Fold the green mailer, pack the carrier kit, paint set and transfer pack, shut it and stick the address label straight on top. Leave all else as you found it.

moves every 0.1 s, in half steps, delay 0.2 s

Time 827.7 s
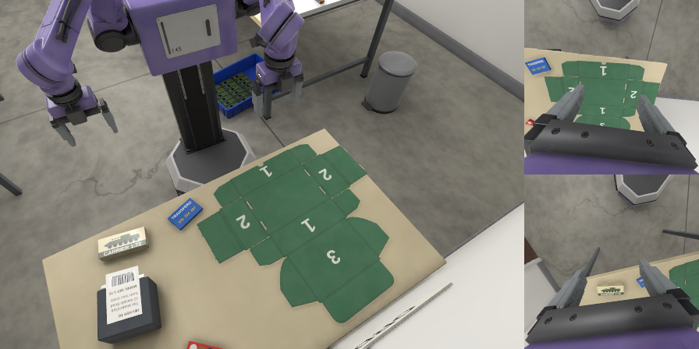C556 R395653381500600500590500544094e408577461 L512643398500600500590500544094e503591481

hold
R500496500 L500496500
R500486500e500486500 L500486500e500486500
R500470500e500470500 L500470500e500470500
R500452500e500454500 L500452500e500454500
R500436502e498444502 L500436502e500446500
R500432502e498442502 L500432502e500444500
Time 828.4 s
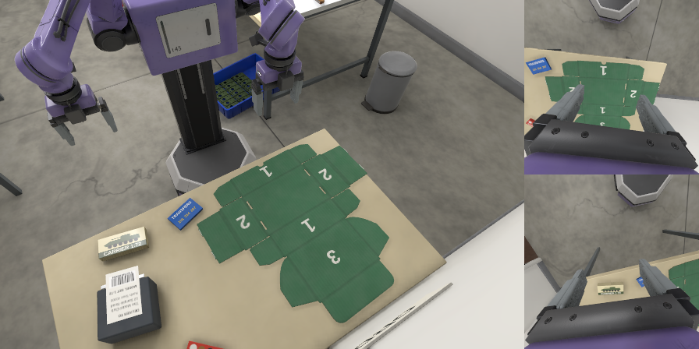C556 R395651381500600500590500544094e408575461 L512641398500600500590500544094e503589481

R500436500e498442502 L500436500e500444500
R500442500e500444500 L500442500e500444500
R500444500e500444500 L500446500e500444500
R500446500e500444500 L500446500e500444500
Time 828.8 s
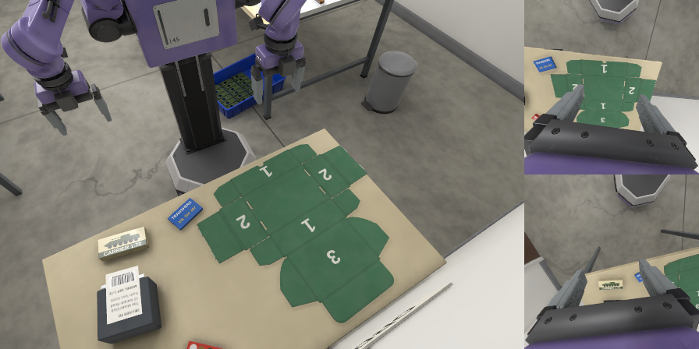C556 R395641381500600500590500544094e408566462 L512631398500600500590500544094e503581481

R500444500e500444500 L500444500e500444500
R500442500e500444500 L500442500e500444500
R500444500e500444500 L500444500e500444500
R500446500e500444500 L500446500e500444500
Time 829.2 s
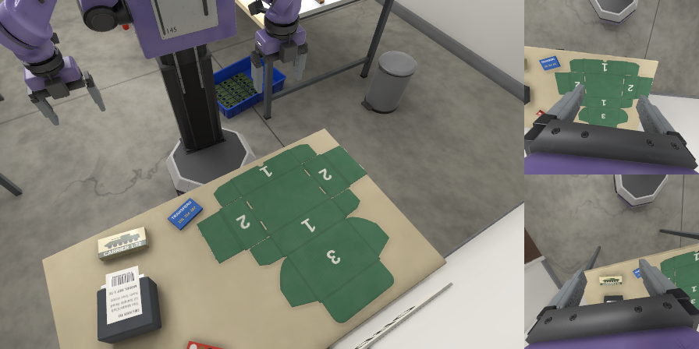C556 R395632381500600500590500544094e408557462 L512622398500600500590500544094e503572481

R500450500e500444498 L500450500e500444500
R500458500e502446496 L500458500e500444502
R500472500e504462498 L500472500e500458502
hold
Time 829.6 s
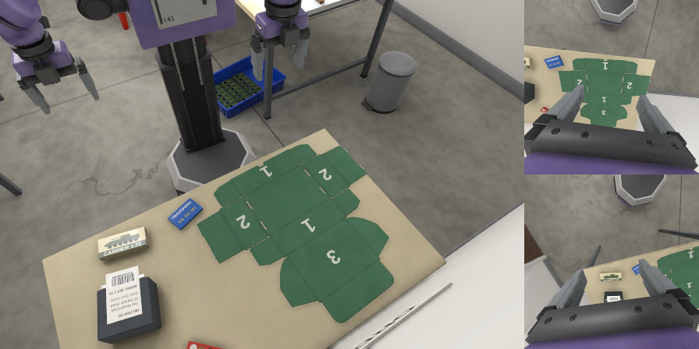C556 R395624381500600500590500544094e408548461 L512613398500600500590500544094e503563481

hold
R500498500
L500498500
hold
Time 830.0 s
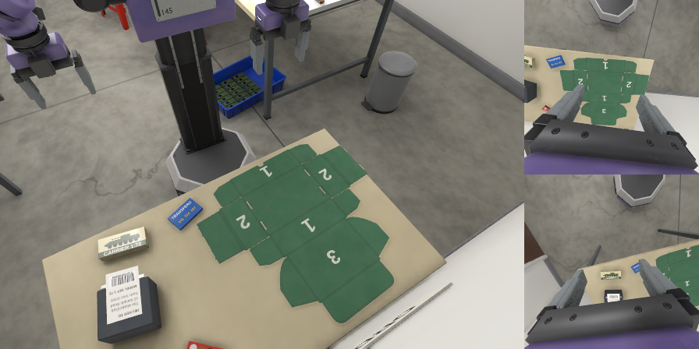C556 R395620381500600500590500544094e408543461 L512610398500600500590500544094e503558481

hold
B501500498
B509500488
B521499472
R500502496 L500502494 B534499454
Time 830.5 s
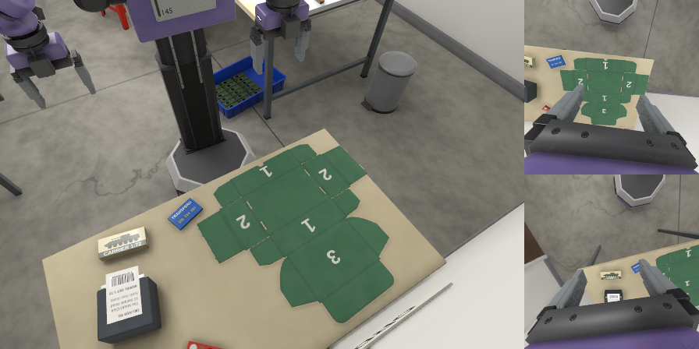C556 R395620381500600500590500544094e408544461 L512610398500600500590500543094e503558481

R498506488 L498506486 B543498441
B549497432
L496502492 B552497428
R494500502 B550497432
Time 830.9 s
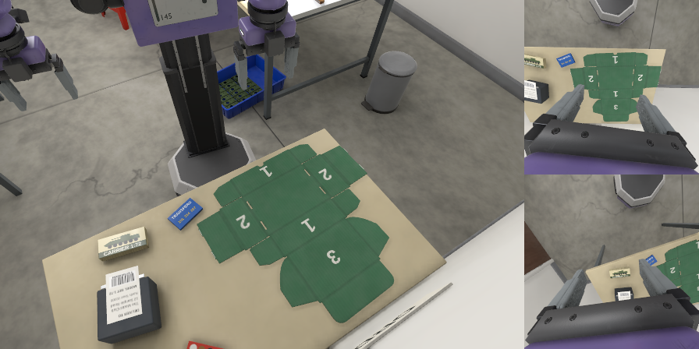C556 R384620376500600500594500534094e406543453 L502609379500600499594500533094e502558463

B544497440
B534498452
R502496506 B522499471
R504496506 L504496508 B510499490
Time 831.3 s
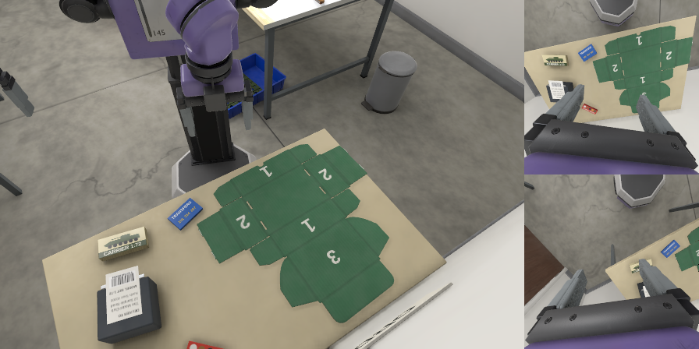C556 R363620367500600500599500514094e400543440 L480610347500600500599500514094e496558430

R508494506 L508496510 B508500508
R506494508 B515500526
R506498500 L508498504 B527501543
B536501557
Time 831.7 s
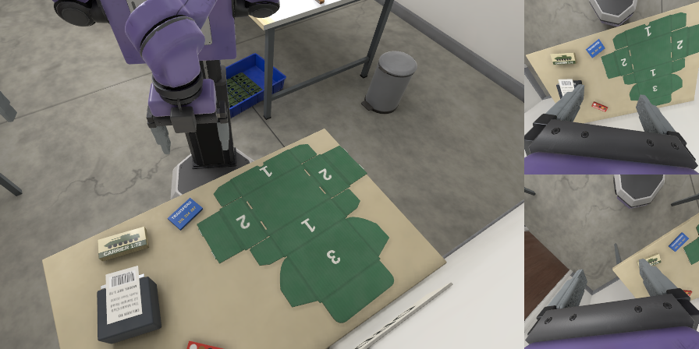C556 R358620365500600500600500510094e399543435 L473610340500600500600500510094e494558421

R507508480 B544502568
L508506490 B548503574
B548503576
B544503571
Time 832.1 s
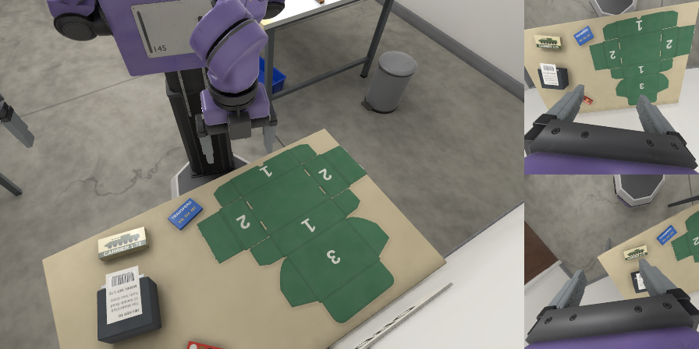C556 R378620341500600500597500524094e408543417 L496610333500600500597500524094e505558417

B539502562
B531502549
B521501533
R492498502 L492498500 B510500516
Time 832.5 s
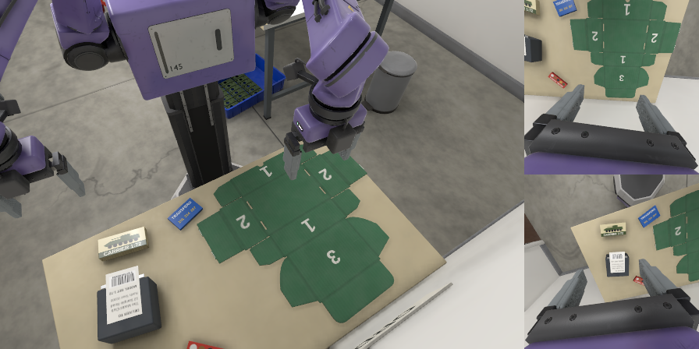C556 R413620314500600500590500543094e426544394 L530610330500600500590500543094e521558414

R490496508 L490496504
hold
hold
hold
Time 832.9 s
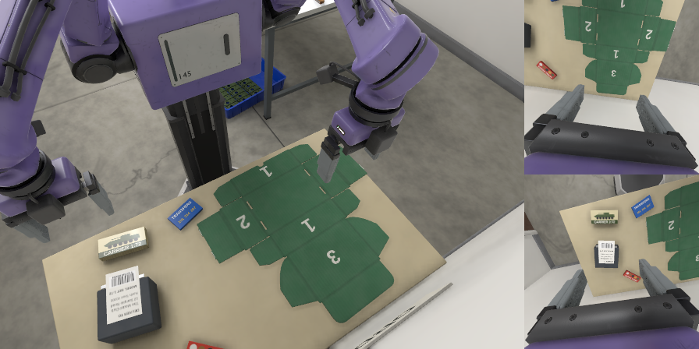C556 R424620306500600500587500548094e433544388 L540610330500600500588500548094e526558413

hold
R504502496 L504502496
hold
hold
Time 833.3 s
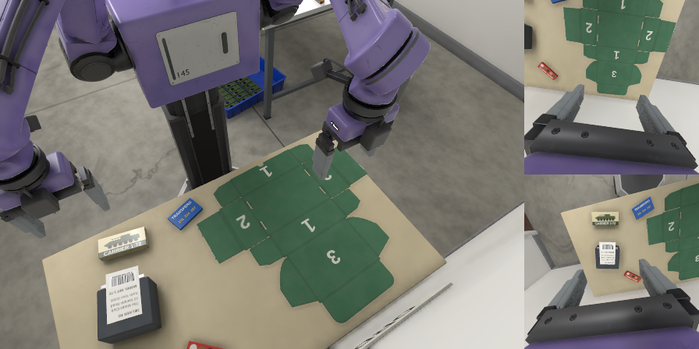C556 R423620308500600500588500548094e432543388 L538610330500600500588500548094e525558413

hold
hold
hold
hold
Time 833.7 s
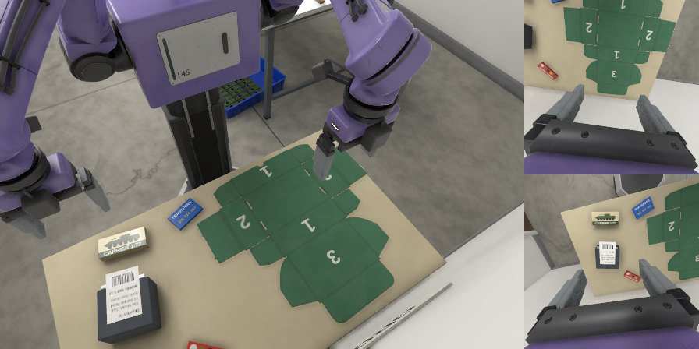C556 R423620308500600500588500548094e432543388 L539610330500600500588500548094e525558413

R502506500502500502500
R508520502504498506500e502504488
R518544503510496514500e503508472
R532574503517494521500e505516456
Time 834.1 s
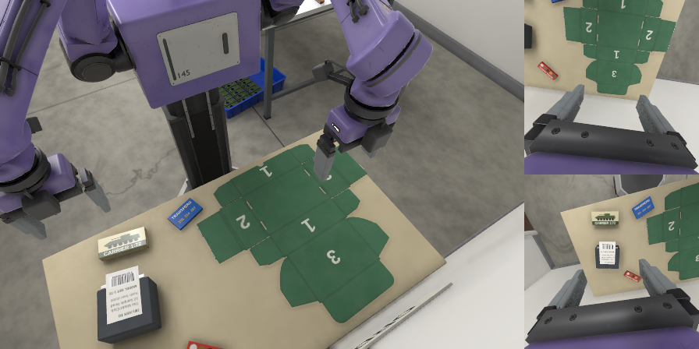C556 R423620307500600500588500548094e432543388 L539610330500600500588500548094e525558413

R546602504521492529500e508524436
R562628508523488535500e509536422
R578646513519484535500e511546410
R597658521515480534500e509558402
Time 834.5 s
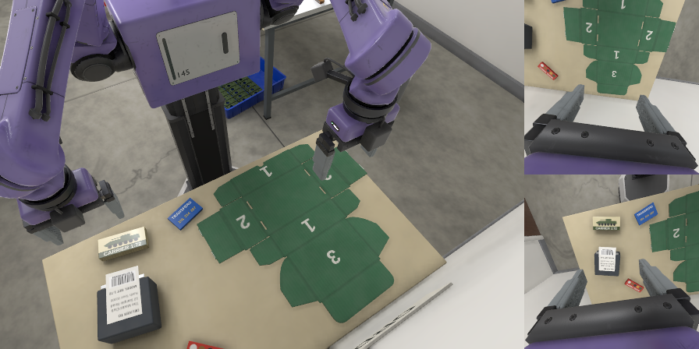C556 R427630308490599508586505551094e433546382 L539610330500600500588500548094e525558413

R615664528509476526500e507568398
R635664537500476514500e505578398
R656658543494478500500e501586402
R672642548490484486500e495592408
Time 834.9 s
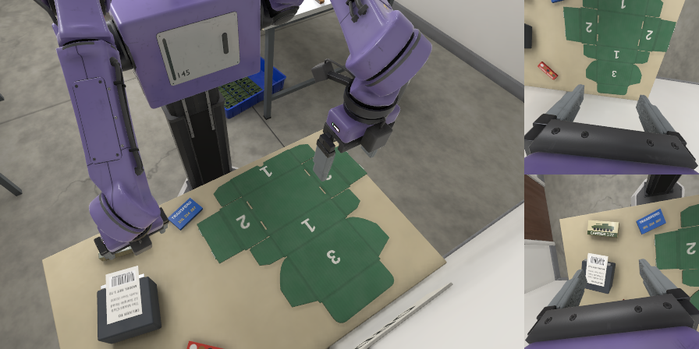C556 R438651310472595516580514558094e435554367 L539610330500600500588500548094e525558413

R680620550487492474500e489596414
R680594548487502464500e485594424
R672568542489510458500e482590435
R657546533491516456500e480582447
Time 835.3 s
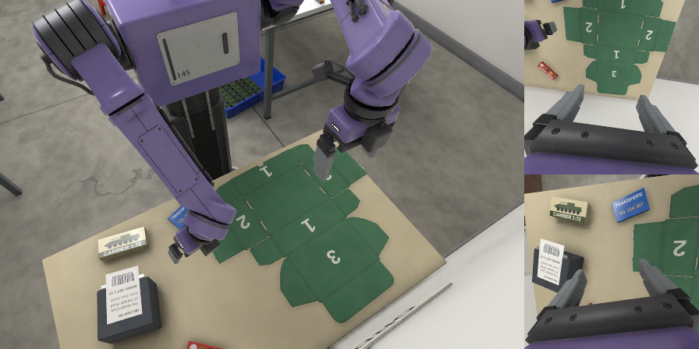C556 R466678317470595509572517567094e435568352 L539610330500600500588500548094e525558413

R635526521493520458500e481572457
R608512510495520462500e481558467
R580504503495518470500e483544477
R550500500497512480500e487528484
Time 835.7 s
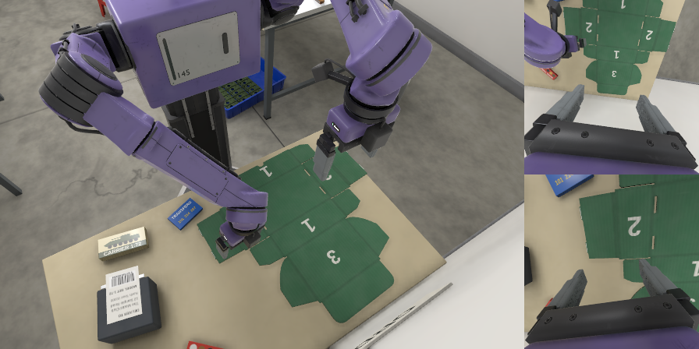C556 R489687323488599505578506563094e433582342 L539610330500600500588500548094e525558413

Re492514492
R510498500
hold
hold
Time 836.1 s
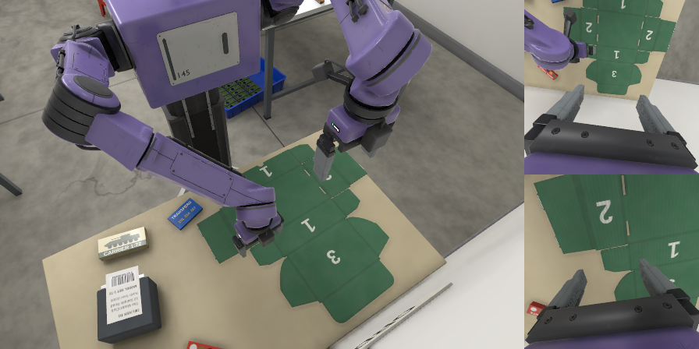C556 R502688324504600503583495555094e431588339 L539610330500600500588500548094e525558413

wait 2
L504508502502500500500
L516528509504498502500e520506499
L535558519510494504500e542514499
L553594532514492506500e568522500
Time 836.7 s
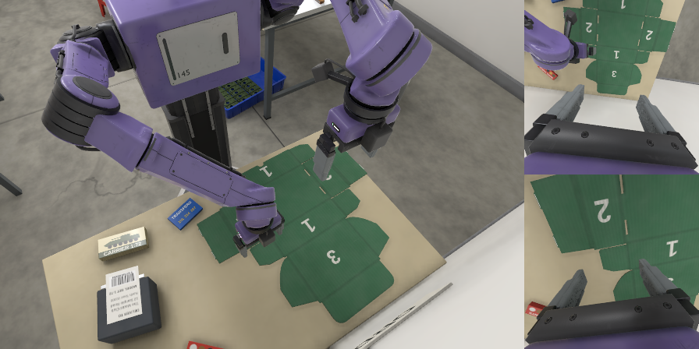C556 R502688324505600503583494555094e431588339 L539610330500600500588500548094e525558413

L568628546520490507500e590536503
L572658560522492509500e610550508
L570678572522494509500e627568516
L565688582518496507500e635582529
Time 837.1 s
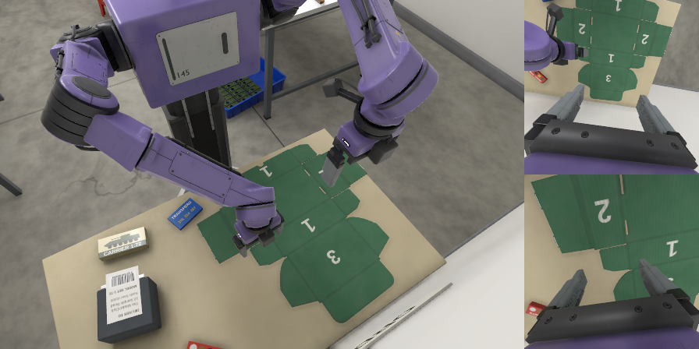C556 R502688324505600503583494555094e431588339 L546622334497600507586499551094e534561413

L555690588512500506500e638594543
L545682591504502506500e634604559
L537666587496502504500e625608574
L533644577486502502500e611608584
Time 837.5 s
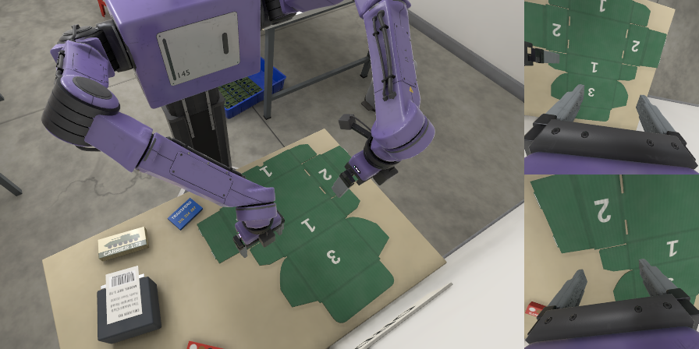C556 R502688324505600503583494555094e431588339 L556651346492598518585497553094e555573416

L530620567480500499500e595604595
L530596555476498497500e577594597
L530572545474496495500e559580594
L529552535476496493500e543564585
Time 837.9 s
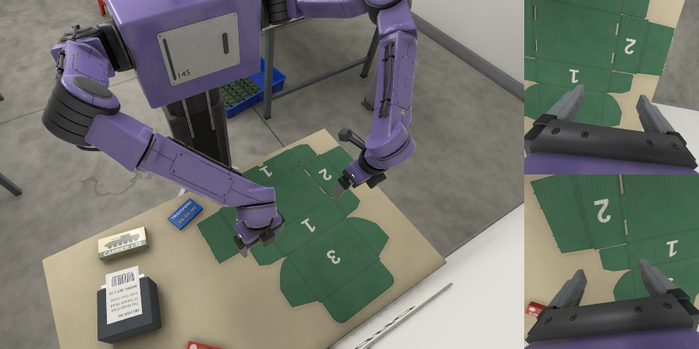C556 R503688324505600503583494555094e431588339 L562676359490599514585501552094e573590429

L525534525480496493500e528546567
R500500500 L519520517486496494500e518530549
L512510510e509516528
L506504504496498498500e504510514
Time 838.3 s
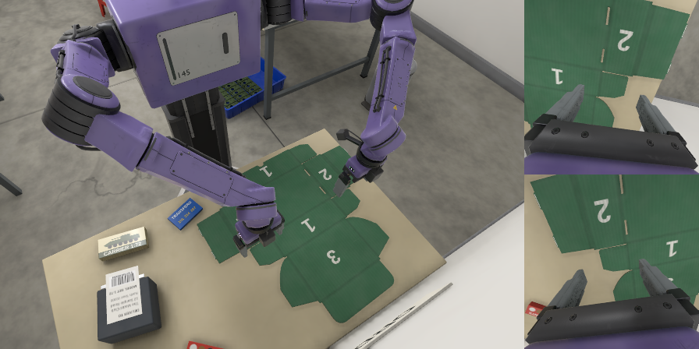C556 R502688324505600503583494555094e431588339 L567686365493600501584505554094e582601442

hold
hold
hold
R500508500500500500470 L498508500500500500470
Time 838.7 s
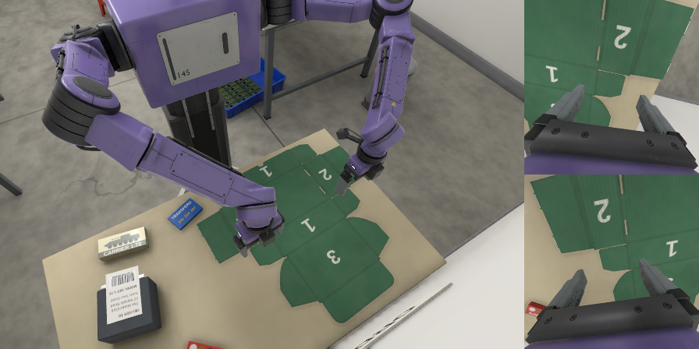C556 R503688324505600503583494555094e431588339 L568688367495600497583506555094e583603446

R500546500 L498546500
R500582500500502500500 L498582500
R500582502 L500582500500502500500
R500552500
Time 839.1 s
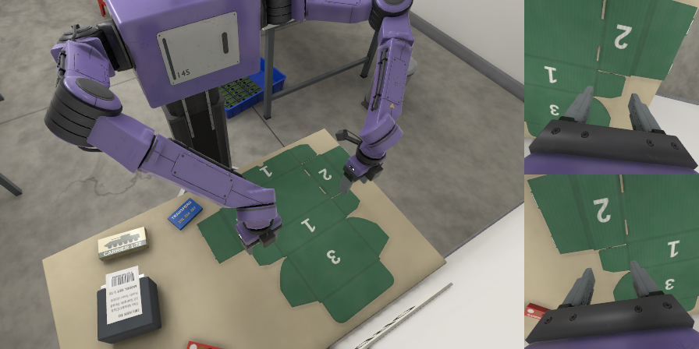C556 R503691324505600503583494555064e431589339 L568691367495600497583506555064e583604446

hold
hold
hold
hold
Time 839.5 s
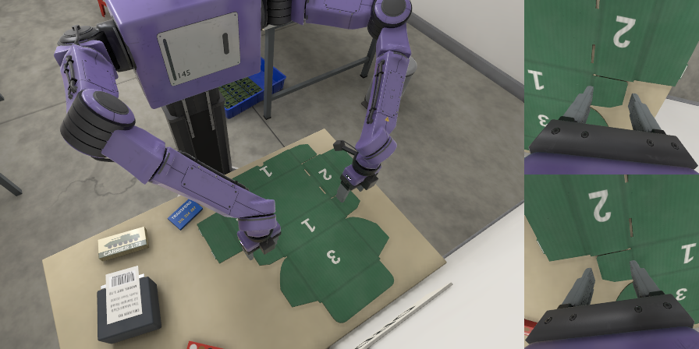C556 R503700324505600504584494554064e434595339 L568700366495600497584506554064e582607443

hold
hold
hold
hold
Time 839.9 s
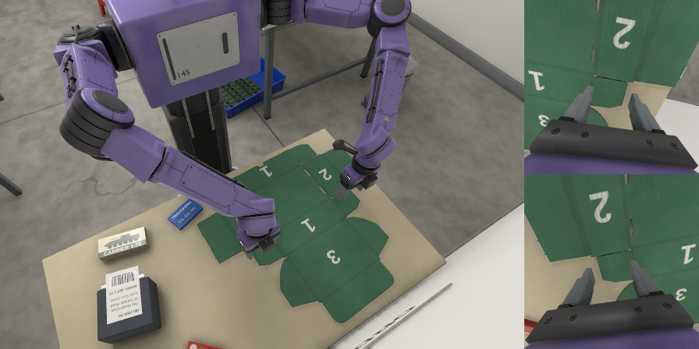C556 R503699324505600503584494554064e434595339 L568699367495600497584506554064e582607443

hold
hold
R502522498e500518498 L500522498
R502540498e506532498 L500540498
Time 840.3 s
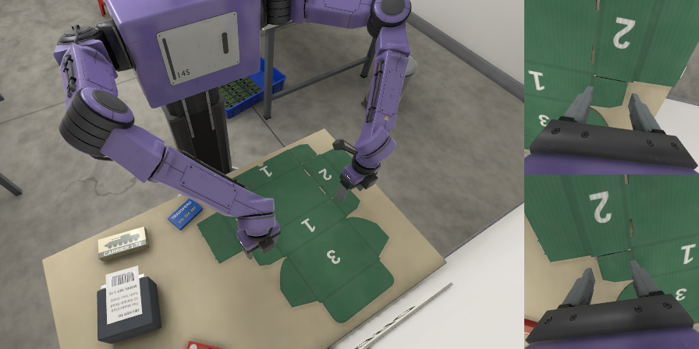C556 R502699324505600503584494554064e434595339 L568699367495600497584506554064e582607443

R502546498e508538498 L500546498
R502538498 L502536498
R500522500 L502522500
hold
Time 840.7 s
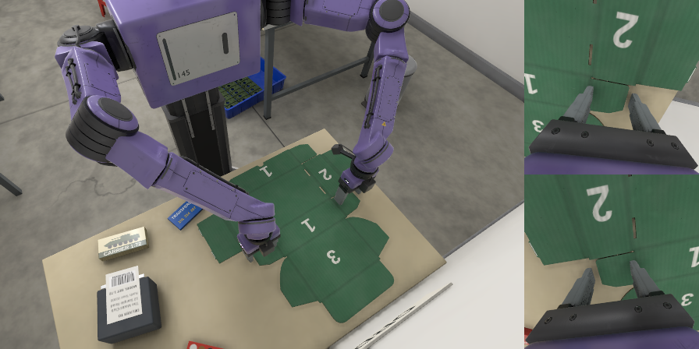C556 R503705324505600503584494554064e435599339 L568705366495600497584506554064e582610441

hold
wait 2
R506502504 L492502496
R510502508 L488502492
R514502510 L484502491
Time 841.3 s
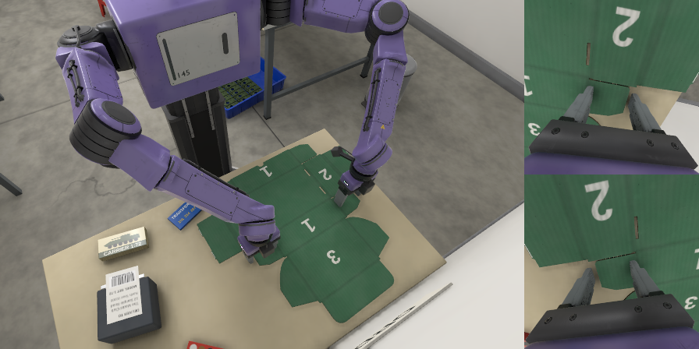C556 R503706324505600503584494554064e436600339 L568706366495600497584506554064e582611441

R514500508 L486500490
R510490506 L490490492
R508476504 L490476492e502494508
R510460508 L488460490
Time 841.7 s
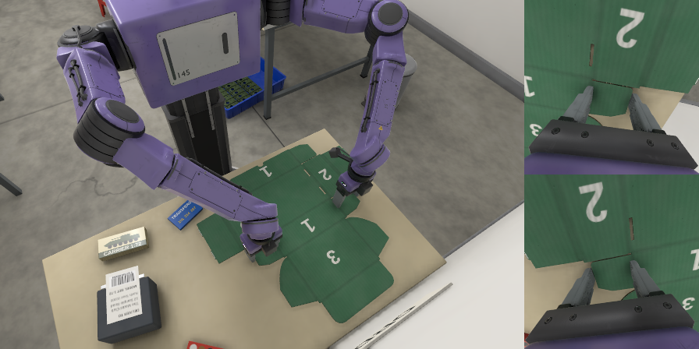C556 R504706325504600503584495554065e437601340 L567706365496600497584505554065e581610439

R514452512 L484450491
R516452513 L480452489
R516460511 L484460491
R498476498 L502474502
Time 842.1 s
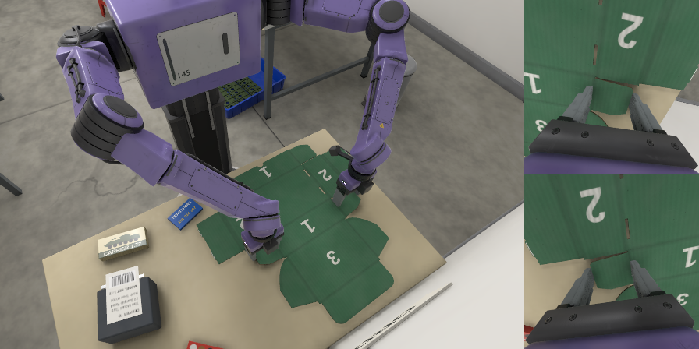C556 R505703325504600503584495554066e437597340 L566703365496600498584505554066e581609440

R477494485 L523492515
R467520479e469512483 L533520521
R473542483e482528487 L527542517e502524514
R486552492 L512552510
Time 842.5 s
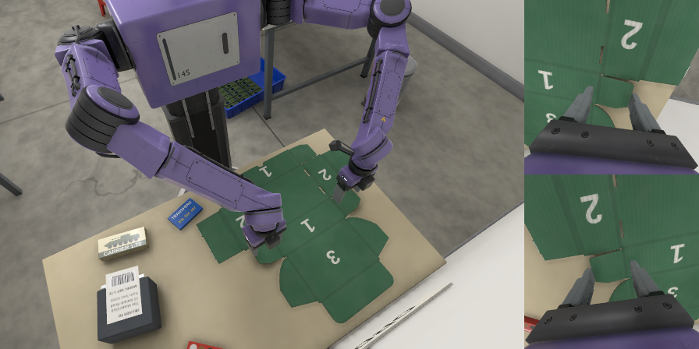C556 R505697325505600503584495554064e436594340 L566697365495600497584505554064e582606441

R498548498 L500548500
R510532506 L490532492
R518514511 L482514489
R520494513 L480494489
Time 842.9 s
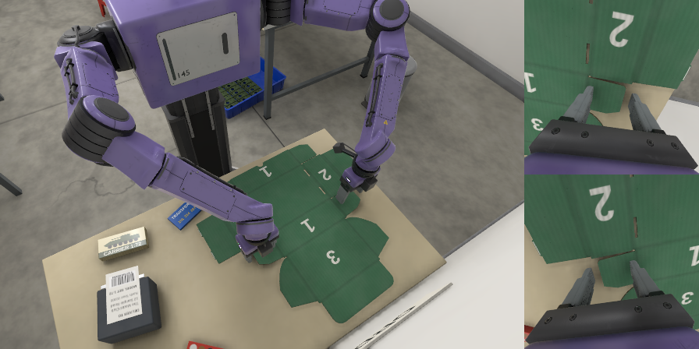C556 R502703323505600504584494554064e434599338 L569703367495600497584506554064e582610442

R516478511500500498496 L482478491500500500496
R516460511 L484460489
R520450513500500498488 L480450487500500500488
R531446521 L469446479498500502500
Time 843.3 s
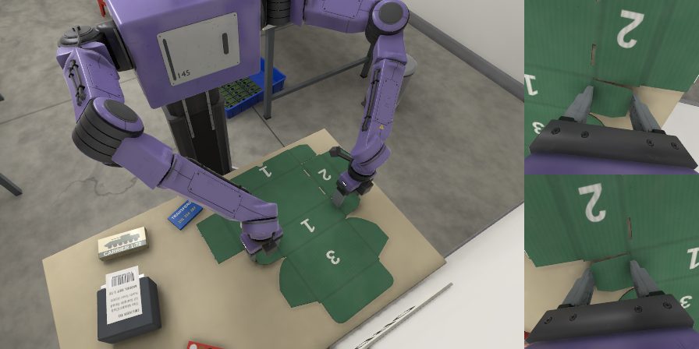C556 R504705324505600503584494554064e437600339 L567705365495600497584506554064e581610440

R543454531504500496489 L455454472496500504489e496486488
R555466538506500494500 L445466464494500508500e493494482
R565474542506500492489 L436474456494500510489e489500470
R570488546508500488500 L430488454492500512500e487502466
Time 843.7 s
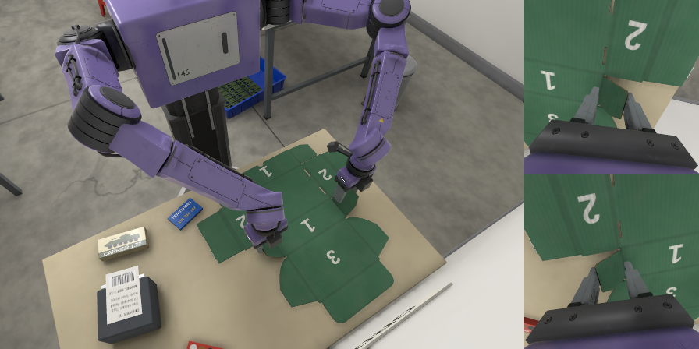C556 R508697327505600503584494554045e438595341 L563697363496600497584506554045e581606439

R568504544510500486494 L432504456490500514494e487514466
R557526538509500484500 L441524462488500514500e491524474
R549542530509500484500 L451542470491500516500
R535550523508500488500 L465548477492500512500
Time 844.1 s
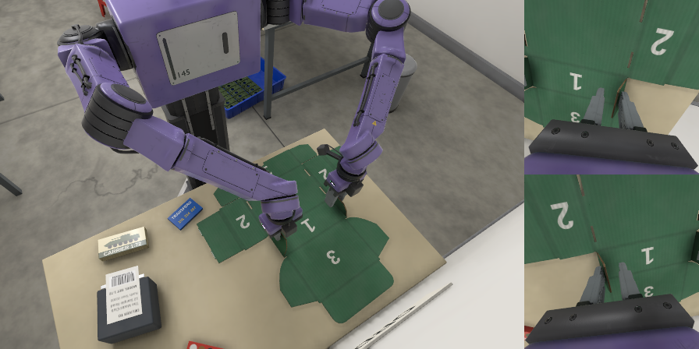C556 R518694334510599507583488554028e442596343 L553694356490599493583512554028e579606434

R525548515 L475548485
R514534510 L486534490
hold
R502506502
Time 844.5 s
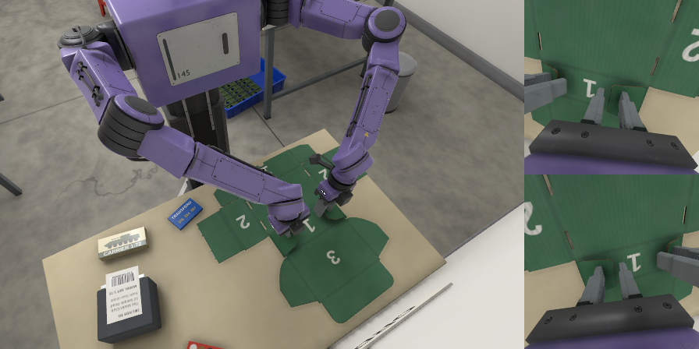C556 R525701338517598511582479553028e445603344 L546701352483598489582520553028e577611431

L498502500
hold
hold
hold
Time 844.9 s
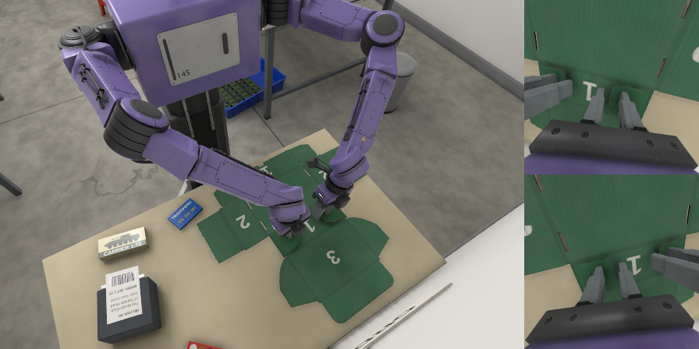C556 R526703338518598511582479553028e446605344 L545703351483598489582521553028e577612430

R498472500e490484494 L502472502
R496444498e480466491 L504444502
R494418496 L506418504
R490414494500496500494 L504414510500504498503e513462530
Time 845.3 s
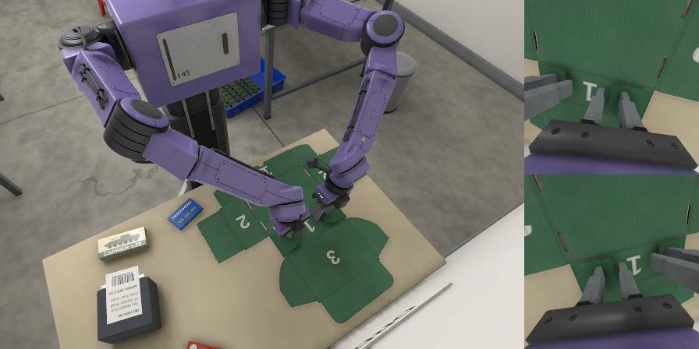C556 R526703338517598511582479553028e446604344 L545703351483598489582521553028e577612430

R486430500500478498500 L493436532498520496500e515474536
R480454505500458494490 L482464557496540492504e517486543
R478472511500442492500 L471486575496558490500e520496551
R478480513498434492494 L465496583496566488503
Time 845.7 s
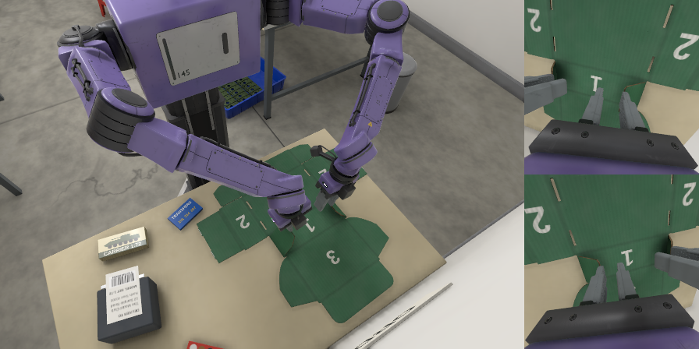C556 R525691338518598512582479554022e441597343 L546691352483598488583521552031e579606434

R480484515498432492500 L461498585496568488500
R483488517500432490500 L461498585496568488504
R485496521500432488500 L457502582496566488500
R489502524502434486497e480530487 L453506576496566488506e509504528
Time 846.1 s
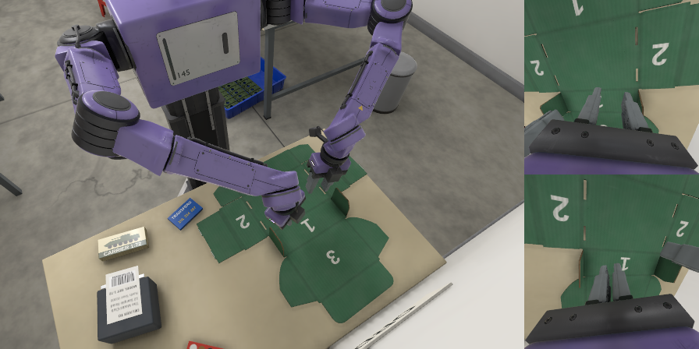C556 R521686340517597517557476579011e436596340 L541688365486599491597516520038e582605442

R493510530502434486500e486538488 L446510566498566486500e504506512
R497516534502434486500 L442512560500568486505
R501522536501432484500 L438514554500568486500
R503524536503432484500 L438516552500568486505
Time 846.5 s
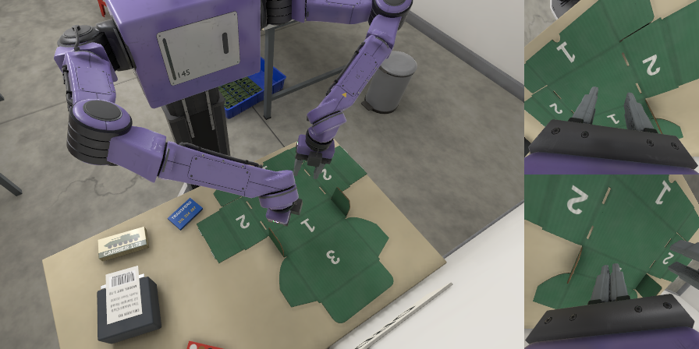C556 R519686343516596523523473594006e433600338 L534689377489599492598509484048e583605447

R505526536503434484500 L436518552500566486500e491506466
R505526538503434484494 L436518550500566486506e489508460
R505526536503434482500 L436518550500566486500e487512456
R503532536503436484500 L440524548500564486500e482514451
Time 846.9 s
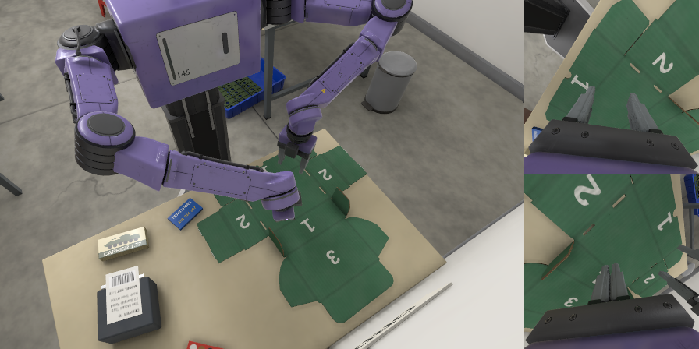C556 R519689349514594530485472595006e433607337 L524691386495600495586501449058e582606444

R507556544502450486500 L449548542500554488500
R510580552502466492500 L461574531500540490500
R509570544 L477566519500524496500
R507544526500494498500
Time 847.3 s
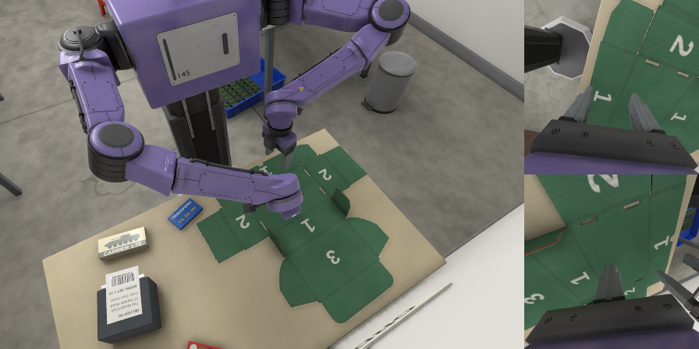C556 R520694355511592537451473583000e435615338 L514695394502600495563495422064e580608436

hold
hold
hold
hold
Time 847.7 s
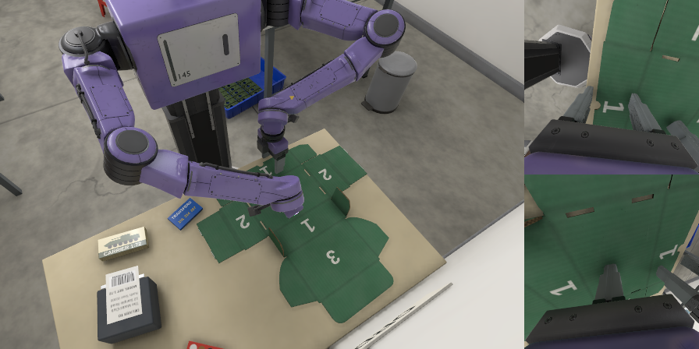C556 R522703360510592538445474579000e438620341 L512704396503600495554494416064e578612432

R502510498 L502510500e500512504
R502522498e502518506 L504518500
R502530500 L504520500
R500530502 L504516498
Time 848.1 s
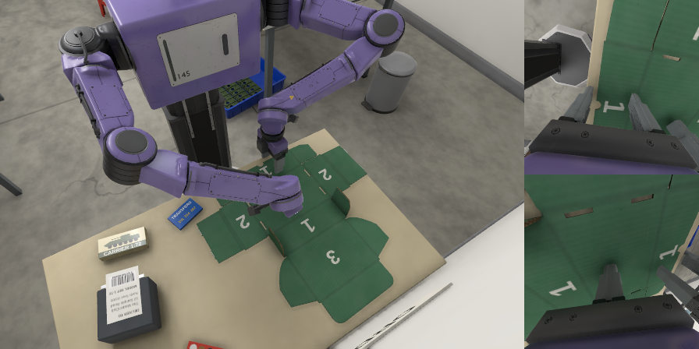C556 R521704360510592537445474579000e438620341 L511704396503600495554494416064e578613432

R500528502 L504508496
R500528504 L506502490
R498528508 L509502482500500500503
R496528512 L513502476
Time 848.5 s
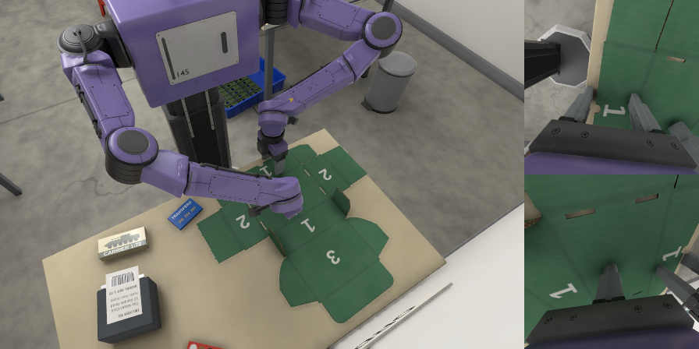C556 R522705360511592537445475579000e439622341 L512706396503600495554494416064e578615432

R496528514 L511502476
R495528516 L511498478
L509488482498500500497
L509472482
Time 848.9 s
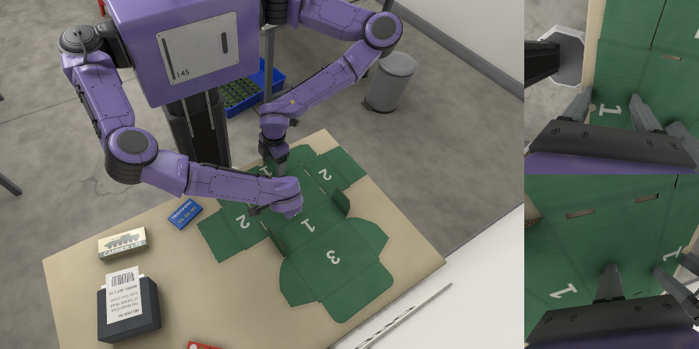C556 R522705360511592536445475580000e439621341 L513706394503600496554495416068e578614432

L511458478496500498500
L515450473
L517450469e506472510
L517456471
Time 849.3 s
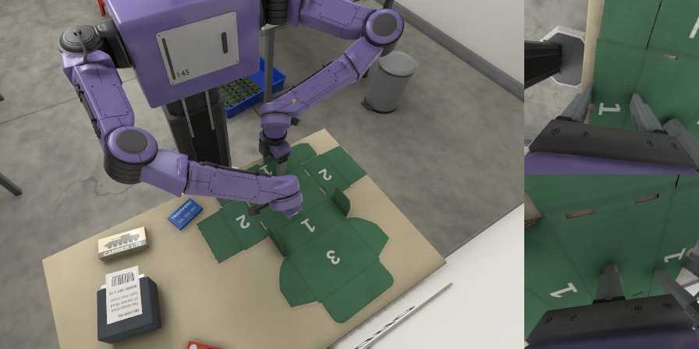C556 R522705360511593535445477580000e439621341 L513703394502600497554496416069e578612432

R496528510 L508470498496500498507
R498528506 L499490530
R500528502 L498524548
L502550552e509532522
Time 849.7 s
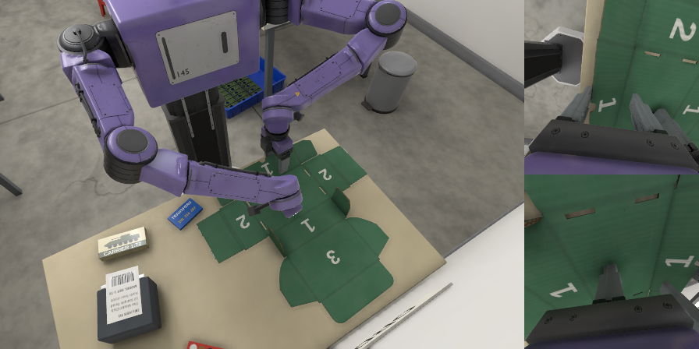C556 R522705360512593535445477580000e439621341 L514696392502600496554496416068e579608433

R500528500 L509560532e505542516
L516554509e502536512
L520536487500500500500
L521516475
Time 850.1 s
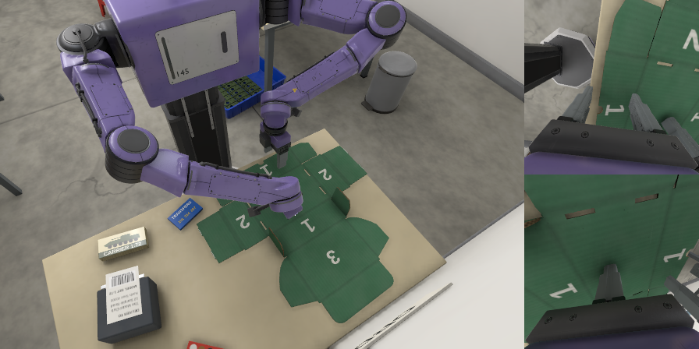C556 R522705360511592537445475579000e439621341 L514701399503600495554494416066e580611436

L521498473
L517482475
L515464477
L517450475500500500489
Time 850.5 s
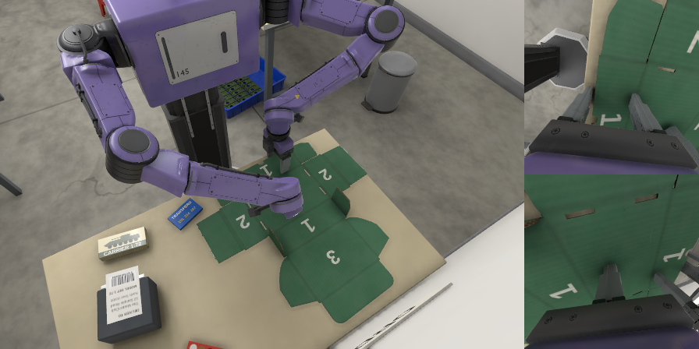C556 R522705360511592537445474579000e439621342 L516705397503600495554494416066e580613437

L521442467
L528444455498500500492
L536456443496500502500e505480516
L546468428492500506492e507494524
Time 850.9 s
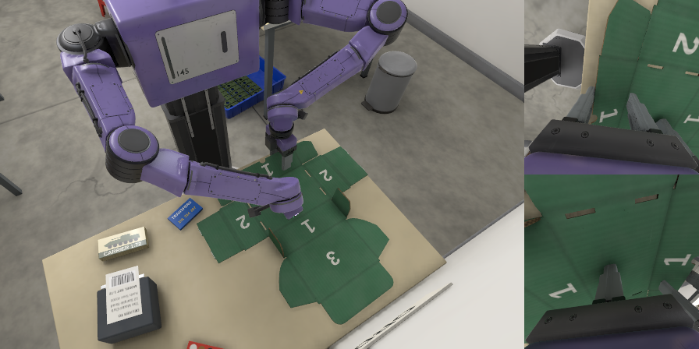C556 R522705360511592537445475579000e439622342 L518698395503600496553495416058e581609438

L553486418490500510500
L555498418490498512493
L552516426490498512500
L546530434490500510497
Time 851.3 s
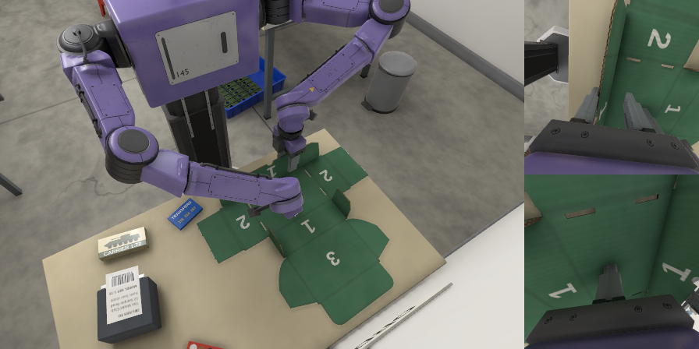C556 R522705360511592537445475579000e439622341 L523692387500600494553495416045e582606441

L536540449492500508500
L529544461
L519542473498500500500
L513540484500500496500e493518482
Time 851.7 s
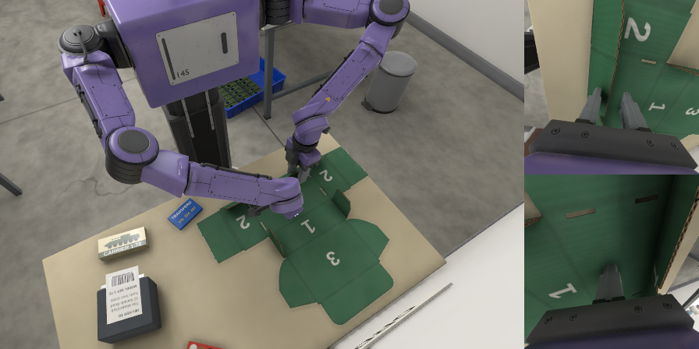C556 R522705360511592537445475579000e439622341 L529695377494599489554494416037e582608442

L512544486e493520482
L512546488e494524486
L510544490e496524492
L510540492498500500500
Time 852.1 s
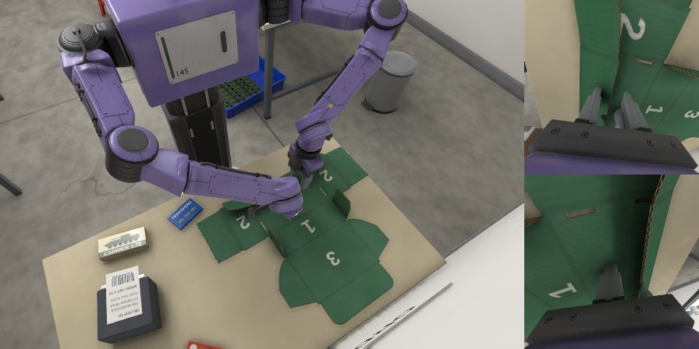C556 R522705360511593536445476580000e439622342 L531698374494599489554494416038e581610440

hold
hold
hold
hold
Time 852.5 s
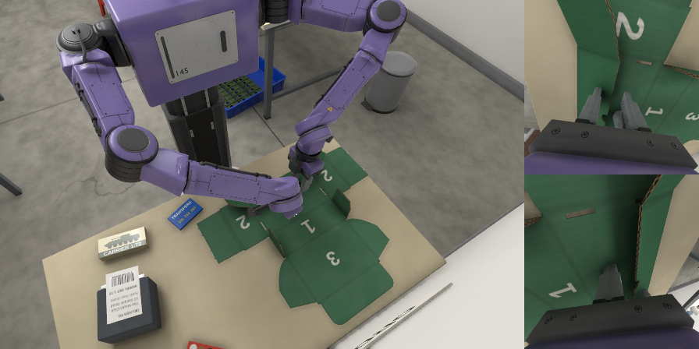C556 R522705360512593536445476580000e439621342 L531699374494599490554495416037e581611439

hold
hold
L489484520498500500506
L476452547500500498524
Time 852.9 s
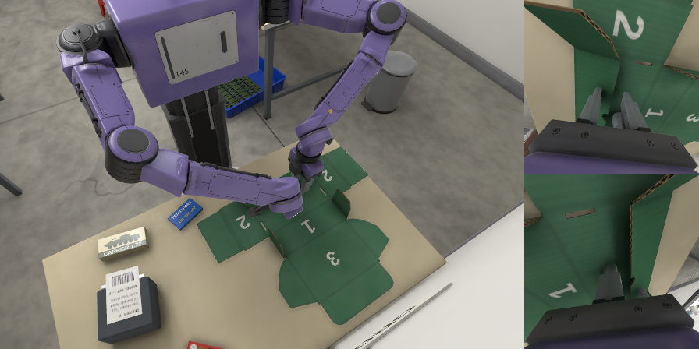C556 R522705360511592537445475579000e439621341 L532701373495599490554494416036e581612439

L469446581506500492500e511466536
L478462607510500486509e511476542
L508494620514500488500
L542518619514500492505
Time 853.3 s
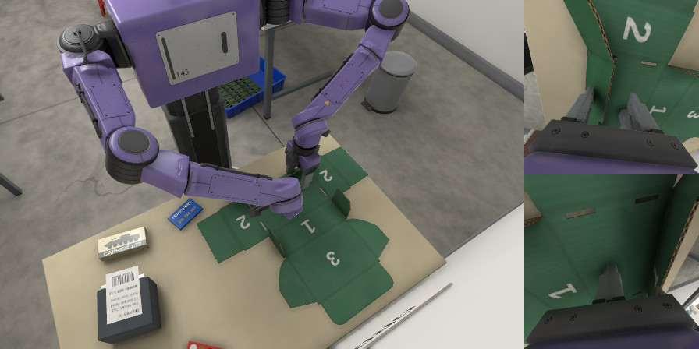C556 R522705360511592537445475579000e439621341 L529696379496599490554494416060e582609442

L574532610512498500500
L585538597512500504500
L568530568
L541520537
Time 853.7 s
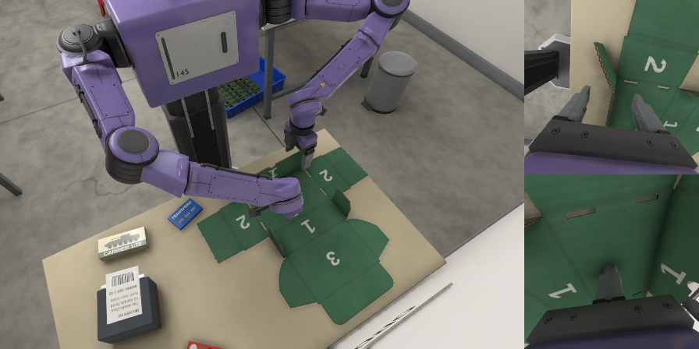C556 R522705360511592537445475579000e439621341 L532696397502600496554496416074e585608455

hold
hold
hold
hold
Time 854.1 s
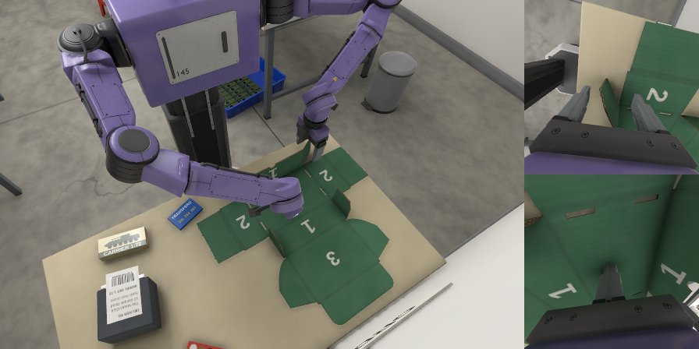C556 R522705360511592537445475579000e439621342 L541699406500600499553499416074e585609468

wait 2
L506504494
hold
L506504494
hold
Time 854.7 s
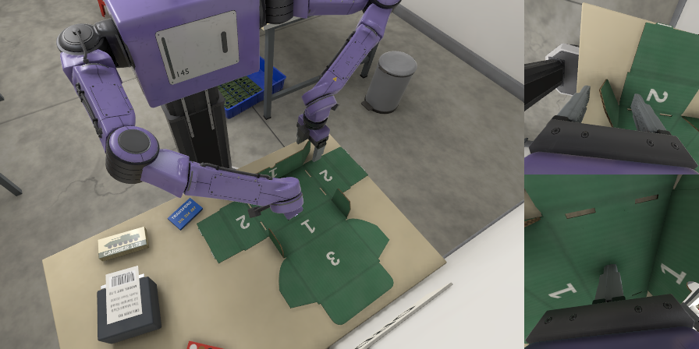C556 R522705360511592537445475579000e439621342 L541700406500600500554500416074e585609468

hold
L508504494500500500491
L533504477e498504496
L558506454500500500487e500502490
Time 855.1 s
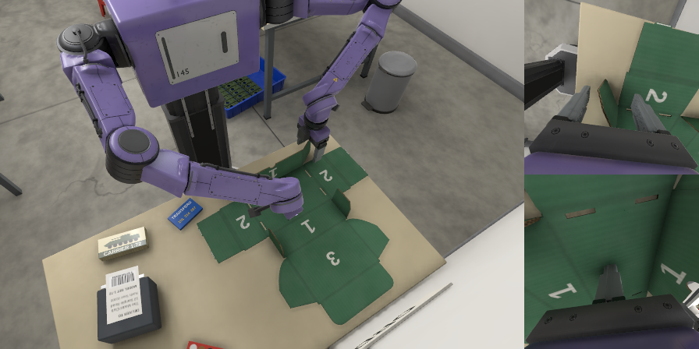C556 R522705360511592537445475579000e439621342 L541700406500600500554500416074e585609468

L576508431e501500472
L571508418e500496450
L541506405e501494424
L505504398e495496402
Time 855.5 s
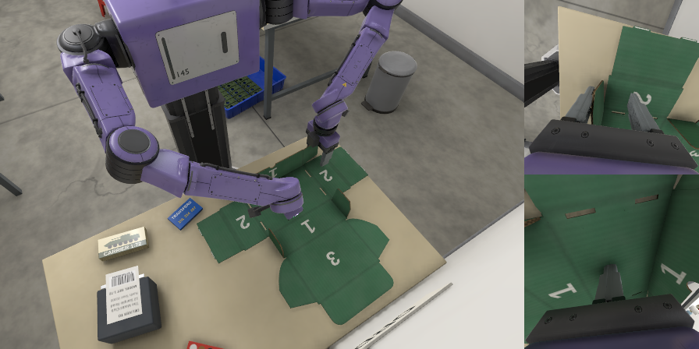C556 R522705360511592537445475579000e439621341 L549700399500600500554500416060e585610467

L467502399e488498390
L439502410
L418502443
L411502475
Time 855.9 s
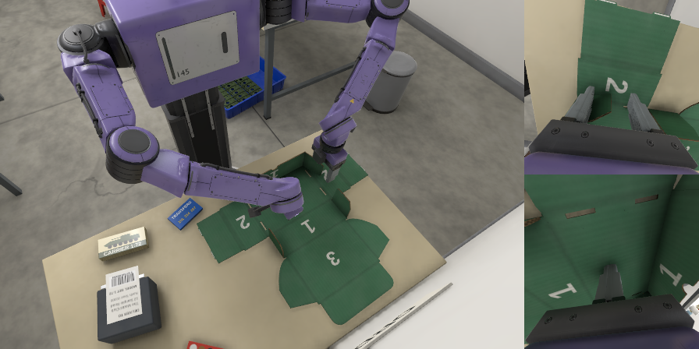C556 R522705360511592537445475579000e439621341 L550701384500600500553500415061e584609453

L432502498
L462502503
hold
hold
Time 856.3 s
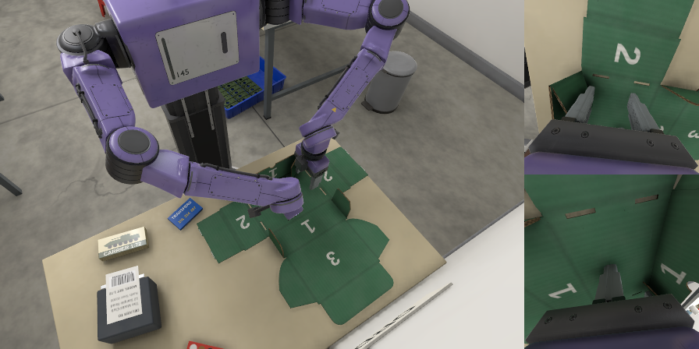C556 R522705360511592537445475579000e439621341 L537701380501600500553499415060e581608440

hold
L513504474492502514500
L526504453487502524480e509522532
L530508441485500525500e507526524
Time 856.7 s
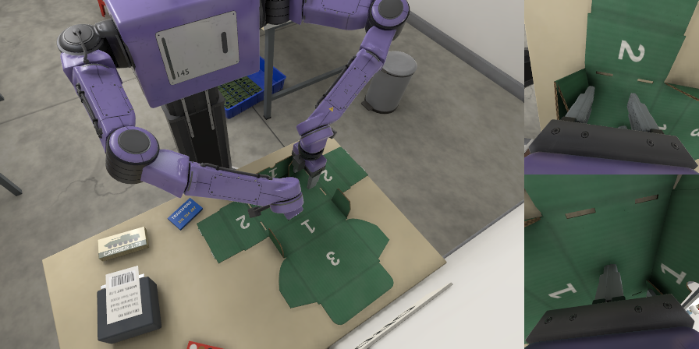C556 R522705360511592537445475579000e439621341 L536701380500600499553499415060e581608440

L522514447491500516460
L513520464496500508472
L505526478
L504530490
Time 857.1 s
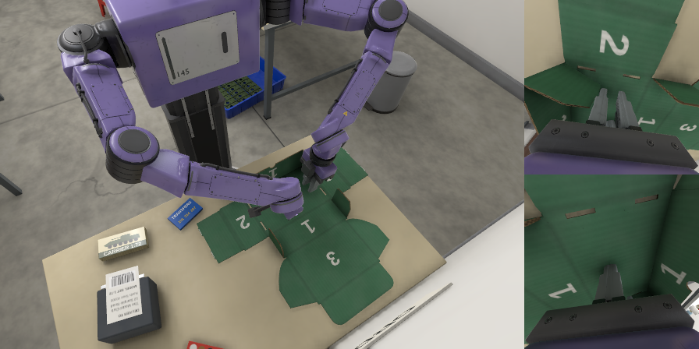C556 R522705360511592537445475579000e439621341 L539701373489599493553500415019e582611443

L504530496
L504528498
R496520504500500500500 L504524498
R480480501496502500500 L504522498
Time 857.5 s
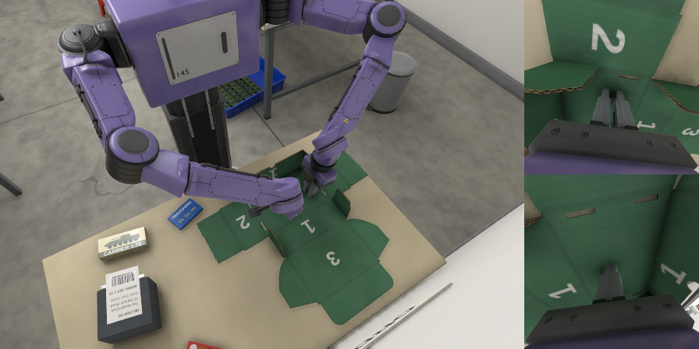C556 R522705360511592537445475579000e439621341 L539706371488599493553500415012e581613440

R460432499490502500510e447436466 L504522498500500500500
R428396502482502503506e424400457 Le498508496
R408376509476502503500
R383398526470502507506
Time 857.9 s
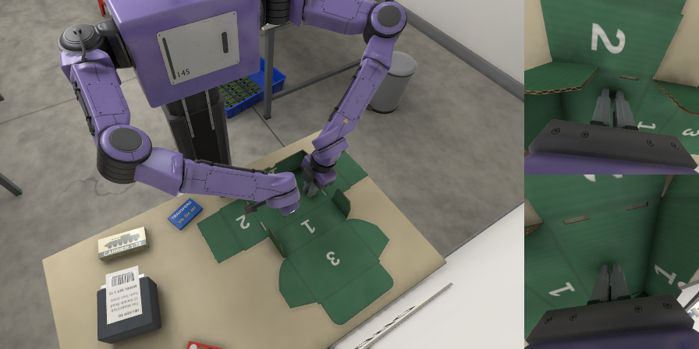C556 R518700360511594533445478581010e437618339 L539706371488599493553500415012e581613440

R367424541466500511507e422376491
R356454557466500515500e434390502 L504522498
R352478567468500515500e448408510
R355504577474500515500e468430513
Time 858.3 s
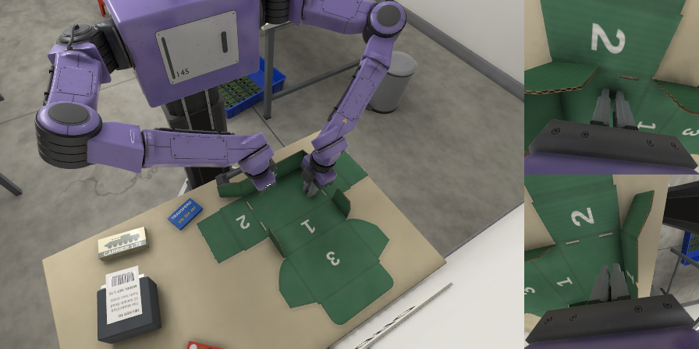C556 R500684364509598517446490584008e423598334 L539706371488599492553500415012e581613440

R365532577478500513500e492454512
R402578557486500510500e522504503
R441614528492500506504e540548495
R479604479e520558487
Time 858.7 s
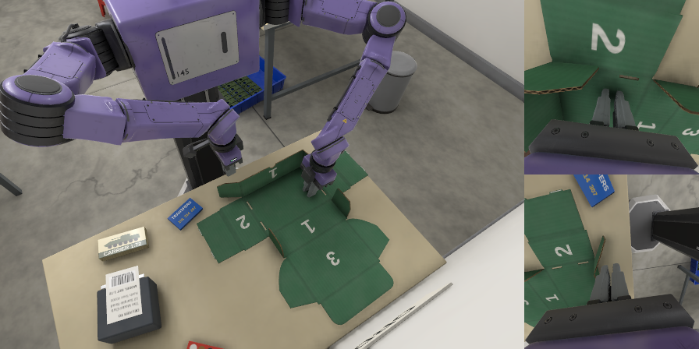C556 R477685376502600502447499585008e416586336 L539706371489599492553500415012e581613440

R500570436500500502508e490544486
R515534409e468524487
R525516403500500500531
R542510431
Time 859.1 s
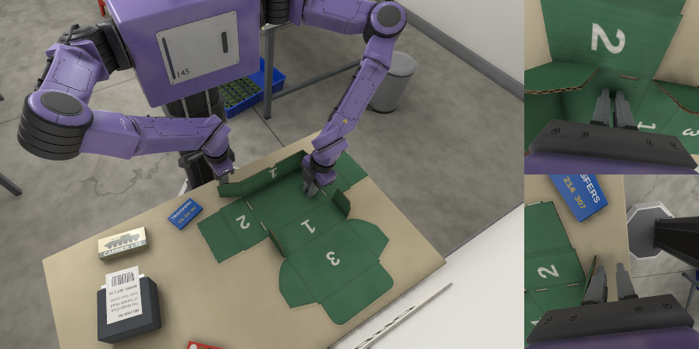C556 R473699374500600500447500585020e420593335 L539706371488599493553500415012e581613440

R559506462500500500508
R578502491
R590500509e571518516
R589500533
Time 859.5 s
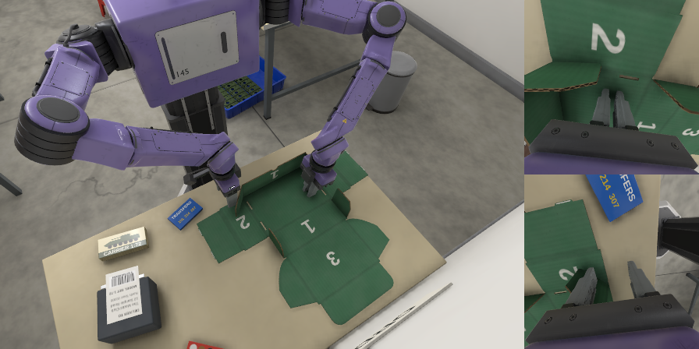C556 R479701364500600500447500585057e418595334 L539706371489599493553500415012e581613440

R580502551
R556502552
R535502539502500500492
R523502515
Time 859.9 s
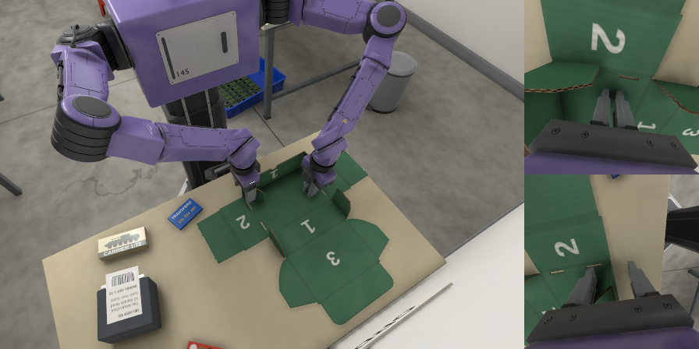C556 R492701369500600500447500585057e430597337 L539706371489599493553500415012e581613440

R520502493502500500475
R517502483
R513502482
R510502488
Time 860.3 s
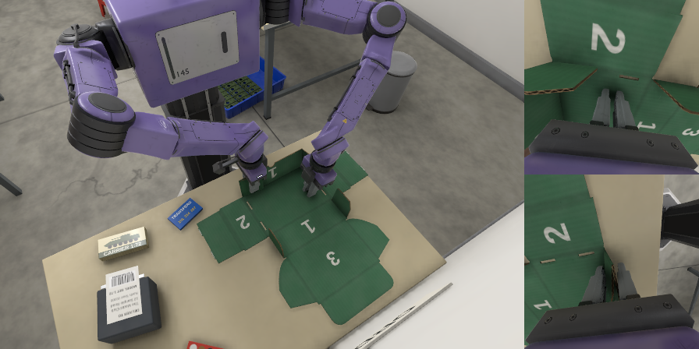C556 R495700372500600500447500585024e435597339 L539706371489599493553500415012e581613440

hold
hold
hold
hold
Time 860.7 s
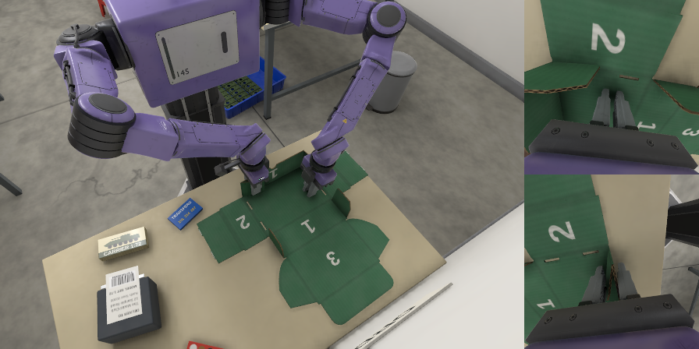C556 R497700371500600500447500585024e435598339 L539706371489599493553500415012e581613440

hold
R504504494
R506506492
hold
R506504494
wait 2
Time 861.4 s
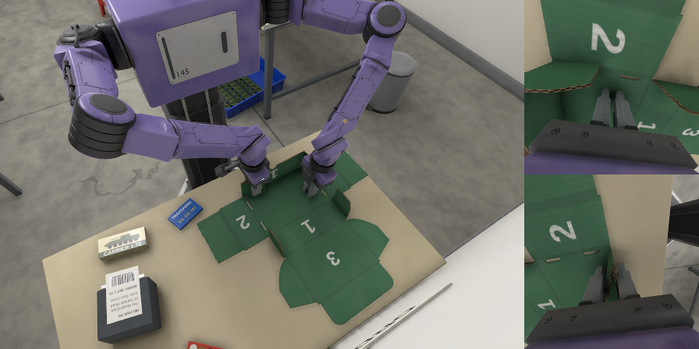C556 R497701370500600500447500585024e435598339 L539706371489599493553500415012e581613440

R510502490500500500533e498508498
R515500483500500500540
R521500477500500500540
R523498473500500502528
R525488467
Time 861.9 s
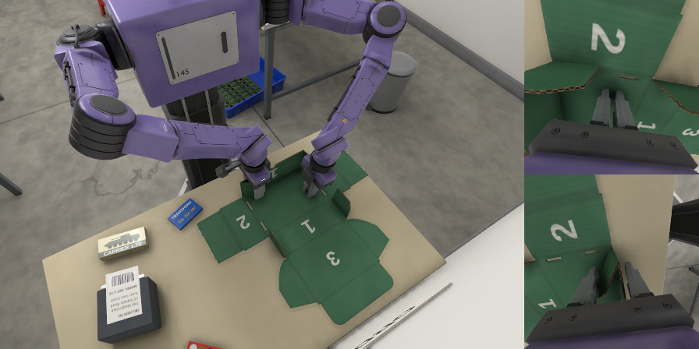C556 R498701370501600500447500585062e435599339 L539706371489599493553500415012e581613440

R527468461
R521424465e480466497
R513388476500504498500 L504514498
R507396482500518498500 L504472498e504488512
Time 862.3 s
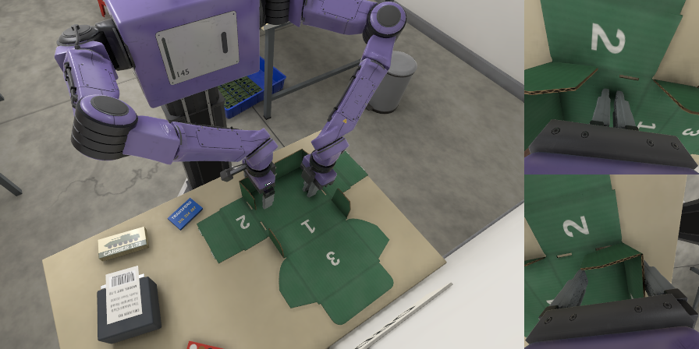C556 R501699365500600500447500585090e436599339 L539706371489599493553500415012e581613440

R505434484498536496500 L506424496500498500505e509468522
R503470484498552496500 L512398492504484502500e507454522
R501486484496560494500 L518400489510470502506e502454508
R499490484496562494500 L522428487518454501500e496460490
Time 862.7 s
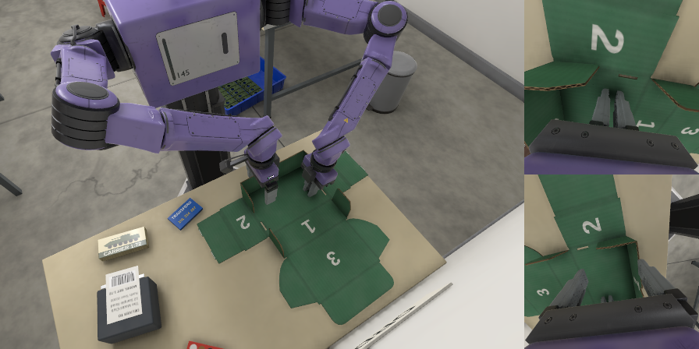C556 R503684361501600500453501589090e431590339 L540703370488599493553500415017e582612441

R501494482496562494500 L525448481522444501506e491470476
R503496480496562494500 L529462479524438501500
R503496480496562494500 L531466477524436501507
R501496482496560492500e502474512 L533470479524434501500
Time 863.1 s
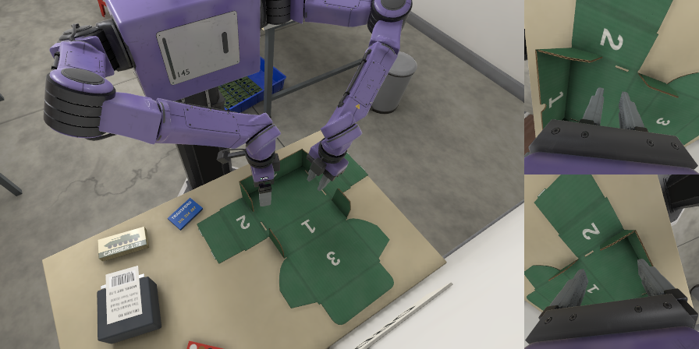C556 R503682359503600497481504598090e431585341 L542690369489599496566505425030e582605441

R499496484496560492500e502476512 L533474479524436501505
R497498482496560490500e502478512 L535476475524436501500
R497500478496560488497e500476512 L539482471526438499500
R497502474496560486500 L543488467530438499500
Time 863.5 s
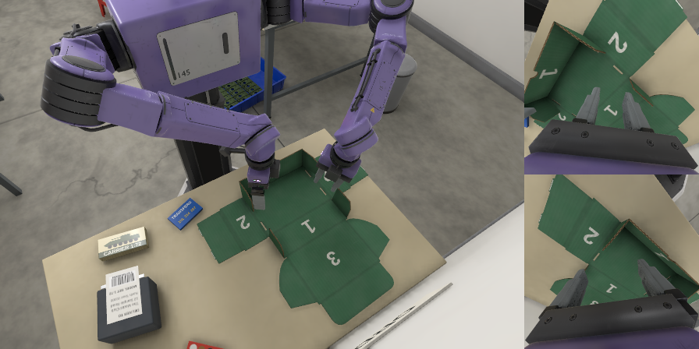C556 R503681356506600493519506598090e432581343 L548684365487599506590515459041e580601436

R497502474498560486500 L547494464532440497504
R495504476498560486500 L549496460534440497500
R495506476496560486500 L551500460534440497500
R495510478495560484500e513478520 L553502458534440497500
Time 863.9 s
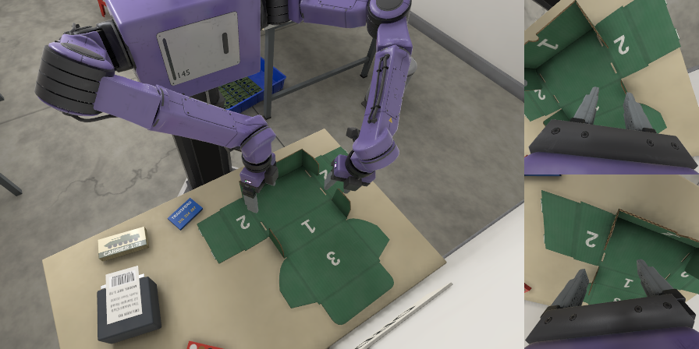C556 R503681352509599488551506586087e432577345 L555681360483597517598518494045e576599429

R495516480495558484488e517484519 L551506460532440497505
R497544480498546488500e524506509 L545516466532444497500
R499574480498532492489e540532503 L533532477528448497500
R501610480e552560496 L508570500520464497500
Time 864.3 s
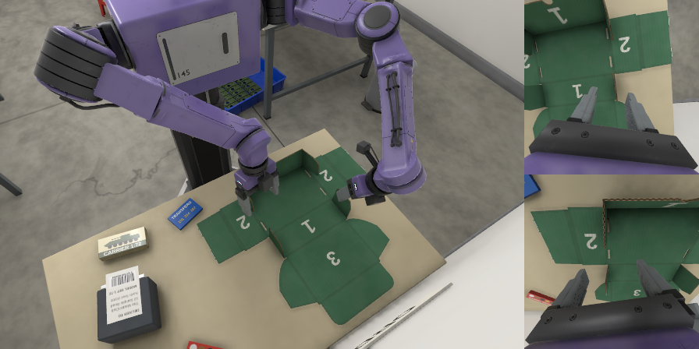C556 R502682349512598482576502565075e434573348 L563682354477593529594514530050e568602416

R503624484e556576494 L487598522
R504598492e542562497 L479588527
L485554521500498500500
hold
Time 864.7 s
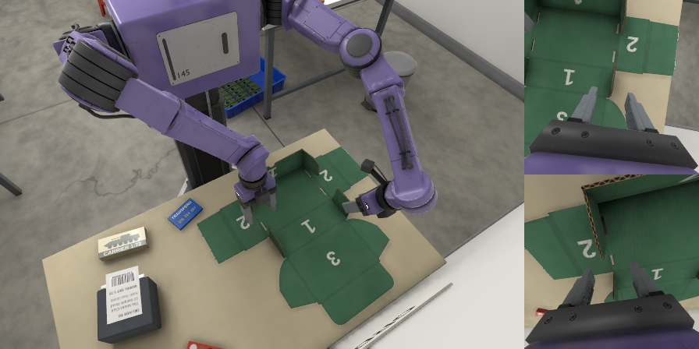C556 R502697345513597480585500553064e441580348 L566690352470589535585508552050e561612409

R498504500
hold
hold
L502500500
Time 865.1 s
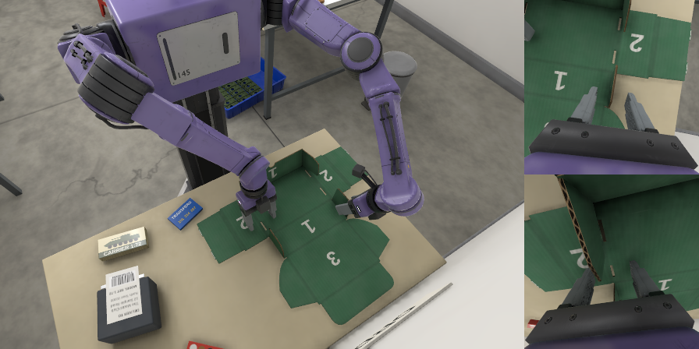C556 R503703345513597479585500553064e444585348 L564697355470589535584508553050e562614410

hold
R498498504 L500498504
L498496504
hold
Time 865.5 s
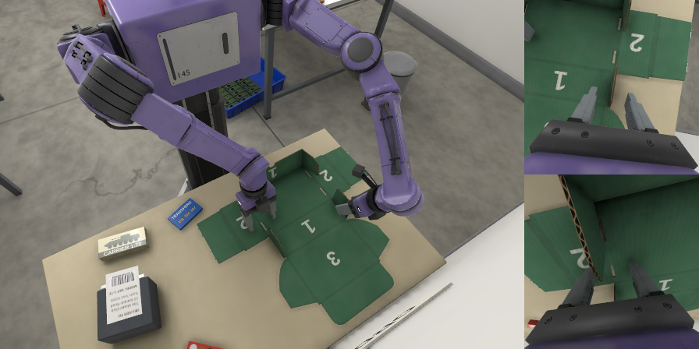C556 R503704345513597480585500553064e444585348 L564697355470589535584508553050e562614410

hold
hold
hold
Le504510504
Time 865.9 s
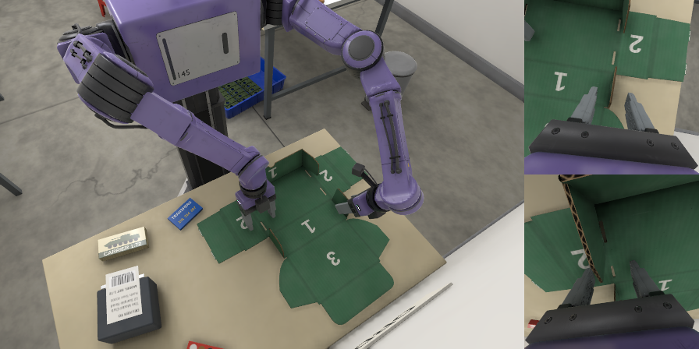C556 R503703345513597480585500553064e444584348 L564696355470589534584508553050e563613411

Le508520510
Le510526514
L500500500e510530514
Le508526512
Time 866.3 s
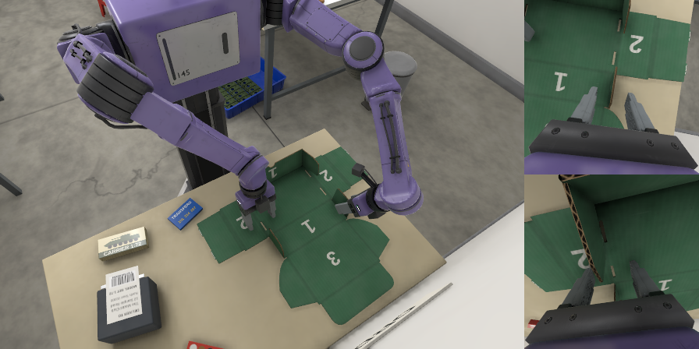C556 R502703345513597480585500553064e444584348 L563696355470589535585508553050e563614411

hold
hold
hold
hold
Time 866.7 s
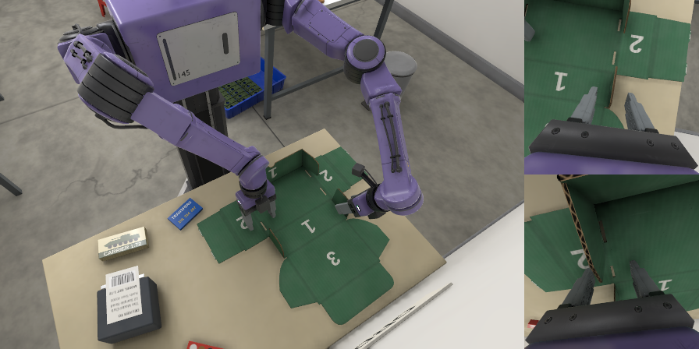C556 R503703345513597480585500553064e444584348 L564696355470589534584508553050e564618413

R496506498 L488524508
R494514496 L480546515
R494520496 L478548515
R498522498 L486532508500500500460
R498516500 L494512504500500500460
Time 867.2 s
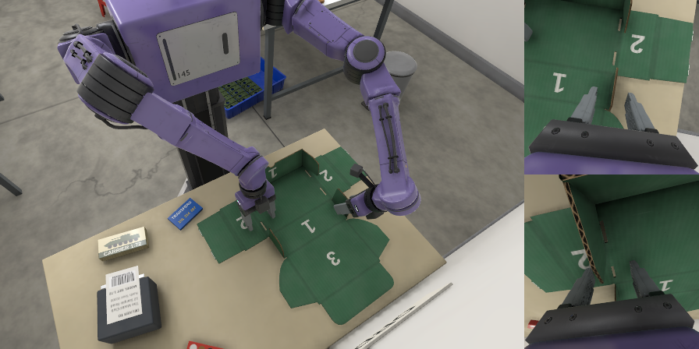C556 R502704345513597479585500553064e444585348 L562699356470589535584508553050e565619414

L498504502500500500460
L500502498500500500481
hold
hold
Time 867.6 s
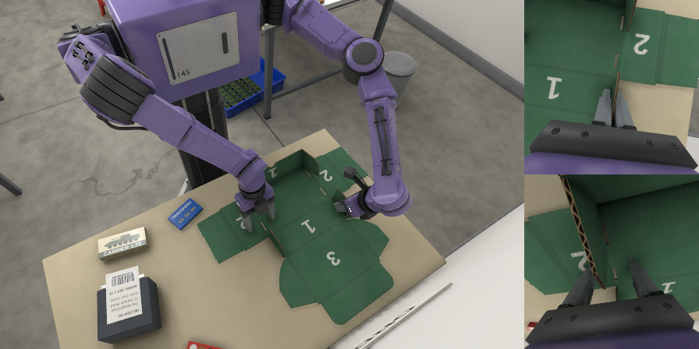C556 R502705345513597479585500553064e444586348 L560703357470589535585508553009e565621414

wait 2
L500500498496500498500
L500496498486500492500
L498492500473500485500e552466558
L496488502465500479500
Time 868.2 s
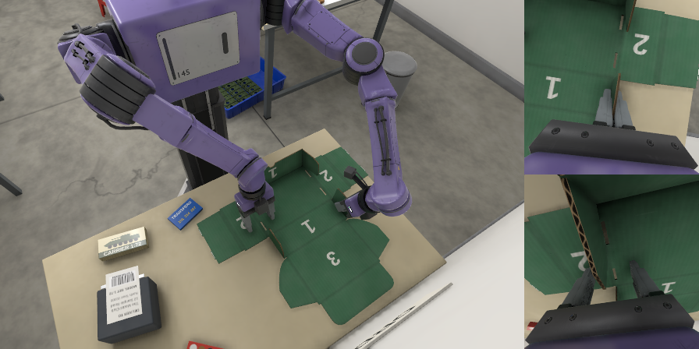C556 R502705345513597479585500553064e444586348 L561703358470589535584507553006e565621414

L496486504461500475500
L494486506459502475500
L494486508457502475500
L492486508457502475500e537472577
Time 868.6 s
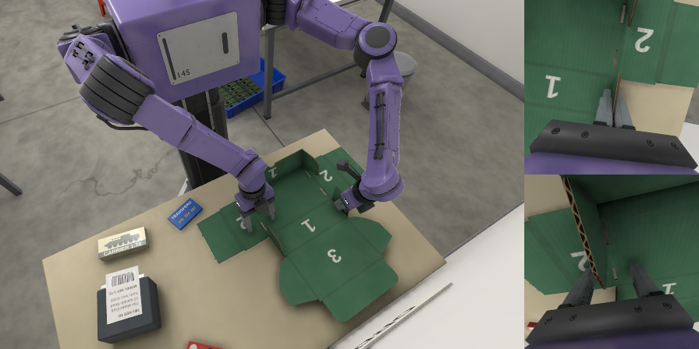C556 R502705345513597479584500553064e444586348 L561702358480596520585507552006e573615423

L492486510457502475500e532480573
L490486510459502475500e526482567
L490488510459502475500e522490561
L490488510459502475500
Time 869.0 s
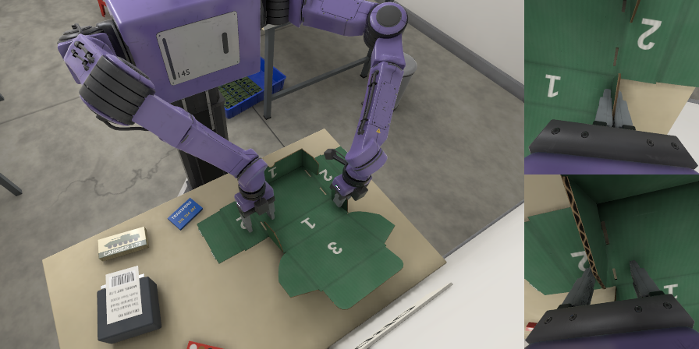C556 R502705345513597480584500554064e444586348 L560700359495600496586506551007e580609435

L488490512459502473500
L488492512459502473500
L488494512459502473500
L488496514459504475500
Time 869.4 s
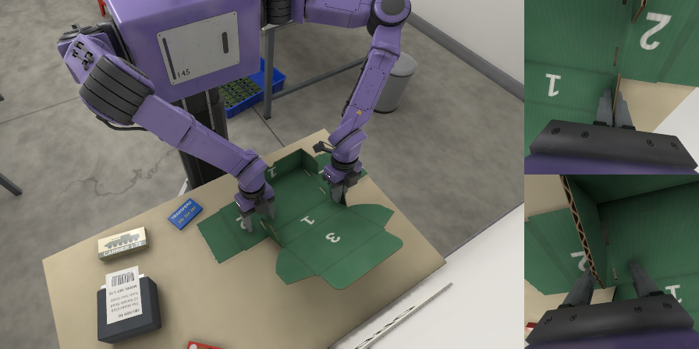C556 R502705345513597480584500554064e444585347 L559698361507597476587506550007e583608445

R500510498502504502500 L488498512461504475500
R502500496514504510500 L490500510473504483500
R502486494529502519480e465538465
R504478492541502527500e459556457 L496502500
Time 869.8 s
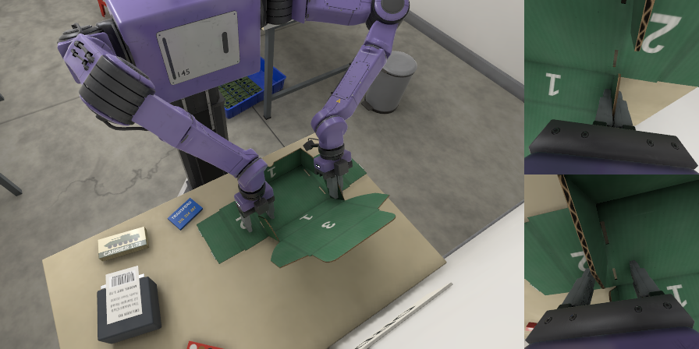C556 R502705345513597480584500554064e444586347 L557697363522585452587504548007e584611452

R502474492549500530468 L500502498498500496500
R504476494551500530500
R504478496549500528500
R504484498537500521500
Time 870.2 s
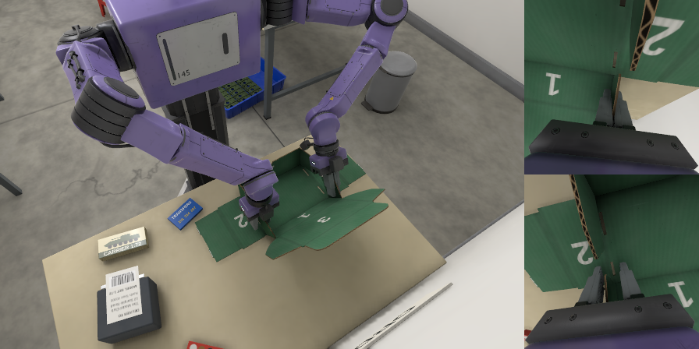C556 R502703344501600497585501553028e439593342 L556697364524581447588504547006e584612454

L504502500500500498500
hold
hold
hold
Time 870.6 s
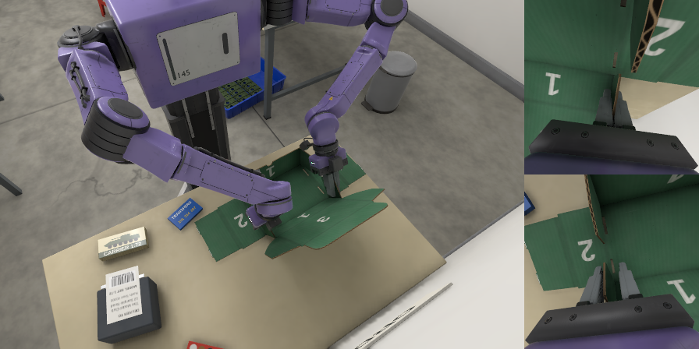C556 R503700343488597520585500553028e439601341 L556697364525581447588504547006e584612454

R502500500
hold
R500500500502500502500
R496498502508500504500
R494496502512500508500
R492494502516498509500
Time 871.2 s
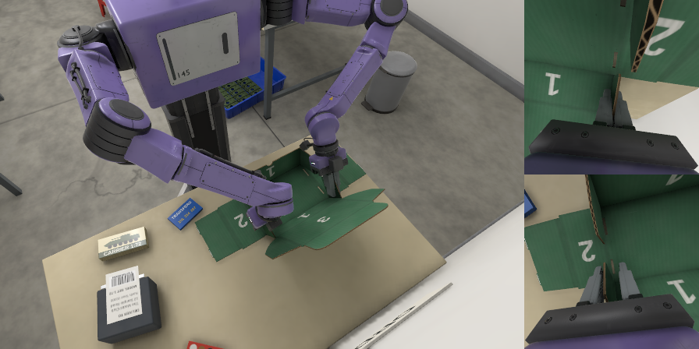C556 R503700343487597520585500553028e440601341 L556697364525581447588504547006e584612454

R494496502514498510472
R496496502
hold
R498500500
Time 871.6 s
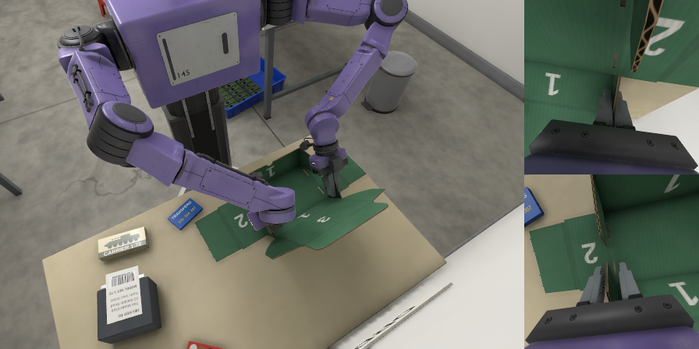C556 R502699344483595527584500554018e440604341 L556697364525581447588504547006e584612454

L502502500498500498523
L502500500
R498502500496502498500 L488502514508496502523
R498504502490500494500 L465508543524488507500
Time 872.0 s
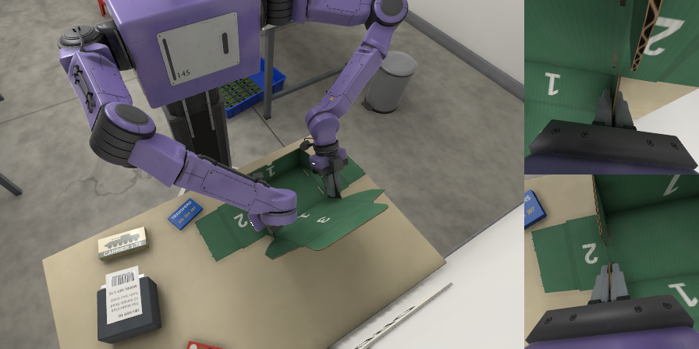C556 R502699344482594529584500554007e441604341 L556697364525581447588504547023e584612454

R496510504478500487500e482470493 L442518574532486509504
R494516506465500479500e476454493 L429526600
R494520506453500472500e480438499 L435532596514494504500
R494524508449500468500 L456536570
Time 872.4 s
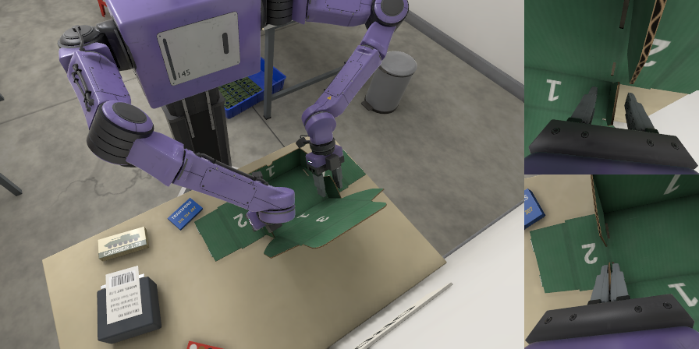C556 R501699344484595526585500553007e440603341 L553698369525586455586502551050e584611452

R494524508447500468500 L483534529
R496524508451498470500 L502530498
R496520506461498475500e548440550 L511522482e498512488
R496514504473498483500e541460543 L513518480
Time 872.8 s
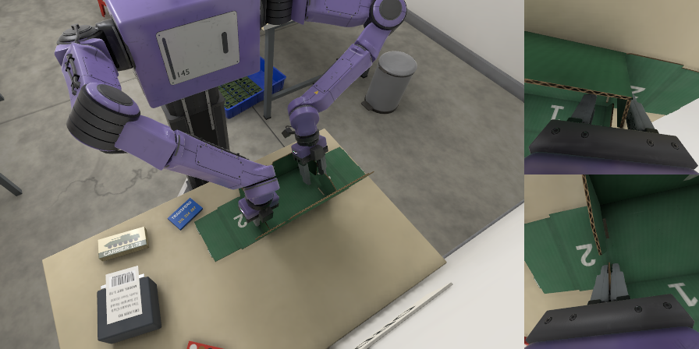C556 R500703345501600499585500553007e438592341 L544703381525589461585500553050e584614453

R498508504484498491500e527480527 L509516484
Re512490514 L508514490
R504502500 L508514492498498498460
L508514492498498498460
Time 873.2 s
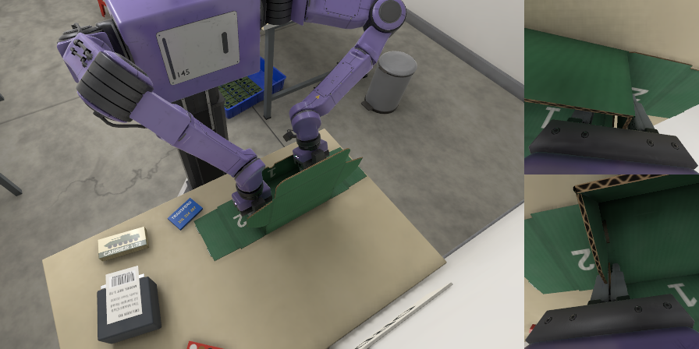C556 R500705346512597481585500553007e444584348 L545705379524589462585500553050e584614452

L506514496498500498465
hold
hold
L506514498500498498500
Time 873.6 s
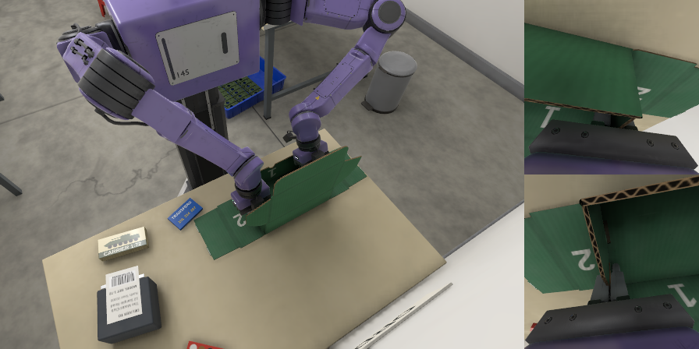C556 R499705346513597480584500553007e445584349 L545705378524589462585500553008e584615451

R502474502498500498514
R498426506
R488382508500500500513e442412510
R472362503e414406505
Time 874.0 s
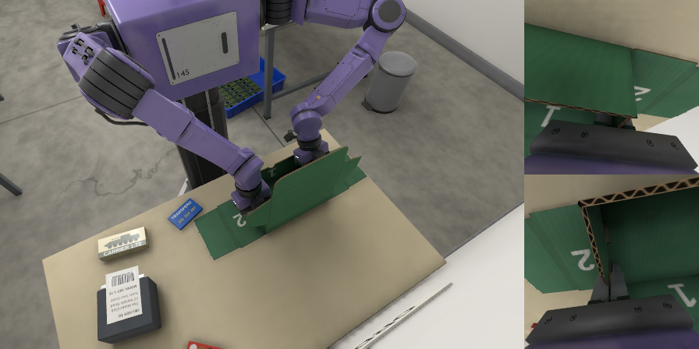C556 R500705346513597480585500553013e445583349 L546705378523589461585501553007e584615452

R445384484512500506494e383438478
R412430457529500515500e358488447
R384476434545498522488e347538425
R365508421555498528500e355570425
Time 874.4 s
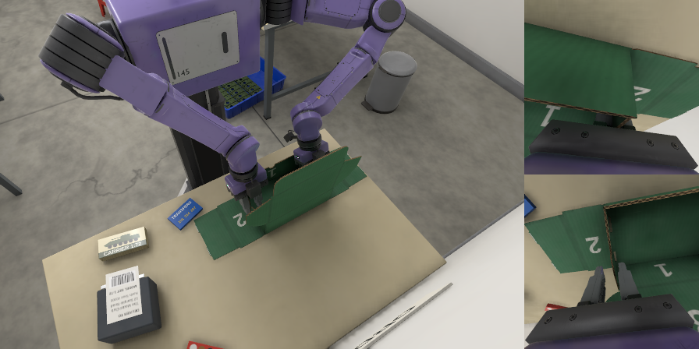C556 R496686347513597480585500553026e434570350 L546705378523589460585501553006e584615452

R361534421547498524492e374572442
R365560429526500513500e393562462
R386592444506500502495e421554475
R415620461490500494500e459552479
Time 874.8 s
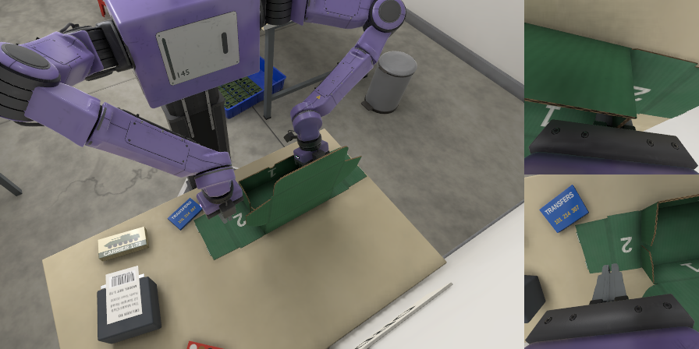C556 R477683336501600504584497554003e411577339 L546705378523589460585501553006e584615452

R447616480486500492500e489546484
R474580491e504530490
hold
hold
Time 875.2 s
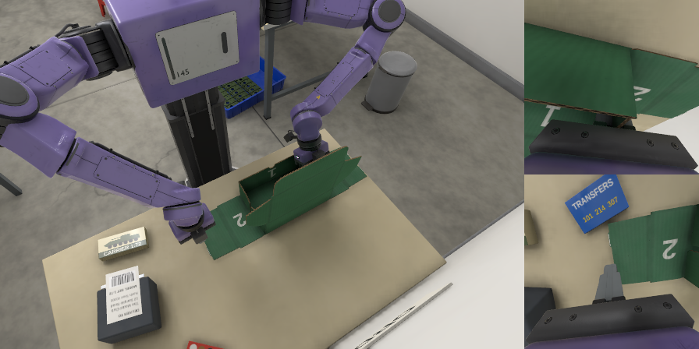C556 R461699329502600504584496553000e401586335 L546705378523589460585501553006e584615452

hold
hold
hold
hold
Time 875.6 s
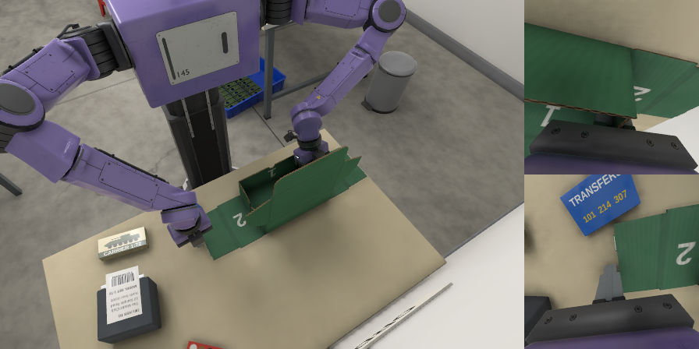C556 R460704329503600502584497554000e402587335 L546705378523589460585501553006e584615452

R502502496
R504504494
hold
hold
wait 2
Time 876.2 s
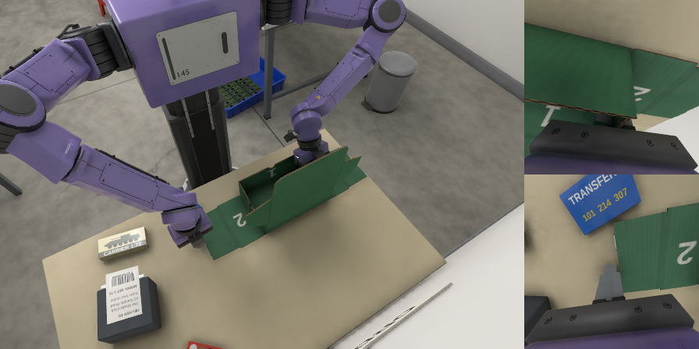C556 R460704328503600502584497554000e402588334 L546705378523589460585501553006e584615452

R498512506500504500500
R496520512500506500500
R496522514500506500500
R498516508
R502508504
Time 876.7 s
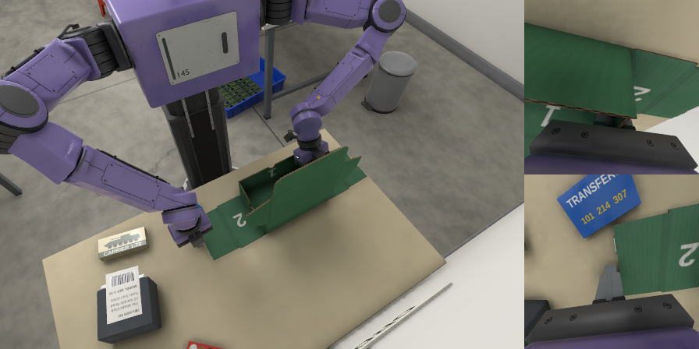C556 R460705329503600501585497552000e403588334 L546705378523589460585501553006e584615452

R504504502
R508504506
R514504508
R516504509
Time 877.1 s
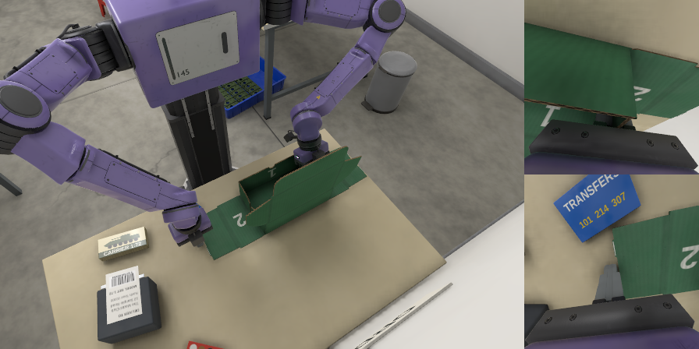C556 R459707330503600501586497551000e404588334 L546705378523589460585501553006e584615452

R516502507502502498500
R516490505506502494500
R518476507508500488500
R522462509513500478500
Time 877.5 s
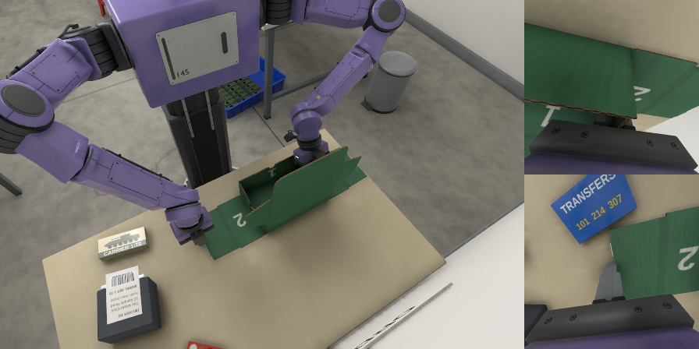C556 R460707331502600501586498551000e406588334 L546705378523589460585501553007e584615452

R526456513517500471500
R533460517521500467500e412522503
R537464519521500465500e418534503
R541468523521500467500
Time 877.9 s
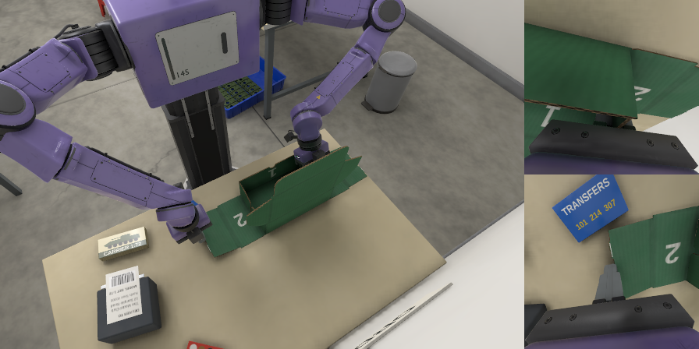C556 R461701332512599507585486550000e399587335 L546705378523589461585501553007e584615452

R545468522519500469500
R549458524515500475500
R555444522511500482510
R563424524508502488507
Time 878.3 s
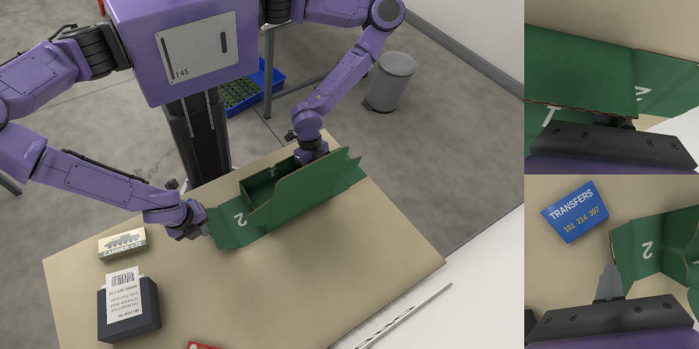C556 R465696334526595515582470549000e387591336 L546705378523589460585501552007e584614453

R575420529502502492513e528464503
R589430539494502498500e562448502
R600446547488504502532
R600474549482506501500
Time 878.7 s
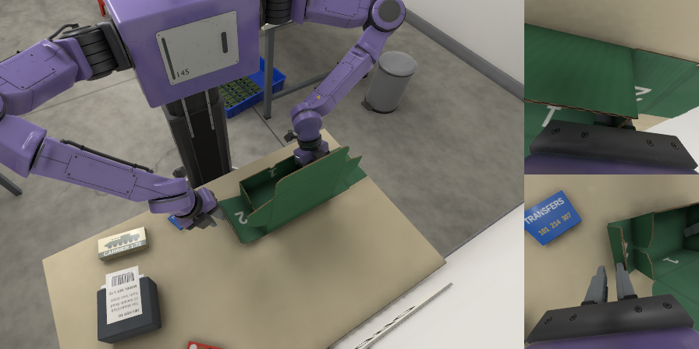C556 R476684339534592519579461547020e387589336 L546705378523589461585501553007e584615452

R600502549480508497528
R592534545482508493500e637456525
R585554541482508489491e649464539
R569570532476508493500e668462564
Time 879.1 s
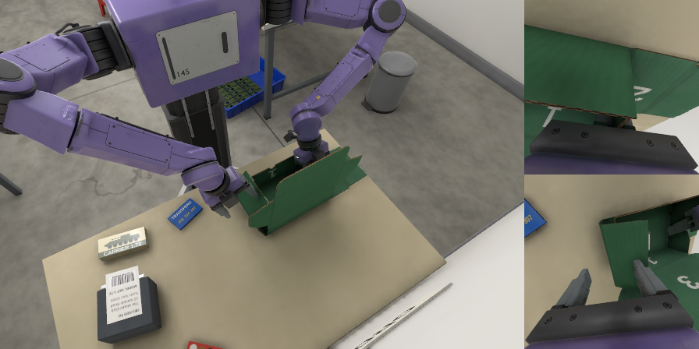C556 R491680347535593509581465548077e403579338 L546705378524589461585501553007e584615452

R551574520468508501484
R528568507462506507500
R512562496456508511492
R504562486452508510500
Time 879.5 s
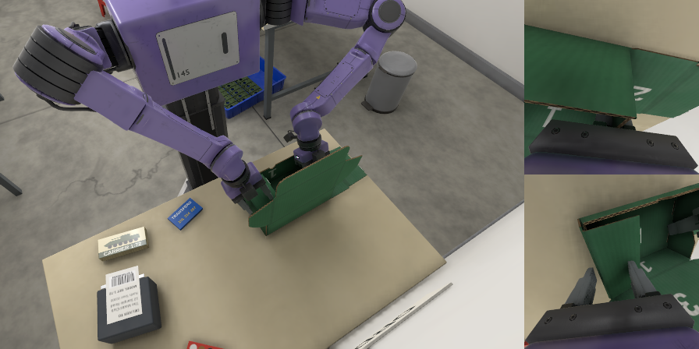C556 R502690352537593494582470548057e428573346 L546705378524589461585501553007e584615452

R501566482450506506500
R489550474458504511500
R475528473467502519475
R475508477479502519500
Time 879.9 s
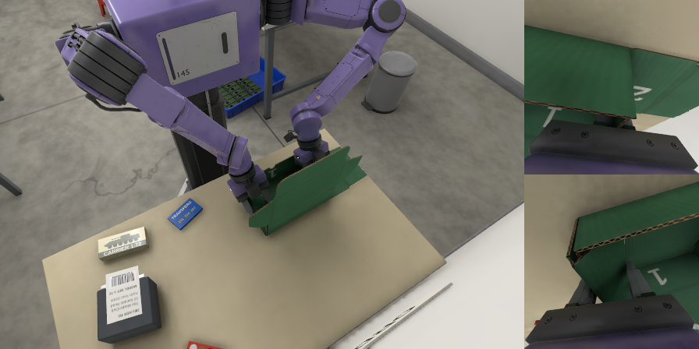C556 R502700351532590470585487551050e443578351 L546705378524589461585501553007e584615452

R486502486488500512490
R490500488494500508490
R494500492498500504490
R496500492498500504490
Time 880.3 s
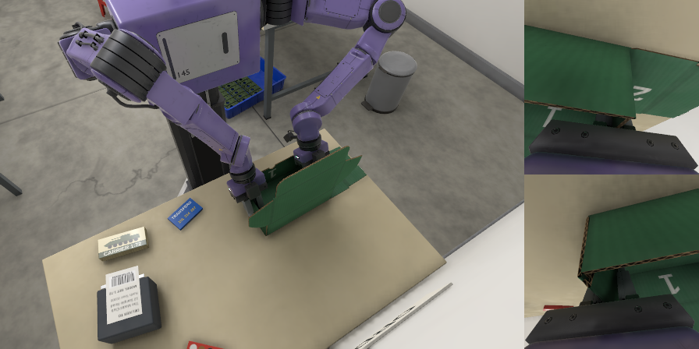C556 R500702349525588459586499551021e449580355 L546705378523589460585501553006e584615452

R498500494498502504492
R500500494498502504492
R500500496498502502492
hold
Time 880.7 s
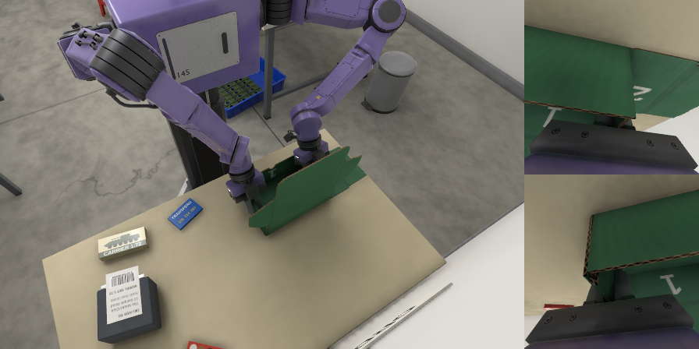C556 R499701348524588459586500552015e449579355 L546705378523589460585501553006e584615452

R500500496500502502500
hold
hold
hold
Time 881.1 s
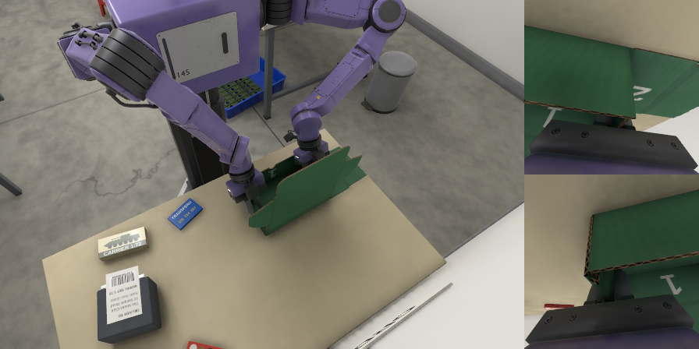C556 R499701348524588459586500552014e449579355 L546705378523589460585501553006e584615452

hold
hold
hold
R502514498498502502506e502518490
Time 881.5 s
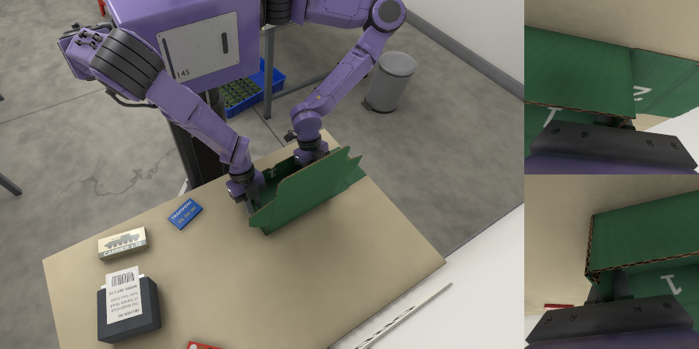C556 R499701348524588459586501552013e449579355 L546705378523589460585501553006e584615452

R502526498e499534480
R502532498e499538478
R502532498500502502506
R502532498
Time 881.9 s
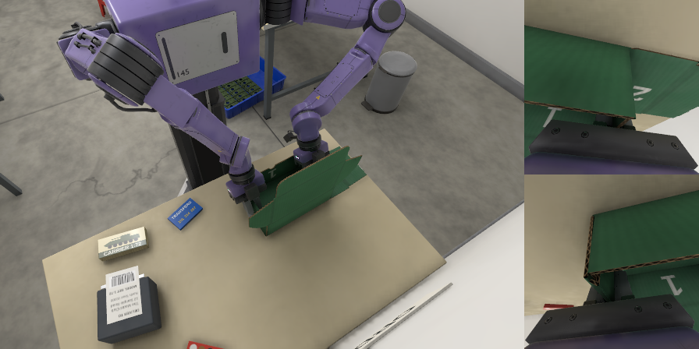C556 R499702348524588459585501552015e448581353 L546705378524589461585501553006e584615452

R504532498
R504530498496502500506
hold
hold
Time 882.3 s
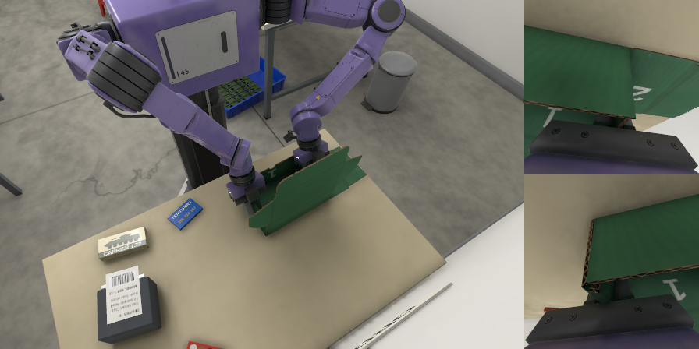C556 R499704348522589461586501551015e448583351 L546705378524589461585501553006e584615451

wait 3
R504518496494500500490 L506506498
R502514498 L506500498
L506498498
L504488500502498498515
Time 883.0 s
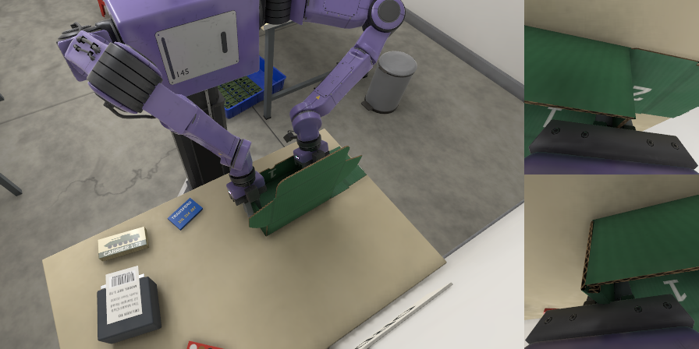C556 R499704348522589461586501551014e448583351 L546705378524589461585501553006e584615452

L500446506504500500500
L496402514510500504513
Re512512504 L510376514526504513500e506440548
L530378513541506525494
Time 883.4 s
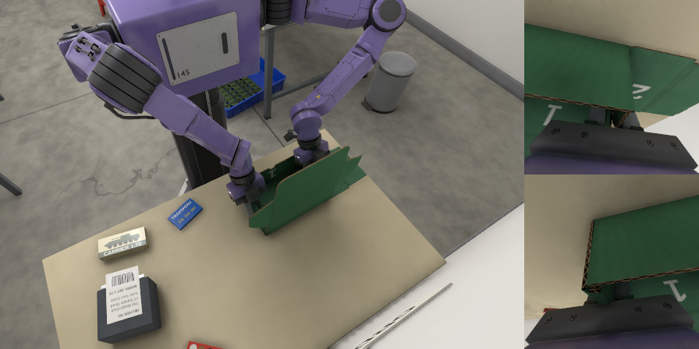C556 R499704348522589461586501551014e447583351 L546703378524589461585500553021e584614452

L567414530551506534500
L600452551553504538494
L623490574553502540500
L633512584549502538493e498514558
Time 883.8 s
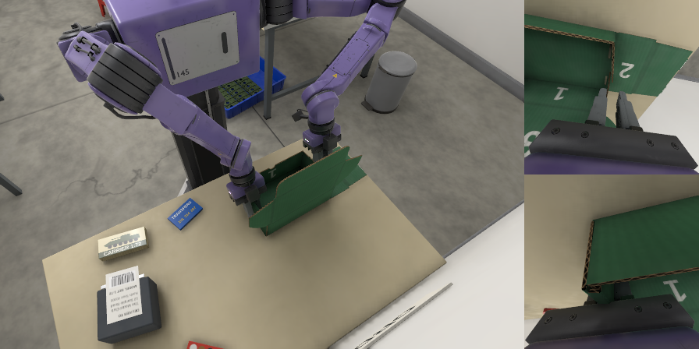C556 R499704348522589461586501551014e448583351 L550684381515596477586499552020e585605461

L629542586
L617572582514500514495
L590608569496500500500
L564626552488500492500
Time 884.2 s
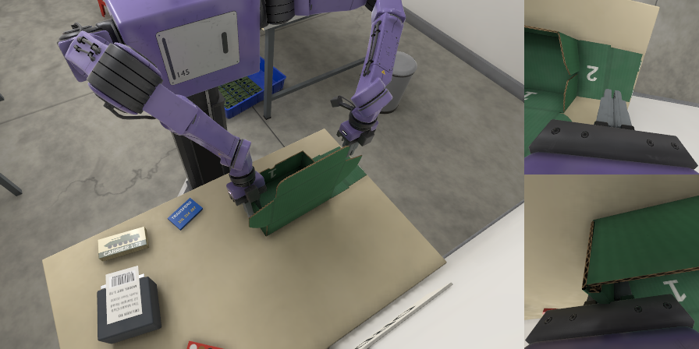C556 R499704348522589461586501552014e447583351 L569684393495600503586503551004e585605471

L535602531488500490500
hold
hold
hold
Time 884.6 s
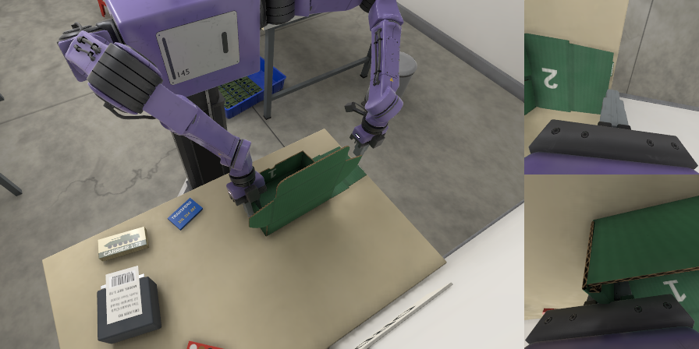C556 R499704348522589461586501552014e447583351 L581701403496600500586504551000e583610478

hold
hold
hold
L502502498
L502504496
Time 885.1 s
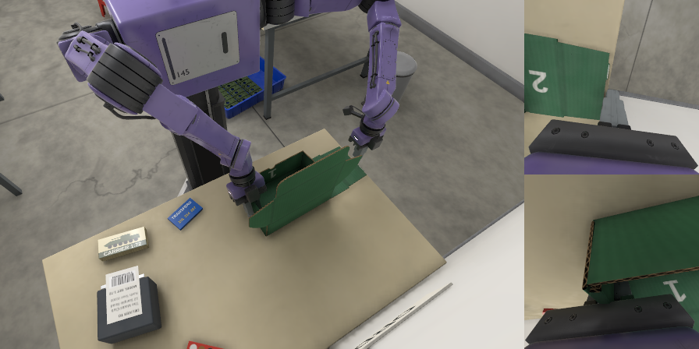C556 R499704348522590461586501552014e447583351 L581704404497600498586503551000e583611479

hold
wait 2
L500512500500498500500
L498520502500496500500
L498522502
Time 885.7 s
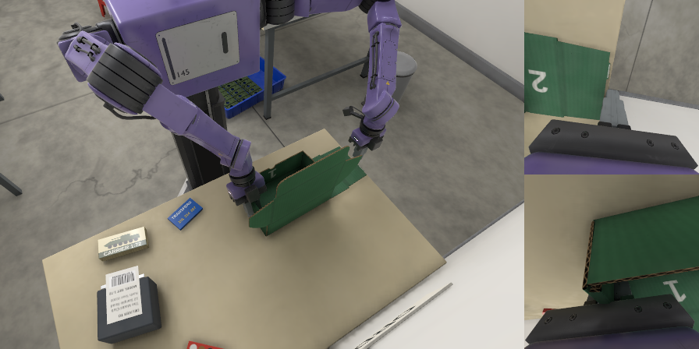C556 R499704348522590462586501552014e447583351 L581704403497600498586503551000e583611478

L498516500
L498508498500498502500
L498504496
L494502494
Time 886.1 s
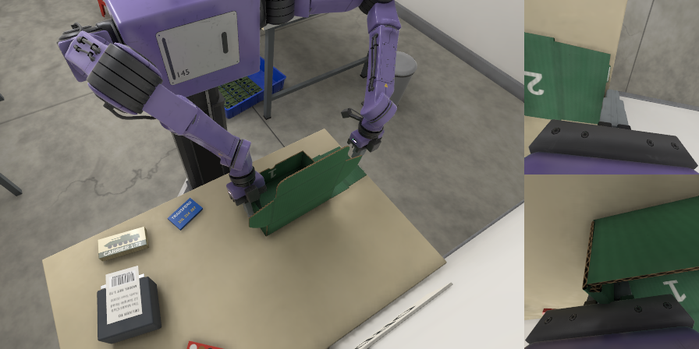C556 R499704348522590462586501552013e447583351 L581707404498600498585503552000e584611478

L490500490500500500500
L490500490
L490498490
L490488490496500506500
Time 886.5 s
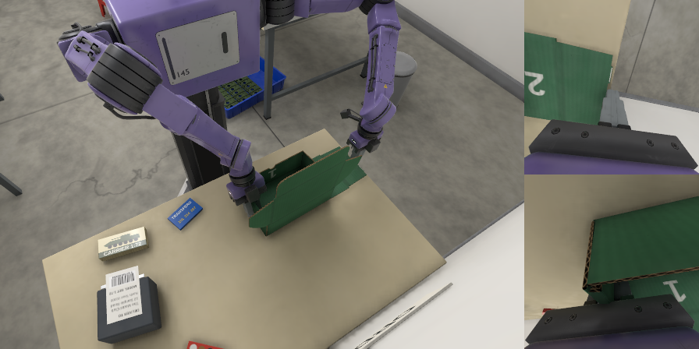C556 R499704348522590462586501552013e447583351 L580707403497600498585504553000e584611477

L486474490492500512500
L482462487487500520500
L477458485483500529500
L471460481479500533500
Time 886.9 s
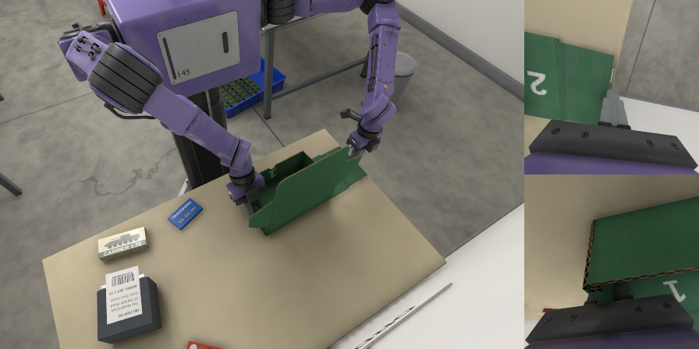C556 R499704348522590461586501552013e447583351 L580706403496600498585504553000e584611478

L467466477477500535500
L461470475479500533500
L459470471483500529500
L455458468485502525500
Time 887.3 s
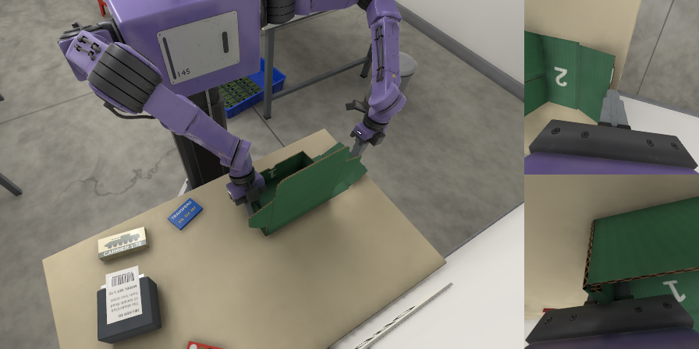C556 R499704348522589461586501552013e447583351 L578699402482598488583521552000e582610484

L459442463489502518510
L453424458490500512507
L438420450494500506516
L424428441496498496500
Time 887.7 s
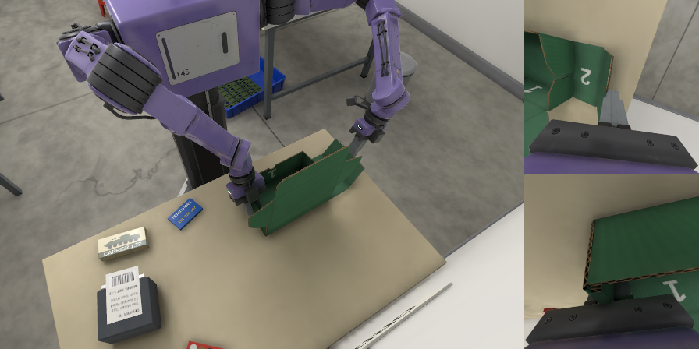C556 R499704348522589461586501551013e447583351 L572692397469593480579536549004e582610486

L414446435498496488534
L410474433493494484500e516490443
R504514498494500498500 L412502435489492484528e514496439
L418534439484492489500e512504440
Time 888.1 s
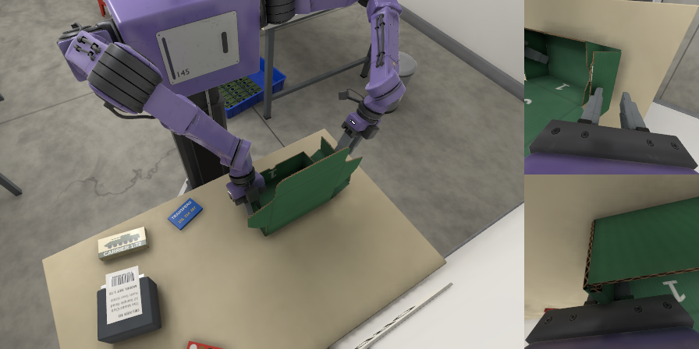C556 R498704348522589461586501551013e447583351 L561680389470593478579538548048e583608482

L426556444482492489491e510506434
L442570454481492483500
L459574463485492472488
L481568477487492462500
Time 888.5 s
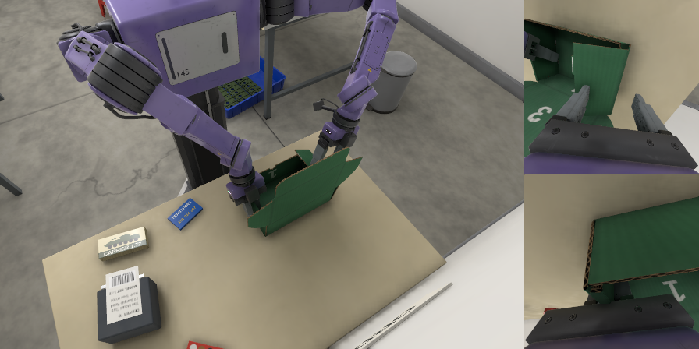C556 R498704348522589461586501551013e447583351 L548681380478593471580534550076e585608472

L498562486488492454491
L512564492486492450500
L514570492484494455500
L526556499491496458500
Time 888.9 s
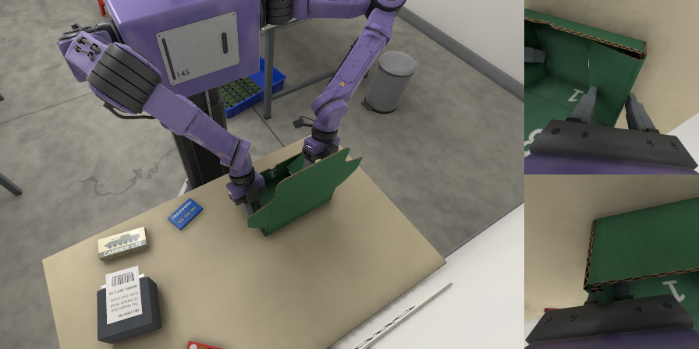C556 R498704348522589461586501551013e447583351 L542693375497593463583523551050e585609461

L536532511501498464490
L535510515507500474475
R504514498 L522502509507500484460
L514500504
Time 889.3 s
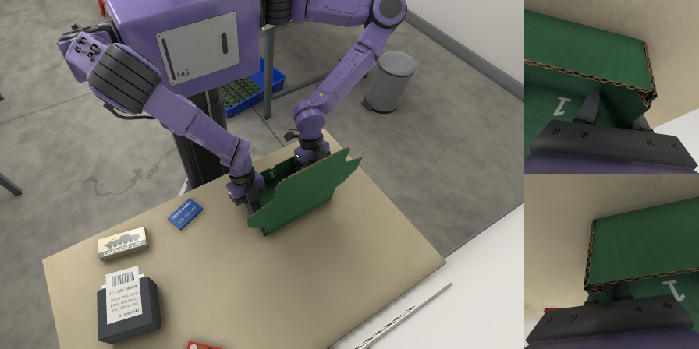C556 R499704348522589461586501551013e447583351 L545701375520588458585506552040e584613453

hold
hold
hold
hold
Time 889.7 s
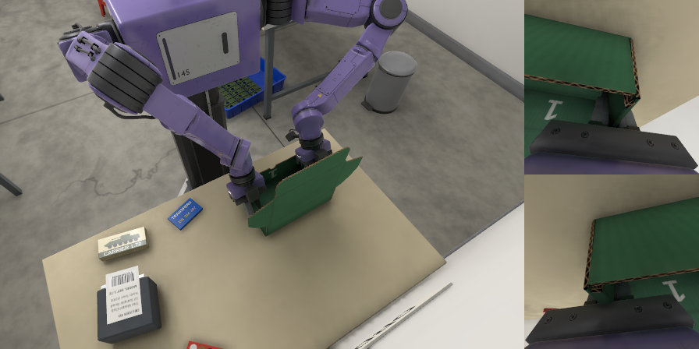C556 R499704348523589461586501551013e447583351 L547701377525588460585499552014e584613452

hold
hold
L502500498
hold
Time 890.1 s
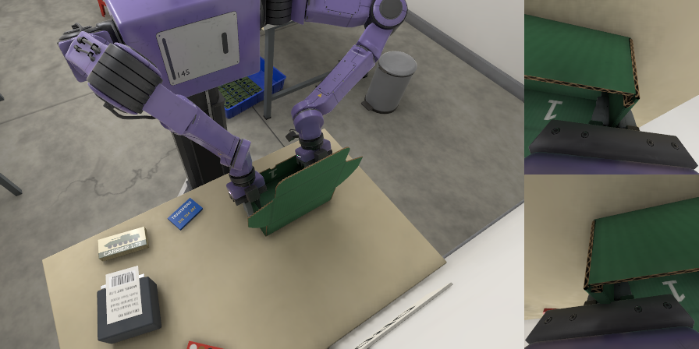C556 R499704348523589461586501551013e447583351 L547701377525588460585499552014e584613452

hold
hold
hold
hold
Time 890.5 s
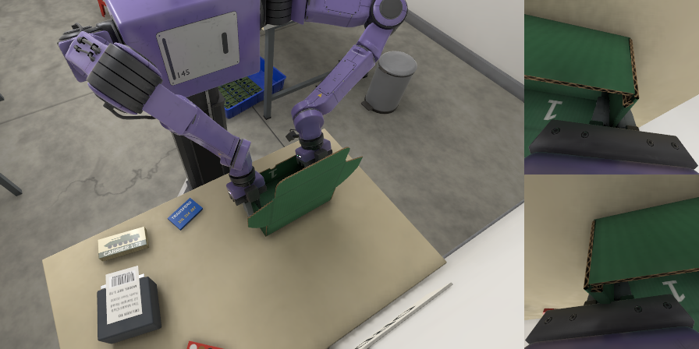C556 R499704348523589461586500551013e447583351 L547701377525588460585499552013e584613452

L502514498502498498506
L502526498
L500530498e495518484
L500532498
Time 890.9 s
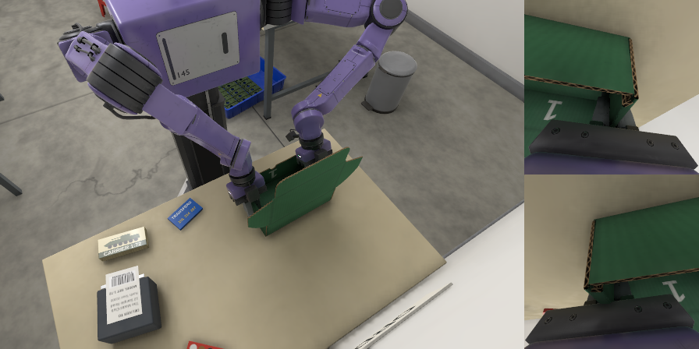C556 R499704348522589461586501551013e447583351 L547701377525588460585499552013e584613452

L500532498502498498506
L502532498
hold
hold
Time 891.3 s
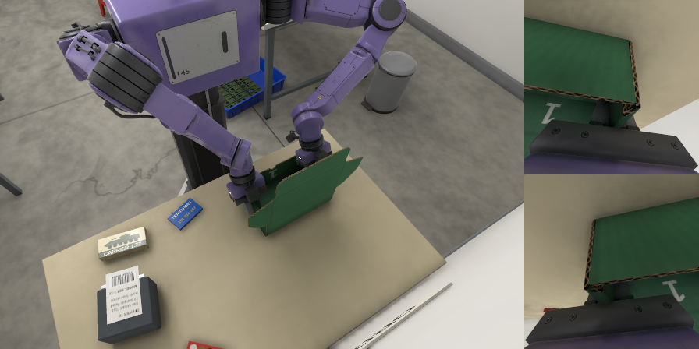C556 R499704348522589461586501551013e448583351 L547703377525589461585499552014e584614451

L502526496
hold
L502524496
hold
R506508494494500498515 L502516496498500496514
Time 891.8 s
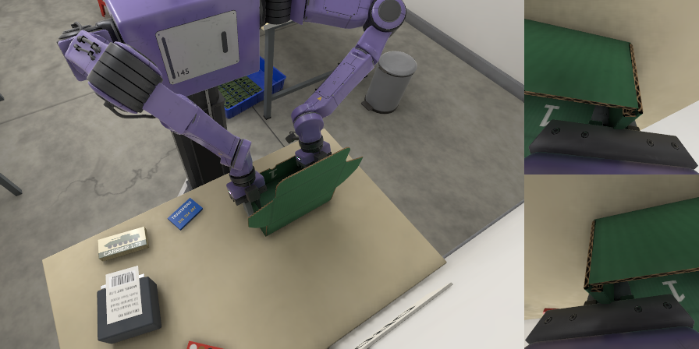C556 R499704348522589461586501551013e448583351 L547704377525589462585499553014e584614450

R510500488496498496500 L502504496496500498500
R506478490506496502500 L500490498498500502500
R498446498522498513500e466446503 L498476502504500504500
R490412512539498525500e438434492 L496466506512500508500
R485390531551500530500e411448471 L494456510516500509500
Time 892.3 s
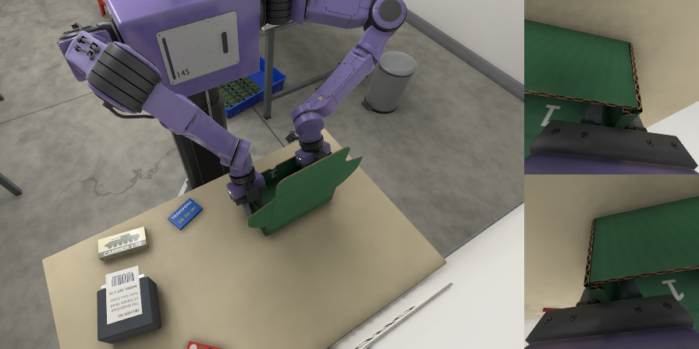C556 R499703348523589462585500552028e447582351 L547704377524589462585500553028e584614451

R479390537555498530517 L490454514520500513500
R473408531549494528500 L490456512522500513500
R465436517539488521540 L490458510522500513500
R456464503522482513532 L492458510522500513500
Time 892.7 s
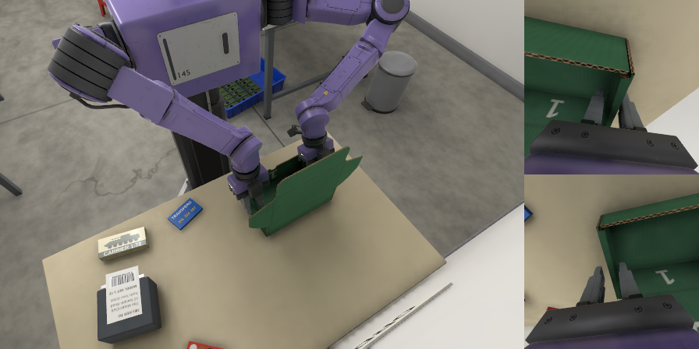C556 R497689350509598483586501552029e435574348 L547698378519593469585500553028e584610453

R438486490512472508512 L492456512522500513500
R403500477504458504500e407506471 L492456514523500515500
R373508466502446502500e373512468 L492456514523500515500
R349510459500436500500e345518473 L492458512523500515500
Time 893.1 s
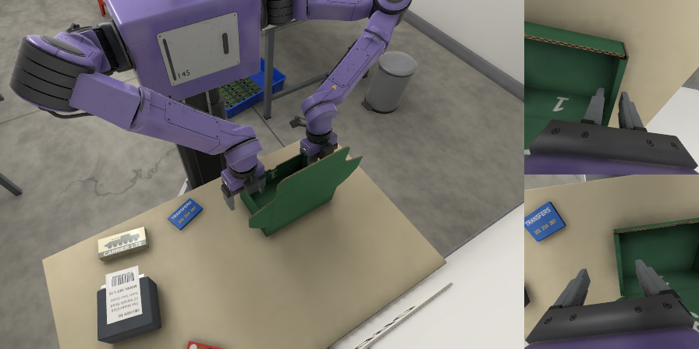C556 R491680351501600499581500559082e424574343 L545691380512597481585500553028e584605453

R338512455500430500500e327524486 L496460512522500513500e498486500
R334512454500428500500e318532502 L503464516520500511500e498490508
R332512456500428502500e311544522 L515472524516500509500
R332512456500428502500e307558543 L531480529
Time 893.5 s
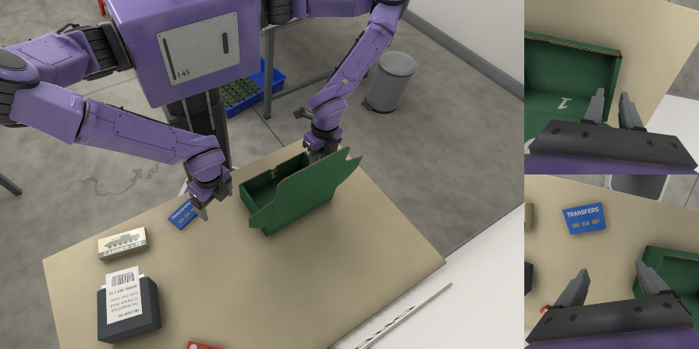C556 R469682345501600500558500582082e402576339 L544684382504600493585501553028e584601453

R334512456498430502500e306574565 L541488533
R336512456498430502500e309600589 L549492532
R347512459500434502500 L547496532
R371512468500442502500 L541498527
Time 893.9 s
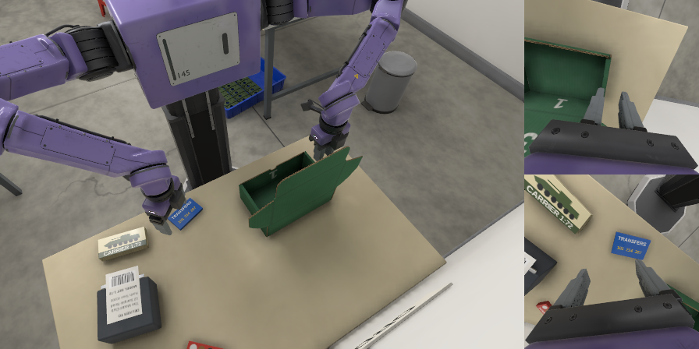C556 R443683338501600500522500598082e371584344 L548680386500600499585501553028e585601458

R397510475500452502500e396702620 L535500523
R413510479500458502500e436682612 L531500519
R419528479500464504500e465628593 L535500519
R427566480500472504500e482578569 L541500523
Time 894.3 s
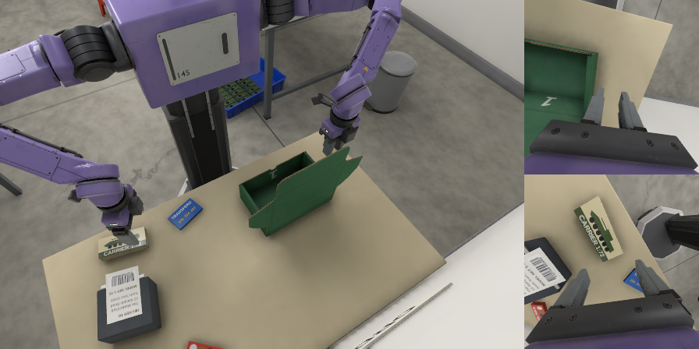C556 R422684332501600500492500600082e344610363 L554679390500600499585501553028e585603466

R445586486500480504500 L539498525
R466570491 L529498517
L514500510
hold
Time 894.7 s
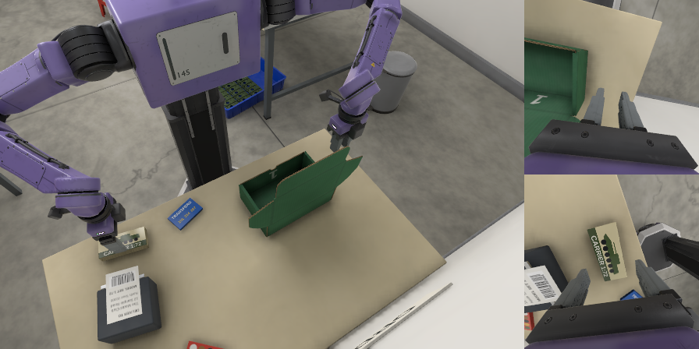C556 R411690329501600501473500596082e340628375 L560679393500600499585501553028e584604472

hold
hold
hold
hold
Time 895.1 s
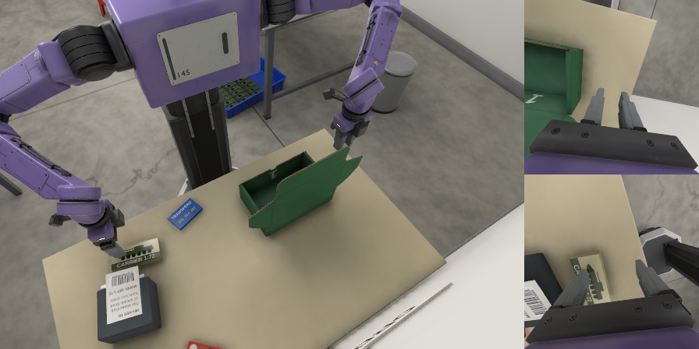C556 R408697328500600501469499595082e340629376 L562679395500600500585500553028e584604474

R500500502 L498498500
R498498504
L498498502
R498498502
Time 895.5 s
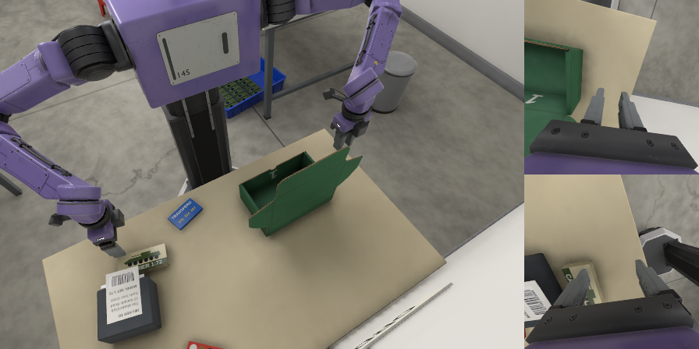C556 R408697328500600501469499595082e340629376 L562679395500600500585500553028e584604474

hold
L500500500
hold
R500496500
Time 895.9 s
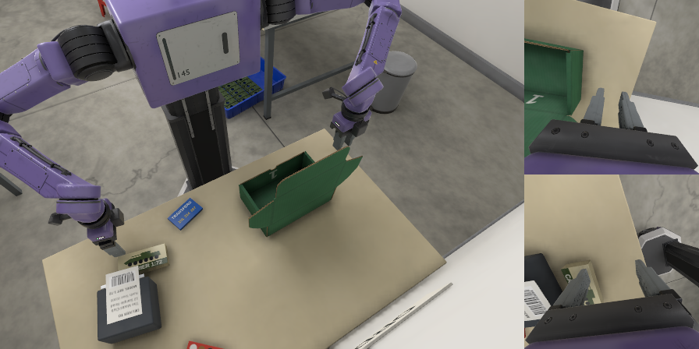C556 R407696329500600501470499595082e340629377 L562679395500600500585500553028e584604474

R500462500
R500424500
R500422500
R500448502
R500480502500500500500e500504502
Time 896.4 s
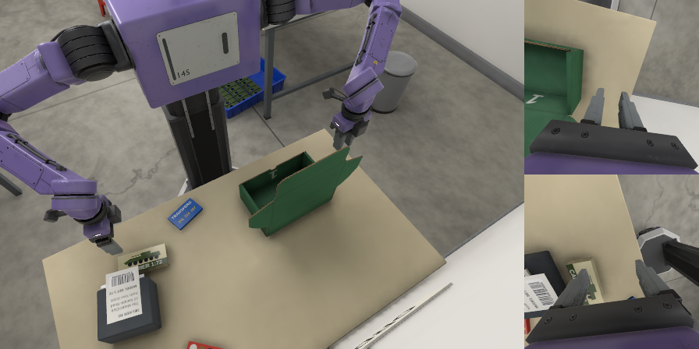C556 R407692328500600500469500595082e340628377 L562679395500600500585500553028e584604474

hold
hold
R500500500
R514492492
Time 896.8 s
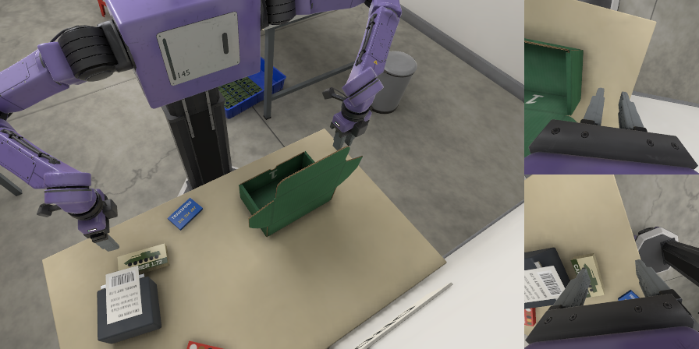C556 R407686329500600500469500595082e339628378 L562679395500600500585500553028e584604474

R539480471
R562476450
R578490435e571320363
R582512433e600316369
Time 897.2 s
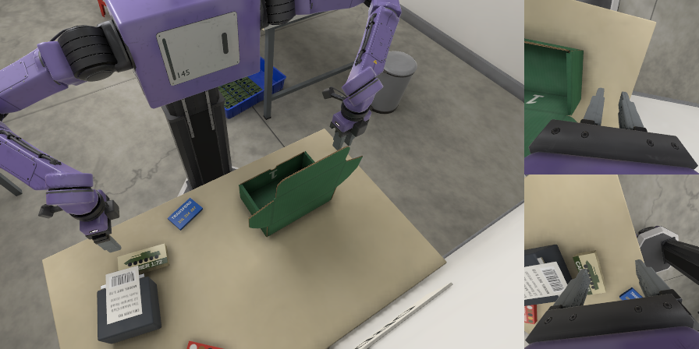C556 R410684327500600500469500595082e340625375 L562679395500600500585500553028e584605474

R568554448
R549590468
R526588485
R498500500500500500500
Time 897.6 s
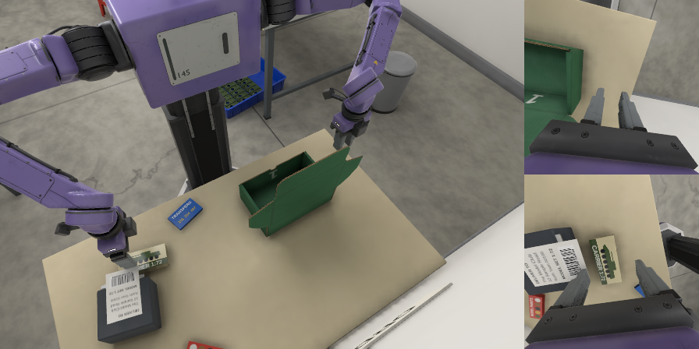C556 R421685318499600501470499595082e353598354 L562679395500600500585500553028e584604474

hold
hold
hold
hold
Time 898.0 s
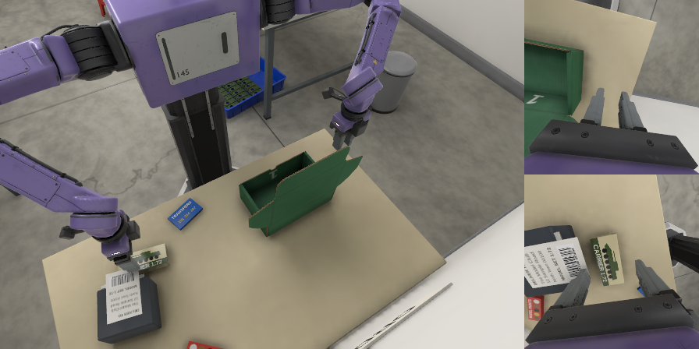C556 R422688317499600500470499595081e356596351 L562679395500600500585500553028e584604474

R500492500
R504484502500500498494
R524482507504498488500
R544486512505498480496
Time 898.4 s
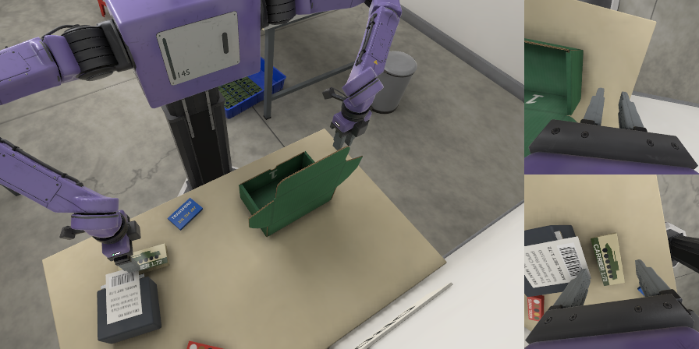C556 R422688317499600500470499595079e356596351 L562679395500600500585500553028e584604474

R550494512505498480500
R542502511
R526504505
hold
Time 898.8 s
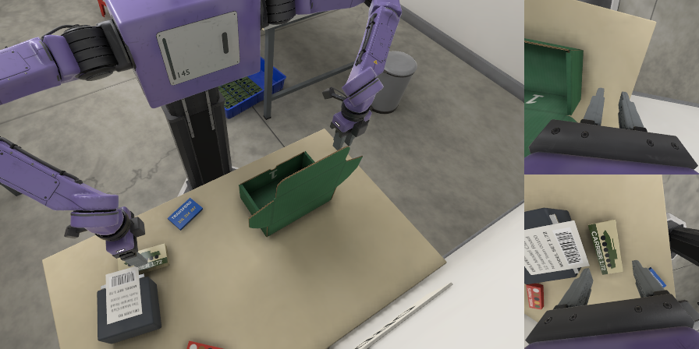C556 R428685318507600503469500595072e356596351 L562679395500600500585500553028e584604474

hold
hold
hold
R500534500
R500566500
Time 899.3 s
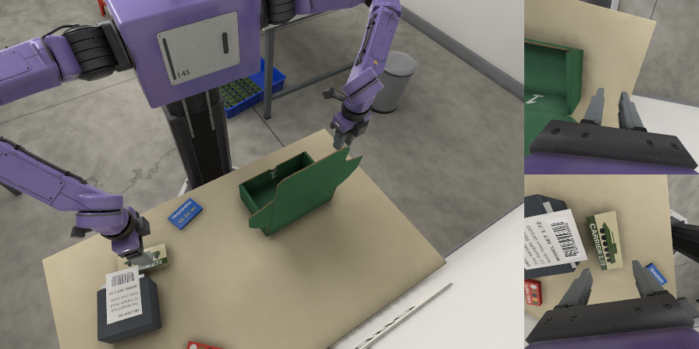C556 R431686319509600503469500595072e358595350 L562679395500600500585500553028e584604474

R500594500
R500600500e539520467
R500584500e531524473
R500560500e521520481
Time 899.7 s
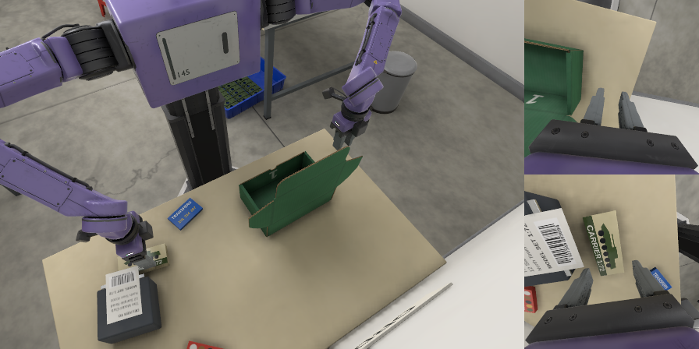C556 R431694319509600503469500595072e361595347 L562679395500600500585500553028e584604474

R500534500
hold
hold
R500502498
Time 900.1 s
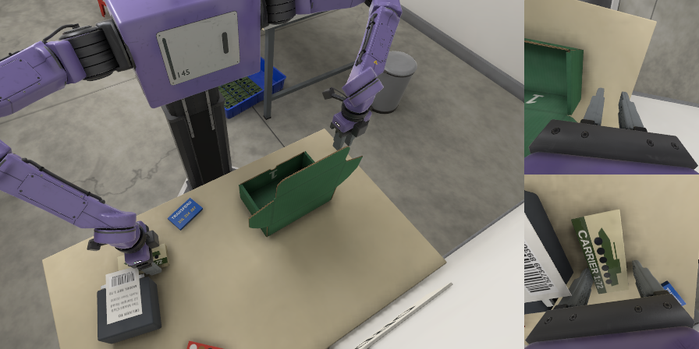C556 R431705319508600503469500595072e366599343 L562679395500600500585500553028e584604474

hold
R500500498500500500478
R500500500
hold
hold
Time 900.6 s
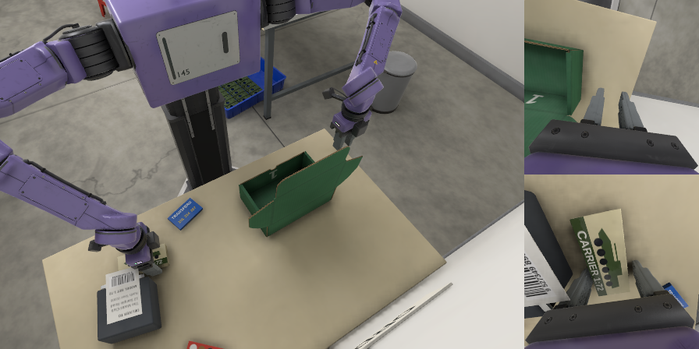C556 R431706318509600503469500595072e366599343 L562679395500600500585500553028e584604474

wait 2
R500466510
R505432522500504500500
R523398537500510500500
R544384553500520500500
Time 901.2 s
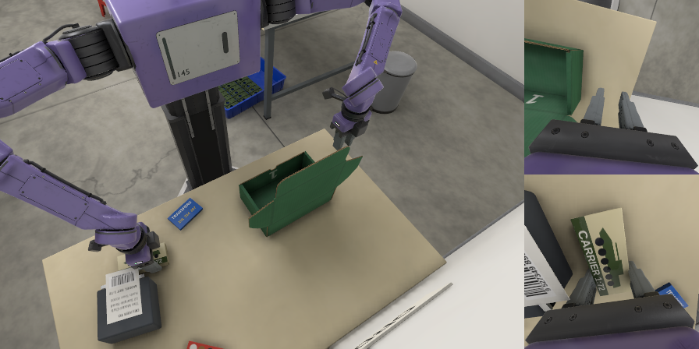C556 R431705319509600503469500595055e366599343 L562679395500600500585500553028e584604474

R574400560500536500500e524446499
R600422563500552502500e563434478
R618448560502564502500e605428462
R630462560502568500500e631430460
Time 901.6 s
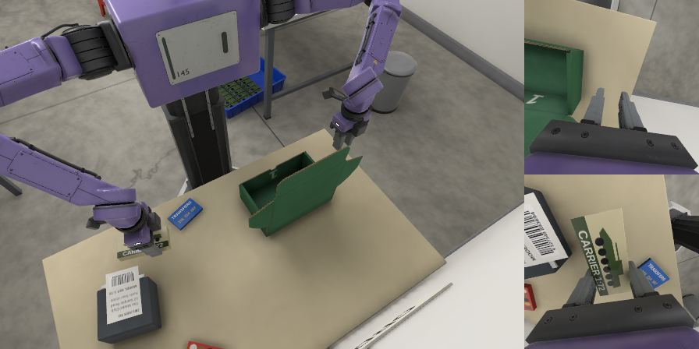C556 R436689325510600501478501597055e362592347 L562679395500600500585500553028e584604474

R634472559502570498500e647430469
R638478559500570498500e657440479
R640484557500570498500e664450490
R642488555500570498500e668462502
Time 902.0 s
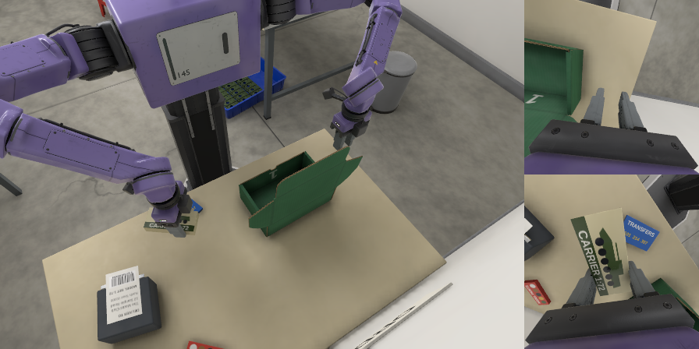C556 R456682334508600499513500599055e381581341 L562679395500600500585500553028e584604474

R644494551500570498500e667472514
R648498549500568498500
R650502547500566498500
R654502547500562498500e654508545
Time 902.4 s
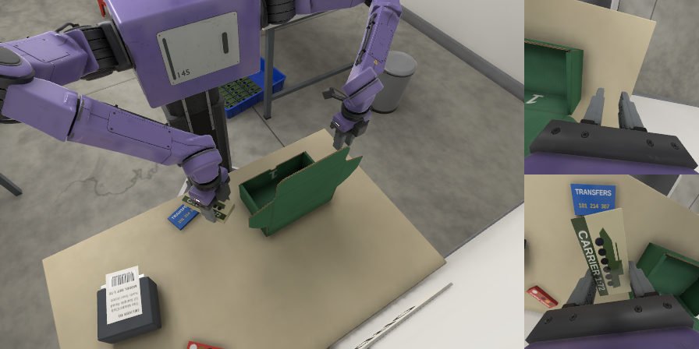C556 R478679343507600495550501587055e407573340 L562679395500600500585500553028e584604474

R660502545500556498500e646524549
R653504541500548498500
R615502530500534496500
hold
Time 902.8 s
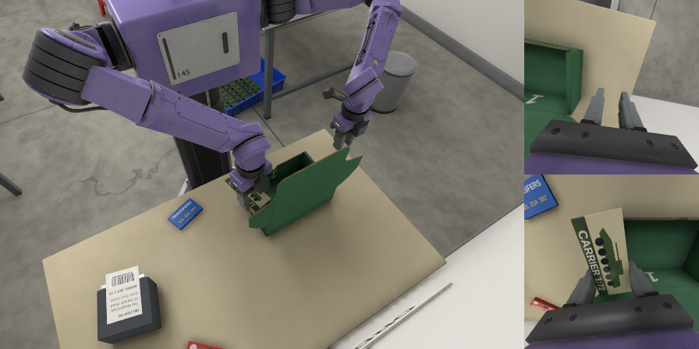C556 R501680350505600493576501565055e433574347 L562679395500600500585500553028e584604474

hold
hold
hold
hold
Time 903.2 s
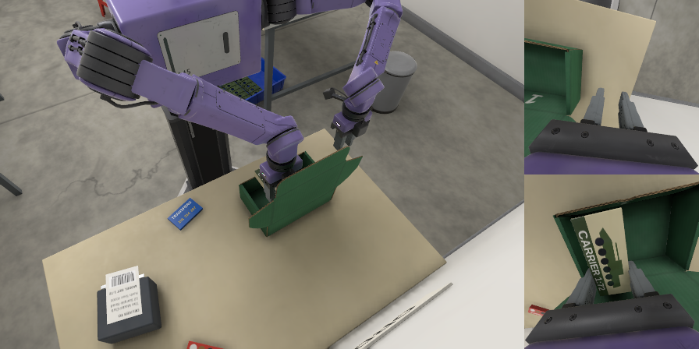C556 R516680354505600492585500553055e445577352 L562679395500600500585500553028e584604474

R502500500
R502500500
R502500500
R502500498
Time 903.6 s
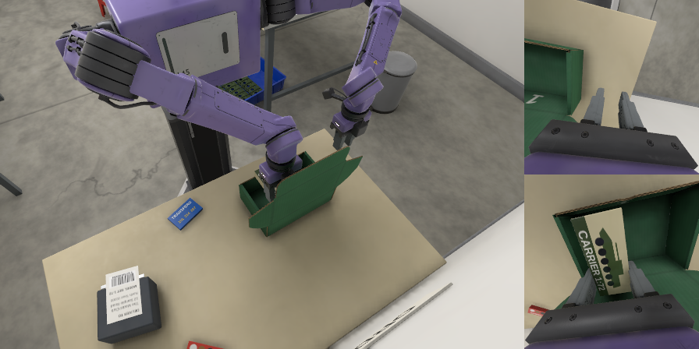C556 R516680354505600492585500552055e444577352 L562679395500600500585500553028e584604474

hold
hold
hold
hold
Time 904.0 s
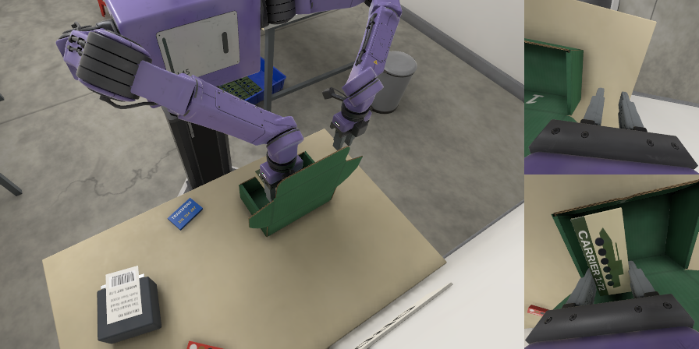C556 R516680354505600492585500553055e445577352 L562679395500600500585500553028e584604474

R500544500
R500588500e528554495
R500628500e540580495
R502634498
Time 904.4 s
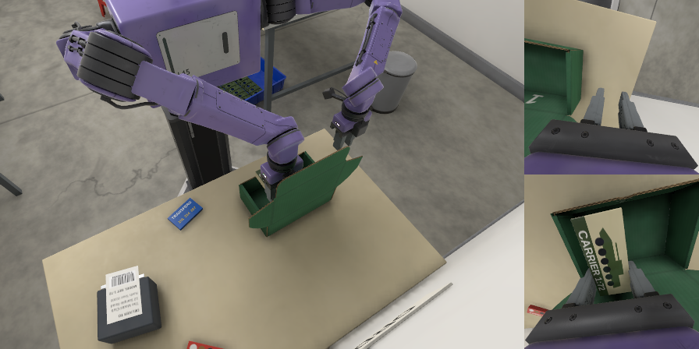C556 R516681354505600492585500553055e445578352 L562679395500600500585500553028e584604474

R500606498500500500500
R500568500
R498532500
R500512502500500500513
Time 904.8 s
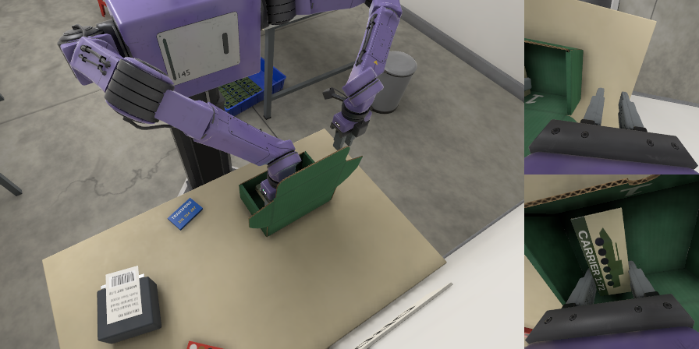C556 R516701354504600492585500552055e451590352 L562679395500600500585500553028e584604474

R498506500
R500502500
hold
hold
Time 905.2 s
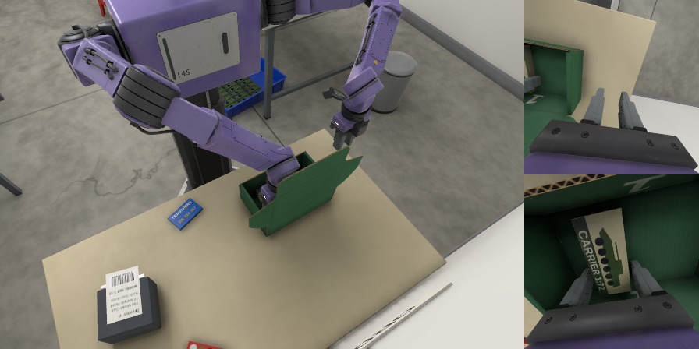C556 R516705354505600492585500552068e453593352 L562679395500600500585500553028e584604474

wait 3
R498500500
hold
R496498500
hold
hold
R500500500
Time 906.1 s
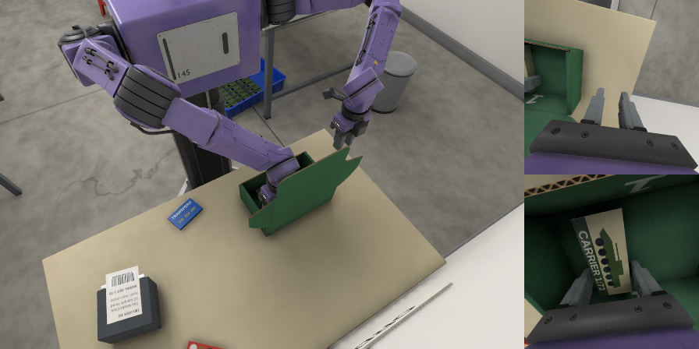C556 R516705354504600492585500552068e453593352 L562679395500600500585500553028e584604474

hold
R496474508502500500500
R487424522506500504500e472450493
R473378531510500506500e450418490
R459354535512498508500e431406486
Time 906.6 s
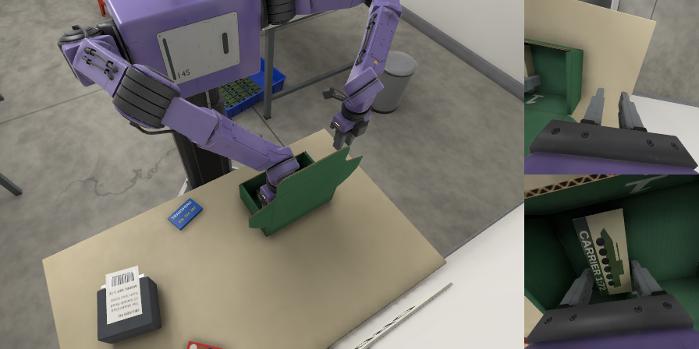C556 R516705354504600492585500552068e453592352 L562679395500600500585500553028e584604474

R429368520512496508500e413410483
R392404498508494506500e391420474
R359440473504492504500e371434468
R341464459502490502500e357448469
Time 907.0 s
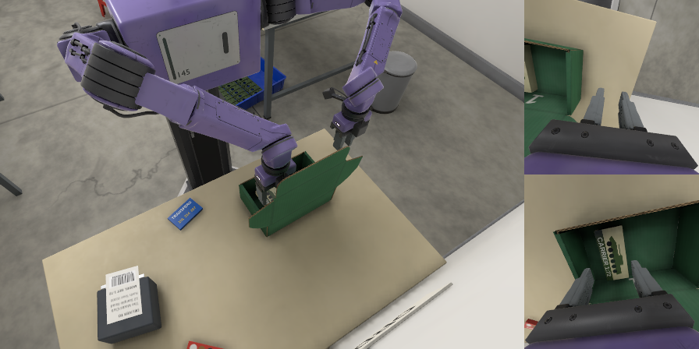C556 R510685358502600498585500553068e443579350 L562679395500600500585500553028e584604474

R332474454502490502500e347460473
R330478452502490502500e337470482
R330478452500490502500e330480492
R332480454500490502500e322492506
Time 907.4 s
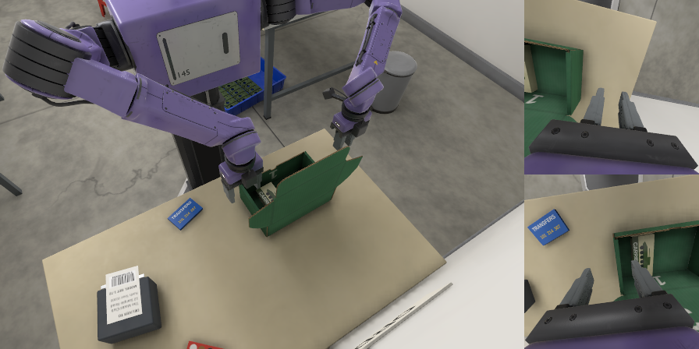C556 R487677353501600499582500557068e422569345 L562679395500600500585500553028e584604474

R330480454500490502500e315506520
R330480454500490502500e307520537
R330480454500490502500e304536555
R330480454500490502500e306556573
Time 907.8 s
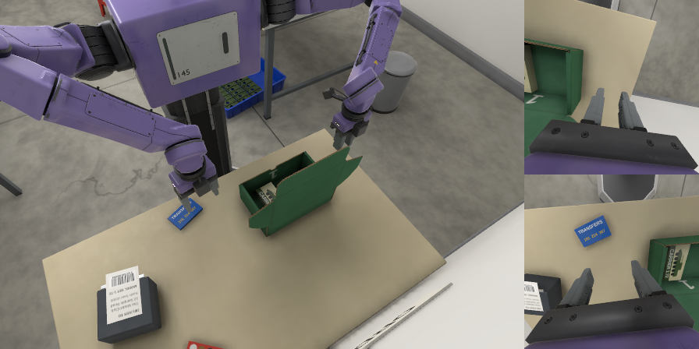C556 R461673345501600499579500561068e394567345 L562679395500600500585500553028e584604474

R361484465500492502500e342560571
R413492481502494502500
R460498493
hold
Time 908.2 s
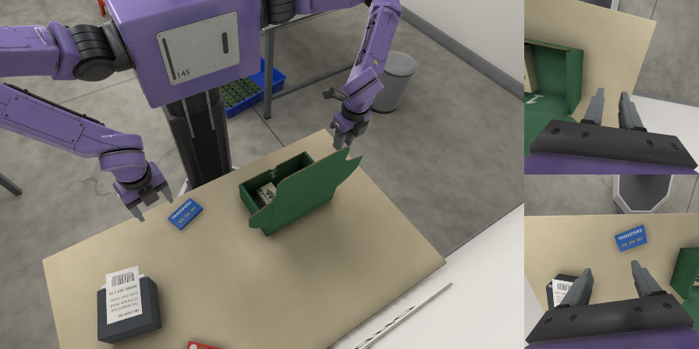C556 R435670337501600499576500565068e362574355 L562679395500600500585500553028e584604474

hold
hold
B500500501
B499500508
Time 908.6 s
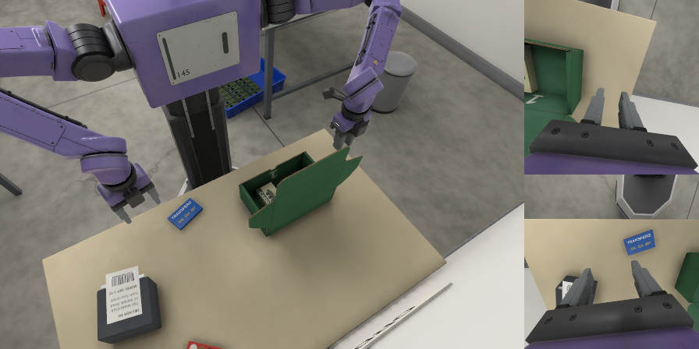C556 R430669336501600500575500566068e357577358 L562679395500600500585500553028e584604474

B497500521
R502500500 L502500502 B494500538
R504498502 B491500553
L502500506 B490499564
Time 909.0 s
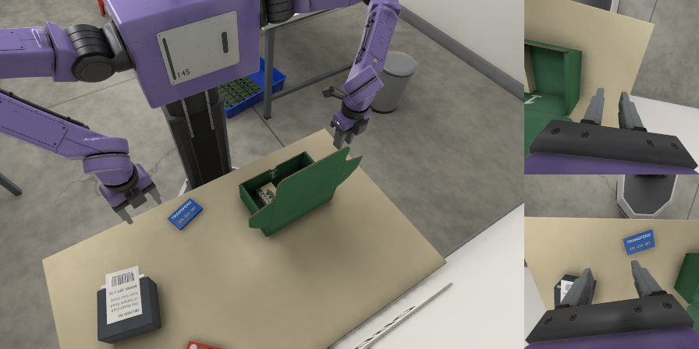C556 R431669336500600500574500567068e359577356 L562679397500600500584500554028e583604477

R502498502 B489499571
B488499575
L500500500 B488499575
R500500500 B489499572
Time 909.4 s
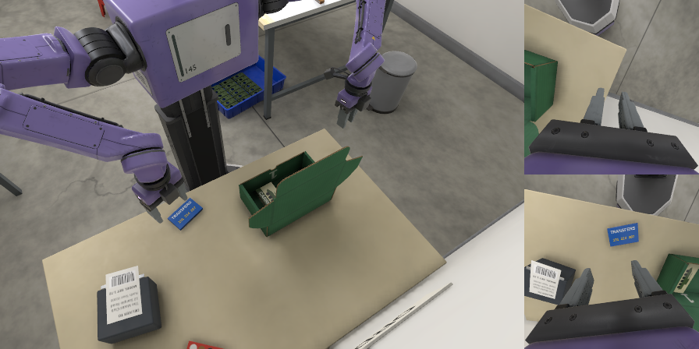C556 R450669338500600500561500579068e375577345 L568679422500600500573500568028e574604503

B490499565
B491499555
B494500542
R498500498 B496500526
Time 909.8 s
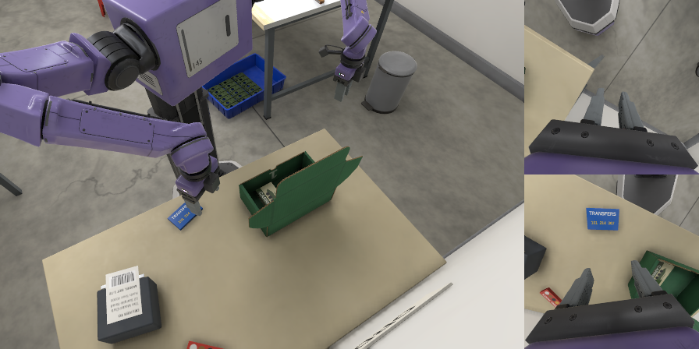C556 R470669344500600500543500590068e395577336 L568679451500600500558500582028e558604532

L500500494 B499500511
R498502496
hold
L500500498
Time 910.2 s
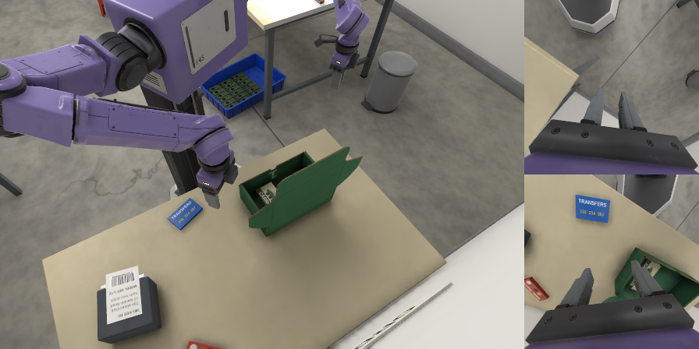C556 R477669348500600500536500593068e404577333 L567679462500600499551500586028e549604542

hold
hold
hold
hold
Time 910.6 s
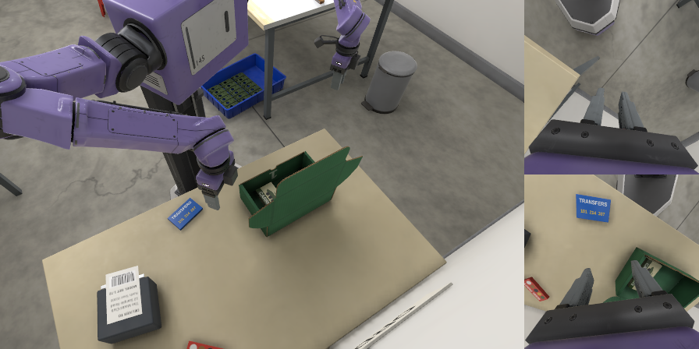C556 R477669348500600500536500593068e403577333 L567679461500600500551500586028e550604542

R498510446500496500497
R494520392500494500500e474540491
R491530344500492500500e469558485
R488534326500490500500e481562483
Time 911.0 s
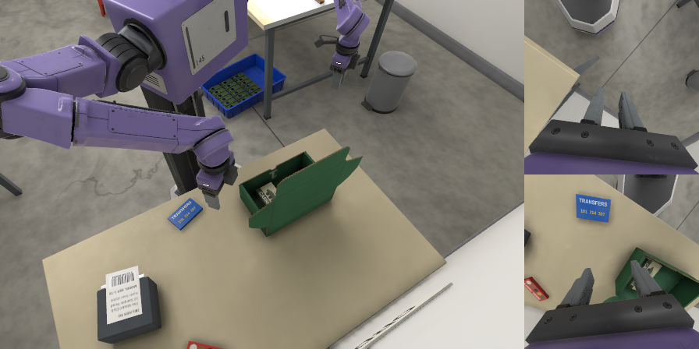C556 R477670347500600500535500594065e403577333 L567679462500600500551500586028e550604542

R488536320500490500500e497552482
R488536322500490500500e515540481
R490534324498490500500e533528481
R490532324498490500500e551522478
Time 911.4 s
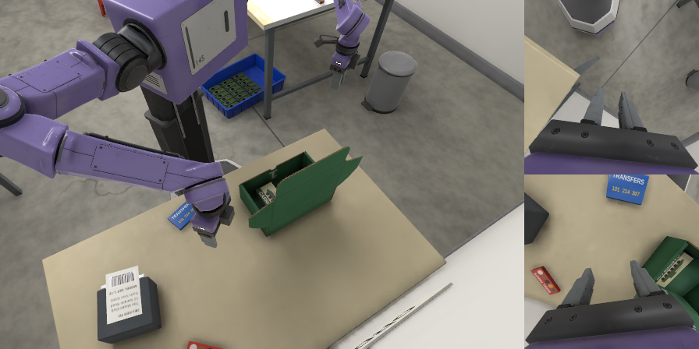C556 R476674321500600501530499595065e399586331 L567679461500600500551500586028e550604542

R490532322498490500500e567518478
R490534320498490500500e583522477
R492534320498490500500e597532479
R494542328496490498500
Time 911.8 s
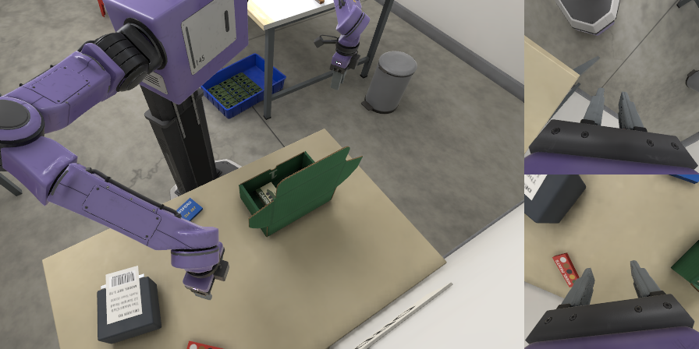C556 R474680294500600501525499597065e406590328 L567679462500600500551500586028e550604542

R498576370496492498500
R499610418496494498500
R501600462
R502564486
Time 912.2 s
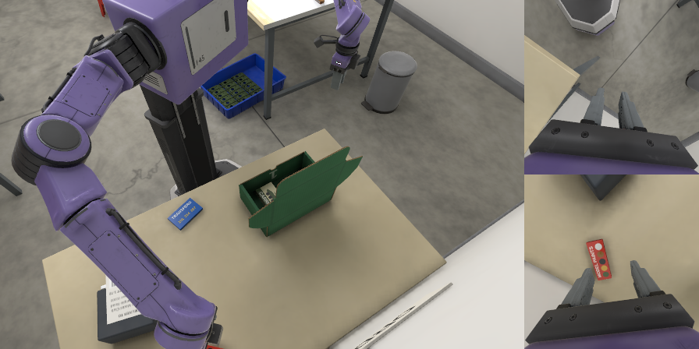C556 R473686267500600501520499598065e423597324 L567679461500600500551500586028e550604542

hold
R500506500
hold
hold
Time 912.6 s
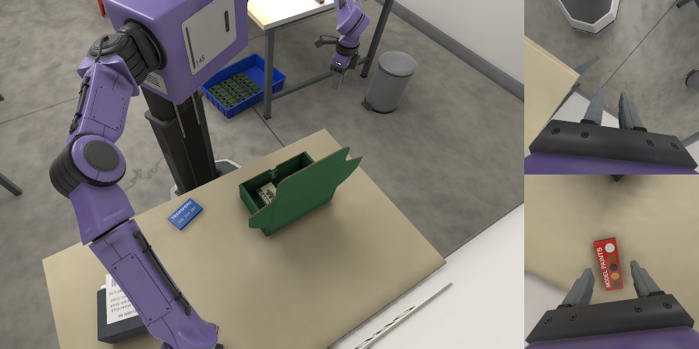C556 R473699262500600500519500598065e430605324 L567679461500600500551500586028e550604542

R500516498
R500532496
R500540496
R500538498
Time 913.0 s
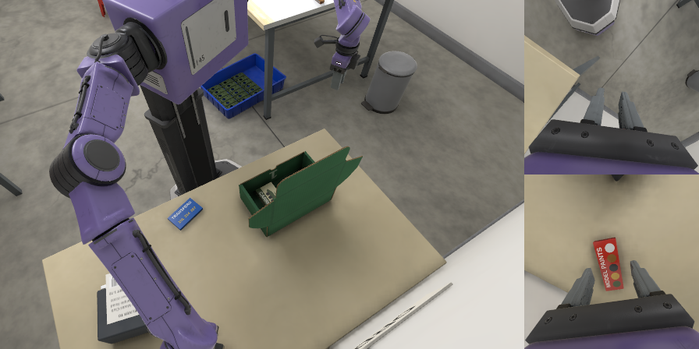C556 R473699262500600500519500598065e430605324 L567679462500600500551500586028e550604542

R500526498
hold
hold
hold
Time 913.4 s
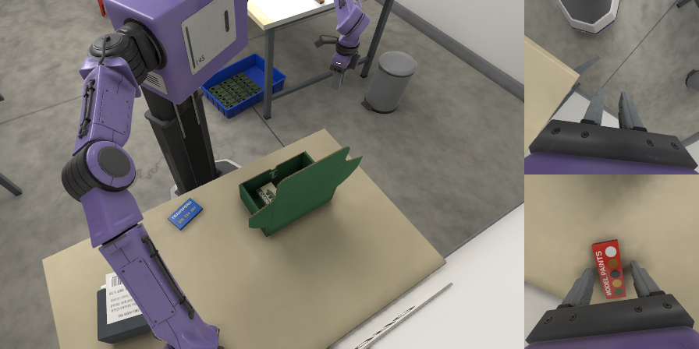C556 R473705262500600500519500598065e433610324 L567679461500600500551500586028e550604542

R500500500
R500500500500500500468
hold
hold
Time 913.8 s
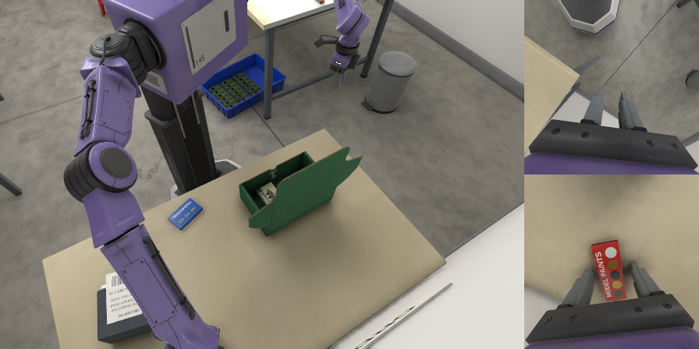C556 R473706262500600500519500598065e434610324 L567679462500600500551500586028e550604542

hold
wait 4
R500464500
R500428506500502500500
R501398532500506500500e438420498
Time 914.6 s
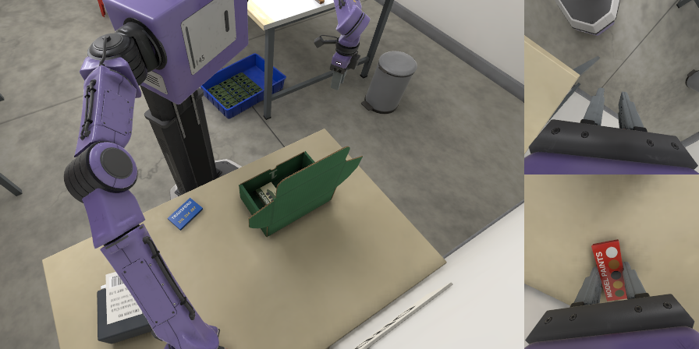C556 R473706262500600500519500598039e434610324 L567679462500600500551500586028e550604542

R500398568502510500500e418414503
R500422610502518500500e398424509
R499450642502522500500
R496470662502526500500
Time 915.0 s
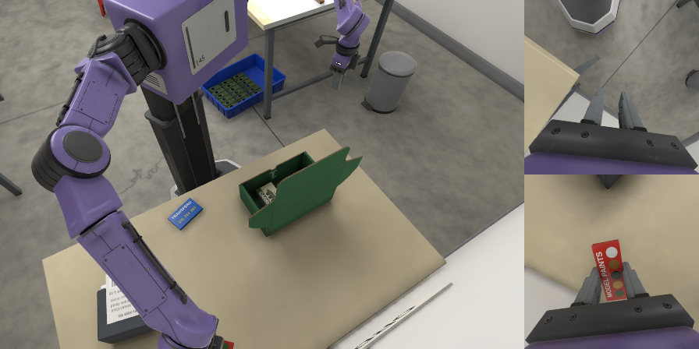C556 R473692267500600499522501597039e426600324 L567679461500600500551500586028e550604542

R494480670502528500500
R490482672502528500500
R488482673502528502500e431480524
R488480673502528502500
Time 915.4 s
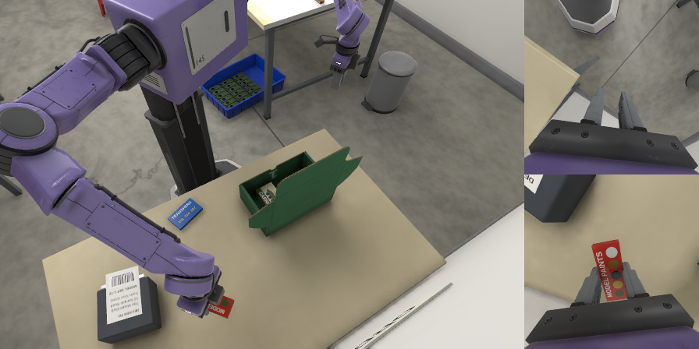C556 R472686291500600499536501593039e409591327 L567679461500600500551500586028e550604542

R494480672502528502500
R506480670502528500500e501448518
R522482665502528500500e532446511
R547484656502530500500e570446502
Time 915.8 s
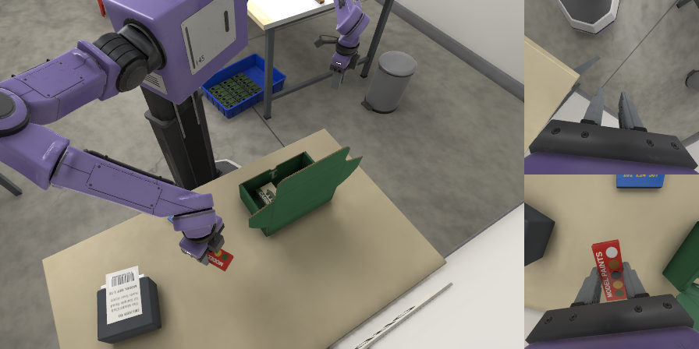C556 R471683318500600499549501587039e400587331 L567679462500600500551500586028e550604542

R573486646502530500500e614444500
R598490631502530500500e652446505
R620494618502528500500e673454514
R636498605504528500500e679468528
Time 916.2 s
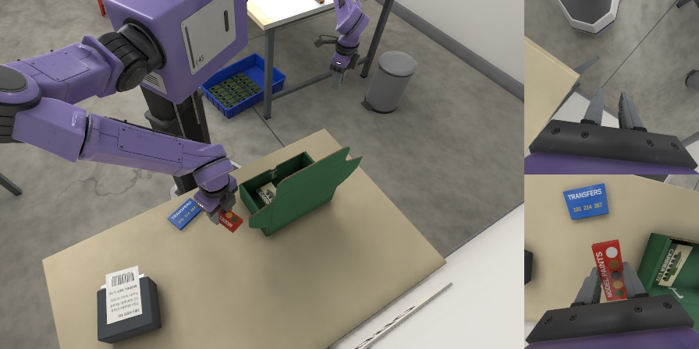C556 R479680342500600499563501578039e409577332 L567679462500600500551500586028e550604542

R647500595504528498500e675484538
R653502587504528498500e666498548
R657502579502528498500e654510555
R659504573502528498500e644522559
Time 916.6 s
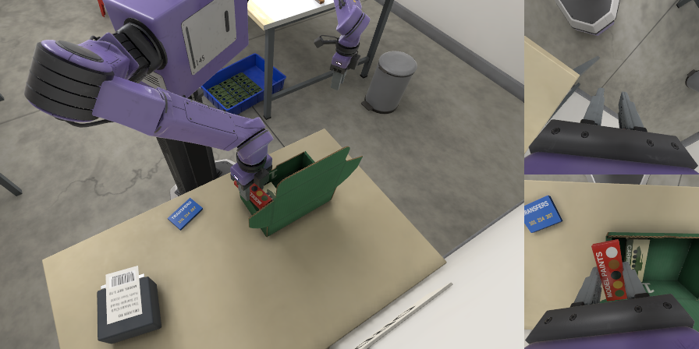C556 R499680357499600499574501567039e436570335 L567679462500600500551500586028e550604542

R654504567502526498500e626530560
R614504550502518498500
hold
hold
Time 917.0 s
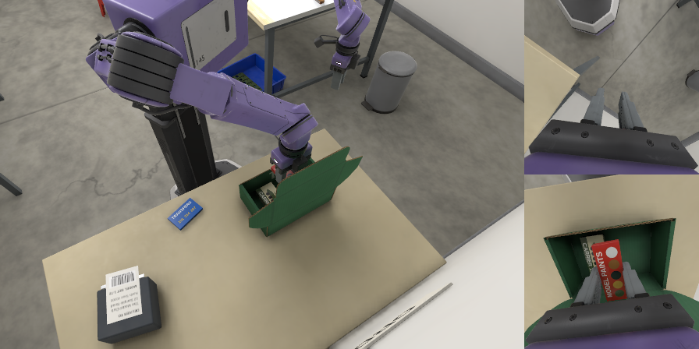C556 R524680368499600499583501555039e460572344 L567679462500600500551500586028e550604542

R506500504502502498500
hold
hold
R502544498
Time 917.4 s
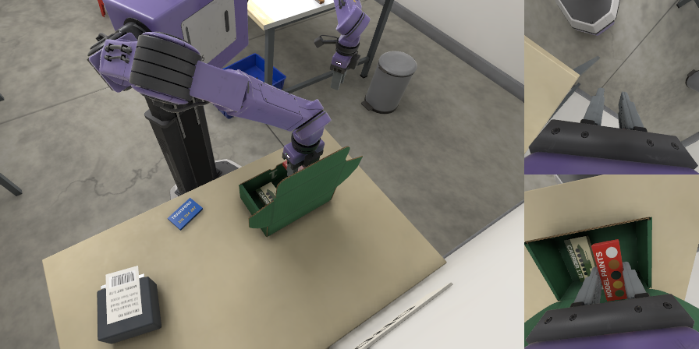C556 R529680371500600500585500553039e466575348 L567679462500600500551500586028e550604542

R502588498
R500628494e548570504
R502634494e548582504
R502608494e536568503
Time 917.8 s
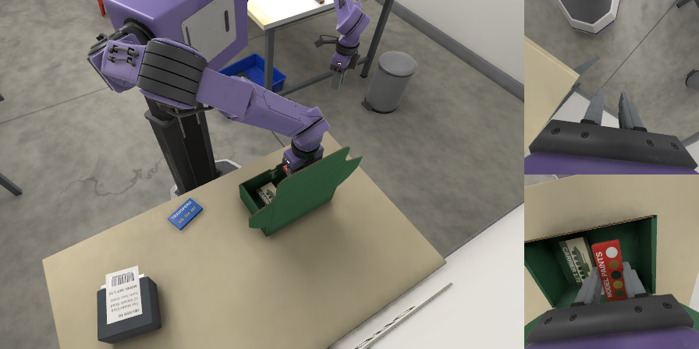C556 R529688370499600500585500553039e468577348 L567679462500600500551500586028e550604542

R500570498e522544503
R500532500e512524502
R498514502498500498513
hold
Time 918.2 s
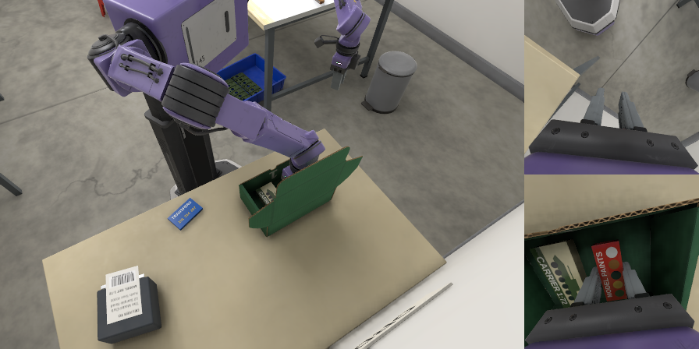C556 R529704369500600501585500553039e475588348 L567679461500600500551500586028e550604542

hold
hold
hold
hold
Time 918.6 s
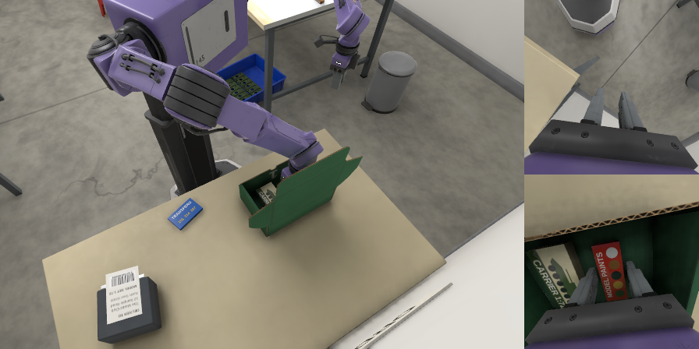C556 R529705370500600500585500553052e475589349 L567679462500600500551500586028e550604542

R498450502
R498400504e464438493
R498358506e448414492
R494352508e442418492
R494388506e458440497
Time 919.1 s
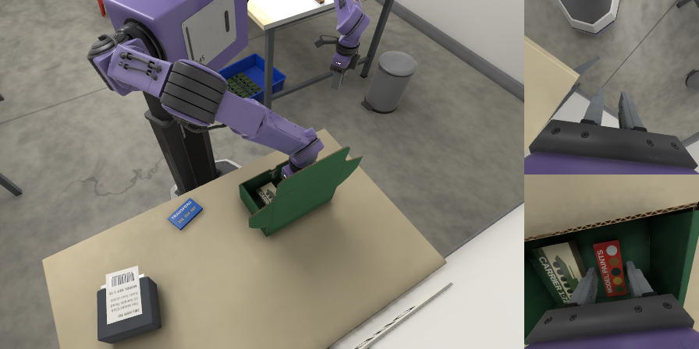C556 R529700370501600500585500553052e473585348 L567679461500600500551500586028e550604542

hold
hold
hold
R502498500
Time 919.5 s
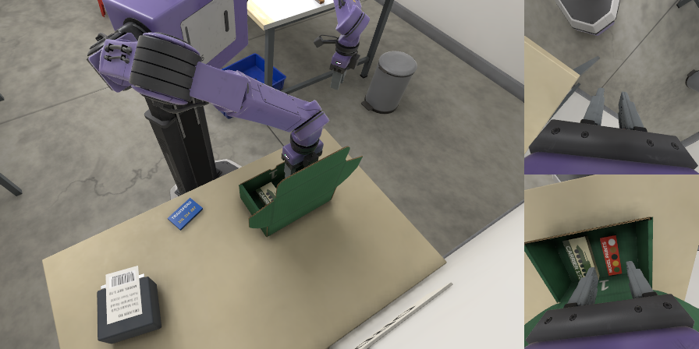C556 R529681371501600499585499553052e466575348 L567679462500600500551500586028e550604542

R500498500
B499500496
B496500485
B491500469
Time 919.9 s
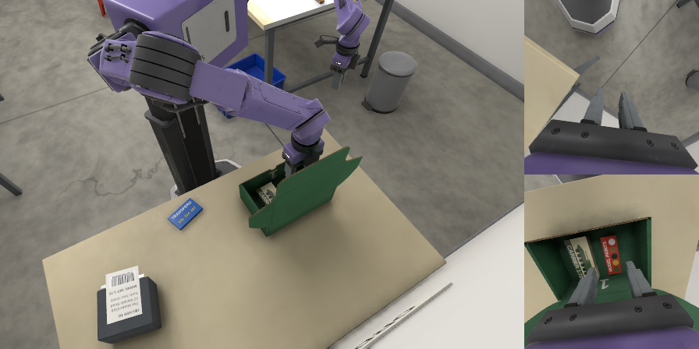C556 R529680371500600500585500553052e466574348 L567679462500600500551500586028e550604542

R496500498 L498498498 B485501452
R494498496502502500500 L496498496 B481501439
B479501430
L496498498 B478502426
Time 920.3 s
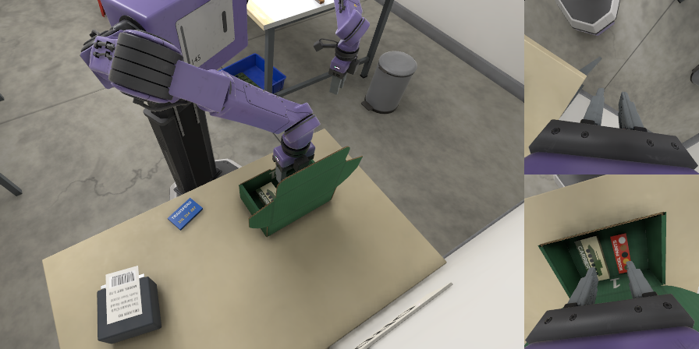C556 R520680367500600500589500546052e455574348 L565679454500600500557501582028e553604535

B478502425
B479501430
R500500502 B481501439
B484501449
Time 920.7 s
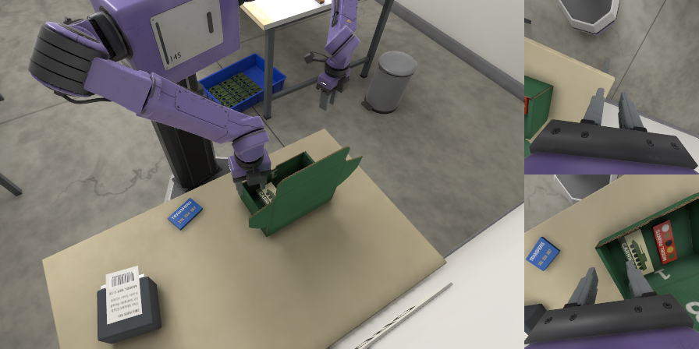C556 R492680358500600501597500526052e425574353 L554679434500600500573500569028e560604516

B489501463
R502500500 B494500481
L504502500
R508502500 L506502502
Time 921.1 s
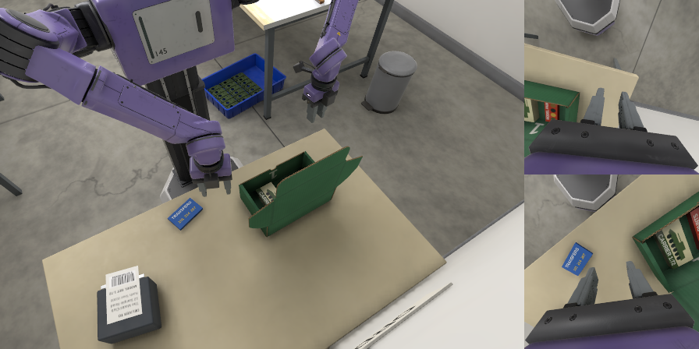C556 R471680356501600500599499511052e404574361 L544678422500600500582500557028e563604502

hold
hold
hold
hold
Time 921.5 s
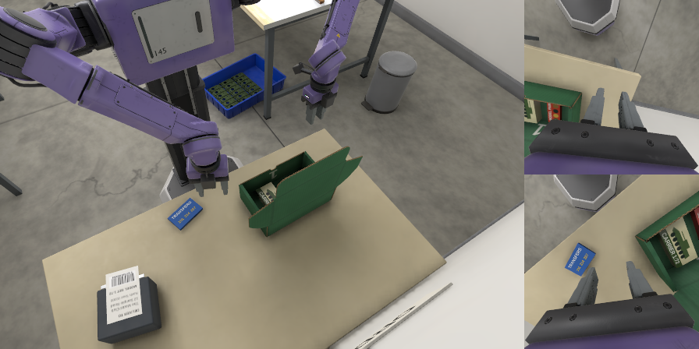C556 R471680356500600500599500511052e404574362 L544679422500600500583500556028e562604501

hold
R500500500
hold
hold
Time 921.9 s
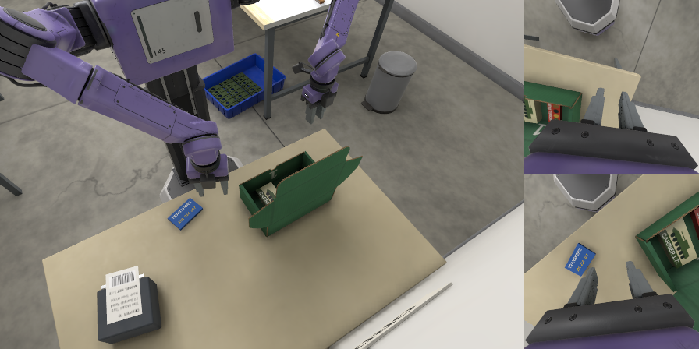C556 R471680356500600500599500511052e404574362 L544679422500600500583500556028e562604501

R498500500500502500529
R490502498500508500500
R480504497500518500500
R462508493500534500500
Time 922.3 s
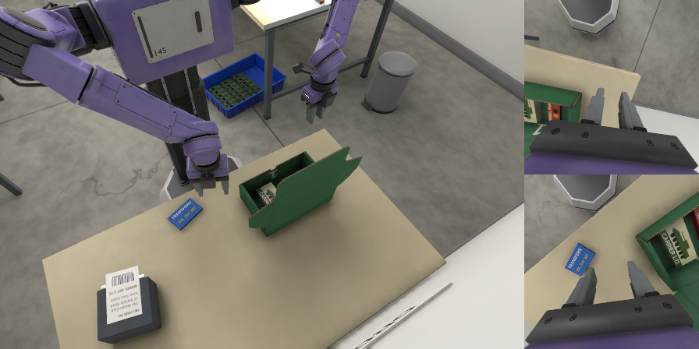C556 R470680356500600500599500510072e404574362 L544679422500600500583500556028e562604501

R446512492500550500500
R434514490500560500500e472476509
R428514490500564500500e470474509
R426516489500566500500e470476509
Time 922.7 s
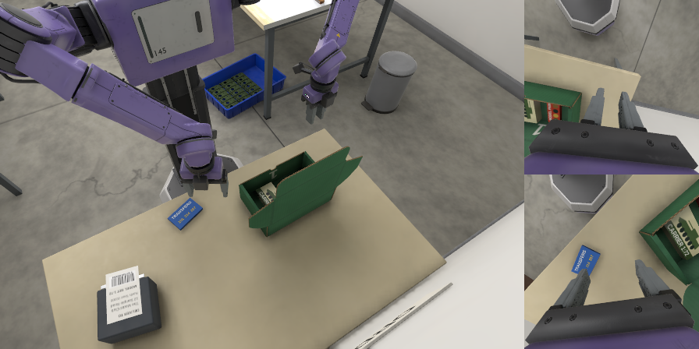C556 R466681355500600500600500495081e402572363 L544679422500600500583500556028e562604501

R428516488500566502500e474476511
R430520488500566502500e480480511
R434530490500560502500e490486508
R452566494500544500500e518514493
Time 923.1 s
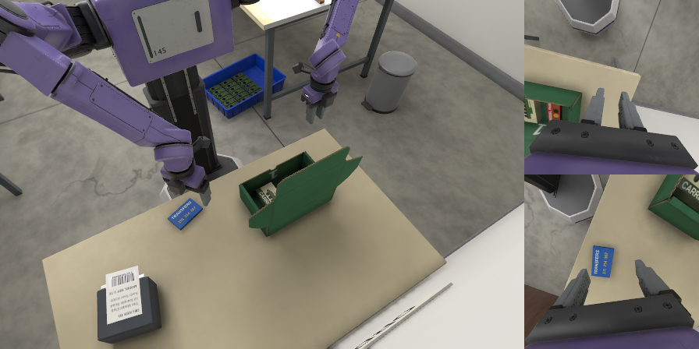C556 R454684353501600500592500460081e397568364 L544679422500600500583500556028e562604501

R472600497e545544480
R490592498e547548478
Re532532487
hold
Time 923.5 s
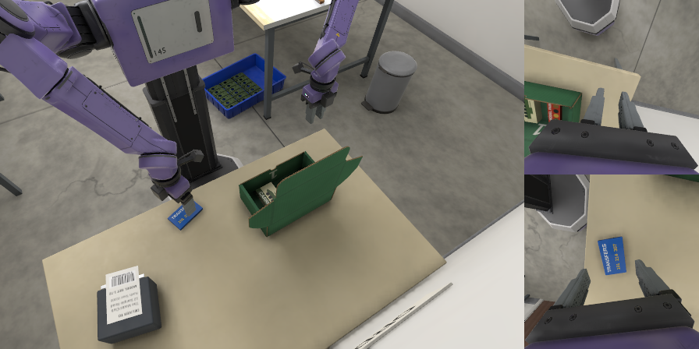C556 R446692352500600500578500437081e398569364 L544679422500600500583500556028e562604501

R500504502
hold
hold
R508508502
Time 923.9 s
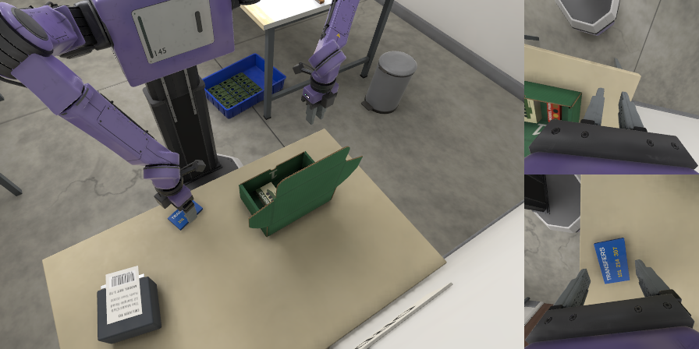C556 R446699352500600500577500436081e402573362 L544679422500600500583500556028e562604501

R514514502
R514522502
R508524502
R502530500
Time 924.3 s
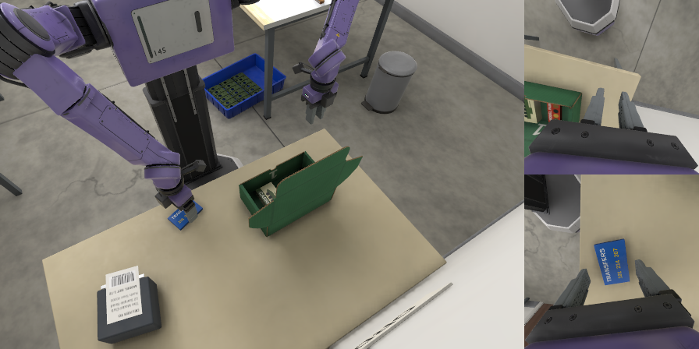C556 R446700352500600500577500436081e403574362 L544679422500600500583500556028e562604501

R500530500
R500524500
hold
hold
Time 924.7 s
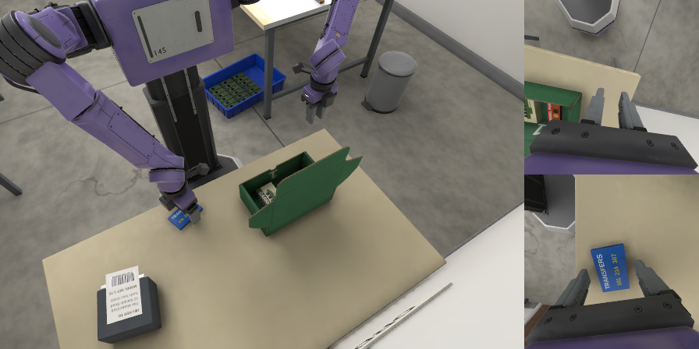C556 R447705352500600500577500436081e406577361 L544679422500600500583500556028e562604501

hold
R498500500500498500468
R498502500
hold
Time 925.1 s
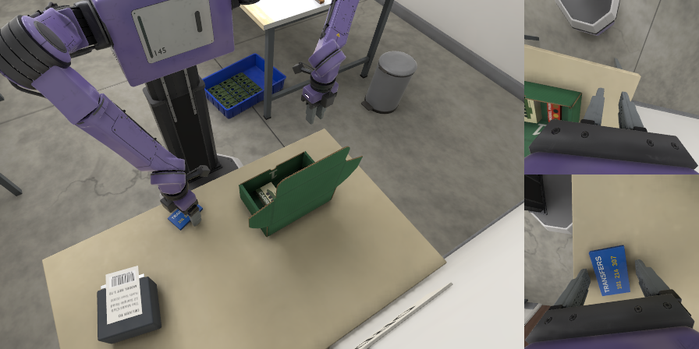C556 R448706352500600500577500436081e407578361 L544679422500600500583500556028e562604501

hold
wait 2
R500466500e478478505
R504428500e460456511
R520396501500492500500e451442518
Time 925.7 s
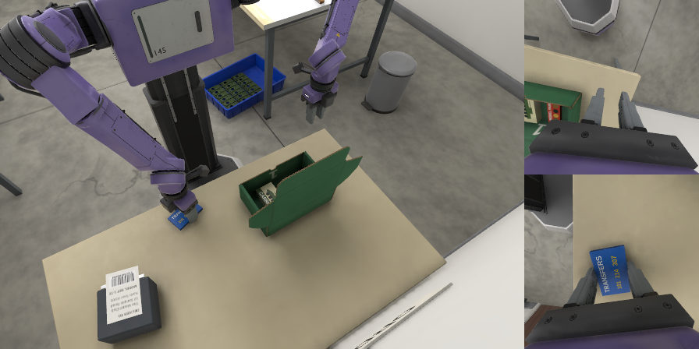C556 R447706352500600500578500437054e407578361 L544679422500600500583500556028e562604501

R538390505500478500500e459452517
R568410508500460500500e484478511
R594434509500446502500e514504502
R614454508500436502500e538524497
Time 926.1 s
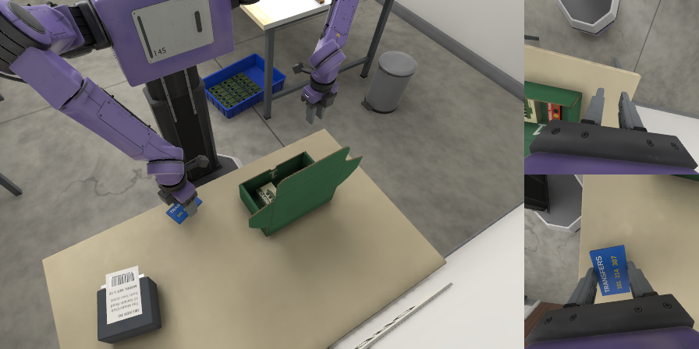C556 R450693352501600500580499440054e401571363 L544679422500600500583500556028e562604501

R622466510500432500500e552534494
R626472512500432498500e560542496
R625476514500432498500e564544500
R627480516500432498500e572552504
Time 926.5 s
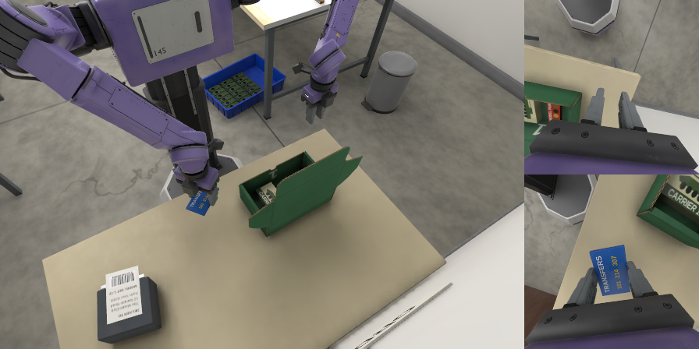C556 R466684354499600500595501468054e405572363 L544679422500600500583500556028e562604501

R627486516500430500500e576556509
R627492518500430500500e581562515
R627496520500430498500e587568523
R627500522500432498500e587576531
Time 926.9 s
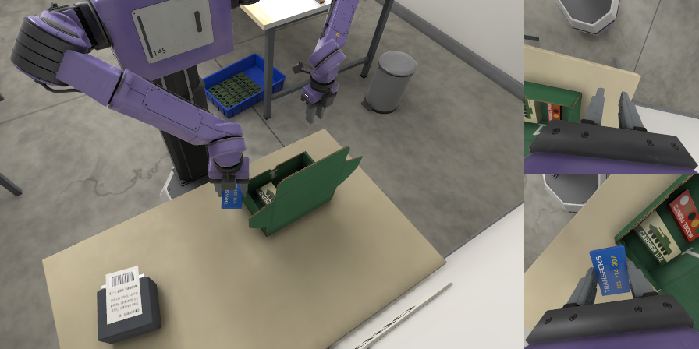C556 R486681356500600500600500506054e416580364 L544679422500600500583500556028e562604501

R621500522500434498500
R587500517500452498500
R548500510
hold
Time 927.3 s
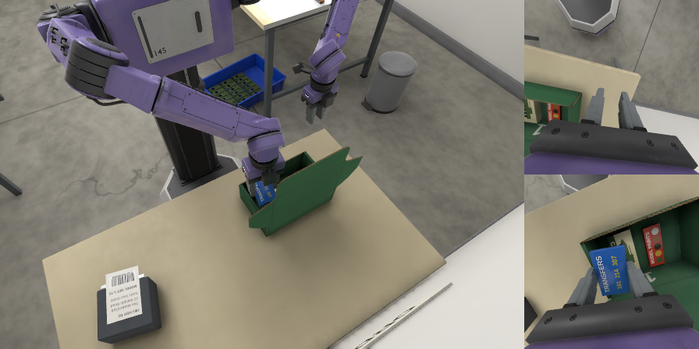C556 R506680359499600501591500542054e430592368 L544679422500600500583500556028e562604501

hold
hold
hold
R502534498
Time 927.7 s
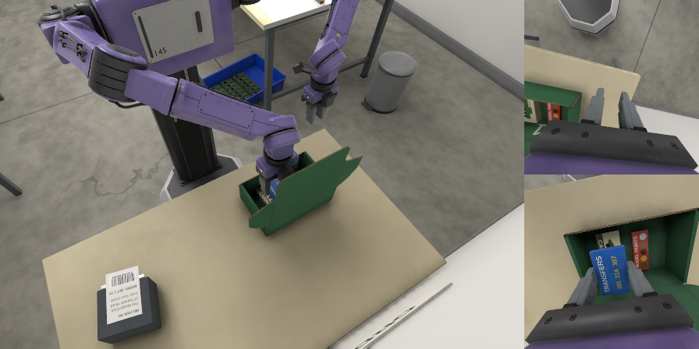C556 R512680360500600500585500553054e434595371 L544679422500600500583500556028e562604501

R504568496
R506598496
R506604494
R504582496
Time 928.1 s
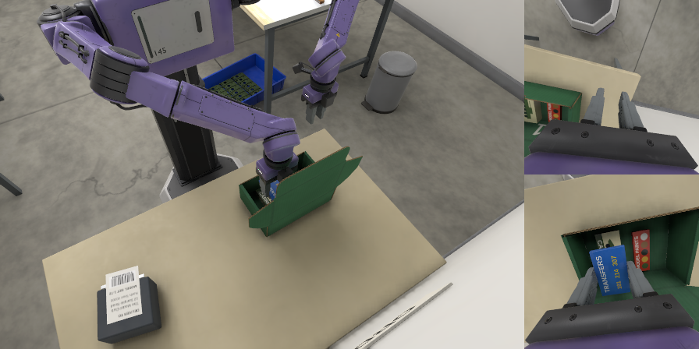C556 R512684360500600500585500553054e435598371 L544679422500600500583500556028e562604501

R502554498
R502526500
R500512500498500500513
hold
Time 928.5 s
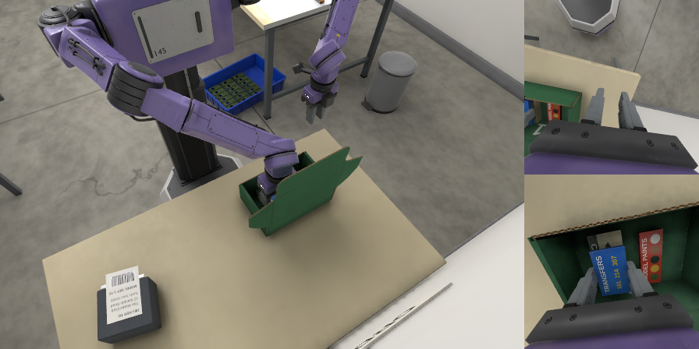C556 R513698359500600501585500553054e438607373 L544679422500600500583500556028e562604501

R500502500500500500500
hold
hold
hold
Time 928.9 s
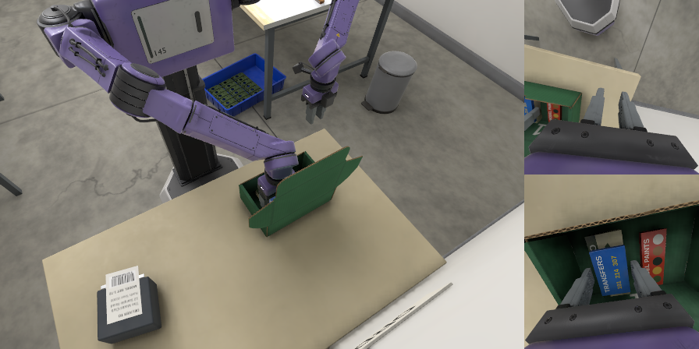C556 R513700359500600500585500553067e439608374 L544679422500600500583500556028e562604501

R496446506e486464486 L506486486500520500500
R492396508500500500481e475428481 L511474470500538500500
R488368508500494500500e467408479 L516462455500554500500
R482380505500484500470e465420481 L516460451500560500500
R474410497500470500500e461440479 L518458451500562498500
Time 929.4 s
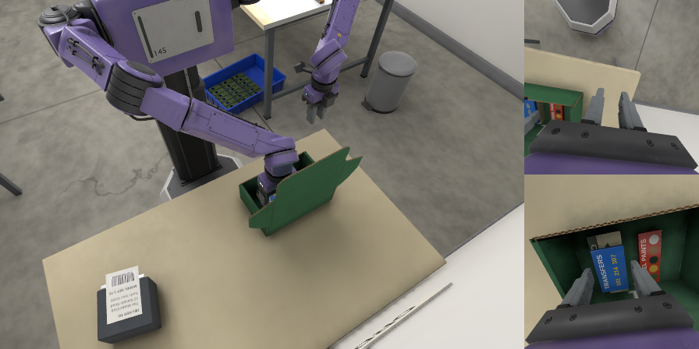C556 R513694360500600500585500553060e437604372 L545677420500600500587500550028e563603500

R470434489500456500500e459460475 L518458449500562498500
R463448481500444500500e455472472 L520458449500562500500
R457452475500434502500e449478470 L518458449500562500500
R455450474500430502500e447482470 L518458449500562500500
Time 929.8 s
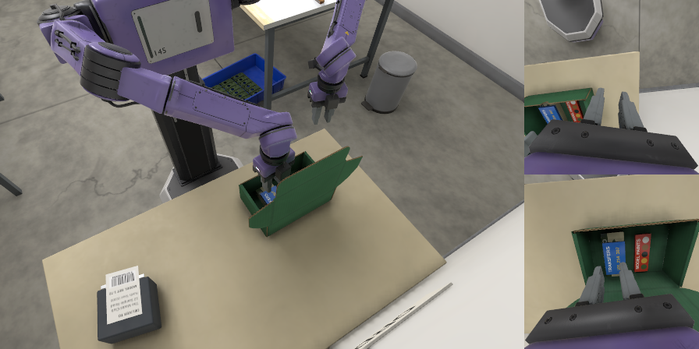C556 R510677360501600500577500563030e431593369 L548671413500600500598500519028e563601494

R455448472500428502500 L518458451500562500500
R457448471500428500500 L518460451500562500500
R457448469500426500500 L518460451500562500500
R459450467500426500500 L518460451498562500500
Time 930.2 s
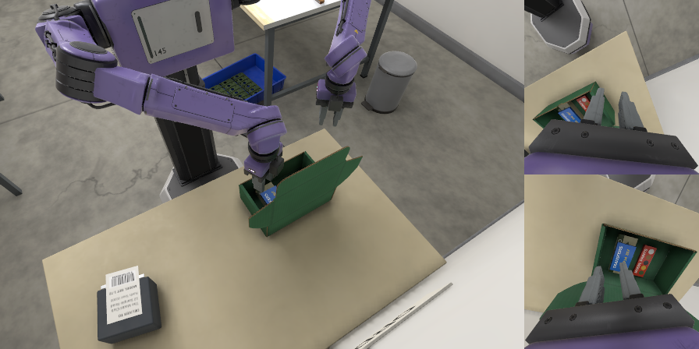C556 R503669356500600500549500587030e423590364 L551664404500600500599500484028e563598487

R461448467500426502500e453496480 L520458451498562500500
R461448465500426502500e455502480 L518458451498562500500
R463448465500426502500 L520458451500562500500
R465450461502428500500 L520462449496560504500e495506458
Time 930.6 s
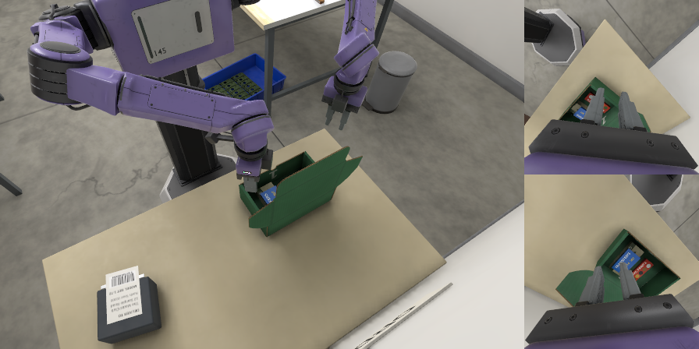C556 R496661351501600500511500599030e415587360 L554658397500600500588500452028e563596480

R469452457504430496500 L522464445492556510500e495512460
R480460453511436484500 L526470439487548520500e495518462
R498468444517446473500 L526478431483538527500
R538484431517464473500 L525490411487524522500
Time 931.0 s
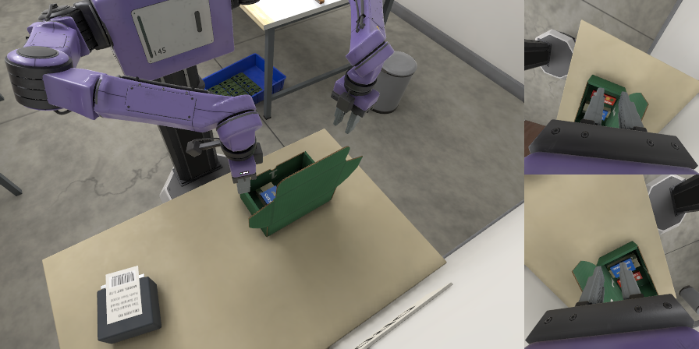C556 R491653345501600501471500596030e408588357 L557651389497600499567501426028e561596473

R573496417511480482500e581550517 L522502391
R576504433 L517506405
R553506460 L512508440
L505502476498500500500
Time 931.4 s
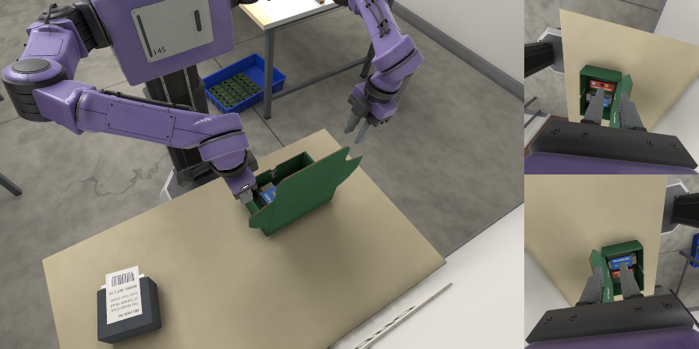C556 R494649335512599511448497586030e408593356 L561649376484599494553503415028e559598462

R506498502
hold
hold
hold
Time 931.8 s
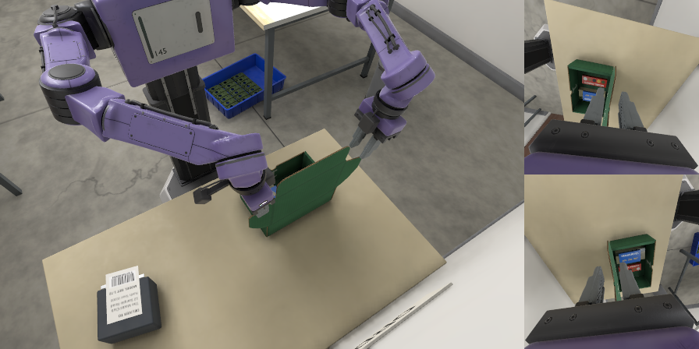C556 R501650330513598512447497585030e417597359 L562650368483598493552503415028e555599454

hold
R502502498 L504502500
R502502498 L502502500
hold
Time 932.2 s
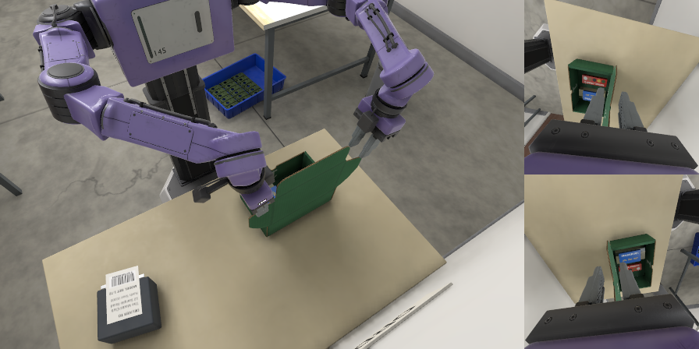C556 R501650330513598511447497585030e417597359 L562650368483598493552503415028e555599455

hold
hold
hold
hold
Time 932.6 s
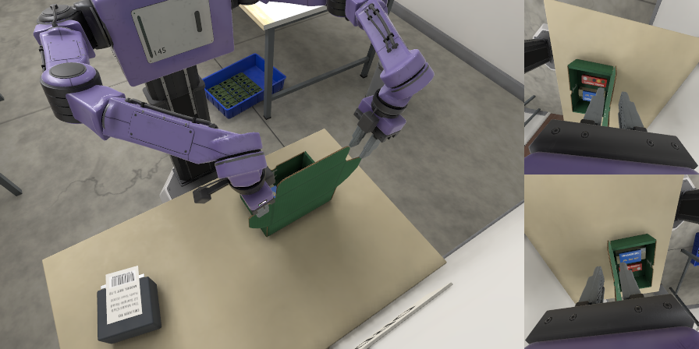C556 R501650330513598511447497585030e418597359 L562650368484598493552503415028e555599454

R498522504 L500522502
R498546504 L500546504
R498568504 L500568504
R500572502500500500470 L500572502500500500472
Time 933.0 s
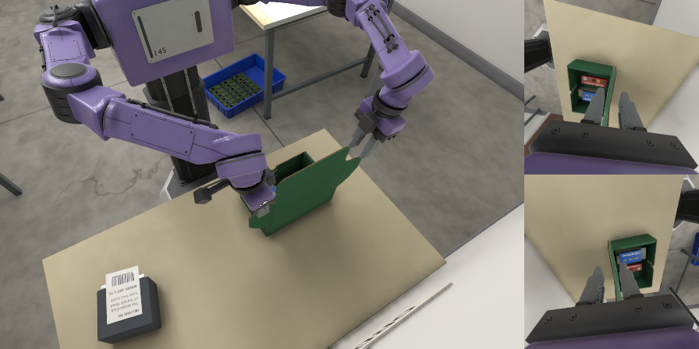C556 R501650330513598511447497585030e418597359 L563650368484598493552503415028e555599454

R500552502 L500554502
R500530502 L500530502
hold
L500518500
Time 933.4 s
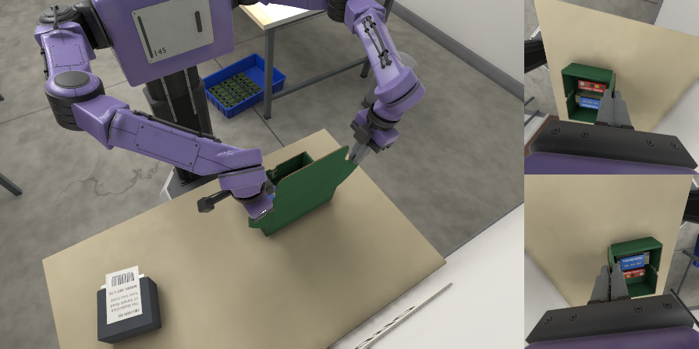C556 R501660330513598511447498585002e417601358 L563660368484598493553502415002e556603455

R502516496502502502500 L502518498502498500500
R502516498502508502500 L502520498502492500500
R498516506502526502500 L496518504502474500500e509504520
R496516512500544502500 L490518510502456500500e513500530
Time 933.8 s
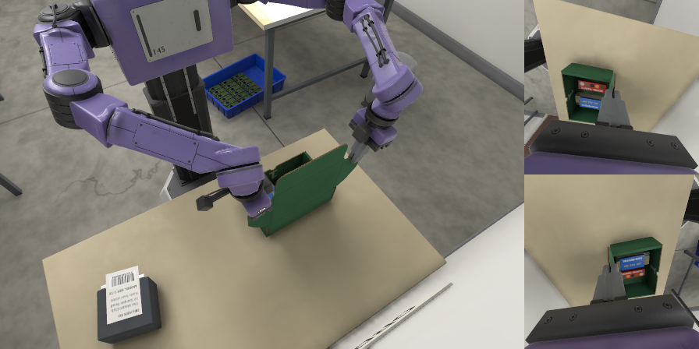C556 R500660331514598510448499585002e417601358 L562660369484598492553501415002e556603455

R495516518500558502500 L486518512502442500500e515496536
R495516520502564502500 L484518513504434500500e513494536
R497516522502568502500e478476495 L482518513504432500500
R499516522502568502500e486480496 L482518511504432500500
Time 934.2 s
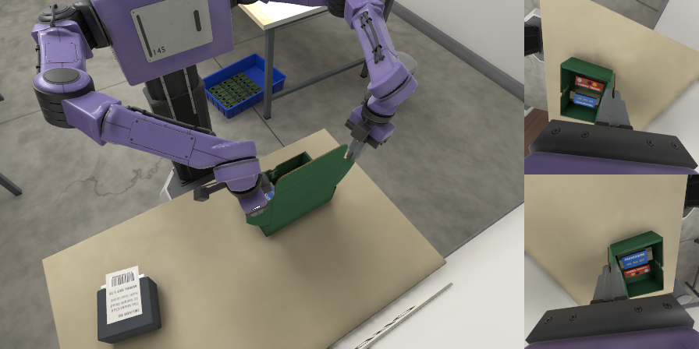C556 R500660333516598507464499593002e413599357 L561660371487598488568500426002e558602459

R501514522502568504500 L480518509502432500500
R503516524502568502500 L480518507502432500500
R505516524500568502500 L478518505500430500500
R507516526500568500500 L478518505498430500500
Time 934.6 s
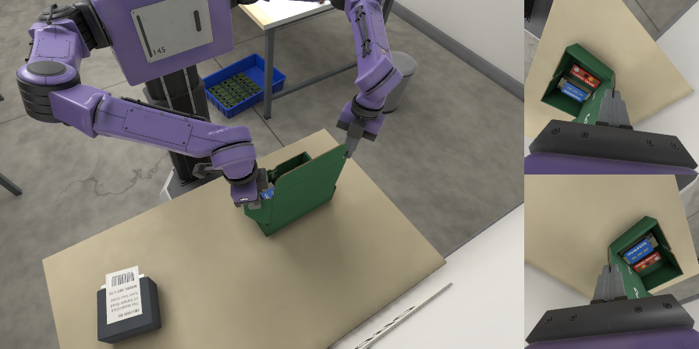C556 R499661336518598500500500600002e409594356 L558660373492598484589500455002e560600465

R507516526498566498500e510466514 L476520505496430500500
R507516528498566496500e515466516 L476520503494432500500
R509516528496566494500e517468517 L476520503492432500500
R509516528496566494500 L476520503490432498500
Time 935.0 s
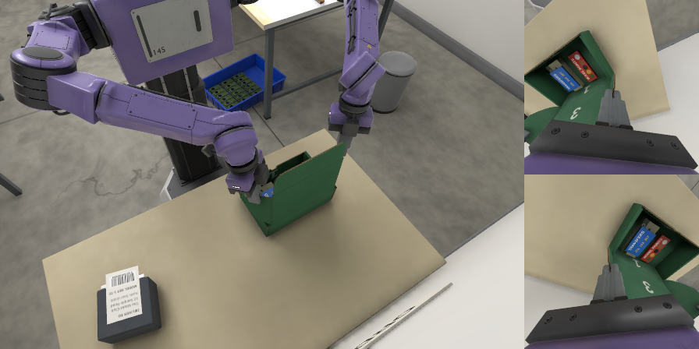C556 R499661340518598492537501593002e410588358 L554660375500598480600498491002e560597468

R511518528496566490500 L474520501488434498500e498488502
R511518530494564488500 L474522503484434499500e498490500
R509522530489562482500 L474524505478438497500e500492506
R505526532483556477500 L474528509472444495500e502496512
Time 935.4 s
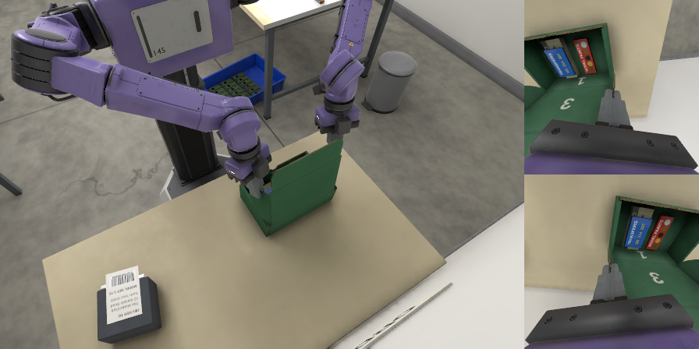C556 R500662345518597481567502574002e412582361 L549661375510597476596497527002e560594469

R499532534471542471500 L477536517462458487500e509510528
R491540534461528467500e540444561 L477544525455472482500
R483546535455514468500e552454568 L479550529449486476500
R479550535451506466500e562476566 L479552531447494472500
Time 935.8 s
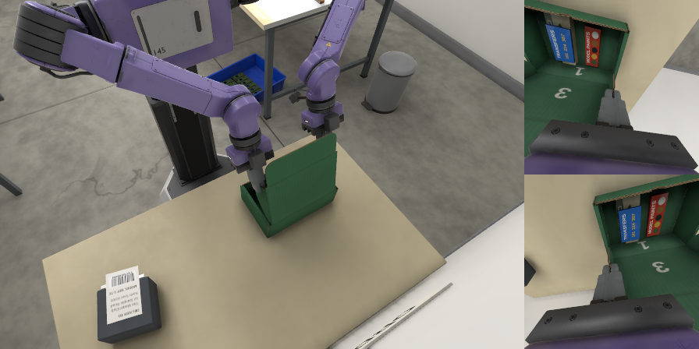C556 R501664349520593468586499552002e417573368 L545664377520593468585500553002e560593472

R477552531447502466500e570508552 L479554531445496470500
R479552529447500466500e565548520 L481554529445498468500
R487550524451500466500e541598467 L485550523447498470500
R493546522455500468500e493668402 L489546518451498472500
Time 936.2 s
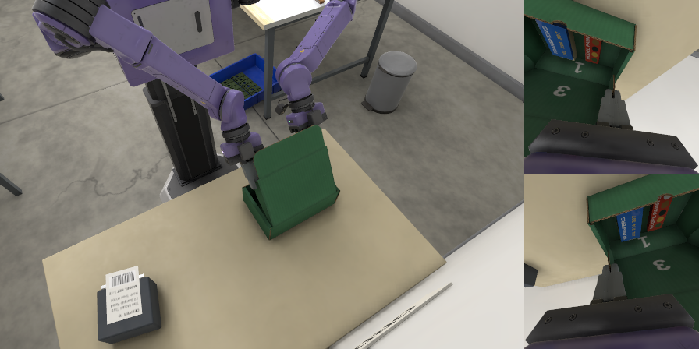C556 R499672355534574441589495545002e426568378 L542672382538574444580504559002e563600478

R493540516461500471500e458700383 L490538512459498477500
R492526508473500481500e451664410 L490524506471500485500
hold
R496502500
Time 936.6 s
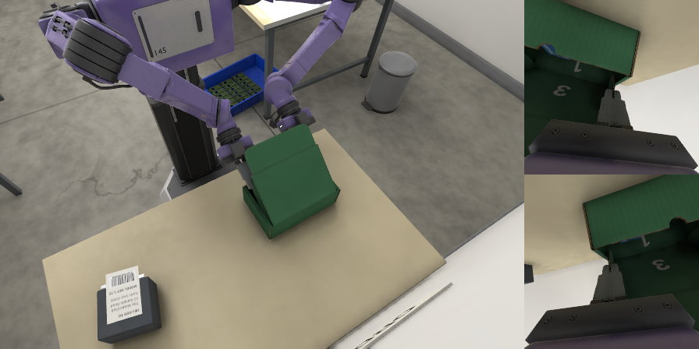C556 R497680359544549425588492547002e428589368 L540680385548550427581507558002e563611478

hold
hold
hold
hold
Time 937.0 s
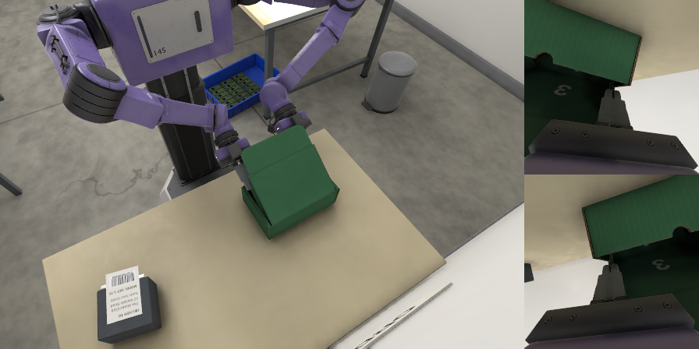C556 R496681359546543422588492548002e424600362 L539681385549543424582508557002e563613477

hold
L498498502
hold
hold
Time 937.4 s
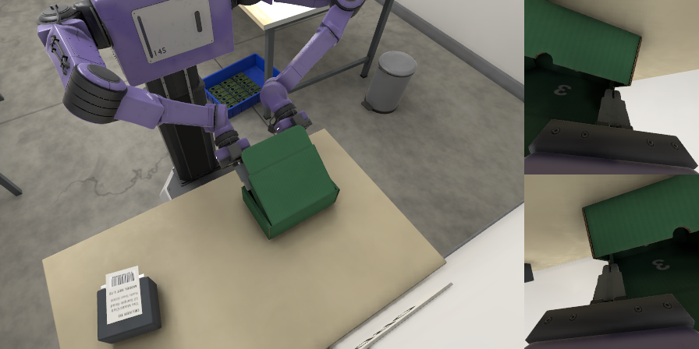C556 R496681359546543422588492548002e424600362 L539681385549543424582508557002e563613477

L498498500
hold
hold
R498500494500500500521e494506496 L498498494500500500521
R496498490500500502500e486510490 L498494494502502500500
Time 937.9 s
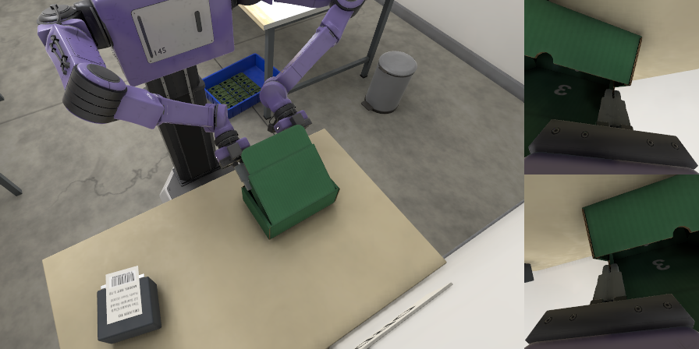C556 R496681359546543422588492548002e424600362 L539681386549543424581508557002e563613477

R488488500e473516483 L495474524510504500500
R481476517500498504500e465520479 L498454560518506501500
R477468535 L531454585534508509500
R478462545500496504500 L567468586547510514494
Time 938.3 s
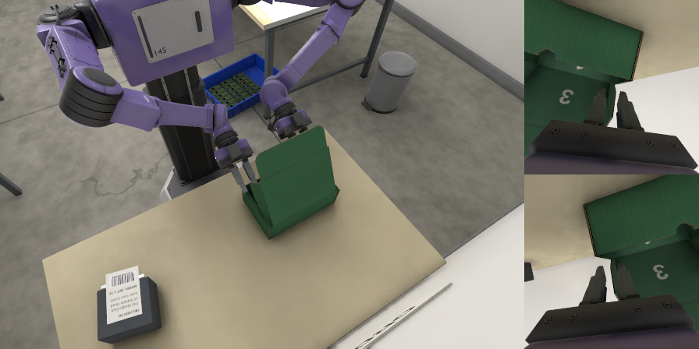C556 R496680358546543423588492548023e422601361 L538679386548545425582507557023e563612477

R484464549504496508500e472520487 L588482557555516516500
R492470546508496512496e478514489 L587492523556524512492e485482581
R497478542515496516500 L571496484554534504500e497474518
R501480540517496515493 L561496458552542498496e503462466
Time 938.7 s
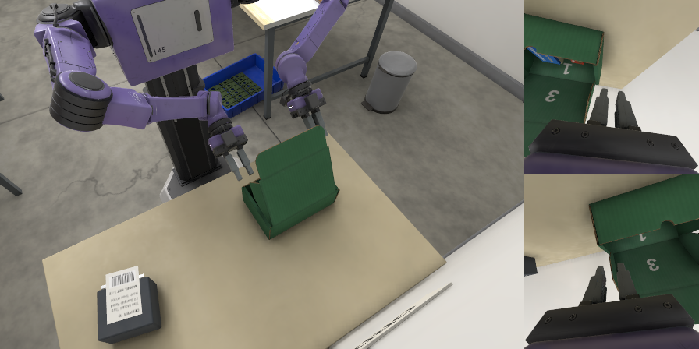C556 R492675366546546424587494550023e418602359 L548674399541565436585498552011e563605499

R503480544519496517500 L552496444550548492500
R506480548519496517500 L550498440548548490495
R510478548521496517500 L548498438548548490500
R511474544521496515494 L546500438548550490500
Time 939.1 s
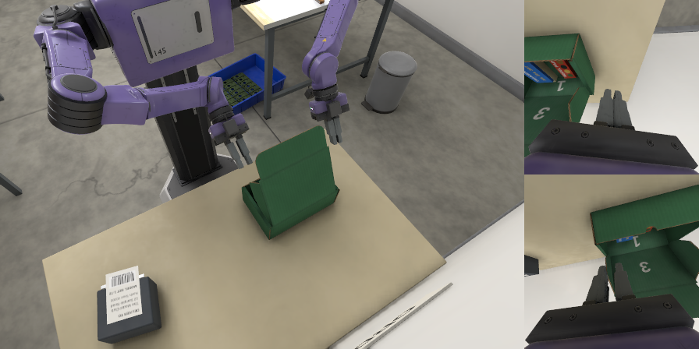C556 R492671372543556430586498551016e416602358 L558674393529581449594485530000e563600498

R515470542519496515500 L540502433544552493500
R519466539516498513500 L534506429540556495500
R523460537516500511500e514484510 L527512425538558497500e482508391
R525456535516500509496 L523516425536560499500
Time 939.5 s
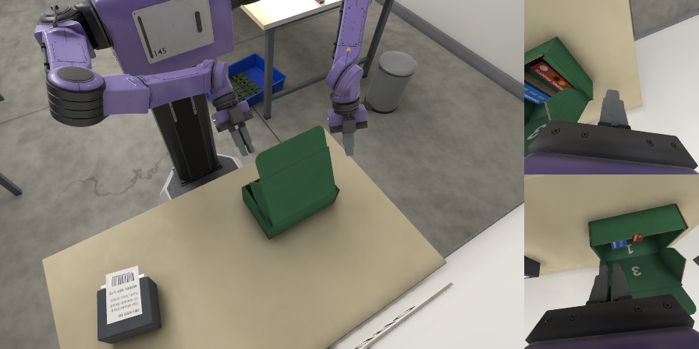C556 R494667379539567437585500553010e417599359 L566674383521591465597477498000e562592482

R527454531516500509500 L515518423534562501500
R529454525516500509495 L505518422532562501500
R529452517514500508500 L471522417528564499500
R530450507510500506500e508486508 L437526410522564499500
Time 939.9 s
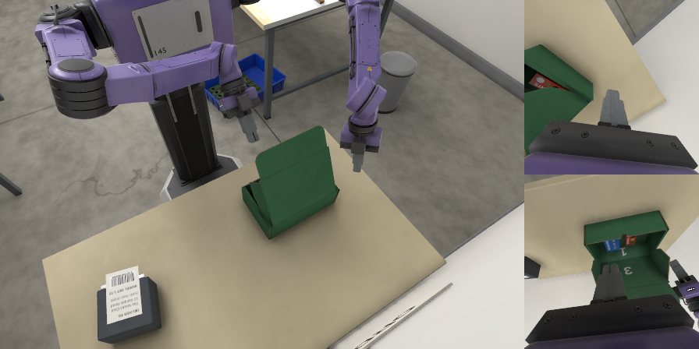C556 R498660385535574443585500553000e420596361 L569677371512597478591480462000e558594464

R530450495 L403530405518564497500
R529450483 L383534404516564497500e418548393
R529452475 L373544408512556498500e413554403
R527454473 L377554418508544498500e411556413
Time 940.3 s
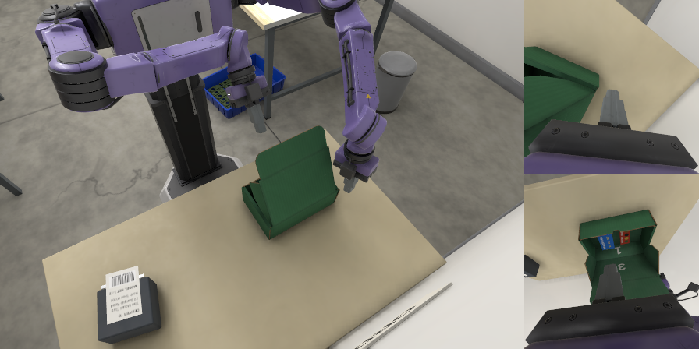C556 R503653386532579447585500553000e422593362 L560681357507599488572487431000e550600445

R519466479 L410546443502528498500e434544442
R512480488500500500500 L449528470
hold
hold
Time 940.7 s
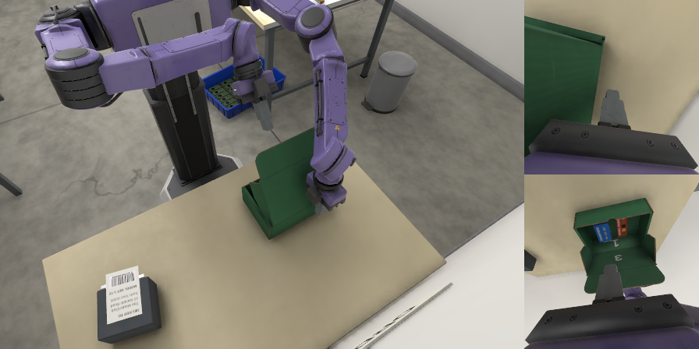C556 R507646382532579448585500553000e422592363 L542688344505600492553490416000e536609430

hold
hold
hold
R498500500
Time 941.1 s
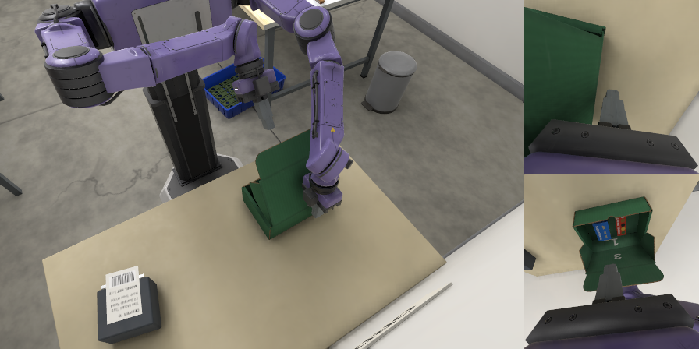C556 R508645382532579448585500553000e421591363 L541689344505599491552489415000e535610429

R496500502
R496498504
hold
hold
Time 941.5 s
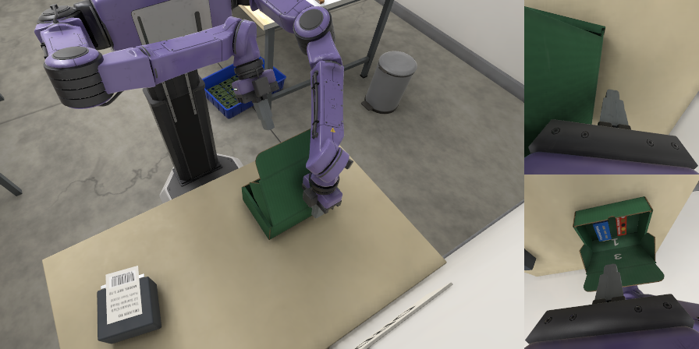C556 R507645382532579448585500553000e421591363 L541689344505599491552489415000e535610429

R500500500
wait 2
R517488479508500506500 L492510494
R533474461516500509500 L486520490
R548462442524500513500e510514502 L477528485
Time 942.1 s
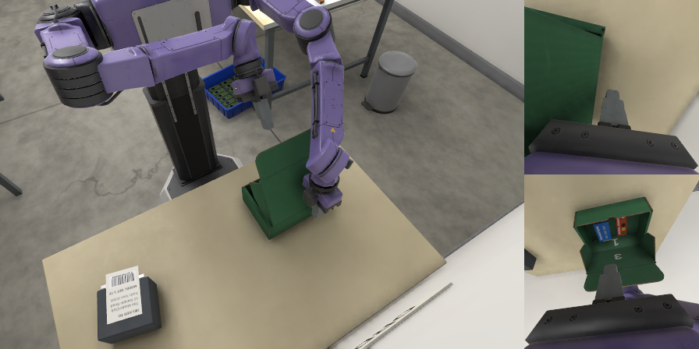C556 R507645382532579448585500553000e421591363 L541689344505599491552489415000e535610429

R550464438527500515500e516516505 L477530485
R538480449e518518505 L482524491
R525500467510500506500
R511512484 L494504502
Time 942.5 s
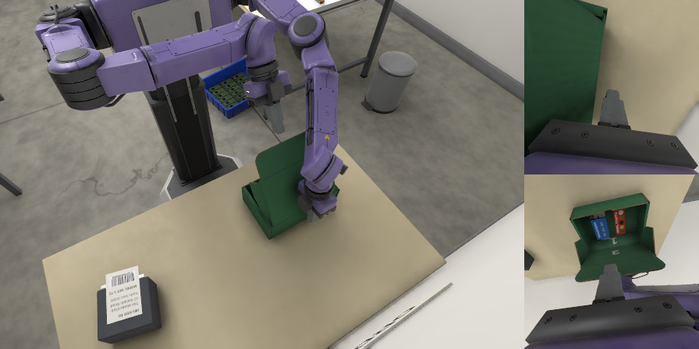C556 R514640374526587458585500552000e422592363 L538693342505599491552489415000e532613427

R504518496498500498500 L496500506
R492526512488500492500 L494502508
R481536531480500487500e492504494 L492506512
R470550549471500483500e498504498 L492512512
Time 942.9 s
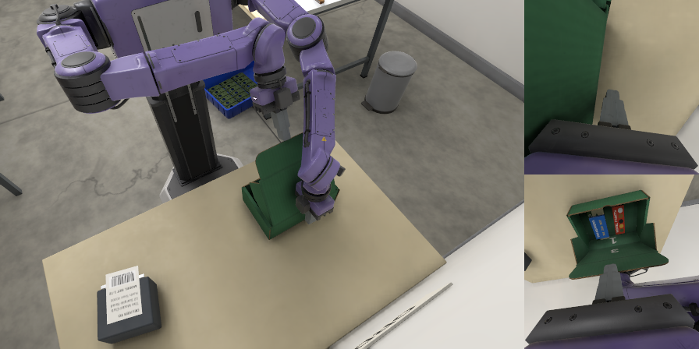C556 R516642371525588460585500552000e424594363 L537694342505599491552489415000e531613427

R466564555473500483500e502508500 L494516510
R470572549484500491500e508516502
R477572537500500500500e508524500 L500510500
R483568527512500508500e506530498
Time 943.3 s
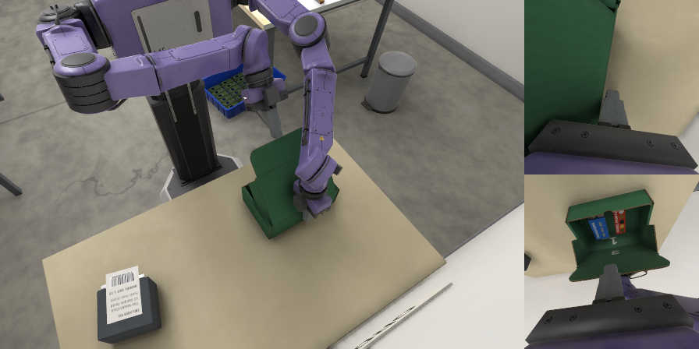C556 R512649378532579448585500552000e423595363 L536695344505599491552489415000e532613428

R489568518518500511500e506534498
R494570510523500515500e500540494
R500572500527500517500
R506572490529500519500
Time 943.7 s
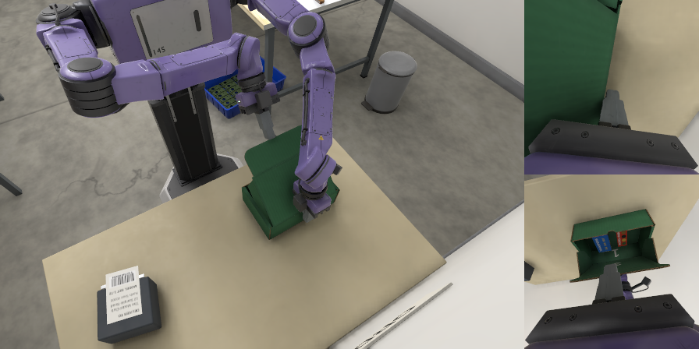C556 R508658384530582451585500552000e424598363 L536696344506599490552489415000e532613428

R508566486531500519500
R508554486527500515500 L500508500500500500500
R508546486520500511500e500536498 L500510500498500498500
R509544484516500509500e500536500 L500512500496500496500
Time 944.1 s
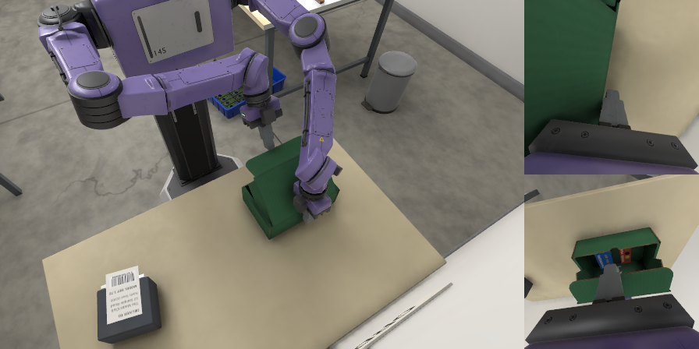C556 R508668384521591465585500552000e424604362 L536696343505599491552489415000e532613428

R513546478514500510500e504542504 L500514498494500496500
R515546471514500510500 L502514498
R517542471512502508500 L504514496494500496500
R513532476 L506510494486500490500
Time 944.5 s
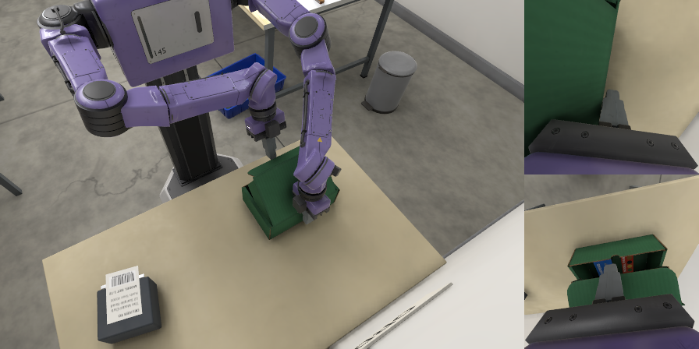C556 R510675381516595474585500553000e425610362 L536697343507599488552486415000e533613428

R509520484 L508506490478500487500
R504518496 L508500488469500481500e531472519
R498522502 L510496488467500481500
R496528506 L508494488467500479500
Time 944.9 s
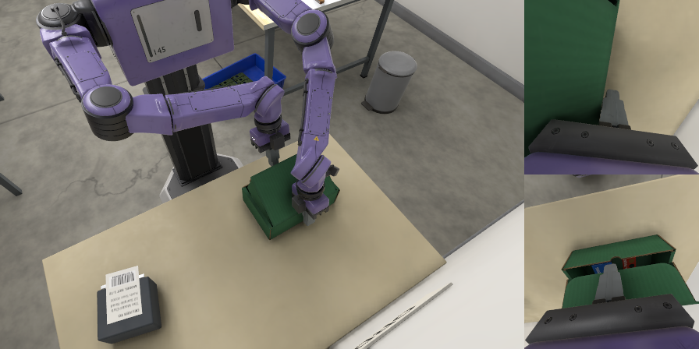C556 R512680378513597478586500552000e426614363 L537698342512598481551478417000e534612429

R494528508 L508494488467502481500
R496520504 L504496492475502485500
R498512502
hold
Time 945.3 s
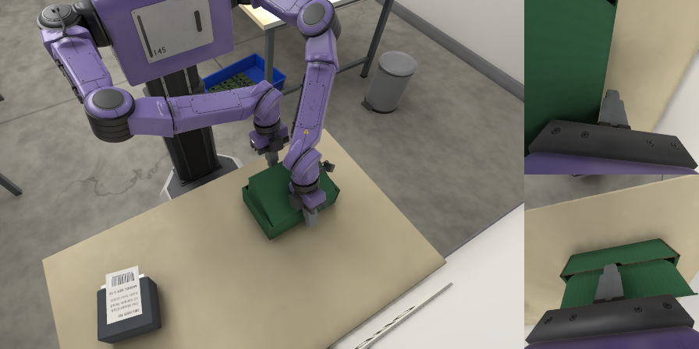C556 R511684379513597478586500552000e426616363 L538697340522591465548459422000e537607431

hold
hold
R485492527492498494500e492496494 L504502498490500494500
R466484545484498491524 L506498496482500489500
R425474537484498491500 L508494494471500481500
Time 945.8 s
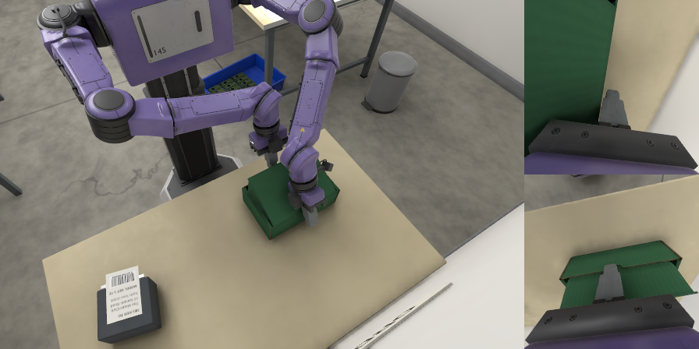C556 R511685379513597478586500552000e426616363 L538696340523589462547455424000e538605432

R392468502488500492500e420462455 L510490494465500477500
R367462463494500496500e380460442 L508490492463500477500
R358454439e356466445 L506490490463500479500
R369438420e346462455 L506490490465502479500
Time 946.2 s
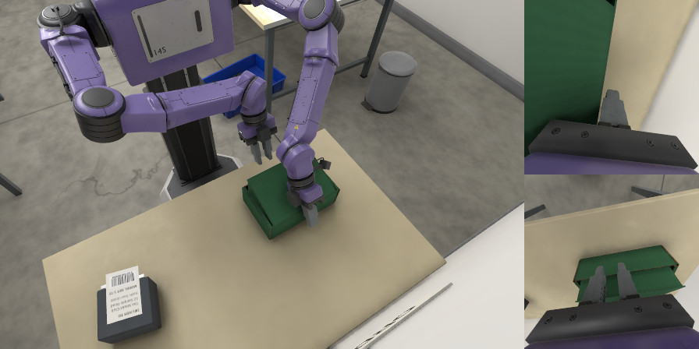C556 R502682384518594471585500553024e420612360 L539695339530583452543444430000e538602432

R389420408e351458471 L504488490467502481500
R419404401e373452486 L504490494473502485500
R443400400e394458496 L502494496480500489500
R471408411e434462502 L502496496488500492500
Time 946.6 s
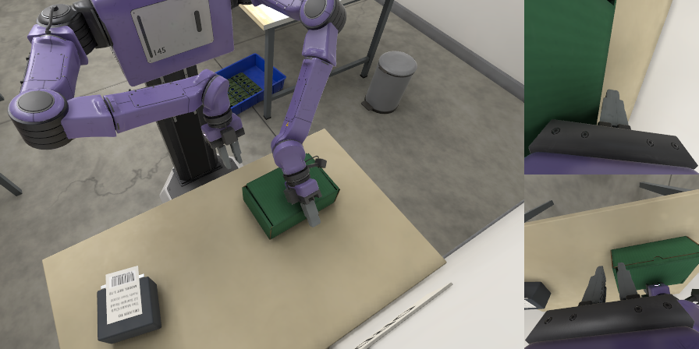C556 R481673373520593470585499553024e397606352 L540693338538569439536428441000e539602433

R489424426502500504500e464472503 L502496496
R500450452 L506482490498500498500
L512462490506500504510
L525432519516500509500
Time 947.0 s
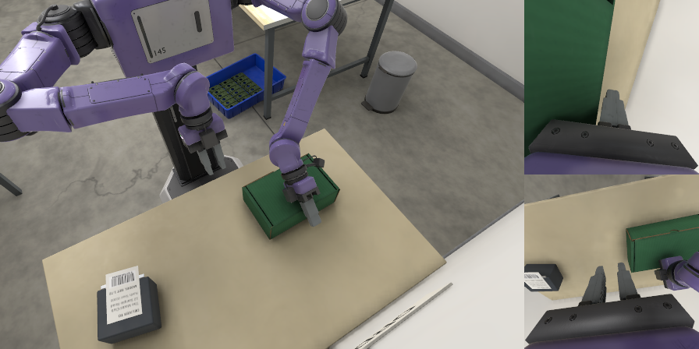C556 R474658359519593470585500553024e383600351 L540691337541563434533422447000e540603434

L528414555527500517500e530406553
L524428561525500515500e530418555
L513456544e517450535
L505484518
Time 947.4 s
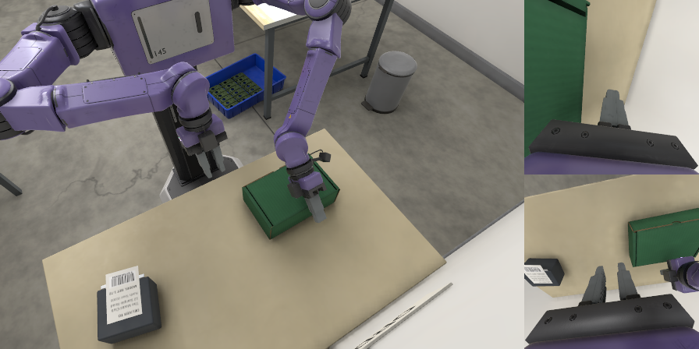C556 R474655355518594471585500553024e383599352 L542686338539567437535425443000e542595437

hold
R498502496502500500500
hold
hold
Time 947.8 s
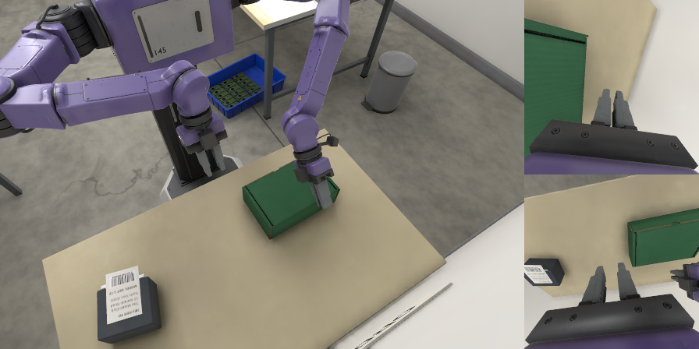C556 R474655356518594471585500553024e383599352 L544678345535574443539433437010e544589442

hold
hold
hold
hold
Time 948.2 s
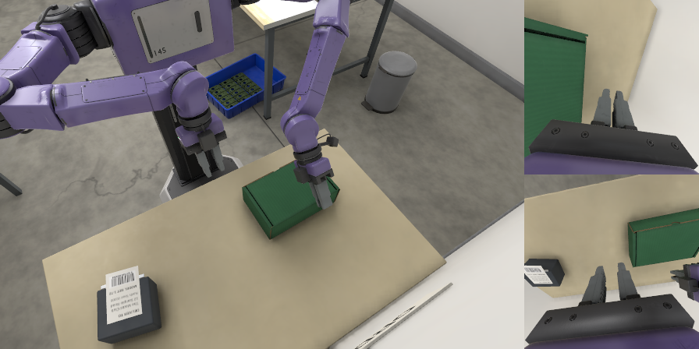C556 R474655356518594471585500553024e383599352 L544678345535574443539433437010e544588441

hold
R502500502 L500500502
hold
R502500502
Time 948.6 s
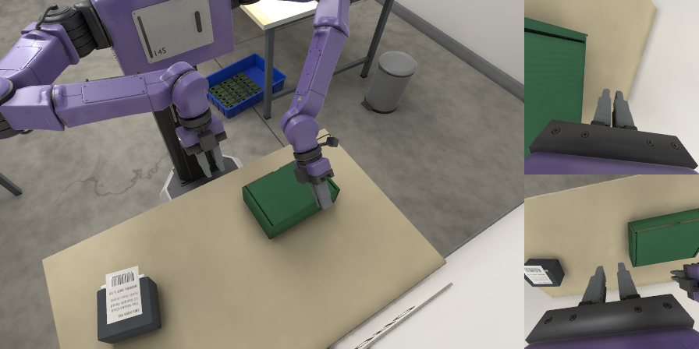C556 R474655356518594471585500553024e383599352 L544678344535574443539433437010e544588441

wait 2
L500500502
R500504504502500500500
R500510510506500498500
R501520518512498498500e494500500
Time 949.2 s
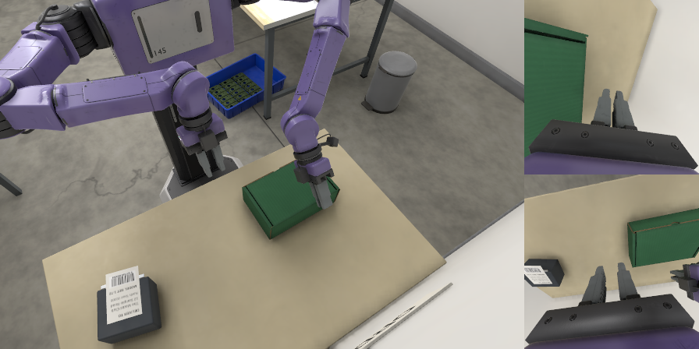C556 R474655356518594471585500553024e383599352 L544678345535574443539433437010e544589442

R499528526518498495500e488498500
R499534534524498493500e490494502
R499540544530498491500e486494502
R502544550534498489500e486494502 L500500500
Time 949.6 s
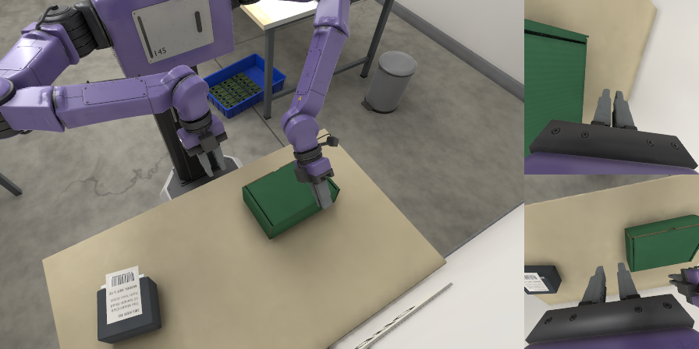C556 R474658359520595478584495553024e382599352 L544678345535574443539433437010e544589442

R504546554538498485500e480494503
R506546558541500481500e478496503
R508544560545502476500e472498503
R512538558547506472500e470498503
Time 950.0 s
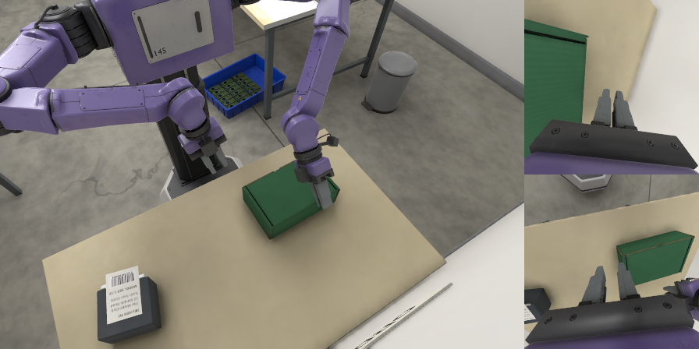C556 R475665366526596495583480552024e380598352 L544678345535574443539433437010e544589442

R516530551547510466500e470496505
R519522541545516462500e466496505
R521514527545524458500e464494507
R522506511540530455500e462496507
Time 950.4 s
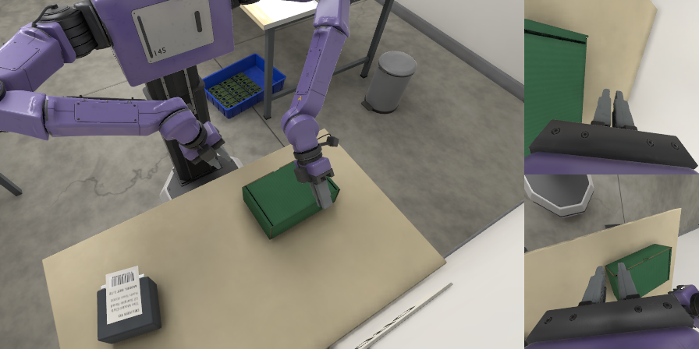C556 R477671376540590518580456541024e376598352 L544678345535574443539433437010e544588442

R522498489536538451500e462496509
R519492467530544449500e460496509
R510490442524552449500e462498511
R499488420516560449500e460500511
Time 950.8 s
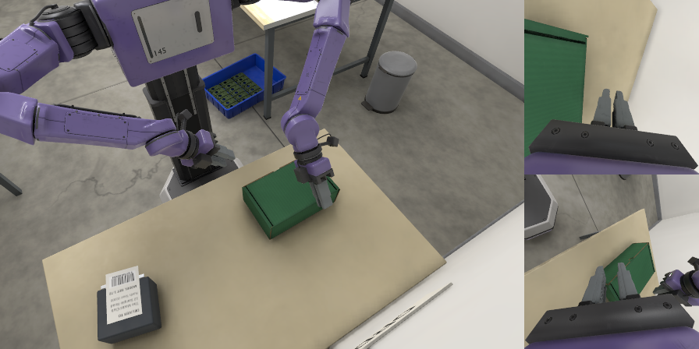C556 R480673377564571528570431516024e371597353 L544678345535574443539433437010e544589442

R485490398510568454500e460498511
R466494383505572458500
R446498372499576464500
R425504364495580470500e466498513
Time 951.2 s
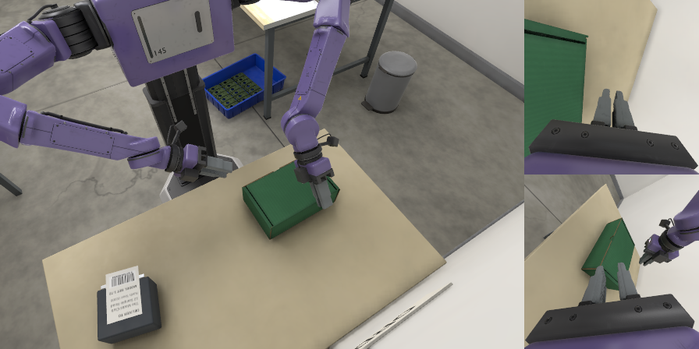C556 R480671365587549508550414489024e364596355 L544678345535574443539433437010e544588442

R403508363491582476500e468500515
R385514368487582484500e472496513
R370518378488582490500e472502513
R358520391488580496500e472502513
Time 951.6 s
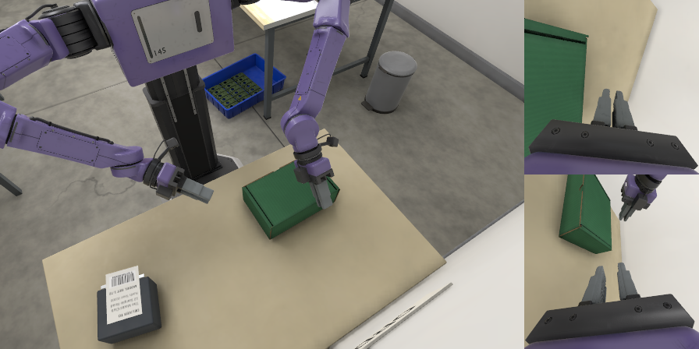C556 R468672344589534469526407474024e358597357 L544678345535574443539433437010e544589442

R353524407488576500500e476504511
R351524423488570504500e478502511
R356522441490564508500e482504511
R364520455492558508500e482506511
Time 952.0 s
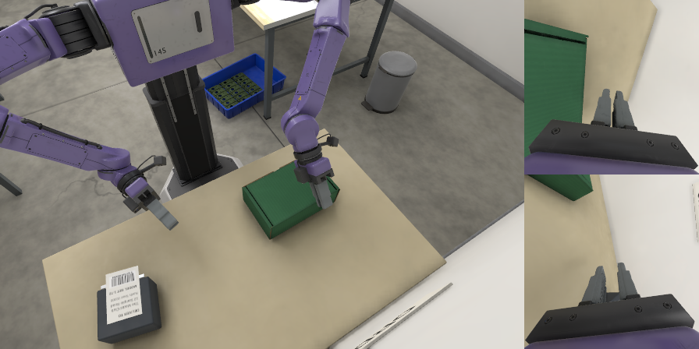C556 R446675327569528433513405472024e353597360 L544678345535574443539433437010e544589442

R379518468492552510500e486504506
R395516478494544508500e490502504
R415512485496536508500
R436508490498526506500
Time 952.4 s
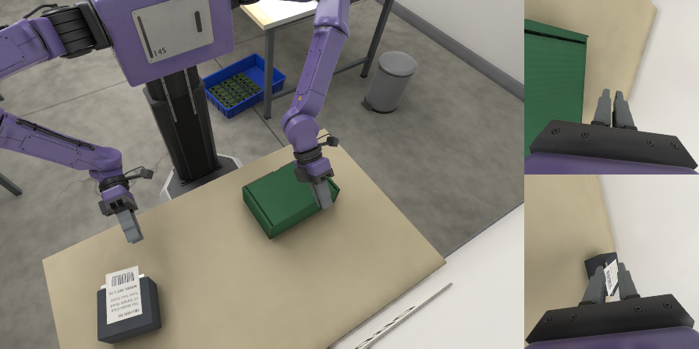C556 R425678319543528414509404473024e349597362 L544678345535574443539433437010e544589442

R460504495498516504500
hold
R492500500
R498500500500502500500
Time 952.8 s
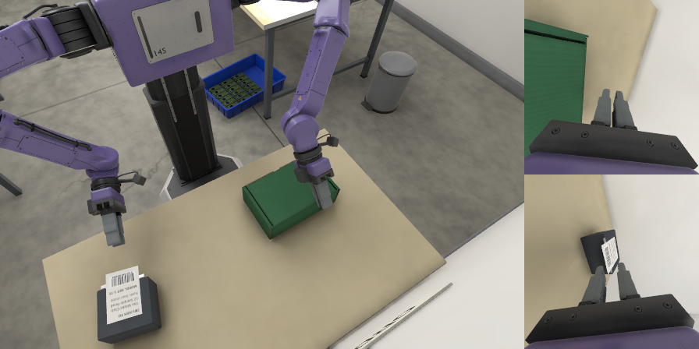C556 R415680318530528409508404473024e348598363 L544678345535574443539433437010e544589442

hold
hold
hold
R507518482496500500500
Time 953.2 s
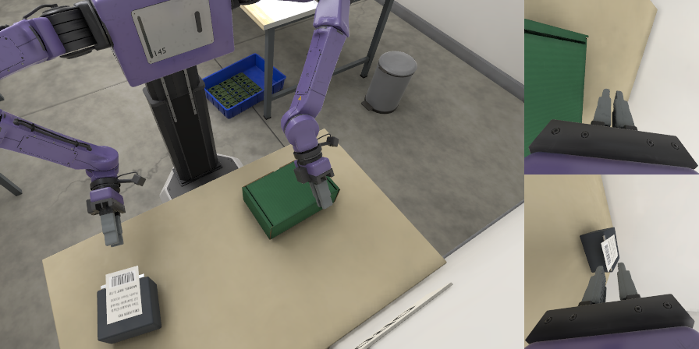C556 R414680318529528408508404473024e348598363 L544678345535574443539433437010e544589442

R515536463492500498500
R524544443490500498500
R528538433488498496500
R524522437
R518510449496500498476
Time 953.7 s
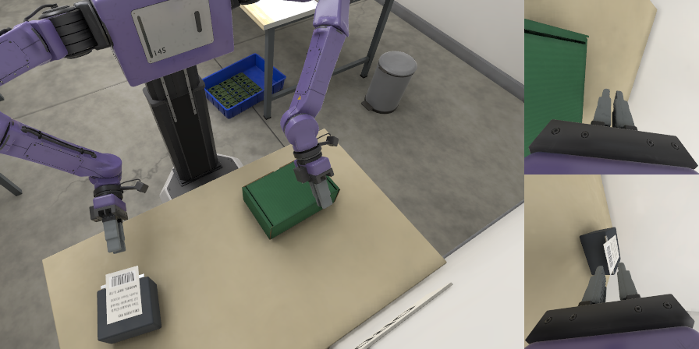C556 R416684313529524407508403477024e353601359 L544678345535574443539433437010e544589442

R509500470
R505496484500500500500
hold
hold
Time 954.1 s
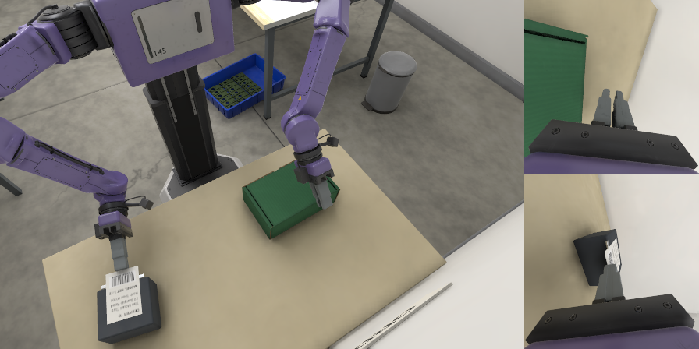C556 R419687305529521407506402480000e360604356 L544678345535574443539433437010e544589442

hold
R500474494498500500500 L502500506502486510503
R502446498496500498500 L505498516505472522506
R512408508494500498500 L507494522505462530500
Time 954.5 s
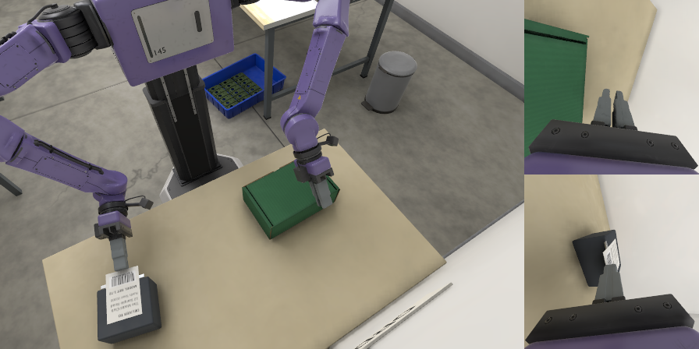C556 R419686305529521407506402480000e359603356 L544678345535574443539433437010e544589442

R529390525494498498500 L507492528505458534504
R564408548494496498500 L507492530505456534500
R596442569496492498500 L507492532505456534503e510498514
R623478582498492500500 L507494528507456534500e510500514
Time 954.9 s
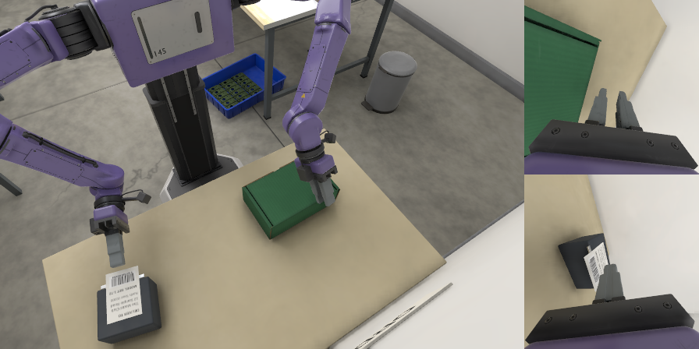C556 R421676305530519406506402482000e354598359 L545678347534580451557441444020e544587443

R635496587498490500500 L509496526507456534503e513502516
R637500591498490500500 L507496526507456534500
R635500593498490498500 L507494530507456534503
R633500596500490498500 L505494530507456534500
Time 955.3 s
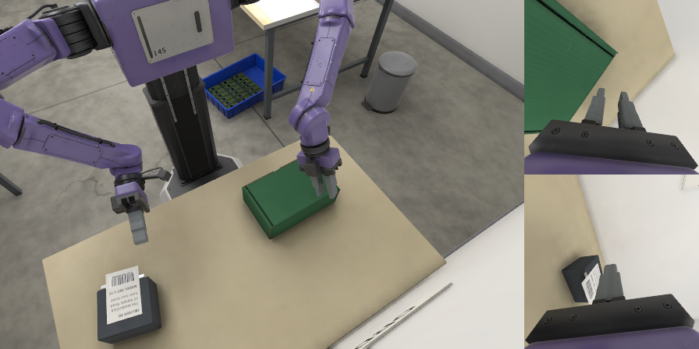C556 R437668316534517407506401485000e365595355 L546676352529587461579455459026e546587445

R635500595500490498500 L505494530507456534500
R635502593500490500500 L505498528507454530500
R635504593498490500500e637528517 L505500528509452526500
R633506596498490500500e629534528 L505502526511450522500e500500500
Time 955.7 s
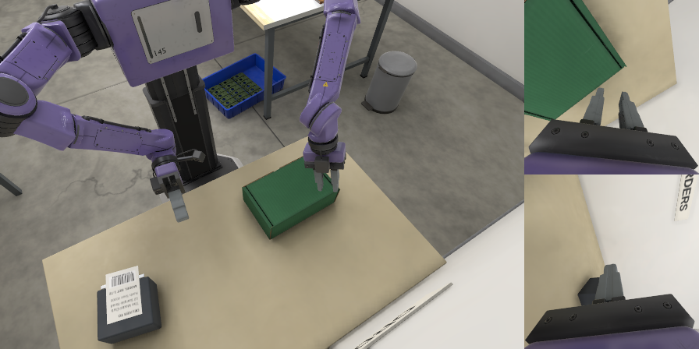C556 R459668331539516409506401486000e388598352 L547675357521593470594472479029e548586447

R631508598498490500500 L503502526513448520500e498502496
R629508598500490500500 L501504526513448520500
R631508598500490500500 L503504526513448518500
R631510598500490498500 L503504528513448518500
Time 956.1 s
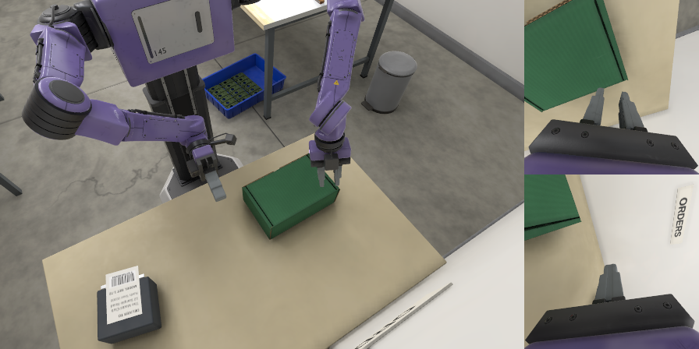C556 R480669346543515411507401487000e410603355 L548676361515597480599486504029e548586448

R631508598500490498500 L503504526513448518500
R629508598500488498500 L503504528513450518500
R623508594500488500500e576550569 L503504526513452518500
R590506567 L501504518508466514500
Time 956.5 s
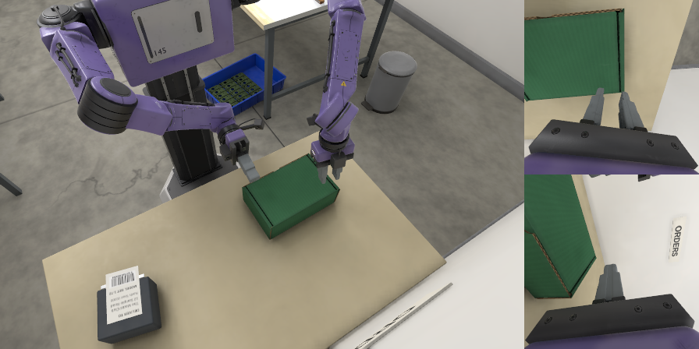C556 R501671361547514413507401488000e428609364 L548676365509599490595495532029e547586447

R551504538 L500502510504480508500
hold
hold
hold
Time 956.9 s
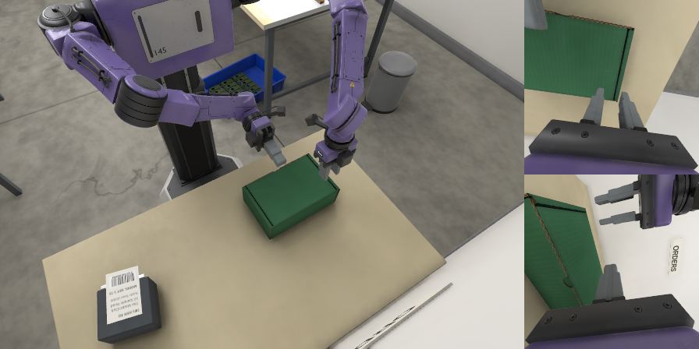C556 R518672374551514415508401488000e438616374 L549677369502600497586500551029e547586446

hold
R457498477500502500510
R414498453500506500500
R376498430502508500500
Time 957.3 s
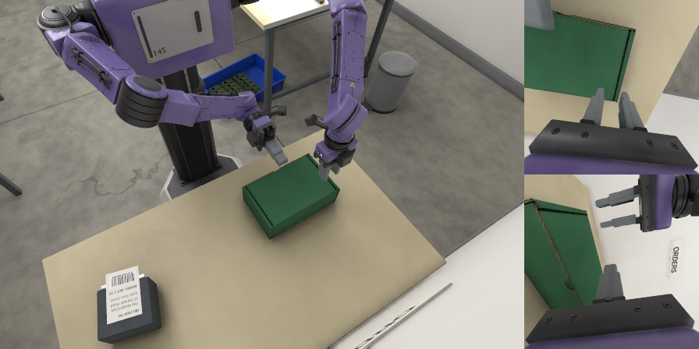C556 R518672374552514416508401488000e438616374 L549677369502600497585500552029e547586446

R361498423502510500504e424456435
R359498421502510500500
R359498423502510502505
R361498425502510502500
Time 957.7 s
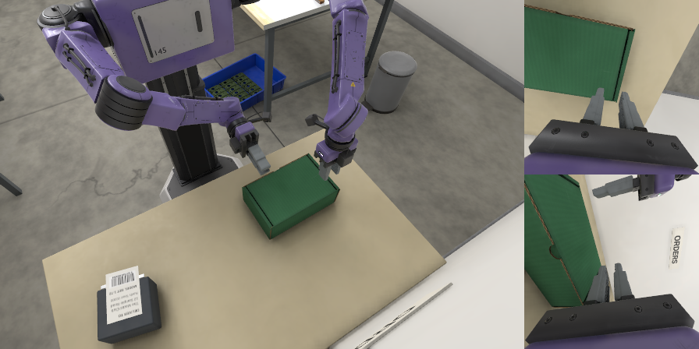C556 R503672366549515414507401487014e430610366 L549677369502600497585500552029e547586446

R359498425502510502505
R359500423502510502500e393464460
R359504423502510502500e383472464
R359510421502512502500
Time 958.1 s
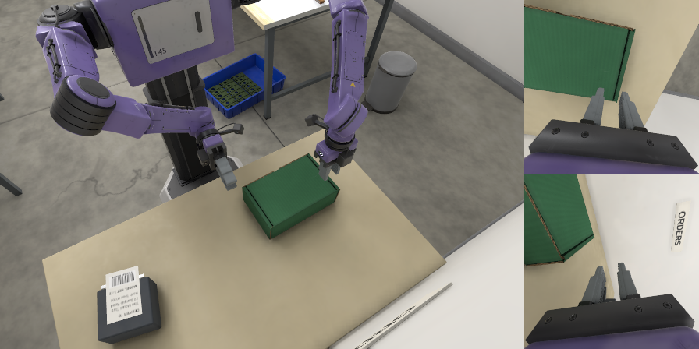C556 R481671354545516412508401485024e416603357 L549677369502600497585500552029e547586447

R361516421502512500500
R363520421502512500500
R365524423504510502500
R367526422504510502500
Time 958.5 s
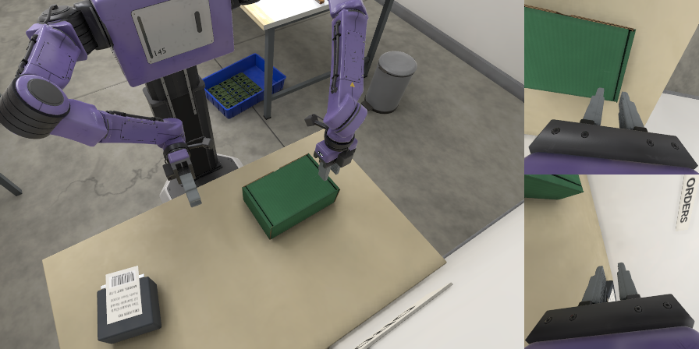C556 R459672341540518410508402484024e397599352 L549677369502600497585500552029e547586447

R367526422504512502500
R365526421504512502500
R371528420504512502500
R393544416502508500500
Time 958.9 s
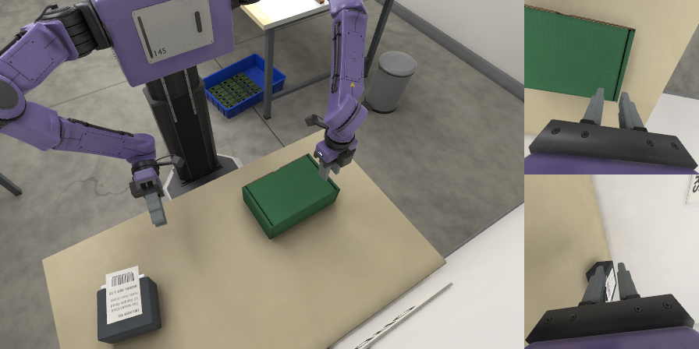C556 R440676330536520409507402482024e378597352 L549677369502600497585500552029e547586447

R421556415500506500500
R454548436498504500500
hold
R494510486
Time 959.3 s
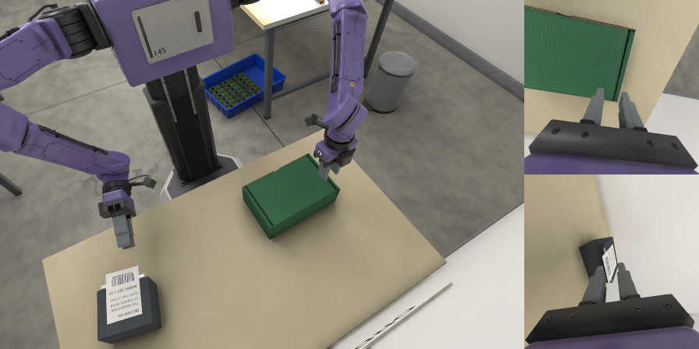C556 R420682315531521407506402480024e365597355 L549677369502600497585500552029e547586447

hold
hold
hold
R509504482
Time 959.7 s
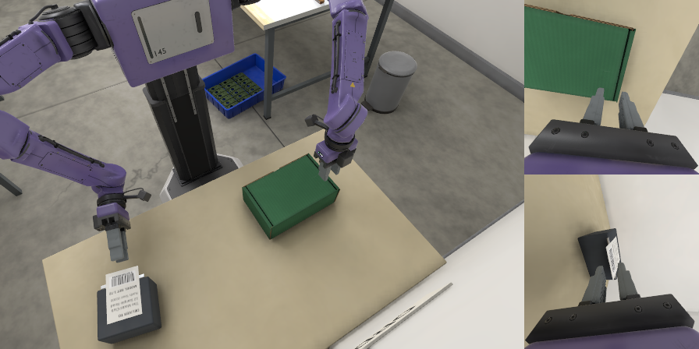C556 R417686310530520407506402481024e365599355 L549677368502600497585500552029e547586447

R517506463
R518506453
R517502457
R509502472
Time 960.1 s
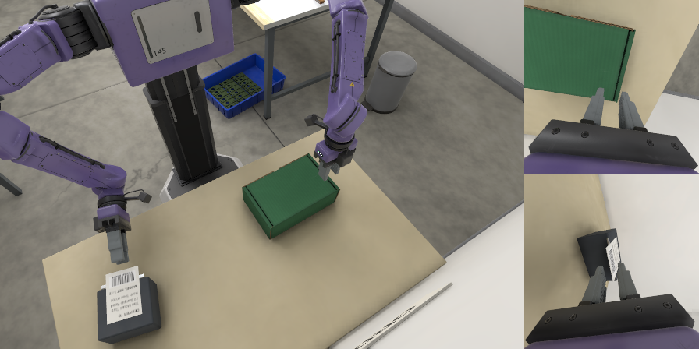C556 R418687308530520407507402481024e366599354 L549677369502600497585500552029e547586446

hold
hold
hold
hold
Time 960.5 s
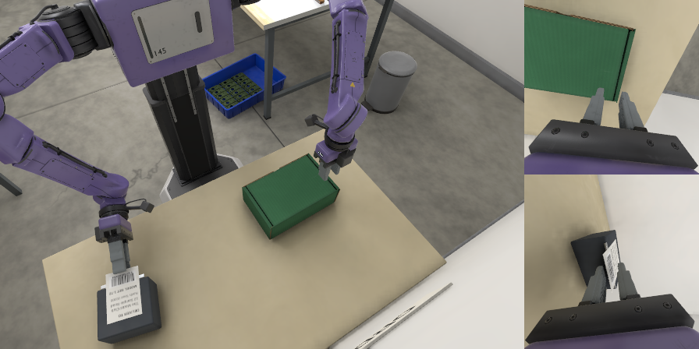C556 R420687303529520407507402481024e368600354 L549677369502600497585500552029e547586446

R500498500500500500476
hold
hold
hold
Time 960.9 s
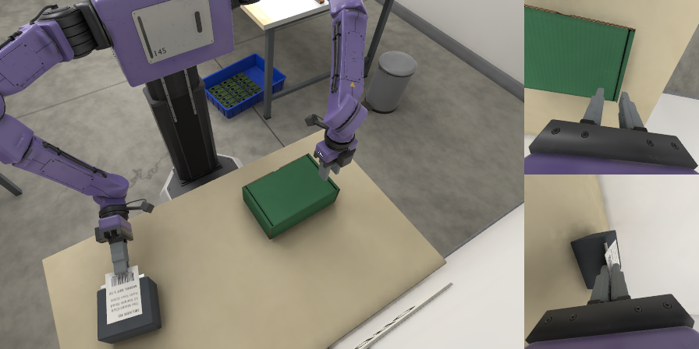C556 R420687303530520407506402481000e368600354 L549677369502600497585500552029e547586446

hold
hold
hold
hold
R500480498502500502500e482484507
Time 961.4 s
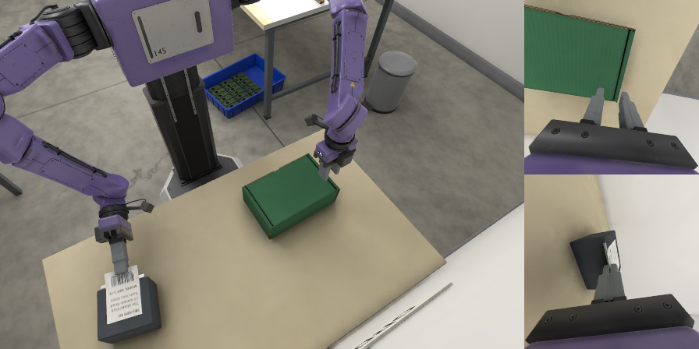C556 R420687302530520407506402481000e368600354 L549677369502600497585500552029e547586446

R502458494504500502500e466468515
R504436490
R504426490
R502420496496500498500
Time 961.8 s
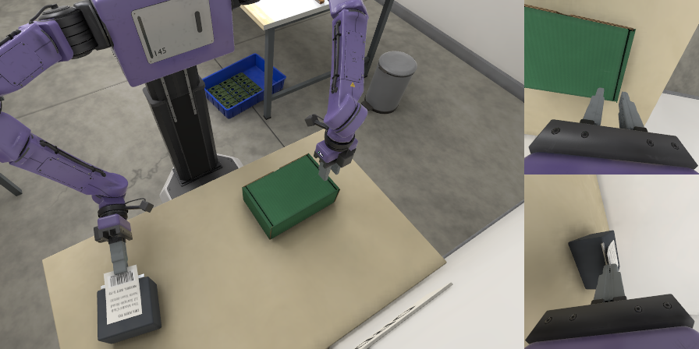C556 R420685302529521407507402480000e366598355 L549677369502600497585500552029e547586446

R500420504490500496500
R498442506
hold
R498488502
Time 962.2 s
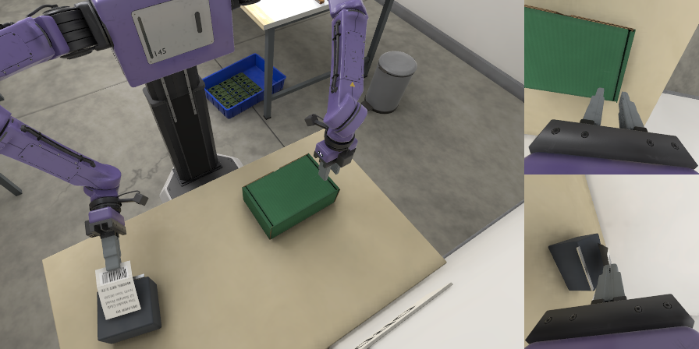C556 R420673301530520407506402481000e359590358 L549677369502600497585500552029e547587447

R500496500
hold
hold
R543498531498498500500
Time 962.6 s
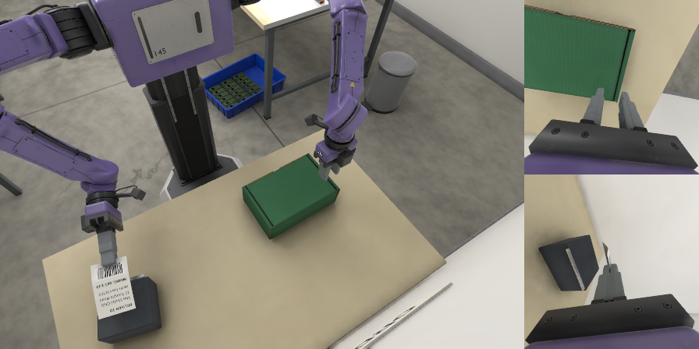C556 R420668302530518406505402483000e358589360 L549677369502600497585500552029e547587447

R584498561498494500500
R623500588498490500500
R635500595498490500500
R639500597500490500500
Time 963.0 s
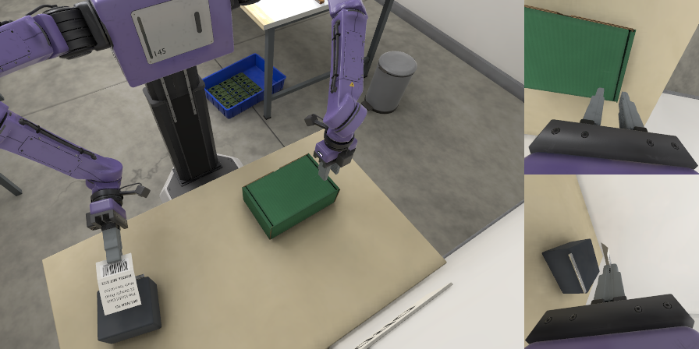C556 R425668305531517406505401484000e361589358 L549677369502600497585500552029e547587447

R639500599500490498500
R637500599500490498500
R637500599498488498500
R637502599498488500500
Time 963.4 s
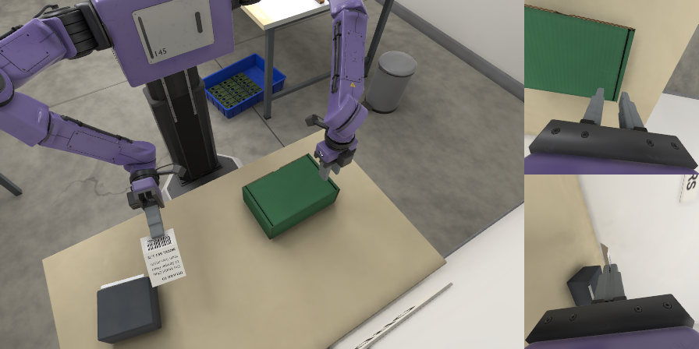C556 R446668320535516408506401485000e381591353 L549677369502600497585500552029e547587447

R638504601498488500500
R636506601500490500500
R636506601500490500500e621538538
R634508602500490500500e614540544
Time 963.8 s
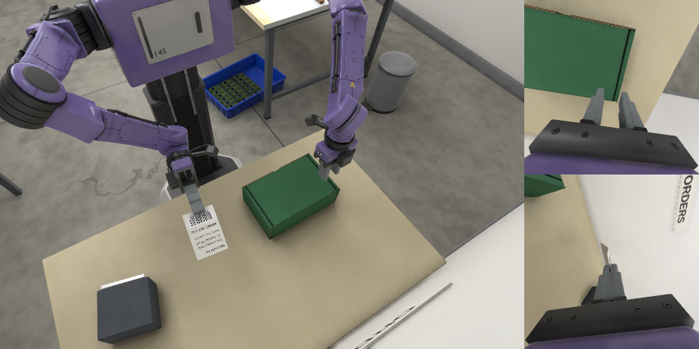C556 R468668336541515410507401487000e403595354 L549677369502600497585500552029e547587447

R634508602500490498500e604544549
R634510602500490498500
R636510601500488498500
R636510601498488500500
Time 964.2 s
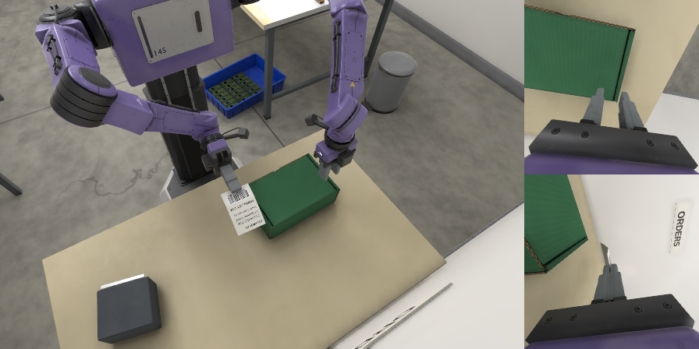C556 R490670352545515412507401487000e422601361 L549677369502600497585500552029e547586446

R627510598498488500500
R592506571
R551502540
hold
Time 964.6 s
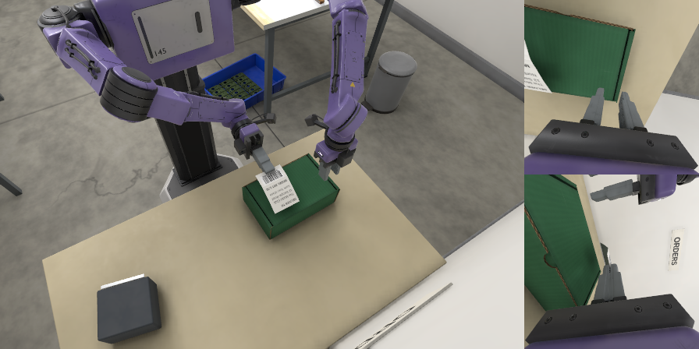C556 R511671368550514415507401488000e437609372 L549677369502600497585500552029e547586447

hold
hold
hold
R500500500
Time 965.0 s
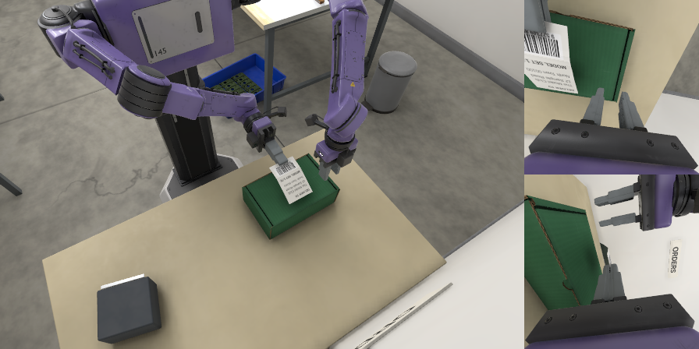C556 R518672373552513416507401489000e441611376 L549677369502600497585500552029e547586447

R500504500 L496500498
R502524500 L471502485
R504546500 L443504468e477506467
R504556502 L422512455e466510453
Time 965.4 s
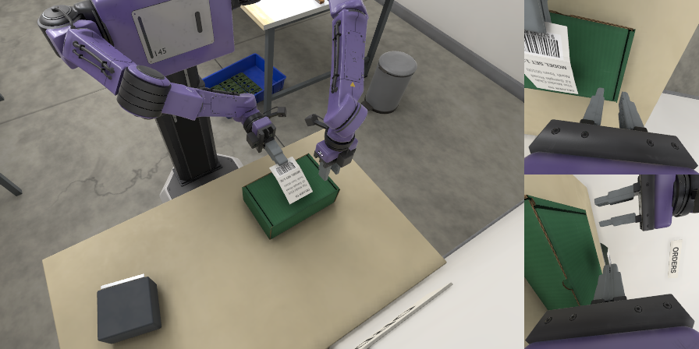C556 R518672373552514416507401489000e441611376 L549677369502600497585500552029e547586447

R500552504e502544510 L414520449500498500500e460518445
R496544506e498540506 L414528447
R496536506500498500500e492540500 L418534453
R496524504e494528500 L441526464
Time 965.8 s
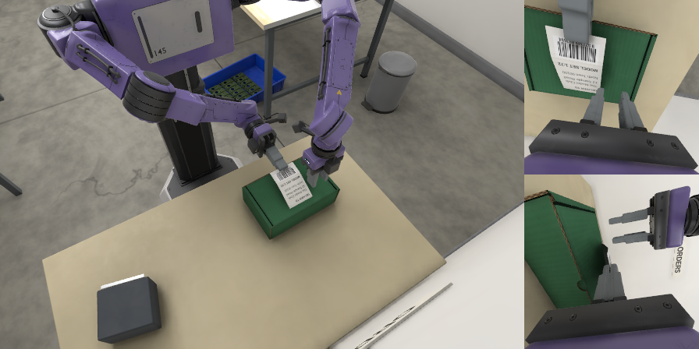C556 R518679373552513416507401489000e442617378 L539678363502600497585500552029e543588440

R498514502e494516498
Re498506500
hold
hold
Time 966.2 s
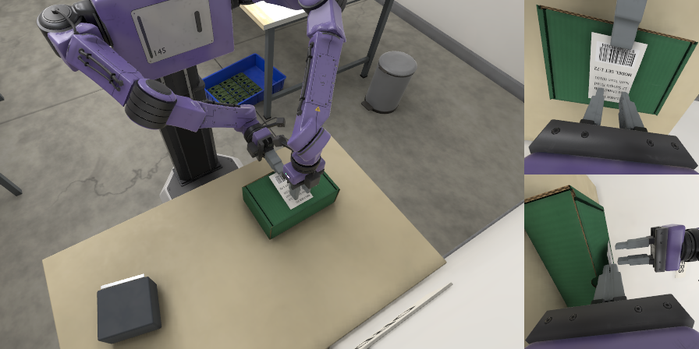C556 R518684374553513416507401489000e441622378 L529683357502600497585500553029e536591433

hold
L498512500
R498498500 L498524500
R498498500 L498530500
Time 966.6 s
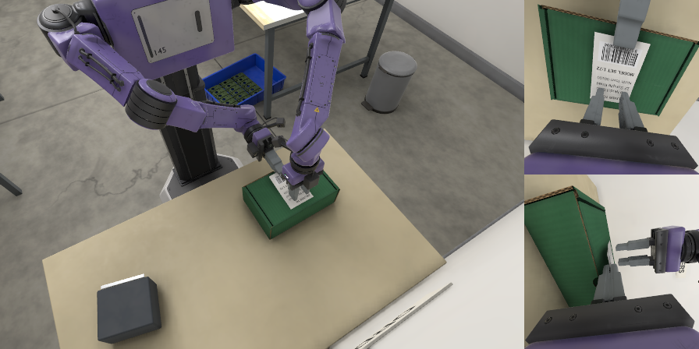C556 R518684374553513416507401489000e441622378 L528683356502600497585500553029e536591433

R498498500500500500510 L500526500
R498498500500500500509 L500518500
R496496504
R485494521
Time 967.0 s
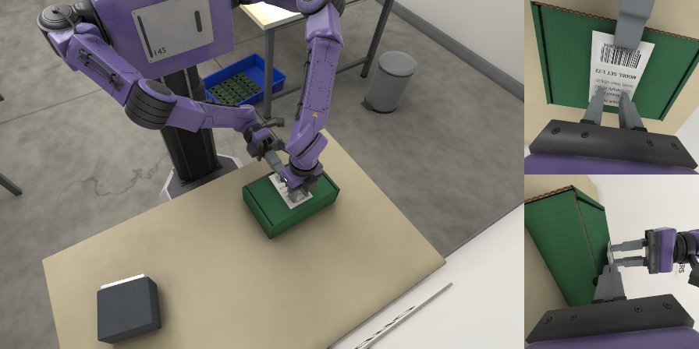C556 R518684374553513416507401489004e441622378 L528687356502600497585500553029e536593432

R473494541e504498504 L500504500
R462490559e506498506 L500494500
R454490564500502500503e504504506 L496486508
R440486546e500486496 L481484531
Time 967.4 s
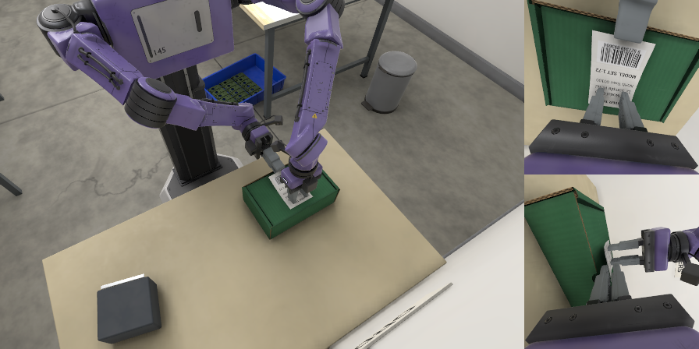C556 R516683375553513416507401489009e441621378 L528687356502600497585500553029e536594432

R421482521500502500519e496470488 L466490555
R402478489e483450471 L466506555
R391474468500502500520 L475516537
R388470448 L489508516
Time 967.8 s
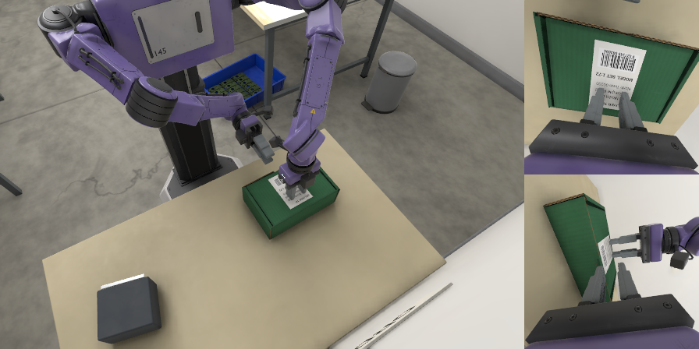C556 R507681384553514416507401488030e441620378 L526686360502600497585500553029e537590434

R390470438 L492494510
R396470434 L479488533
R402472439 L464494557e509466524
R422476453 L464508557
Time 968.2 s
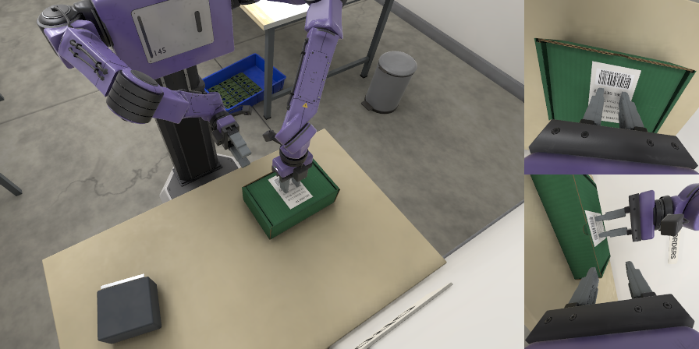C556 R490677378553514416508401488050e436610371 L523687365502600497585500553029e538587436

R445482468 L477518539
R471490481 L491518516
hold
L500506500
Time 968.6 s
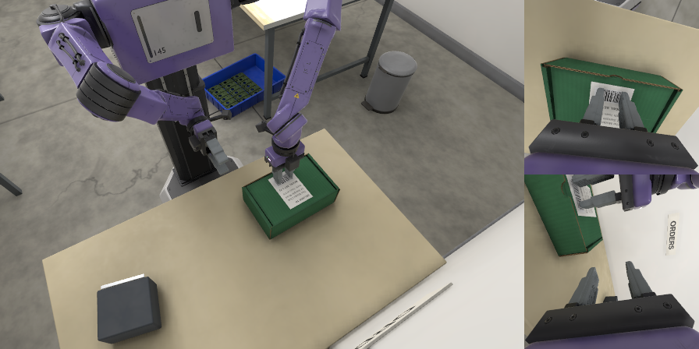C556 R476673370553514416507401488050e429602365 L518687372502600496585500553029e539583439

hold
hold
hold
hold
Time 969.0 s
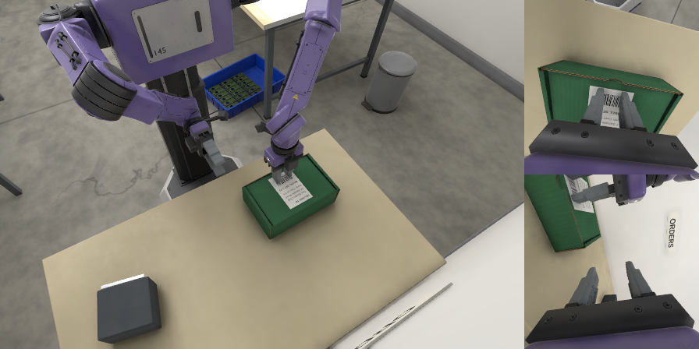C556 R475672369552514416507401488050e428601365 L518688373502600497585500553029e539583438

L502494498
L506484492
L521480465
L536486443
L534506445
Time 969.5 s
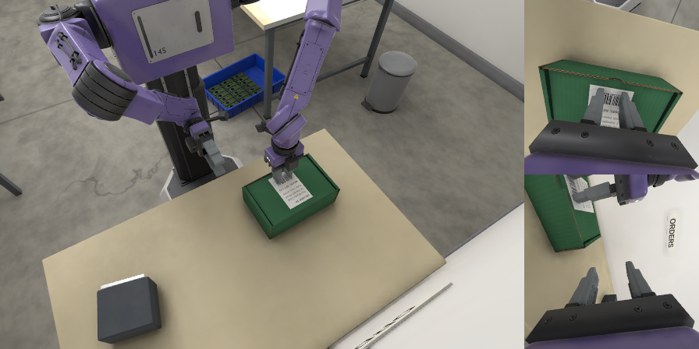C556 R475673369552514416507401488050e428601365 L518687372502600497585500553029e539583439

L523520463e497536482
L509522484
hold
hold
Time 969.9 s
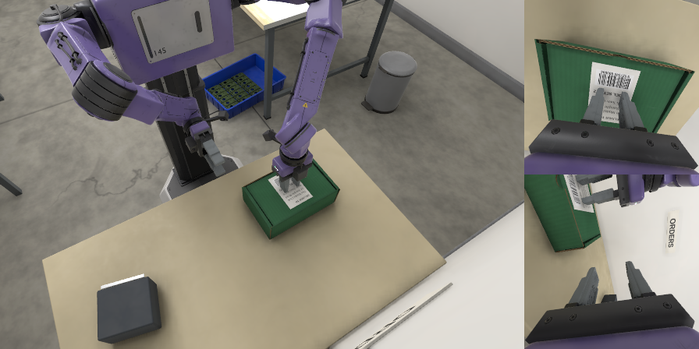C556 R475673369552514416507401488050e428601365 L523688365502600497585500553029e538587436

hold
hold
L510466510500500500503
L523428525500500500507
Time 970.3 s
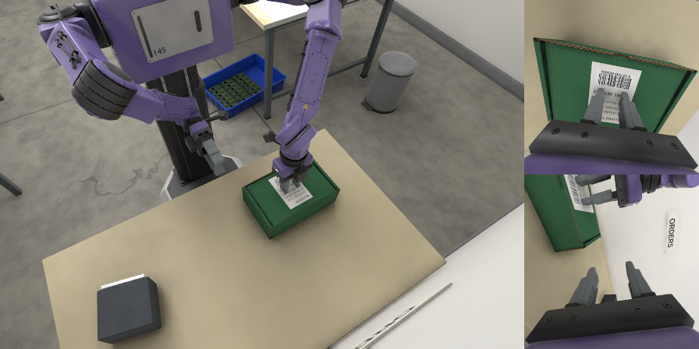C556 R475672369552514416507401489050e428601365 L523688364502600497585500553029e538589435

L546410552500500500500e538438571
L567418582502500500505e553446594
L584436603504500502500
L592446611504500502504
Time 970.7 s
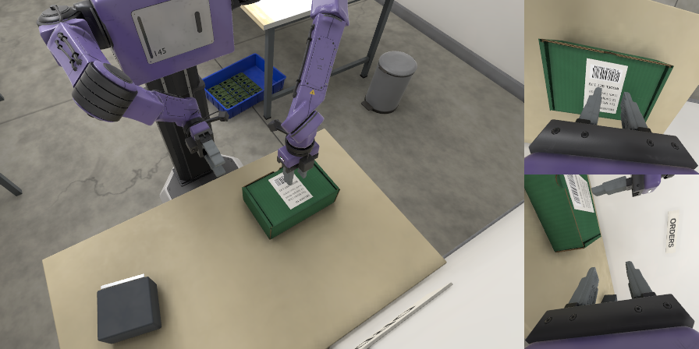C556 R475673369552514416507401488050e428601365 L527678369502600497585500553041e540583440

L594450611
L594452611504500502505e548482626
L592452611504500502500e542494629
L588454607504500502500e534502623
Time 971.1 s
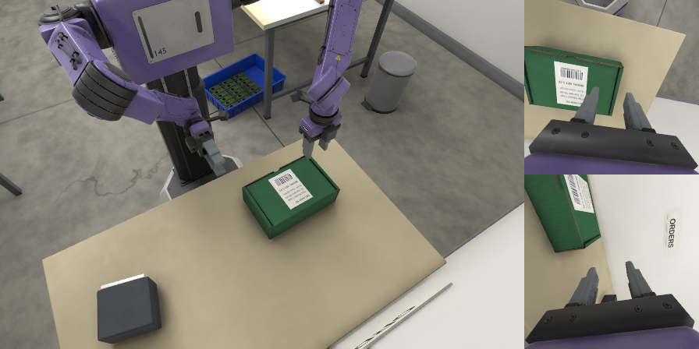C556 R475672369552514416507401488050e428601365 L542670385501600498585500553050e549576458

L563468578e521504589
L536482545
hold
L502498504
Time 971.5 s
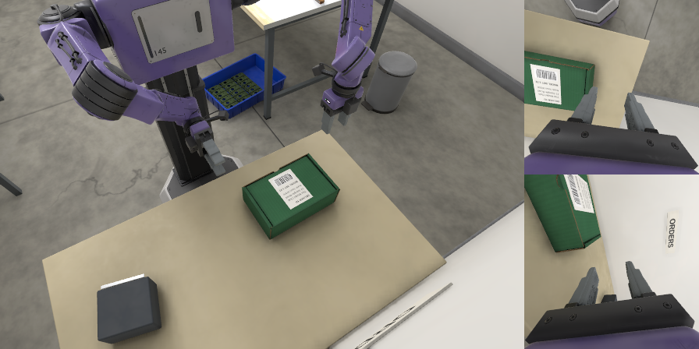C556 R475672369552514416507401489050e428601365 L554663401500600499585501553050e555576478

hold
hold
hold
hold
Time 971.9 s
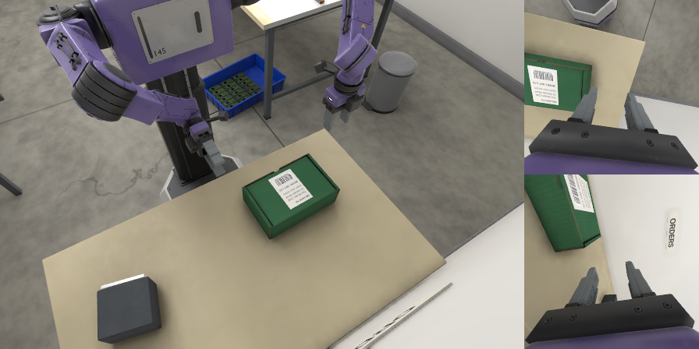C556 R475673369552514416507401488050e428601365 L555662402500600500585500553050e556576480

hold
hold
hold
hold
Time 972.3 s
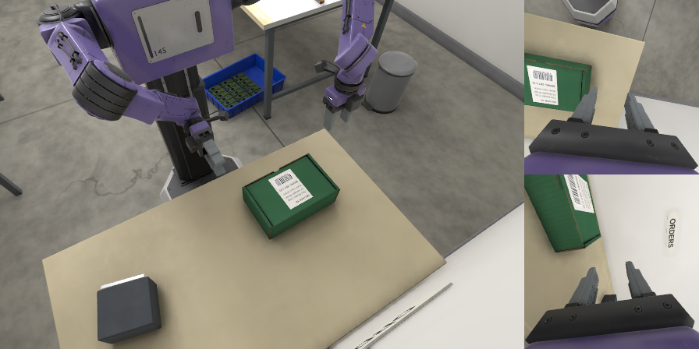C556 R475672369552514416507401488050e428601365 L555662402500600500585500553050e556576480

hold
hold
hold
hold
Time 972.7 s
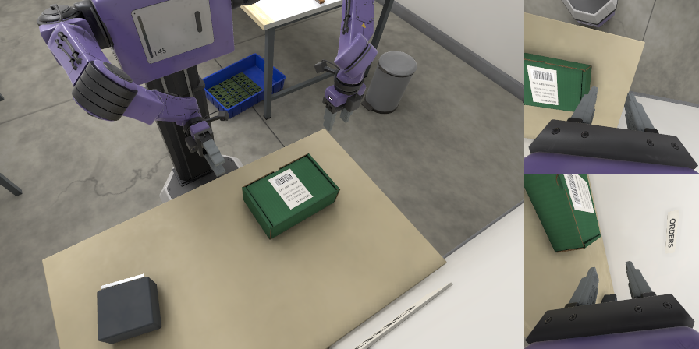C556 R475672369552514416507401488050e428601365 L555662402500600500585500553050e556576480

hold
hold
hold
hold
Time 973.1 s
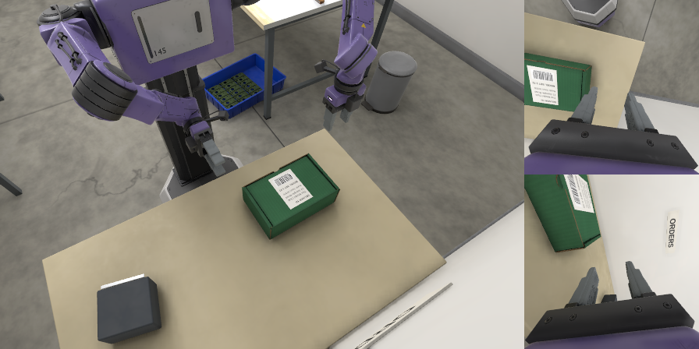C556 R475672369552514416507401488050e428601365 L555662402500600500585500553050e556576480

done
